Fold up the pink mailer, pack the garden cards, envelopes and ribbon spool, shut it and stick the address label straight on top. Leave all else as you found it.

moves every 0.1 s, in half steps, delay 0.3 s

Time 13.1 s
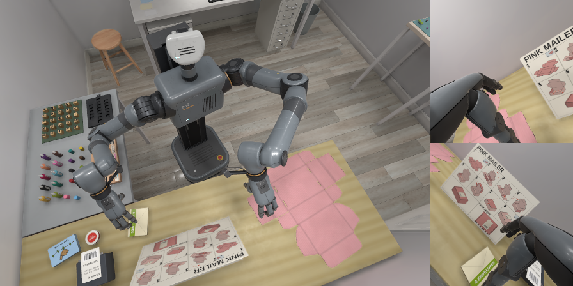C564 R412708277500600500547500412096t517487622i529606624m506607625r482607621e365713361 L537684281500600500452500588096t517513622i529394623m506393625r482393621e576647377

hold
R500494500 L500494500
R500480500e500482500 L500480500e500482500
R500464500e500464500 L500464500e500464500
R501456501e500456500 L499456501e500456500
R500462503e500460503 L500460503e500458500
R500474500e500470503 L500474500e500470500
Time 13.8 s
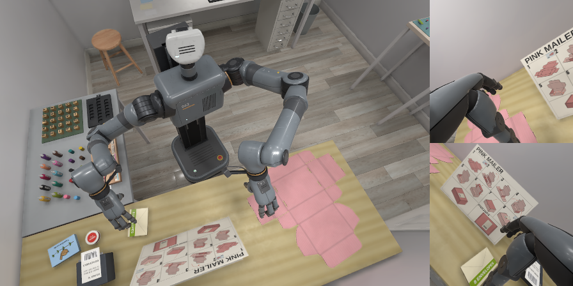C564 R412704276500600500547500412096t517487622i529606624m506607625r482607621e365709360 L538680281500600500452500588096t517513622i529394623m506393625r482393621e576643377

hold
hold
R500500500 L500500500
hold
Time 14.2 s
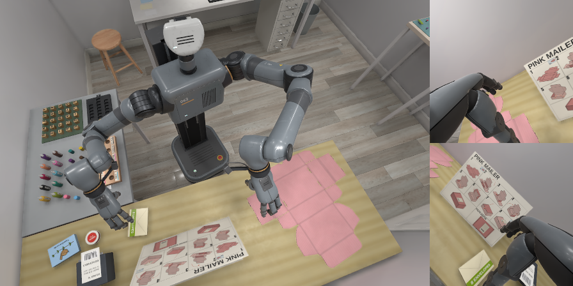C564 R412698277500600500547500412096t517487622i529606624m506607625r482607621e365703361 L537674281500600500452500588096t517513622i529394623m506393625r482393621e576637377

hold
B500500501
B500500505
B500500513
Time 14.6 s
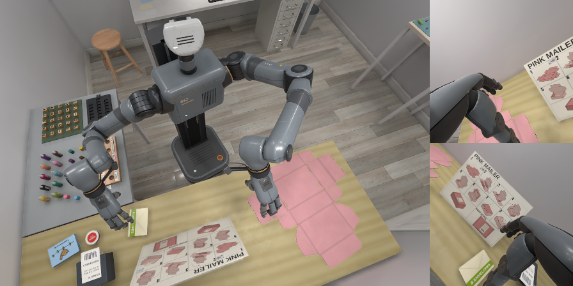C564 R411699277500600500547500412096t517487622i529606624m506607625r482607621e365703361 L537674281500600500452500588096t517513622i529394623m506393625r482393621e576637377

B500500521
R503498500 L504500501 B500500529
B500500536
B500500543
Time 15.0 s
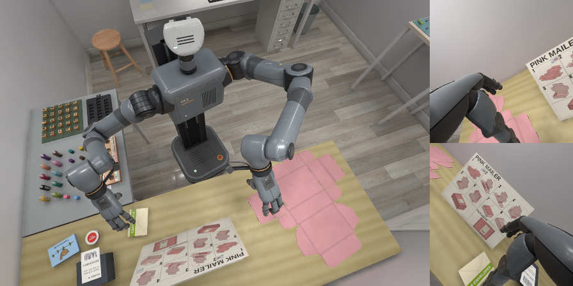C564 R416699275500600500550500413096t517487622i529606624m506607625r482607621e367703357 L541674283501600500449500586096t517513622i529394623m506393625r482393621e577637380

R503500500 L501500501 B500500548
B500500553
L501498501 B500500559
B500500565
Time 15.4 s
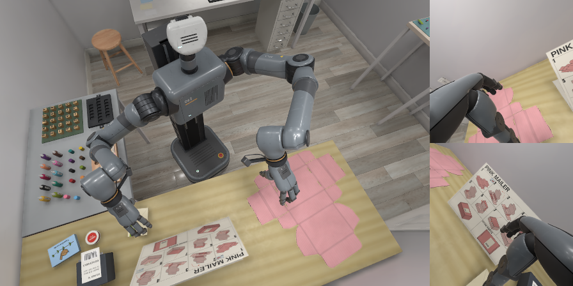C564 R434699269500600500560500420096t517487622i529606624m506607625r482607621e375703345 L558674293500600500439500579096t517513622i529394623m506393625r482393621e581637394

B500500570
L501500501 B500500573
R501498501 B500500577
L500500503 B500500581
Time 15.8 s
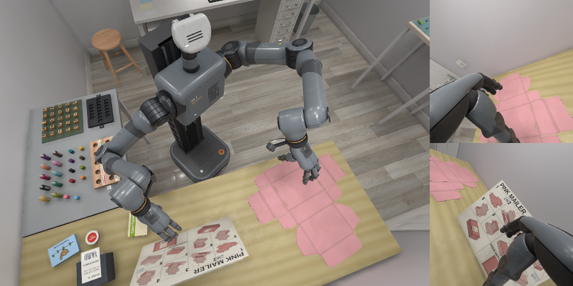C564 R463699265500600500574500433096t517487622i529606624m506607625r482607621e390703329 L579674312500600500425500566096t517513622i529394623m506393625r482393621e583637415

R501500501 B500500583
B500500585
B500500586
B500500586
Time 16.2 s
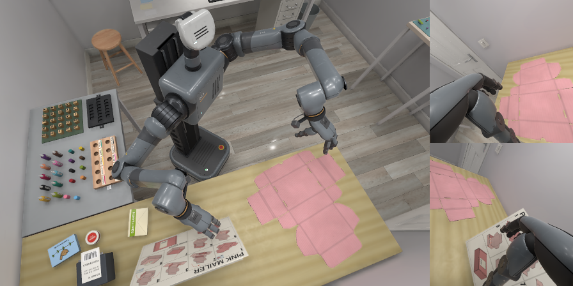C564 R499699268500600500588500452096t517487622i529606624m506607625r482607621e413703312 L601674341500600500412500547096t517513622i529394623m506393625r482393621e581637442

B500500585
B500500584
B500500583
B500500581
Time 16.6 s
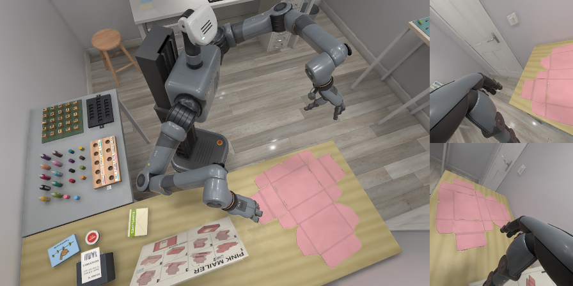C564 R535699280500600500597500475096t517487622i529606623m506607625r482607621e441703302 L616674377500600500403500523096t517513622i529394623m506393625r482393621e571637469

B500500578
B500500574
B500500569
B500500564
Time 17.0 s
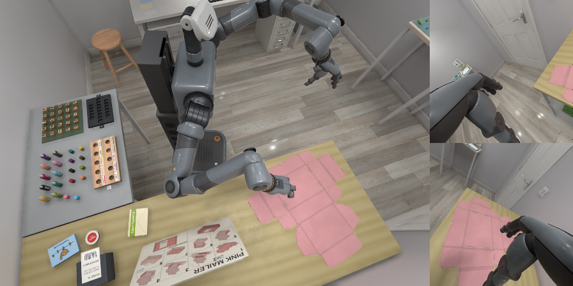C564 R567699300500600500600500499096t517487622i529606624m506607625r482607621e470703298 L621674414500600500400500499096t517513622i529394623m506393625r482393621e555637492

B500500559
R499500499 B500500554
B500500548
L500500497 B500500541
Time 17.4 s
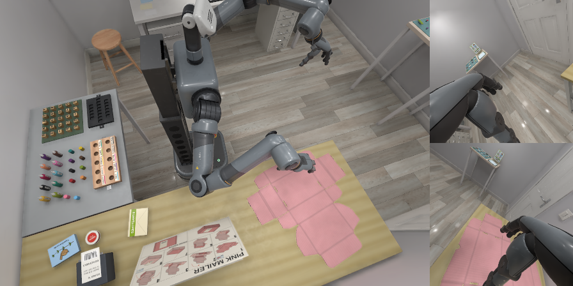C564 R587699321500600500598500519096t517487622i529606623m506607625r482607621e493703301 L619674443500600500402500480096t517513622i529394623m506393625r482393621e539637508

R499500499 B500500534
R497500497 B500500527
B500500520
B500500512
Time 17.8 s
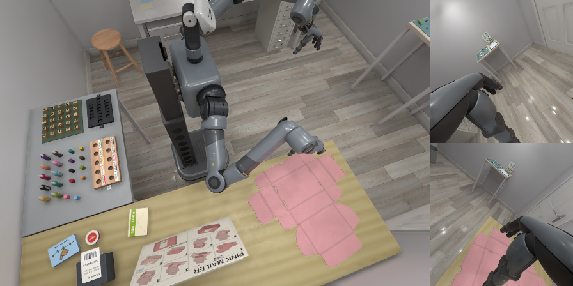C564 R599699337500600500595500531096t517487622i529606623m506607625r482607621e508703305 L614674462500600500406500467096t517513622i529394623m506393625r482393621e527637516

R499500499 L500498497 B500500505
B506500501
B517500500
B529500500
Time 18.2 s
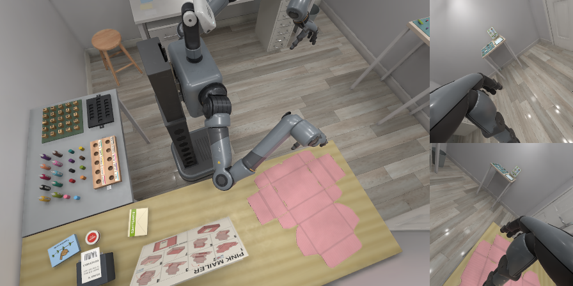C564 R602699343500600500593500535096t517487622i529606623m506607625r482607621e512703307 L612674468500600500407500463096t517513622i529394623m506393625r482393621e523637518

B541500500
B551500500
B558500500
R503500500 B562500500
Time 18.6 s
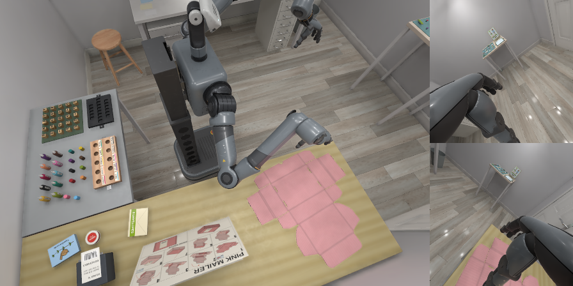C564 R611698346500600500593500535096t517487622i529606623m506607625r482607621e523703311 L622673472500600501407500463096t517513622i529394623m506393625r482393621e533637522

B564500500
B564500500
B560500500
B554500500
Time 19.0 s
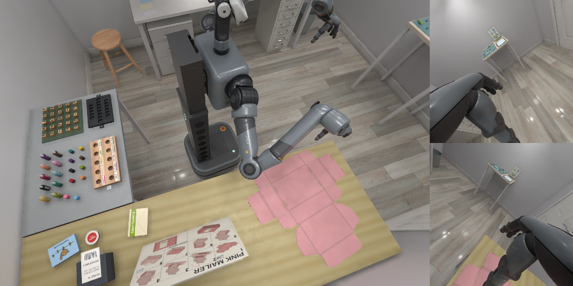C564 R637698356500600500593500536096t517487622i529606623m506607625r482607621e547703320 L647674482500600500407500463096t517513622i529394623m506393625r482393621e557637531

B545500500
B535500500
B522500500
B509500500
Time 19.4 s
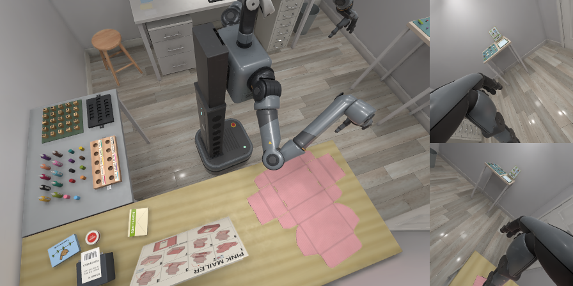C564 R659699365500600500593501536096t517487622i529606623m506607625r482607621e569703329 L670674491499600500407500463096t517513622i529394623m506393625r482393621e579637540

B502500497
B500500491
B500500482
B500500474
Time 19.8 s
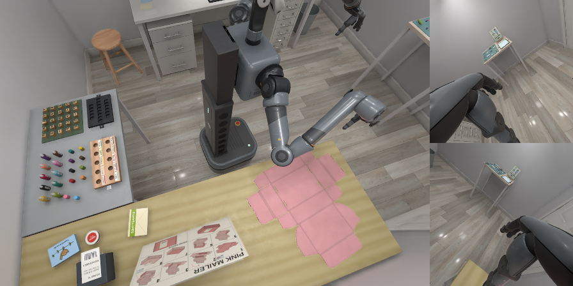C564 R664699367500600500593500535096t517487622i529606623m506607625r482607621e575703331 L675674493500600500407500463096t517513622i529394623m506393625r482393621e585637542

R501502499 L504502499 B500500466
L500500497 B500500460
B500500453
L497498497 B500500448
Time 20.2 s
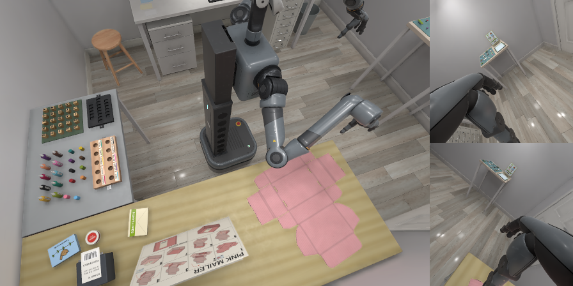C564 R659699358500600500596500529096t517487622i529606623m506607625r482607621e567703328 L679674483500600500405500470096t517513622i529394623m506393625r482393621e592637538

R499500499 B500500442
L501500499 B500500437
B500500431
L499500499 B500500427
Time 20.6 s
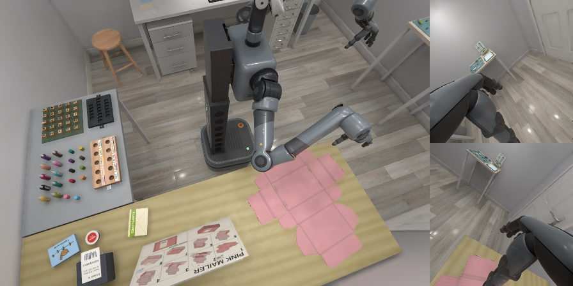C564 R644698339500600500599500514096t517487622i529606623m506607625r482607621e549703324 L683674459500600500401500485096t517513622i529394623m506393625r482393621e606637528

B500500423
L499500499 B500500420
B500500417
R499500499 B500500416
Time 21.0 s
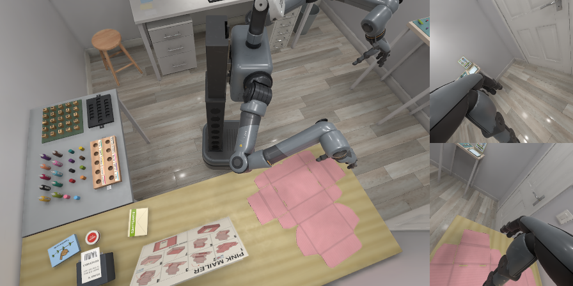C564 R620699318500600500600500493096t517487622i529606623m506607625r482607621e524703323 L683674427500600500400500506096t517513622i529394623m506393625r482393621e623637510

B500500415
B500500414
B500500414
B500500416
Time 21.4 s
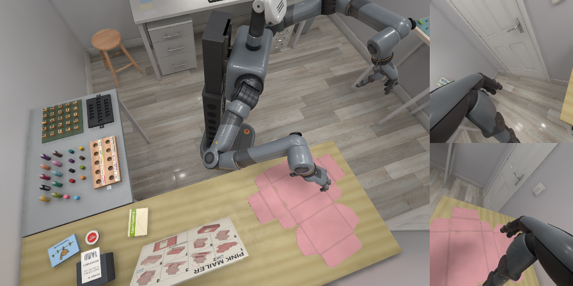C564 R586699300500600500595500468096t517487622i529606623m506607625r482607621e495703329 L675674390500600500405500530096t517513622i529394623m506393625r482393621e637637485

B500500418
B500500420
B500500424
B500500427
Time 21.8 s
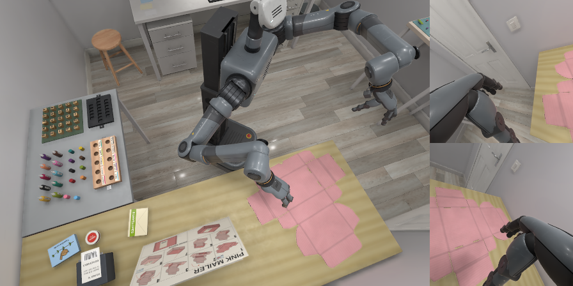C564 R549699290500600500584500446096t517487622i529606623m506607625r482607621e468703342 L657674355500600500415500553096t517513622i529394623m506393625r482393621e644637457

B500500432
R501498501 B500500436
L501500501 B500500442
B500500448
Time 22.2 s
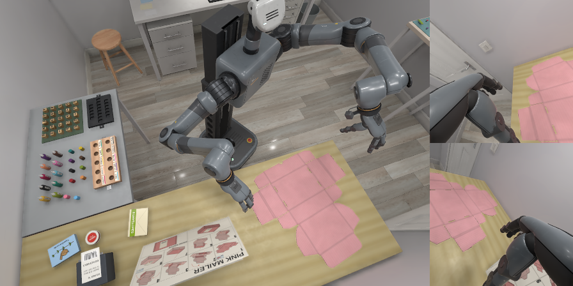C564 R515699290500600500570500428096t517487622i529606623m506607625r482607621e448703358 L635674330500600500429500571096t517513622i529394623m506393625r482393621e645637432

R503500500 B500500455
L503500503 B500500461
B500500468
B500500475
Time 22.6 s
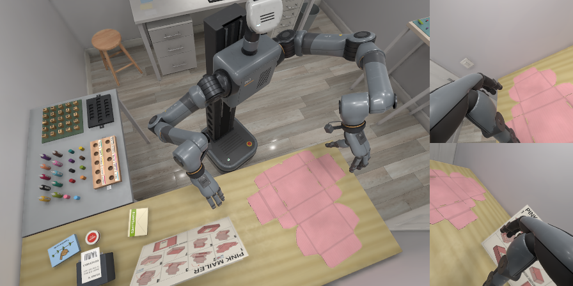C564 R492699295500600500558500418096t517487622i529606623m506607625r482607621e435703373 L616674315500600500441500581096t517513622i529394623m506393625r482393621e642637414

B500500483
R503500500 L503500500 B500500490
hold
hold
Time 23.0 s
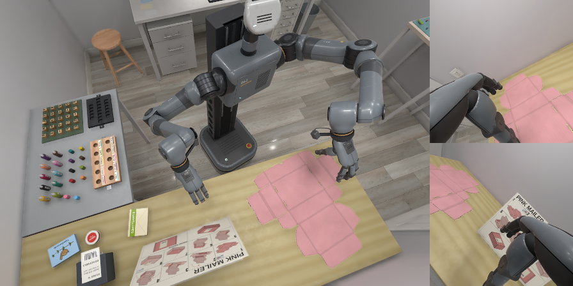C564 R480699299500600500551500414096t517487622i529606623m506607625r482607621e430703381 L606674309500600500448500585096t517513622i529394623m506393625r482393621e640637406

L501498501
hold
hold
hold
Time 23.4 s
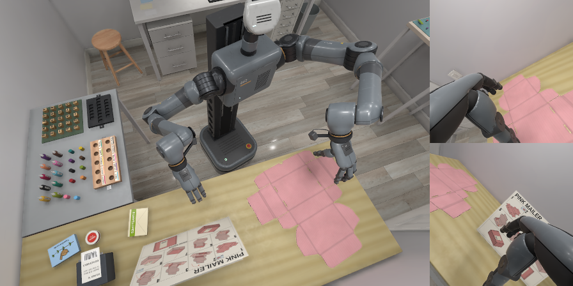C564 R480699299500600500550500414096t517487622i529606623m506607625r482607621e430703381 L605674308500600500449500586096t517513622i529394623m506393625r482393621e640637405

hold
L496502499499500504500
L484504498497502511500
L472508497497502520500
L461508494495502530500e506512500
L449508493495500541500e508512503
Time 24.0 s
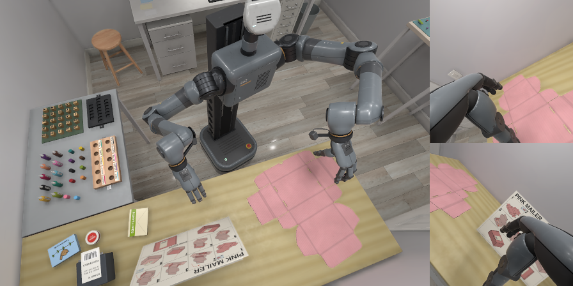C564 R480699299500600500550500414096t517487622i529606623m506607625r482607621e430703381 L604674308498600499449499586096t517513622i529394623m506393625r482393621e640638405

L439502492493500551500e513518504
L431494492493498559500e516530502
L428484491493494568500e517534503
L430468487493490579500e518538505
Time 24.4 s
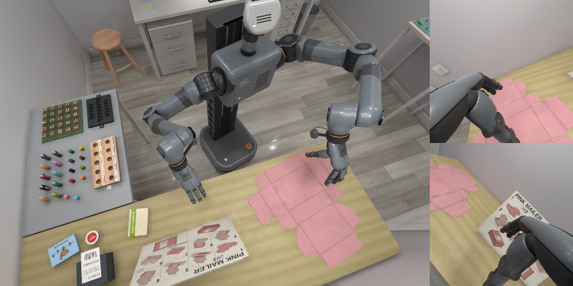C564 R480699299500600500550500414096t517487622i529606623m506607625r482607621e430703381 L594675307474596496451490586096t517513622i529394623m506393625r482393621e642641406

L438448485494484589500e521538510
L449432482498480599500e520544509
L457428478506476605500e515546505
L467430474518472611500e510550499
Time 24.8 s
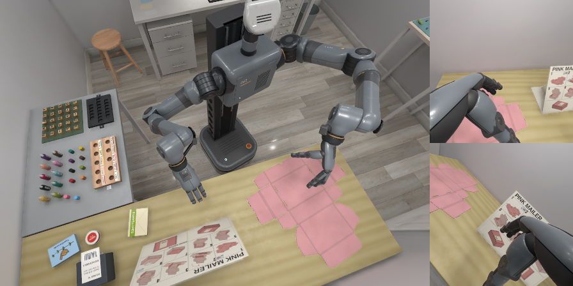C564 R480699299500600500550500414096t517487622i529606623m506607625r482607621e430703381 L577670304429569489457470585096t517513622i529394623m506393625r482393621e646648407

L488436464527466615500e507546499
L518446452536462621500e507552499
Re500500500 L551462443541458624500e504554499
L583490437548454625500e506554500
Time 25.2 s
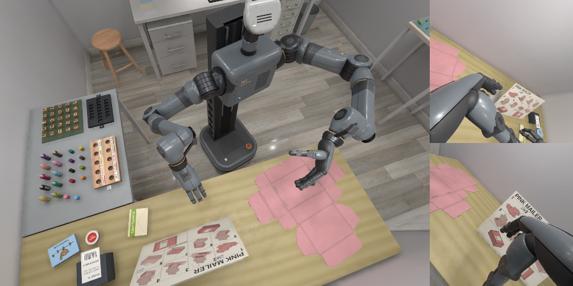C564 R480699299500600500550500414096t517487622i529606623m506607625r482607621e430703381 L567652298404502473478437574096t517513622i529394623m506393625r482393621e648658407

L609530431555450627500e503558506
L623572432560446626500
L626616443567444624500
L614642463570442624500
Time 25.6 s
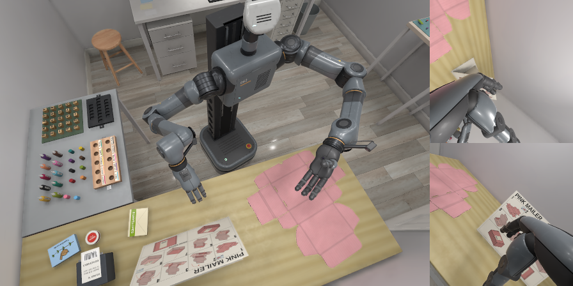C564 R480699299500600500550500414096t517487622i529606623m506607625r482607621e430703381 L582644284447443437528418550096t517513622i529394623m506393625r482393621e648668407

L592662483571442623500e491554503
L555658500570444627500e480562494
L506604503560452637500e465558478
L472506497540462622500e455538465
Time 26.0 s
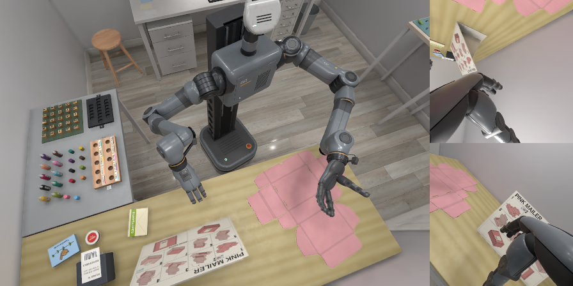C564 R480699299500600500550500414096t517487622i529606623m506607625r482607621e430703381 L610670273527471408576448538096t517513622i529394623m506393625r482393621e647680407

L463426494524476594500e454516458
L493426504521482571500e468504470
L567518532536476557500e504514510
L626600562550472552500e533528549
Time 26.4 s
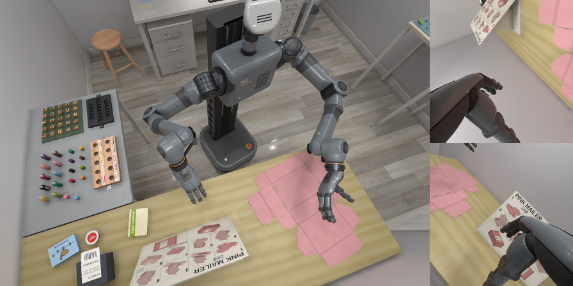C564 R480699299500600500550500414096t517487622i529606623m506607625r482607621e430703381 L612686273547544423583509555096t517513622i529394623m506393625r482393621e639689401

L634626582553474549500e541530560
L609610590549480545500e536526560
L579590588543484539500e529520553
L556570582538488533500
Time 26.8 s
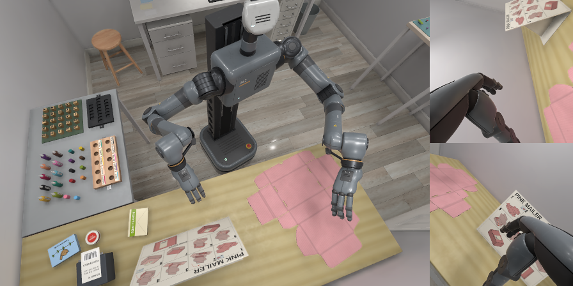C564 R479699299500600500550500414096t517487622i529606623m506607625r482607621e430703381 L627694283532580448563523574096t517513622i529394623m506393625r482393621e643693408

L545556576531490529500
R500500500 L534544564526492525500
L526532553521494519500
R500500500 L518522539514496514500
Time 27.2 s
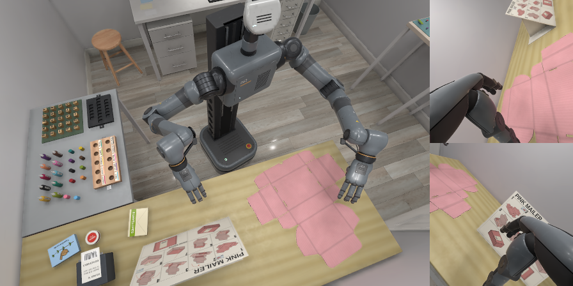C564 R479699299500600500550500414096t517487622i529606623m506607625r482607621e430703381 L642714302510597478548515586096t517513622i529394623m506393625r482393621e649697419

L511512526508498509500
L505504511504500504500
L500502503
hold
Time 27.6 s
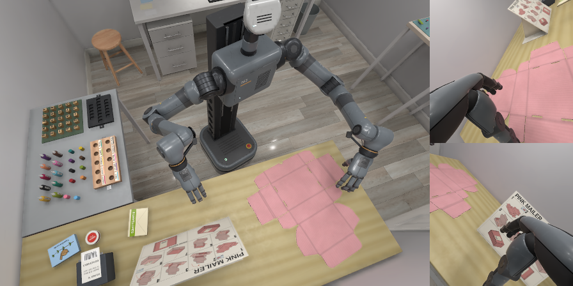C564 R480699299500600500550500414096t517487622i529606623m506607625r482607621e430703381 L647720313497600491543510590096t517513622i529394623m506393625r482393621e650699423

hold
hold
Lm500501500
Lm500515500r501508501
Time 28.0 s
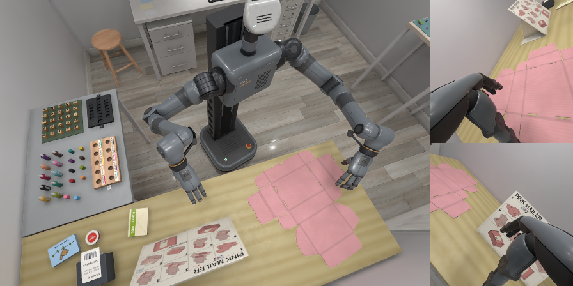C564 R480699299500600500550500414096t517487622i529606623m506607625r482607621e430703381 L647721314496600492543509590096t517513622i529394623m506393625r482393621e650699423

Lm500547486r503537497
Li500501500m500555466r505562472
Lm500543454r504555452
Lm500519464r502530454
Lm500506482r500507474
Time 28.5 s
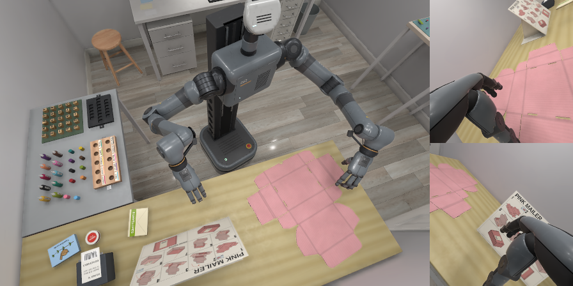C564 R480699299500600500550500414096t517487622i529606623m506607625r482607621e430703381 L647721314496600492543509590086t517513622i529394623m506425619r484417621e650699423

Lm500502494r500501491
Lr500500495
Rm500499500 Lr500499496
Rm500485500r501492501
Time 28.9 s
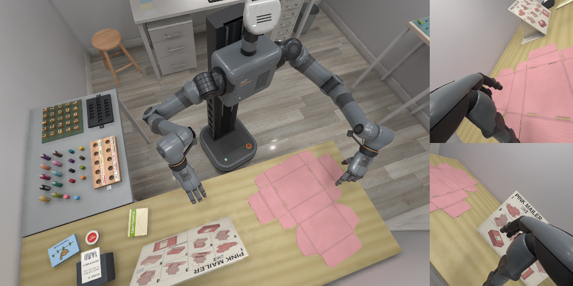C564 R480699299500600500550500414096t517487622i529606623m506607625r482607621e430703381 L647721314496600492543509590071t517513622i529395623m506456576r487461571e650699423

Rm500453486r503463497
Ri500499500m500445466r505438472
Rm500457454r504445451
Rm500481464r502471455
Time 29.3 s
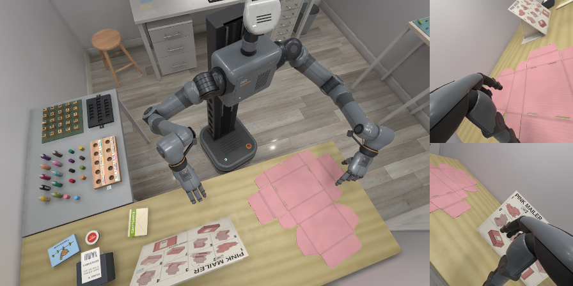C564 R480699299500600500550500414096t517487622i529606623m506598625r482602622e430703381 L647721314496600492543509590071t517513622i529395623m506456575r487460567e650699423

Rm500494482r500493474
Rm500498494r500498491
Rr500500494
Rr500501496 B504500495
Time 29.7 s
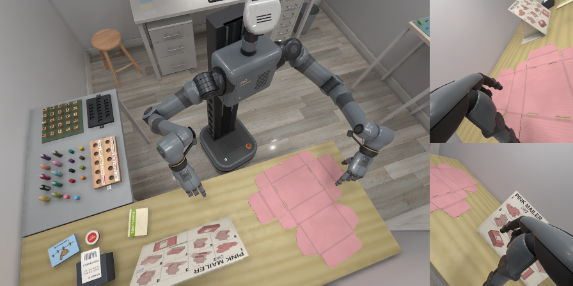C564 R480699299500600500550500414071t517487622i529605624m506545578r487540575e430703381 L647721314496600492543509590071t517513622i529395623m506456575r487460567e650699423

B514500484
B524499473
R502504493 B524499472
B513500485
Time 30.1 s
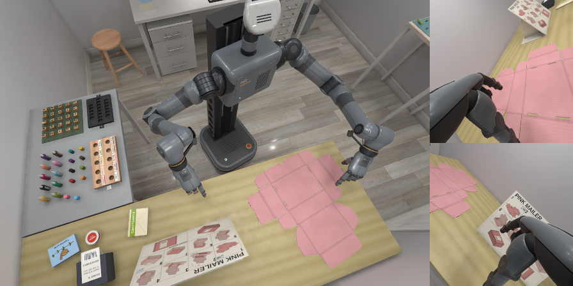C564 R479698299500600500550500413071t517487622i529605624m506544575r487540567e430703381 L646720313496600491544509589071t517513622i529395623m506456575r487460567e651699420

hold
hold
hold
L503502497
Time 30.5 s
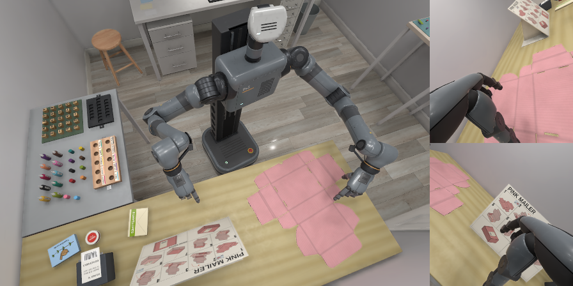C564 R474700293500600501544501410071t517487622i529605624m506544575r487540567e430703381 L642722297496600493550508586071t517513622i529395623m506456575r487460567e653699407

hold
hold
hold
hold
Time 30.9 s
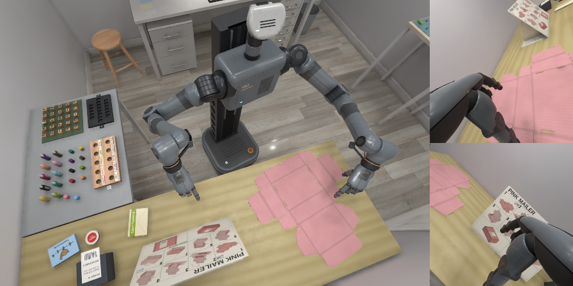C564 R475699295500600500545500410071t517487622i529605624m506544575r487540567e430703381 L643721299496600492549509587071t517513622i529395623m506456575r487460567e653699408

hold
R541520485500486500500t500503501i499492502 L510516499500504500500t500497501i499508502
R583536473499470499500t500508502i499487502 L520530500500508500500t500492502i499513502
R600542468497464497500t500512501i499485498 L525536503500510500500t500488501i499516498
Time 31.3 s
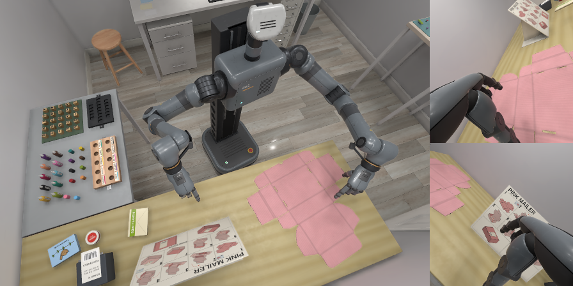C564 R474698295500600500545500410071t517487622i529605624m506544575r487540567e430703381 L643720300496600492549509587071t517513622i529395623m506456575r487460567e653699408

R601542469499464496500t500510501i499489495 L525534503500510500500t500490501i499512495
R601542469499464496500t500510498i499490489 L523534503500510500500t500490498i500510489
R598542469497464497500t500510492i499488486 L520532503500508500500t500490492i499511486
R598542469497462497500t500512486i499490489 L523534503501508499500t500488486i499510489
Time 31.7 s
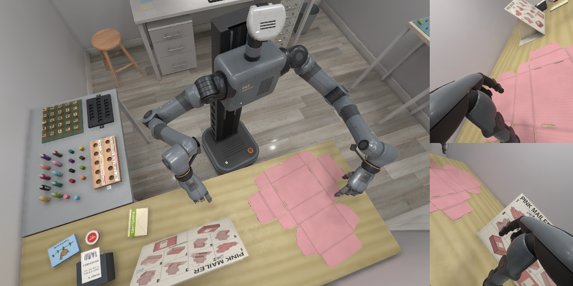C564 R491706290501600500562499421054t517497624i527590624m506544575r487540567e432701372 L647726300495600492554509584053t517503624i527411624m506456575r487460567e653700408

R600542471499462496500t500511486i500497494 L524534505501510499500t500489486i500503495
R598542469499464496500t500507494i500501500 L523534503500510500500t500493494
R597542471496464496500t500504501i499494499m500500498r500500499 L523534503500510500500t500496500i500506498m500500498r500500499
R597542471496464496500t500501498i500498500m500500499r500500499 L523534503500508500500t500499498i500502499m500500499r500501500
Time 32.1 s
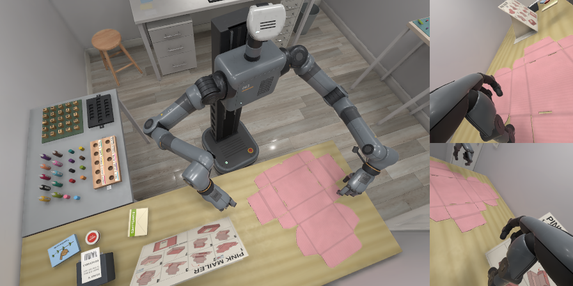C564 R512715284502600500581498441033t517511614i527576609m506544575r487540567e437699358 L651734301495600493560508580032t517489614i527424609m506456575r487460567e652700407

R598542472499464496500t500502498i500498499 L523534503500508500500t500499499i500503499r500500499
R598542472499464496500t501509495i500494498m500500498r500500498 L523534503500510500500t500492496i499506498m500500498r500500498
R597542471496464496500t500501498i500501500m500500501r500500501 L518536502500510500500t500498499i500499501m500500501r500499500
R597542471496464496500r500500501 L513538502500508500500t500497498i500502500m500500501r500499500
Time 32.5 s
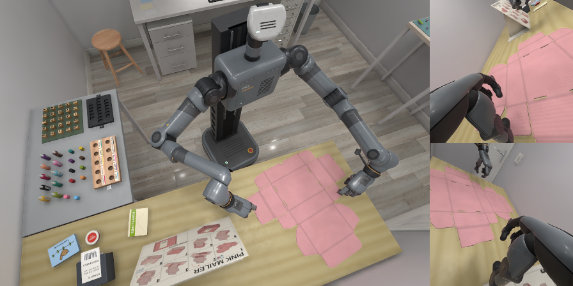C564 R533725277504600500594496465026t517516610i526573609m506544574r487540566e450701344 L656741302495600493565509576026t517484609i526427608m506456574r487460567e650700404

R595542472497464497500 L511540503500506497500t500503500i501495502r500500501
R595542472497464497500 L507540502
R594540471497466497500 L503540500
R594542471497474497500 L500538500
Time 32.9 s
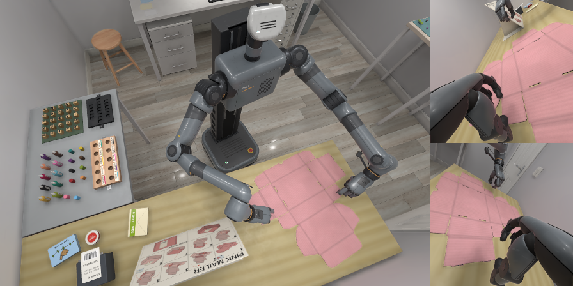C564 R553734271507600500599493491024t517518607i526574609m506544575r487540567e469704332 L660749302494600494570508571021t517480607i526428608m506456574r487459566e648700401

R591546471499484499500 L500534500
R571564476499492499500 L500520500500500500500
R546578484 L499508501
R521570491
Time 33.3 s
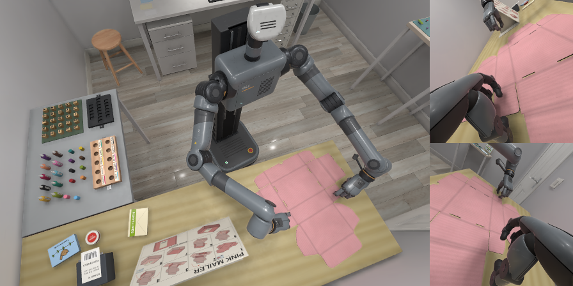C564 R573744265508600502599492513025t517518607i527575609m506544575r487540567e493702325 L661758302495600494571508570025t517482608i527425609m506456575r487460566e645701399

R506548494
R500524497
R500508500
Rt500500501
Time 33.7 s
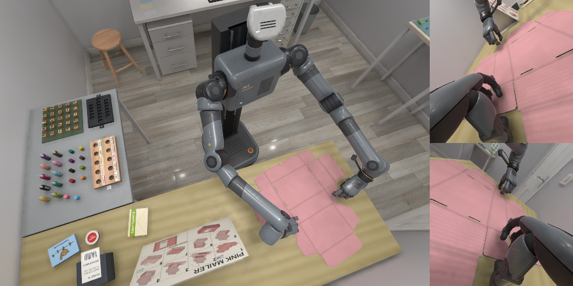C564 R582758262508600502598491516025t517518607i527575609m506544575r487540567e505703326 L661759302495600494571508570025t517482607i527425609m506456575r487460566e645701399

hold
L497506500
R507504504 L492506497t500501501
R513506510500502500500 L485506493
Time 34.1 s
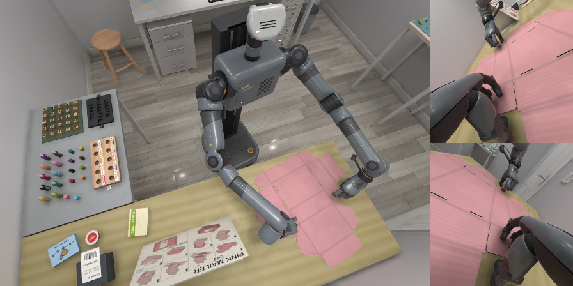C564 R582759262508600501598492516025t517518607i527575609m506544575r487540567e505703326 L661759302495600494571508570025t517482607i527425609m506456575r487460566e645701399

R518506513 L480506491
R518504510501502501500 L480502491501500499500t500500501
R514490509500500514500 L483492494512500489500
R514476512498500530500 L483478494520500481500
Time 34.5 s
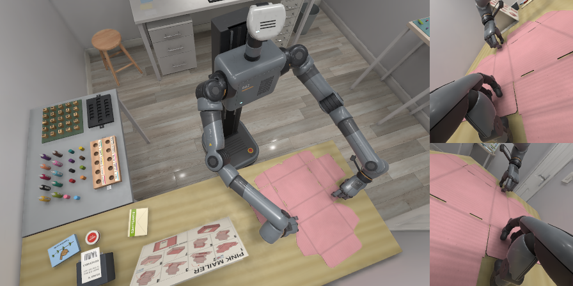C564 R584759264508600501599492515025t517518607i527575609m506544575r487540567e505704327 L658759301495600494571508570025t517483607i527425609m506456575r487460566e645702398

R520464512494500537500 L482466493526500475500t501498500
R524460513494502534500t502503499 L478460491526498475500t502497499
R529458513498510518500 L472458485513490488500t502496498
R535458513500518500500t502504498 L468458481500482500500t503495498
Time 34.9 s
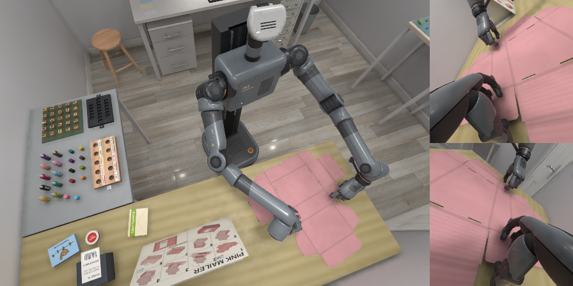C564 R585756265489599499598511515028t516515609i527575609m506544575r487540567e509700325 L657755301508599507571489570028t516485610i527425609m506456575r487460566e644699396

R535470513500520492500t502505497 L468470481494480506500t503493497e510504516
R529484513500520492500t503506497 L468484481493480507500t503493497
R528494512502520490500 L472494482493480507500
R529498510502522490500t503504499 L472502482493478507500t504494499
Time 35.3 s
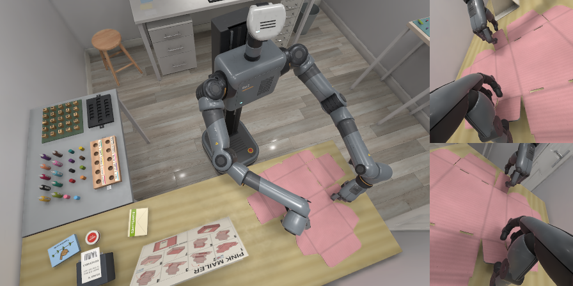C564 R591746267484599498599516504028t516515608i527575609m506544575r487540567e511697324 L652746298512599512562483576028t515485608i527425609m506456575r487460566e645696395

R535506511502528487500t503503500 L469510480490472510500
R542514512502534484500 L465516475488466511500
R539524512502536484500t502500501 L467526477488464511500
R534534509500534486500t500499502 L472534480488466511500t501501502
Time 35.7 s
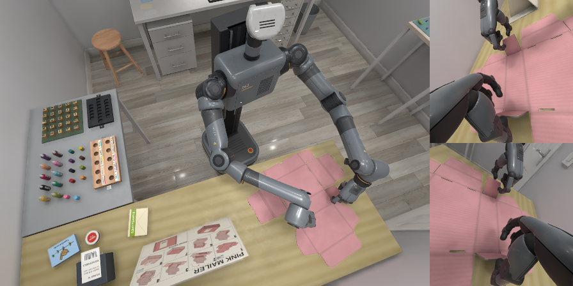C564 R596742269491600500599509488023t518520606i527575609m506544575r487540567e509700325 L646742294506600507549491587023t518480606i527425609m506456575r487460566e646699397

R528540506499534484500t499496503 L478540483487466510500t499504502
R527540505500536483500t497495503e485538522 L479534481487464510500t498504502
R522528509500534483500 L479526487487466510500t498504501
R515530510497528486500t498498501 L482530493487472507500t498503501
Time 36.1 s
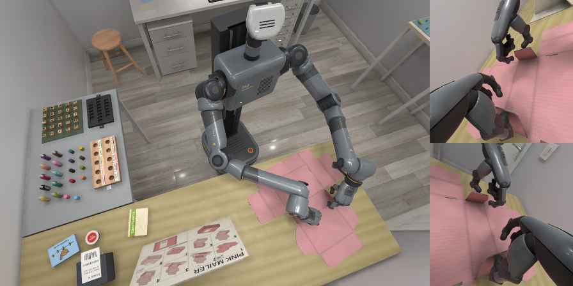C564 R604747272501600502593499463022t519520607i527575609m506544575r487540567e508707329 L639747290498600499526501597021t520479607i527425609m506456575r487460566e644707401

R513538507497518491500t499498500 L486538494493484504500
R508536503500506497500 L493536496
R501496499 L500496500t499501500
R489452494500498500500 L511452506
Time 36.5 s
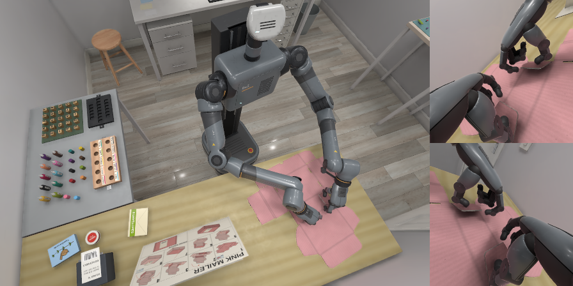C564 R608754274511599500583491445025t517517608i527575609m506544575r487540567e507714333 L635754287494599491506510599025t518482608i527425609m506456575r487460566e640714404

R472428488497488500500 L527428516499512499500
R458430485497476500500t500501500 L536430523500524497500
R465428487499472501500 L532428519500530497500t500499500
R475430497499470501500 L518432519500530497500
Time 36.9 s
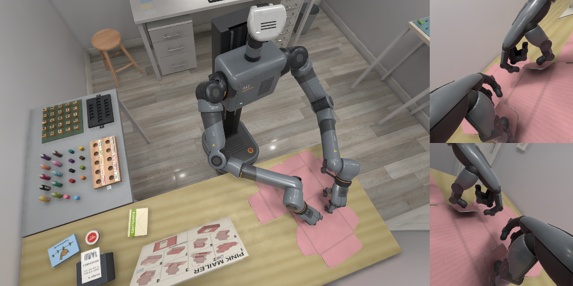C564 R606747272511599500585490448027t517516608i527575609m506544575r487540567e505712332 L638747288494599491509510599026t517483608i527425609m506456575r487460566e643712405

R458454526499468501500 L505454548500530497500
R432484554499468501500 L497484586500532497500
R421498568499468501500 L492498607500532497500
R421502571499468501500 L489502607501532499500e531504587
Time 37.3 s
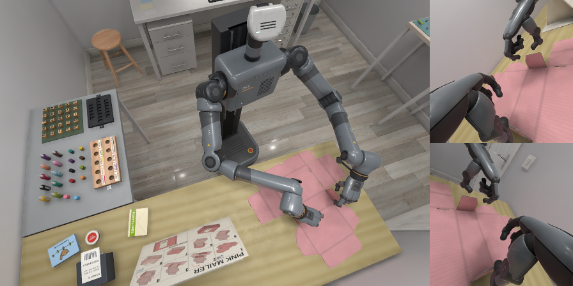C564 R598734272511599501594490468026t517517608i527575609m506544575r487540567e498706327 L642734295495599492531510595025t517482608i527425609m506456575r487460566e649705408

R422514569499468501500 L491514603501532499500
R424526568499468501500 L492526602501534499500
R427536568500466503500 L491536600501534499500
R429542568500468503500 L488540597501530499500
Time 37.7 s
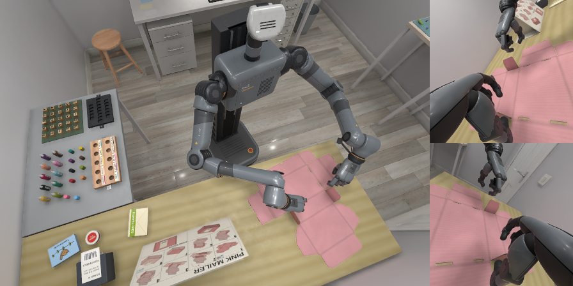C564 R582734287510599500599490491026t517517608i527575609m506544575r487540567e480710332 L641734317495600492552509585025t517482608i527425609m506456575r487460566e656707427

R429546565500478503500 L490546596501520499500
R434550561501488501500 L491552589501512501500
R450568546 L493568568
R468580528 L496578540
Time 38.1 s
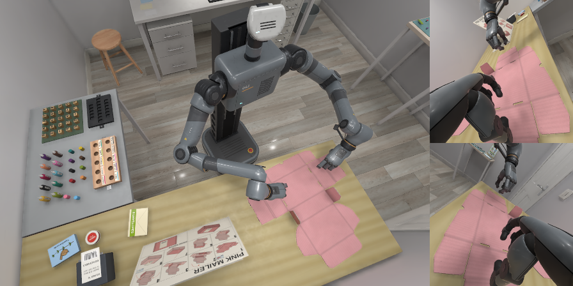C564 R566743301509600501599491513026t517517608i527575609m506544575r487540567e464712340 L638742338495600493569508572025t517482608i527425609m506456575r487460566e657708444

R486570511 L500568517
R496546501 L501548504501500499500
R500524500 L500524500
hold
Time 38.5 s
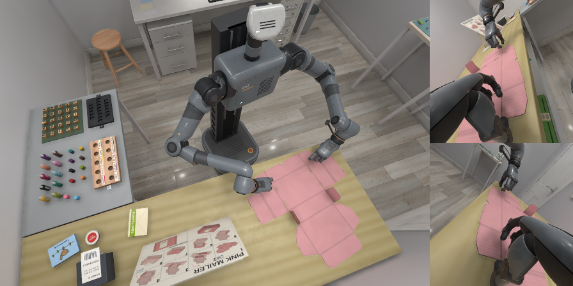C564 R558757308508600501599491515026t517517608i527575609m506544575r487540567e457715349 L637757348494600494571509570025t517482608i527425609m506456575r487460566e653711454

R501510499500500500500
R501510499t501500501 Lt501500501
R503510500 L499508499
R513508504 L493506493
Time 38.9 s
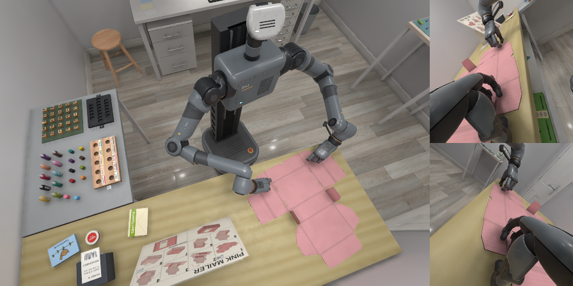C564 R558759308508600501599492515025t517518607i527575609m506544575r487540567e457715349 L637759348495600494571508570025t516482607i527425609m506456575r487460566e653712454

R522506509 L486506488t502500501
R524506510 L483504486
R520504509501502501500t501500501 L483502488503500500500
R514492509500502514500 L482492493510500490500
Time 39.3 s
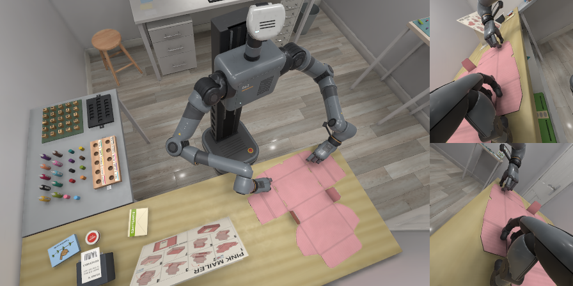C564 R560759309508600501599492515025t517518607i527575609m506544575r487540567e458716348 L636759347495600494571508570025t517482607i527425609m506456575r487460566e653712453

R514480512497500528500 L480480494520500481500
R517468512495500535500 L480468491526500475500
R522462512494502534500 L476464490525498476500t502496498
R531458515497510517500t503505498 L469460485513490488500t502495497
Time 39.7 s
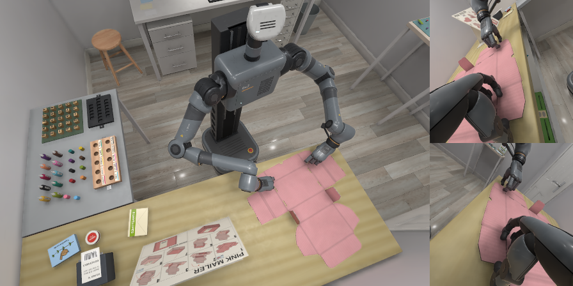C564 R562757310496600500599504515028t516515610i527575609m506544575r487540567e462715344 L634757346503600502571496570028t517486610i527425609m506456575r487460566e655711449

R535458516500518500500t503506497 L465458481500482500500
R535468516500520492500t503507496 L465468481494480506500t503492496
R534484515502522490500t504508496 L469484482493480507500t503492496
R531494512503522489500t505508497 L472496482491478508500t504492497
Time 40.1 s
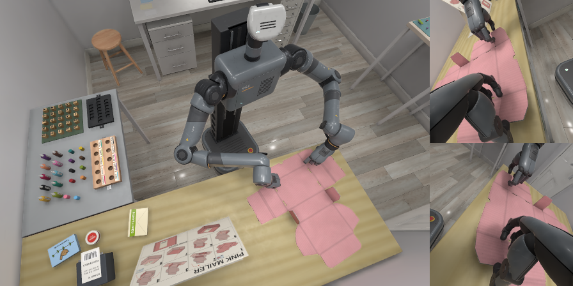C564 R566748312482598498598518508030t515513610i527575609m506544575r487540567e469712338 L630748344513598513566481573030t516487609i527425609m506456575r487460566e657708440

R531502512503522489500 L472504482491476508500t504494498
R537510512502528487500t504504499 L468512478491472511500t503496499
R541518514502534484500 L465518475488468511500
R539526512502536484500t502500501 L468526478488466511500t501501502
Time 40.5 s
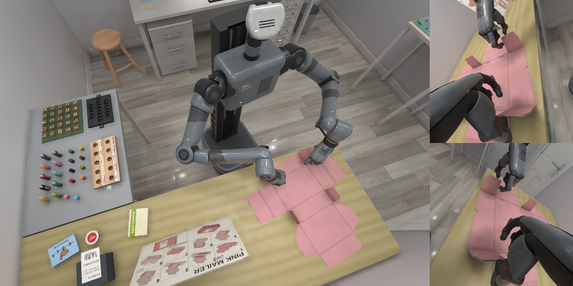C564 R572743315489599500599511493023t517520606i527575609m506544575r487540567e471714338 L624742341508599508554489583022t518479605i527425609m506456575r487460566e656710440

R534534509500534486500t500497503 L475532480490464510500t499503503
R528538506500536486500t498494503 L479536481487464510500t497506504
R527524508499536482500t498495502 L478524483484464510500t498505502
R521526510498534483500t498496502 L478526491486466508500t498504502
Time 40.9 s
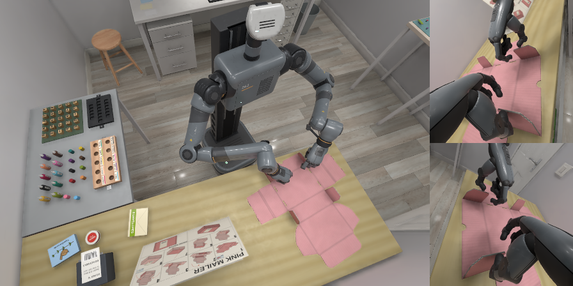C564 R580746318499600502595502469020t521523605i527575609m506544575r487540567e474721344 L617746336500600502533498594020t520477606i527425609m506456575r487460566e651717441

R517532509499528487500t498497502 L482532493490472507500t498503501
R514540506499516493500 L487540493493484504500t499502501
R511536503 L493536493
R500496500t499499500 L501496499t500501500
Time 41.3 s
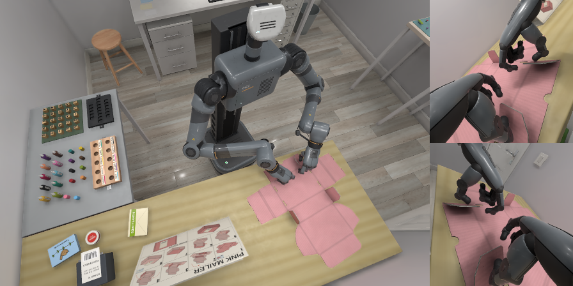C564 R585752319510599501584492447025t518518608i527575609m506544575r487540567e476729353 L613752333494600492509508599025t517482608i527425609m506456575r487460566e642725445

R489450494 L510450504500502500500
R472432485500488500500t499500500 L527432513501512499500
R459432484499476501500 L538434522500522497500t500499500
R465428487499472501500t500501499 L531428520500528497500
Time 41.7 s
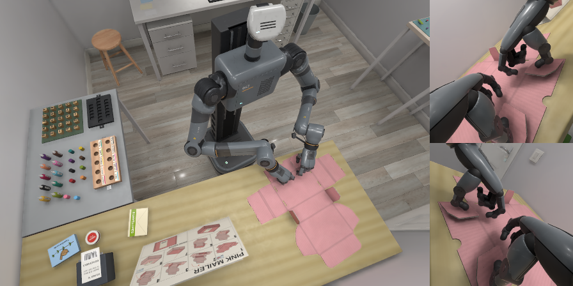C564 R585751319512599500583490445027t517516608i527575609m506544575r487540567e476730354 L613751333493599490507510599026t517484608i527425609m506456575r487460566e642726446

R482430490499470501500 L524430516500530497500
R515462478500468503500 L549456519500534497500
R543498464503468506500 L580484528500538497500e528456532
R559516454504468507500 L597500534500538497500e519462534
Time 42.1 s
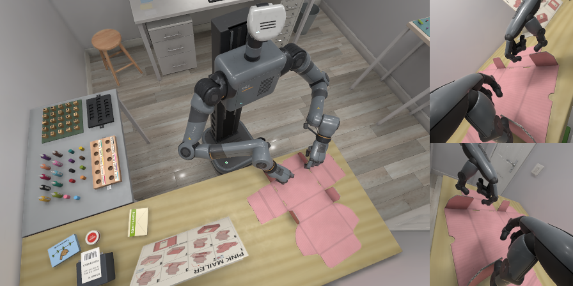C564 R579736316511599501592490462026t517517608i527575609m506544575r487540567e470721346 L620736337494599492526510596026t517483608i527425609m506456575r487460566e651716447

R560520453503468506500 L600506535500538497500
R555520453504468504500 L593518527500538497500
R550520451504468504500 L587532516500538497500
R550524451503468506500 L585550505500532497500
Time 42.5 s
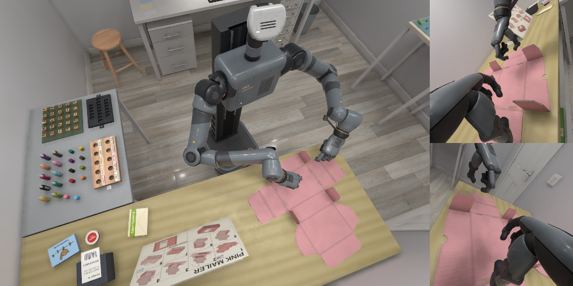C564 R590738307506600505599495486026t517517607i527575609m506544575r487540567e482715335 L639734344494600493551509585026t517483608i527425609m506456575r487460566e656707453

R550528451503470506500 L579564496499524499500
R545540460504472504500 L559580496
R533552468503476503500 L538588497
R516562482500486503500 L517572500
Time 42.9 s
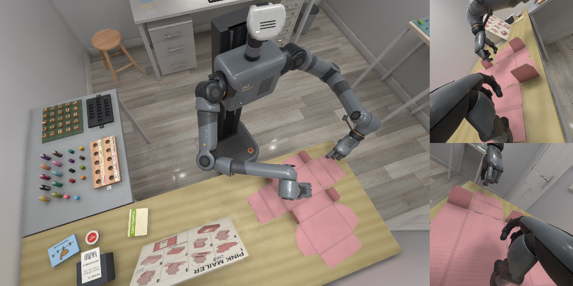C564 R600743297500600509600499509026t517517607i527575609m506544575r487540567e499708329 L657744346494600494570509571026t517483608i527425609m506456575r487460566e657706449

R504566493 L504546501
R499560499499500499500 L499522501
R497546500 L496512501501500499500
R500526500 L497510500
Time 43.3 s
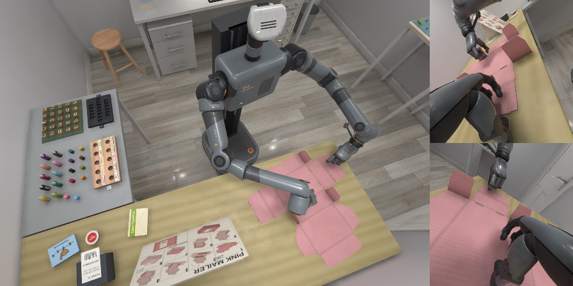C564 R605755293496599511598501521026t517517607i527575609m506544575r487540567e511706329 L662759345494600493571509570025t517483607i527425609m506456575r487460566e655710446

R499522499 Lt501500501
Lt502500501
R500522500 L501510499
Rt501501501i500500502 L499510499
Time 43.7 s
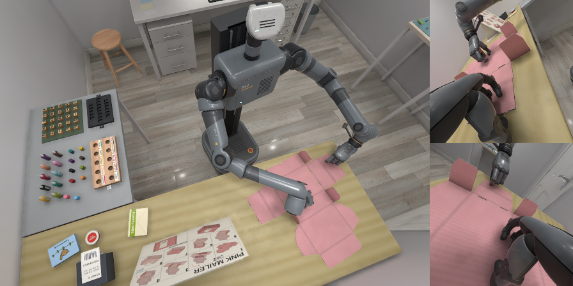C564 R605759293497600510598501521026t517517607i527575608m506544575r487540567e511708330 L662759346495600494571508570025t516482607i527425609m506456575r487460566e655710446

L489508497t502500501
Ri500501502 L480506494
Rt500501502 L478506491t502500501
R499522499i500502503 L480504488
L482486490t502499500
R497522497 L482466490
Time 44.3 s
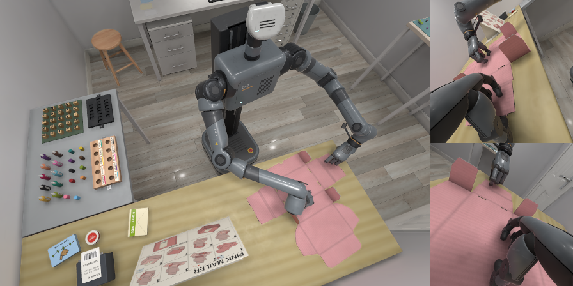C564 R605759293497600509598501521025t517518607i526574608m506544575r487540567e511708330 L659759345495600494571508570025t517483608i527425609m506456575r487460566e655711446

L480452485t502496498
R497522500i500504503 L475452483t502495498
Rt501501502 L469458480t501494497
Ri501505503 L464466477t501493497
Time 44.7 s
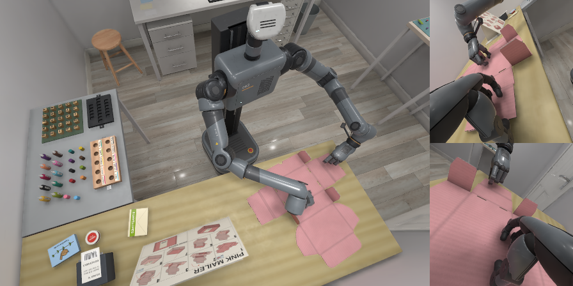C564 R605759293497600509598501521025t517517607i526573608m506544575r487540567e511708330 L657754345495600494571507570028t518486610i527425609m506456575r487460566e656709446

Ri501506502 L459474475
L458484474t500493498
Ri501507502 L469498480t500494499
Lt499495499
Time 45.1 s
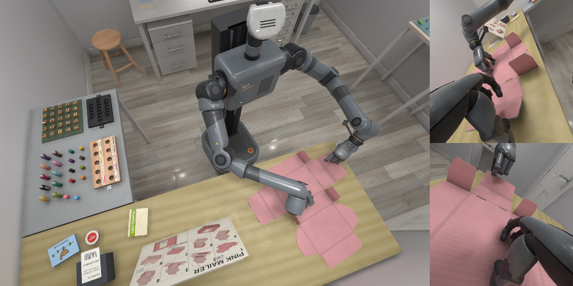C564 R605759293497600509598501521024t517518608i526573609m506544575r487540567e511707330 L653744342496600494571507570027t519485608i527425609m506456575r487460566e657708444

hold
Lt498497501
R501522501t501498502 Lt497498501
L496508493500498503500t497499502
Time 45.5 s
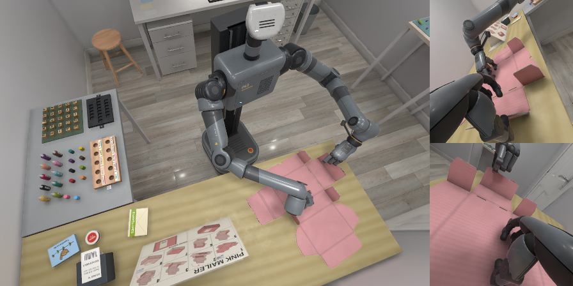C564 R605759293498600509598500521024t517519608i526574609m506544575r487540567e511707330 L648741340496600494571507570023t519480606i527425609m506456575r487460566e657708443

Ri500506503 L476480484497488506500t496500502
L454448472491478508500
R499522501501500501500 L434436463490476510500t499502501
L422446459490476510500t501503501
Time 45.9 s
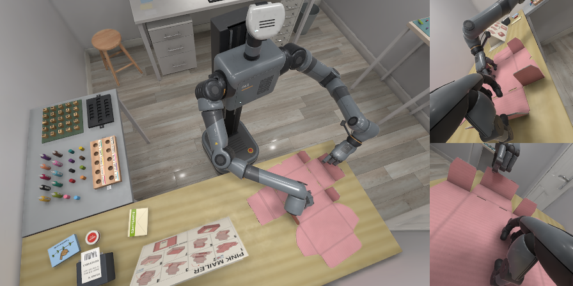C564 R605759293498600509598500521024t517518608i527575609m506544575r487540567e511707330 L647741339495600494570508571022t518480606i527425609m506456575r487460566e657708443

R500524503t501498501 L413468453490478510500t502503500
L409486449490478510500
L411510447490478510500
Ri501507503 L422524456490480510500
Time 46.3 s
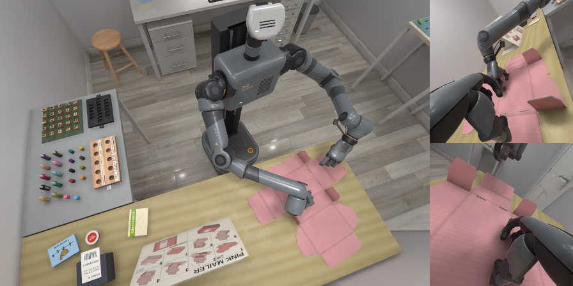C564 R605759293497600509598500521025t518518608i527575609m506544575r487540567e511707330 L632729331490598485555518581024t516481608i527425609m506456575r487460566e655710441

R499522501 L472510482493488507500
L522490509
L552480522
Rt500499502 L555480525
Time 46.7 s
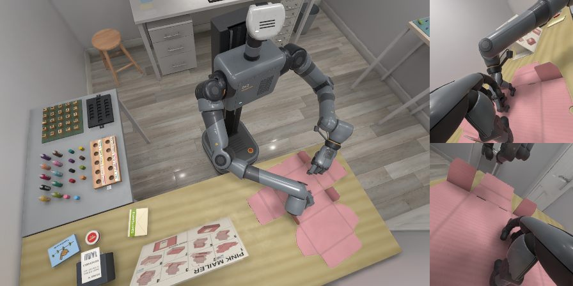C564 R605759293498600510598500522025t518517607i526574609m506544575r487540567e511707330 L613730322486596477542527587025t518482607i527425609m506456575r487460566e650717436

L555486525
L555494525
R497522503 L557500525
R496516501i501508504 L555494522
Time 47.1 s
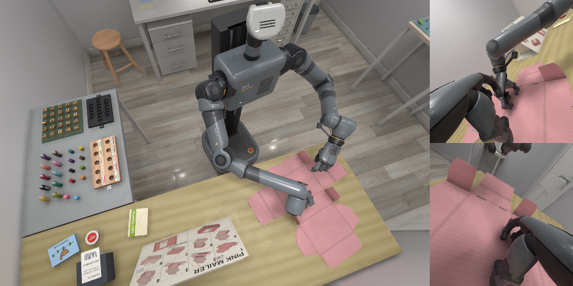C564 R605759293498600510598500522025t518517607i527574609m506544575r487540567e511707330 L623725327486596476541528587025t518482607i527425609m506456575r487460566e653714443

R489480503500502500500 L534470512
R476440504497502497500 L509452497503502500500
R450422500497504494500t500500499i500500499 L478478463510512496500
R424436498497504494500i500494497 L456520431516522493500
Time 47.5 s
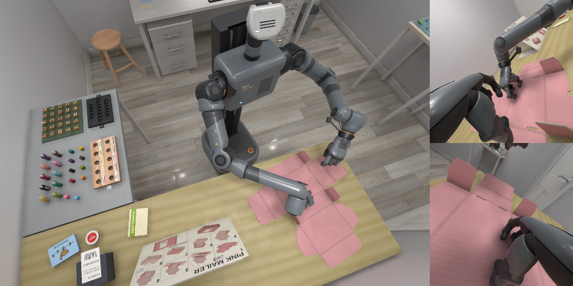C564 R605759293497599510598501521026t518518608i527576610m506544575r487540567e509708330 L634723332486596476540528587025t518482607i527425609m506456575r487460566e655710449

R404466495497502494500 L451548414517526492500
R397484494497502494500i500496498 L454560414517526492500
R394490494497502497500i500498499 L458566421517528492500
R393490495497502497500 L460570427517528492500
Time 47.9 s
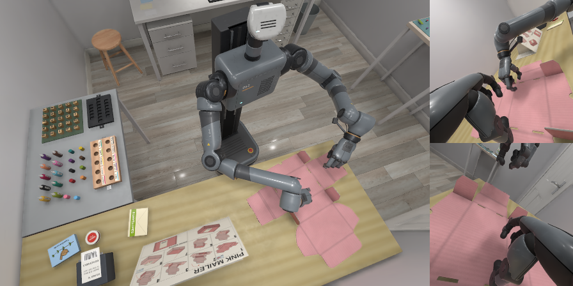C564 R593745293502600506598497519027t518517608i527578610m506544575r487540567e492709329 L629722323486598485551520584025t518483607i527425609m506456575r487460566e656707430

R391492494497502494500 L463578430517528492500
R394500491497502494500 L469586439517524492500
R398516484 L478596460509514495500
R409532477499502499500 L490600481
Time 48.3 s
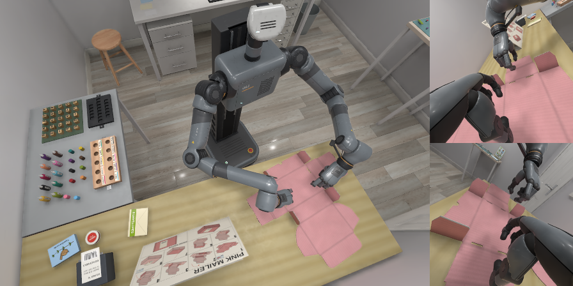C564 R570742292505600503598494517026t518517608i527575609m506544575r487540567e472710335 L621736307491600502568505573025t518483607i527425609m506456575r487460566e648705406

R433558479 L500584497499500499500
R458576485500500500500 L503556500
R479568493 L503528500
R493548496
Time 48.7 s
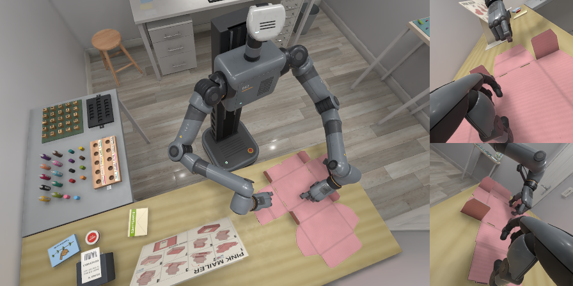C564 R549747287508600501598492516026t518517608i527575609m506544575r487540567e459710342 L617756299494599509574498567025t518483607i527425609m506456575r487460566e640707398

R500526497 L501522501t499500501
hold
hold
Rt500501501 Li500499502
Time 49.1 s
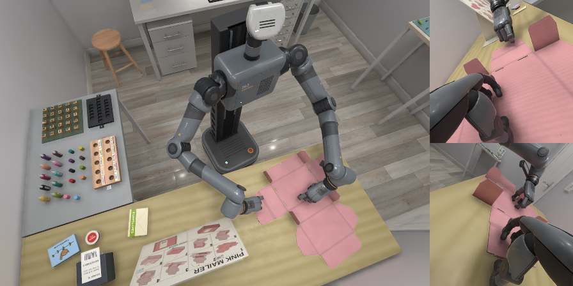C564 R545759286509600501598491516026t518517607i527575609m506544575r487540567e460712344 L617759299495600507574499567025t518483607i527426608m506456575r487460566e639707397

R503508497 Lt498500501
R510508504
R517506512501502499500 Lt498500502
R521506513 Li500499503
R520504509e500498497
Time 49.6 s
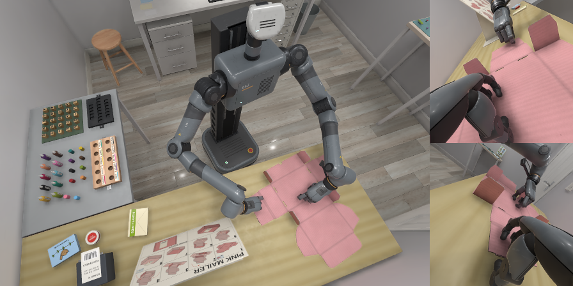C564 R545759286508600501598492516026t517517607i527575609m506544575r487540567e460713344 L617759299495600507574499567025t518483607i527426608m506456575r487460566e639707397

R517484506 Lt498499502i500498503
R517464506
R523452506 L504522501
R528454509t501504498 Li500496502
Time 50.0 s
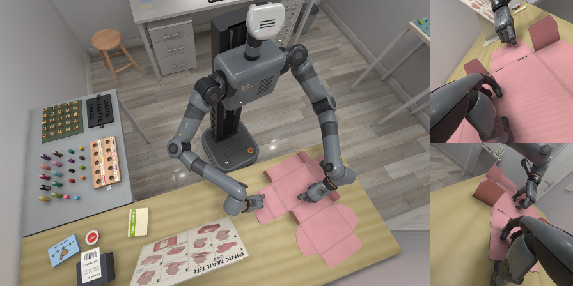C564 R548758289508600501598492515027t516516608i527575609m506544575r487540567e459712344 L617759299495600507574499567025t518483608i526427609m506456575r487460566e640707397

R534460512t501505498 L503524503
R534468512t501506497 Li500495502
R513490502
R485514487t501507498 Li500495502
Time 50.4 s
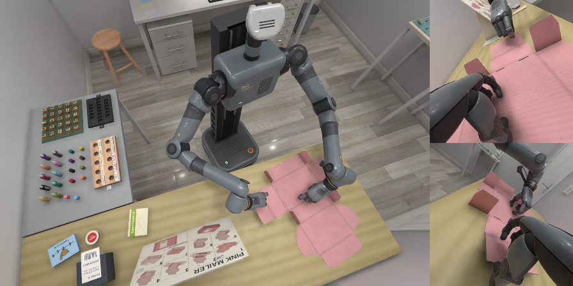C564 R551749290508600501598492515029t517514609i527575609m506544575r487540567e460710342 L617759299495600507574499567024t517483608i526427609m506456575r487460566e640707397

R466524480 Li500495502
R461526477t500501500 L500522503t500499501
R474538481t499498501 L499522501t500500501i501495502
R492550489t499497501
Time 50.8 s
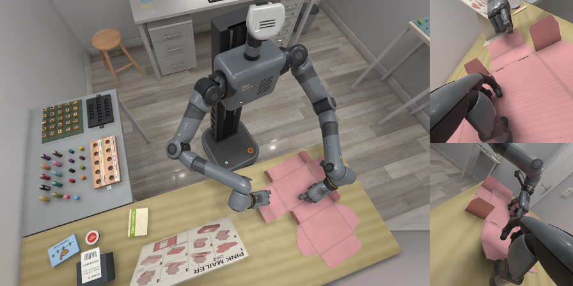C564 R550748290508600501598492516023t518520607i527575609m506544575r487540567e459709342 L617759299495600507574499567024t517482608i526426609m506456575r487460566e640707398

R503536494 Li500495503
L500522503
Rt500499500
hold
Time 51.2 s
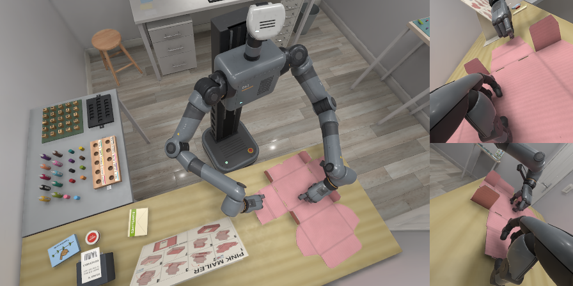C564 R546756287509600501598491516024t517519607i527575609m506544575r487540567e459711344 L617759299495600507574499567024t517482607i527426608m506456575r487460566e640707397

Lt500501502i500494503
hold
R501504496
R503504494
Lt501501501
Lt501501502
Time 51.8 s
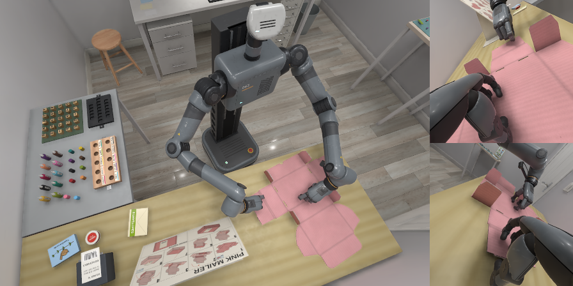C564 R546756287509600501598491515025t517518608i527575609m506544575r487540567e459711344 L617759299495600507574499567024t517482607i526426609m506456575r487460566e640707397

Li501493504
hold
R501508499
R506518500501502501500
R511520503501504501500
R518512505 Li501492503
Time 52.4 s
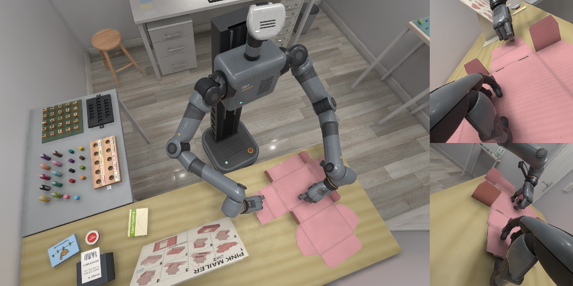C564 R546756287509600501598491515025t517518608i527575609m506544575r487540567e459711344 L617759299495600507574499567024t517482608i526426609m506456575r487460566e640707397

R518498505 L499524501503500500500
R517482506 Lt502501501
R518470507
R524464510t501502499 L500524503
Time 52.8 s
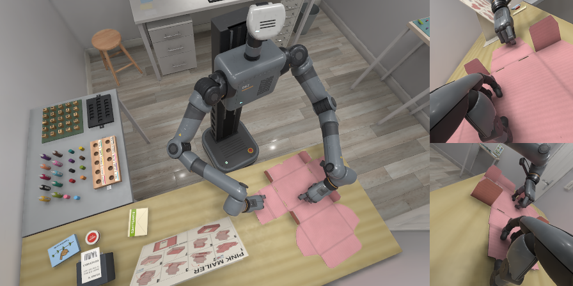C564 R549758288508600501599492514026t517517608i527575609m506544575r487540567e460712344 L617759299495600507575499567024t517482608i526426609m506456575r487460566e640707397

R528466512 Li501491503
R535470513t502504499 Lt501501501
R535486513 L500524503
R529504513t502505499
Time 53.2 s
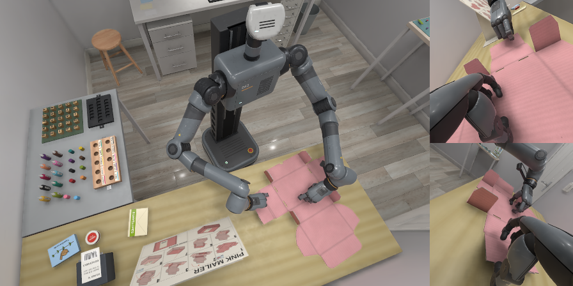C564 R551750290508600501599492513028t516515608i527575609m506544575r487540567e460711342 L617759299495600507575499566025t517482608i526426609m506456575r487460566e640707397

R524518510t502506499
Rt502506499 L500524503
Rt502506499 Lt501500501
Rt502507499
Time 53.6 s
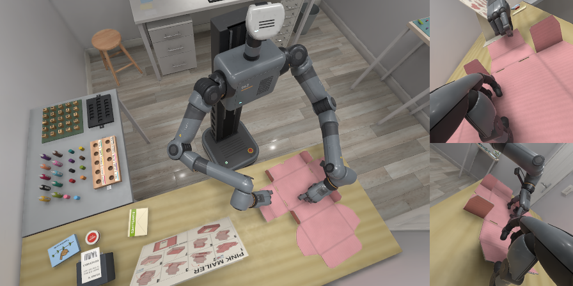C564 R555748292507600500599493514028t517515608i527575609m506544575r487540567e461711341 L617759299495600507575499567026t517483608i527424609m506456575r487460566e640707397

hold
R517504506t501508498
R522492509 Li501494503
R531482515t501509498
R538480519501502499500t501507499
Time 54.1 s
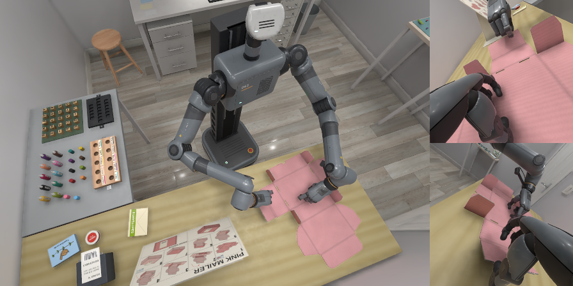C564 R555748291507600501599493514028t518515608i527575609m506544575r487540567e462711341 L617759299495600507575499567026t517483608i527424609m506456575r487460566e640707397

R543474519501508496500t501506500 L500524503
R546460519502516490500 L497524503t500500501
R553448521502522487500t501502501 Li500497502
R566446528503522486500 Lt500497500i500502500m500500499r500500499
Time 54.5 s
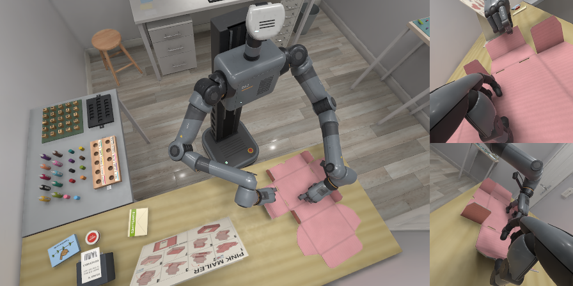C564 R560742295508600501599492513023t517520606i527575609m506544575r487540567e464710339 L618759299494600507575500567026t518482608i527423609m506456575r487460566e640707397

R577456534503522486500t500500501 Lt500495499i499505499m500500497r500500497
R584470536502522487500t500499500 L499522501t500494499
R587490539502522487500t500498500 Li500505500m500500497r500500497
R591510540502522487500t501498500 L500520503m500500497r500500497
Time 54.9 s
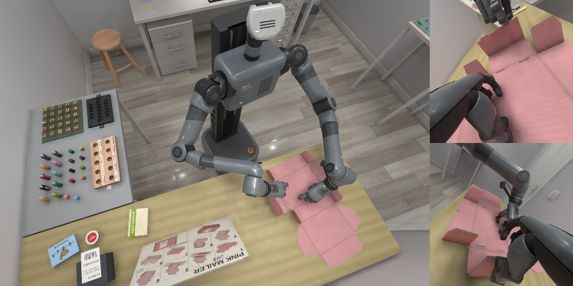C564 R573731300517599500599483498021t518522607i527575609m506544575r487540567e468713339 L617759299494600507574499567026t517483607i527424608m506456574r487460566e640707397

R562514527500518489500t501498500 Lt500497501i500501501m500500497
R504502501t501498500 Lt500499501i500500501m500500497r500500497
R462490481500502497500t500498500 Li500499501m500500497r500499498
R447486473 Lt500501501m500500499r500499500
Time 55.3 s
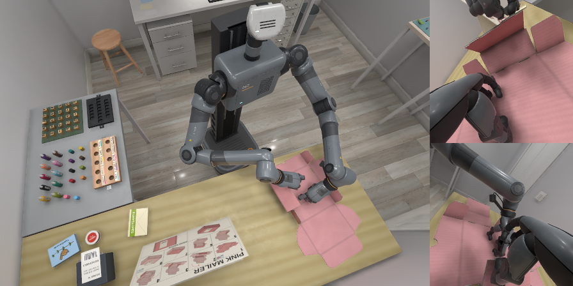C564 R592729309526597498595475482023t517520607i527575609m506544575r487540567e477719341 L617759299495600508574499567021t517480606i526429607m506456570r487459562e639707397

R437490469t500498501 Li500498501m500500502r500500502
R420496460501500501500 Lm500500503r500500503
R429484463 L507496507t500502502m500500503r500501503
R464454479 L518458513499500501500i500498502m500500503
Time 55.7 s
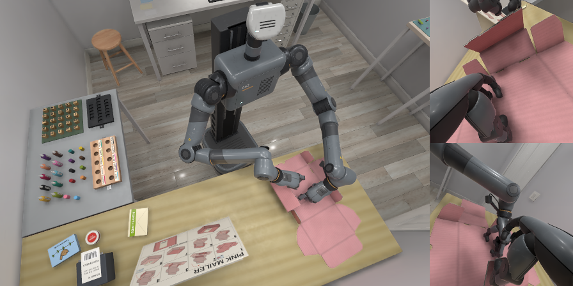C564 R584727306528596497594472479025t518518607i527575609m506544575r487540567e469717342 L617759299495600508575499567021t517480606i526428607m506456567r487459560e639707397

R519456490501494504500 L535426525496498501500r500500502
R567494491501482513500 L550422543494498500500t500501500i500499501m500500504r500500503
R591532488504474518500t500501499 L561444558496498501500i500499500r500500503
R592552483505472520500 L568468565496500501500
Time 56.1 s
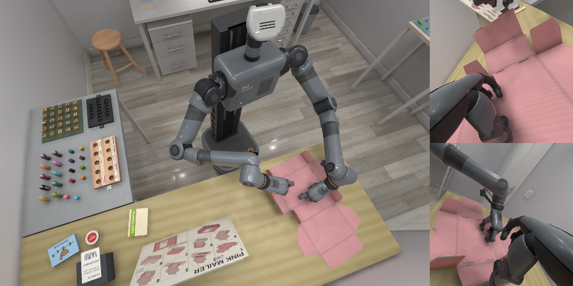C564 R572720299527596498594473479026t518517608i527575609m506544575r487540567e464712340 L619753300495600507575499567024t517481608i526426609m506456571r487460563e644706401

R587562481505472520500 L569480569496500501500
R580568482504474518500 L569482572497500500500
R570574483504474518500 L566482572497500500500
R563582484504474518500 L568482571496500501500
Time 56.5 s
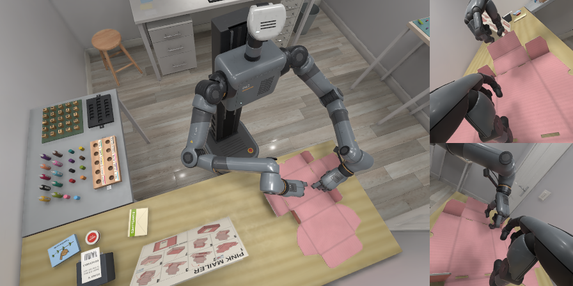C564 R590728297514599506599486497025t518518607i527575609m506544575r487540567e486708329 L633743313495600503574502568025t517482607i527425609m506456575r487460566e653705416

R548590487503480514500 L571486571496500501500
R527598493 L572488572497500500500
R509588497499498501500 L568502568497500500500
R499566499 L564528558497498500500e506492552
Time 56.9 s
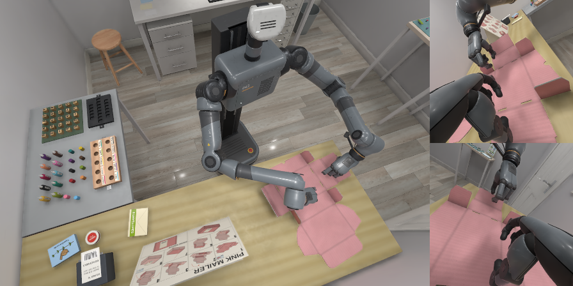C564 R604744293499599511599500516025t518518607i527575609m506544575r487540567e508704327 L647738328494600499573505568025t517482607i527425609m506456575r487460567e658704431

R499540499 L549558539497498500500
L524584519497500500500
R497520500t499500501 L504578504497500500500
Ri500501502 L499540496
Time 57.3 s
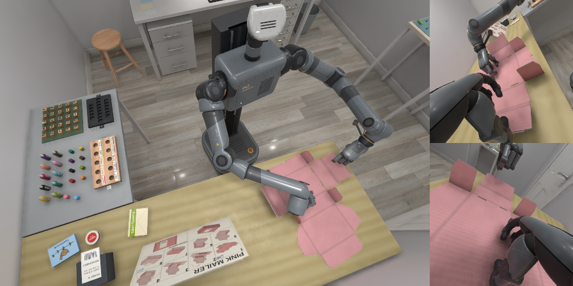C564 R607759293497599511598501519025t518518607i527574608m506544575r487540567e512706330 L662742342495600496573506568025t517482607i527425609m506456575r487460567e659703443

R497520500 L501510496
hold
Rt499499502i500501503 L501502499
Ri500502503 L492504494
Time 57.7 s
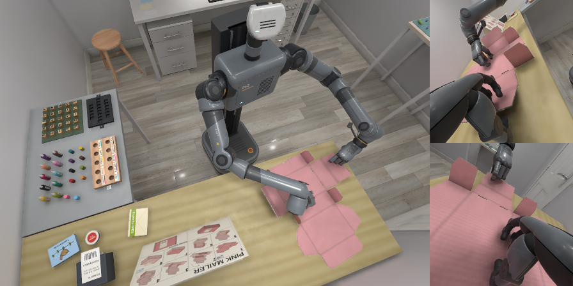C564 R607759293497599510598501519025t518518607i527574608m506544575r487540567e512706330 L663753343495600494573508568025t517482607i527425609m506456575r487460567e657706443

L472508488500498500500
R497522500 L459492481499492504500
L461458477496486507500
Ri500503503 L465434475491480508500
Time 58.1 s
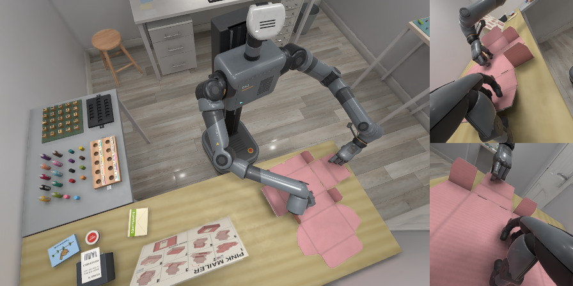C564 R607759293497599510598501519025t518518607i526573608m506544575r487540567e512706330 L662754343495600494573508568025t517482607i527425609m506456575r487460567e657707444

Ri500504503 L464432474490478510500
L457440472491478511500
L450450468491478511500
Ri501505503 L446460464493478510500
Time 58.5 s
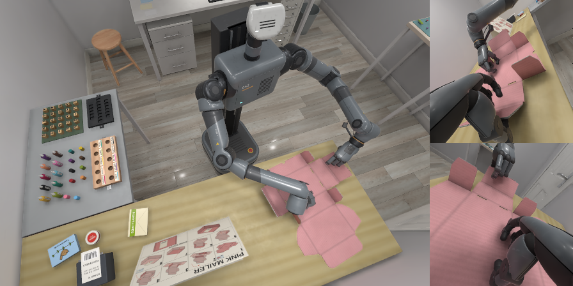C564 R607759293497599510598501519025t518517607i526573608m506544575r487540567e512706330 L653744339491599488564514576025t517482608i527425609m506456575r487460567e657707446

L443468463491480508500
R497522500 L437478461491484508500
Ri500506503 L433492462t501498499
Rt498500502 L433502462
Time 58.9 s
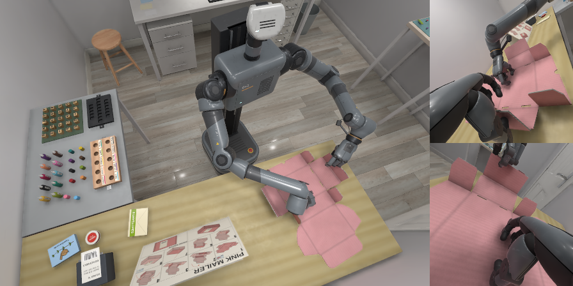C564 R607759293497599510598501519025t518517608i526573609m506544575r487540567e512706330 L642733332487597481549523584027t516484609i527425609m506455575r487460567e656709447

L434514463t501499500
Ri500507503 L465504484
L521476519
L570468544
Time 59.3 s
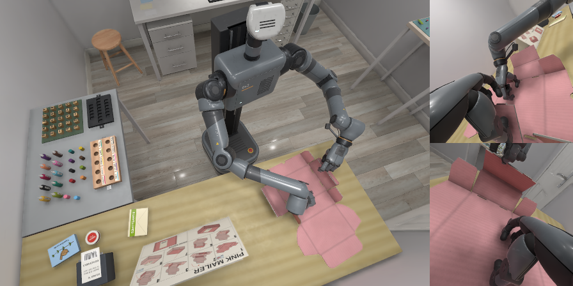C564 R607759293497599510598501519025t517518608i526574609m506544575r487540567e512706330 L627731324485596477544527585025t517482607i527425609m506456575r487460567e654712440

Rt498499501 L595480550
R494506500500504500500 L581478536
R484476498497512494500t498499501 L541454514
R477446500496518490500i500506502 L495458480506506497500
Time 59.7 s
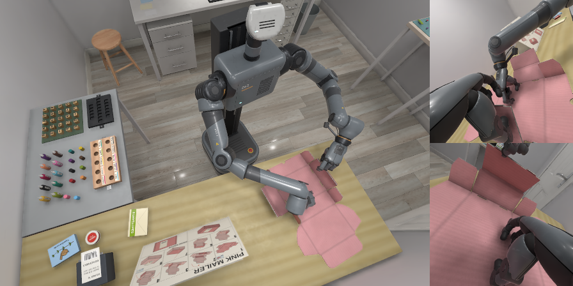C564 R607759293497599510598501518024t517519608i527574609m506544575r487540567e512706330 L633726330486596477544527585024t518482607i527425609m506456575r487460567e656708447

R470426504495520489500t501499499i500499499 L456492443511516495500
R470430518496520490500t502500499i500495498 L442528420517524492500t499501500
R472440532497520489500 L445548414519526490500
R474452545497518489500 L451560417517526492500
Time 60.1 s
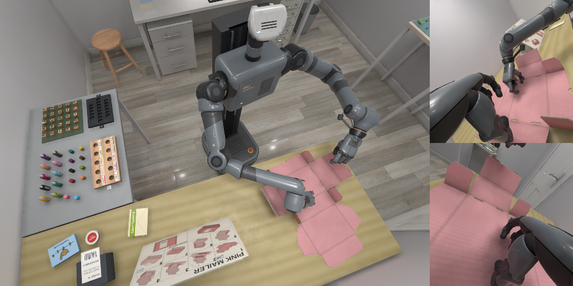C564 R604751293503600507600496509028t516518609i527581611m506544575r487540567e501709329 L639719330486597479547525585024t518482607i527425609m506456575r487460567e659704441

R473460556496518490500 L455568424517528492500
R473464562496520490500 L458574430517528492500
R475466563496520490500 L460580433517526492500
R475468563496518490500 L470592448513520493500
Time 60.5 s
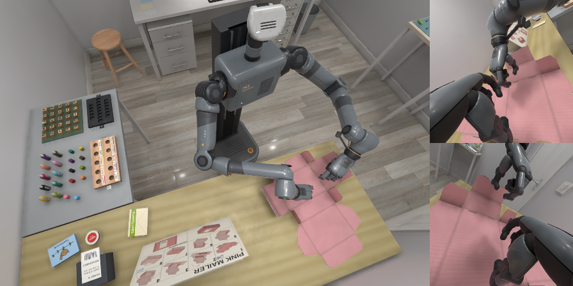C564 R598739300512599503599488495026t517518608i527575610m506544575r487540567e487713333 L628730312489599496564511576025t517483608i527425609m506456575r487460567e654703415

R475470560496518490500 L484602471506510494500
R477474566496520490500 L496594490
R479482570495520491500 L501566499
R477494572495518491500 L498540507
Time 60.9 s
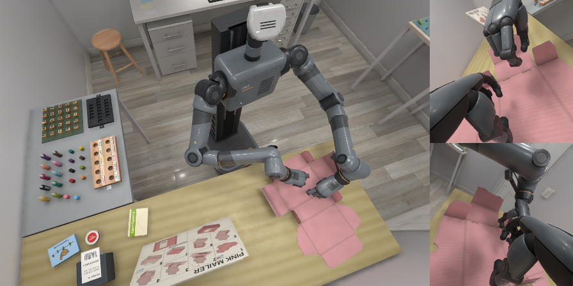C564 R592731313520598497596480481026t517518608i527575610m506544575r487540567e477718340 L620749300494599509577499564025t517483608i527425609m506456575r487460567e643703397

R477506569496518490500 L486520517
R482516565496520490500 L474520525t501500501
R485522565496520490500 L471520528501500501500i500499502
R493530562495520489500 L471520531t503500501i500498502
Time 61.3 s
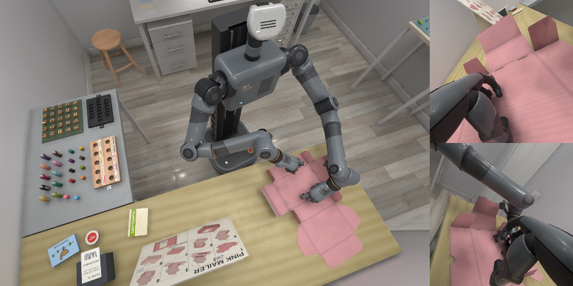C564 R588728328526596490591472468026t517518608i527575610m506544575r487540567e471726351 L620759300495600508577499564025t516482607i527426608m506456575r487460567e641706398

R503538558495520489500 L472520532t503501502
R513546551495518491500 L471520531t503501502i500497503
R522550543496516493500 L471520531
R529554539496512493500 L471520531i500496503
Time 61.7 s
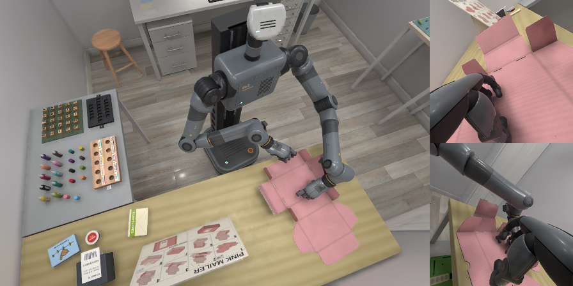C564 R585733342532593482582463456026t518518608i527575610m506544575r487540567e468734368 L614759305495600508577499564023t516481606i526427608m506456575r487460567e643709403

R532556539 L472520532t503502502
R525544529 L477520528i500495503
R512522513 L486520517
Lt502502502
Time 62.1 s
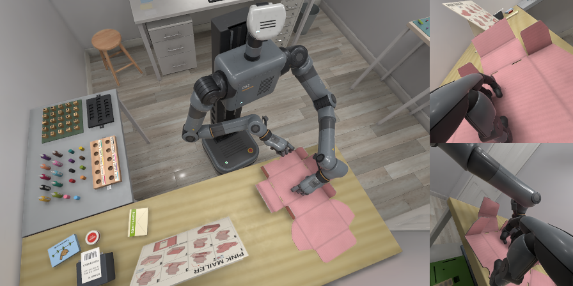C564 R590744352535591476575458449026t518518608i527575610m506544575r487540567e471739382 L609759309495600507577499564023t517481607i526427608m506456575r487460567e644712407

Li500495503
Li500494503
Lt501502502
hold
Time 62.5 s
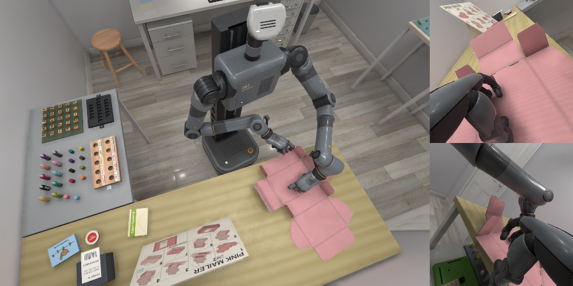C564 R592748355535591476575458449026t518518608i527575610m506544575r487540567e472739384 L607759311495600508577499564024t518482607i526427608m506456575r487460567e644712408

Li501493504
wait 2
R500500500 L501500499
L509482489t500503502i500492503
R499500501 L529482458t499501500
L545494434t499499499i500501499
R499500501 L536518446i500505498
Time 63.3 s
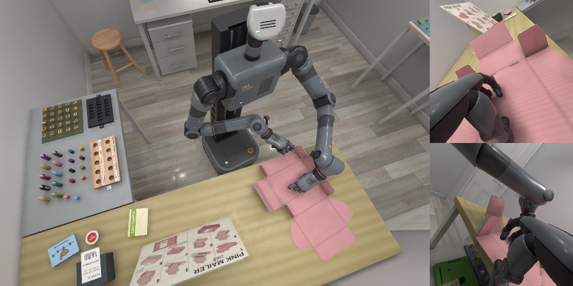C564 R592748355535591476575458449026t518518608i527575610m506544575r487540567e472739384 L607757311495599509577499564028t519484609i527421612m506456575r487460567e644711407

R499500501 L518534469i499506498
R499500504 L503528500i500504498
L498522521t499499500
R503502500 L491520531
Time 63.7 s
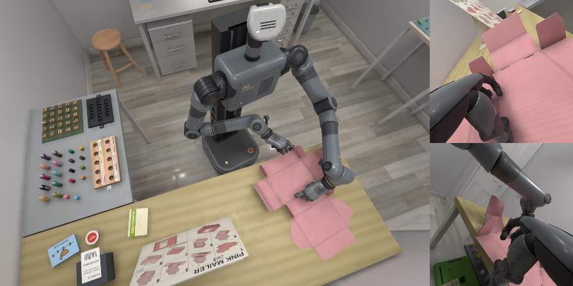C564 R592748355535591476575458449026t518518608i527575610m506544575r487540567e471739384 L614759300494599509577499564026t518483608i527425609m506456575r487460567e639707397

R501502501 L488520537i500500501e518514533
L487520538
R497500503 L485520536t502502502i500499502
L488518525
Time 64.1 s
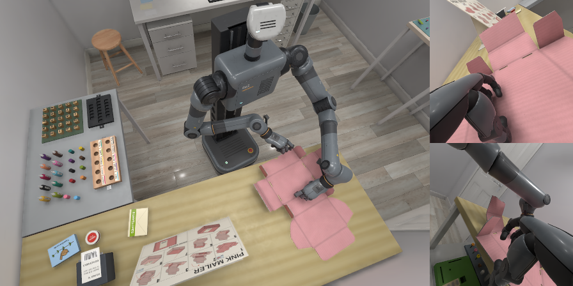C564 R592748356535591476575458449026t518518608i527575610m506544575r487540567e471739384 L613759304495600508577499564023t516481606i526426608m506456575r487460567e642709401

Li500498503
R500500497 Lt503503503
Li500497503
R501506496 L497520508
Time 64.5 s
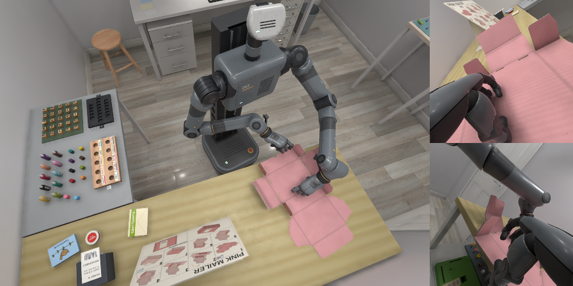C564 R591748356535591476575458449026t518518608i527575610m506544575r487540567e471739385 L611759307495600508577499564023t516481607i526427608m506456575r487460567e644710405

R509532492 L496520513i500496503
R513556488 L494520517t502503502
R513562485501498501500 L493522518i500496503
R510552482500496500500 L493522518t502503502i500495503
R515530472 L495522515
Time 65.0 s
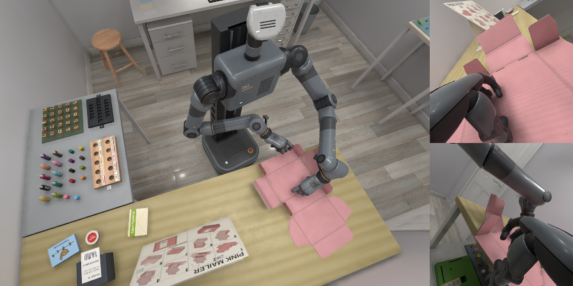C564 R592752355535591476575458449026t518518608i527575610m506544575r487540567e471739385 L610759308495600508577499564023t517482608i526427609m506456575r487460567e644710406

R518508464500500500500 Lt502503502
R513484471504506504500
R507464482506512506500e529506484 L498522510i500495502
R506450483505518509500
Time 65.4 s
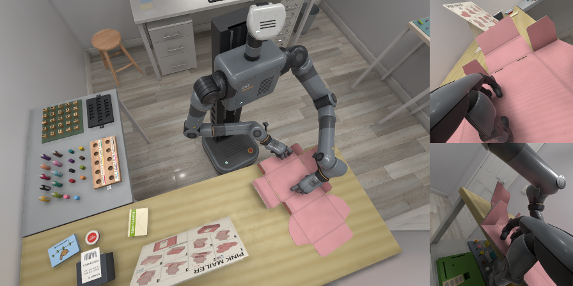C564 R595761351535591476576457450025t518518608i527575609m506544575r487540567e473739383 L610759309495600507577499564024t518482608i526426609m506456575r487460567e644711407

R506448477508522511500 Lt501503501
R509452469508524511500 Li500495502
R515460461510522510500t499503499 Lt500504502
R519470454510522510500t498504499e566500467
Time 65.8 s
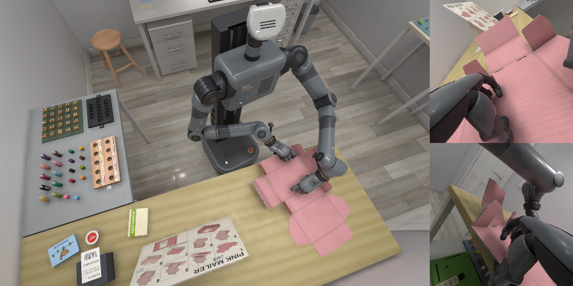C564 R597754346528593477572463441028t518515608i527575609m506544575r487540567e481741381 L610758309495600507577499564025t518482608i527426609m506456575r487460567e644711407

R518480452508520509500t498505499e558492450
R512488466506514506500t498505498e535492464
Rt498505498 Li500495503
Rt498505498
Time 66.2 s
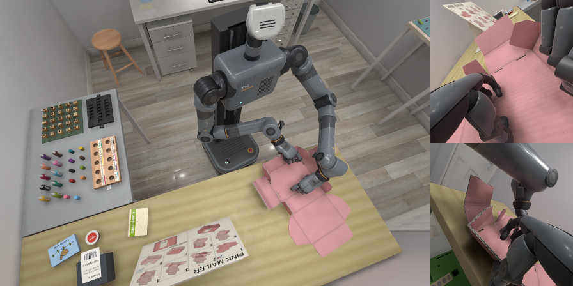C564 R599746339518596480563473428028t518515608i527575609m506544575r487540567e494742375 L610758310495600508577499564025t517482607i527425609m506456575r487460567e644711407

hold
Ri499495502m500496500r500497501
Rm500500505r500501506
Ri499495502m500502507r500501506
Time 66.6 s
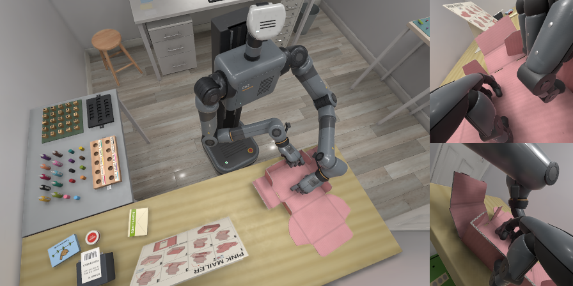C564 R600745337516597481561475424026t517517607i527575609m506544575r487540567e496741373 L610758310495600507577499564025t517482607i527425609m506456575r487460567e644711407

Ri499495502m500502507r500502507
Ri499495502m500503507r500502507
Ri499495502m500504507r500502507
Ri500495502m500504507r500503507
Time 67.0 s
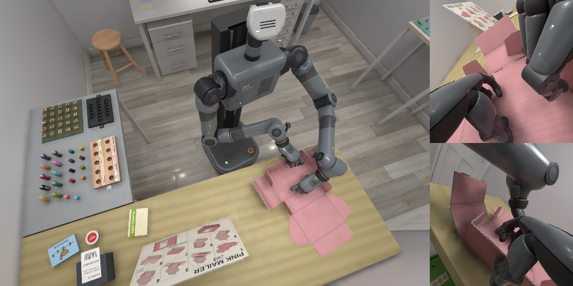C564 R600745337515597481561475424023t517518607i526570612m506544580r487540572e496741373 L610758310495600507577499564025t517482607i527425609m506456575r487460567e644711407

Ri500495501m500504507r500503507
Ri500496501m500505507r500504507
Ri500499502m500505507r500504506 Lt500504503
Rm500506506r500505506
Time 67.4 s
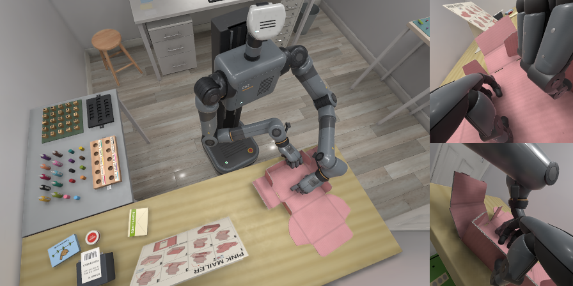C564 R600745337515597481561475424021t517519607i525564615m506548589r487543581e496741373 L609758310495600507577499564025t517482607i527425609m506456575r487460567e644711407

Ri500501502m500506506r500505506
Ri500502502m500507506r500505506 Lt500504502i500495503
R502502493501500501500i500502502m500505505r500506506
R502508490511506509500i500503502m500503504r500506506e517494481
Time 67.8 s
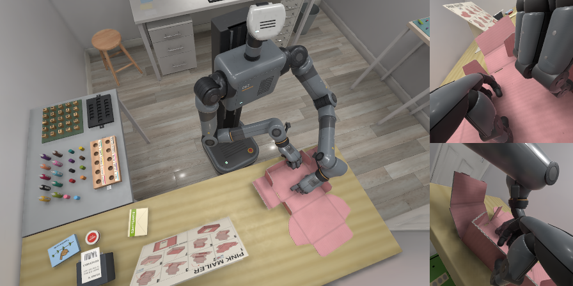C564 R600745337515597481561475424023t517519607i525562617m506554597r487548589e496741373 L609758310495600507577499564025t517482608i527425609m506456575r487460567e644711407

R502514487522510515500i500503502m500502504r500505505e530488465
R502516484527512516500i500503502r500503504e536486460
R502516484526514519500i500502502m500502503r500502504e538484461
R502520484526514519500i500502502m500502503e536480463
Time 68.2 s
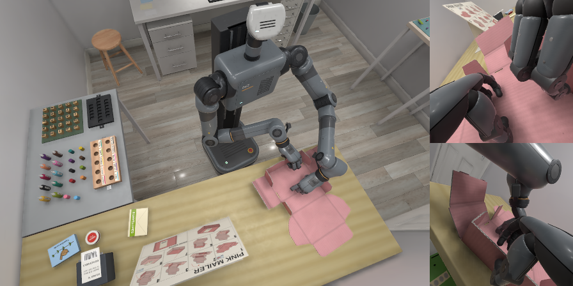C564 R600747337511598486559482422027t517519607i525565619m506560604r486555597e499740370 L609758310495600507577499564025t517482608i527425609m506456575r487460567e644711407

R502522482526514519500i500503502m500501503r500502503e533478462 Lt500503501
R502524482528514518500t499502500i500503502m500501503r500502503e532478464
R502524482528514518500i500504501m500501503r500502503e529480467
R500526486517508512500i500504501m500502503r500501503e512486475
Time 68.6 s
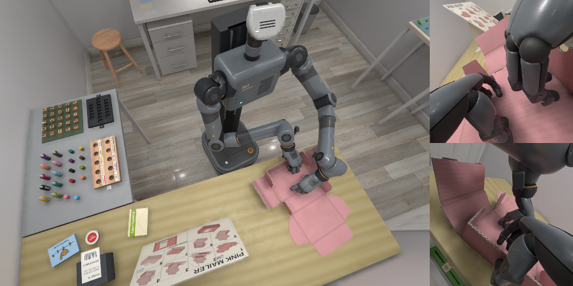C564 R600750335498600505552505415029t517520606i526568622m506562608r486558601e507736362 L609758310495600507577500564025t517482608i527425609m506456575r487460567e644711407

R499530490i500503501m500502503r500501503e495492483
R500524492501502501500i500502501m500502503r500501503e492496491 Lt501503501
Rm500502503r500502503 Lt501503500
Rm500502503r500502503
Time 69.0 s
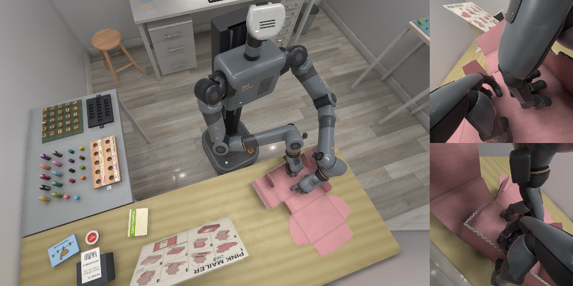C564 R599753334490598520545522413032t516520606i526573623m506564612r486560605e510733357 L609759310494600507577500564025t517482608i527425609m506456575r487460567e644711407

Rm500502503r500502503
Ri500502501m500502503r500502503 L500516506
Rm500502503r500502503 L504484499500502497500
Rm500502503r500503503 L509444489496502496500
R499520493 L515414480490502496500t500498500i500501500
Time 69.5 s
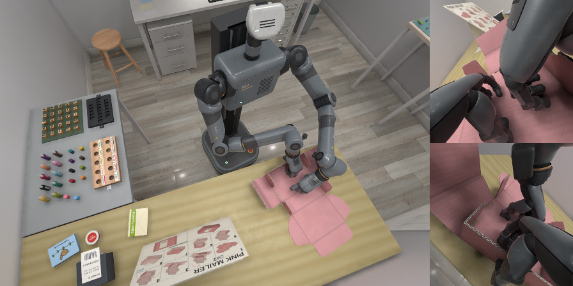C564 R599753334490598519544522413034t516519606i526572624m506567617r486563610e509733356 L609759310494600507577500564027t517484608i527424609m506456575r487460567e644711407

L522412482490502496500i500504498
L546432484490502496500
L571454487490502496500i500503498
L591474490490502496500
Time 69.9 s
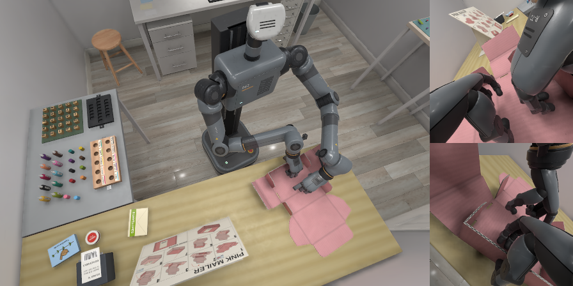C564 R600753334491598519544521413035t516519606i526572624m506569620r486566614e509733356 L611746308497600502578501563029t518484608i527422611m506456575r487460567e647706406

L593486493492504497500t499499500
L595498495492502497500
L588512493490502496500
L561548494490502496500
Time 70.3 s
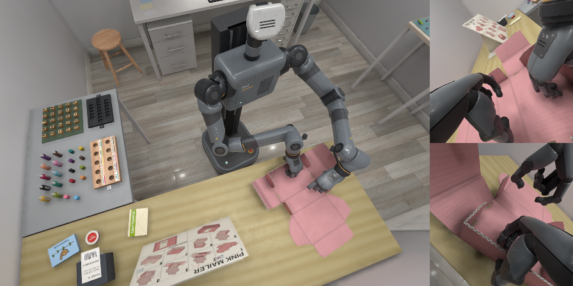C564 R600753334491598519544521413035t516520606i526572624m506569620r486566614e509733356 L627736306501600495579503562026t518483608i527425609m506456575r487460567e651701408

L528574495490502496500
L509558497
hold
hold
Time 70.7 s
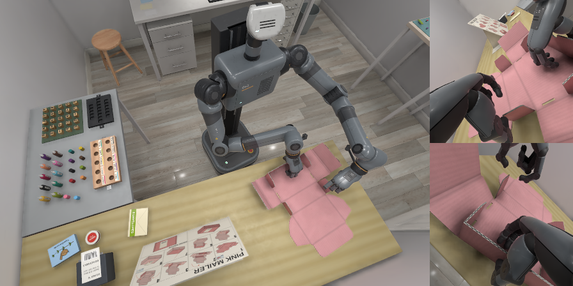C564 R600753334491598519544521413035t516520606i526572624m506569620r486566614e509733356 L642741305503599487580505560025t517482608i527425609m506456575r487460567e652703410

hold
Lm500500501
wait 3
Lm500500501
hold
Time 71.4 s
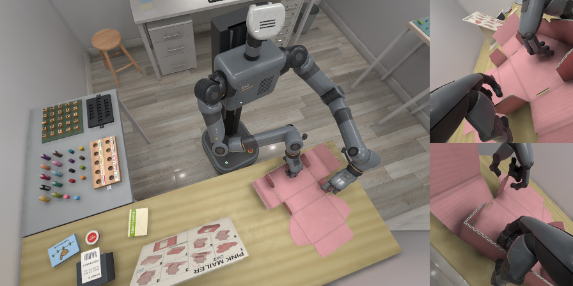C564 R600753334491598519544521413035t516520606i526572624m506569620r486566614e509733356 L643746305504599486580505560024t517482608i527425609m506457575r487460567e651704411

hold
hold
Lm500500502
hold
hold
L501506496m500499501
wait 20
Lm500500501
hold
hold
hold
hold
hold
hold
hold
hold
hold
hold
hold
hold
L497510491t500496500i499504500
L492514486t500495500i499505500m500500501
L496514487503498500500i499505500m500500501
L500512492t500497500i499505500
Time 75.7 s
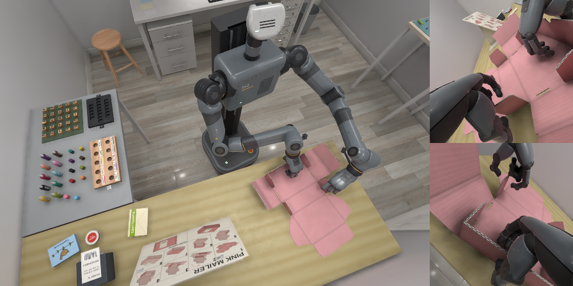C564 R600753334491598519544521413035t516520606i526572624m506569620r486566614e509733356 L642746305504599485580505560024t517482608i526426609m506457574r487460567e651704411

Li499505500
Lt500498500i499505500
Lt500498500i499505500
Lt500497500i499505500
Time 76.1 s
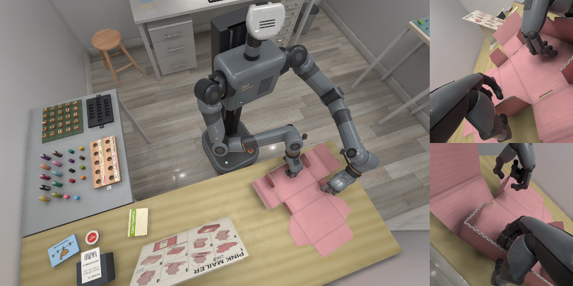C564 R600753334491598519544521413035t516520606i526572624m506569620r486566614e509733356 L641746304505599486580505560015t517477608i526433609m506457573r487460567e651704409

Lt500496500i499505500
Lt500496500i499505500
Lt500496500i499505500
Lt500496500i499505500
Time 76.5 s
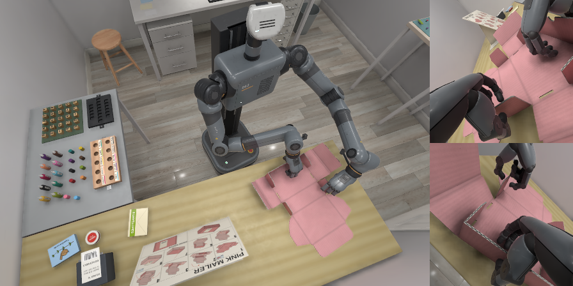C564 R600753334491598519544521413035t516520606i526572624m506569620r486566614e509733356 L641747304504599486580505560009t517474608i525439609m506457575r487460567e651704409

Li499505500
L500502497499500499500t500497500i499505500
L489498503490500496500t500500499i500501499
L480492511482502490500t501496497i500503497m500500499r500500499
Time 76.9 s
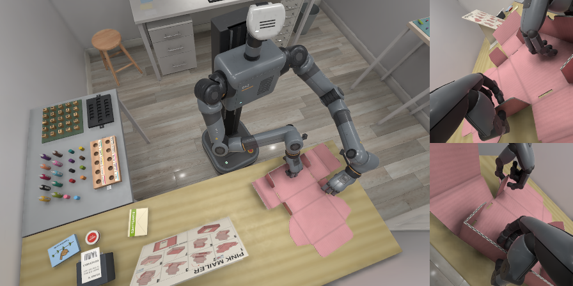C564 R600753334491598519544521413035t516520606i526572624m506569620r486566614e509733356 L641747304504599486580505560002t517469608i525445609m506457575r487460567e650704409

L477488522475502485500t502491495i500507494m500500497r500500497e520514561
L480488531472502482500t503485493i499512492e520514573
R499520496 L482496536472504482500t502485493i499512492m500500497r500500497
L479502536469504482500t502486494i499512493m500500497r500500497
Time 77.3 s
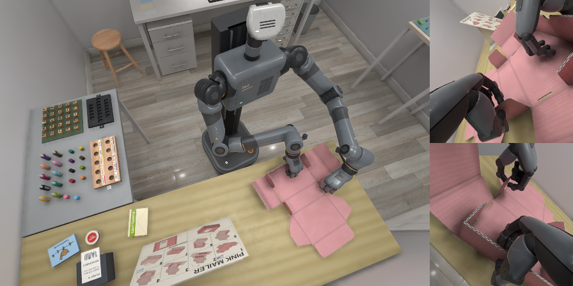C564 R600753334491598519544521413035t516520606i526572624m506569620r486566614e509733356 L638745306511596474580506559000t518466606i524450607m506456574r487460565e653707418

L477508539469502482500t503486494i499513492m500500497
L479516542471502481500t504486493i499514490m500500497r500500497
L482524539474502481500t504485493i499515490m500500497r500500497
L484530535474502481500i499515489m500500497
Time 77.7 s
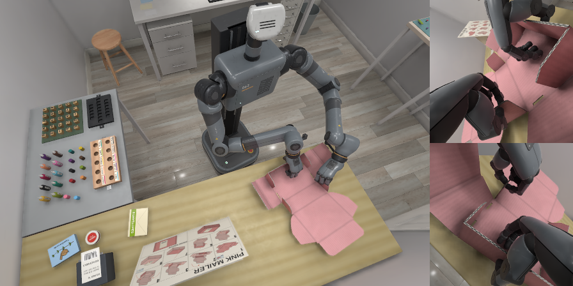C564 R600753334491598519544521413035t516519606i526572624m506569620r486566614e509733356 L634743313523585453583508556000t516464606i524450608m506456570r487459562e654711434

L487534529475502483500m500500497r500499497
L488540525475502483500
L490540518478502485500m500500497
L493540513482502487500m500499498r500499499
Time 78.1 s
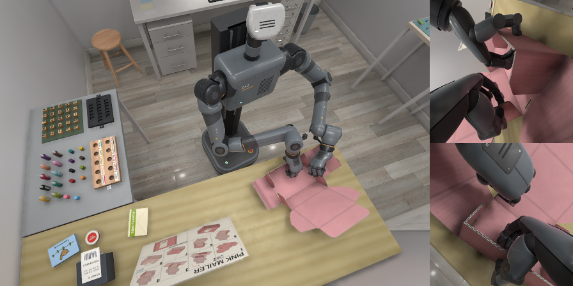C564 R600753334491598519544521413035t516520606i526572624m506569620r486566614e509733356 L630745320534569436584508553000t516464606i524450609m506456566r487459558e649717449

L497538506492500491500
L503538500
hold
Ri500502501m500503503r500502503 L507524493t504486494i499516487r500499500
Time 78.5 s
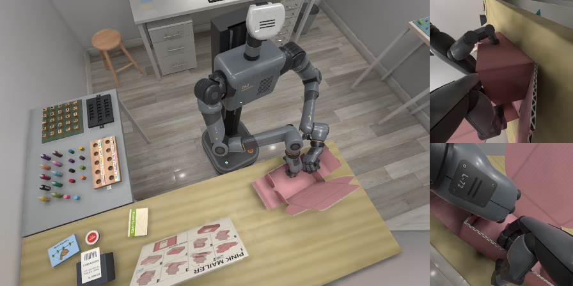C564 R600753334491598519544521413035t516520606i526573624m506569620r486566614e509733356 L628749324539555426586508551000t516464606i524450609m506455564r487458557e642724457

Ri500504501
Rm500503503r500503502
Ri501505501m500503502r500503502
Ri501506501r500503502 L507522493511502503500
Ri501507501r500503502 L506522494518502507500
L504522496524500510500
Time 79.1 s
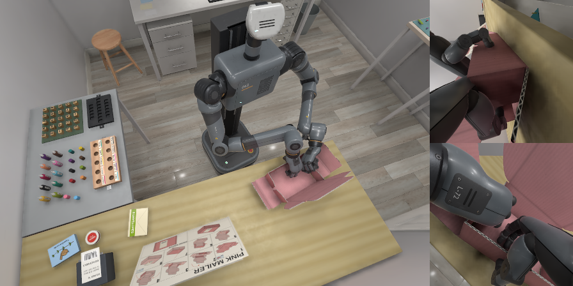C564 R600753334491598519544521413037t516520606i526573624m506573623r485568617e509733356 L627750324539554426585509551000t516464606i524450609m506455563r486457557e641724458

L506524497524500510500
L506522497518500507500
hold
hold
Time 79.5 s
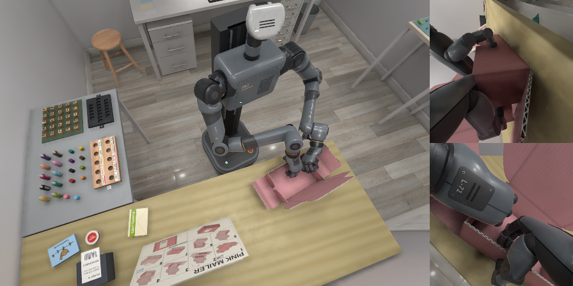C564 R600753334491598519544521413037t516520606i526573624m506574624r485572619e509733356 L627751325536563431585508552000t515464607i524450609m506455562r486457557e646721455

R499488496e499486476 Lt507485493i499516486
R496456499e501470452
R497430497i500497500r500503502e509462449 L504522496
R499422501e519470465
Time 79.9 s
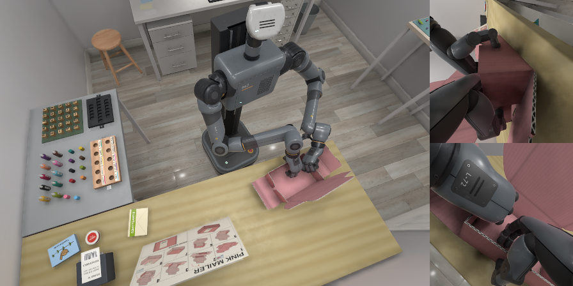C564 R599753334491598519544521413038t516520606i526574625m506575624r485572619e509732355 L627751325535566434585508552000t514464607i524450609m506455562r486457557e646720454

R497420503500496500500
R494424500496492499500e512472472
R483432491492482494500e484468457
R468442478487474490500e457476461
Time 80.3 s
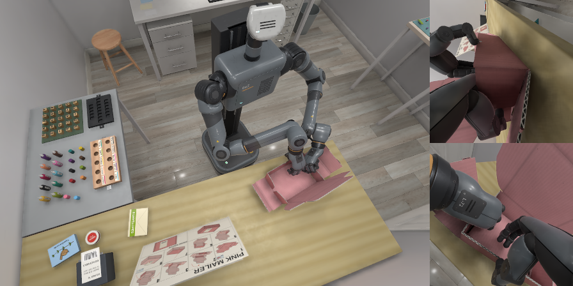C564 R599738335490598520544522413038t516521606i526575625m506575624r485574621e512726347 L627751324535566434585508552000t515464607i524451609m506455561r486457557e646720454

R453462465486472488500e431490475
R444482456485470490500
R440494452485470490500
R440498449486470488500
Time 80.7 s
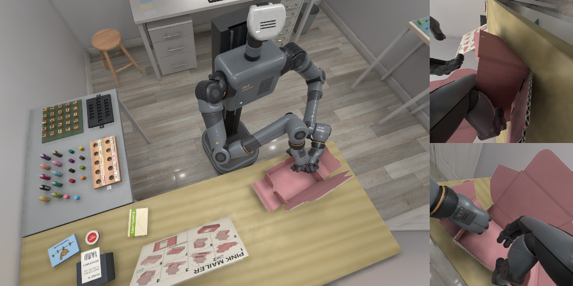C564 R594724332494599511558512419037t516521606i526574625m506575624r485575621e504721339 L627751324535566434585508552000t515464607i524451609m506455561r486457557e647720454

R440500449486470488500e406510526
R440500449483470488500e409510535
R440500449483470488500
R440498449486470488500
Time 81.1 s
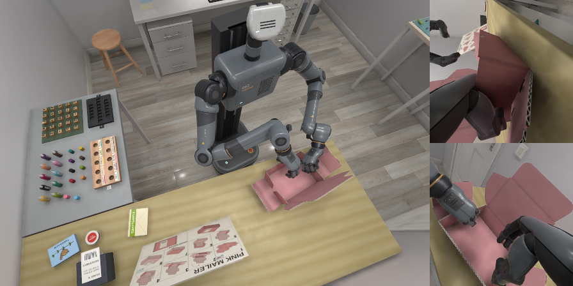C564 R581722321501600498575498434037t516521606i526574625m506575624r485575621e483722341 L627751324535566434585508552000t515464607i524451609m506455561r486457557e647720454

R439498448486472488500
R439500448483472488500 Lt508485493i499516485m500500502
R440502449483470488500
R440502449485470490500
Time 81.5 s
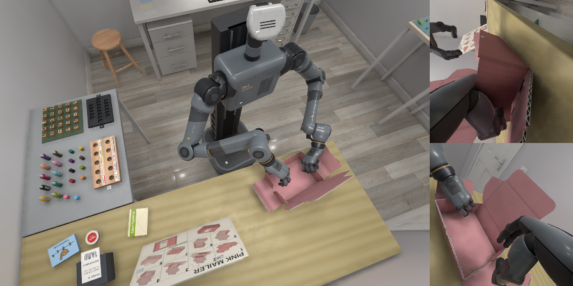C564 R568721310511599488587484453037t516521606i526574625m506575624r485575621e464721349 L627751324535566434585508552000t515464607i524451609m506455561r486457557e647720454

R439500448485470490500
R444498451486472488500
R465500467490482493500
hold
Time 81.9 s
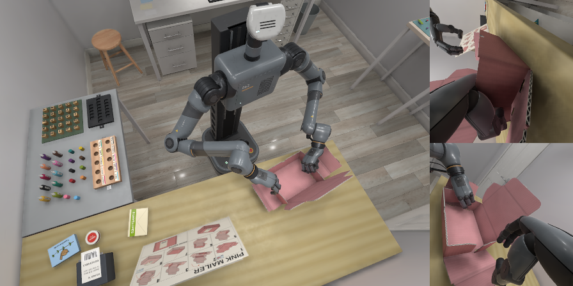C564 R555721299523595480593472476037t516521606i526574625m506575624r485575621e451716356 L627751324535566434585508552000t515465607i524451609m506455561r486457557e647720454

hold
hold
hold
hold
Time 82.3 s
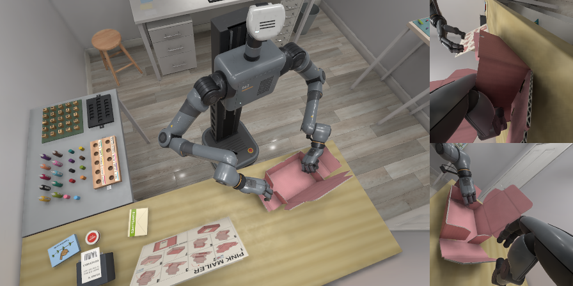C564 R549720294530593477594467488037t516521606i526574625m506575624r485575621e448715358 L627751324535566434585508552000t515465607i524451609m506455561r486457557e647720454

R501502499
hold
hold
R501502499
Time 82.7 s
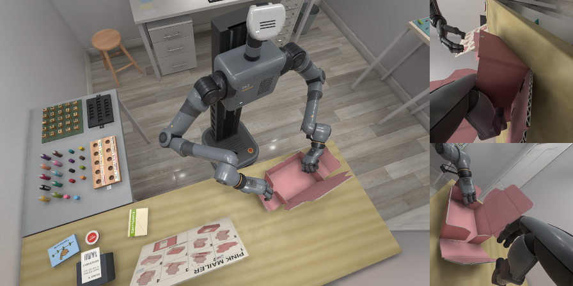C564 R549720294530593477594467488037t516521606i526574625m506575624r485575621e448715358 L627751324535566434585508552000t515465607i524451609m506455561r486457557e647720454

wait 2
Rt500500501i500502500
Rt500495508i501509501m500505501r500502501
Rt500484516i502519502m500516502r499510502
Rt501475515i503527499m500525501r498521502
Rt501473508i502519498m500525500r498523501
Rt501481501i501512497m500518498r498518499 Lt509485493i499517484
Rt501490498r499513498
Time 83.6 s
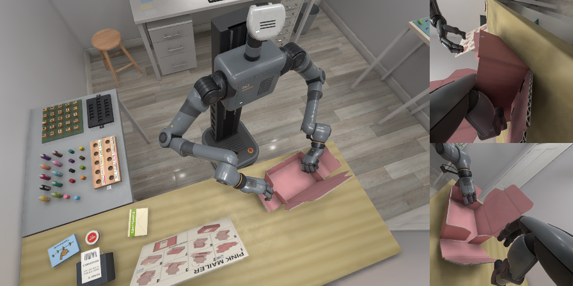C564 R549720294530593477594467488058t516512619i527589627m506585626r484581622e448715358 L627751324535566434585508552000t515465607i524451609m506455561r486457557e647720454

hold
Ri500502499
hold
Rt500499500
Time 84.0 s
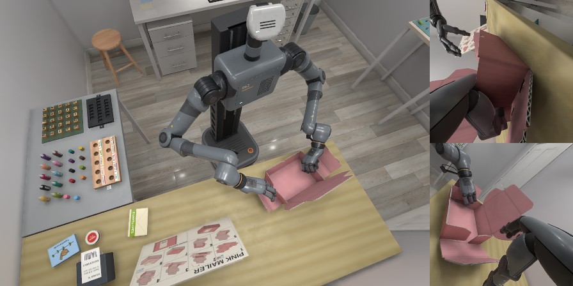C564 R549720294530593477594467488096t517489622i529604624m506607625r482604622e448715358 L627751324535566434585508552000t516465607i524451609m506455561r486457557e647720454

hold
L504518499506500500500
hold
hold
hold
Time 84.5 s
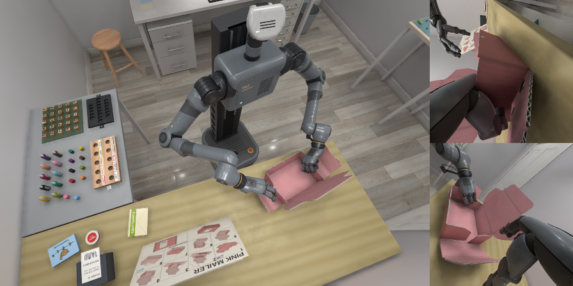C564 R549720294530593477594467488096t517487622i529603625m506607625r482607621e448715358 L627751324535566434585507552000t517465608i524451609m506455561r486457557e647720454

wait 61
R518502516503512500500t500510502i500498501m500497500r500497500
R536502535506522500500t500512502i500496501m500495500r500495500
R543500545507526499500i500496500m500495500e525532512
R543500545507528499500t500507500i500496500m500495500r500496500
R544500543507528499500t500505500i500497499m500495500r500496500
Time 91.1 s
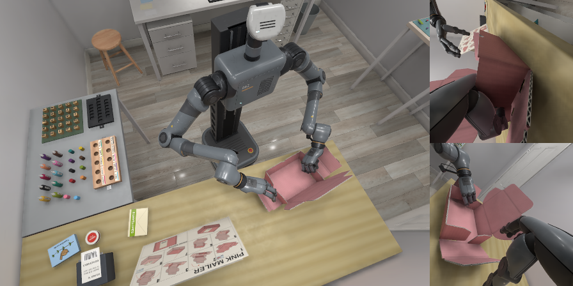C564 R552721297528593477593467482096t517491623i529603625m506606625r482605621e449716359 L627751324535566434585507552000t517465608i524451609m506455561r486457557e647720454

R543500542506526500500t500505500i500496500m500495500r500496500
R542500543506526500500t500507500i500495500m500495500r500496500
R542500543506526497500t500507500i499495500m500495500r500496500
R543502542506526497500t500507500i500495500m500495500r500496500
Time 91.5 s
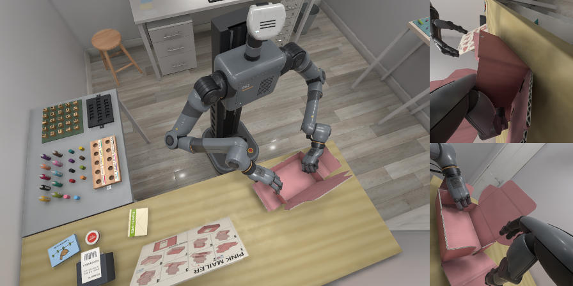C564 R561720307524594476587468462080t517501623i528597625m506599625r483599621e457724360 L627751324535566434585507552000t517465608i524451609m506455561r486457557e647720454

R542502540506526500500t500506500i500495500m500495500r500496500
R540506542506526500500t500505500i500495500m500495500r500496500
R539512543506526500500i500495500m500495500r500496500
R536516543506526500500t500503500i500495500m500495500r500496500
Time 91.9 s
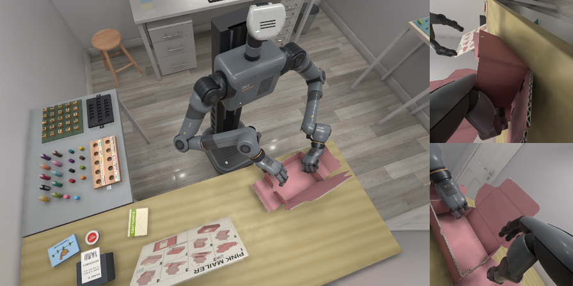C564 R569721316520595476577469444067t517509624i528591625m506593625r483594621e468730359 L627751324535566434585507552000t517465608i524451609m506455561r486457557e647720454

R535520542507528499500t500503500i500495500m500495500r500496500
R533526540508528500500i500495500m500495500r500496500
R532530539506526500500t499503500i500495500m500495500r500496500
R529538533506524500500i500495500m500495500r500496500
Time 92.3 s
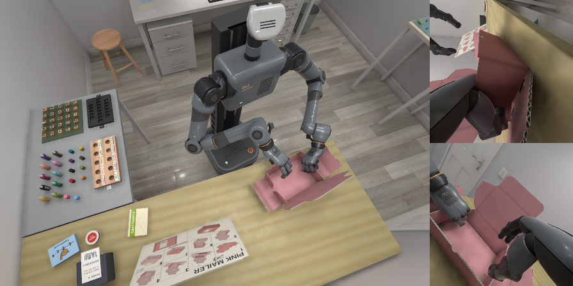C564 R577723326516596476564472429056t517513624i527585625m506587625r484590621e481735360 L627751324535566434585507552000t517465608i524451609m506455561r486457557e647720454

R526546525506520500500t500503500i500495500m500495500r500495500
R521554510t500503500i500495500m500495500r500495500
R514558497503504500500t500503500i500495500m500495500r500495500
R510558490t500503500i500495500m500495500r500495500
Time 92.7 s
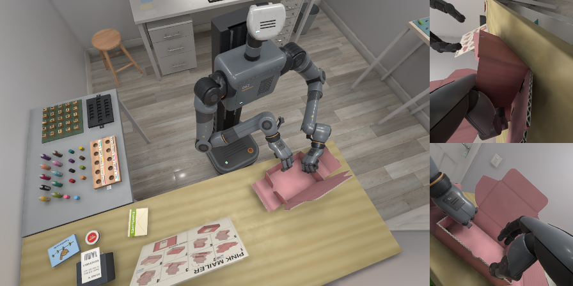C564 R583730334512597478549475416047t517516624i526579625m506581625r484585621e490738365 L627751324535566434585507552000t517465608i524451609m506455561r486457557e647720454

R507554487t500503500i500495500m500495500r500495500
R504536490t500503500i500495500m500495500r500495500e483498497
Rt500503500i500495500m500495500r500495500
Rt500504500i500495500m500495500r500494500
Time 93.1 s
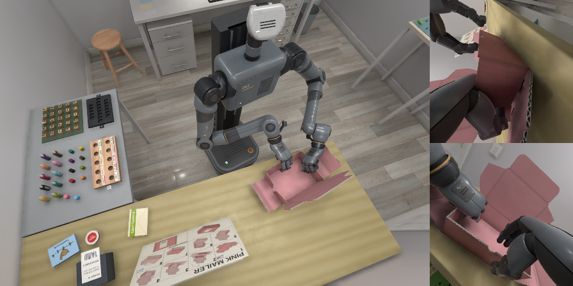C564 R586742334511597479546476414038t517520624i526573625m506575625r485579621e488739368 L627751324535566434585507552000t517465608i524451609m506455561r486457557e647720454

Rt500504500i500495500m500495500r501494500
Rt500504500i500495500m500495500r501494500
Rt500504500i500495500m500495500r501494500
Rt500504500i500495500m500495500r501494500 Lt507485494i499517483
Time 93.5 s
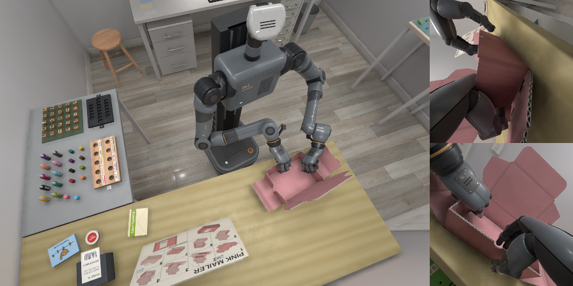C564 R586745334511597479546476414028t517523624i525566625m506569625r485572621e487739367 L627751324535566434585507552000t517465608i524451609m506455561r486457557e647720454

Rt500504500i499495500m500495500r501494500
Rt500505500i499495500m500495500r501494500
Rt500505500i499494500m500495500r501494500
Rt500505500i499494500m500495500r501494500
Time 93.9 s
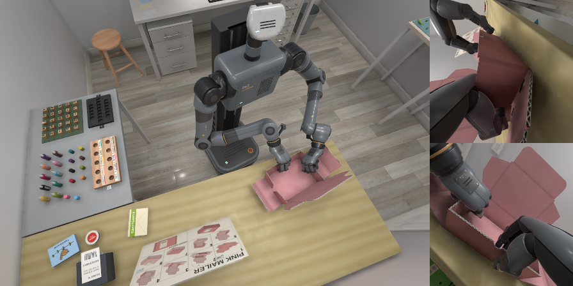C564 R586745334511597479546476414017t517528624i525561625m506563625r486565621e487739367 L627751324535566434585507552000t517465608i524451609m506455561r486457557e647720454

Rt500505500i499494500m500495500r501494499
Rt500505500m500495500r501494499 L504510499503500500500
R501502496501500501500t500505500i500498499m500495500r500495500 L504504499
R503502492508500506500t500505498i500495498m500499499r500495500
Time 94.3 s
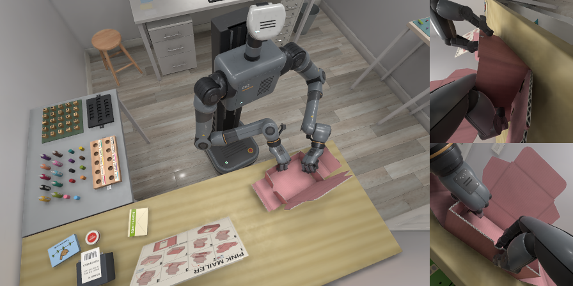C564 R586745334511597479546476414005t517533624i524554625m506557625r487557621e487739367 L627751324535567434585507552000t517465608i524451609m506455561r486457557e647720454

R506502486518500510500t502516494i499490496m500497498r500495500 L503506500501500499500
R509500483524500513500t503526489i499485494m500495496 L501512501
R510500485524500513500t504529487i499484493m500494497r500496498 L500516503499500499500
R509500489518498510500t504529487r500494497 L501522504499500499500
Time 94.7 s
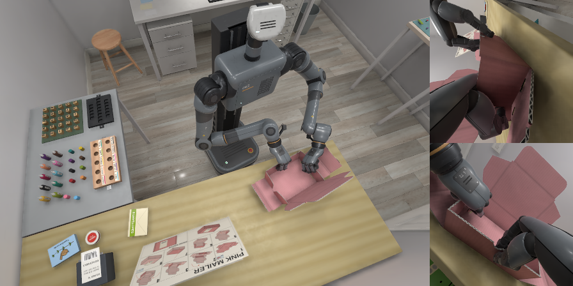C564 R587745333509598483546481413000t516535624i524551625m506552624r487551621e490739366 L628751324535566434585507552000t518465608i524451608m506455562r486457557e647720454

R507500493513498507500t505529487 L501528504500500497500
Rr500496498
R503500497503500500500
hold
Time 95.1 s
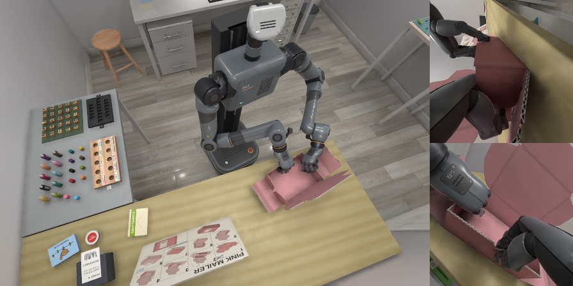C564 R588745331500600498548498412000t516536623i524550625m506551623r487550621e497738365 L627752325536563431585507551000t518465608i524452608m506455562r486457557e645721456

hold
Rt502515495i499492497m500498499r500498499
Rt500499500i500499500m500499500r500499500
Ri500501500m500501500r500501500
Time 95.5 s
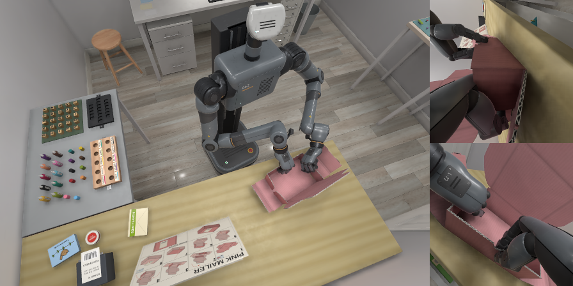C564 R588745331500600500548500412000t516536623i524550625m506551623r487550621e497738365 L627752325536563432586507551000t517466608i524452608m506455561r486457557e645721456

Rt500499500i500502500m500502500r500502500 L501522501
Rt500499500i501506501m500503500r500503500
Rt500499499i500502499m500504500r500504500
Rt501494499i501515499m500510500r499513500
Rt501487499i502519499m500515501r498517500
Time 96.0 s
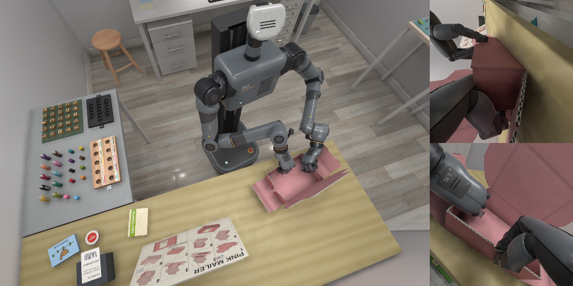C564 R588745331500600500548500412003t516532624i524550625m506553623r487552621e498738364 L627752325536564432585507551000t517466608i524452608m506455561r486457557e645721456

Rt501484500i502521501m500519501r498519500
Rt500483500i502520501m500519501r498518500
Rt500483500i502518500m500515500r499513500
Rt500483500i502519500m500517500r498517500
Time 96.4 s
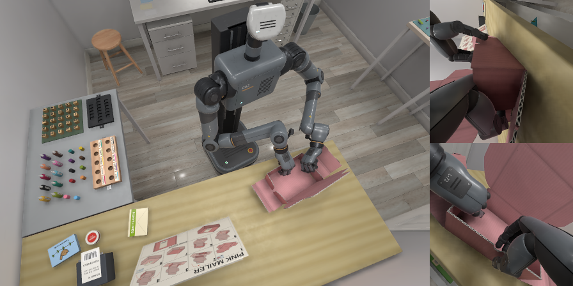C564 R588745331500600500548500412030t517521623i525568624m506568624r485569621e498738364 L627752325536564432585507551000t517466608i524452608m506455561r486457557e645721456

Rm500514500r499514500
Rt500495500
hold
hold
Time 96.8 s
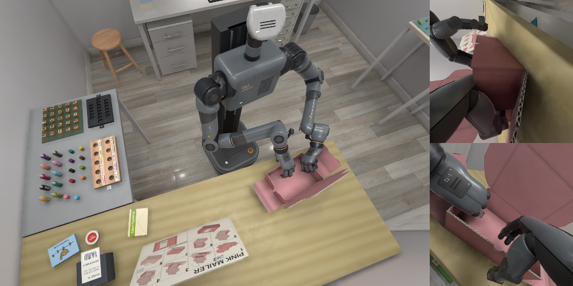C564 R588745331500600500548500412071t516502623i528590625m506588625r484589621e498738364 L627752325536564432585507551000t517466608i524452608m506455561r486457557e645721456

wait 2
R500484497
R500454497
R497432494
R489430488500496500500
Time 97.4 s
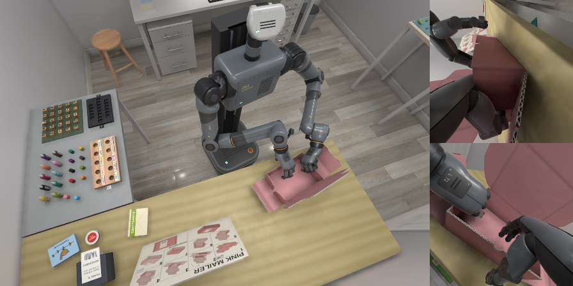C564 R588744331500600500548500412075t517501623i528592625m506592625r483593621e498738364 L627752325536564432585507551000t517466608i524452608m506455561r486457557e645721456

R476440475496488499500
R461454462490476496500
R450468457487468493500e432494482
R446476452487466493500e422494489
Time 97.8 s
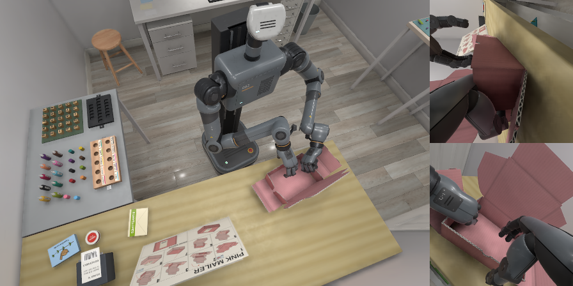C564 R586731329501600499550499413075t517501623i528592625m506592625r483593621e502736360 L627752325536564432585507551000t517466608i524452608m506455561r486457557e645721456

R444480451489466494500
R446482449486466494500
R446484449486466494500
R443488449487466493500
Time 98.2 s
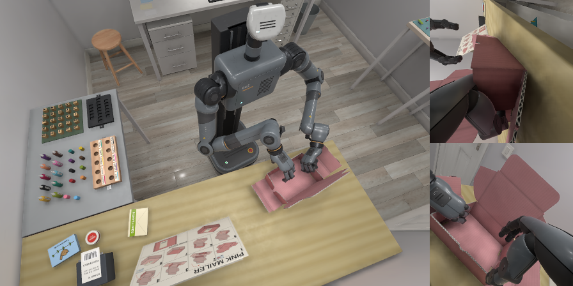C564 R576723319506599491568489427075t517501623i528592625m506592625r483593621e487735358 L627752325536564432586507551000t517466608i524452608m506455562r486457557e645721456

R443494449487466493500 Lt506484492i499516484
R444500448487468493500
R445504445487466493500
R445506445486466494500
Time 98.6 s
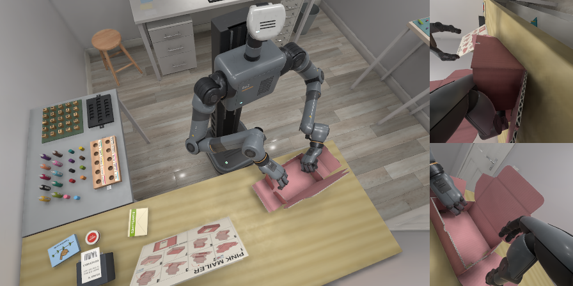C564 R563720308515598484583479449075t517501623i528592625m506592625r483593621e472732360 L627752325536564432585507551000t517466608i524452608m506455562r486457557e645721456

R445506445487466496500
R443506447489466494500e477486497
R457502458490474493500e489490497
R481502480494488497500
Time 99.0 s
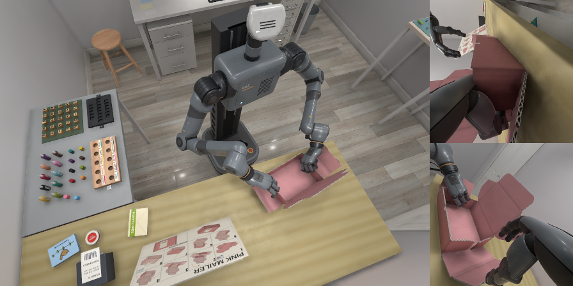C564 R551721297524595479592471474075t517501623i528592625m506592625r483593621e463729362 L627752325536564432585507551000t517466608i524452608m506455561r486457557e645721456

hold
hold
hold
hold
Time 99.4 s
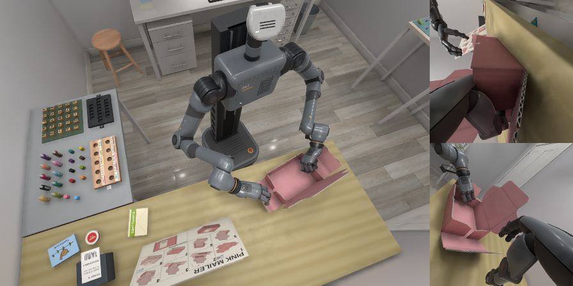C564 R544721290530593478594467490075t517501623i528592625m506592625r483593621e461727362 L627752325536564432585507551000t517466608i524452608m506455561r486457557e645721456

R497510508t500504500i500498500m500497500r500498500
R490522515t500509500i499493500m500492500r501492500
R472542499t500513500i499489500m500488500r501489500
R459560478t500512500i499489500m500488500r501489500
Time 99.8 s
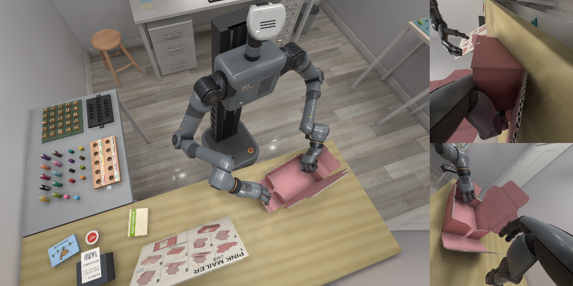C564 R544721290530593478594467490075t517501623i528592625m506592625r483593621e460728363 L627752325536564432585507551000t517466608i524452608m506455561r486457557e645721456

R474576478t500504500i499494500m500494500
R502576493500498500500t501506500r500495500
R535542513497494497500t500499500i500498500m500498500r500498500
R559498524496488496500t500503500i500496500m500496500r500497500 L504522501
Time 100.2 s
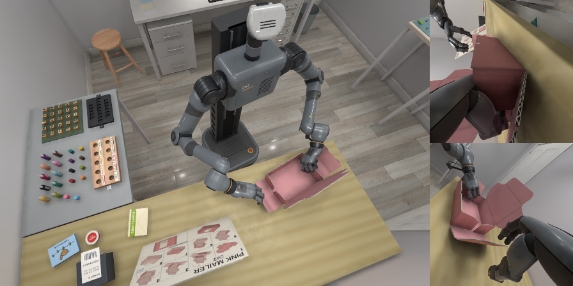C564 R538731289530593477594467489050t517514623i527580625m506580625r484581621e458729369 L627752325536564432585507551000t517466608i524452608m506455561r486457557e645721456

R569478528496486493500t500506499i500495499m500497499e527510485
R572476528496486493500t501518497i499490498m500495499e530510482
R577476531496480493500t502526494i499486497m500492498e532506475
R583478534496474490500t500496501i500502501m500500501e535504470
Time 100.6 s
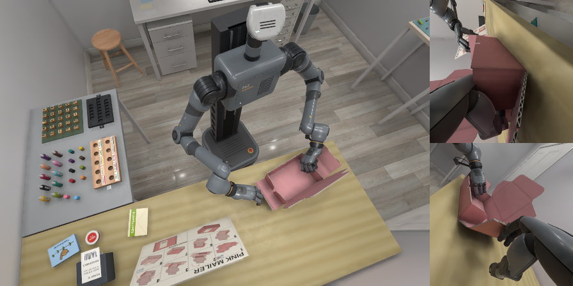C564 R546737293534591478593465496045t517516624i526577625m506577625r485577621e462732370 L627752325536564432585507551000t517466608i524452608m506455561r486457557e645721456

R581492533496470490500i501508502m500503501e536504474
R573508530496470490500i501513502
R558520522495472489500i501509501
R544528514492474489500i501507500
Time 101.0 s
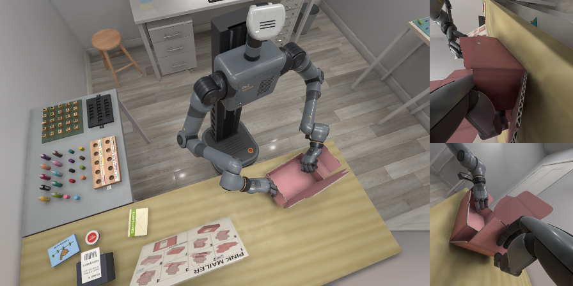C564 R563732300543588481590459512024t518530622i525568624m506572624r485576621e469733364 L627752325536564432585507551000t517466608i524452608m506455561r486457557e645721456

R530532508490476496500
R521534502489480505500i500503500
R510538496487486515500i500500501
R504540490490492521500i500498500
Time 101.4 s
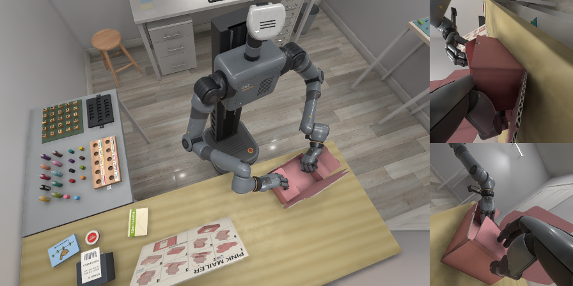C564 R575736305553584486582453532042t517518624i526579625m506576625r485576621e474733361 L627752325536564432585507551000t517466608i524452608m506455561r486457557e645721456

R502542490497494528500i500497500
R503540492502494534500i500497500
R503538494506494538500i500497500
R502534493508496537500i500497500
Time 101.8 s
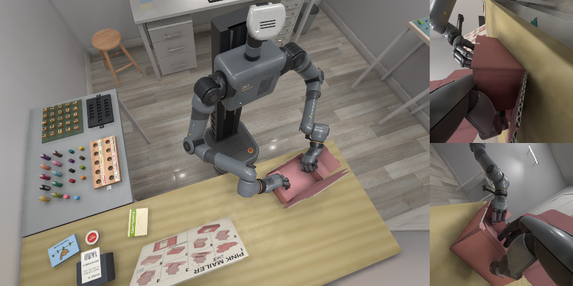C564 R576744304544588485583466544043t517518624i526579625m506576625r485576621e476730355 L627752325536564432585507551000t517466608i524452608m506455561r486457557e645721455

R500528492508498537500i500497500
R499524490509498536500
R500518492505500523500i500497500
R500512494501500510500m500499500
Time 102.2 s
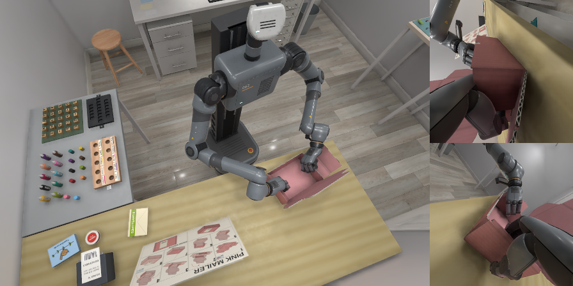C564 R576751304520598491588486546042t517518624i526577625m506576624r485576621e481725346 L627752325536564432585507552000t517466608i524452608m506455561r486457557e645721456

hold
Ri500497500
Rt500507500i500501500m500501500r501493500
Rt499515500r501494501
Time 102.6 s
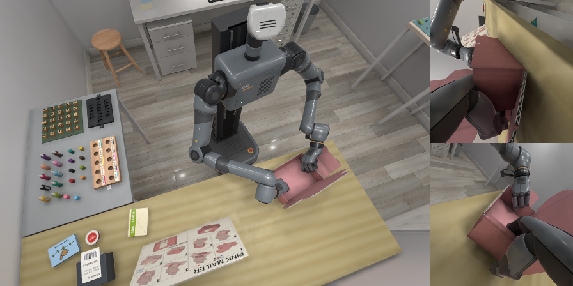C564 R576753303506600494588497547042t517518624i526576625m506576624r485576621e484723342 L627752325536564432585507551000t517466608i524452608m506455561r486457557e645721456

Rt500520498i499493500m500493501r501489497
Rt502520497i499494501m500494502r501489497
Rt503521495
Rt504523492 Li499515485
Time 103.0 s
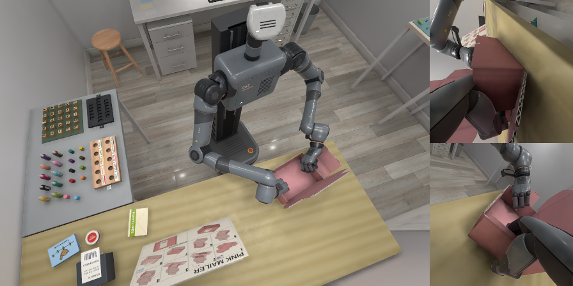C564 R576753303506600494588497547034t516527624i526577625m506577624r485574622e484723343 L627752325536564432585507551000t517466608i524452608m506455561r486457557e645721456

Rt504523492
Rt504522492
Rt505522491
R507500502t505522491 L504522501
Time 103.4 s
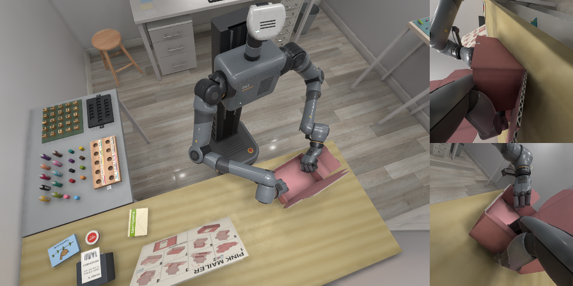C564 R575754303506600494588498547018t517539623i526573626m506573626r485571621e484723342 L627752325536564432586507551000t517466608i524452608m506455561r486457557e645721456

Rm500497499
hold
hold
Rt502511496i500499500m500499500r500496499
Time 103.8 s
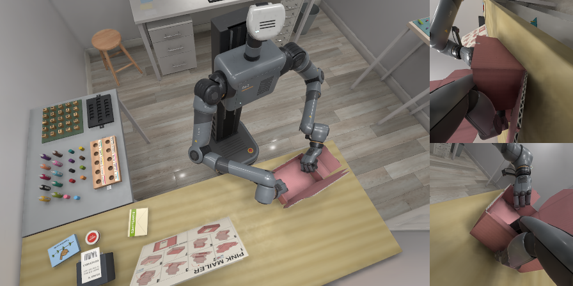C564 R574754302505600494588498547016t517541623i526573626m506573626r485571621e484723342 L627752325536564432586507551000t517466608i524452608m506455561r486457557e645721456

Rt500500499i500500501m500500501r500500501
Rt500499500i500501500m500501500r500501500
Rt500499500i500502500m500502500r500501500
Rt500500499i500503499m500503499r500502499
Rt500500499i500503499m500503499r500503500
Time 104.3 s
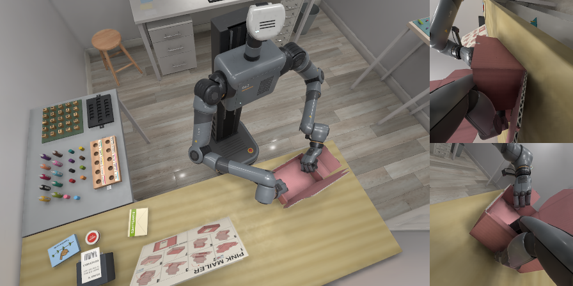C564 R575754303506600494588498547020t517538623i526574627m506574627r485572622e484723342 L627752325536564432585507551000t517466608i524452608m506455561r486457557e645721456

R501502499t500488500i501506499m500507499r499506500 L503522500
Rt500483500i500503499m500506499r499508500
Rt500483500i500500499m500505499r499509499
Rt500493500i500497499m500499499r500505499
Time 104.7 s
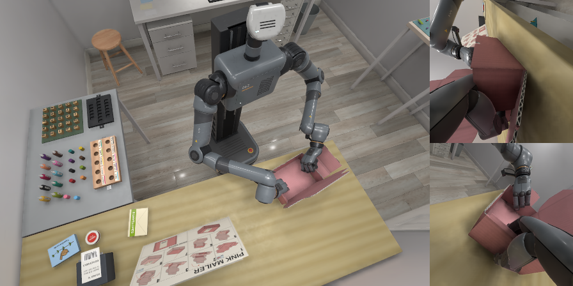C564 R575754303506600494588497547028t517534623i526578626m506578626r485576621e484723343 L627752325536564432585507551000t517466608i524452608m506455561r486457557e645721456

R501502499501500501500i500496499m500497499r500499500
R504500499500500506500i500496500m500495500r500495500
R504500499498500507500i500496500m500495500r501494500
Ri500496500r501494500
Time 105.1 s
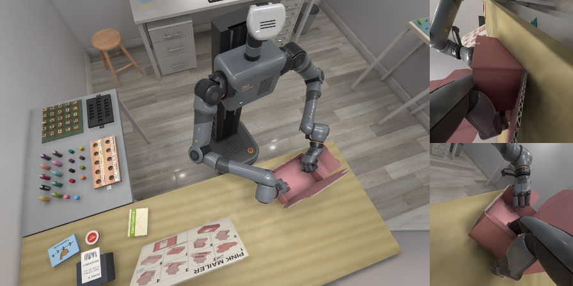C564 R575754303506600494588498547044t517519623i527579625m506581624r484584621e484723343 L627752325536564432585507551000t517466608i524452608m506455561r486457557e645721456

R501500499i500496500m500497500r500495500
Rm500497500r500495500
hold
hold
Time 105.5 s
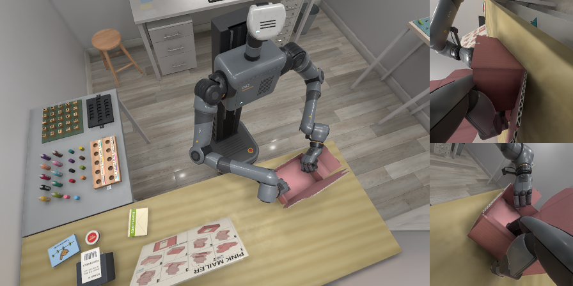C564 R576754303503600493588501547041t517520623i526577625m506577625r485576621e485723342 L627752325536564432585507551000t517466608i524452608m506455561r486457557e645721456

hold
Rt500514500i500501500m500501500r500501500
Rt500519498
Rt501519497i499494501m500494501r501494501 Lt506483491i499515486
Rt503520495i499494501m500489497r501489497
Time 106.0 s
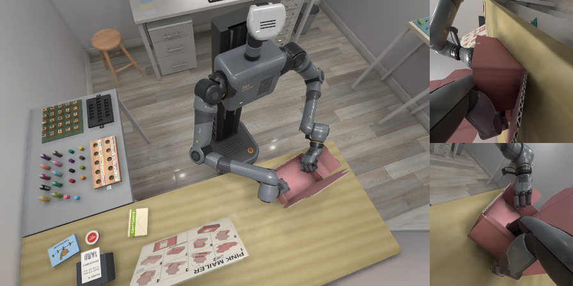C564 R576754303503600493588501547039t517520623i526576625m506576625r485574621e485723342 L627752325536564432585507551000t517466608i524452608m506455561r486457557e645721456

Rt503521494m500488497r501489497
Rt504522493m500492497r501491497
Rt503522492m500495498r501494499 L504522501
Rt503522492
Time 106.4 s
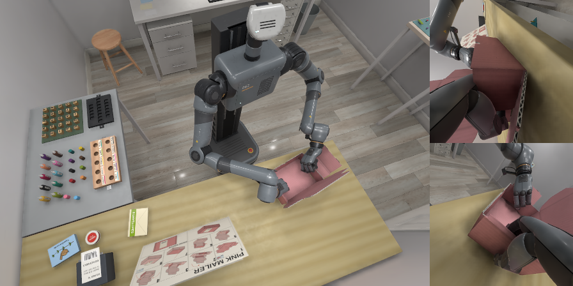C564 R575754303503600493588501547020t517536622i526573626m506572625r485570621e485722342 L627752325536564432586507551000t517466608i524452608m506455561r486457557e645721455

R507500502t503522492
Rt503522491
hold
hold
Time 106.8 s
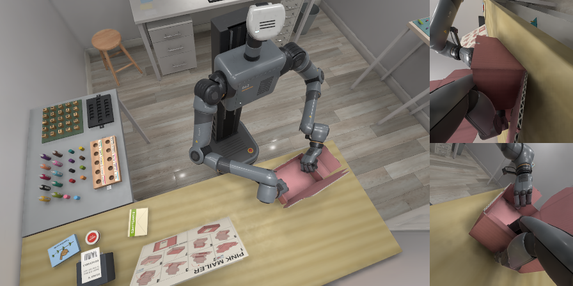C564 R575754303502600493588501547016t517540623i526573626m506571624r485570621e485722342 L627752325536564432585507551000t517466608i524452608m506455561r486457557e645721456

Rt502511496i500499500m500497499r500497499
Rt501500500i500499500m500499500r500499500
Rt500499500i500501500m500501500r500501500
Rt500499500i500502500m500502500r500502500
R504502501t500501499i500503500m500503500r500503500
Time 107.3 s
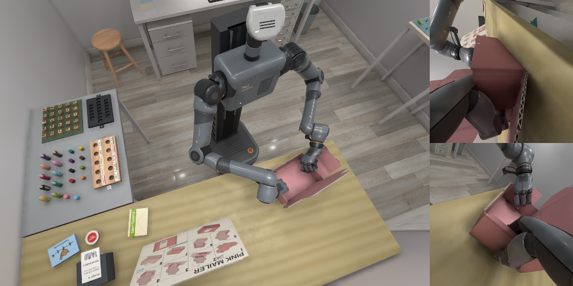C564 R575754303502600493588501547016t517540623i526573626m506572624r485570621e485722342 L627752325536564432585507551000t517466608i524452608m506455561r486457557e645721456

Rt500501499i500503500m500503500r500503500 L503522500
Rt500489499i501506499m500508500r499507500
Rt500485499i500504498m500509499
Rt500483499i500500498m500508499
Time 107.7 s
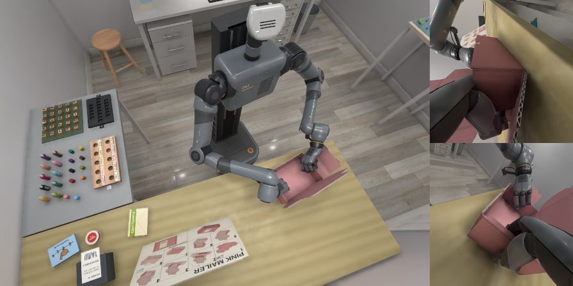C564 R576753303503600493588501547025t517534624i526575626m506575625r485573621e485722342 L627752325536564432585507551000t517465608i524452608m506455561r486457557e645721456

Rt500493500i500497499m500502500
R497502497t500499501i500496500m500497501
R497502497i500495500m500495501r500499500
Rm500494500r500497500
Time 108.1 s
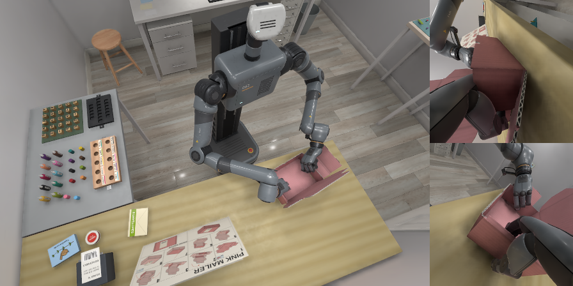C564 R576753303503600493588500547046t517519623i527580624m506584624r485579621e485723342 L627752325536564432585507552000t517465608i524452608m506455561r486457557e645721456

Rt500501500i500495500m500495500r500496500
Rm500495500r500495500
Ri500495500
Rm500496500
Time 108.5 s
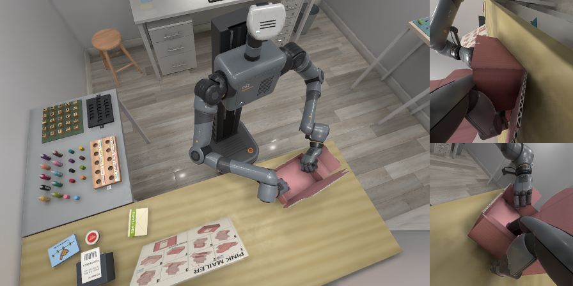C564 R576754303503600493588501547042t517520624i526578625m506579625r485578621e485723342 L627752325536564432585507551000t517466608i524452608m506455561r486457557e645721456

Ri500497499m500497499
Rm500497499
hold
Rt500510500i500501500m500501500r501493500
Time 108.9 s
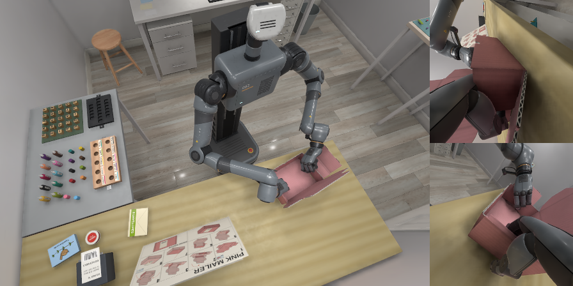C564 R576754303503600493588501547038t517521624i526575625m506575625r485574621e485723342 L627752325536564432585507551000t517466608i524452608m506455561r486457557e645721456

Rt500518498r501489497
Rt501520497i499495501m500493501r501489497
Rt502520495i499490498m500489496r501489497
Rt503521494i499488498m500489497r501489496
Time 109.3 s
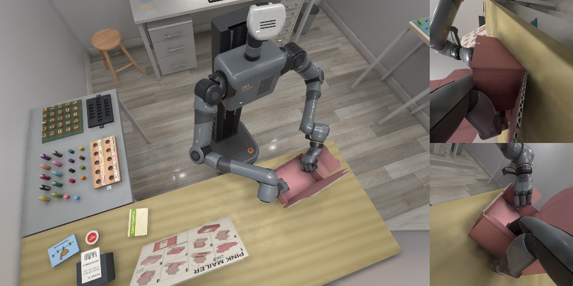C564 R576754303503600493588501547031t517528624i526575624m506575625r485571621e485723342 L627752325536564432585507551000t517465608i524452608m506455561r486457557e645721456

Rt503523492i499488497m500489496r501489496
Rt502522492i499489497m500489496r501489496
R506500500t502522492i499489497r501489496
Rr501489496
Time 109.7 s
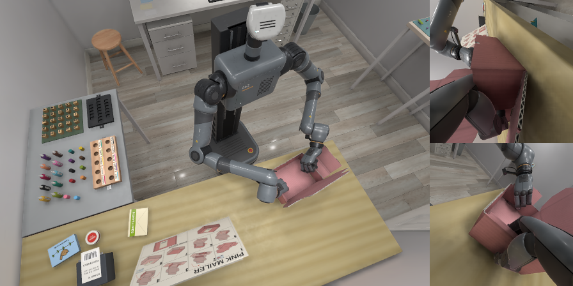C564 R575754303502600494588501547013t517538623i525568624m506568623r486566620e484722342 L627752325536564432586507551000t517466608i524452608m506455561r486457557e645721456

Rt503522491 L506522500
hold
hold
Rt504518493i499493498m500494497r501493497
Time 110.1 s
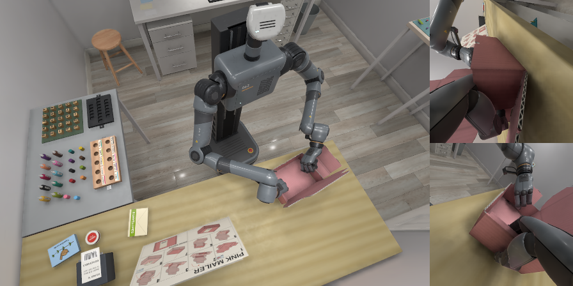C564 R575754303502600494588501547010t517539623i525565623m506565623r486564620e485722342 L627752325536564432586507551000t517466608i524452608m506455561r486457557e645721456

Rt502508498i500497499m500497499r500497499
Rt500499500i500501500m500501500r500501500
Ri500501500r500501500
Rt499500499i500501500m500502500r500501500
Rt500502499
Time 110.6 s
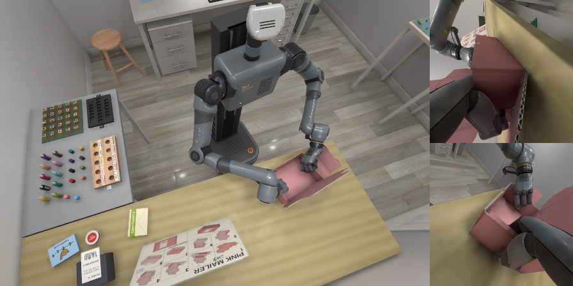C564 R575754303502600494588501547011t517538623i525566623m506566623r486565620e485722342 L627752325536564432585507551000t517466608i524452608m506455561r486457557e645721456

R500500497 L503522500
R500500497496502493500
R500498497488502484500t500504499
R499498496485502478500
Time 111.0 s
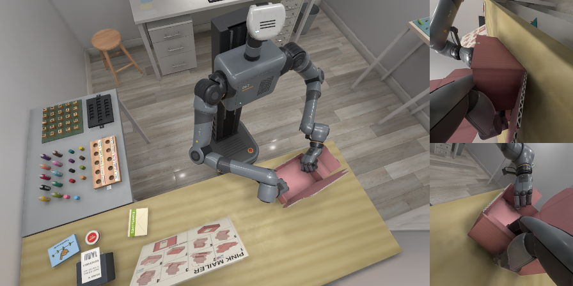C564 R576754303503600493588501547018t517534623i525568624m506568624r486567620e485723342 L627752325536564432585507551000t517465608i524452608m506455561r486457557e645721456

R500498494485502478500t499505498r500499499
R501500496483502480500m500499499
R501500496482502478500t499506498
R503498494479502478500i500499499
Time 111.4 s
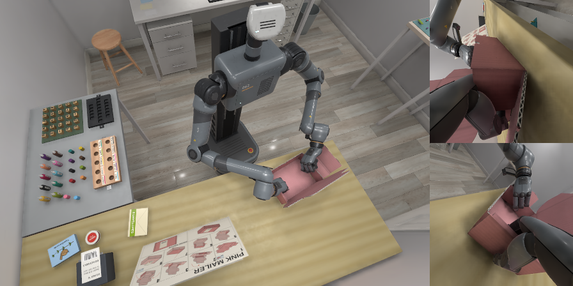C564 R575753303514598485589494546018t517534623i525568624m506569624r486567620e479726347 L627752325536564432585507551000t517466608i524452608m506455561r486457557e645721456

R504498493475504480500
R506498492471504481500t499507499m500498500
R507498490471504481500t499501500i500504501m500502501r500501501e488520542
R509500492472504482500t500502499i500502501m500501501r500501501
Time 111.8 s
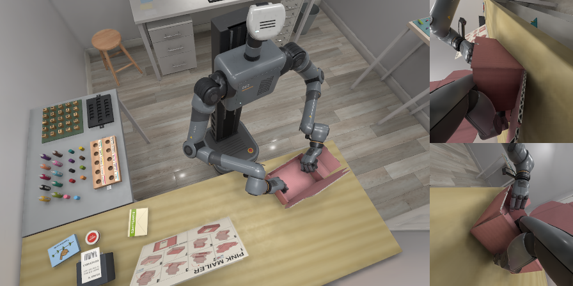C564 R576752301528591471588487546017t517535623i525568623m506568623r486568620e474729354 L627752325536564432585507552000t517466608i524451608m506455561r486457557e645721456

R506502494475504483500t500505498i500500501
R504504496476504484500t500505498m500499500 Li499515487
R506508497478504485500m500498500r500499500
R507510499485504490500t500505499i500498500m500499500
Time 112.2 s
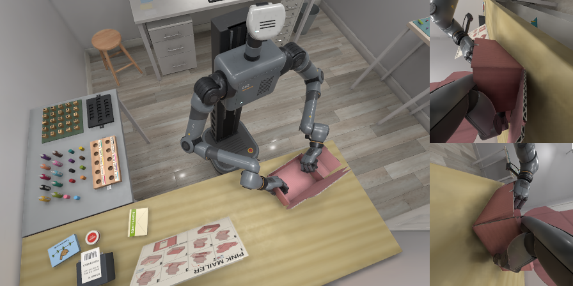C564 R577751299538579452588486546021t517534623i526570624m506570624r485570621e471733363 L627752325536564432585507552000t517466608i524452608m506455561r486457557e645721456

R507516502493502496500m500499500
R507520502r500499500 L506520500
Rt499505499
Rt499503499i500501500
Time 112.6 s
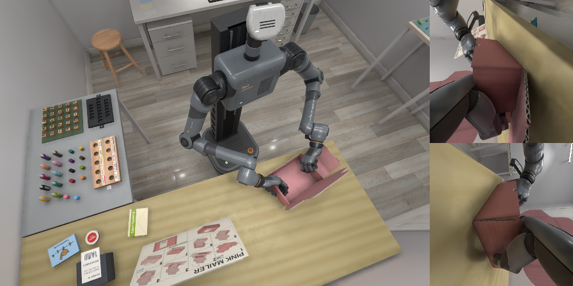C564 R578751298543569442588484545019t518534623i526569624m506569624r485569621e470734367 L627752325536564432585507552000t517466608i524452609m506454562r486457557e645721455

Rt499502499m500501500
Rt499501499
Rt499502499
Rt499506499i500498500m500499500
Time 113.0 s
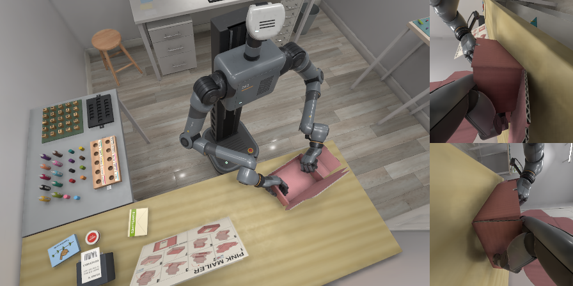C564 R578751298543569442588483545020t518533623i526570624m506569624r486568621e470734367 L627752325536564432585507552000t517466609i524452609m506454562r486457557e645721455

Rt500510497i500496499m500498499r500499500
Rt499506501i499495501m500494501r501494501
Rt502520494i499489497m500489496r501489496
Rt501520494i499489497m500489496r501489496
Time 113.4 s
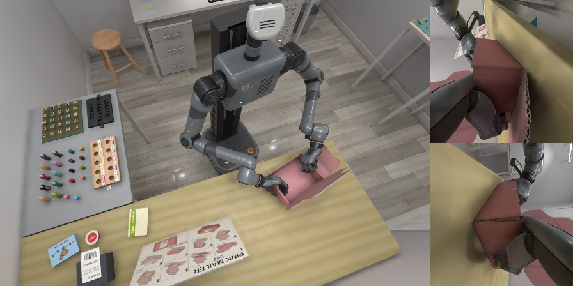C564 R578751299543569442587483545021t517533623i526570624m506570624r486568621e470734367 L627752325536564432585507552000t517466609i524452609m506454562r486457557e645721455

Rt500520493i499489496m500489495r501489496
Ri499489495m500490494r501489496
Rt500519493i499489495m500490494r501489495
Ri499489495m500490494r501491496
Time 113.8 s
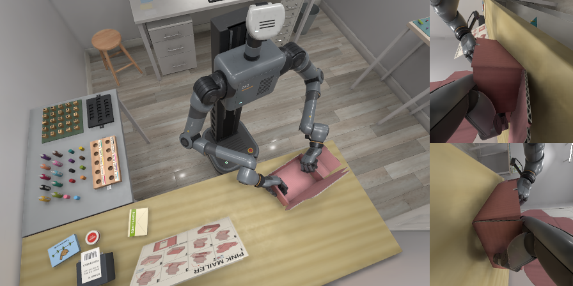C564 R578751298542570442588484545009t517535624i525559622m506561622r486562620e470734367 L627752325536564432585507552000t517466609i524452609m506454562r486457557e645721455

Rt501519493i499490495m500490494
R503516500
hold
hold
Rt505519493
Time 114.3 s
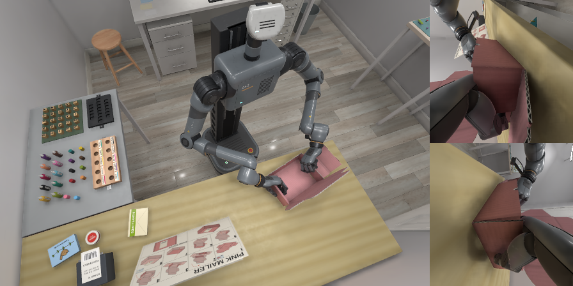C564 R578751299542570442588484545005t516534624i524554620m506557620r486560619e470734367 L627752325536564432585507552000t517466608i524452609m506454562r486457557e645721455

R503518497493498496500
R507526487490494493500
R509536480486492491500t504519494
R507542479486494491500t503520494
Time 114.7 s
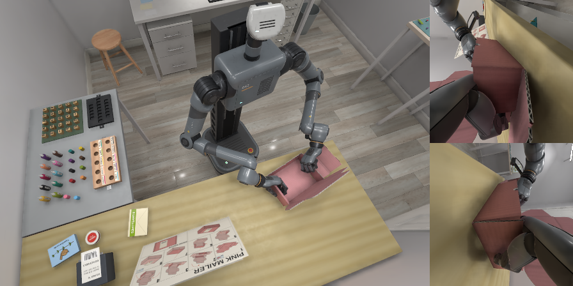C564 R578751298542570442588484545005t516534623i524553620m506557620r486560619e470734367 L627752325536564432585507552000t517466608i524452609m506454562r486457557e645721455

R505548482t501520494 Lt506482490i499514487
R503550483489496491500 L504522493
hold
R505548482
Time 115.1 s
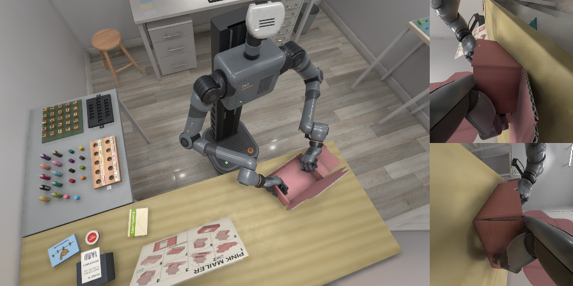C564 R579751298544568441586484548005t518533623i524553620m506556620r486559619e470733365 L627752326537564432585507552000t517466609i524452609m506454562r486457557e645721455

hold
hold
hold
hold
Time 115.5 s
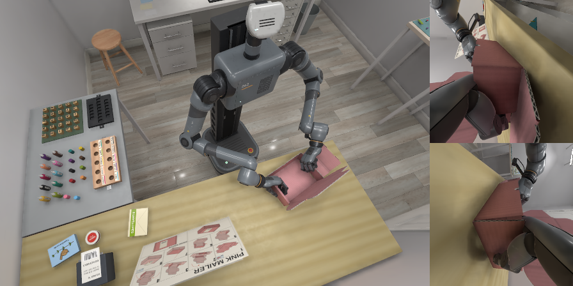C564 R579751298544568442587485548005t517534623i524553620m506556620r486559619e470733365 L627752326537564432585507552000t517466609i524452609m506454562r486457557e645721455

hold
R509540483490492490500t503517495i499493496m500493495r500494497 Lt505484491i499512489
R513532482493490493500t501507498i500497498m500497498r500497499 L504520493t502493497i499506496m500500501
R514528483497490494500t500499500i500501500m500501500r500501500 L502508490t500501500i500499500e496504501
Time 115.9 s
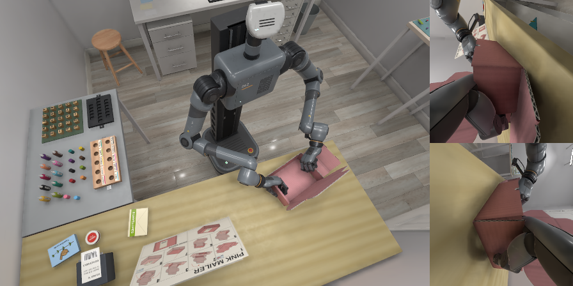C564 R579751298544568441587485547005t517534623i524553620m506556620r486559619e470733365 L627752326537564432585507552000t517466609i524452609m506454562r486457557e645721455

R514526489499492496500i500501500m500501500r500501500 L497496486t500501500
R509524495t501499500i500502500m500502500r500502500 L483486480t500502500i500498500
Rt501499500i500502501m500503501r500503500 L472480477t500502500i500498500
R503522497t501496500i500505501m500505501r500505500 L476462481t500504500i500495500m500500501r500500501
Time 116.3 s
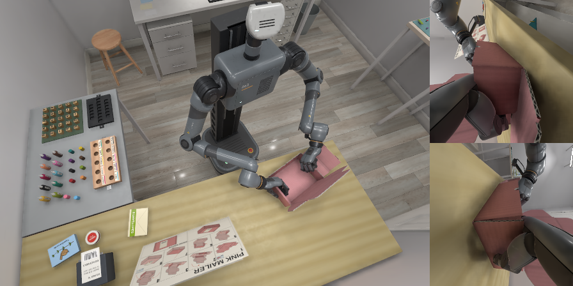C564 R580752297545570445585485550008t516532624i524554620m506557620r486560619e470732361 L626752325536564433585506552000t517467609i524451609m506454562r486457557e644722455

Rt501493500i501509503m500507503r499506501 L489446494t500508499i501485499m500501505r500501505
R503522497t500493499i501509503m500507503r500506501 L499438501t501512497i502483499m500500506r500503507
Rt500496500i501508503m500506503r500504501 L500436503500498503500t500510499m500500506r500502507
Rt499500500 L501436501504492513500t500504500i501495500m500500506r500501505
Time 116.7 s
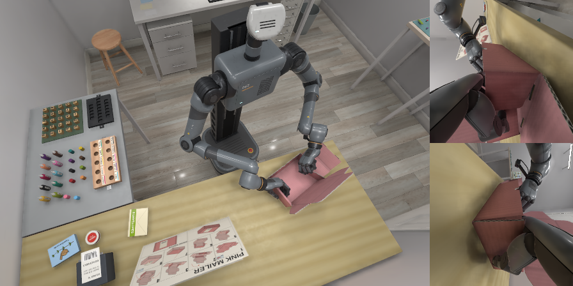C564 R581752297547569445584484551015t517528624i525558621m506561621r486564619e470732361 L622745322536564432585506552004t517471609i525446609m506455563r486457557e644723451

Rt500501500i500503501m500502501r500501501 L501436501509484524500t500498501m500501505e502502482
R499522496i500502501 L510438507512480530500t500495500m500501504r500500502e500504486
L521446519512480530500m500501503
Rm500501500 L533462529511480529500
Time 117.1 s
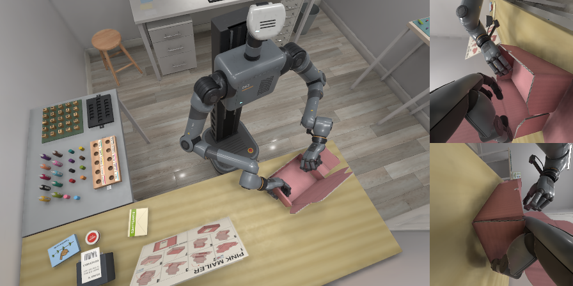C564 R581752297547569445584484552028t517523624i525567624m506568624r485568620e471732361 L621730323535568435582511555021t517481608i526431609m506455571r487459565e647721448

L543476536509478530500
L549488539511478531500
L551494542512480530500
L551494542512480530500
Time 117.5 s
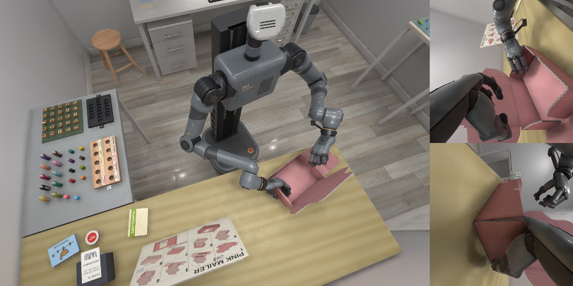C564 R581752297547569445584484551028t517524623i525569625m506569624r485569621e470732361 L626720329527579446569523569016t518476607i526431609m506456575r487459566e647719452

L551494542512480530500e488500537
L550496541511480529500
L547498538512480527500
L529498522508488517500
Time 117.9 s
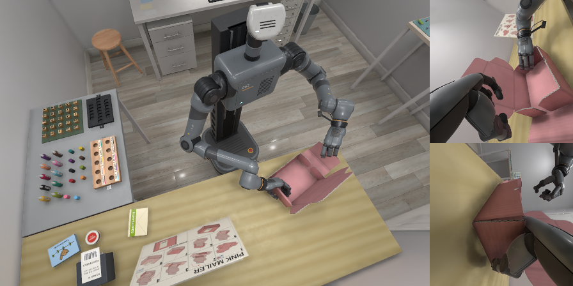C564 R581752297547569445584484552028t517524623i525569625m506569624r485569621e470732361 L637718340515588456551531580016t517476607i526431609m506456575r487459566e646718461

L511500506503496506500
hold
hold
hold
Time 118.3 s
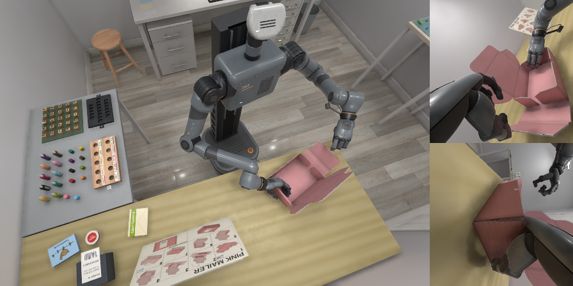C564 R581752297547569445584484551028t517524623i525569625m506569624r485569621e470732361 L644717347505592462536534587016t517476607i526431609m506456575r487459566e645718465

hold
L502504493
hold
L502504493
hold
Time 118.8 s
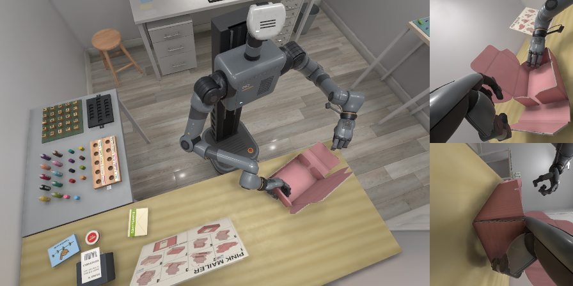C564 R581752297547569445584484551028t517524623i525569625m506569624r485569621e470732361 L644717347506592462536533587016t517476607i526431609m506456575r487459566e645718465

hold
hold
Lt500500501i500499502
Lt499504507i500492509m500499509r500501504
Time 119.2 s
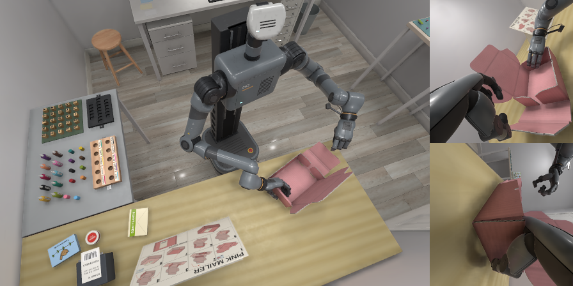C564 R581752297547569445584484551028t517524623i525569625m506569624r485569621e470732361 L644717346506592462536533587016t517476608i526431609m506456575r487459566e645718464

Lt499517515i502479516m500492529r501501521
Lt499530514i502472513m500465546r499478547
Lt501530508i503472505m500445539r496443550
Lt501521500m500450520r495440532
Lr496458509
Lt500504499m500485500r498483498
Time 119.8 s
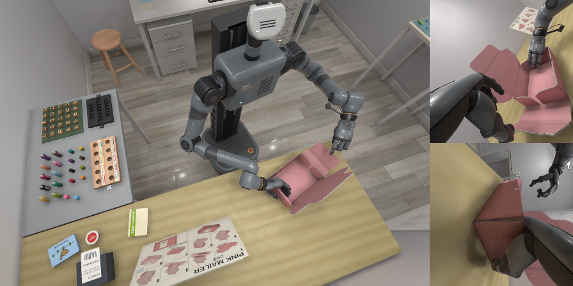C564 R581752297547569445584484551028t517524623i525569625m506569624r485569621e470732361 L644717346506592462536533587072t516503624i528402625m506427621r486441613e645718464

Li500499500m500492500r499490498
hold
Lm500498499
L505508509t500495501i499510501m500504499r501507500
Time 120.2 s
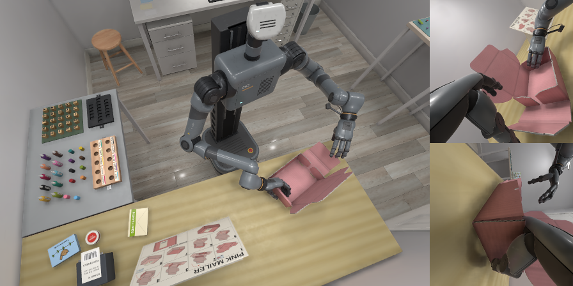C564 R581752297547569445584484551028t517524623i525569625m506569624r485569621e470732361 L644717346506592462536533587096t517513622i529394623m506395625r482397621e645718464

L516522531t500490502i499512502m500510500r501513500
L524534549t500489501i499511500m500512500r501513500
L527538554t500487501i499511500m500512500r501512500
L532544547t500488500i499511500m500512500r501513500
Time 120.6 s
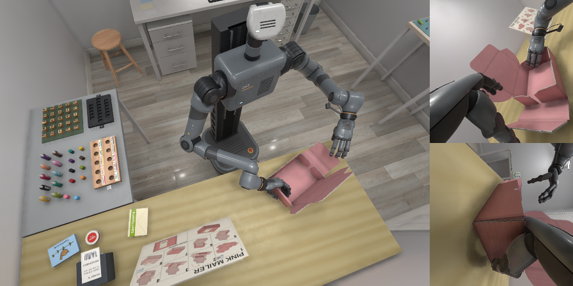C564 R581752296547569445584484551028t517524623i525569625m506569624r485569621e470732361 L646719349506592462536533587092t517508623i528402625m506398624r483401621e643718468

L542554538t500488500i499512500m500512500r501512500
L539566521t500488500i499512500m500512500r501512500
L521578505t500489500i500505500m500511500r500505500
L490564484500500500500t500497500i500505500m500505500r500504500
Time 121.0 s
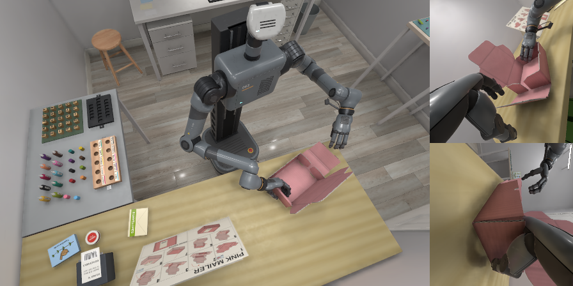C564 R581752296547569445584484551028t517524623i525569625m506569624r485569621e470732361 L652729360506592462536534587062t517493624i527416625m506413625r484417621e636719479

L460520464496504499500t500498500m500504500r500502500
L442480448494506497500t500502500i500501500m500501500
L435468444493508498500t500494499i500503499m500503499
L433470442492512500500t501484498i499508499m500505499e508520453
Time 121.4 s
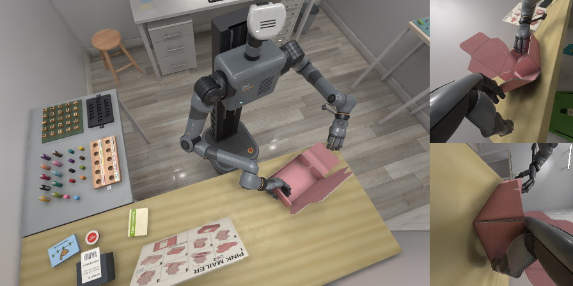C564 R581752296547569445584484552028t517524623i525569625m506569624r485569621e470732361 L651740358505592460538535586046t517485624i526424625m506423625r485423621e633721479

L431472436492520500500t501477496i499512498m500507499
L431480434490526501500t500502501i500498501m500499501
L433496436489528500500i501492501
L442512445487528498500t499513502i501488502
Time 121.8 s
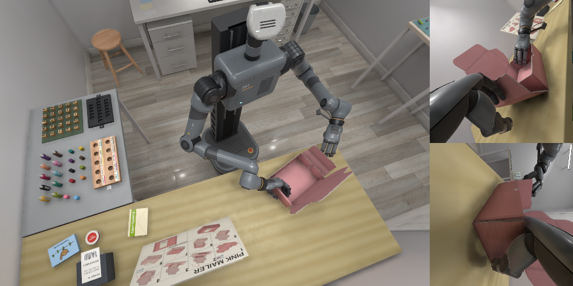C564 R581752296547569445584484551028t517524623i525569625m506569624r485569621e470732361 L637733346502589455546539580026t518472622i526432624m506428624r485424621e635725469

L456522457486528500500i501491501
L472530468489528497500
L483534477495524491500
L495536483502518484500i500498500
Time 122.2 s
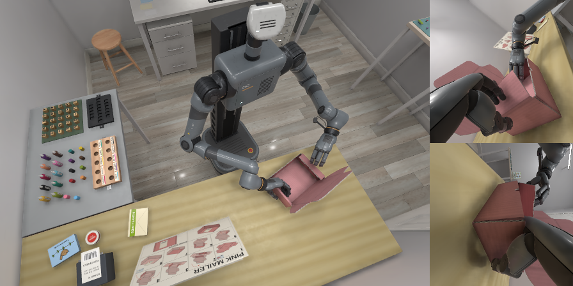C564 R581752296547569445584484551028t517524623i525569625m506569624r485569621e470732361 L624734334492585447561545564040t517481624i526424625m506425625r485424621e638726458

L503540489510510482500
L506542492520508483500i500502500
L506542492529506486500
L506540492534506489500i500503499
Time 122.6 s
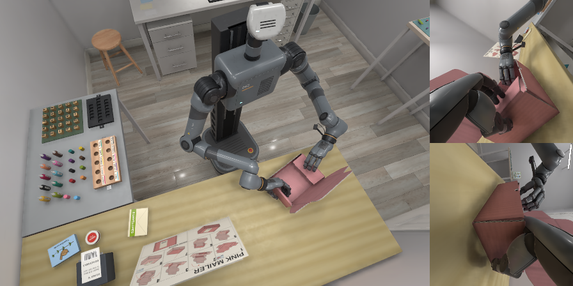C564 R581752296547569445584484551028t517524623i525569625m506569624r485569621e470732361 L622741331493586449574539555043t517482624i527420625m506425625r485424621e641725453

L504536493536504491500i500503499
L506532494537504492500i500503499
L506528494538502491500
R501522499 L507520493531502492500
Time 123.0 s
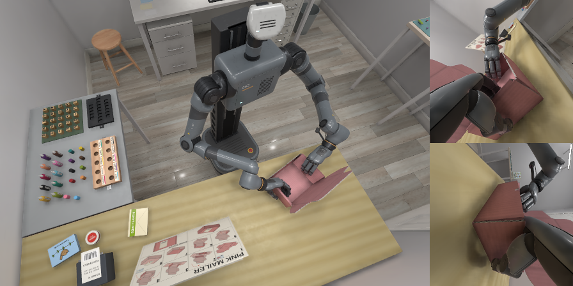C564 R581752296547569445584484551028t517524623i525569625m506569624r485569621e470732361 L623749331499595470579519558041t517482624i526423624m506424625r485424621e646721444

L506512497516500496500
Li500502501
Lm500501500
R501520499
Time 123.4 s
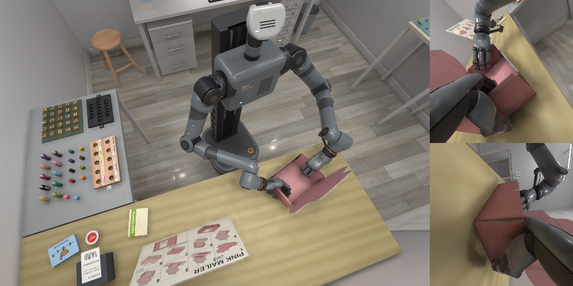C564 R581752296547569445584484551028t517524623i525569625m506569624r485569621e471732361 L624753331503599490580503559041t517482624i526424624m506424625r485424621e649718434

hold
hold
Lt500488500i500499500m500499500r501507501
Lt500482499r501511497
Lt501480498i499506501m500507501r501511497
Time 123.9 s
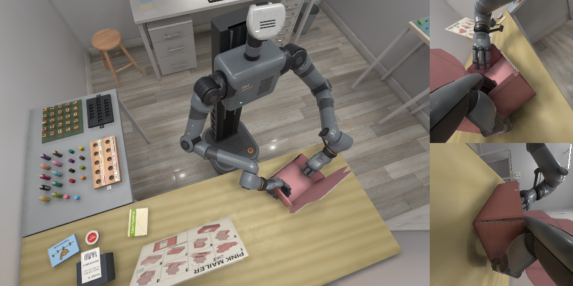C564 R581752296547569445584484551028t517524623i525569625m506569624r485569621e471732361 L624753331503599490580503560041t517482624i526424625m506424625r485424621e649718435

Lt502480496i499506501m500506502r501511497
Lt503477493r501511497
R499522499 L501502496500500500500t502477493r501511497
Lt502477493
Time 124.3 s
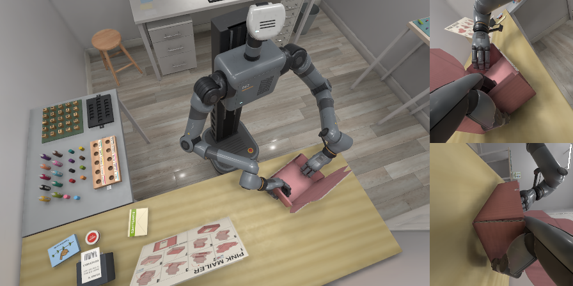C564 R581752296547569445584484551028t517524623i525569625m506569624r485569621e471732361 L624753331503600491580503559025t517468624i526426626m506426626r485429620e649718435

Lt502478492m500503499
Lt502477492
hold
hold
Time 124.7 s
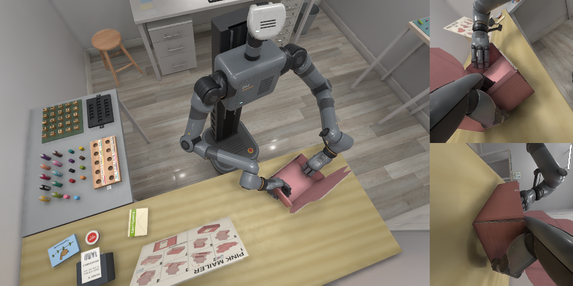C564 R581752297547569445584484552028t517524623i525569625m506569624r485569621e471732361 L625753332504600491581502559020t516463623i526426626m506427627r485429620e649718435

hold
Lt503489497i500501500m500502500r500506499
Lt500501500i500501500m500501500r500501500
Li500499500m500499500r500499500
Lt500501500i500498500m500498500r500498500
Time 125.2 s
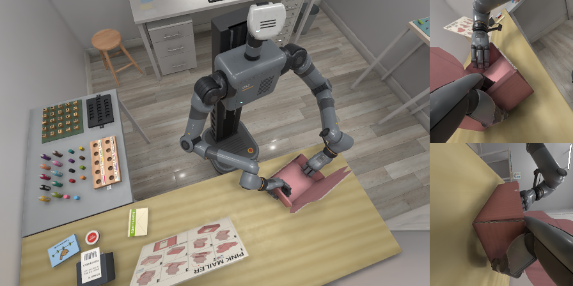C564 R581752297547569445584484552028t517524623i525569625m506569624r485569621e471732361 L625753332504600491581502559019t516462623i526426626m506426627r485429621e649718434

Lt500500499i500497499m500497499r500498500
L499504496t500500499i500497499m500497499r500498500
Lt500511499i500495499m500493499r499493500
R501520499 L500504497t501514499i500498499m500495498r499492500
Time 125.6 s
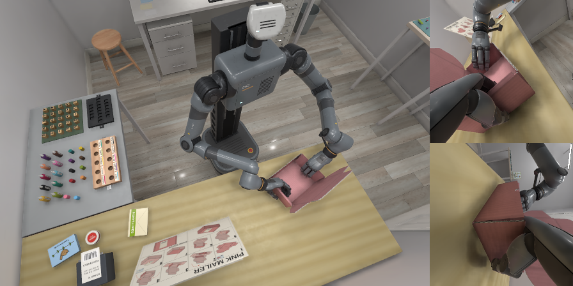C564 R581752296547569445584484551028t517524623i525569625m506569624r485569621e471732361 L624753331504600491581503559026t516467624i526424626m506425627r485427621e649718434

Lt501514499i500500499m500498499r499491499
Lt500505500i500503500m500502499r500495500
L503502497503500500500i500504500r500501500
L504502496510500499500t500498501r500504500
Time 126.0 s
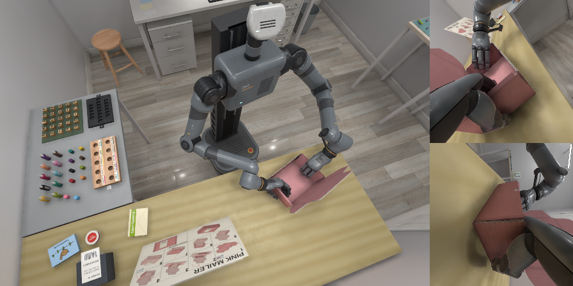C564 R581752296547569445584484551028t517524623i525569625m506569624r485569621e471732361 L624753331503599490581503559042t517478623i527420625m506419625r484420621e649718434

L504502496510500499500i500504499m500502499r501506500
Lt500499500m500502500r500505500
Lm500501500r500505500
Li500503500r500504500
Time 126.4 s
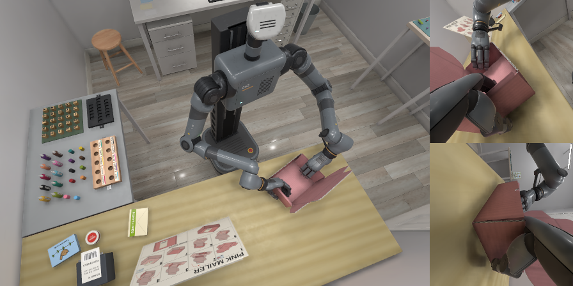C564 R581752296547569445584484551028t517524623i525569625m506569624r485569621e471732361 L625754331504600495581500559043t517480624i526422625m506420625r484419621e649717432

Lr500504500
L500502497
Lm500502500r500503500
Lt500487500i500499500m500507501r500498500
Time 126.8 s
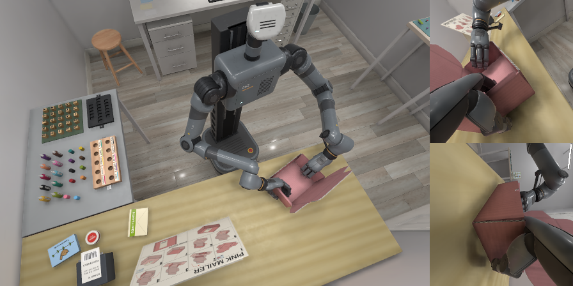C564 R581752296547569445584484551028t517524623i525569625m506569624r485569621e471732361 L625754331504600495581500559040t517479624i526423624m506421625r485424621e649717432

Lt501480498m500511498
R499520499 Lt501480497i499505501m500511497r501507501
Lt503479495m500511497r501507501
L500500497t503477492m500510497
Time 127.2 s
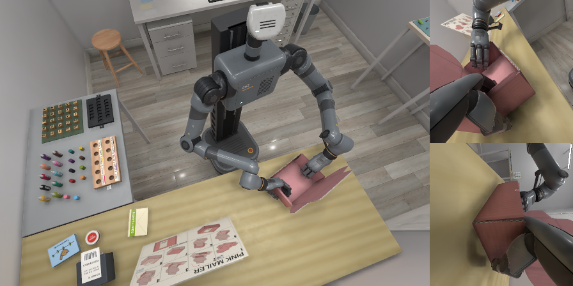C564 R581752296547569445584484551028t517524623i525569625m506569624r485569621e471732361 L625754331504600495581500559033t517474624i526424625m506424625r485424621e649717432

hold
Lt502477492i500503500
Lt502477492
hold
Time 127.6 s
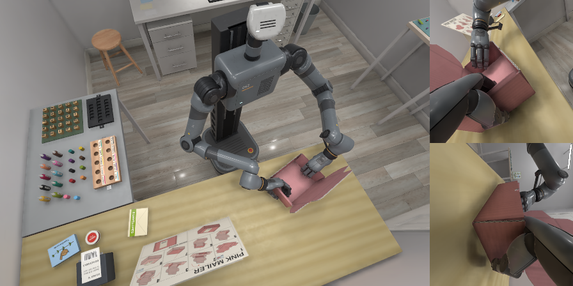C564 R581752296547569445584484552028t517524623i525569625m506569624r485569621e471732361 L625754331504600495580500559022t517465623i526425626m506427625r485427623e649717432

hold
hold
L496502496t502489497i500502500m500505499r500502500
Lt500501500i500501500m500501500r500501500
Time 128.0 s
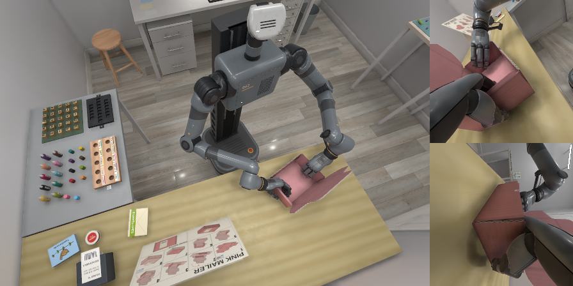C564 R581752296547569445584484552028t517524623i525569625m506569624r485569621e471732361 L625754331503600496580500559021t516463624i526424626m506427625r485427623e649717432

Li500499500m500499500r500499500
Lt500501500i500497500m500498500r500498500
Lt500500499i500496500m500498500r500497500
R499522499 Lt500501499i500496499m500498499r500497500
Lt500510499i500496499m500494499r500495499
Lt501514499i500501499m500493499r500497498
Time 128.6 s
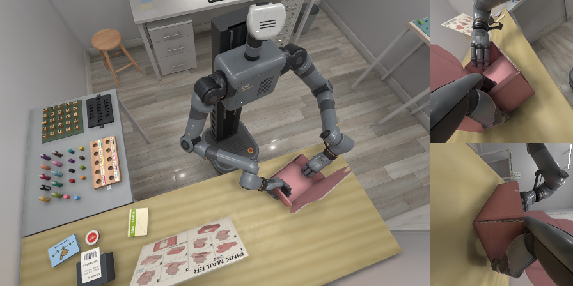C564 R581752296547569445584484551028t517524623i525569625m506569624r485569621e471732361 L625754331504600495580500559027t516468624i526423626m506424625r485425623e649717432

Li500505500r500499499
R500520500 Lt501505500i499506500m500499500r500502499
Li499506499m500503500r500503499
Lt500501500i500502499m500502500r500500499
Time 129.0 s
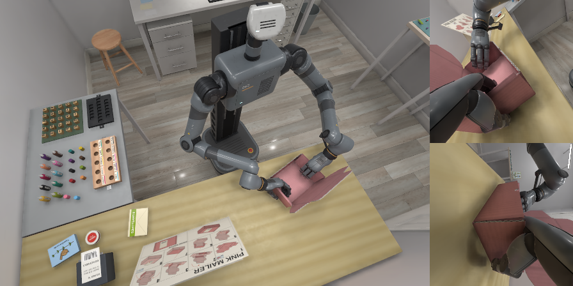C564 R581752296547569445584484551028t517524623i525569625m506569624r485569621e471732361 L624754331504600495581500559042t516478623i526421625m506418624r485420622e649717432

Lt500486500i500498499m500507501r501507501
Lt500481498m500507501r501511498
Lt500481498i499506501m500511497
Lt502481496i499506501m500511497r501511497
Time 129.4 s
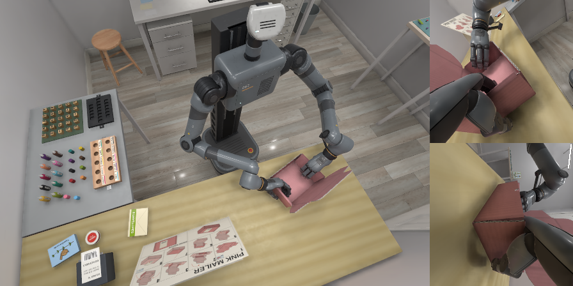C564 R581752296547569445584484551028t517524623i525569625m506569624r485569621e471732361 L624754331504600495580500559042t517481623i526424625m506419624r485422621e649717432

Lt503479494m500511496r501511497
Lt502478493m500511496r501511497
R497520497 Lt502478493m500511496r501511496
Lt501478493m500511496
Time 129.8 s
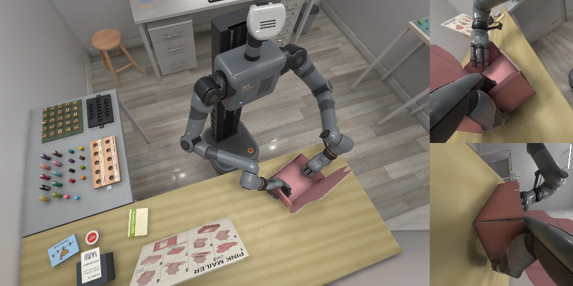C564 R581752296547569445584484551028t517524623i525569625m506569624r485569621e471732361 L625754331504600495581500559024t517467623i526425626m506428624r485430620e649717432

Lt501477493
Lt501477492
hold
hold
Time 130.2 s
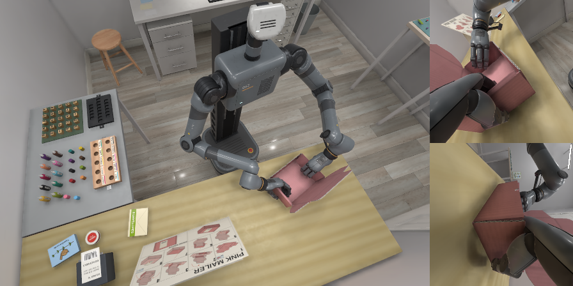C564 R581752296547569445584484551028t517524623i525569625m506569624r485569621e471732361 L625754331503600496581500559021t516465624i526425626m506430623r485432620e649717432

Lt504485495i500502500m500507497r501507498
Lt501495499i500501500m500502499r500502499
L499498496t500501500i500499500m500499500r500499500
L497496497t499501500i500498500m500499500r500499500
Lt499501500i500497500m500499500r500499500
Lt500501500i500496500m500498500r500498500
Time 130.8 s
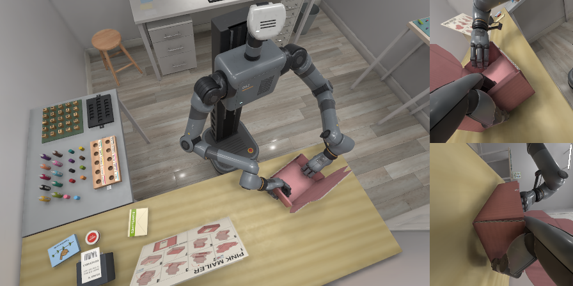C564 R581752296547569445584484551028t517524623i525569625m506569624r485569621e471732361 L625754331504600496581499559021t516466624i526427626m506429623r485431620e649717432

Lt500507499i501494499m500494500r499494500
R500520500 L501502499t501513498i500498499m500492500r499492500
Li500502499m500492500r499492500
Lt501506500i500505500m500494501r500496501
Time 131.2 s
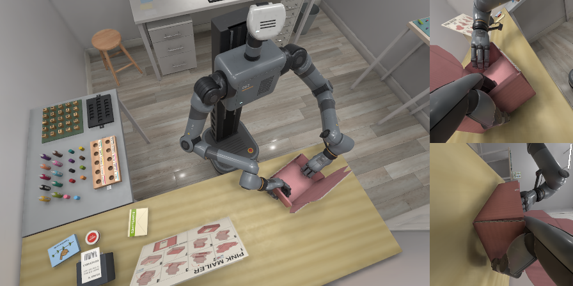C564 R581752296547569445584484551028t517524623i525569625m506569624r485569621e471732361 L624753331504600495581500559028t516469625i526423626m506426624r485428620e649717432

L501502499i499505500m500499501r500500501
Li499506500m500503501r500503500
Lt500499500m500506500r500505500
L501502499i500505500m500506500r500505500
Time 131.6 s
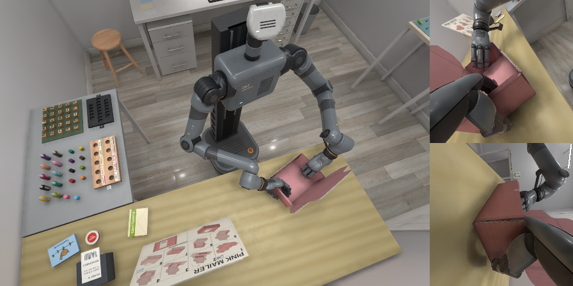C564 R581752296547569445584484551028t517524623i525569625m506569624r485569621e471732361 L624753331504600495580500559044t517481623i526422625m506417624r484419621e649717432

Li500505499m500505500r500505500
Lm500505500r500503500
hold
hold
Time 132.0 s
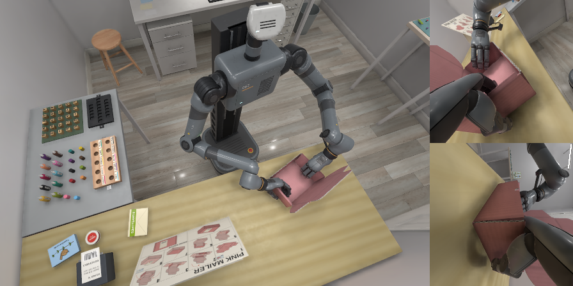C564 R581752296547569445584484551028t517524623i525569625m506569624r485569621e471732361 L624753331504600495580500559039t517480624i526425625m506423625r485425621e649717432

hold
Lt500486500i500499500m500498500r501505501
Lt500481498r501511497
Lt501480497i499505501m500506501r501511497
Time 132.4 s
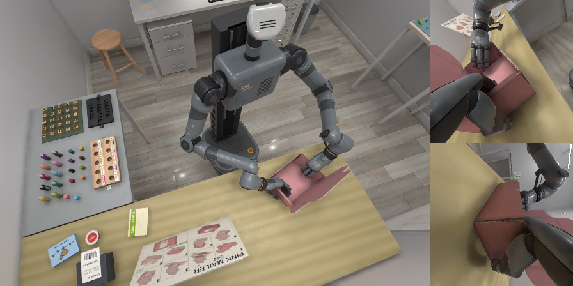C564 R581752296547569445584484551028t517524623i525569625m506569624r485569621e471732361 L624753331504600495580500559037t517479624i526426625m506426625r485427621e649717432

Lt503479495m500511497r501511497
L500500497t503477492m500511496r501511496
Lt503477492m500511496r501511496
Lt503477492m500511496r501511496
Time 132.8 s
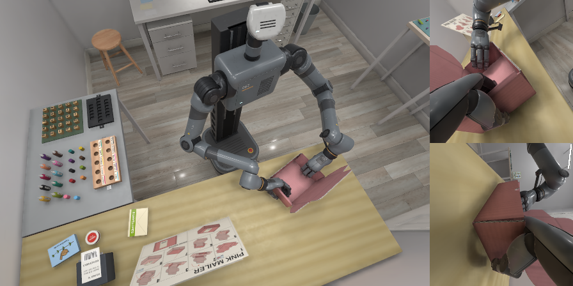C564 R581752296547569445584484551028t517524623i525569625m506569624r485569621e471732361 L625753331504600496581499559022t517467623i526427625m506427626r485431621e649717432

R499520499 Lm500511496
Lt503477492
hold
hold
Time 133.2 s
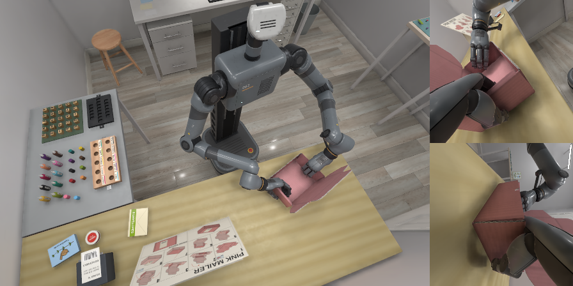C564 R581752296547569445584484552028t517524623i525569625m506569624r485569621e471732361 L625753332504600496581499559017t517464623i526429626m506431624r486432620e650717432

Lt502489497i500501500m500505498r500505498
Lt500501500i500500499m500501500r500501500
Li500499500m500499500r500499500
Lt500501500i500498500m500498500r500498500
Lt500500499i500497500m500498499r500498500
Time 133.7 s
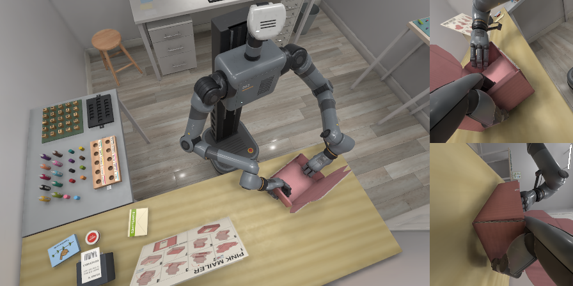C564 R581752296547569445584484552028t517524623i525569625m506569624r485569621e471732361 L625753332504600496581499559017t517464624i526429626m506431624r486432620e650717432

Lt500500499i500497500m500498500r500498500
Lm500499500r500498500
Lm500499500
L501500499494498497500
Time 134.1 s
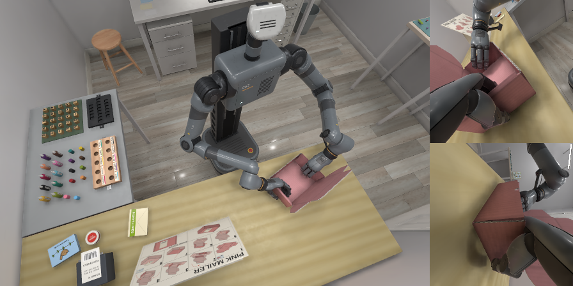C564 R581752296547569445584484551028t517524623i525569625m506569624r485569621e471732361 L625753331504600495581500559024t516468624i526426626m506427624r485429621e649717432

L501500499485498495500
L501500499475498494500t501498499r500501500e489518538
L501500499472498494500m500501499
R500520500 L501500499472498494500
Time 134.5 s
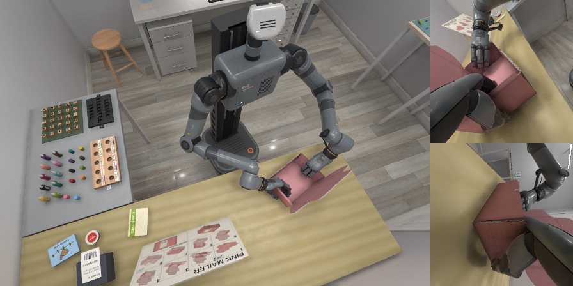C564 R581752296547569445584484551028t517524623i525569625m506569624r485569621e471732361 L624753331505600492580501560027t516469624i526425626m506425625r485427621e649718435

L500500497473498492500t500498499m500502499
L501500496473496490500t500499499i499507498m500501500r500505500
L503500494471496487500t500495499i499510498m500502500
R499520499 L503498492471496484500t501489497i499512498m500503500r500502500
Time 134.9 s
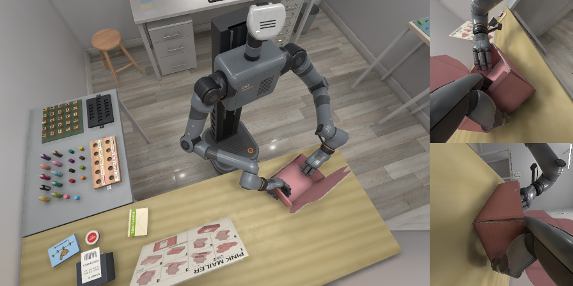C564 R581752296547569445584484551028t517524623i525569625m506569624r485569621e471732361 L625752330510595472579509560027t517468623i526424626m506426624r485427621e646721444

L506498492471496481500t501483494i499512497m500504499r500503499
L504500493472496482500t501485495i499509498r500504499
R501520501 L503502494473496484500t501490497i500507498r500504499
L503502494473496484500t501494498i500505499m500500501
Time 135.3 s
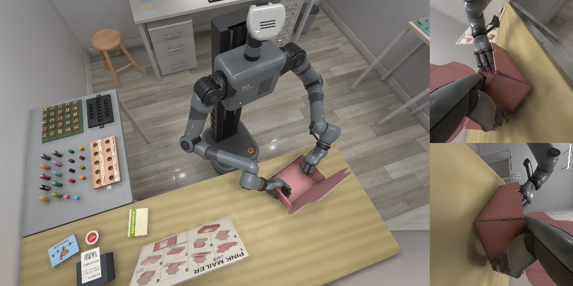C564 R581752296547569445584484552028t517524623i525569625m506569624r485569621e470732361 L626752329521586453579513560020t517466622i526430625m506428624r485430621e642725452

L504504493473496484500t500496499i500503500
Rt500501500 L503510492479496487500t498498500i500502500m500499501r500502499
L501518496t498500500i500501500m500498500r500501500
R499522496t500502500 L499524499t498501500i500499500
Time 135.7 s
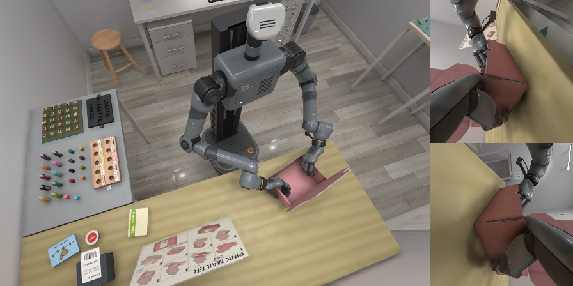C564 R581752297547569445584484552029t517524623i525569625m506569624r485569621e470732361 L626751328531573439579515559017t518465622i525432624m506429624r485431621e637728457

Li500501500
R501522496
hold
Lt500500501
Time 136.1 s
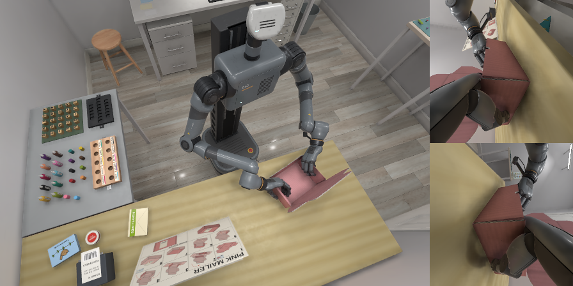C564 R581752297547569445584484551029t517524623i525569625m506569624r485569621e470732361 L627750327534568435579516559020t517466623i526431625m506428624r485431621e635729458

L500522500t500501501
Lt502485497i499505500m500506501r501506500
Lt503479494i499506500m500511496r501511496
Lt504477492m500511496r501511496
Rt499502500 Lt504475490m500511495r501511496
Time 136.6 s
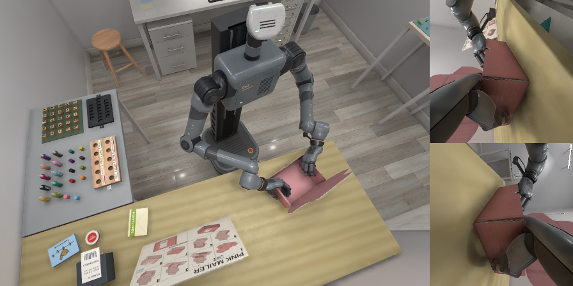C564 R581752296547569445584484551028t517524624i525569625m506569624r485569621e471732361 L627751327534569436579516559021t517467623i525432625m506427624r486432621e636729458

Li500502500m500511495r501511496
hold
hold
Lt505476490i500502500
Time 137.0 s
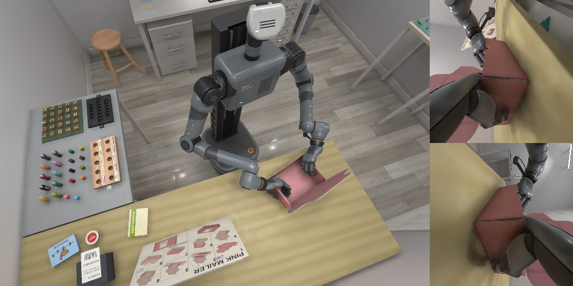C564 R581752296547569445584484551028t517525624i525569625m506569624r485569621e471732361 L627751327535569436579515560011t516463623i525436625m506436622r486435620e635729457

hold
Rt500501500
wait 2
L500516492493508498500t503488496i500501500m500505498r500505498
L503512486493514498500t499500500i500499500m500501500r500501500
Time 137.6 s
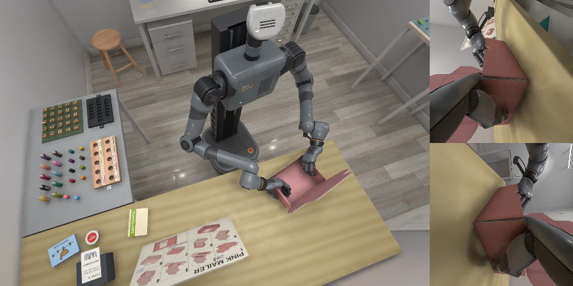C564 R581752296547569445584484551028t517525624i525569625m506569624r485569621e471732361 L627751327535569437579515560010t516463623i525437626m506436622r486435620e635729457

L503512486493510498500t499500500m500499500r500498500
Lt499500500i500498500m500498500r500497500
L503512494t499500499i500498500m500497500r500496500
Li500498500r500498500
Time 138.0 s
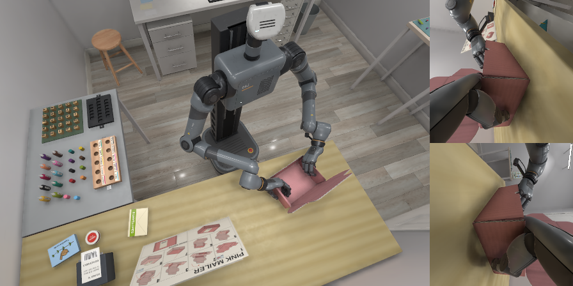C564 R581752296547569445584484551029t517524624i525569625m506569624r485569621e471732361 L627750326531569434582515555014t517467624i525436626m506436622r486436620e639726456

Rt499502499 Lr500501500
Lt499498499r500503500
Lt499497499m500501499r500503500
Lt500493500i499506499m500506501r501505501
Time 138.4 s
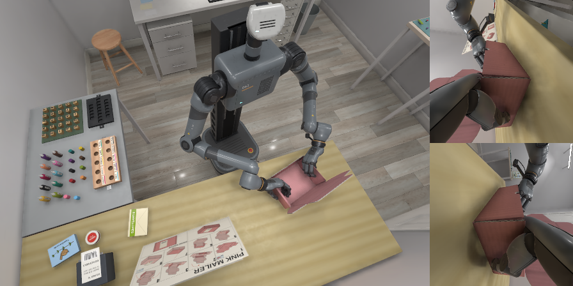C564 R581752296546569445584484551029t517524624i525569625m506569624r485569621e471732361 L627750325531568433582516554019t517469624i525432626m506433622r486433620e640726456

Lt502481495i499510498m500511495r501511496
Lt501481495i499509498m500511495r501511496
Lt500482495m500511495r501511496
Li500502500m500510495r501511495
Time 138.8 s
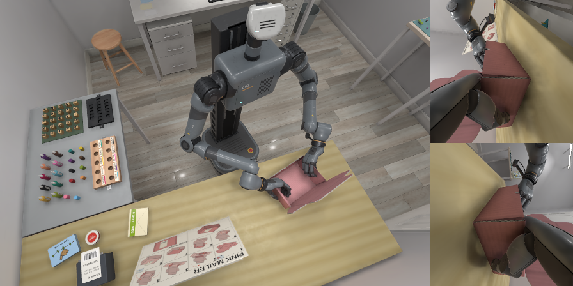C564 R581752296546569445584484551029t517524623i525569625m506569624r485569621e471732361 L627750325531567433583516554014t517467624i525436625m506437623r486438621e640726456

Rt500503500 Lm500510495
Lt501482494
L504514499
hold
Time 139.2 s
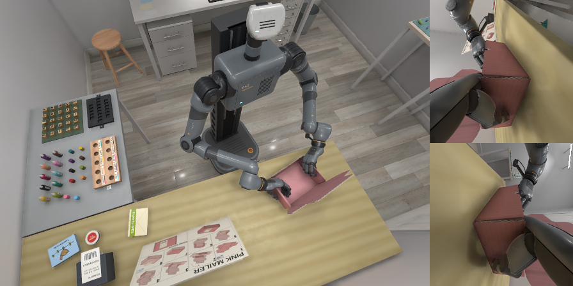C564 R581752296546569445584484551028t517524623i525569625m506569624r485569621e471732361 L627750325531568434582515555010t516467624i525439625m506440621r486440620e640726456

hold
Rt500502499
Lt502488497i499507498m500496503r500498501
Lt503478492i499513495m500499502r500500501
Lt505469487i499517493m500502500r500501500
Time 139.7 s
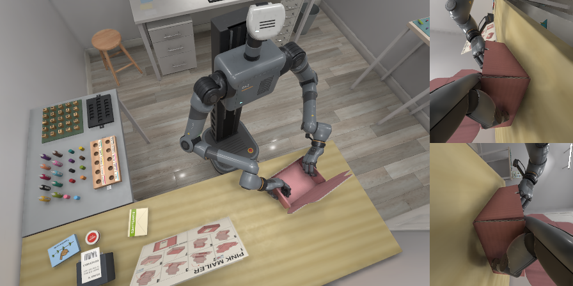C564 R581752296546569445585484551028t517524624i525569625m506569624r485569621e471732361 L627750325532568434582515555010t516466624i525440625m506440621r486440620e640726456

Lt504470487m500505498r500504499
L501516496i499515494m500505498r500505498
L502518493494506500500
Rt500503500 L502522490493506498500
L502526490492504497500
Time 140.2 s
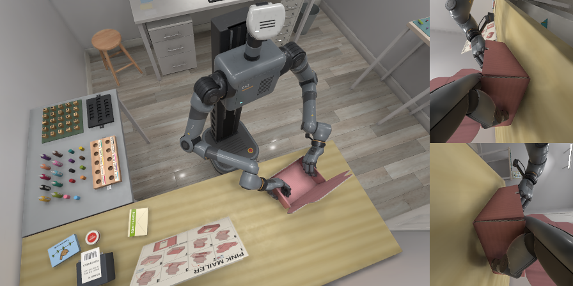C564 R581752296546569445584484551029t517524623i525569625m506569624r485569621e471732361 L627750325532568434582515555007t516464624i524442624m506439622r486438621e639726456

R501524499497500497500 L500532492490504496500i499515494m500502499r500502499
R500530497497502497500 L502536493490504496500
R499536496 L503540492490504496500
R500540494t500504500 L502546490489506494500
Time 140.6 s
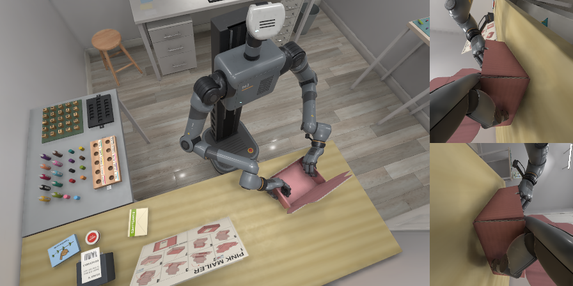C564 R581752296547569445584484551029t517524624i525569625m506569624r485569621e471732361 L627750325532567433582515555006t516465624i524444624m506440622r486439620e639727456

R500540494496500499500 L502546490487506493500m500501500
hold
Rt501503499 L502546490
hold
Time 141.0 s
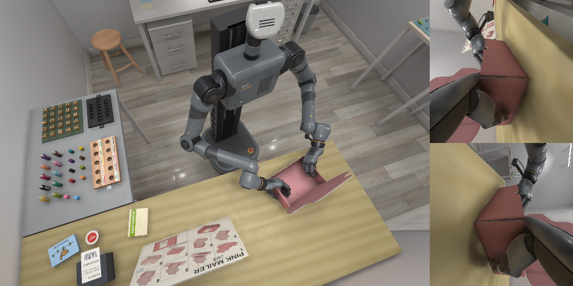C564 R581752296545570445585484550028t516525624i525569625m506569624r485569621e471732361 L627751325533566433582515556004t515464624i524446624m506441622r486439620e638727455

Rt502502499
hold
R500530494t501501500i499494500m500496500r500495500 L502536490489508497500
R497518491494500494500t501500501e495506518 L502524490493512498500e514488506
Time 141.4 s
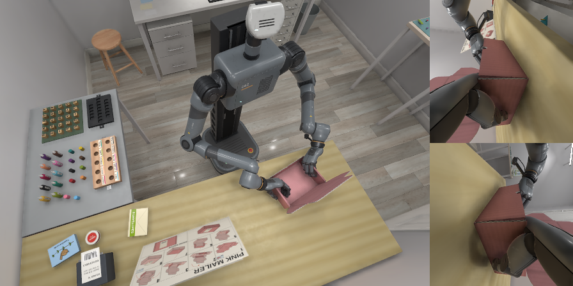C564 R580753296545570444586484549027t516525623i525569625m506569624r485569621e471732361 L627751325534567434581515556004t514464623i524445624m506441622r486438620e638728455

R495510489i499494500m500496501r500495500e494506517 L500518489494512500500e518484502
R495508486t501500500i499494499m500496500r500494500
R495508486i499494500m500495500r500495500 Lm500502499
R497508489i499495500m500494500r500494500 L500518500
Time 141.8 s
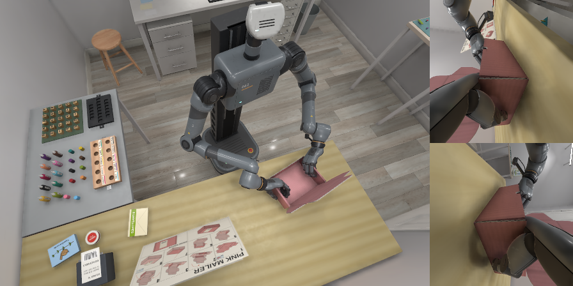C564 R580752296544570444586484548024t516525624i525564625m506566624r486565621e471733363 L628751324532568434582514555004t514463623i524445624m506440622r486438620e639727454

Ri500495500m500495500r501494500
Ri499494500m500495500r501494500
Ri499494500m500495500r501494500
R499512493m500495500
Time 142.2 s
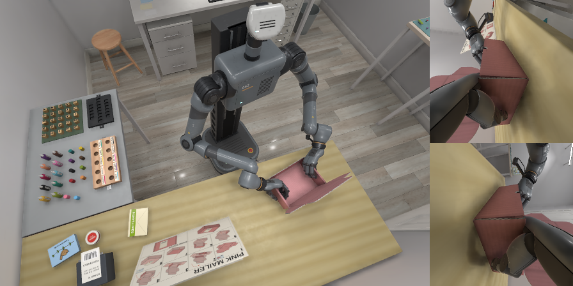C564 R580752295545568442586484548018t517525623i524557625m506560625r486558621e471733363 L628751323532568434583515554004t514463623i524445624m506440622r486438620e639726454

R499518493m500495500r500499499 L500520500492506497500
R497526494497498497500t501512498i500494498m500498499r500497499 L500526500489506497500
R496534493493498496500t502523494i499489495m500496497r500496498 L500534500487506496500
R496544493493498496500t503531490i499484493m500494496 L500540500487506496500
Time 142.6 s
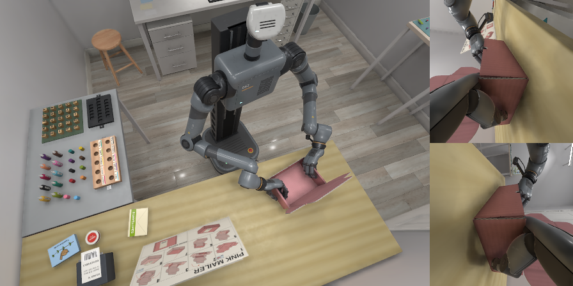C564 R580752295545567441586484548012t517525623i524551625m506554625r487553622e471733363 L628751323532568434583515555004t514463623i524445624m506440622r486438620e639727455

R497548494493498496500i499486493r500495498 L501544499
Rt503529489i499485493m500494497 L500546497490508496500
R499550493
R497548494t504529489 Lr500503499
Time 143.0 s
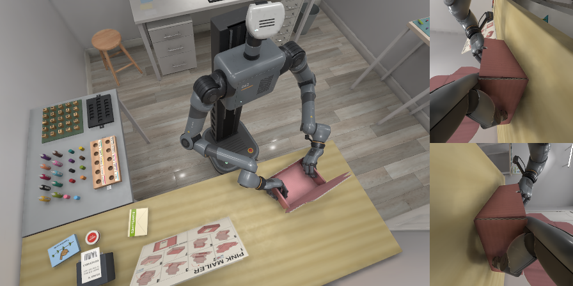C564 R580751295545565439587484547005t516529623i524548624m506551623r487554622e471734365 L627751324533565432582516555004t514463623i524445624m506440622r486437620e638727455

hold
Rt502515496i499492497m500497499r500497499 Lt503486495i499507497m500501499r500501500
Rt500499500i500499500m500499500r500499500 Lt500501500i500501500m500501500r500501500
Ri500501500m500501500r500501500 Li500499500m500499500r500499500
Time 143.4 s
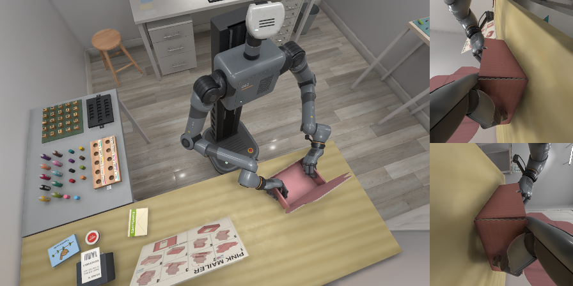C564 R580752295544566439587484546004t516529623i524548624m506551623r487554622e471734365 L627751323533566433582515555004t514463623i524445624m506440622r486437621e638727454

Rt500499500i500502500m500502500r500502500 Lt500501500i500498500m500498500r500498500
Rt500499500i500505501m500503500r500503500 Lt500501500i500497500m500497500r500497500
Rt500498499i500502499m500503499r500503500 Li500497500m500497500r500497500
Rt501497499i501512500m500508500r499507499 Lm500499500r500499500
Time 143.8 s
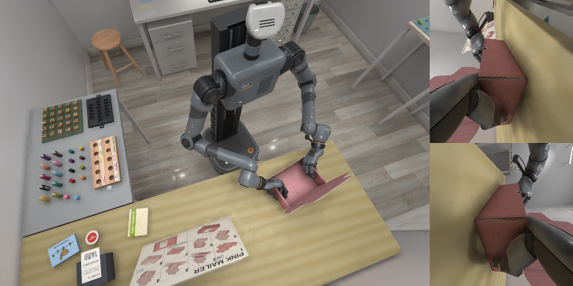C564 R580752295545566440587484547008t516527624i524549624m506552624r487555622e471734364 L627751323532566432582516554008t513466623i524444624m506440622r486437621e639727454

Rt501499500i501515499m500508501r499507499 Lt501500499m500502500r500502500
R497546494t501501500i501513500 Lm500504500r500504500
Rt500504501i501506501m500503501
R495538491493494496500t500505501i500501501 L503534500496506496500
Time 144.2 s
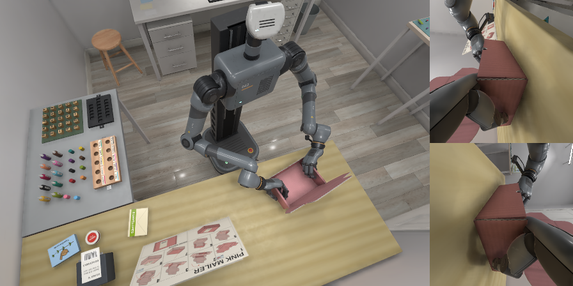C564 R580752295544567440587484546016t516524623i524554624m506558623r486560621e471734364 L627751323531565431583516553012t513468623i525441624m506437622r486434621e639727455

R492522489500496500500t500505500 L501520499501510499500
R492514489500498500500i500499500 L500510497500510500500t501498500
R495510489t501503500 L501508499496506499500
hold
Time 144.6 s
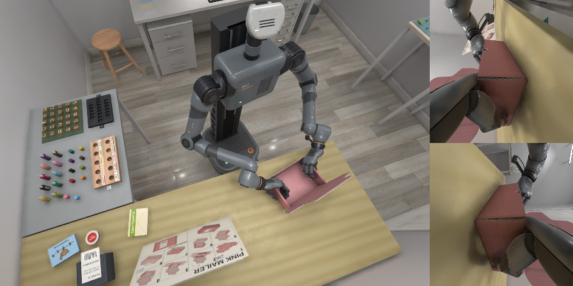C564 R579752295543569441588484546019t516527624i525564625m506563624r486564621e471734363 L627751323530567432584516553011t513469623i525441624m506441622r486438621e642725454

Rt501502500 Lt501497500
hold
R496520496499496496500i499495500m500495500r500495500
R496530496494496494500t499501500 Lt500497499
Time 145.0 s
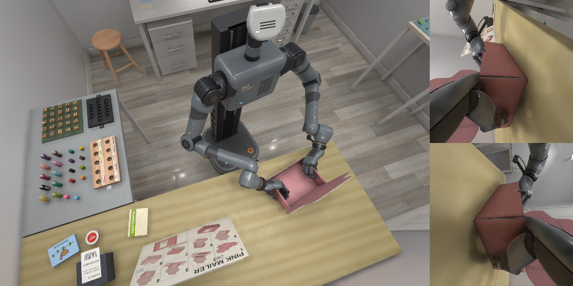C564 R579752294542569441588485545017t517530624i525563625m506563625r486564621e471734364 L627751323529567432585515551011t514469623i525441624m506441622r486438621e642724454

R496540496494494494500i499494500m500495500r500495500
R496548496496494496500i499494500m500495500r500495500 L501512499t500496499
R494552494i499494500m500495500r500495500
R494554494i499494499m500495500r500497500 Lt499496499
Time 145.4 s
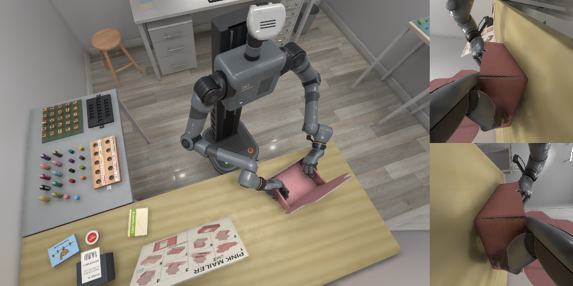C564 R579752294543566439588484545013t517529624i525559625m506559625r486560621e471734365 L627751323529567432585515551011t514468623i525441624m506441622r486438621e642724454

R494554494t500506499i500498499m500500499
Rt501510497i500498498m500499498r500497499
Rt502514496i500496498m500498498 Lt499495499
R502506493500500500500 L502506493500500500500
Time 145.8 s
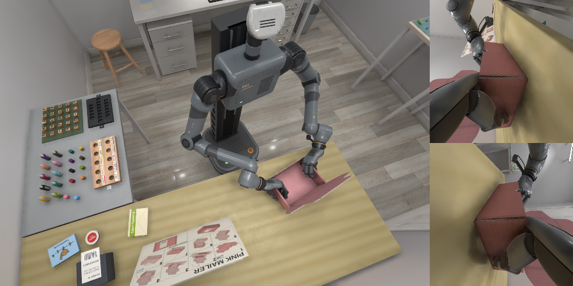C564 R579752294543568441588484545008t516529624i524552625m506554625r487557622e471733364 L627751323529567432585515551011t514468623i525441624m506441622r486438621e642724454

hold
hold
L499504501
Rm500498499
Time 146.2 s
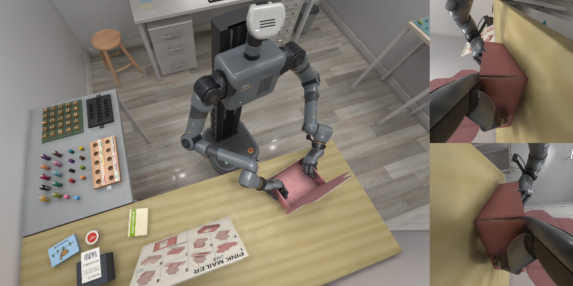C564 R579752294540571442589485543006t516531624i524552624m506555624r487557622e472734363 L627751323530567433584515552010t513468623i525441624m506441622r486438621e641725454

L500508497t504498500i500503500m500501502r500504500
Rt501512497 L503514492494504500500t504499500
Ri500497499 L504520490t504499500i500504500m500502501r500505500
L504528493496502499500i500504500m500504500r500505500
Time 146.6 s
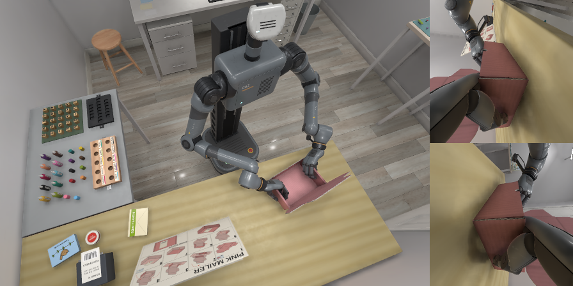C564 R579752294542569441588484544006t516531624i524552624m506555624r487557622e471733363 L627751322530567432584515552010t513468623i525441624m506441622r486438621e642725454

L503536494496500499500t501499500i500504500m500504500r500499500
L503542497496500499500i500504500m500504500r500499500
L504546499m500504500
L506548497t501495499i500500499m500500499r500501500
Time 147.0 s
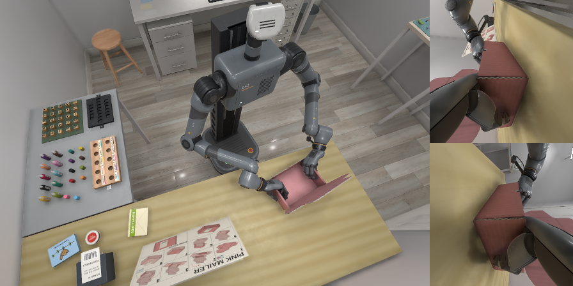C564 R579752294542569441588484544006t516531624i524552624m506555624r487557622e472733363 L627751321529565430585516550009t516470624i524445624m506444624r487443621e642725453

L507550499t502491498i500502499m500500499
Rm500499500 Lt502487496i500503498m500501498r500502499
Lt503487497m500502499
L506548497
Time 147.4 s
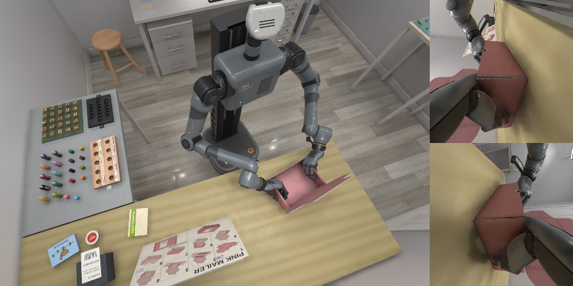C564 R579752294542569441588484544006t516530624i524552624m506555624r487557622e472733363 L627751321528565430585517551007t515470624i524448624m506445624r486442621e642724453

hold
Rt501519494i500494497m500497498r500497499 L504538496494502494500t504483495i499506498m500504499
Rt502527490i499490495m500495497r500496498 L503516494497506497500t505475490i499511495m500506497r500503499
R497506497t502528489i499490495 L497504491500506500500t505474490i499512495
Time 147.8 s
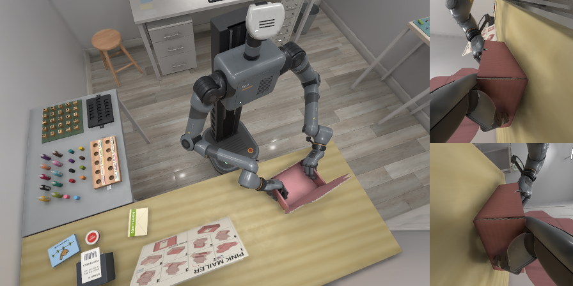C564 R579752294542569441588484544006t516530624i524552624m506555624r487557622e472733363 L627751321529566431584517551006t515469623i524448623m506445624r486442621e642725453

R483506497t503529489i499490496m500495498 L482502490t505473490i499512495m500507497
R465506495 L461502491t505474490
R445506495499498496500 L441504490
R431508494t503528489i499489495 L428504489497504500500
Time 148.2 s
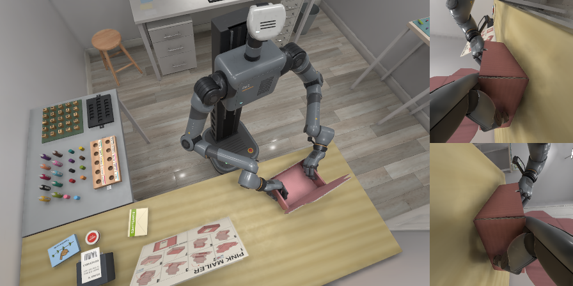C564 R578752293541570441589485543005t515531624i524551623m506554624r487556621e470733364 L626751320527568432585515550004t515468623i524449624m506446624r486442621e643724451

R424508493 L422504489e451536483
R421508493e446476527 L418506487
R420508491499498496500e448478530 L417506488
R418508493e450476529 L415506490
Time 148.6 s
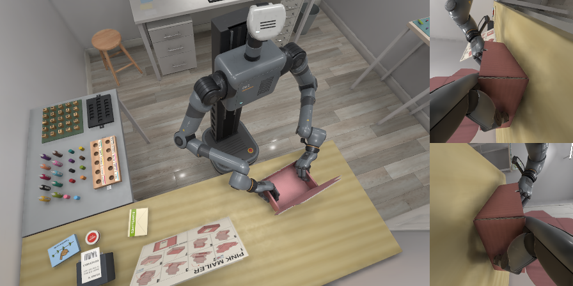C564 R564752292541569440589484543004t515532624i524551624m506554624r487556621e460729367 L613751318527567431586516548004t515468623i524449624m506446624r486442621e635730448

R420508491500498497500 L417506488499504501500
R420508491 L418506487
R420508491 L418506487
R421508493499498496500 L417506488
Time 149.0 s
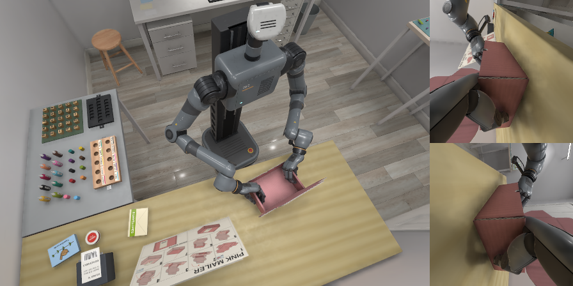C564 R547752290540569440590484542004t515532624i524551624m506554624r487557621e449724372 L596751316526567430587516547004t515468623i524449624m506446624r486442621e624737444

R425508491 L422506489500504500500
R435508493500498497500 L432506490
R451508495 L448506492
R468508498 L465506495
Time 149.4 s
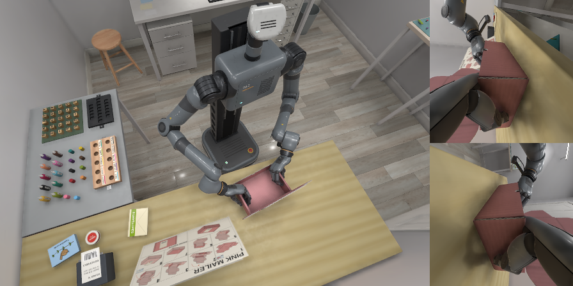C564 R530752288540569439590484541004t515532624i524551624m506554624r487557621e442719378 L579751313525567430587516547004t515468623i524449624m506446624r486442621e613741439

R483508500 L480506497
Le490502504
hold
hold
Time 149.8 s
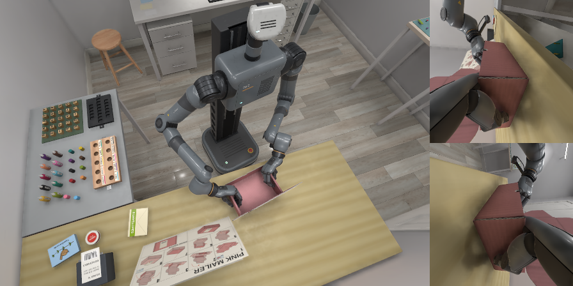C564 R523752287539569439590484540004t515532624i524551624m506554624r487557621e440718380 L572751312525567430587516546004t515468623i524449624m506446624r486442621e608742436

R500510500496496496500t502516495i500494497m500497498r500498499 L499508499499502499500t503485495i499507497m500504498r500501500
R501510501494494494500t500501500i500499500m500499500r500499500 L500510497499504499500t500499500i500501500m500501500r500501500
R499510501494494494500t500499500i500501500m500501500r500501500 L501508496t500501500i500499500m500499500r500499500
R499508501494496497500t500499500i500502500m500502500r500502500 L503506497501502499500t500501500i500498500m500498500r500498500
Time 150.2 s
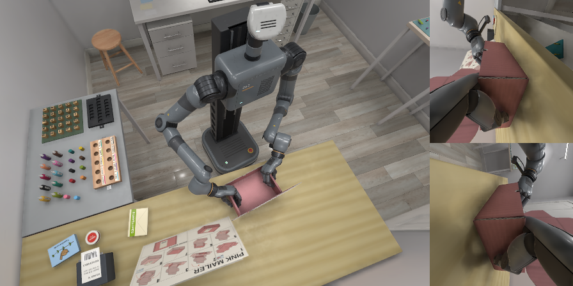C564 R523752287539569439590485540005t515531624i524551624m506554624r487557621e440718381 L572751312525567430587516546004t515468623i524449624m506446624r486442621e607742437

R494492506t500500499i500503500m500503500r500503500 L503488503t500501500i500498500m500497500r500497500
R490472510500496497500t499499499i500503500m500503500r500504500 L500468508t500502500i500497500m500497500r500496500
R491454511509498497500t500494499i501510500m500510500r499508500 L498454510507498507500t501506500i501490500m500492500r499492500
R494446511518502502500t501490500i502519500m500514500r499508499 L498448510517496514500t502511500i502482500m500487500r499491500e513494471
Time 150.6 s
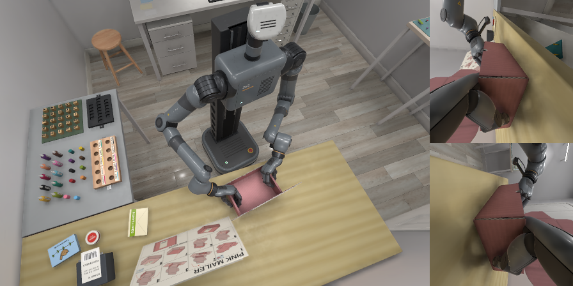C564 R523751288540568438590485541010t516528624i524553624m506556624r486558621e440718381 L572750312525567430588515545009t514470624i524446624m506444624r486441621e609742436

R494448511527506505500t501486500i502518500m500513500r499512500 L498448510522494520500t502514500i502479500m500483500r499486500e525488459
R493450507531506506500t501484501i502521501m500514501r499515500 L501450510524494522500t501516500i502479500m500482500r499484500e521488458
R487450507532506505500t501487500i501515500m500515500r499513501 L501452513525494523500t501513500i501485500m500485500e519486462
R481452510534506506500t501494500i501510500m500513500r499512500 L504452518526494522500t500507500m500490500r499490500e523484464
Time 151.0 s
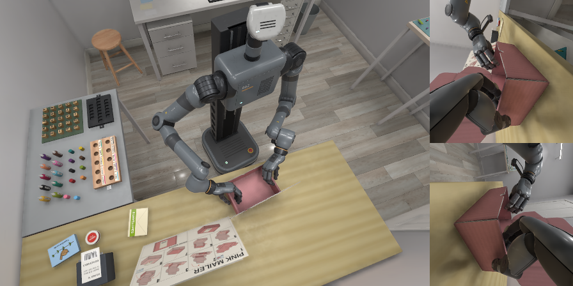C564 R521741290538575446591481538033t516520623i526570624m506569624r486568621e436713379 L572740315520575438585518549033t516480624i526430624m506431624r485430621e612740431

R477458514534508506500t500498500m500508500 L505456526526494522500e518488472
R473462512534508506500 L508462531525492523500
R470464512534506506500r500502500 L509464533525492523500
R471466511530506505500 L509468530524494519500e509492486
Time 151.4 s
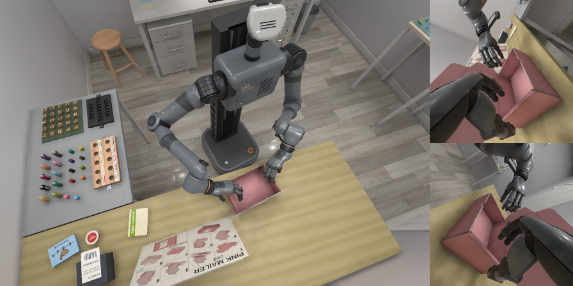C564 R517731293532588465593477528060t517508624i527584624m506584624r484583621e434706374 L572730319509588454579522557060t517492624i527415624m506416624r484416621e616737423

R481480507520504503500 L505480517514496512500e513492490
hold
L500500500501500501500
hold
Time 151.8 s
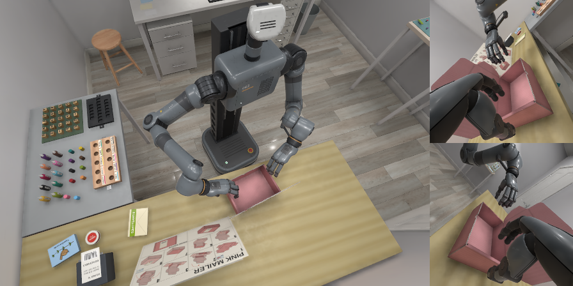C564 R511724296528594482595476519060t517508624i527585624m506585625r484585621e432701371 L573724325498595468573523564060t517492624i527415624m506415624r484415621e617736421

hold
hold
hold
R499500501
L499498501
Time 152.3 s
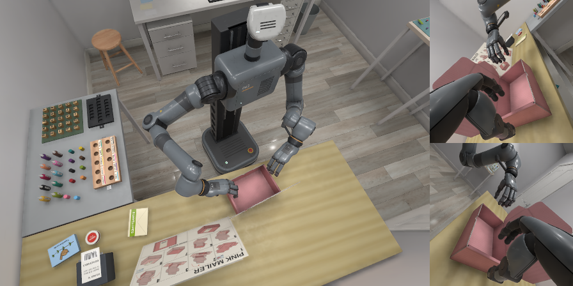C564 R511724296528595483595476519060t517508624i527585624m506585625r484585621e432701370 L573724325498595468573523564060t517492624i527415624m506415624r484415621e617736421

hold
R501500501
hold
hold
R521498513503504500500t500495500i501506501m500506500r499506500 L545496515501496501500t500494500i499506500m500505500r501506500
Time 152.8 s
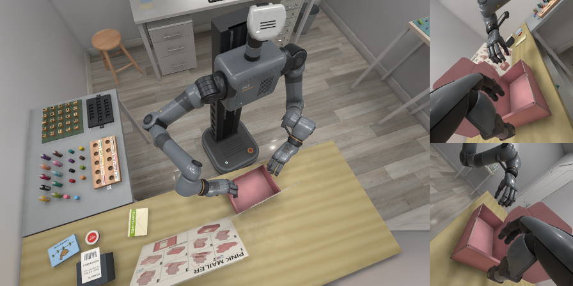C564 R511724296528595483595476519060t517508624i527585624m506585625r484585621e432701371 L573724326498595468573523564060t517492624i527415624m506415624r484415621e617736421

R542494523506508503500t500489500i501512501m500512500r499512500 L587494530504492504500r501510500
R555492531507508504500t500486500i501516500m500516500r499516500 L607494539506490506500m500505500r500505500
R555492531507508504500t500483498i501515498m500516500r499514500 L607492539506488506500t500496500i500505500m500505500r500505500e520500541
R552494528507510502500m500511500 L603494535507488504500t500496500i500505500m500505500e516500537
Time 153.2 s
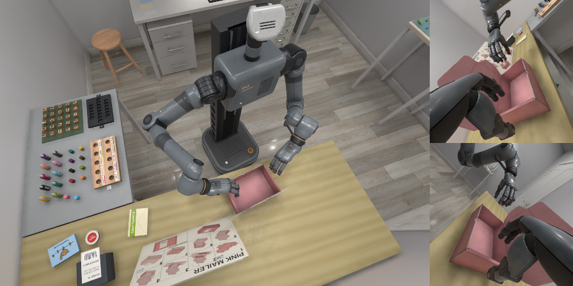C564 R515724298526595484596476515071t517504624i528591625m506590625r484591621e432700370 L582723329497595470571523566052t517488624i527419624m506419624r484420621e620737425

R549496528507510502500r499506500 L600494535506490503500t500496500e518498533
R549496528507508502500 L601492536506490503500t501500500i500500501m500500501e519496532
R552494528507508502500i500501500 L604492536506490503500t501493499i500504500m500502500e519494526
R552494528507510502500 L604494536507490504500t500498500i500501500m500501500e521492522
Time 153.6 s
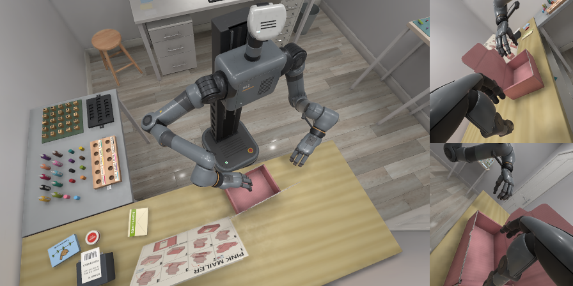C564 R527723305523597488597478507096t516488622i529605623m506606625r482605621e432698368 L604721337496596473564523573042t517484624i526425624m506424624r485424621e624736434

R550496529508510503500 L603494535506490506500t500495499i500503499m500503499e521490519
R550494529508508503500 L603492535504488504500t499501500i500498500m500500499e522488515
R549494528507508502500 L604492536506488503500m500499500e524488510
R550494526507508502500 L604494536507490504500
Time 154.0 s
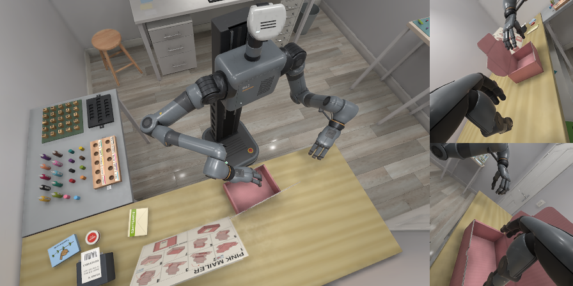C564 R538722311520598492598480499096t516487622i529606623m506607625r482607621e433694362 L626720345494597476558523578037t517480623i526427625m506426625r485425621e628735439

R548494526507508502500 L604492536507490504500
R529496516 L603492535506490503500e541472519
R510500507501502499500 L593494533504490504500e545466529
L558496522503492503500
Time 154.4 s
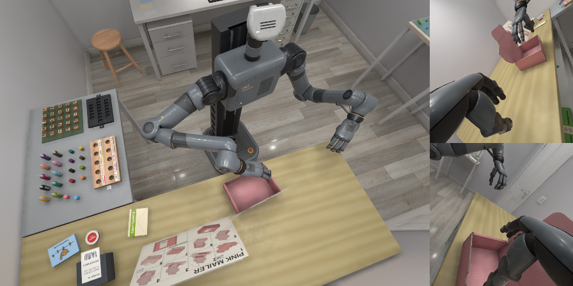C564 R548720317518598496598482492096t516487622i529606623m506607625r482607621e436692355 L649718353492598480551521584039t517481623i526425625m506425624r485425621e634732441

L520498509
hold
hold
hold
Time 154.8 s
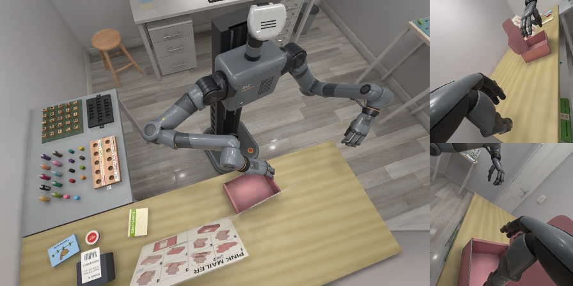C564 R550720318518598497598481491096t516487622i529606623m506607625r482607621e436692355 L662717358491598481546521586039t517481623i526425625m506425624r485425621e640727445

hold
R500498500
R500498500
hold
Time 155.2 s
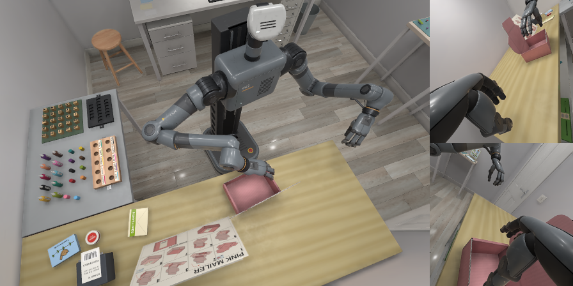C564 R550720318519598497598481491096t516487622i529606623m506607625r482607621e436692355 L662717358491598481546521587039t517481623i526425625m506425624r485425621e640727445

hold
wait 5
B500500504
B499500510
B498500519
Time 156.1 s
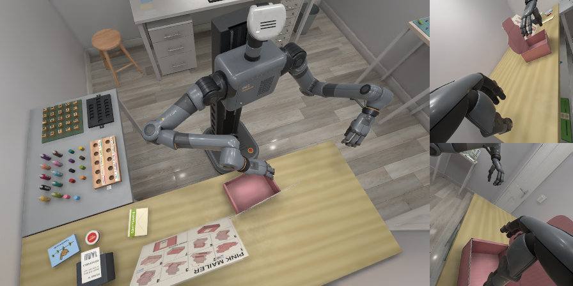C564 R550720318519598497598481491096t516487622i529606623m506607625r482607621e436692354 L662717358491598481546521587039t517481623i526425625m506425624r485425621e640727445

B497500527
R501500501 L503498503 B496500534
B495500540
R501498501 B494500546
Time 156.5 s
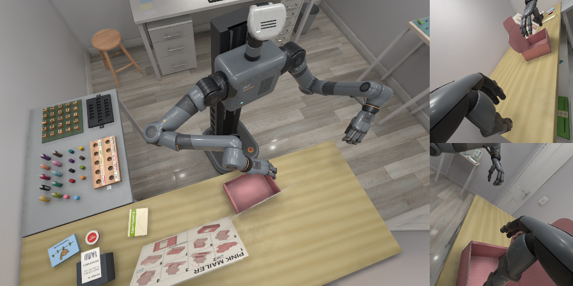C564 R555720319519598498598481496096t516487622i529606623m506607625r482607621e440692351 L665717364492598481542520589039t517481623i526425625m506425624r485425621e639727450

R501498501 L499500501 B493500552
B493500558
L500500503 B493500564
B492499569
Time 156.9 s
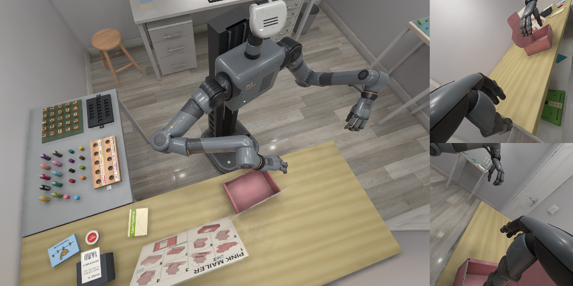C564 R569720325519598500598481509096t516487622i529606623m506607625r482607621e451692341 L672717384495598480530520593039t517481623i526425625m506425624r485425621e635727466

B491499574
R501500501 B490499578
B490499581
B490499583
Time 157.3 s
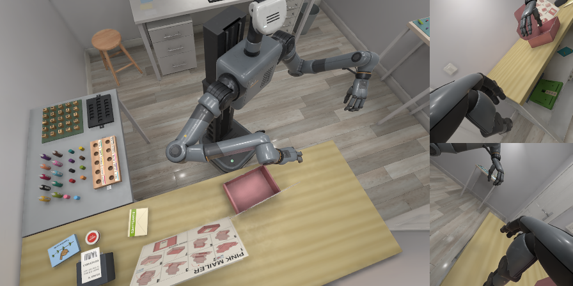C564 R588720336518598504594481528096t516487622i529606623m506607625r482607621e469692328 L677717415499598480511520597039t517481623i526425625m506425624r485425621e624727488

B490499585
L500500500 B489499586
B489499587
B489499588
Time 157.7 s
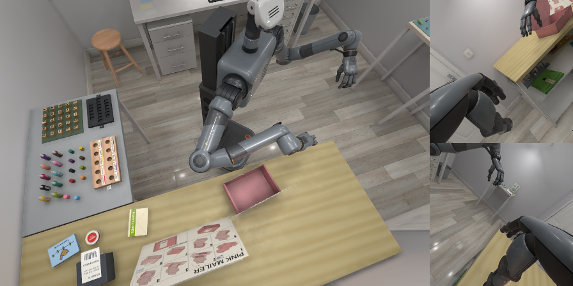C564 R608720355517598508585481550096t516487622i529606623m506607625r482607621e494692319 L676717453504598480487521597039t517481623i526425625m506425624r485425621e607727511

B490499587
L500500500 B490499585
B490499582
B490499579
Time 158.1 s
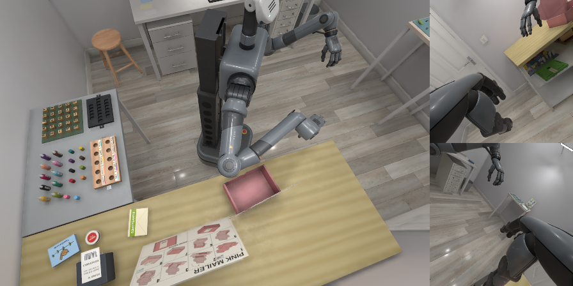C564 R623720380514598512569481570096t516487622i529606623m506607625r482607621e523692316 L663717492509598481463521590039t517481623i526425625m506425624r485425621e582727530

B491499576
B491499572
B492499567
B492499562
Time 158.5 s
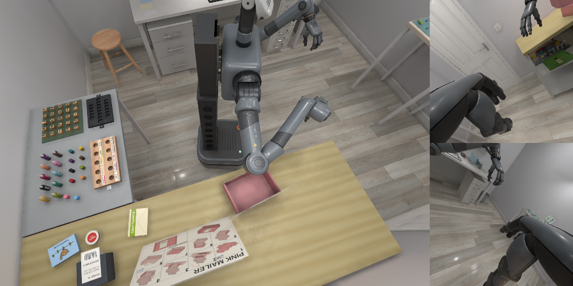C564 R631720406511598515551481584096t516487622i529606623m506607625r482607621e549692319 L644717524513598484442521579039t517481623i526425625m506425624r485425621e556727542

B493499557
R499500499 B494499550
L500500497 B495499544
R500500497 L503500497 B495499537
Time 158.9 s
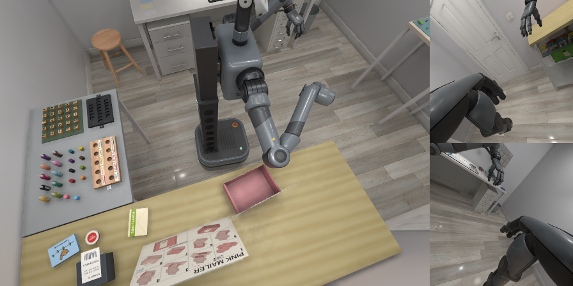C564 R633720427508598517534481592096t516487622i529606623m506607625r482607621e568692327 L623717546516598487428521567039t517481623i526425625m506425624r485425621e533727547

B496500531
B497500524
B498500517
R501500499 L501500499 B499500510
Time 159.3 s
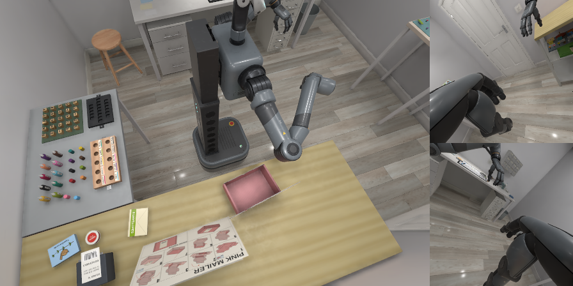C564 R632720440506598518523481596096t516487622i529606623m506607625r482607621e579692333 L609717557517598489421521558039t517481623i526425625m506425624r485425621e519727547

B498500504
B491500500
B480500499
B468500499
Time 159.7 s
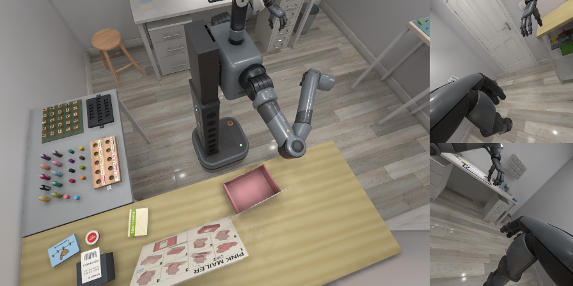C564 R631720444505598518519481596096t516487622i529606623m506607625r482607621e582692335 L604717559518598489419521555039t517481623i526425625m506425624r485425621e515727547

B457500499
B449500499
B442500499
B437500500
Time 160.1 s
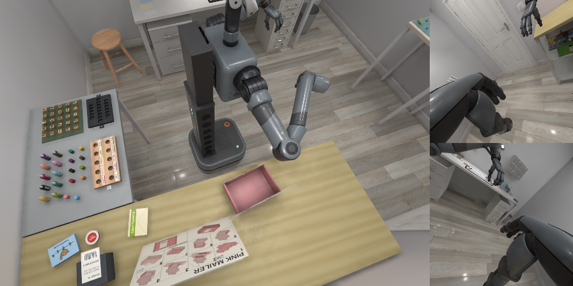C564 R620720439505598518519481596096t516487622i529606623m506607625r482607621e571692331 L592718555517598489419520555039t517481623i526425625m506425624r485425621e503727543

B434500500
B434500500
B436500500
B441500500
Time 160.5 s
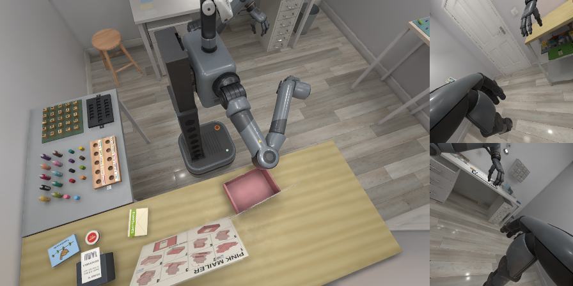C564 R595720430505598518519481596096t516487622i529606623m506607625r482607621e546692321 L567717546518598489419520555039t517481623i526425625m506425624r485425621e478727533

B448500501
B456500501
L504502501 B465500501
B477500500
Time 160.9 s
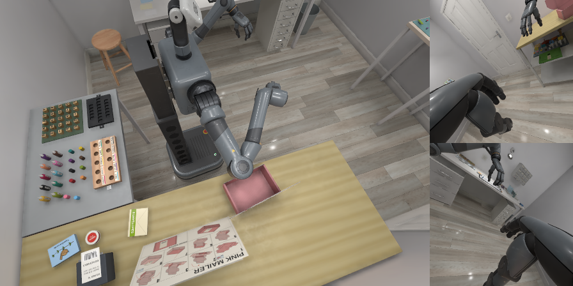C564 R570720421506598518519481596096t516487622i529606623m506607625r482607621e522692312 L543717536518598490419521555039t517481623i526425625m506425624r485425621e454727524

B489500500
B498500497
B501500492
B502500484
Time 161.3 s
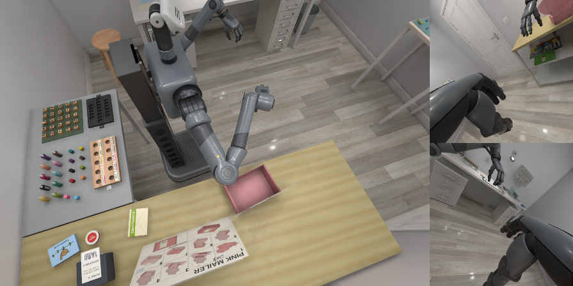C564 R559720417506598518519481596096t516487622i529606623m506607625r482607621e511692308 L532717532518598490419521555039t517481623i526425625m506425624r485425621e444727520

B501500476
R497498497 L499498496 B502500468
R500500497 B502500461
B503500455
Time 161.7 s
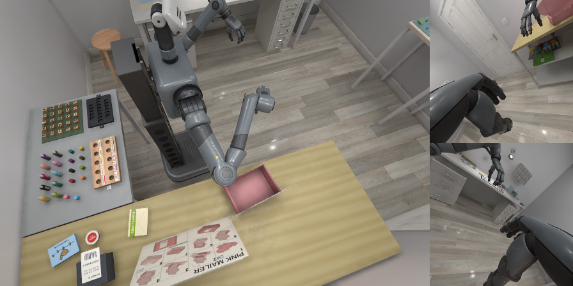C564 R561720412506598518523481595096t516487622i529606623m506607625r482607621e507692306 L538717529517598489421521558039t517481623i526425625m506425624r485425621e448727520

L503500500 B503500449
R499500499 L501498499500502500500 B503499444
B504499438
B504499432
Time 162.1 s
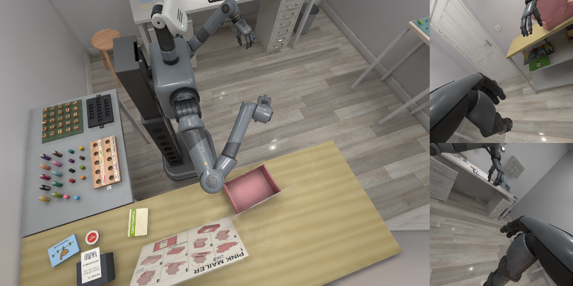C564 R560720397508598517536481592096t516487622i529606623m506607625r482607621e493692299 L554717516516598486430521568039t517481623i526425625m506425624r485425621e463727519

R501500499 B504499427
B504499424
L499500499 B505499421
B505499419
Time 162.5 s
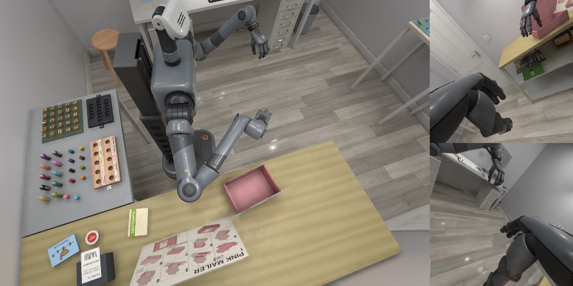C564 R556720375511598515553481583096t516487622i529606623m506607625r482607621e471692291 L573717492512598484445521581039t517481623i526425625m506425624r485425621e485727514

R499500499 B505499417
B505499416
B505499415
B505499415
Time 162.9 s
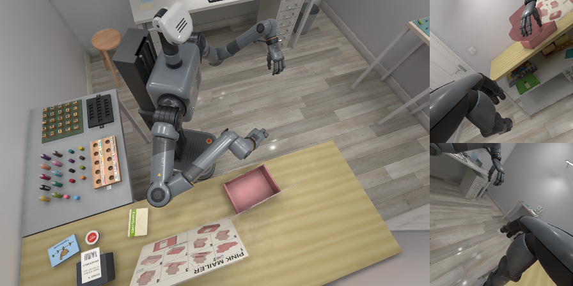C564 R545720349515598512571481568096t516487622i529606623m506607625r482607621e442692289 L590717459508598481466521592039t517481623i526425625m506425624r485425621e510727501

B505499416
B505499418
B504499421
B504499424
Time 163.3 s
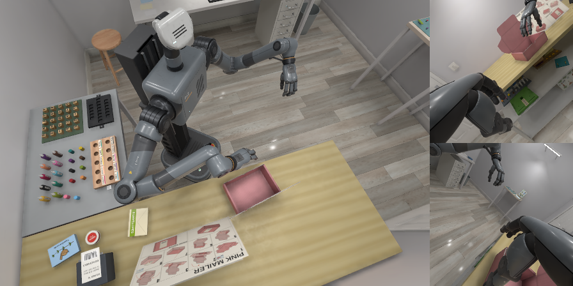C564 R527720326517598508586481547096t516487622i529606623m506607625r482607621e412692294 L598717421503598480491521597039t517481623i526425625m506425624r485425621e531727482

B504499428
B504499431
B503499436
R501500501 B503499442
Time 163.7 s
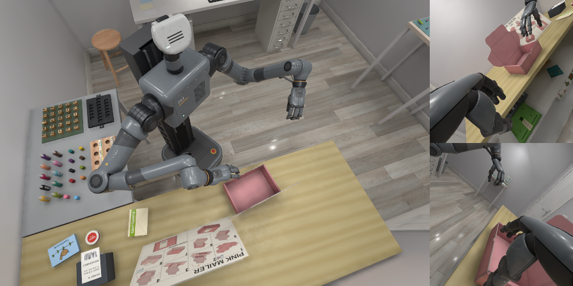C564 R506720310519598504595481526096t516487622i529606623m506607625r482607621e387692305 L597717386498598480513521597039t517481623i526425625m506425624r485425621e546727460

L500498503 B503499448
B503499454
B502499460
B501499467
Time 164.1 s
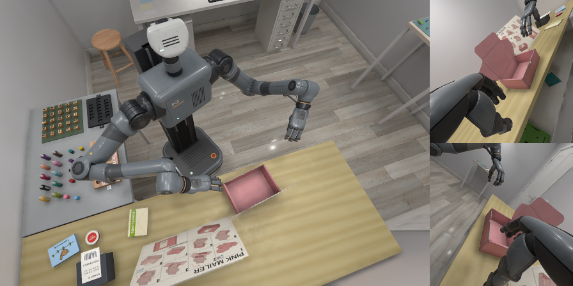C564 R487720301519598500598481509096t516487622i529606623m506607625r482607621e369692317 L591717359495598480530520593039t517481623i526425625m506425624r485425621e554727442

R501498501 L500500503 B501499474
R501498501 B501499481
B500499489
R503500500
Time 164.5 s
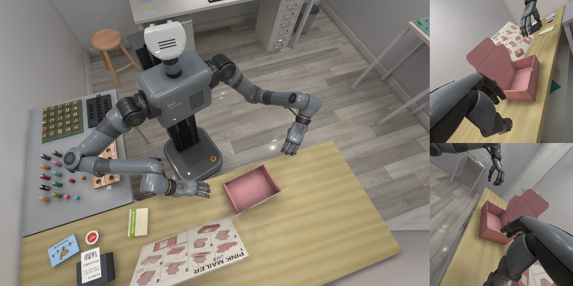C564 R476720297519598498598481499096t516487622i529606623m506607625r482607621e361692325 L585717345493598481540520589039t517481623i526425625m506425624r485425621e557727431

L501500501
hold
hold
L500500500
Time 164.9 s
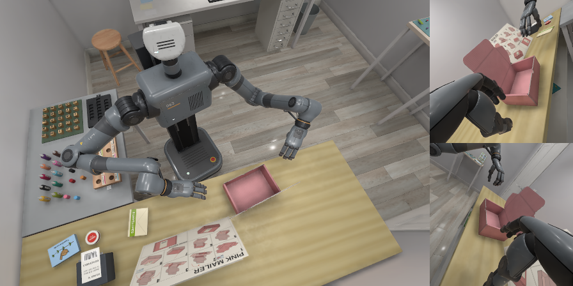C564 R474720297519598498598481497096t516487622i529606623m506607625r482607621e359692327 L584717343492598481542521589039t517481623i526425625m506425624r485425621e557727429

hold
hold
B500500500
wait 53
Rt500498499i500503498m500502499
Rt500490496i501511494m500508496r500504498
Rt500482490i502521487m500512492r499512493
Rt501480487i502520486m500519486r498516489
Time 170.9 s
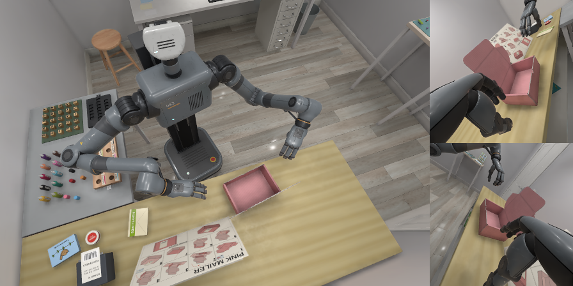C564 R474720297519598498598481497096t516487622i529606623m506607625r482607621e359692327 L584717343492598481542521589039t517481623i526425625m506425624r485425621e557727429

Rt501486489i502516486m500514489r498517488
Rt500493493m500510492r499510492
Rm500506495r499506494
Rt500498498i500502498r499504495
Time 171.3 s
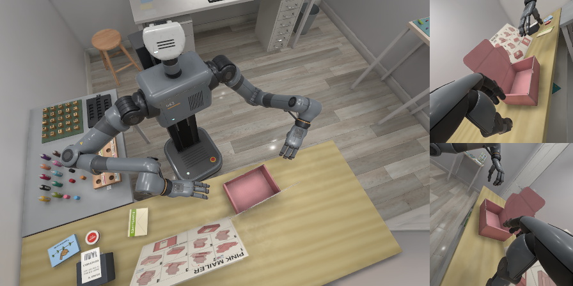C564 R474720297519598498598481497096t517466609i531625611m506625612r480623611e359692327 L584717343492598481542521589039t517481623i526425625m506425624r485425621e557727429

R496500499t500502501i500499502m500498502r500496503
R464504485t500506506i499493507m500491508r501490509
R424508470t500511510i499488510m500488510r501489509
R403510466501506501500t500511508i498486510m500488509r501488509
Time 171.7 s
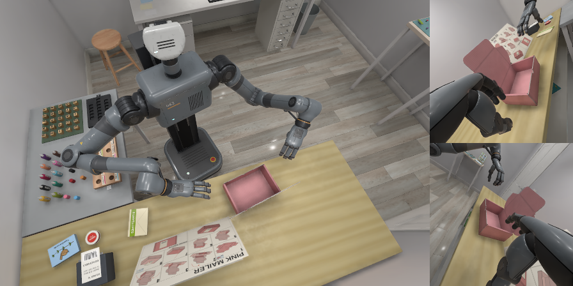C564 R474720297519598498598481497096t517464607i532629607m506630608r480628606e359692327 L584717343492598481542521589039t517481623i526425625m506425624r485425621e557727429

R400510463501514501500t500512506i499487508m500489507r501494504
R402510461503518503500t500510504i499494504m500495503r501494503
R403510463503520506500t500506503
R403510463503522506500t500496498i500499500m500499500r500498501
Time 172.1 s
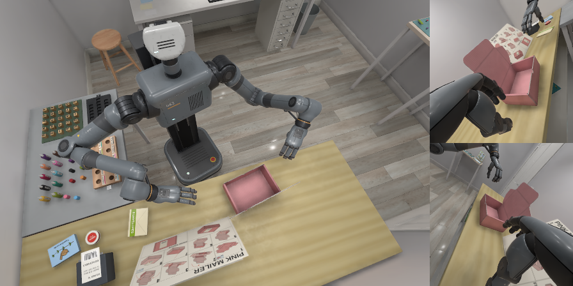C564 R456722290519598497598481492096t517476616i530615618m506616620r481615617e351693341 L584717343492598481542521589039t517481623i526425625m506425624r485425621e557727429

R402510461501522504500t500492496i500498501m500499501
R402510461501520504500t500499499m500498501
R402512461503520503500
R403512463504520504500
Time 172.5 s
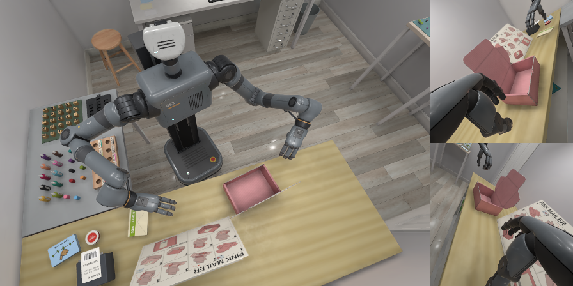C564 R435724281516599496596484477096t517477617i530612620m506613621r482612618e348696354 L584717343492598481542521589039t517481623i526425625m506425624r485425621e557727429

R403510463503520506500t500503501
R402510461501520504500t500505502i500498501m500499500
R402510461501522504500t500501501i500500501m500500501e497496511
R405510461501522504500t500503501i500498500m500499500e496492507
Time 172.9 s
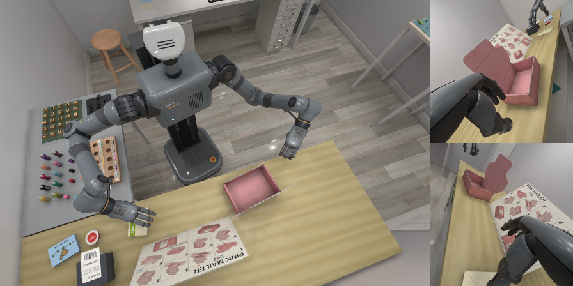C564 R413726273513599496592487462096t517480618i530611621m506612622r482612618e347698360 L584717343492598481542521589039t517481623i526425625m506425624r485425621e557727429

R405510461501520504500t500499500i500500499m500500501e496490501
R403510463501520504500i500500499
R403510463503520503500t500499500m500501500
R402510461501520504500i500501500
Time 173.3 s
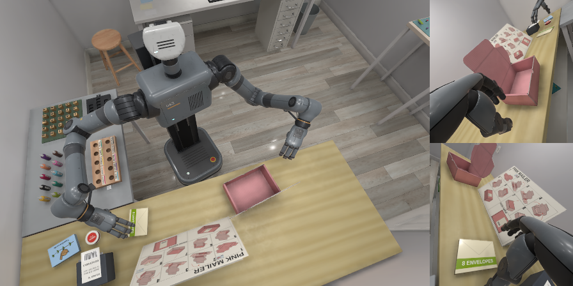C564 R392729265510599496585489448096t517483619i529609621m506611622r482612618e347697362 L584717343492598481542521589039t517481623i526425625m506425624r485425621e557727429

R403510460501520504500
R405510461501522504500
R403510463501522504500e499484473
R405510464501520504500
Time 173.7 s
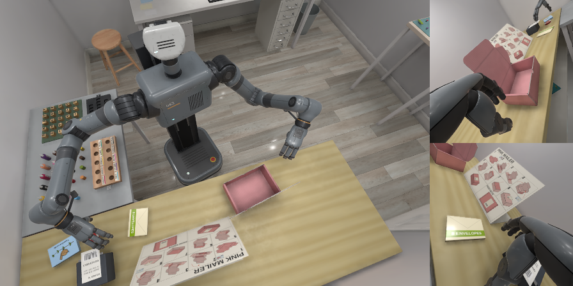C564 R371731257507600496576492436096t517482619i530611621m506612622r482612618e347697359 L584717343492598481542521589039t517481623i526425625m506425624r485425621e557727429

R403510463501520504500
R405510461501520504500
R405510461503520506500
R403510460503520506500
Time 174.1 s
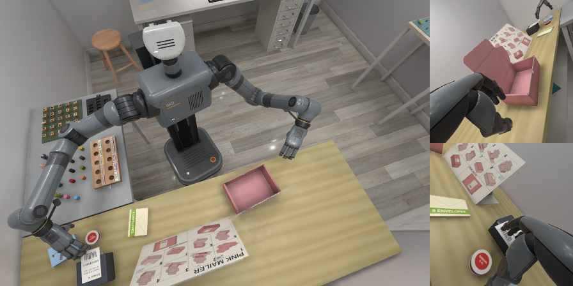C564 R350733249504600497566495425096t517482619i530611621m506612622r482612618e347694353 L584717343492598481542521589039t517481623i526425625m506425624r485425621e557727429

R407508461501520504500
R441506476500514503500
R478502491
hold
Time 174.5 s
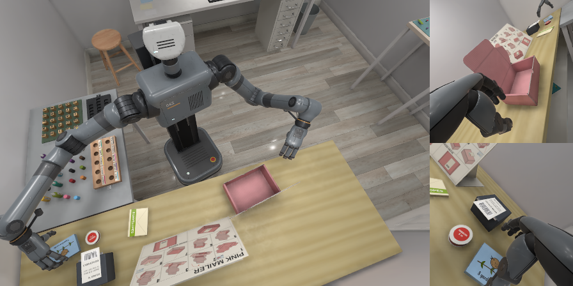C564 R329735241502600499554498416096t517482619i530611621m506612622r482612618e351689339 L584717343492598481542521589039t517481623i526425625m506425624r485425621e557727429

hold
R504526496t500499499i500501499r500501500
R503556492
R504568490501498501500i500501500
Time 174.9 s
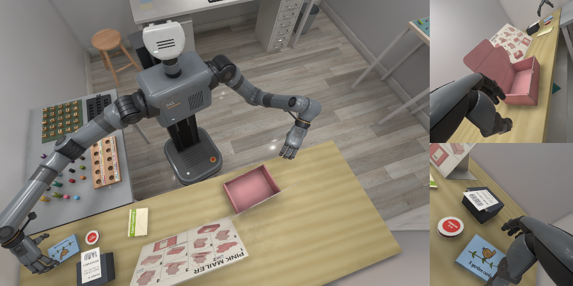C564 R326736240501600498552498415096t517482619i530611621m506612622r482612618e352689337 L584717343492598481542521589039t517481623i526425625m506425624r485425621e557727429

R504564490
R504554496
R501544499
R500532500
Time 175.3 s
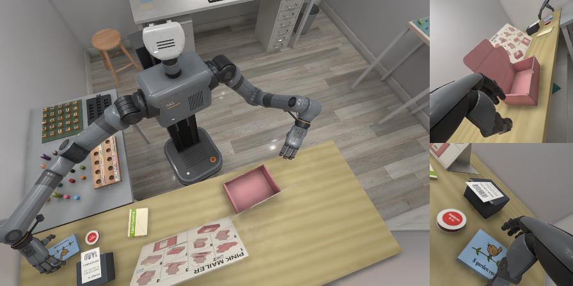C564 R327749238500600499553499415096t517482619i530612620m506612622r481613618e355693333 L584717343492598481542520589039t517481623i526425625m506425624r485425621e557727429

R500524500
hold
R499506501
hold
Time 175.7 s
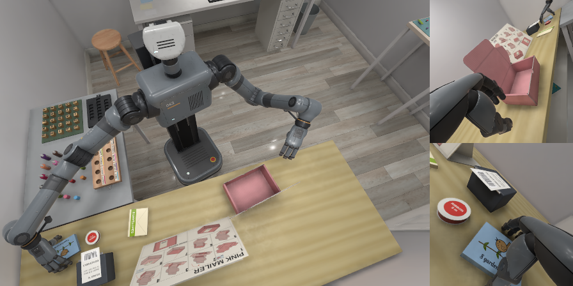C564 R327756238500600499553499415096t517482619i530612621m506612622r481613618e358696331 L584717343492598481542521589039t517481623i526425625m506425624r485425621e557727429

hold
R500498500t500504502i499494503m500495502r501493503
R500492500
Rt500504502i499493503m500495502r501494502
R500494503t500503502i499495502m500496502r500495501
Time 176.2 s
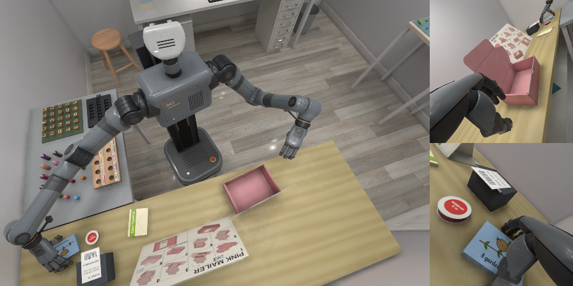C564 R327756238500600498553498415096t517482619i530612621m506613622r481613618e358696331 L584717343492598481542521589039t517481623i526425625m506425624r485425621e557727429

Rm500496501r500495500e493494504
R500498500t500503502m500496501r500495500
Rt500504502i499494501m500495500r500496500
Rt500504501i500495500m500495500r500495500
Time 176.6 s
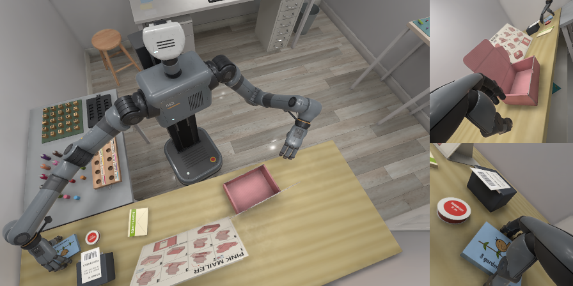C564 R327755238500600499553499415096t517486621i529604624m506607624r482604621e357695332 L584717343492598481542521589039t517481623i526425625m506425624r485425621e557727429

Rt500505502i500496500m500496500r500495500
Ri500497499m500495500r500495500
Rt499508501i500496500m500495500r500495500
Rt499504500i500495500m500495500r500495500
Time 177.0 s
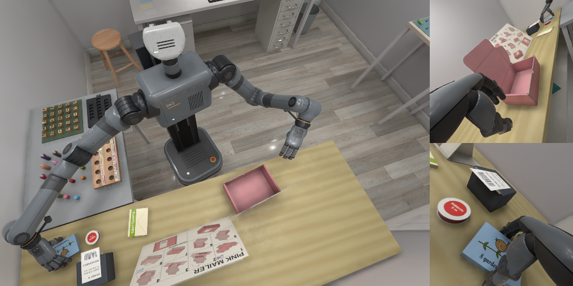C564 R327755238500600499553499415093t517490623i528598625m506601625r483598621e357695332 L584717343492598481542521589039t517481623i526425625m506425624r485425621e557727429

Rt500504500i499495500m500495500r500495500
Rt500498500i500499500m500495500r500501500
Ri500501500m500495500
Rm500495500r500502500
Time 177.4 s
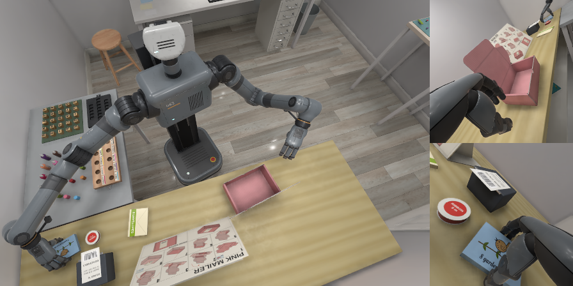C564 R327755238500600499553499415083t517495624i528594625m506595625r483593621e357695332 L584717343492598481542521589039t517481623i526425625m506425624r485425621e557727429

Rt500506501i500497500m500499500r500499500
Rt500514502i499492501m500499500
Rt500521502i499489501m500496500r500498500
Rt500520502i499489501m500494500r500497500e504510499
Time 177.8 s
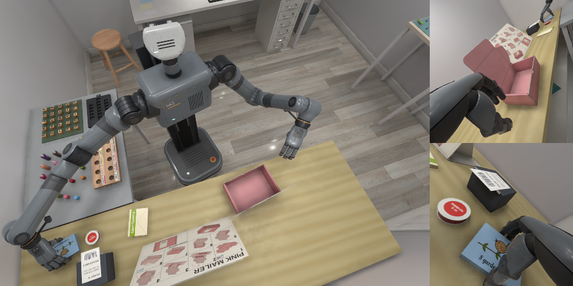C564 R327755238500600499553499415081t517495624i528592625m506592625r483593621e357695332 L584717343492598481542521589039t517481623i526425625m506425624r485425621e557727429

Re513522496
R501498499t501516501i499488500r500497500e517526492
Ri499489500r500497500e519522490
hold
Re511510495
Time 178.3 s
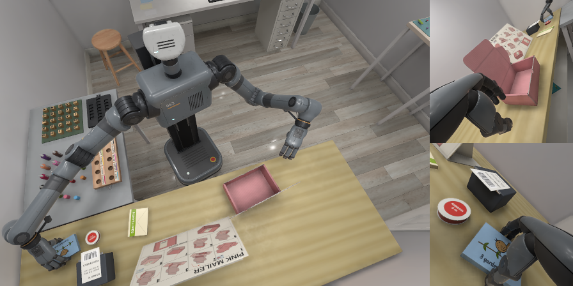C564 R327755238500600499553499415078t516498624i528592625m506592625r483593621e359698331 L584717343492598481542521589039t517481623i526425625m506425624r485425621e557727429

R499490501
R501478501t502517502r500497500
R507444502
R517414506
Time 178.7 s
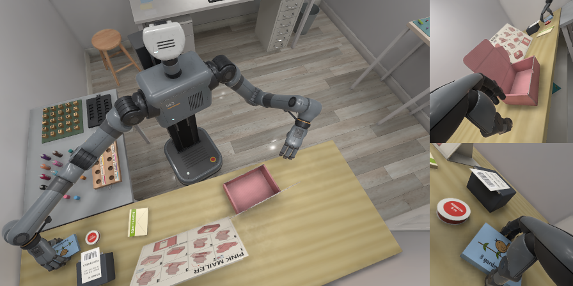C564 R327754238501600499553499415078t516497624i528591625m506592625r483592621e361701330 L584717343492598481542521589039t517481623i526425625m506425624r485425621e557727429

R541410514
R567424521
R584438527500502500500
R589446529
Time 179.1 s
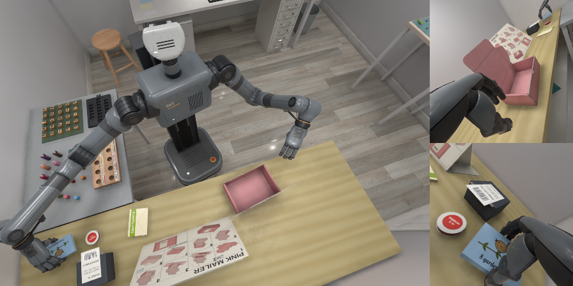C564 R331739239500600499552499415078t517497624i528591625m506591625r483592621e357701336 L584717343492598481542520589039t517481623i526425625m506425624r485425621e557727429

R593456530500502497500
R596462530500502497500
R598468530501502499500
R600476532501502499500
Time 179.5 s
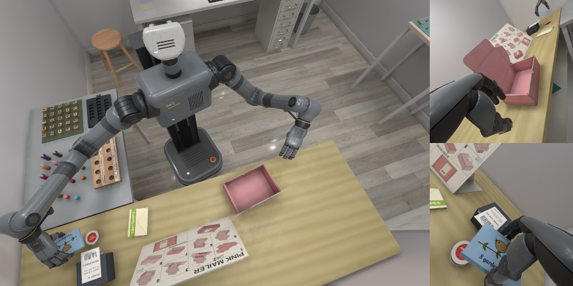C564 R350727245500600498551498414078t517497624i528591625m506591625r483591621e356707346 L584717343492598481542520589039t517481623i526425625m506425624r485425621e557727429

R603486532500502497500
R603492532500502497500
R603496532500504500500
R603498532
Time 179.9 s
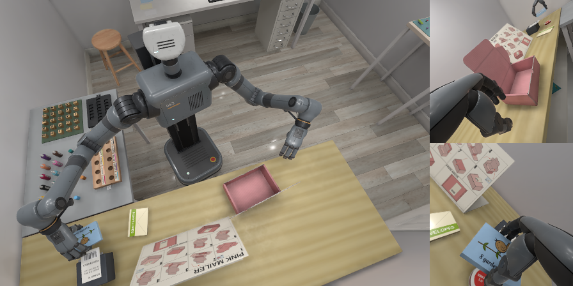C564 R371722252500600498549498413078t517497624i528591625m506591625r483591621e357712352 L584717343492598481542520589039t517481623i526425625m506425624r485425621e557727429

R603498532501502499500
R601500533500502497500
R601500533499502499500
R603498532500502500500
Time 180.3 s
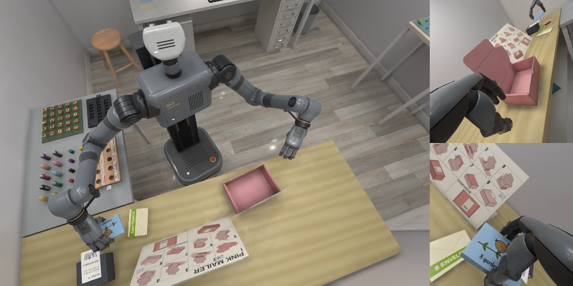C564 R394722258500600498547498412078t517497624i528591625m506591625r483591621e359716355 L584717343492598481542520589039t517481623i526425625m506425624r485425621e557727429

R603498532500502500500
R601498533501502499500
R601498533501502499500
R601498533499502499500
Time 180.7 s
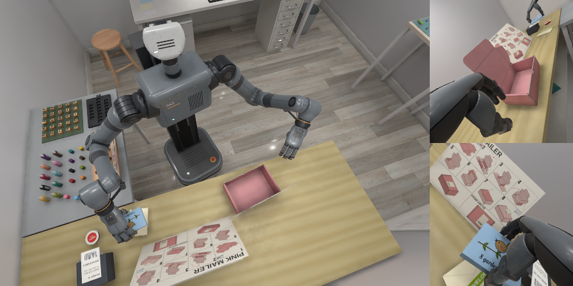C564 R416722265500600497546498411078t517497624i528591625m506591625r483591621e361717353 L584717343492598481542520589039t517481623i526425625m506425624r485425621e557727429

R601500533499504499500
R601500533
R603498532
R601498530500502500500
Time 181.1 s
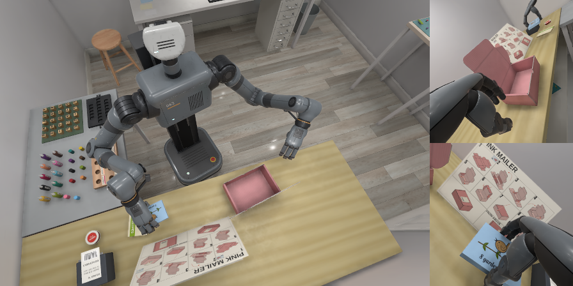C564 R438722272500600497543497410078t517497624i528591625m506591625r483591621e365717344 L584717343492598481542520589039t517481623i526425625m506425624r485425621e557727429

R601498533
R601498533
R601500533
R603500535e578496439
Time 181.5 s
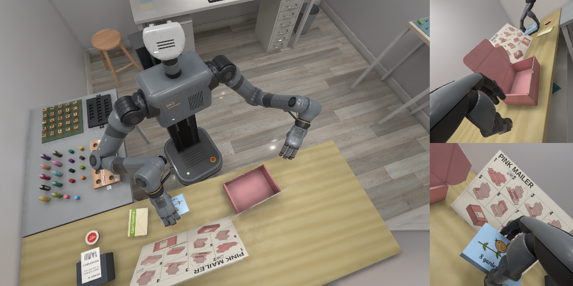C564 R460722279500600497542497409078t517497624i528591625m506591625r483591621e374717330 L584717343492598481542520589039t517481623i526425625m506425624r485425621e557727429

R601498533e582492444
R601498533e590498455
R601498533
R603498532t500517501i500490500r500497501
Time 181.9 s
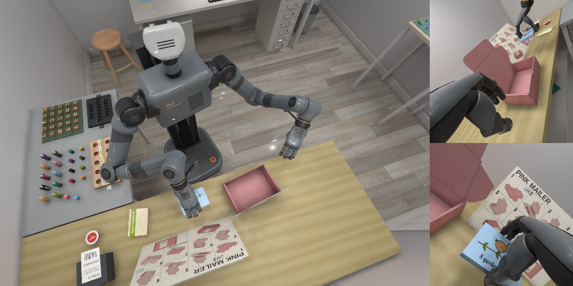C564 R482722286500600497542497409078t517497624i528591625m506591625r483591621e392717317 L584717343492598481542520589039t517481623i526425625m506425624r485425621e557727429

R603498532
R601500533
R601504533t500517502i500490501r500498500
R601508533
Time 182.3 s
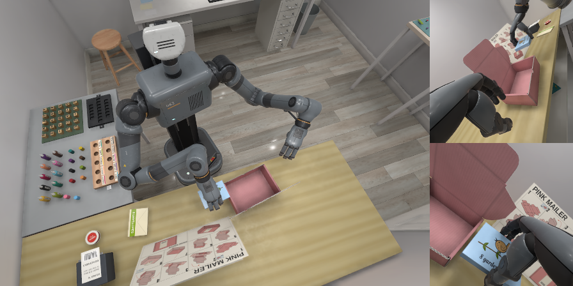C564 R505722293500600497542497409077t517497624i528591625m506591625r483591621e414716311 L584717343492598481542520589039t517481623i526425625m506425624r485425621e557727429

R600516532e582484504
R598524530
R597530529
R591532529e566480517
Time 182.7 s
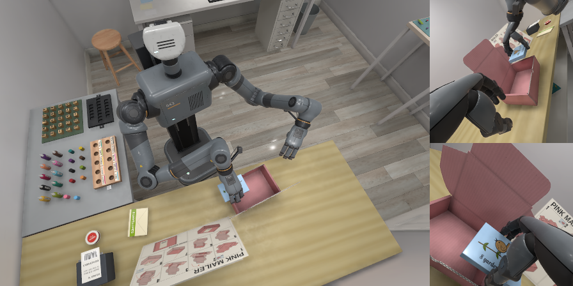C564 R527724300500600497542498409078t516497624i528591625m506592625r483592621e434714311 L584717343492598481542520589039t517481623i526425625m506425624r485425621e557727429

R558522520e538480505
R520508506
hold
hold
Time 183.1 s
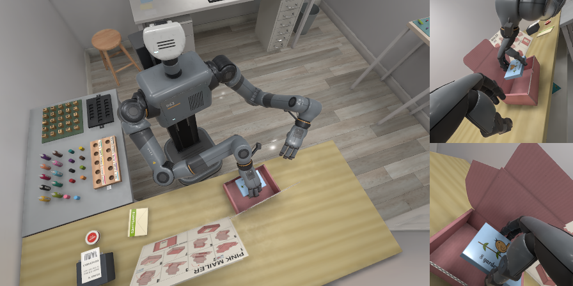C564 R545730306500600497542497409078t516497624i528591625m506592625r483592621e449710314 L584717343492598481542521589039t517481623i526425625m506425624r485425621e557727429

hold
hold
R503534489
R505570482
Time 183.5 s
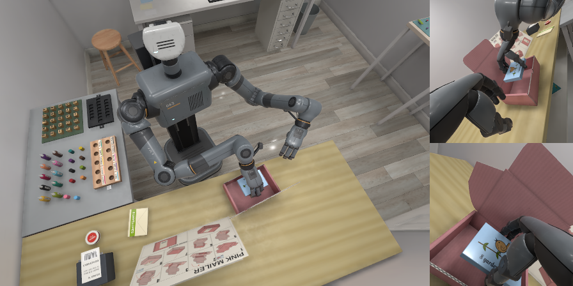C564 R545730306501600497542497409078t516497624i528591625m506592625r483592621e448710314 L584717343492598481542521589039t517481623i526425625m506425624r485425621e557727429

R503588486
R501584496
R500566500t502516501i500490500r499498500
R499544501
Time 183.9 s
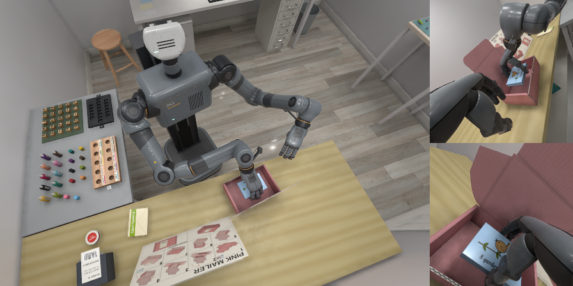C564 R546743303501600498542498409078t516497624i528591625m506592625r483592621e446713316 L584717343492598481542521589039t517481623i526425625m506425624r485425621e557727429

R500524500499500499500
R500514500
hold
hold
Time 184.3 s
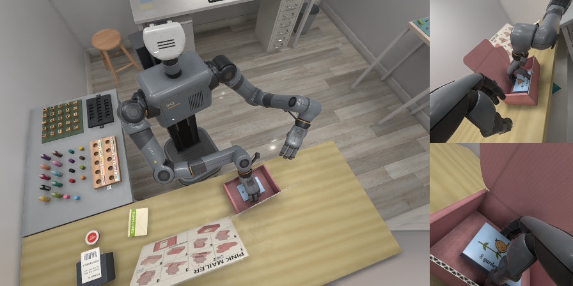C564 R546754304501600497542497409078t517497624i528591625m506591625r483592621e445716318 L584717343492598481542521589039t517481623i526425625m506425624r485425621e557727429

Rt500512502i500492501m500496500r499498500
Rt500504501i500497500m500499500r500499500
Rt500499500i500501500m500501500r500501500
Rt500499500i500501500r500502500
Rt500499500i500502500m500502500r500502500
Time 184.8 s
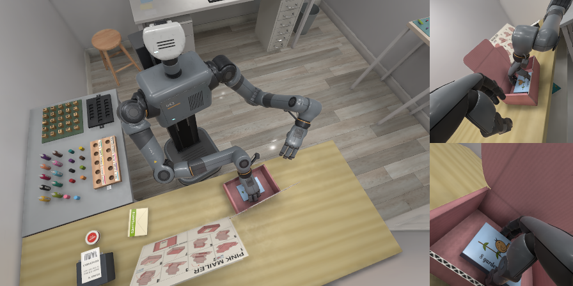C564 R546754304501600497542497409078t517497624i528591625m506591625r483591621e444716318 L584717343492598481542521589039t517481623i526425625m506425624r485425621e557727429

Rt500498500i500502500m500502500r500503500
Rt500495499i501507500m500508500r499507500
Rt500494499i501508500m500508500r499508500
Rt500495499
Rt500499500
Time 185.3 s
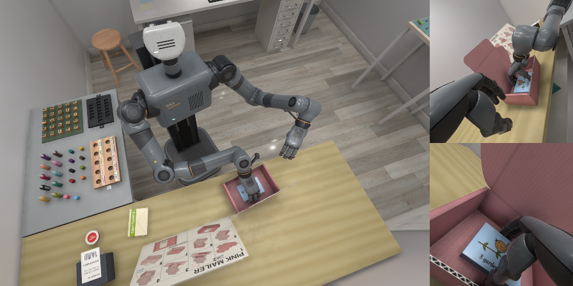C564 R546754303501600497542497409087t517493624i528596625m506596625r483596621e444716318 L584717343492598481542521589039t517481623i526425625m506425624r485425621e557727429

Rt500502501
hold
R499498499
R499482499e500490492
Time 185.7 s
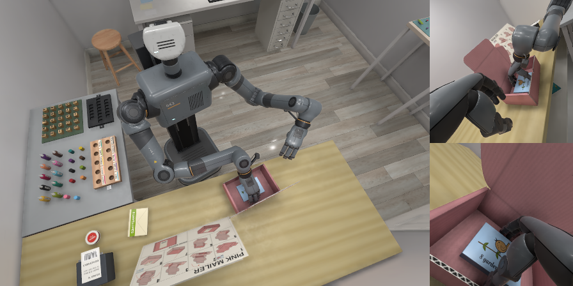C564 R546754303501600497542497409096t517489623i529602625m506602625r482602621e444716318 L584717343492598481542521589039t517481623i526425625m506425624r485425621e557727429

R499460501e503486489
R500438503e507482487
R499424501
R489420503
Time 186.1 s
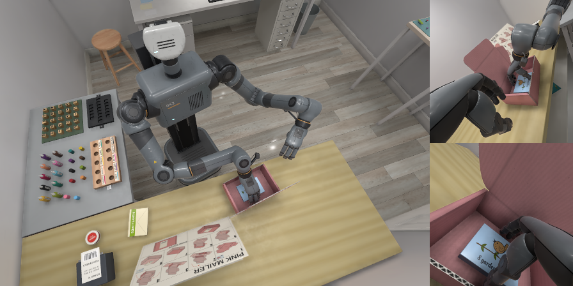C564 R545750303501600497542497409094t517491623i529602625m506602625r482602621e445715317 L584717343492598481542521589039t517481623i526425625m506425624r485425621e557727429

R473424504
R445436495
R420450483500498500500e440502475
R407462476501490501500e417504471
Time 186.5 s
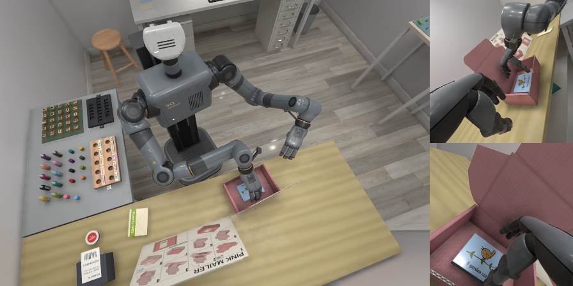C564 R543734304501600497542497409094t517491623i529602625m506602625r482602621e445712314 L584717343492598481542521589039t517481623i526425625m506425624r485425621e557727429

R402468473501480501500e404504475
R402478473501474501500e393504484
R400484474501472501500
R400492474501474501500
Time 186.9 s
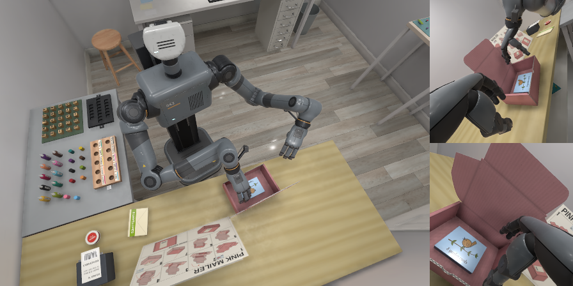C564 R524724299502600497549497413094t517491623i529602625m506602625r482602621e429712309 L584717343492598481542521589039t517481623i526425625m506425624r485425621e557727429

R397496474500474500500
R399500473500474500500
R399500473500474503500
R400500474500474503500
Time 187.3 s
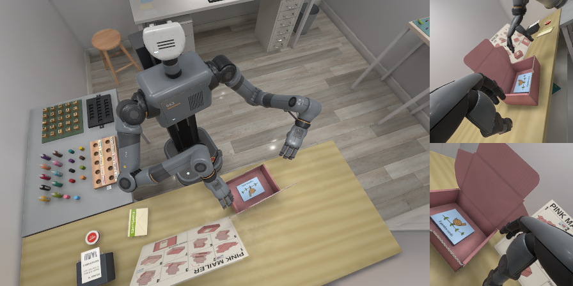C564 R503722293503600498566497425094t517491623i529602625m506602625r482602621e403713309 L584717343492598481542521589039t517481623i526425625m506425624r485425621e557727429

R400500474501474501500
R400500474500474500500
R399500473500474500500
R399500473501474501500
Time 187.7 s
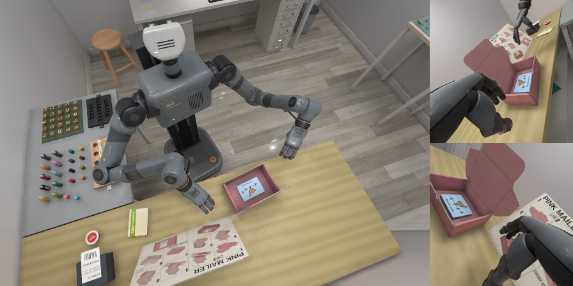C564 R481722288502600498579497439094t517491623i529602625m506602625r482602621e378708318 L584717343492598481542521589039t517481623i526425625m506425624r485425621e557727429

R399500473501474501500
R400500471500474500500
R400500471499474501500
R399500473500474503500e482506542
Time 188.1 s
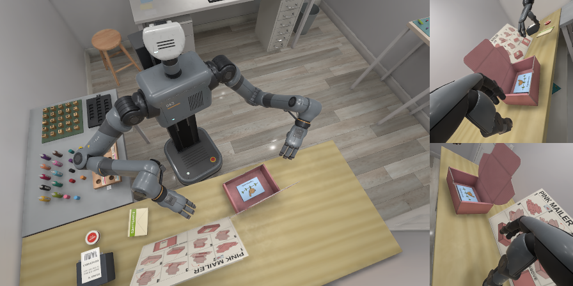C564 R459722282503600499590497456094t517491623i529602625m506602625r482602621e360702332 L584717343492598481542521589039t517481623i526425625m506425624r485425621e557727429

R399500473501474501500
R399506473501474501500
R400514471501474501500
R404526473500474503500
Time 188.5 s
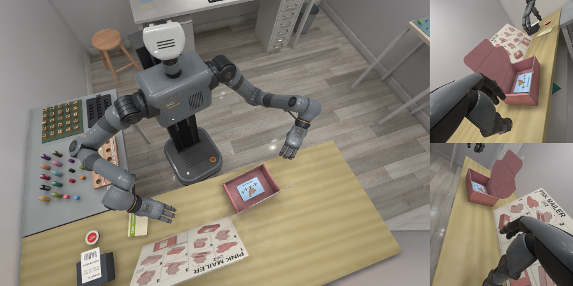C564 R437722276503600499597497474094t517491623i529602625m506602625r482602621e355703342 L584717343492598481542521589039t517481623i526425625m506425624r485425621e557727429

R409540474500474503500
R417554477501472501500
R428562480501474501500
R456542489500484503500
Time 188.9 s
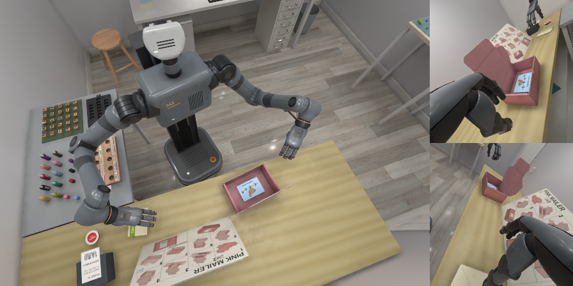C564 R416727271503600499600497494094t517491623i529602625m506602625r482602621e354704346 L584717343492598481542521589039t517481623i526425625m506425624r485425621e557727429

R486514497
hold
hold
hold
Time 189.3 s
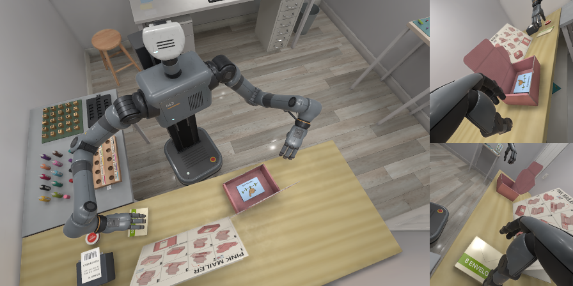C564 R406736268502600500600498506094t517491623i529602625m506602625r482602621e355704345 L584717343492598481542521589039t517481623i526425625m506425624r485425621e557727429

hold
hold
R500500500
hold
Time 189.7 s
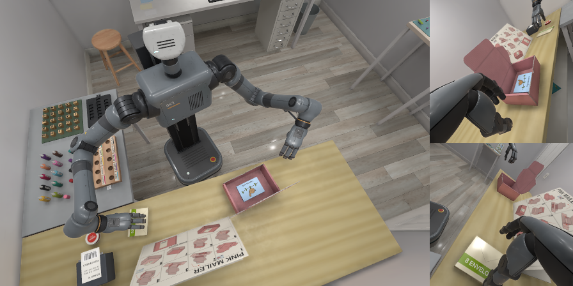C564 R406736268502600500600498506094t517491623i529602625m506602625r482602621e355704345 L584717343492598481542521589039t517481623i526425625m506425624r485425621e557727429

hold
R503528497t500496499i500504499m500506500r499505500
R506556497t500490496i501510496m500511497r499511497
R506566497500498500500t500491496
R506562497i501508496
R503554500
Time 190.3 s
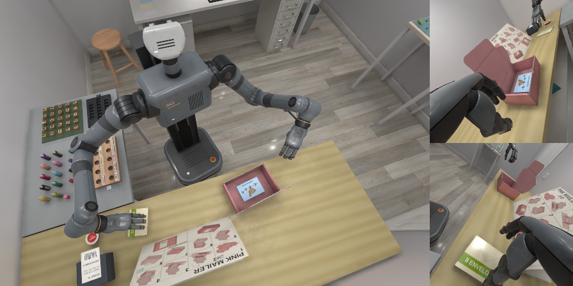C564 R407740268502600500600498506096t517489623i529604624m506605625r482605621e356706345 L584717343492598481542521589039t517481623i526425625m506425624r485425621e557727429

R500544500
R500534500
R500522500
R500512500
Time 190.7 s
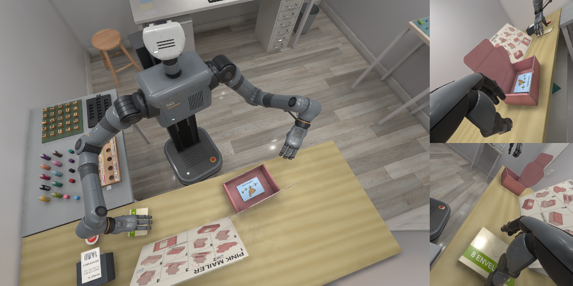C564 R407753268501600500600499507096t517482620i529609622m506613622r481613618e358709346 L584717343492598481542521589039t517481623i526425625m506425624r485425621e557727429

hold
hold
hold
R500500500t500506503i499492503m500495503r501494503
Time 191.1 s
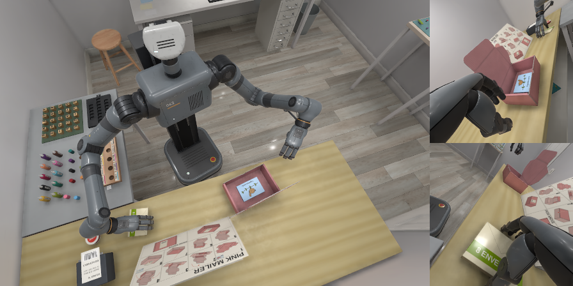C564 R407756267502600500600498507096t517481619i529609622m506613622r481613618e358710346 L584717343492598481542521589039t517481623i526425625m506425624r485425621e557727429

R500494500
R499494501m500494502r501494502
R499496501t500506502i500496500m500493501r501494501
Rt500505502i500496500
Ri500497499m500495500r500495500
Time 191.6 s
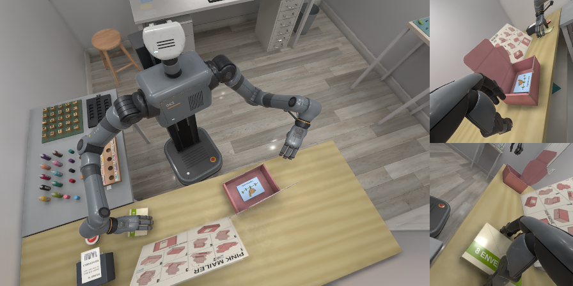C564 R407755267502600500600498507096t517486621i529602625m506609624r482607621e358710346 L584717343492598481542521589039t517481623i526425625m506425624r485425621e557727429

Rm500495500r500496500
Rt500497499i501505498m500495500r500496500
Rm500494500r500496500
Rm500495500r500496500
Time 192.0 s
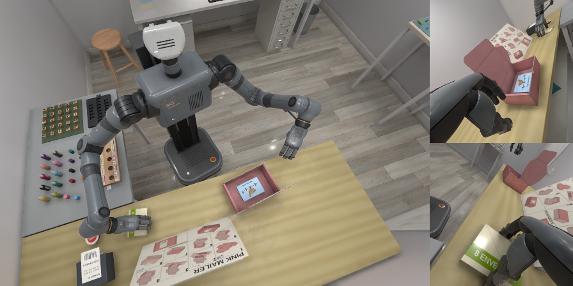C564 R407755268501600500600499507093t517490623i528596625m506602624r483600621e358710346 L584717343492598481542521589039t517481623i526425625m506425624r485425621e557727429

Rm500495500r500496500
Rm500495501r500496500
Rm500495500r500496500
Rm500495500r500496500
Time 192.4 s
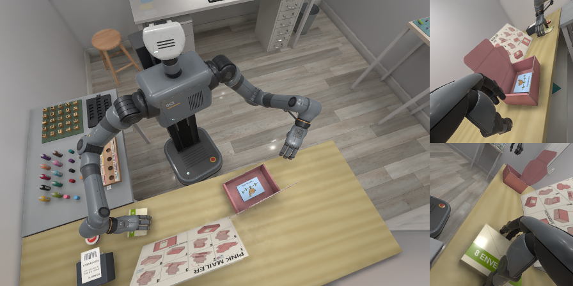C564 R407755268501600500600499507096t517487622i529602624m506596624r483596621e358710346 L584717343492598481542521589039t517481623i526425625m506425624r485425621e557727429

Rm500495500r500496500
Rt500504501i500496501m500499500r500498500
Rt500511503i499492502m500498500
Rt500519504i499489502m500497500r500498500
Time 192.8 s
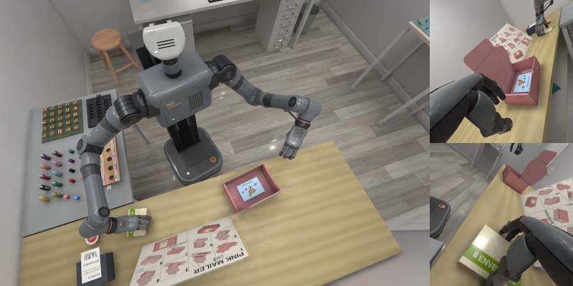C564 R407755268502600500600498507095t517486621i529602624m506592624r483591621e358710346 L584717343492598481542521589039t517481623i526425625m506425624r485425621e557727429

Rt500519504i499490502m500495500
R500500500t499520504i499490500m500490499
Rm500488499r500496500
hold
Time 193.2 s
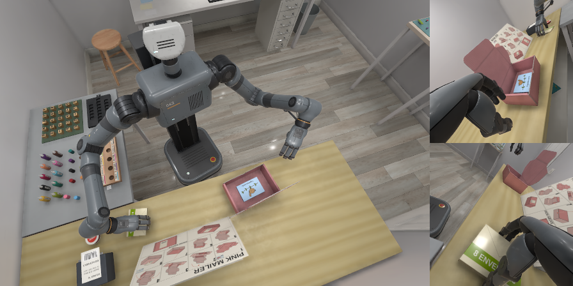C564 R407755268502600500600499507086t517491623i528593626m506593625r483592621e358710346 L584717343492598481542521589039t517481623i526425625m506425624r485425621e557727429

Rr500496500
Rm500490500r500496500
hold
hold
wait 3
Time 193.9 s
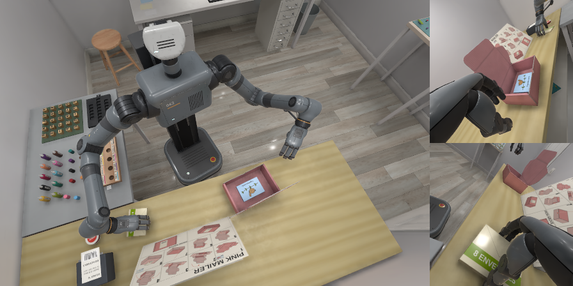C564 R407755268501600500600499507084t517490623i528591626m506591625r483591621e358710346 L584717343492598481542521589039t517481623i526425625m506425624r485425621e557727429

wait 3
R500500500
R500492500
R500478500
R510446502
R527420508500502500500
R558432517500510500500
R584460524500520500500
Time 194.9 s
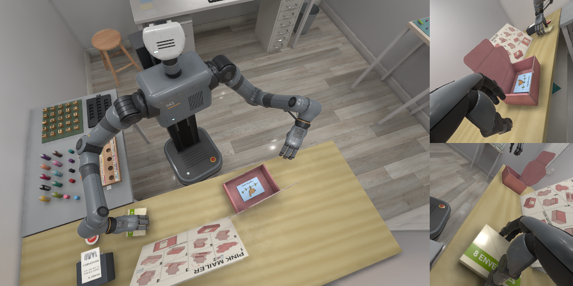C564 R408749268501600500600499507084t517490623i528591626m506591625r483591621e357708346 L584717343492598481542520589039t517481623i526425625m506425624r485425621e557727429

R600480529501526499500
R604488530500528497500t499518503i500494500r500495500
R604492530499526499500
R604492530499526499500
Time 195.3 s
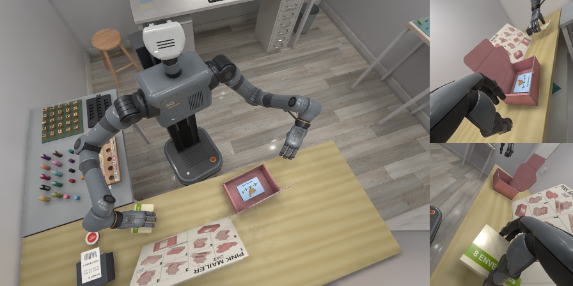C564 R424739272501600500600499494084t517490623i528591626m506591625r483591621e357708346 L584717343492598481542521589039t517481623i526425625m506425624r485425621e557727429

R603492529499528499500
R604492530500528497500
R604494530500526497500
R603494529499526499500
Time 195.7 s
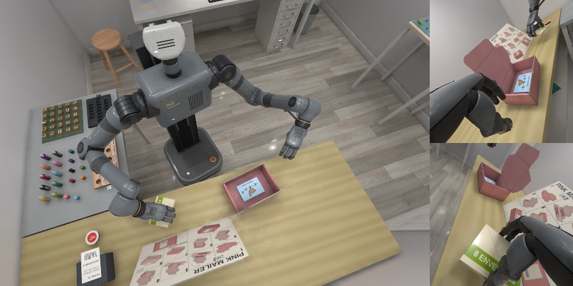C564 R447737278501600499597499474084t516490623i528591625m506591625r483591621e360710342 L584717343492598481542520589039t517481623i526425625m506425624r485425621e557727429

R603492529499528499500
R604492530500528500500
R604492530500526500500
R603492529499526499500
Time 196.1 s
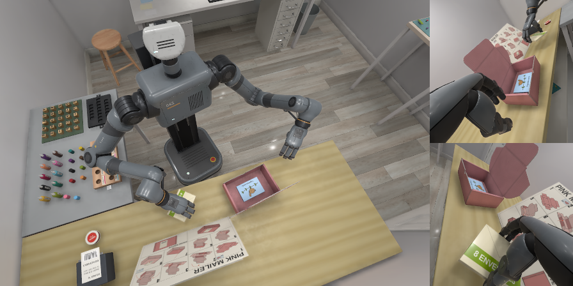C564 R469736285502600498589498455084t516490623i528591625m506590625r483591621e370715333 L584717343492598481542520589039t517481623i526425625m506425624r485425621e557727429

R603492529500526497500
R603494529500526497500
R603494529499526499500t500518504i500495501m500491499
R604492530500528500500
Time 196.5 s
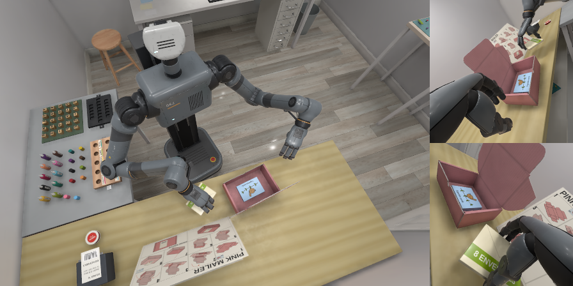C564 R492734291502600498579498438084t516490623i528591625m506590625r483591621e390722323 L584717343492598481542520589039t517481623i526425625m506425624r485425621e557727429

R604492530500528500500
R603492529499526499500
R601492530499526499500t500517503i500495500
R601492530499526499500e614480507
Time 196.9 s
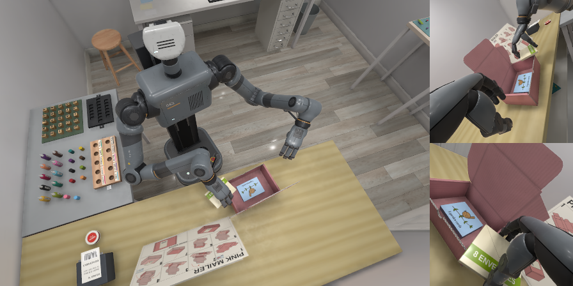C564 R514733298501600498564498423085t516490623i528591626m506590625r484590621e416724319 L584717343492598481542520589039t517481623i526425625m506425624r485425621e557727429

R604492530500526500500e608456494
R596492527500524500500e594438482
R556494515499516499500e554456487
R518498505e516486496
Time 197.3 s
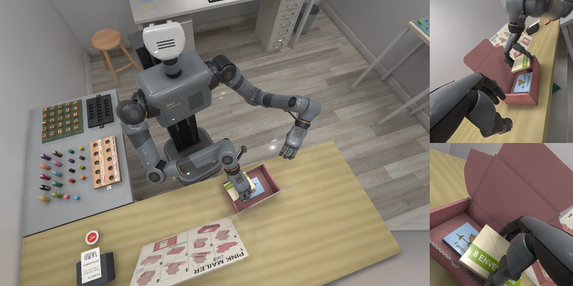C564 R537731304501600497548497412084t516490623i528591626m506590624r484590621e441719319 L584717343492598481542520589039t517481623i526425625m506425624r485425621e557727429

Re497500500
hold
hold
hold
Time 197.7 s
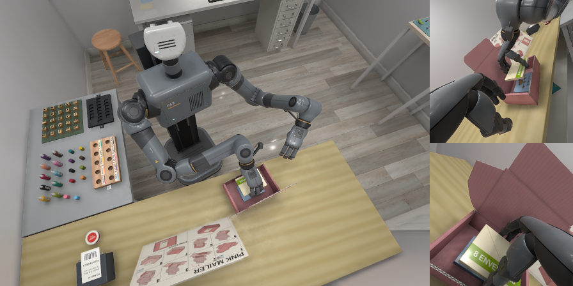C564 R544731306501600497542497409084t516490622i528591625m506590624r484590621e449713317 L584717343492598481542521589039t517481623i526425625m506425624r485425621e557727429

R507528487e493488484
R515554478e492486483
R510566479501500499500e490502496
R506568489e490514507
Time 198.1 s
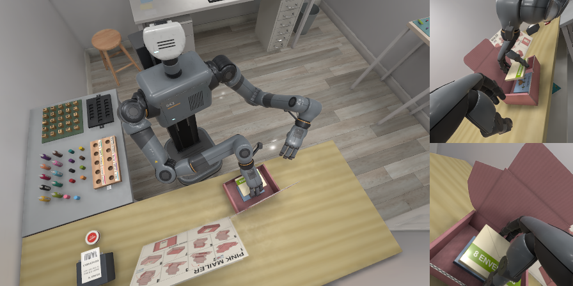C564 R545733305501600497542497409084t516490622i528591625m506590624r484590621e448712316 L584717343492598481542521589039t517481623i526425625m506425624r485425621e557727429

R501558499
R500540500t501517504i501495501r500496501
R500526500
R500514500
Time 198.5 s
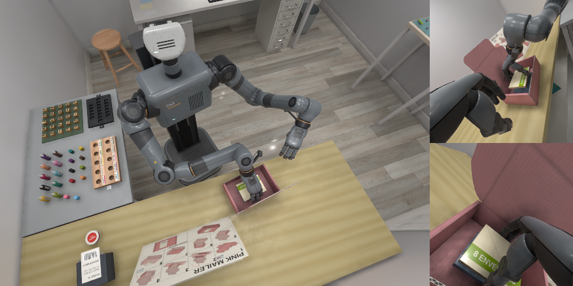C564 R547747303501600497542497409084t516490622i528591625m506590624r484590621e446714316 L584717343492598481542521589039t517481623i526425625m506425624r485425621e557727429

R499506501i501495500r499497500
hold
hold
hold
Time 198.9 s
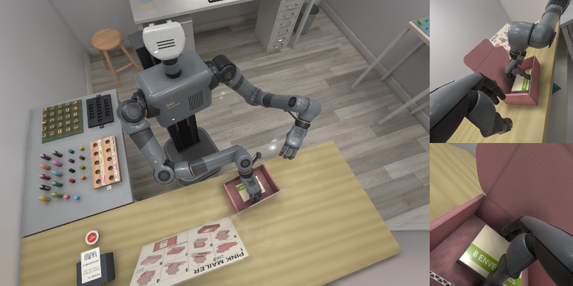C564 R547750303502600497542497409085t517489623i528591626m506590624r484590621e446715317 L584717343492598481542521589039t517481623i526425625m506425624r485425621e557727429

Rt500508502i500497500m500496500r500498500
R499502501t500501500i500500501m500499500r500500501
R497502503t500499500i500501500m500501500r500501500
R499498504t500499500i500502500m500502500r500502500
R497480503t500499500i500502500m500502500r500502500
R499460501t500498499i500503500m500503500r500503500
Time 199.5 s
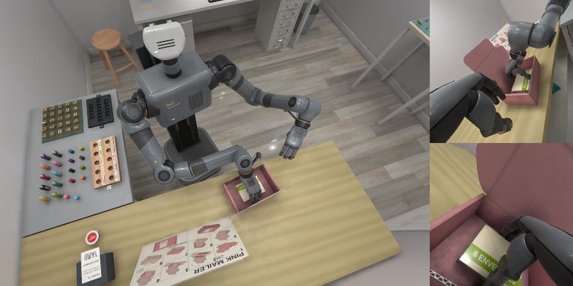C564 R546750303501600498542497409088t517488622i528592626m506591625r483591622e445715317 L584717343492598481542521589039t517481623i526425625m506425624r485425621e557727429

R500444500t500493497i501507500m500511500r499512500
R499438501t500495498i501508499m500514500r499510500
R487440504t500500499i501509498r499508499e503484486
R472444502t500504501r500505499e489488483
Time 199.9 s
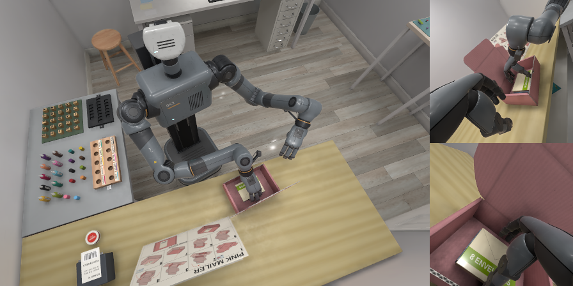C564 R546743303502600497542497409096t517484621i528596626m506596625r483596622e446713316 L584717343492598481542521589039t517481623i526425625m506425624r485425621e557727429

R442452492t500505502e461500479
R414462480e435508479
R402466473i500501500e421510479
R400468471
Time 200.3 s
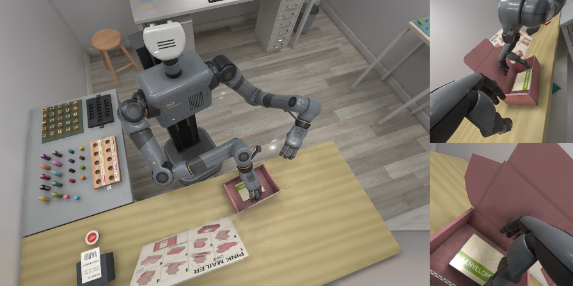C564 R540731303502600497542497409096t517485621i529605624m506607625r482606621e443712313 L584717343492598481542521589039t517481623i526425625m506425624r485425621e557727429

R400476471
R397482471
R396486470
R396492470
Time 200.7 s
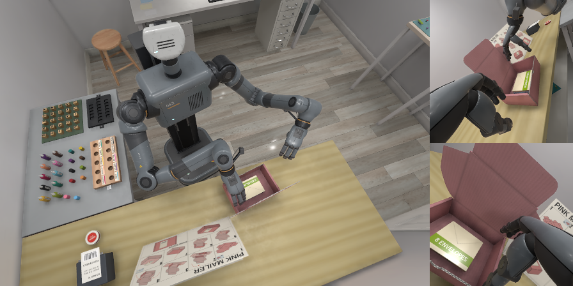C564 R519724297502600497542496409096t517487622i529604624m506607625r482607621e425714309 L584717343492598481542521589039t517481623i526425625m506425624r485425621e557727429

R396496470e398496512
R397500471
R397500471
R397500471
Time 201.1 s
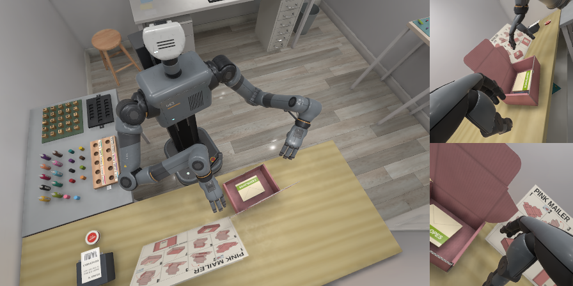C564 R496722290502600497542496409096t517487622i529604624m506607625r482607621e403715311 L584717343492598481542521589039t517481623i526425625m506425624r485425621e557727429

R397500471500498503500
R397500471499492501500e407492565
R400498471499480501500e457554600
R397498471499470501500e506596619
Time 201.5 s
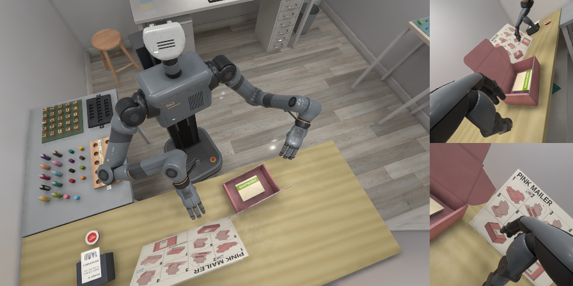C564 R474722284502600497543497410096t517487622i529604624m506607625r482607621e381713320 L584717343492598481542521589039t517481623i526425625m506425624r485425621e557727429

R394502471499466501500e504568602
R394504471497464503500e476520570
R393502470497464503500e466496549
R393500470497464503500e470490535
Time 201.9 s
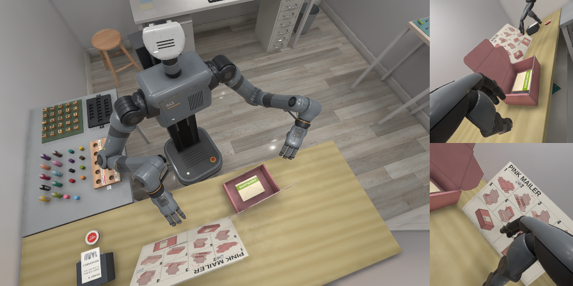C564 R451722278502600496560496420096t517487622i529604624m506607625r482607621e375725342 L584717343492598481542521589039t517481623i526425625m506425624r485425621e557727429

R396500470497464503500e477488522
R397500471497464503500
R397500471497464503500
R394500471497464503500
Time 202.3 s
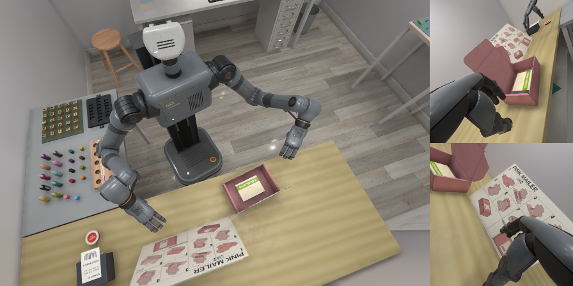C564 R428722272502600495579495439096t517487622i529604624m506607625r482607621e369724350 L584717343492598481542521589039t517481623i526425625m506425624r485425621e557727429

R394500471499464501500
R396500470499464501500
R396500470497464503500e472456471
R397504471497464503500e454432478
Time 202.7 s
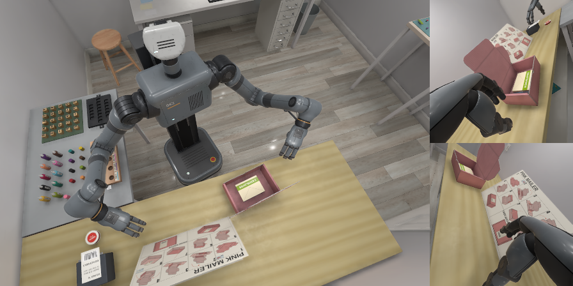C564 R406722266502600494593495463096t517487622i529604624m506607625r482607621e365719349 L584717343492598481542521589039t517481623i526425625m506425624r485425621e557727429

R396510472499464504500e454420478
R396516472497464503500e465422472
R402530473497464503500e475424468
R404542473497464503500e490432457
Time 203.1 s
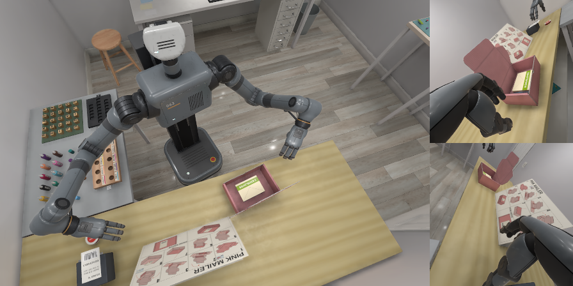C564 R383723259503600493599496489096t517487622i529604624m506607625r482607621e357706343 L584717343492598481542521589039t517481623i526425625m506425624r485425621e557727429

R410552473497464503500e504436446
R418556476497468503500e521456438
R448536486497480503500
R480512497
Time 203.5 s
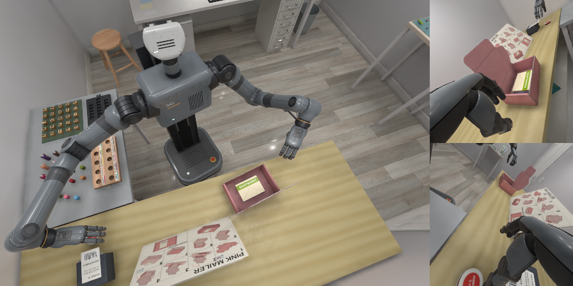C564 R363731253505600492598497517096t517487622i529604624m506607625r482607621e354692334 L584717343492598481542521589039t517481623i526425625m506425624r485425621e557727429

hold
R501500501
R501506499t500502501i500498501m500497500r500497500
R501528499t500504501i500495501m500495500r500495500
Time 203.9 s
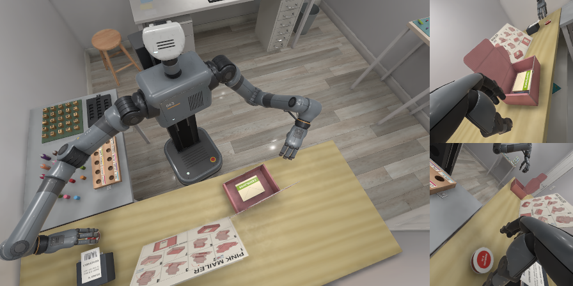C564 R356736252504600492597498526096t517487622i529604624m506607625r482607621e357689329 L584717343492598481542521589039t517481623i526425625m506425624r485425621e557727429

R500552500m500495500r500495500
R500564500t500505501m500495500r500496500
R501564499t500506502i500499500m500499500
R501554499t500502501i500500499m500498500
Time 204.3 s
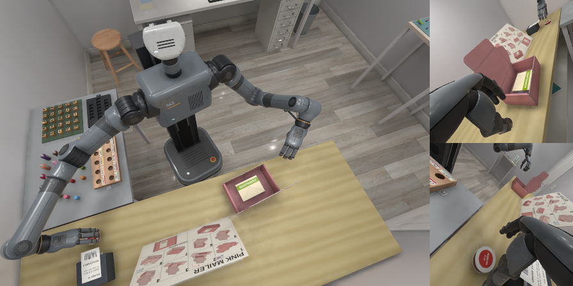C564 R356741252504600492597498526095t517490623i528600625m506603625r482602621e358691328 L584717343492598481542521589039t517481623i526425625m506425624r485425621e557727429

R500542500t500503501i500499500
R500528500t500509502i500495501m500496500
R501518501t500498499i500500501m500499500
Rt499498499i500502500
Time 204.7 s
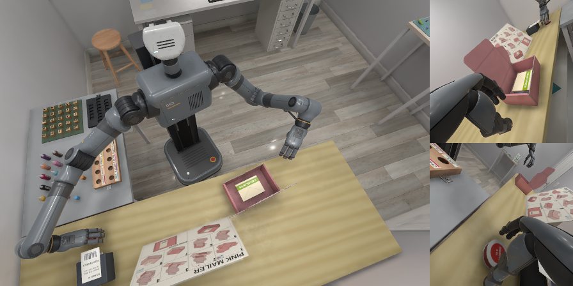C564 R356753252504600492597498526089t517494624i528599625m506600625r483600621e361695327 L584717343492598481542521589039t517481623i526425625m506425624r485425621e557727429

Rt499497499
Ri500503499m500501500
Rt500498500
Rt500502499i500500499m500497500r500497500
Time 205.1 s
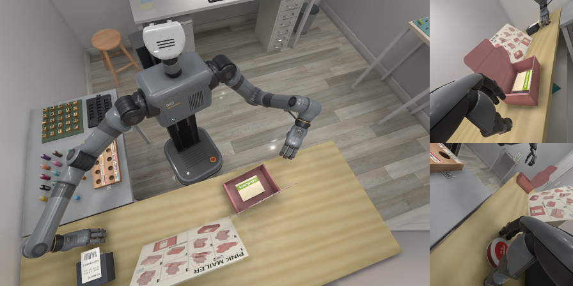C564 R356755252504600492597499526088t517494624i528598625m506599625r483600621e361696327 L584717343492598481542521589039t517481623i526425625m506425624r485425621e557727429

R499500499t500504500i500496500m500495500r500495500
R499496499m500495500r500495500
Rt500506500i500495500m500495500r500495500
Rt500505500i500496500m500495500r501495500
Rt500505500i500496500m500495500r500495500
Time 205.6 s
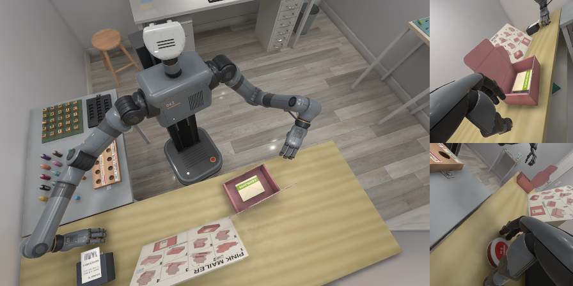C564 R356755252503600492597499526085t517495623i528597625m506596625r483596621e361696326 L584717343492598481542521589039t517481623i526425625m506425624r485425621e557727429

Rt500506500i500496500m500495500r500495500
Rt500505500i500496500m500495500r500495500
Rt500505500i500496500m500495500r500495500
Rt500505500i500496500m500495500r500495500
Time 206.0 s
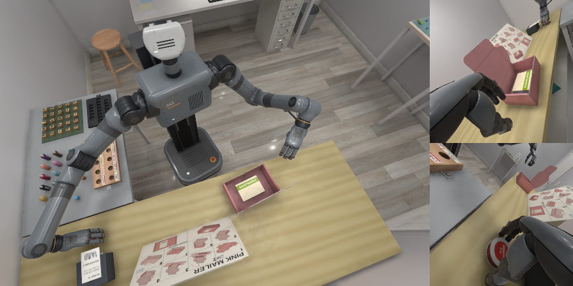C564 R356755252504600492597498526074t517501624i528592625m506590625r484590621e361696326 L584717343492598481542521589039t517481623i526425625m506425624r485425621e557727429

Rt500505500i500496500m500495500r500495500
Rt500505500i500496500m500495500r500495500
Rt500505500i500496500m500495500r500495500
Rt500505500i500495500m500495500r500495500
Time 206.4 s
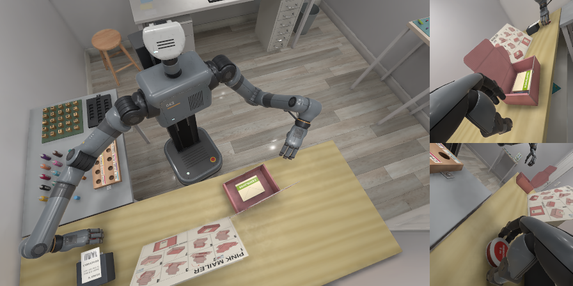C564 R356755252504600492597498526063t517506623i527587625m506584625r484584621e361696326 L584717343492598481542521589039t517481623i526425625m506425624r485425621e557727429

Rt500501500i500495500m500501500r500495500
Ri500495500m500501500r500495500
Ri500499500r500495500
Rt501508500i500497500m500497500r500499500
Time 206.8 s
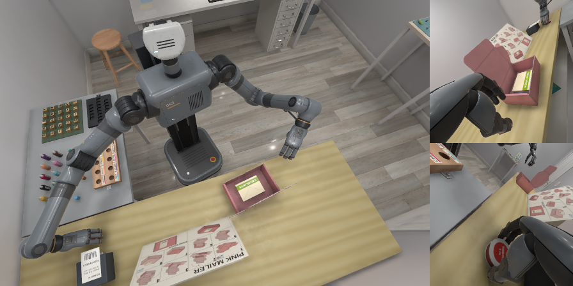C564 R356755252504600492597498526057t517508623i527582625m506580625r485578621e361696327 L584717343492598481542521589039t517481623i526425625m506425624r485425621e557727429

Rt501516499i500494499m500494499
Rt501521498i499490499m500493499
R500492500
R501476501t501520498i499488499m500492499r500499500
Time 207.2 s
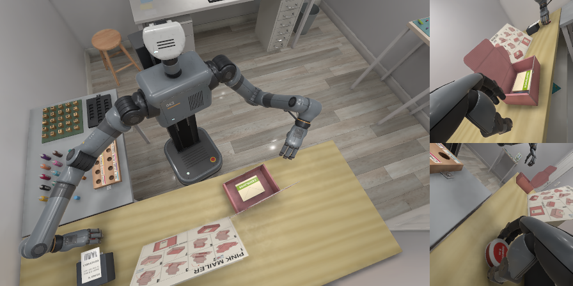C564 R356755252504600492597498526055t517509623i527580625m506581625r485575621e361696326 L584717343492598481542521589039t517481623i526425625m506425624r485425621e557727429

R508442503
R518414507m500491498
R542410515500502500500t502520498r500499500e467476535
R567422521501506499500
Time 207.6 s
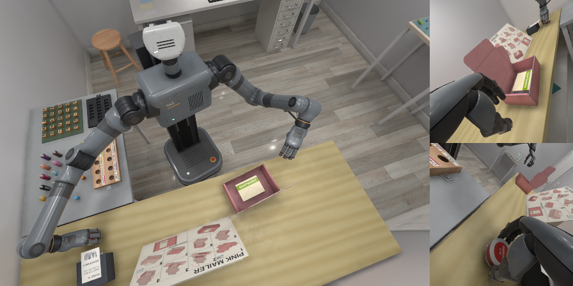C564 R357749252504600492597498526053t516511623i527580625m506581625r485574621e359694328 L584717343492598481542520589039t517481623i526425625m506425624r485425621e557727429

R583436526501508499500
R589444526501508499500
R594454526501510499500
R598464527501510499500
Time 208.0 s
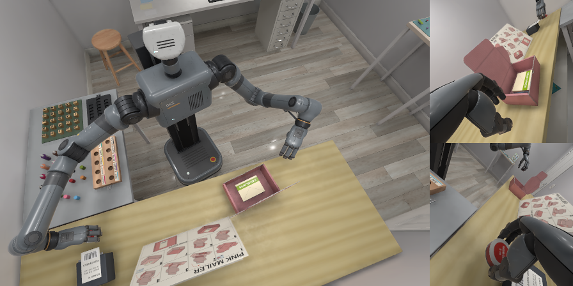C564 R370731256503600492598499522053t516510623i527580625m506580625r485573621e353691337 L584717343492598481542521589039t517481623i526425625m506425624r485425621e557727429

R601474530500510497500e493508521
R603482532500510497500
R603492532500510497500
R604498530500510497500
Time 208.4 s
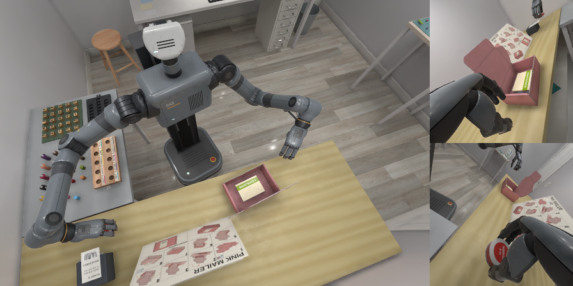C564 R391723261502600491599499515053t516510623i527580625m506580625r485573621e351693342 L584717343492598481542520589039t517481623i526425625m506425624r485425621e557727429

R604500530501510499500t503520498
R604500530500510497500e503496492
R604500530499510499500
R604500530499510499500
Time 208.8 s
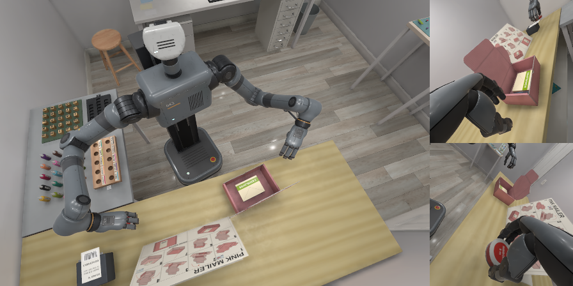C564 R413722268502600492600498507053t516510623i527580625m506580625r485573621e351695344 L584717343492598481542520589039t517481623i526425625m506425624r485425621e557727429

R604500530499510499500
R603500529499510499500
R604500530500510497500
R606500529500510497500
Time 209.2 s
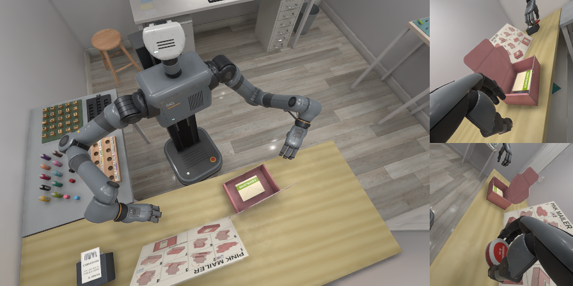C564 R436722275502600491600498500053t517510624i527580625m506580625r485573621e352693339 L584717343492598481542520589039t517481623i526425625m506425624r485425621e557727429

R604500528499508499500
R604498528499508499500
R604498528
R603500529
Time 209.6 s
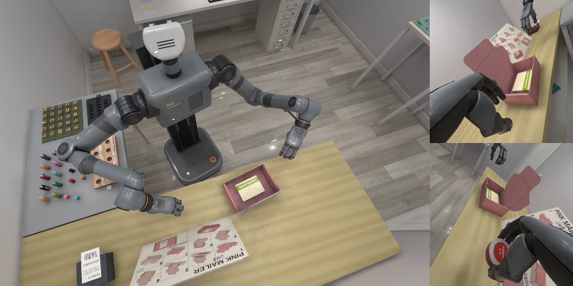C564 R458722282502600491600498493053t517510624i527580625m506580625r485573621e357689329 L584717343492598481542520589039t517481623i526425625m506425624r485425621e557727429

R606500529
R606500529
R606500529
R606500529
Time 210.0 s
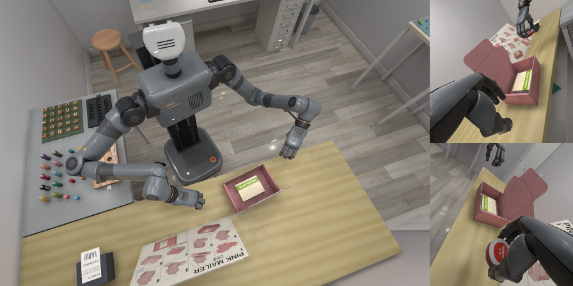C564 R481722288502600491600497491053t517510624i527580625m506580625r485573621e371693315 L584717343492598481542520589039t517481623i526425625m506425624r485425621e557727429

R604500530
R604500530
R604504530
R603508529
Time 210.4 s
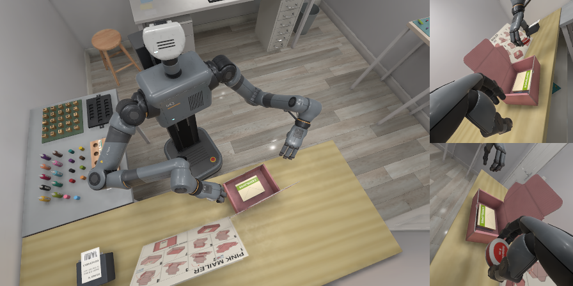C564 R503722295502600492600497491053t517510624i527580625m506580625r485573621e393700305 L584717343492598481542520589039t517481623i526425625m506425624r485425621e557727429

R603516529
R600524529
R597534529
R589538526
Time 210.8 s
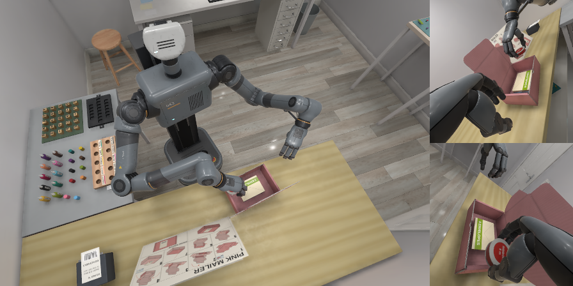C564 R526724302502600492600497491053t517510624i527580625m506580625r485573621e415703302 L584717343492598481542520589039t517481623i526425625m506425624r485425621e557727429

R555526514
R520510503
R500502497499500499500
hold
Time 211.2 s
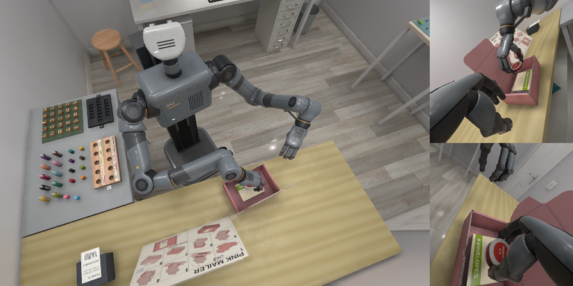C564 R544730307502600492600497491053t517510624i527580625m506580625r485573621e432705304 L584717343492598481542521589039t517481623i526425625m506425624r485425621e557727429

R499504496
R506518483
R512538472
R510552476
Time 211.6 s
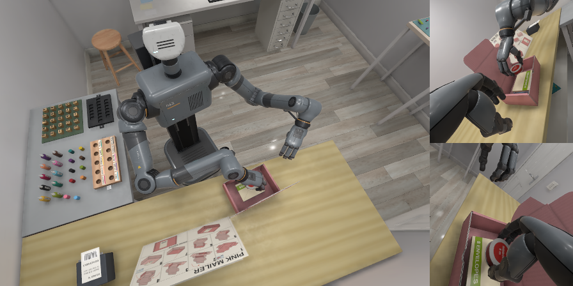C564 R544731307503600491600496491053t517510624i527580625m506580625r485573621e431705304 L584717343492598481542521589039t517481623i526425625m506425624r485425621e557727429

R504556487
R500548497
R500536500
R500524500
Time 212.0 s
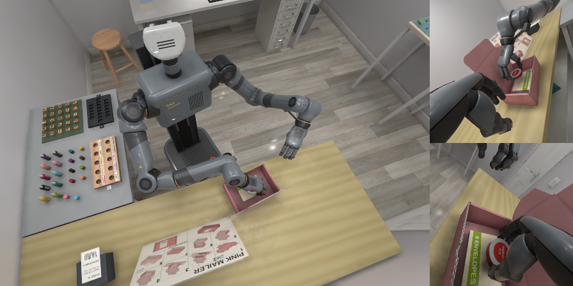C564 R546741302502600491600497491053t517510624i527580625m506580625r485573621e432707306 L584717343492598481542521589039t517481623i526425625m506425624r485425621e557727429

R500516500
R500508500
hold
hold
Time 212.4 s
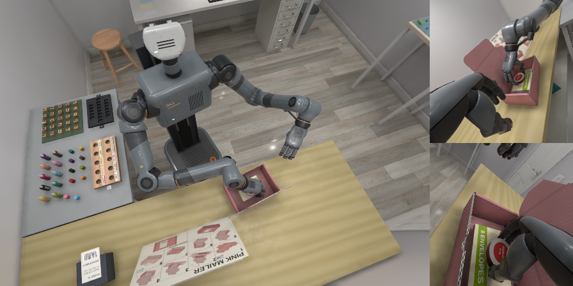C564 R546747302502600491600497491053t517510623i527580625m506580625r485573621e431710307 L584717343492598481542521589039t517481623i526425625m506425624r485425621e557727429

hold
Rt501510499i500495499m500496499 L492462480497488500500
Rt500501500i500499500m500499500 L484422460494476500500
Rt500499500i500501500m500501500r500501500 L481406452492472500500
R497498500t500499500i500502500m500502500r500502500 L481408452492470500500
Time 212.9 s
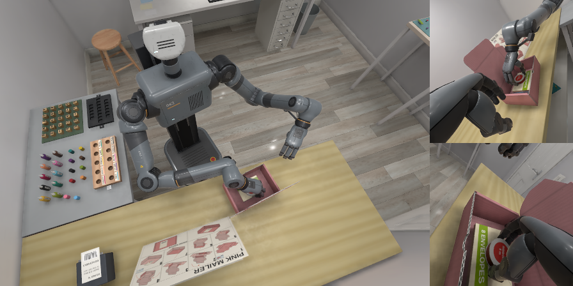C564 R546747302502600491600497491054t517510623i527580625m506580625r485573621e431710307 L584715341493598480538521590039t517481623i526425625m506425624r485425621e558727428

R500482500t500498500i500502500m500502500r500503500 L481408454492470500500
R499460501t500497500i500503500m500503500r500504500 L481408454492472500500e524470447
R487434504t500494500i501507500m500507500r499511500 L478412451492472500500
R476422504501502499500t500497500m500506500r499513500 L471418444492470500500
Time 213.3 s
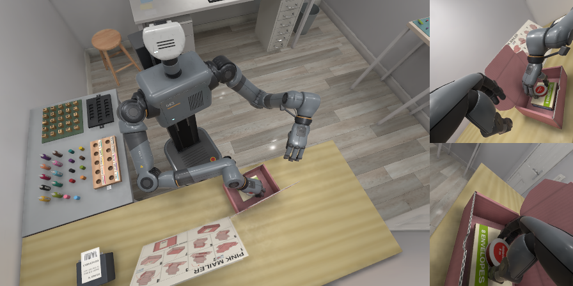C564 R546746302502600491600497491058t516508623i527582625m506583625r485575621e431709307 L580694331498596474518526595039t517481623i526425625m506425624r485425621e564721419

R470444498510512496500 L460440433492470500500
R470476492517524492500i500501500 L451466423492472500500
R471496490520530489500 L442492417490472501500
R471498487520530489500 L438504415490472501500
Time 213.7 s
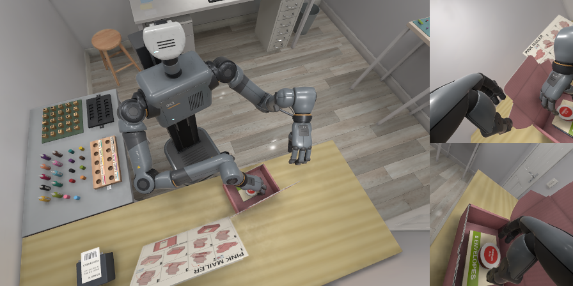C564 R542732303504600493599495487069t516504623i527589625m506589625r484588621e428706305 L574677318505595468497532595039t517481623i526425625m506425624r485425621e568713406

R471498490520530489500 L435508415492472500500
R469498491520532489500 L437508414490472498500e470494434
R469498491520530489500 L438510415490472498500
R470498492520530489500 L442510422492472500500
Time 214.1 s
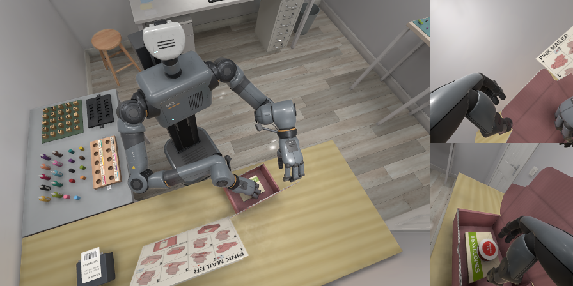C564 R535731301512599507593491464069t516504623i527589625m506589625r484589621e420712307 L562677300511593465477537590039t517481623i526425625m506425624r485425621e566710394

R472498491520530489500 L464506451494482500500
R470498492521530491500 L488502484
R472498494521530491500
R472500494520532489500
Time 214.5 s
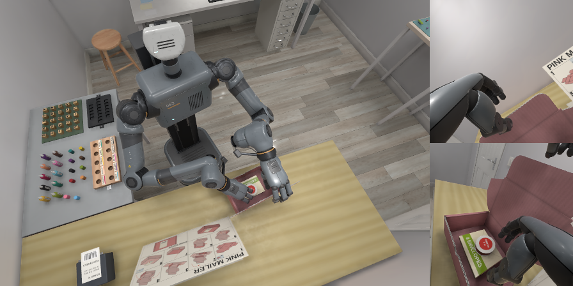C564 R529731299523596518581491443069t516504623i527589625m506589625r484589621e413718312 L550679284519591462462542582039t517481623i526425625m506425624r485425621e559708382

R470500492520532489500
R468502492520530489500
R469504494520530489500
R472508497520530489500e474522533
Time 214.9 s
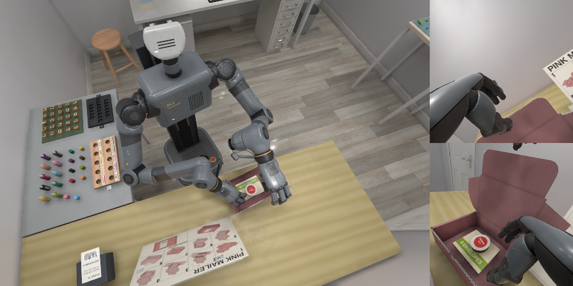C564 R523730298536590525565495424069t516504623i527589625m506589625r484589621e407724318 L551679284519591462462542582039t517481623i526425625m506425624r485425621e559708382

R475514497520530489500
R476518498520530489500
R480522500520530489500
R483522500519528490500
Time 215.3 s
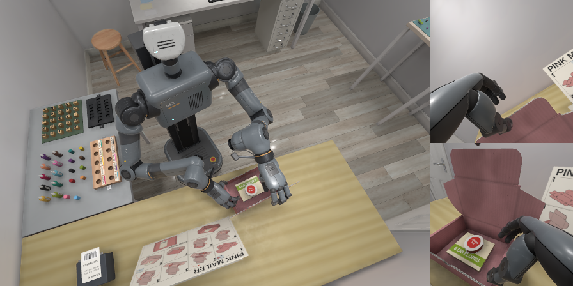C564 R517732297550582529546503411069t516504623i527589625m506589625r484589621e402729326 L551679284519591462462542582039t517481623i526425625m506425624r485425621e559708382

R490514501511518495500
R497506500
R500502500
R500500500500500500500
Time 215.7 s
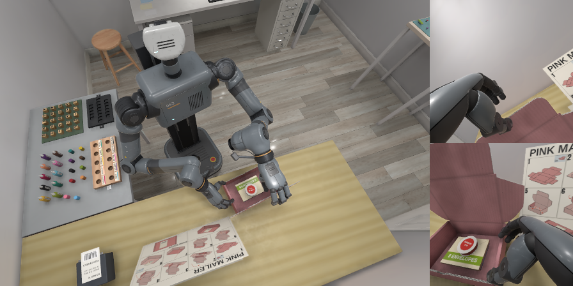C564 R514735297560575528529512405068t516504623i527589625m506589625r484589621e399733335 L550679284519591462462542582039t517481623i526425625m506425624r485425621e559708382

Rt501504500i500498500m500497500r500497500 L500502500t500498500i500503500m500503500r500503500
Rt501510500i499492500m500492500r501491500 L500514500t500496500i500505500m500505500r500505500
Rt500513500i499489500m500488500r501488500 L500528500t500496500m500505500r500505500
Rt500512500i499489500m500488500r501488500 L501536499t500496500i500505500m500505500r500505500
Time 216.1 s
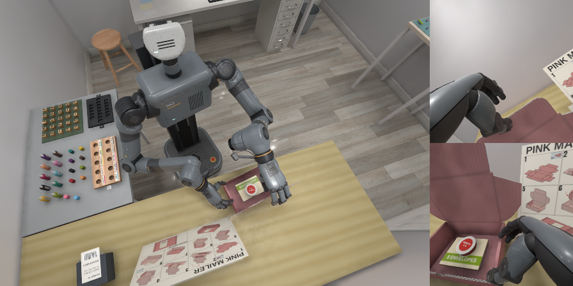C564 R514736296561574528528513405068t516505623i527588625m506589625r484589621e399734335 L550679284519591462462542582039t517481623i526425625m506425625r485425621e559708382

Rt500502500i500499500m500499500r500495500 L501538499t500497500i500505500m500505500r500505500
Rt501507499i500497499m500498499r500497500 L500538500t500497500i500505500m500505500r500505500
Rt500501500i500497500m500498500 L500534500t500497500i500505500m500505500r500505500
Rt500502500m500497500 L500520500t500496500i500505500m500505500r500505500
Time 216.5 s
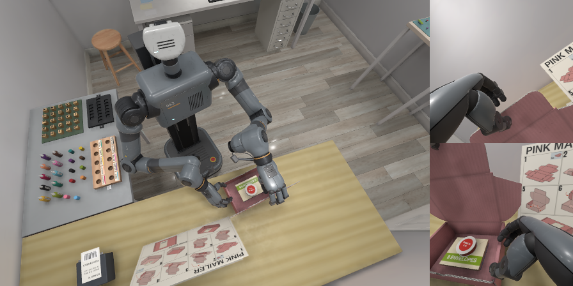C564 R514736297561575528528513405043t517517623i526577625m506576625r485576621e399734335 L551686284519591462462542582028t517476623i525432625m506432625r486432621e559712385

R500504500t500508499i499493499m500495499r500499500 L500506500t500496500i500505500m500505500r500505500
R500514500t500501500i500499500m500499500 Lt500496500i500505500m500505500r500505500
R500524500t500499500 L499500504499500499500t500496500i499505500m500505500r500505500
R500518500 L493502518487500493500t500496500i499505500m500505500r500505500
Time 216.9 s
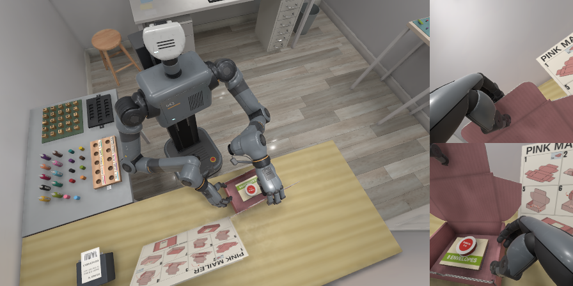C564 R514736296561575528528513405037t517520623i526574625m506575624r485575621e399734335 L551690284519591462462542582018t517472623i525438625m506438625r486438621e558714387

R499516501 L488506531473500487500t500496500i499506500m500505500r500505500
Rt498497501i500504501 L487510529466500485500t500496500i499506500m500505500r501506500
Rt498496501 L490510521466500485500t500496500m500505500e499534568
Ri500505501 L493514515466500485500t500499500i500502499m500501500r500505500
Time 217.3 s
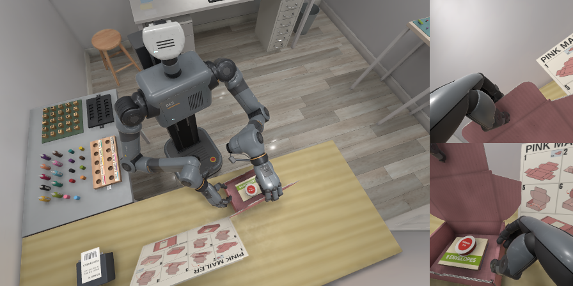C564 R514737296562574527529511405035t518522623i526571624m506574625r485574621e399734336 L549691287523585453464552578007t517468623i524444625m506444625r487443621e558718393

Rt497495501 L494518514466500485500t501492498i500506498m500501499r500502499
L496522513466500485500t502485495i499510496m500502498r500503499
Ri500505501 L496526510466500485500t502482493i499513494m500504497r500505498
Rt496496500i501506501 L497530508466500485500i499513495r500504498
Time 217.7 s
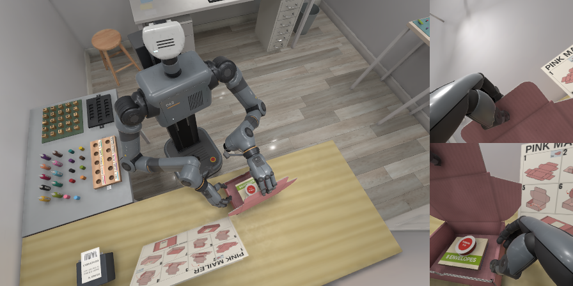C564 R514737297562574527529511405036t518521624i526572624m506574625r485574621e399734337 L547691292532568434472574561004t517466624i524445625m506447625r487447622e556726407

Rt496495500 L498534507466500485500t502483494m500505498r500505498e466530554
L500538503468500484500
Rt496496500 L501544499469500485500
Ri501506501 L503546494472502488500
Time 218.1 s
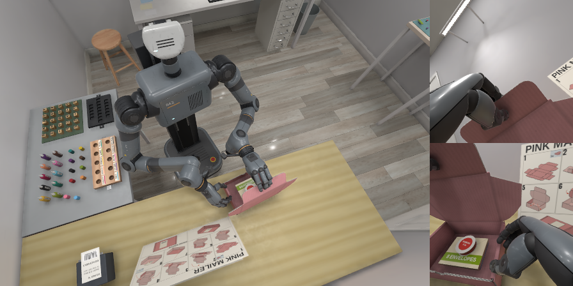C564 R514737297562574527529511405037t518520624i526573625m506574625r485574621e399734337 L545694295539545419481589541000t516463622i524448624m506447624r487447622e550732420

Rt496497500 L503546492473502487500
Rt495497500 L504544490472502488500
L504542487472502488500
L506540486475502488500
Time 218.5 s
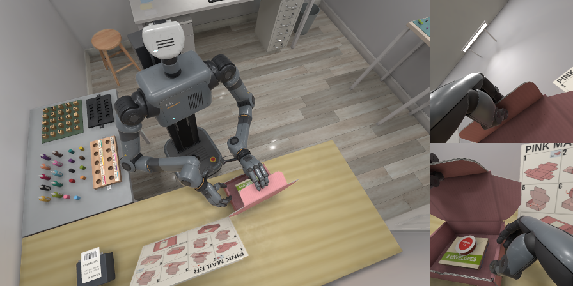C564 R514737297562574527528511405038t518519624i526573625m506574625r485574621e399734336 L545700296543521412492598520000t516463622i524448624m506448624r487448621e548734425

Ri501506500 L506538483480502491500
Rt495497499 L507534482487502496500
L507530482494500497500
L506526486
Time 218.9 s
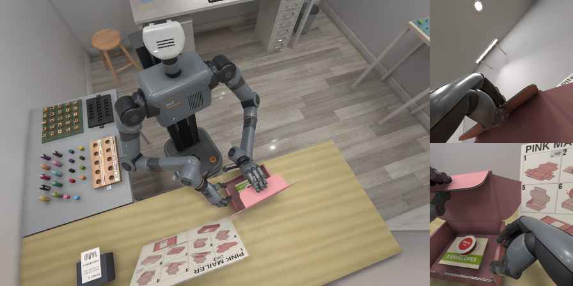C564 R514737297562574527528511405039t517519624i526574625m506574625r485574621e399734336 L545706294543500410501600500000t516463623i524448624m506448624r487449621e553730422

hold
Rt499502500i500501500m500499500
Rt500506500i500497500m500498500
Rt500511498i500495499m500497499 L502516493507500504500t502489496i499509497m500505498r500503499
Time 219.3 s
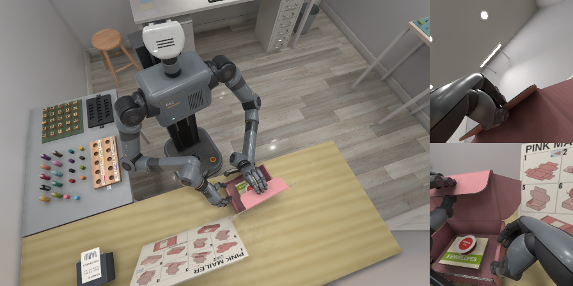C564 R514737297562574527528511405039t517519623i526575624m506574625r485574621e399734336 L546707293543494410504600495000t516463623i524447625m506446624r487448621e554730419

Ri500494499 L497504503518500510500t501496499i500503499m500502499r500501500
Rt500507499 L491488517531500515500t500501500i500499500m500499500r500499500
Rt499501500i500497500m500501500 L488474522536500518500t500501500m500499500r500499500
Rt499498501 L490466521536500518500t500502500i500498500m500498500r500498499
Rt498497501i500499501 L488460520535500516500t500502500i500498500m500498500r500498500
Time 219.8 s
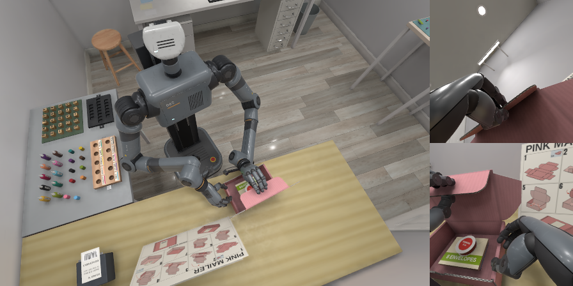C564 R514737296562574527529511405030t519526622i526573624m506571624r485574621e399734336 L545706295543506410499600506002t517464623i524446625m506446624r487447622e552731424

Rt498496501m500501501 L487458524534500515500t500506500i501491500m500493500r499493499
Ri500500501 L481456541532500516500t500511500i501487499m500488500r499488500
R494510500t498496500i500501500 L483458555532500516500t500513500i501486499m500486500r499484500
R478482488500500503500t498496501m500501500 L513472551529504522500t500509501r499488500
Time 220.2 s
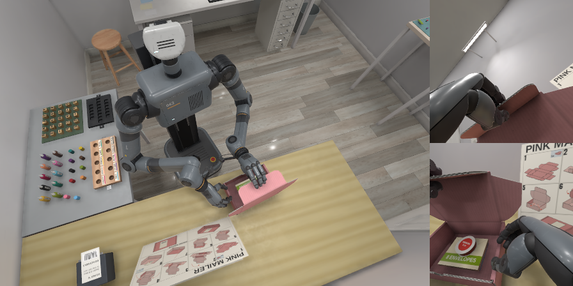C564 R514737296562574527529511405030t519526623i526572624m506573624r485574621e399734336 L542699300540534415487594531008t516467623i524442625m506442624r487443621e540737429

R461450471497500500500 L550486541522506529500t500504500
R457428452496500496500t500497501i500501500 L567488535518508533500e552470531
R459428443494500494500t500498500 L570488535516508531500e557462534
R463430438494500494500 L573492533516508531500e554460534
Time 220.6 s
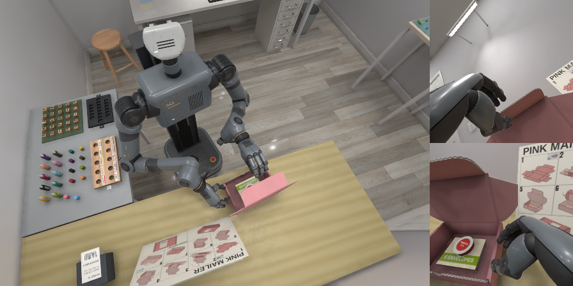C564 R510732293562574527529510405035t517521623i526573624m506574625r485574621e396733335 L545693311530556423473583549033t516479624i526429624m506429624r485428621e543736432

R466434436494500494500 L573498527516508534500e547460532
R476436429494500494500 L576504518516508534500e545458529
R490440426494500497500 L576510513516508531500
R513446424494500497500 L579514507516508531500
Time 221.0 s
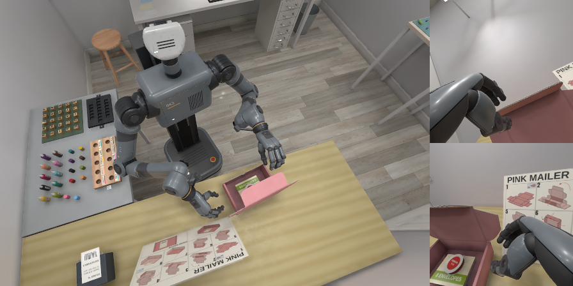C564 R502717280565572524529505404038t517520624i526573624m506574625r485574621e393727328 L560691318510570429458568561033t516478623i526428624m506428625r485428621e554728439

R530456427494502494500 L581516506516508534500
R525474454 L581516503516508534500
L578518503518508533500
L576518502515508533500
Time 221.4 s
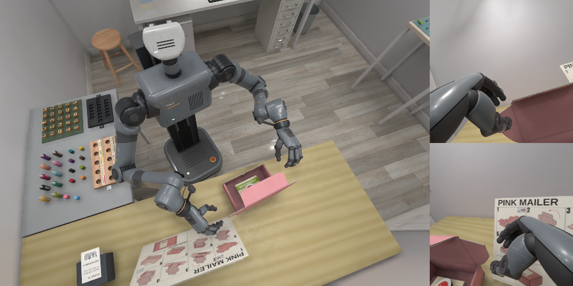C564 R503705264567571521529501404038t517520624i526573624m506574625r485574621e399721318 L576694321488578438448548571033t516478623i526428624m506428625r485427621e563718444

L574518493515506533500
R500502500 L567522474515508533500
L557528456516508531500
L545528443516508531500
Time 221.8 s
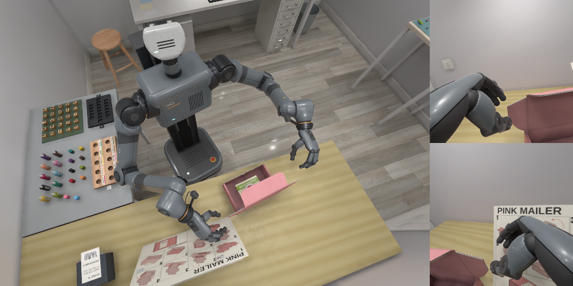C564 R504704262568571520529500404038t517520624i526573624m506574625r485574621e400720317 L592698321465578449443526578033t516478623i526428624m506428625r485427621e570710440

L532526438515506530500
L515516461510504519500
L503506486
hold
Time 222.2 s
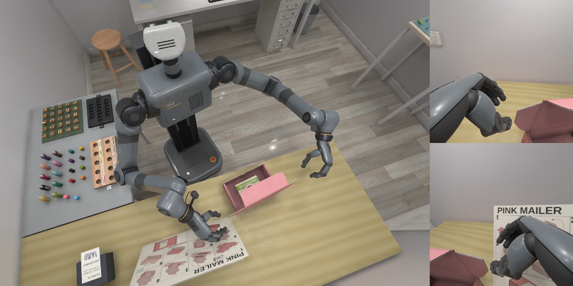C564 R505704262568571520528500404038t517520624i526573624m506574625r485574621e400721317 L602704310443572461445503584033t516478623i526428624m506428625r485427621e576704424

L500498503
hold
hold
R514510512496488493500t500505500i500496500m500495500r500495500 L482512498491508503500t500496500i500504500m500505500r500505500
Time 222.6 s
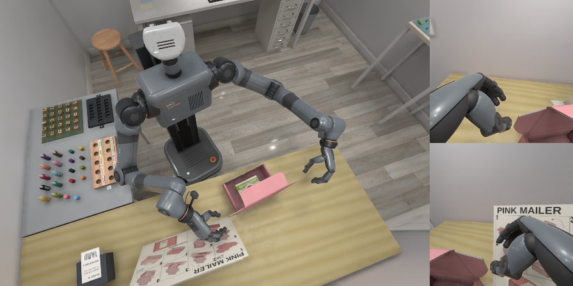C564 R504704262568571520528500404038t517520624i526573624m506574625r485574621e400721317 L602704309441571462446500584033t516478623i526428624m506428625r485427621e577703421

R529520525492480486500 L463522496484516504500
R542528526493486487500t500505500i500496500m500495500r500495500 L454528489487512504500m500505500r500505500
R548528524t500504500i500496500m500495500r500495500 L452528479494506500500t500497500i500504500m500505500r500505500
R550528524t500504500i500496500m500495500r500495500 L451530475m500505500r500505500
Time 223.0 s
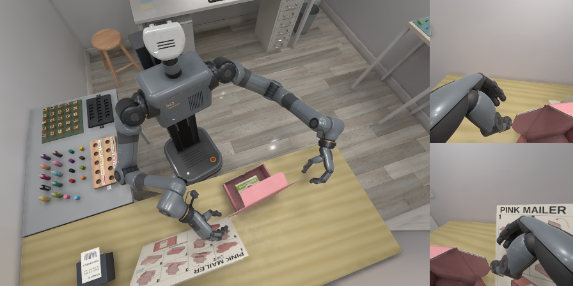C564 R508706265570568523536496407032t517523624i526571625m506571625r485571621e400722319 L598707308438568462450504587028t516476623i526431624m506432625r485431621e575707422

R548526521t500504500i500496500m500495500r500495500 L454526475500500500500t500497500i500504500m500505500r500505500
R529516513t500504500i500496500m500495500r500495500 L469516485t500497500i500504500m500505500r500505500
Rt500504500i500496500m500495500r500495500 Lt500497500i500504500m500505500r500505500
Rt500504500i500496500m500495500r500495500 Lt500497500i500504500m500505500r500505500
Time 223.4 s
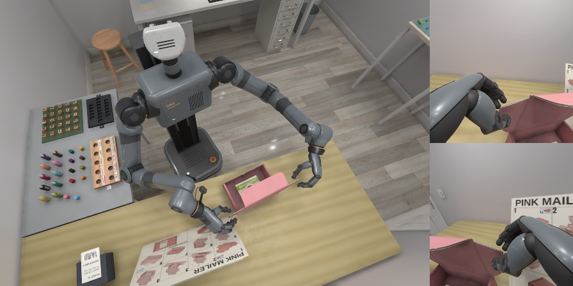C564 R518713270571566524537494407022t517527624i525566625m506565625r486565621e406726321 L588712303437567461453506588020t517473623i525435624m506438625r486437621e572711421

Rt500504500i500495500m500495500r500495500 Lt500497500i500504500m500505500r500505500
R500500500t500504500i500495500m500495500r500495500 Lt500496500i500504500m500505500r500505500
Rt500505500i500495500m500495500r500495500 Li500504500m500505500r500505500
Rt500505500i500495500m500494500r500495500 L500500500t500496500i500504500r500504500
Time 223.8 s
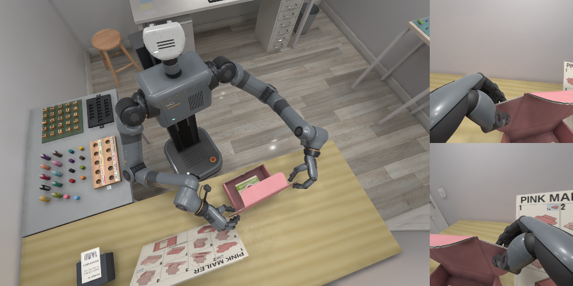C564 R519713270571566524537494407012t517532624i525561625m506559625r486559621e407726321 L587713303437567461453506588011t517470623i525440624m506444625r487443621e572712421

R499500501t500505500i500495500r500495500 L499500501500498500500t500496500i500504500m500501499r500503500
R497502508503508500500t500500499i500495500 L494502508501492501500t500496500i500504500
R497504517506518500500t500505498i500498499m500498499r500495500 L488504514501482504500t500496500i500504500
R497504523507526499500t501514495i500495497m500496497r500498499 L486504517503474506500t501494498i500503499m500504499r500502499
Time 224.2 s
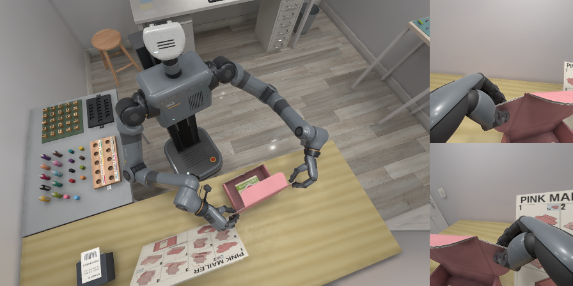C564 R519713270571566524537494407002t517536624i524555625m506553625r487553621e407726322 L587713303437567461452506588003t517465623i524444625m506447625r487448621e571712421

R498504524509532497500t502523491i499491495m500494496r500497498 L483504517505468509500t502486495i499507497m500506498r500504498
R501504524510534496500t503524491i499491496r500496498e521524533 L480506514504466510500t503479491i499510494m500508496r500505498
R502504526510534496500m500493497r500496498 L479504512503466511500i499509495
R505504526511534495500t504522491 L476504512501466513500t503479492i499510496m500508497
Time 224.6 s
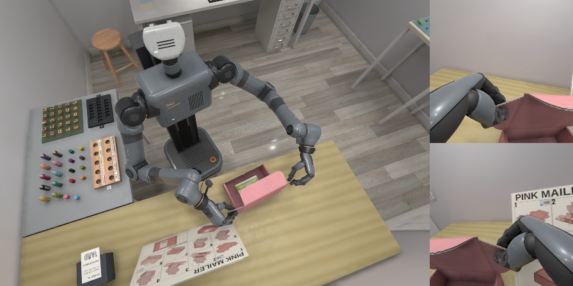C564 R518714274575565514520498402000t516538623i524552623m506552624r487553621e409731327 L585714306443566452437502578000t517463623i524448624m506448624r487448621e569715428

R508504526511534492500i499490496 L474506511500466514500
R511506526511534492500 L474506508500466514500i499511496r500502499
R512506527510534490500 L473506507501468516500
R515506524512534489500r500499500e528508520 L470506504500468517500
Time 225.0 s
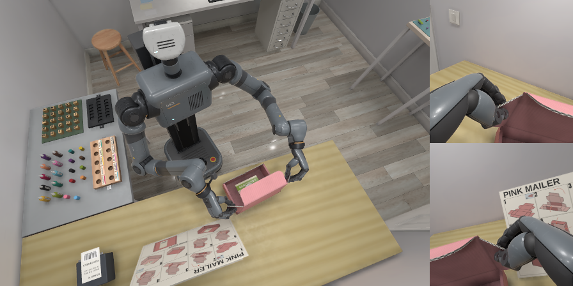C564 R518714278579562499495505400000t517538623i524553624m506553624r487551620e415735335 L581714308452562438420496559000t517462623i524447624m506448624r487450620e563721433

R518506524512532489500e521500502 L469508502497468517500
R519506523510530487500e520496495 L468508498497468517500
R521508524512530486500e524496493 L466508496495470518500
R525508523512530483500e528494495 L463508494494472520500
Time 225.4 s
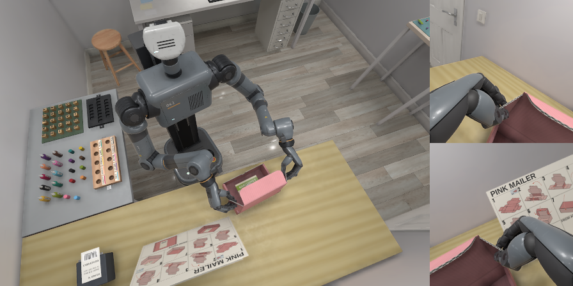C564 R519714282580557482469512406000t517538623i524553624m506553625r487551621e420737339 L578714310463557427408488537000t517463623i524447624m506447625r487450620e555728432

R528508523512530483500e537498506 L463508491494472520500
R531508523510528482500 L461510488493472521500
R534508520510526479500 L461510485490474521500
R535508519509526478500 L461510482488474522500
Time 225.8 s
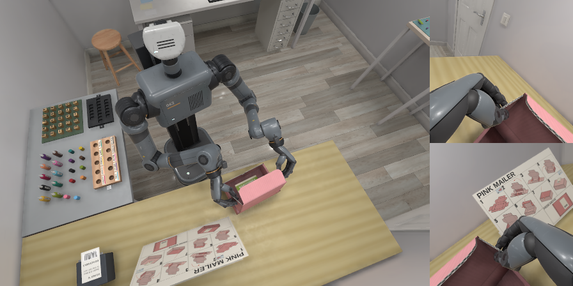C564 R521715285578551464448521417001t517537623i524554624m506555625r487553621e426736338 L574714311479552417403480512001t517463623i524446624m506445625r487448621e547734429

R535508519508522476500 L462510481485478522500
R526514527502510476500 L463516491481490518500
R516520534493498476500 L463522505477502511500t503476491r500505498e461512543
R509526538489490477500 L463528513476510507500
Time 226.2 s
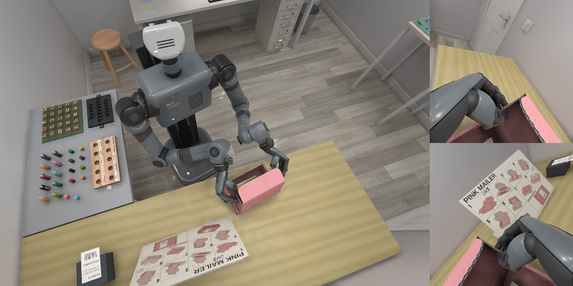C564 R524716287572545446431529433004t516536623i524555625m506558626r487556622e435736344 L571715310496545411405471490004t516465623i524445625m506442626r487445622e537739423

R508530537489488480500e447514512 L467532515476514507500
R504532533489494491500 L476534512480520502500
R502532528489502503500 L483536511486526500500
R500532523488506511500 L488536511490530496500
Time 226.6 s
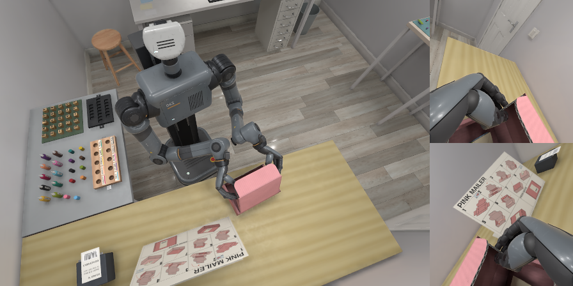C564 R522719293573531439432530433005t515537623i524556625m506560627r487557623e429739347 L567719315499532405405471491005t514465623i524445625m506440627r487443622e528741435

R498532518488508517500 L494536511492530494500
R496534513486514517500 L497538508493528493500
R494532508483516514500 L497536508495524491500
R497524503490508510500 L499528504499516496500
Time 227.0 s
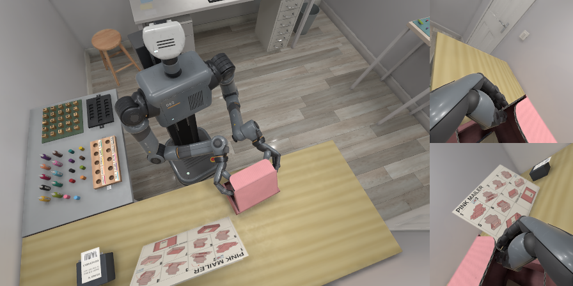C564 R520724297565527429424516437000t515539622i524556624m506556627r487554622e427739348 L567724320489523403402480506004t511464623i524446624m506440628r486442623e525738448

hold
R503512497503500503500 Li499511496m500514494r500504498
Rt503521492i499488495m500492496r500496498
hold
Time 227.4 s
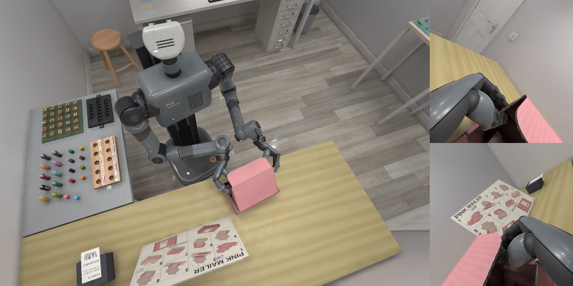C564 R518727298557524422419505442000t516540622i524554624m506555626r487553622e429739348 L567726321484519403402488514006t512467623i524446624m506441628r487444622e522737452

R503510497503500503500 L497514497t506480494i499508497m500511496r500503499
R506510497503512506500 L496514499t502493499i500503499m500504499r500501500
R507510499501522507500 L494516500t500501500i500499500m500499500r500499500
R509508497501516504500 L494514500t500501500i500499500r500499500
L493512498t501501499i500498500m500498499r500498500
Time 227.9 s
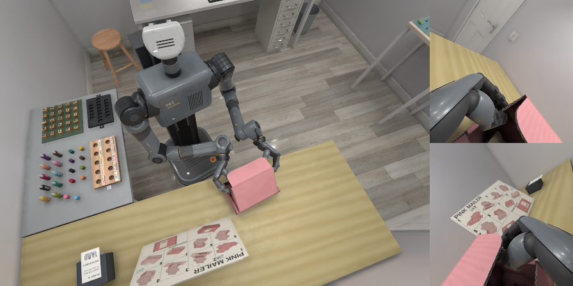C564 R518727299556524420418504444000t515540623i524554624m506555626r487554622e431739349 L567727321484519403402487514007t511467623i524446624m506441628r487444622e522737452

R503502494501500501500 L493508498t500501499m500498499r500497500
L491508503t501504500i501493500m500494499r499493499
R503502500501500501500 L491508517t503510500i501487500m500489498r499487499e501490524
L494508534503504500500t504514500i502483499m500489498r499484499e502482540
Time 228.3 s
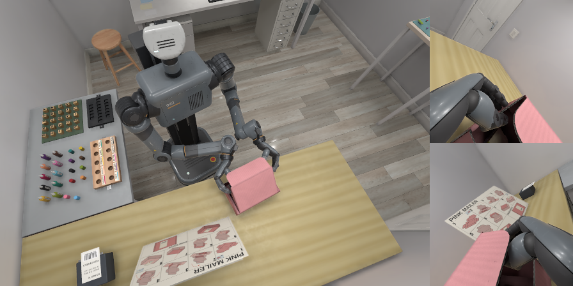C564 R518728298547525415412502452000t514541623i524555624m506555626r487554622e435738350 L565728322481520404402486516013t511470623i524443625m506439628r486442622e524736454

L511506540510510493500t504517500i502479499m500489498r498483499e540462553
L528506534519518485500t502515500i502483500m500487499r499488500e588438554
L548504512524522482500t501509500i501490500m500488499r499490500
L560502490524522482500t501503500i500497501
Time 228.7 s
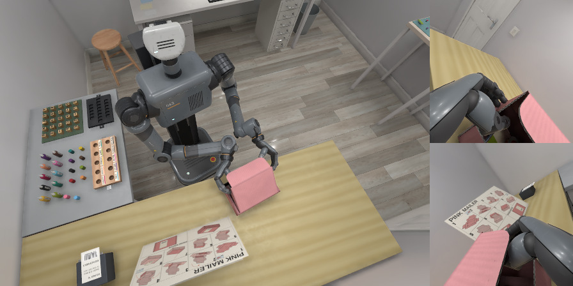C564 R518728298547525415412502452000t514541623i524555624m506555626r487554622e435738350 L564729327479522405403485518036t515481623i526428624m506428626r485427621e526732462

L553494471523522481500t501499500m500497500
L538486461524520479500
L523480464526520481500
L515476472526520481500
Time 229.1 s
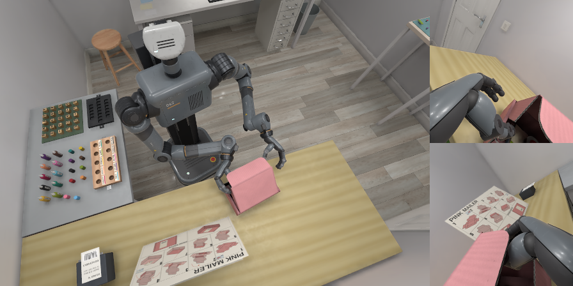C564 R518728298547525415412502452000t514541623i524555624m506555626r487554622e435738350 L574731329469541414405494532060t516492623i527415625m506415624r484416621e553715465

L507474482524522479500e573390469
L502472487523522481500
Rt504520491i499487494r500497499 L499470490524522482500
L497468491526520481500
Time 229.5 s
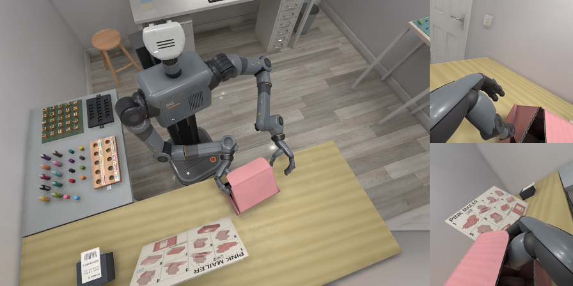C564 R518728298547525415412502452000t514541623i524555624m506555626r487554622e435738350 L578727322464561429411500546059t517491623i527415625m506415625r484415621e572695457

L494468494524520479500
L493468496523522481500
L490466496524522482500
L487464496524522482500
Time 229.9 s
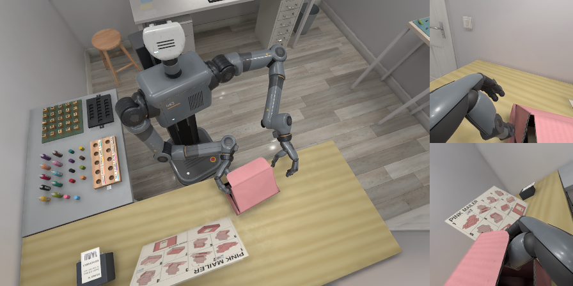C564 R518728298547525415412502452000t514541622i524555624m506555626r487554622e435739350 L578721321464577447420503559059t517491623i527415625m506415625r484415621e579674451

L483464494526522481500
L477462494524522479500
L463464494523522481500
L449468491524520482500
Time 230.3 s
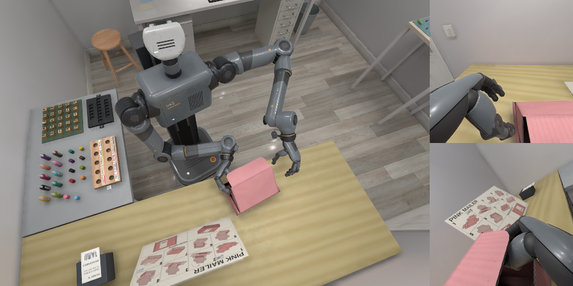C564 R518728298547525415412502452000t514541622i524555624m506555626r487554622e435739350 L576714321469589468431502572059t517491623i527415625m506415625r484415621e581667444

L428476483524520482500
L413488476523522481500
L403502474522520482500
L399510473520518483500e497522390
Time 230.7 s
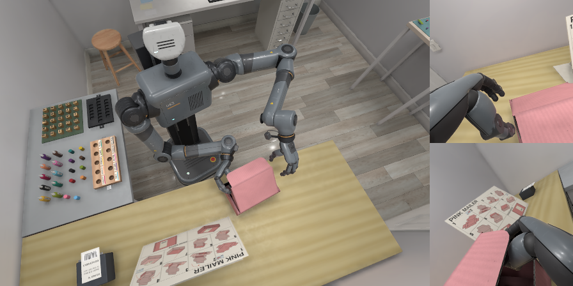C564 R518728298547525415412502452000t514541622i524555624m506555626r487554622e435739350 L567707320479597489443497582059t517491623i527415625m506415625r484415621e584670432

L397518471517516486500e487518388
L407522473514512489500e481516399
L442516483
L480506494501502499500
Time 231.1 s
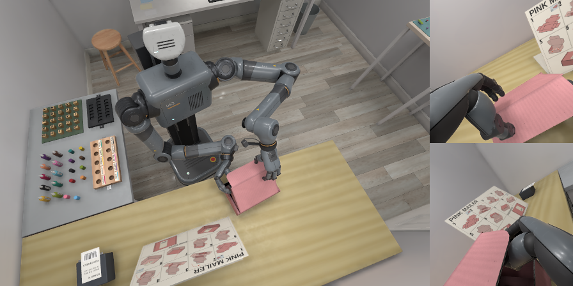C564 R518728298547525415412502452000t514541622i524555624m506555626r487554622e435738350 L546707315491599507454490588059t517491623i527415625m506415625r484415621e584675409

hold
hold
hold
hold
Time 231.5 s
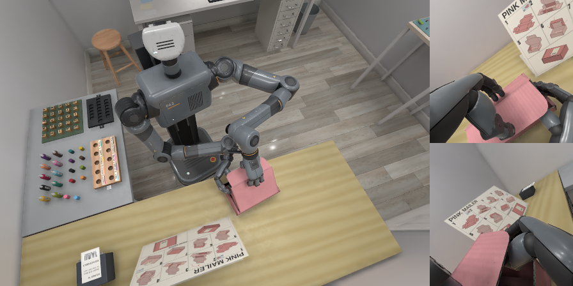C564 R518728298547525415412502452000t514541622i524555624m506555626r487554622e435739350 L536710312496599512458488590059t517491623i527415625m506415625r484415621e582677401

R497504500t502510496i499493498m500496498r500498499 L487508493497500500500
R494506503t500501500i500501500m500499500r500499500 L472516485493498498500
R491508505t500499500m500501500r500501500 L464520482492498497500
R489508508501498501500t500499500i500502500m500502500r500502500 L465518484493498496500
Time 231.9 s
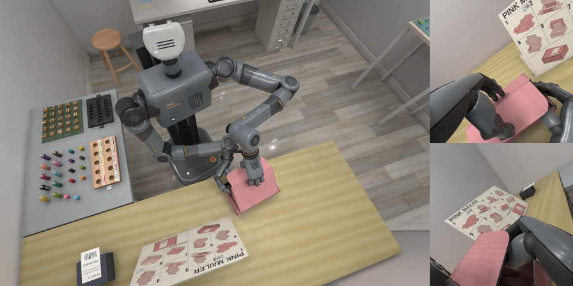C564 R518728298547525415412502452000t514541622i524555624m506555626r487554622e435739350 L536710312496599511457488590059t517491623i527415625m506415625r484415621e582677400

R480506517506486506500t500499499i500502500m500502499r500502499 L479512490
R473502524507474510500t500498500i500503500m500503500r500503500 L493504498497500500500
R463500525507468513500t501491500i501509500m500510499r499510499
R457500516508466514500t502484500i501513500m500511499
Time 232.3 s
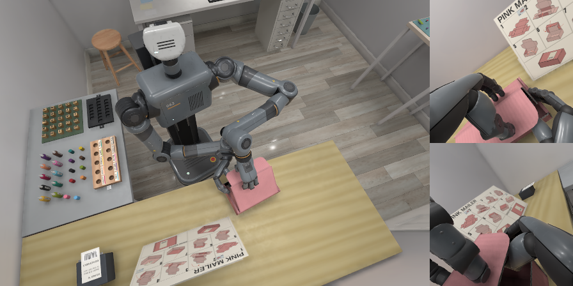C564 R516729300548527416413501450003t514538623i524556624m506557627r487556622e430740351 L529714308498600506456493590059t517491623i527415625m506415625r484415621e579680395

R466502505508466514500t503484500i501510501m500510499
R479504495508466514500t502488499r499507500
R489506491510466513500t501499500m500502499
R490506490510468513500t500504501
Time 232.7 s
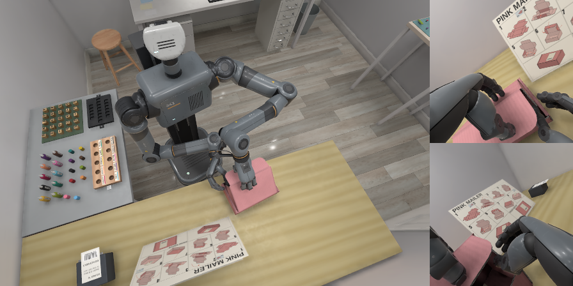C564 R509730304563537432428497431025t516526623i525567624m506567625r486565621e413741349 L529714308498600505456494590059t517491624i527415625m506415625r484415621e580680395

R493506490507468513500r500501500
R497506489507468513500
R502506487508466514500e458474468
R504504487508466514500e463472464
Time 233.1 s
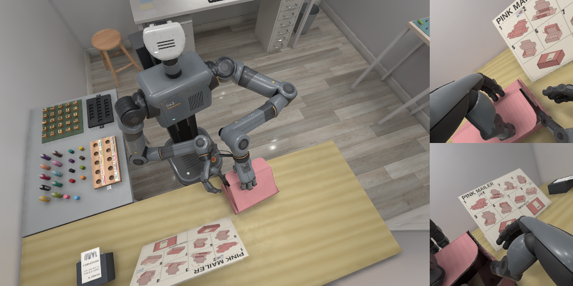C564 R507732303574548452447496415032t517522623i526570625m506570624r485571621e400738345 L529714308498600506456494590059t517491624i527415625m506415625r484415621e580680395

R504504487507468513500e467472463
R507504487508468511500
R507502487510468513500
R507502487508468514500
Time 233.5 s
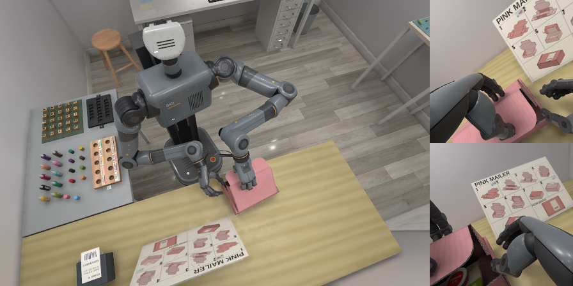C564 R507733301578558475471497404030t517523624i526570625m506570624r485571621e392733338 L529714308498600505456494590059t517491623i527415625m506415625r484415621e580680395

R510502487508466514500
R510504487508466514500e485458450
R510502487508466514500e487454449
R510502487510468513500e492454452
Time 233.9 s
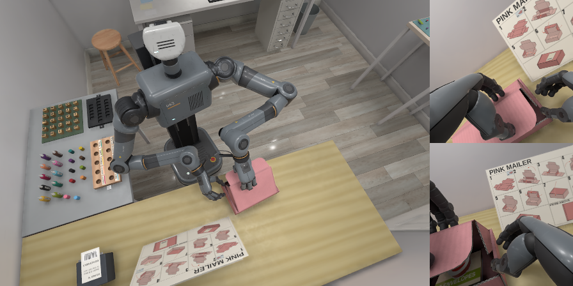C564 R509734300575566497495502400030t517524624i526570625m506570624r485571621e388726330 L529714308498600505456494590059t517491623i527415625m506415625r484415621e580680395

R510502487510468513500e497452453
R509506489507470513500e501456458
R506516492504480507500e500476477 L500500500497500497500
R501524499e499498499 L500500500493500496500
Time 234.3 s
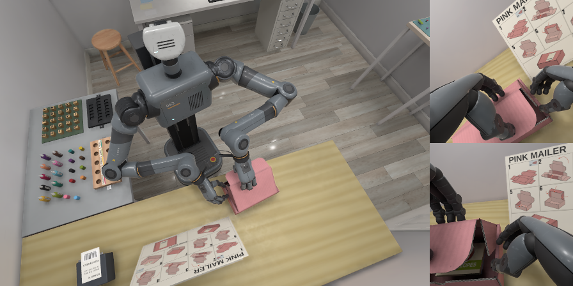C564 R511735298566572520519509402030t517524624i526570625m506570624r485571621e386716319 L529714308498600505456494590059t517491624i527415625m506415625r484415621e580680395

R500518503i500501499 L501506499485500493500
L503514497479500490500t499499501
R501516501t498499499 L504520496479500490500
L504522493482500493500
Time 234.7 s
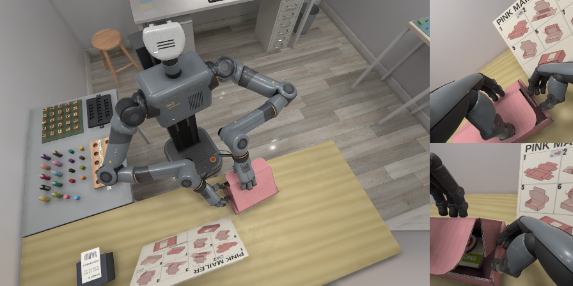C564 R512737297561574529531512406030t518524624i526570625m506570624r485571621e386713316 L529714308500600502456499590059t517491623i527415625m506415625r484415621e580681396

L504526493486500494500t500499500
Rt498500500i500502501 L506528492489500494500
Rt499506499i500499500m500499499 L507530490492500497500t500500499
Rt499512498i500496499m500497499 L506530492492500497500
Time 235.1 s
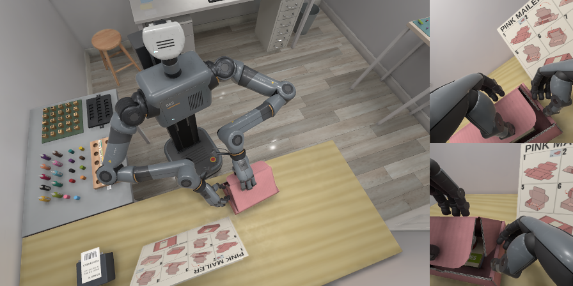C564 R512737297561574529531512406030t518523623i526570624m506570624r485571621e386713316 L529718307507599487457514589059t516491624i527415625m506415625r484415621e580685399

Rt500516497i499493499m500496499 L503528494493500496500
Rt500513497 L503528497493500496500t500498500
Rt500505499i500495500m500499500 L503526500489500494500
R500514503t499486503i500502501m500504501 L500524506485500493500e500514514
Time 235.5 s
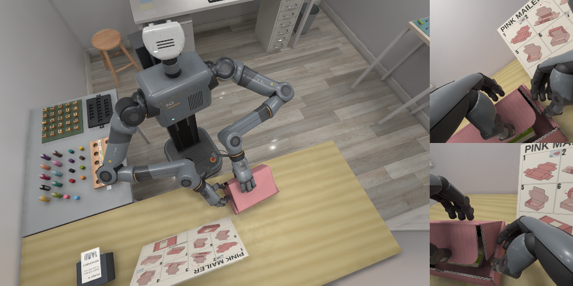C564 R512737297561574529531511405024t518529622i526570624m506568623r485571621e386713317 L530723305510598481457522588060t516492623i527415625m506415625r484415621e580688401

Ri500503501 L497522508482500493500t501497500
Ri500504501m500503501 L497522508482500493500t501497500
Rt499492501 L497524508482500493500
Rt499492501i500504501 L497522508483500491500t501497501
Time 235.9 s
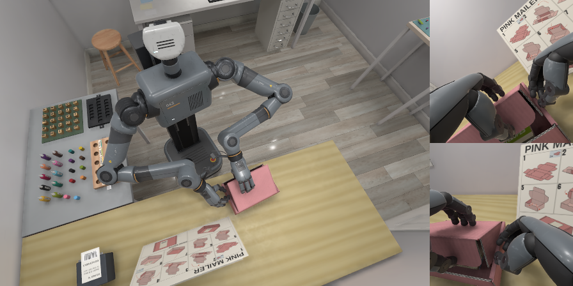C564 R512737296561574528531511405020t518532622i525568624m506568624r485571621e386713317 L530727306515595472459531586060t516493623i527415625m506415625r484415621e579691403

Rt499492501 L496520510
Rt499492501 L497516511500500500500
Ri500504501 L498510507515500507500
R497512500t499494501i500505501 L500508503528500515500t500499500i500500499r500502500
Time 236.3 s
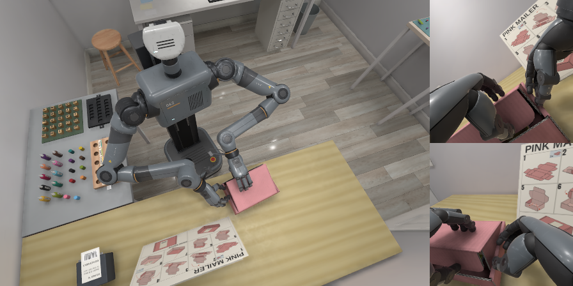C564 R512737297561574529531511406027t517526623i525568624m506570624r485571621e386713316 L529731308520590461461544581059t517491624i527415625m506415625r484415621e579696406

R484498498 L499508501535500516500t500495500i500503500m500503500r500504500e505478482
R473480495t500496501 L499510501535500516500i500503500m500504500e503476480
R465462492t500502500i500501500 L499512501531500515500t500503499i500501500m500503499r500498500e500482483
R463458494t501504500i500498500 L499514501527500513500m500503500r500497500
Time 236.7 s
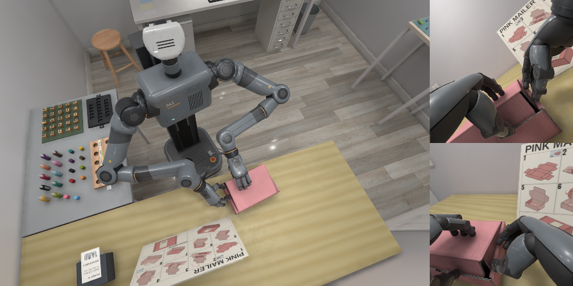C564 R512737297561574529531512406033t516521623i526570625m506570624r485571621e385713316 L528733310514595473459530586059t517489624i527414625m506413625r484416621e579693405

R465458495i500497499 L500518503521500510500
R469460494 L501520501518500507500t500502500m500503500
R480474497 L500514500511498506500
Lm500503500
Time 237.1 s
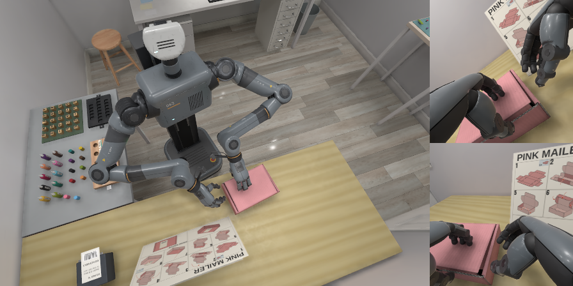C564 R504729295560574529530512405033t517522624i526572625m506570624r485571621e378706316 L527735311504600494457507590059t517490623i527415625m506414624r484416621e579691402

hold
hold
hold
R459500484493502504500t500497499i500503500m500503500r500503500 L501478501503508500500
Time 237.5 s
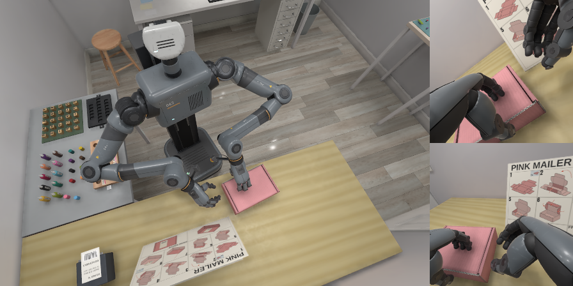C564 R501725295560574529530512405031t517523624i526570624m506570624r485571621e375703316 L527737311501600499456501590060t517492623i527415624m506415624r484415621e579691401

R420500469486504508500t500492499i501509500m500509500r499508500 L508450500503516500500m500503501
R409498452484504510500t500487500i501513501m500514500r499511500e427426531 L530442494500526500500m500500501
R418498440484502510500m500511500r499511500 L551458490499534501500m500498500
R418500438483502511500 L568476484497538500500
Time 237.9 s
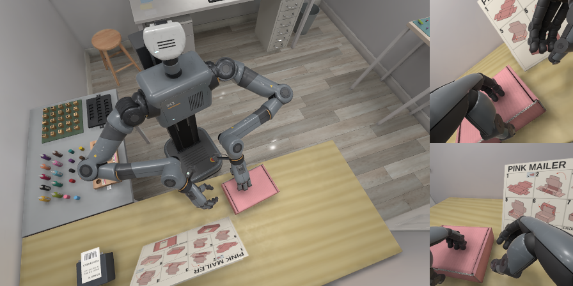C564 R493725291558578524528508404037t517520623i526573624m506573624r485574621e368697320 L528732311501600500461500592059t517492623i527415624m506417624r484415621e580688402

R415502443483504511500 L575492483497540500500e515460550
R408500450483504511500 L577496485497540500500e510462543
R405500458483504511500e462428550 L574494484497540500500e508464534
R404500467483504511500e462468561 L572496486497538500500
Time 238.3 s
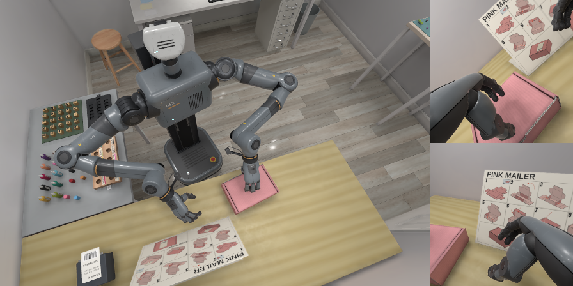C564 R474725278553584513526499404057t517510624i527583625m506584624r484584621e356681327 L541726308500600499488501599060t517492623i527415624m506415625r484415621e584679412

R403502468483504511500e463502569 L574496484497538500500
R399502473483504511500 L575496483500540500500
R396502478484504510500 L568496484499538499500
R394502485486504511500 L541498491497524500500
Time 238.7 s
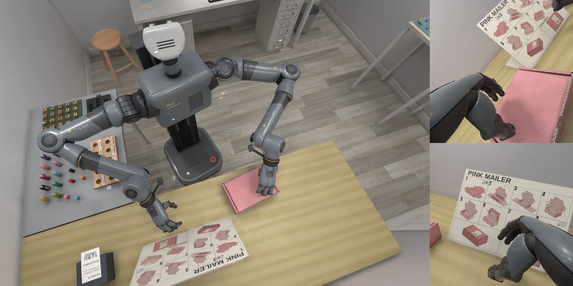C564 R453725270546589501525488404058t517510624i527583625m506584624r484584621e348672339 L557725305500600498517502599060t517492623i527415624m506415624r484415621e585672417

R394502491484504512500
R394500496483504511500e486522589
R395500495484502510500e493536588 L500500503
R400502482484502510500e500540569
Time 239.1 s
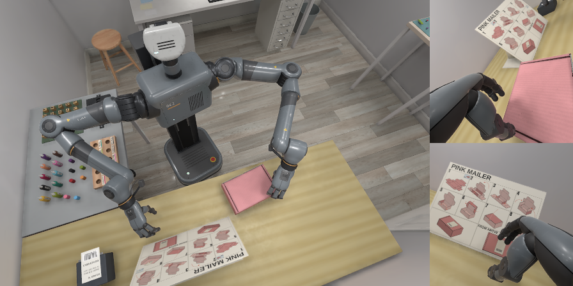C564 R430725266538592489524478405058t517510624i527583625m506584624r484584621e342675357 L567725302499600496534504594060t517492623i527415624m506415624r484415621e585672415

R403504471483504511500e506542550
R407502467483504511500e509544538
R406502468484504512500e514550531
R406502468486502511500e515550524
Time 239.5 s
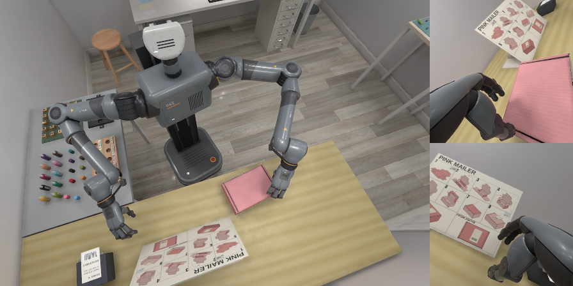C564 R408725262531592476524468408058t517510624i527583625m506584624r484584621e342683373 L567725303499600496534504594060t517492623i527415624m506415624r484415621e585671415

R406502468484502510500e512538516
R404502467483504511500e510528510
R404502467483504511500e503508503
R404502467483504511500e501504496
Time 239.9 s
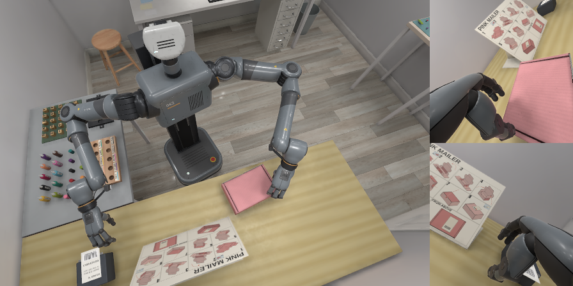C564 R387726254524591465524459412058t517510624i527583625m506584624r484584621e344692378 L567725303499600497534503594060t517492623i527415624m506415624r484415621e585671415

R411502471484502512500e502506493
R444500482490502507500
hold
hold
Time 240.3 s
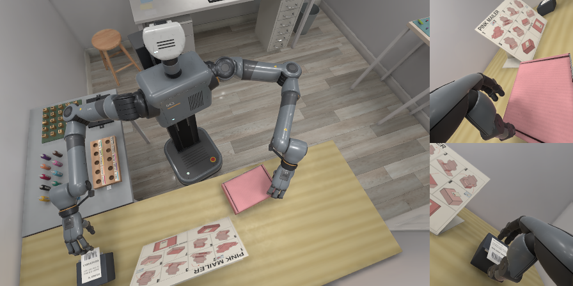C564 R366726247516587453526451417058t517510624i527583625m506584624r484584621e345694378 L567725303499600497534503594060t517492623i527415624m506415624r484415621e585671415

R501500501
hold
R500504500497500500500t500504500i500498500m500497500r500497500 L500500500
R501518499486500497500t500507500i500496499m500495500r500495500
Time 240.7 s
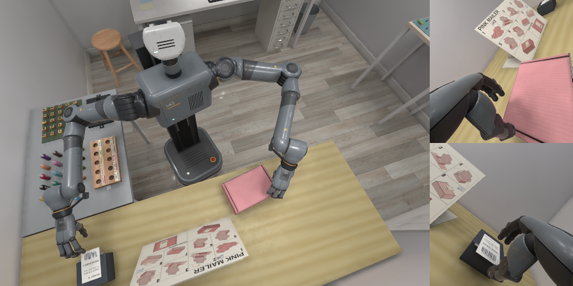C564 R364726246515586452526450418058t517510624i527583625m506584624r484584621e345694378 L567725303499600497534503594060t517492623i527415624m506415624r484415621e585671415

R501532499475500494500e520544515
R497540497469500491500i500495500m500495500r500495500e529562516
R499540496468502489500t500504500i500495500m500495500r500495500
R499538496468502489500m500495500r500495500
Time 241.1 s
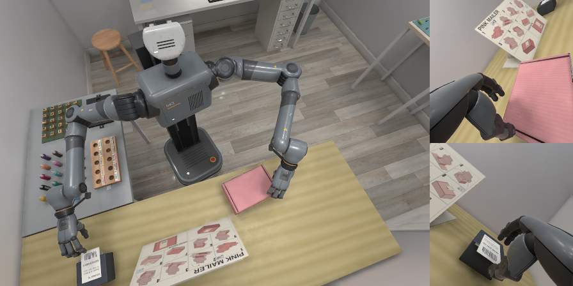C564 R364729246517581444525441423048t517515624i527580624m506580624r484580621e347699379 L567725303499600497534503594060t517492623i527415624m506415624r484415621e585671415

R503538492469500491500t500504500i500495500m500495500r500494500
R513526476479498495500t500504500i500495500m500495500r500494500
R516512462t500504500m500495500r501494500
R511504465t500504500i500495500m500495500r501494500e494496470
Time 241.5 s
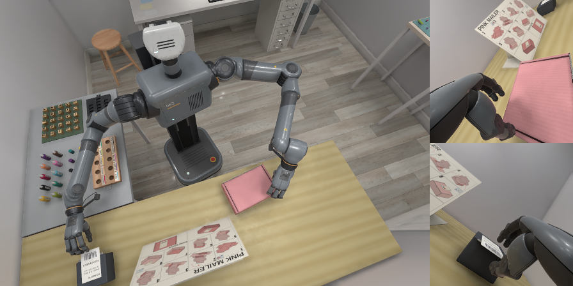C564 R364737244522564426518423439039t517519624i526575625m506574624r485574621e363722380 L567725303499600497534503594060t517492623i527415624m506415624r484415621e585671415

R505502476t500505500i500496500m500495500r501494500
Rt500505500i500496500m500495500r501494500
Rt500505500i500495500m500495500r501494500
R500500500t500505500m500495500r501494500
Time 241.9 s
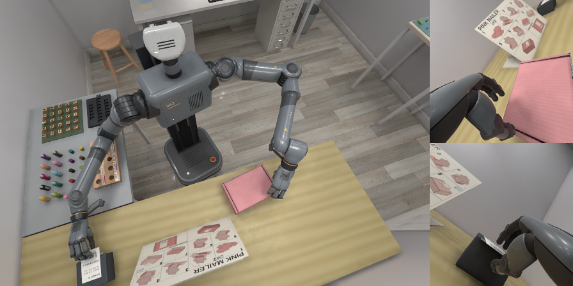C564 R366739237523561424519421441028t517524624i526569625m506568624r486567621e365725373 L567725303499600497534503594060t517492623i527415624m506415624r484415621e585671415

Rt500505500i500495500m500495500r501494500
Rt500505500i500495500m500495500r501494500
Rt500505500i500495500m500495500r501494499
Rt500505500i500495500m500495500r501494499
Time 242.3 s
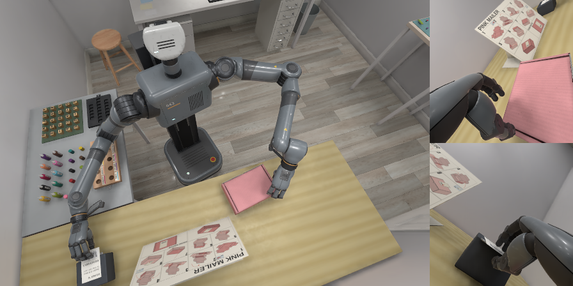C564 R366739237522562424519421441017t517530624i525564625m506562625r486559621e365725373 L567725303499600497534503594060t517492623i527415624m506415624r484415621e585671415

Rt500506500i500495500m500499500
Rt500506500i500495500m500500499r500499500
R500500500t500500499i499495500
R501490496t500506498i500497499m500497499r500498499
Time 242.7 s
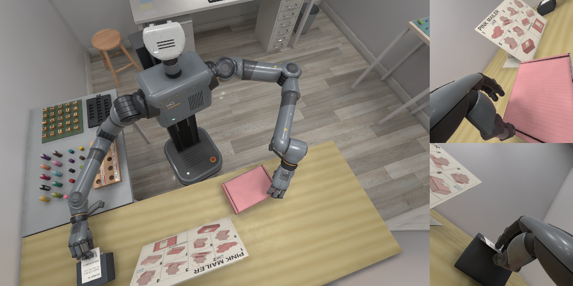C564 R366739237522561424519421441007t517535624i524558625m506558625r487554621e365725373 L567725303499600497534503594060t517492623i527415624m506415624r484415621e585671415

R503476489t501512496i500494497m500495499r500497499
R503454483t502519493i499492495m500494498
R505438482i499492496r500498499
R504454487500502500500t501513495i499491496m500496498
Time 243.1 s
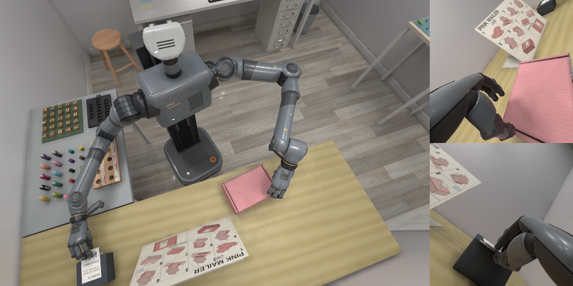C564 R367737236522561424519421441000t517539623i524554624m506556624r487553621e364723373 L567725303499600497534503594060t517492623i527415624m506415624r484415621e585671415

Rt501511496i499491497m500495498
hold
hold
hold
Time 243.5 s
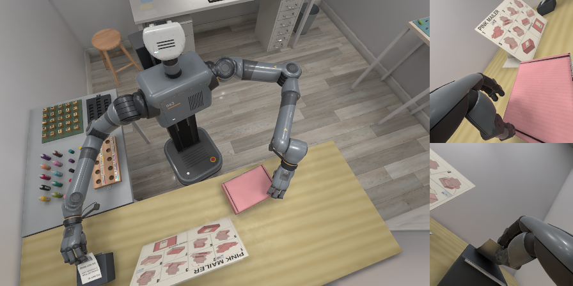C564 R367728233522562424518421441000t517542622i524554624m506555624r487551620e357716371 L567725303499600497534503594060t517492623i527415624m506415624r484415621e585671415

Re506506500
Re517518498
R500492500e518522496 L500500500500502500500t500497500i500503500m500503500r500503500
R503456494e490490493 L500500500500516500500t500491500i499509500m500508500r501508500
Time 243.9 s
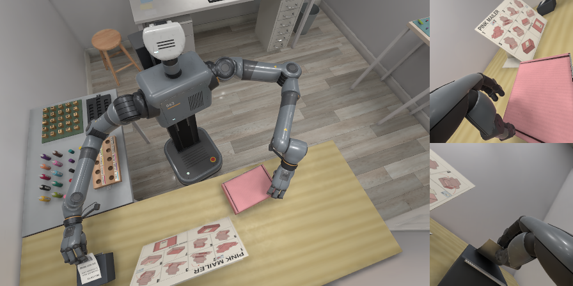C564 R367728233522561424518421441000t517542622i524554624m506555624r487551620e358717371 L567725303499600497534503594060t517492623i527415624m506415624r484415621e585671415

R510418490503498500500e463456491 L500500500500532500500t500488500i499512500m500512500r501512500
R538412502508494503500e468458495 L500498500500538500500t500488500i499512500m500512500r501512500
R568428518514490506500 L499500501500540500500t500501500i500501500m500501500r500506500
R587454530517488506500 L501500501500540500500t500496500i500502500m500501500r500504500
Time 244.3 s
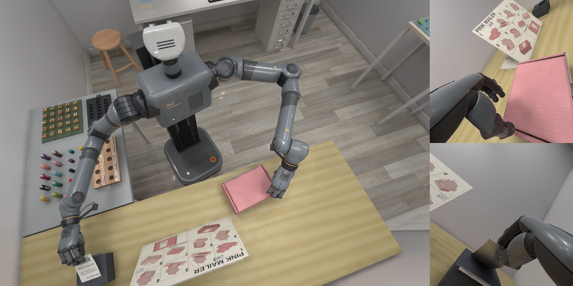C564 R368719232522562425519422441000t517542622i524554624m506555624r487551620e356715370 L567725303499600497545503589045t517485624i526423625m506422625r485422621e585672414

R597476534518486507500 L500500500500536500500t500501500i500502500m500502500
R601490536518484507500 L500500500501522499500t500496500i500505500m500505500
R601492536517484506500 L500500500t500498500i500501500m500501500
R600492535515484507500m500494497 Lt500492499i500503500m500501500
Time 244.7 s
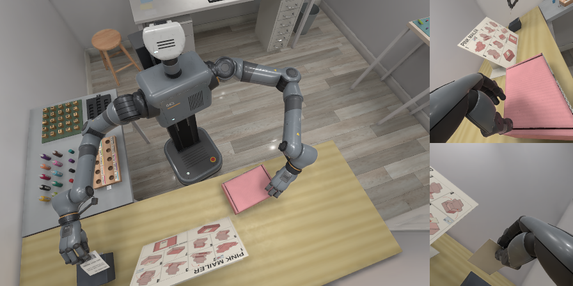C564 R386709238525572435528430434000t517542622i524554624m506555624r487551620e355714370 L567725303498600497568503573036t517480624i526428625m506427625r485430621e584674409

R601494536514484506500 Lt500498500i500501500m500501500
R603496535511484506500 Lt500497500i500502500
R601496533510484504500 Lt501492498i500506499m500504499
R601496533507482504500 Lt500500501i500499500m500501500
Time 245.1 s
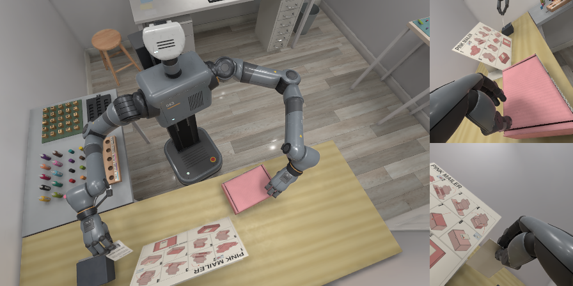C564 R408707246528580447539440430000t517542622i524554624m506554624r487551620e356714366 L567725303499600498571502571028t517475623i526431625m506430625r485430621e584674407

R600496535507482504500 Lt500502500i500498500
R601494533506484503500
R603496532503484503500
R601496530501484501500
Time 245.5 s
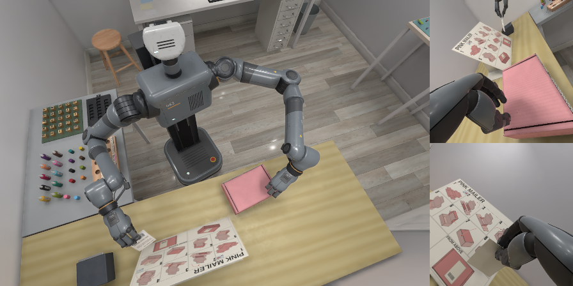C564 R430707253531584456549446432000t517542622i524554624m506554624r487551620e357715359 L567725303499600498571502571025t517473624i525432624m506432624r485430621e584674408

R601498530503484500500
R601498530503486500500
R601500530500488500500
R603502532499492499500
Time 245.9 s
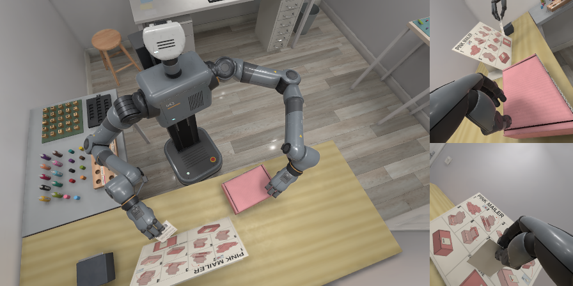C564 R452706260534586461558448437000t517542622i524554624m506554624r487551620e362716348 L567725303499600498571502571028t517476623i526431624m506432625r485430621e584674408

R603504535497494497500
R600506537496498496500
R598508539496502496500
R598508542494506494500
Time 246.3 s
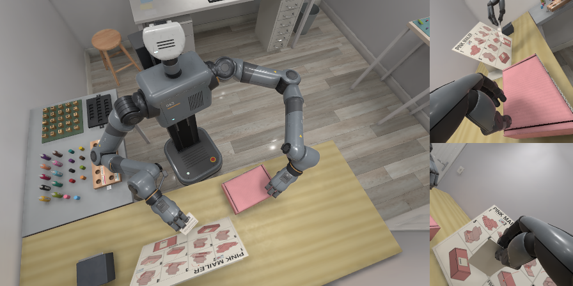C564 R475707267537585463561448441000t517542622i524554624m506554624r487551620e373721337 L567725303499600498571502571028t517476623i526431624m506432625r485430621e584674408

R600508546492508491500
R598510547490512490500t502511496m500493496
R597510551490516490500
R595510556487518490500
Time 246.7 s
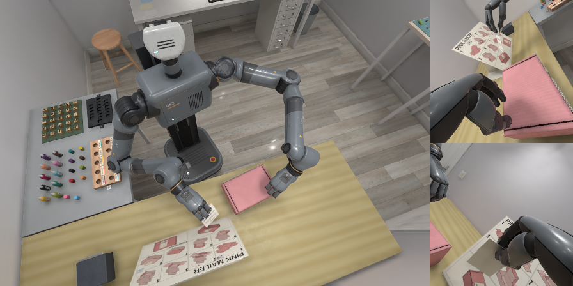C564 R496709276539582458557443441000t517542622i524554624m506554624r487551620e391730334 L567725303499600498571502571028t517476623i526431624m506432625r485430621e584674408

R594512557485520487500
R591512560483522488500e584516530
R592512561482522490500e581496495
R592512561480524488500e580478462
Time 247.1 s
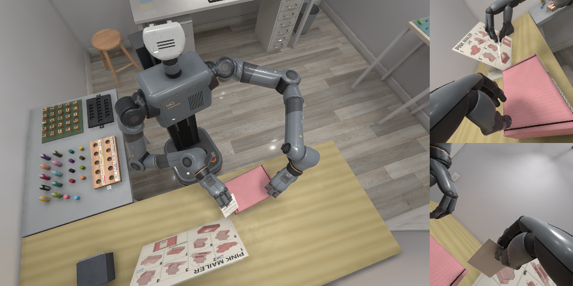C564 R517711287539575446544433440000t517542622i524554624m506554623r487551620e412738341 L567725303499600498571502571028t517476623i526431624m506432625r485430621e584674408

R585514557482524490500e584466455
R550508535489514494500e557476473
R515502513496504499500e519490490
R497500500
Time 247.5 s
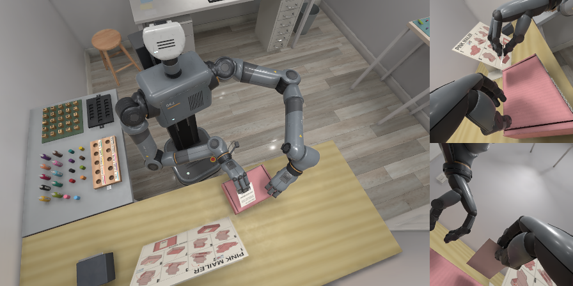C564 R536714300533563430528423443000t517542622i524554624m506554623r487551620e431734336 L567725303499600498571502571028t517476623i526431624m506432625r485430621e584674408

hold
hold
hold
R501520504500500497500
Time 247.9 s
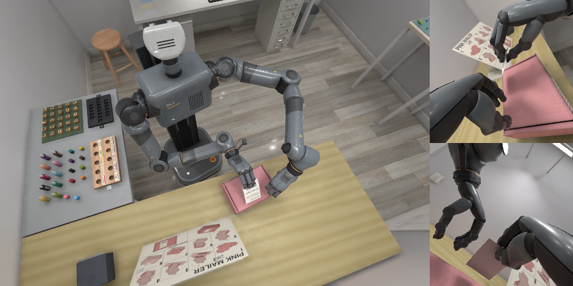C564 R538714301532561428526421444000t517542622i524554624m506554623r487551620e433733335 L567725303499600498571502571028t517476623i526431624m506432625r485430621e584674408

R500538508
R496540513504500501500
R491534517510500504500
R490532521517500509500
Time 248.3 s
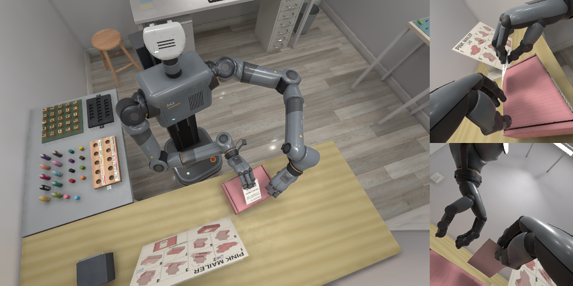C564 R539718302533561428525421444000t517542622i524554624m506554623r487551620e432734336 L567725303499600498571502571028t517476623i526431624m506432625r485430621e584674408

R490534521525500512500 L494500497
R494532514529500513500e508508523 L466500485
R497534506534500515500e514500506 L434500472
R499528499535500516500e519492490 L419502464
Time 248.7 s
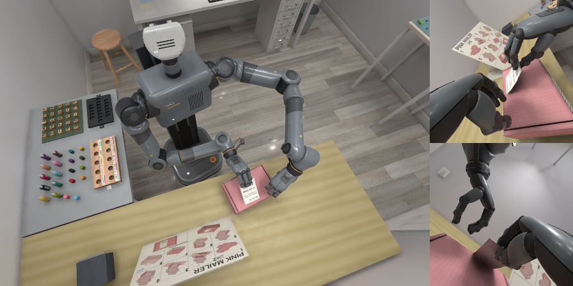C564 R537726307529571436529430435000t517542622i524554624m506554623r487551620e431736341 L567725303499600498571502571028t517476623i526431624m506432625r485430621e584674407

R500522494531500515500t501510496e522488482 L419506464
R501510496520500509500e513488479 L431522469
R503502500e506490480 L448540478
Re500490483 L472546488
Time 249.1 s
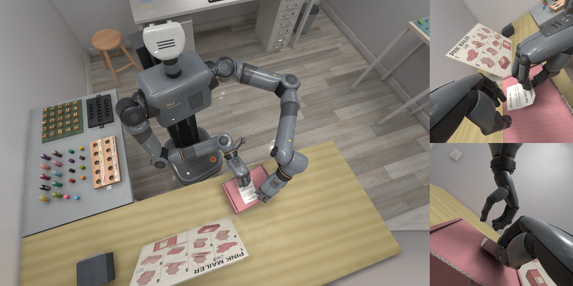C564 R536733307520587455536451420000t517542622i524554624m506554623r487551620e434735340 L551726296499600498571502571028t517476623i526431624m506432625r485430621e582676400

Re499492482 L492542497
Re499492482 L500532500
L500524500499502501500
Re499494490 L500514500
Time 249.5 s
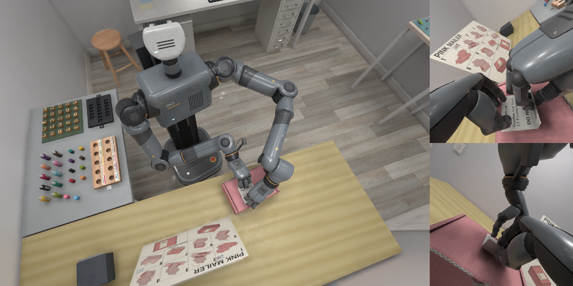C564 R536733307519589458536454419000t517541622i524553624m506553623r487551620e435733336 L544734293499600498571502571028t517476623i526431624m506431625r485430621e580680396

hold
R500502497 Lt499499501
hold
hold
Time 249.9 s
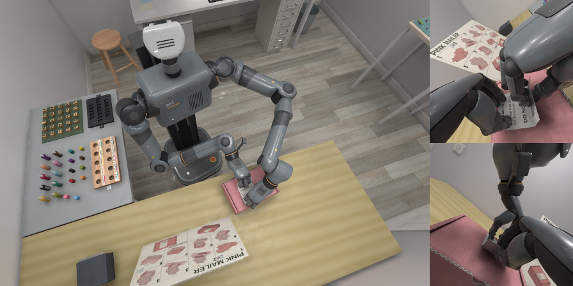C564 R536733308519589458536454419000t517541622i524553624m506553623r487551620e434732334 L544736293499600497571503570028t517476623i526431624m506431625r485430621e580681396

L501514501t499499500
hold
R501502496
hold
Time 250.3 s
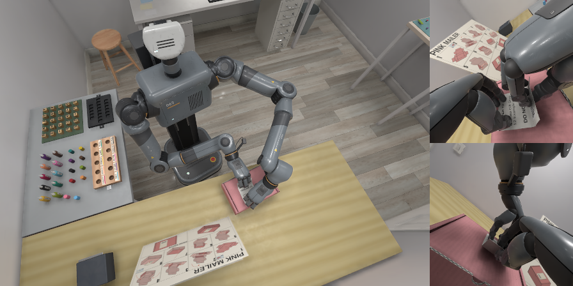C564 R536733308519589458536454419000t517541622i524553624m506553623r487551620e434732334 L544736293499600497571503570028t517476624i526431624m506431625r485430621e580681396

Lt500499500
R500500497
hold
R501500496503500503500t501505498i500496498m500496498
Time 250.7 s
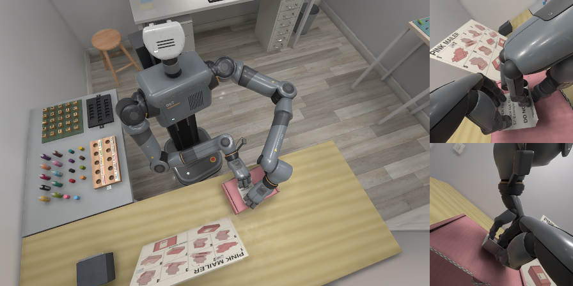C564 R536733308519589458536454419000t517541622i524553624m506553623r487551620e434732334 L544736293499600497571503570028t517476624i526431624m506431625r485430621e580681396

R504498490508500506500t499500500i500499500m500499500
R506498486517500509500t500499500i500501500m500501500r500501500
R506500486525500512500t500499500i500502500m500502500r500502500e524490496 Lt500498500
R504502487532500513500t500498500i500503500m500503500r500503500e527482485
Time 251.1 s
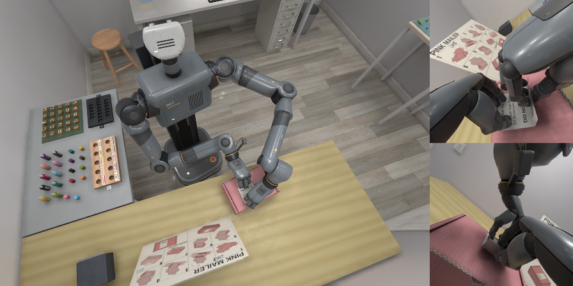C564 R536733307518590461537457418000t517540622i524554624m506553623r487551620e435732334 L544736293499600497571503570028t517476624i526431624m506431625r485430621e580681396

R504504490534500515500t500497500i500503500m500503500r500504500e527476476
R503508494535500516500t500490501i501508501m500508501r499508500e526474475
R500510497535500516500t500487501i501508501m500508501r499509501e525474476
R499512501531500515500t500487501r499509501e517478481
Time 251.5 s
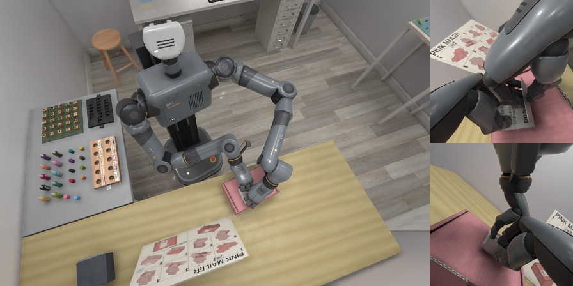C564 R537733305509598481540479411001t517539622i524556624m506556623r487554620e441728331 L544736293499600497571503570028t517476624i526431624m506431625r485430621e580681396

R497514503522500512500t499490501i500504500m500503501e512486486
R496510507515500507500i500503500e504490490
R496506513t498494500m500501500e499494493 Lt498499500
R493500518t498495500r500501500e495496491
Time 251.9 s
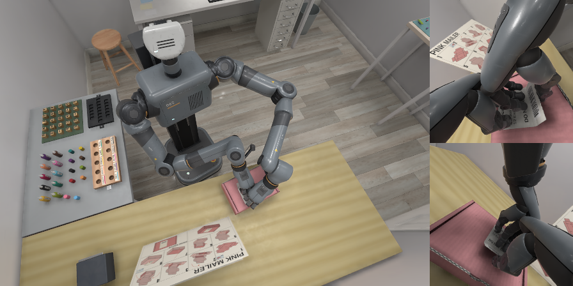C564 R536735307499600502541503409021t518527623i525564625m506564624r486564621e444724327 L544736293498600498571503570027t518475623i526431624m506431625r485430621e580681396

R488500525e492498491
R490498521499500501500t500501500e490496487
R493490518496500499500t501511499i500496499m500498500e492488480
R494488511494500497500t502518497i499492498m500496499e492488480
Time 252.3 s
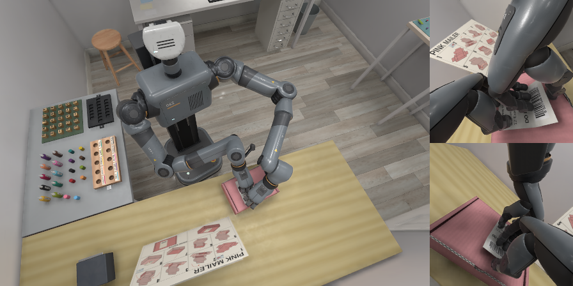C564 R534736311497600506541506409027t516523623i525567625m506565624r486565621e443723325 L544736293499600498571503570027t517475624i526431624m506431625r485430621e580681396

R497494506t500503500i500499500m500500501e496494490
Rm500502500
hold
Rm500501500
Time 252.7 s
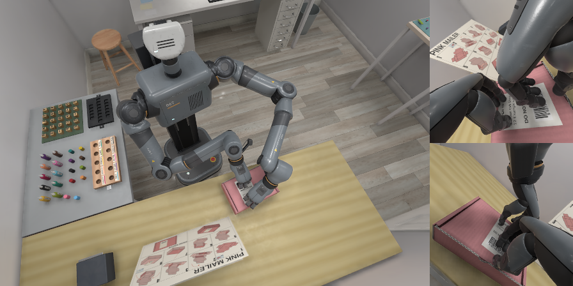C564 R533734314499600502541503409010t518535622i525561624m506563624r486565621e442722322 L544736293499600498571503570028t517475624i526431624m506431625r485430621e580681396

hold
R494498494
R461490479496500499500
R424480462492500497500 L501510499
R406474449490500496500 L501490499t499499501
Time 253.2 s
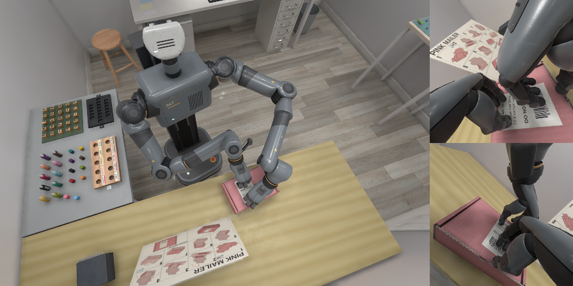C564 R533734314499600503541503409020t517529623i525565625m506565625r486565621e441722322 L544736293499600498571503570027t517475624i526431624m506431625r485430621e580681396

R408470442490500496500e410500478 L499470501
R412468440490500496500 L490468524t500501500
R416466442490500496500 L478480552
R416466442490500496500 L473488565
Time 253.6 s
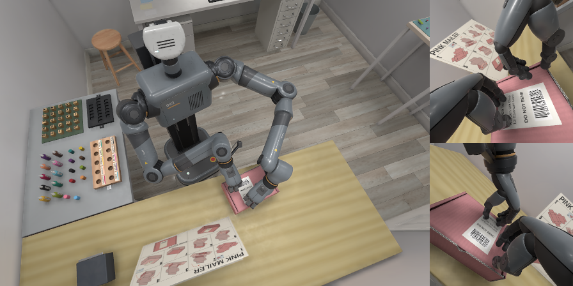C564 R517729305502600496541496409020t517529623i525565625m506565625r486565621e424723318 L544734293499600498571503570026t516474624i526431624m506431625r485430621e580680396

R421470443492500497500 L473494559t501501500e515482550
R451482464493500498500 L479508542
R485494487497500500500 L487524527
L496536513
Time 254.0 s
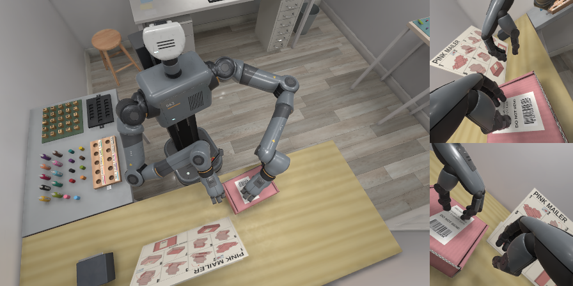C564 R499722292506599489541488410020t517529623i525565625m506565625r486565621e406722317 L539730303498600497571503570027t516475624i526431624m506431625r485430621e583677406

R503502500 L501540504
L500528500
L499508501
L500490500
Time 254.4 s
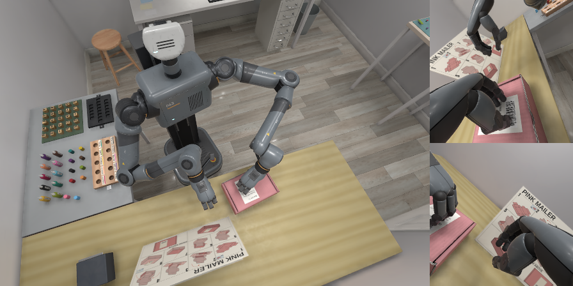C564 R495720289506599487541486410020t517529623i525565625m506565625r486565621e404722317 L537735308498600497571503570028t517476624i526431624m506431625r485430621e584678409

L503466500
L507434502
L517420509500498500500
L542434521499492501500
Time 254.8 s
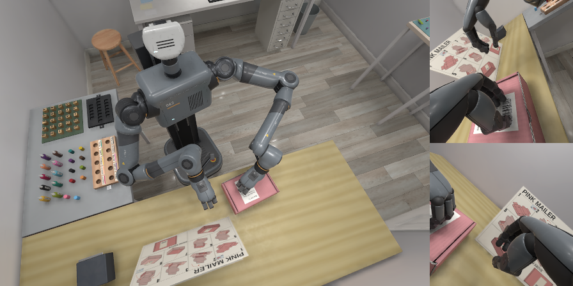C564 R495720288506599487541486410020t517529623i525565625m506565625r486565621e404722317 L537735308498600498571503570028t517476624i526431624m506431625r485430621e584677409

L569456531496486504500e509460564
L583478540494484506500
L587484541494482506500
L587488541496482504500
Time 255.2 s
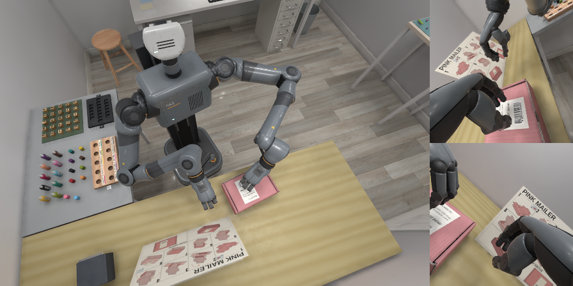C564 R495720288506599487541486410020t517529623i525565625m506565625r486565621e404722317 L543721311498600496568504573028t517476624i526431624m506431625r485430621e585670417

L585486540496482504500
R500500500 L585486540496484504500
L581488538496484504500
L552494525
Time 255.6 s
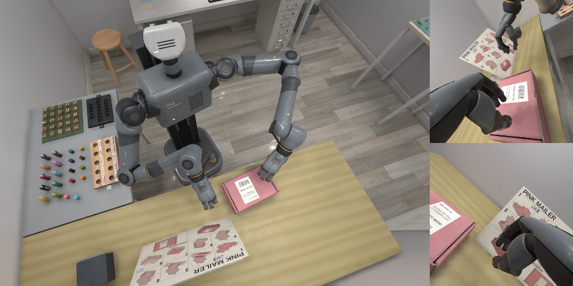C564 R495720289506599487541486410020t517529623i525565625m506565625r486565621e404722317 L562717320495599491558510581028t517476624i526431624m506431625r485430621e584663432

L518498507
hold
hold
hold
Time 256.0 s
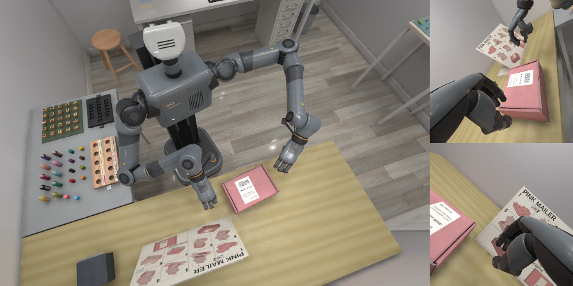C564 R495720289506599487541486410020t517529623i525565625m506565625r486565621e404722317 L576715327493599488550514585028t517476624i526431624m506431625r485430621e582660439

hold
R500498503 L500500503
R500498503 L499500501
hold
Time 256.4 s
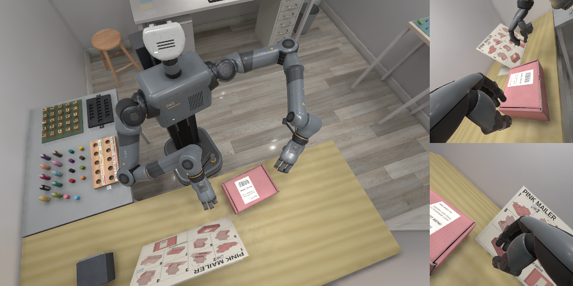C564 R495720289506599487541486410020t517529623i525565625m506565625r486565621e404722317 L576715326493599488550513585028t517476624i526431624m506431625r485430621e583660438

hold
hold
R482490493t500494500i501506500m500505500r500505500 L517490509t500505500i500495500m500495500r500495500
R464480485t500489500i501511500m500511500r499510500 L535480516t500510500i501490500m500489500r499490500
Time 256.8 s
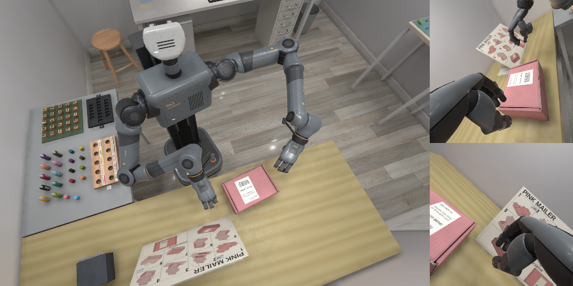C564 R495720289506599487541486410020t517529623i525565625m506565625r486565621e404722317 L575715326494599488550513585028t517476624i526431624m506431625r485430621e583660439

R455478482t500484500i501516500m500514500r499514500e463488499 L542476521t500515500i501485500m500485500r499489500
R457476481t500482500i502517500m500515500r499516500 L541476519m500488500r499489500
R458476479t500486500i501513500m500513500r499513500 L543478519
R461478482m500509500r499509500 L539478518
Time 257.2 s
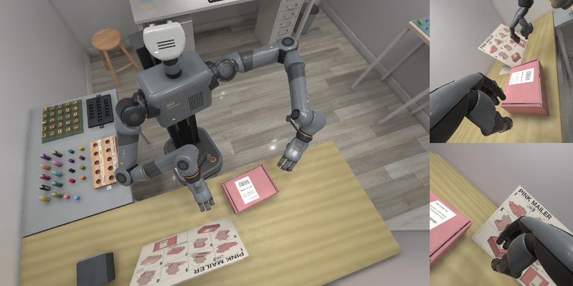C564 R489717286506599487541486410039t517519623i526575625m506575625r485575621e399720317 L581712329493599488550513585046t517484624i526422625m506422625r485422621e582658440

R476488490 L524486510
hold
hold
L500500500
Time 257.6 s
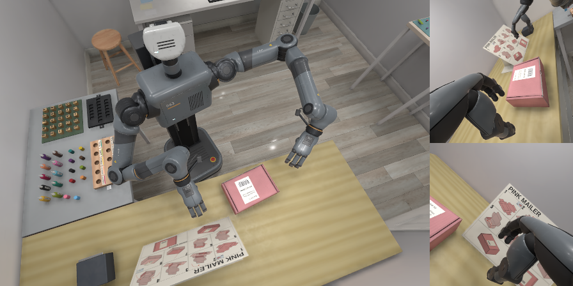C564 R481713283506599487541486410066t517506623i527588625m506588625r484588621e394719318 L589707333493599488550513585059t517491624i527415625m506415625r484415621e581657442

hold
hold
hold
hold
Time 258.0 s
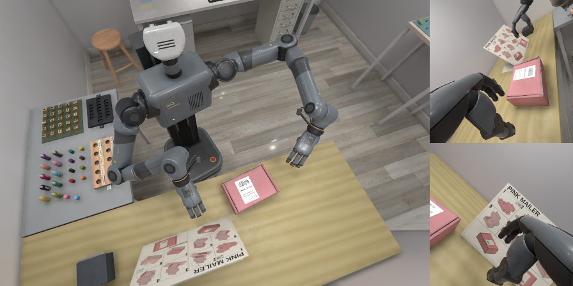C564 R481713283506599487541486410066t517505623i527588625m506588625r484588621e394719318 L589707333493599488550513585059t517491624i527415624m506415625r484415621e581657442

hold
hold
hold
hold
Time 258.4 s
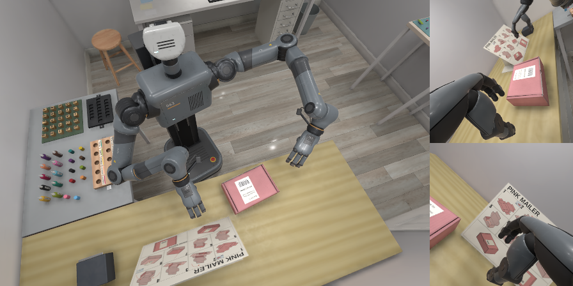C564 R481713283506599487541486410066t517505623i527588625m506588625r484588621e394719318 L589707333493599488550513585059t517491624i527415624m506415625r484415621e581657442

hold
hold
hold
hold
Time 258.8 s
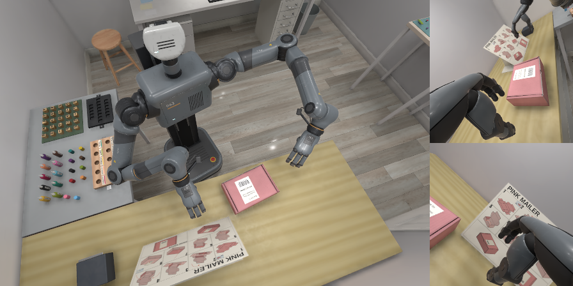C564 R481713283506599487541486410066t517505623i527588625m506588625r484588621e394719318 L589707333494599488550513585059t517491624i527415624m506415625r484415621e581657442

done
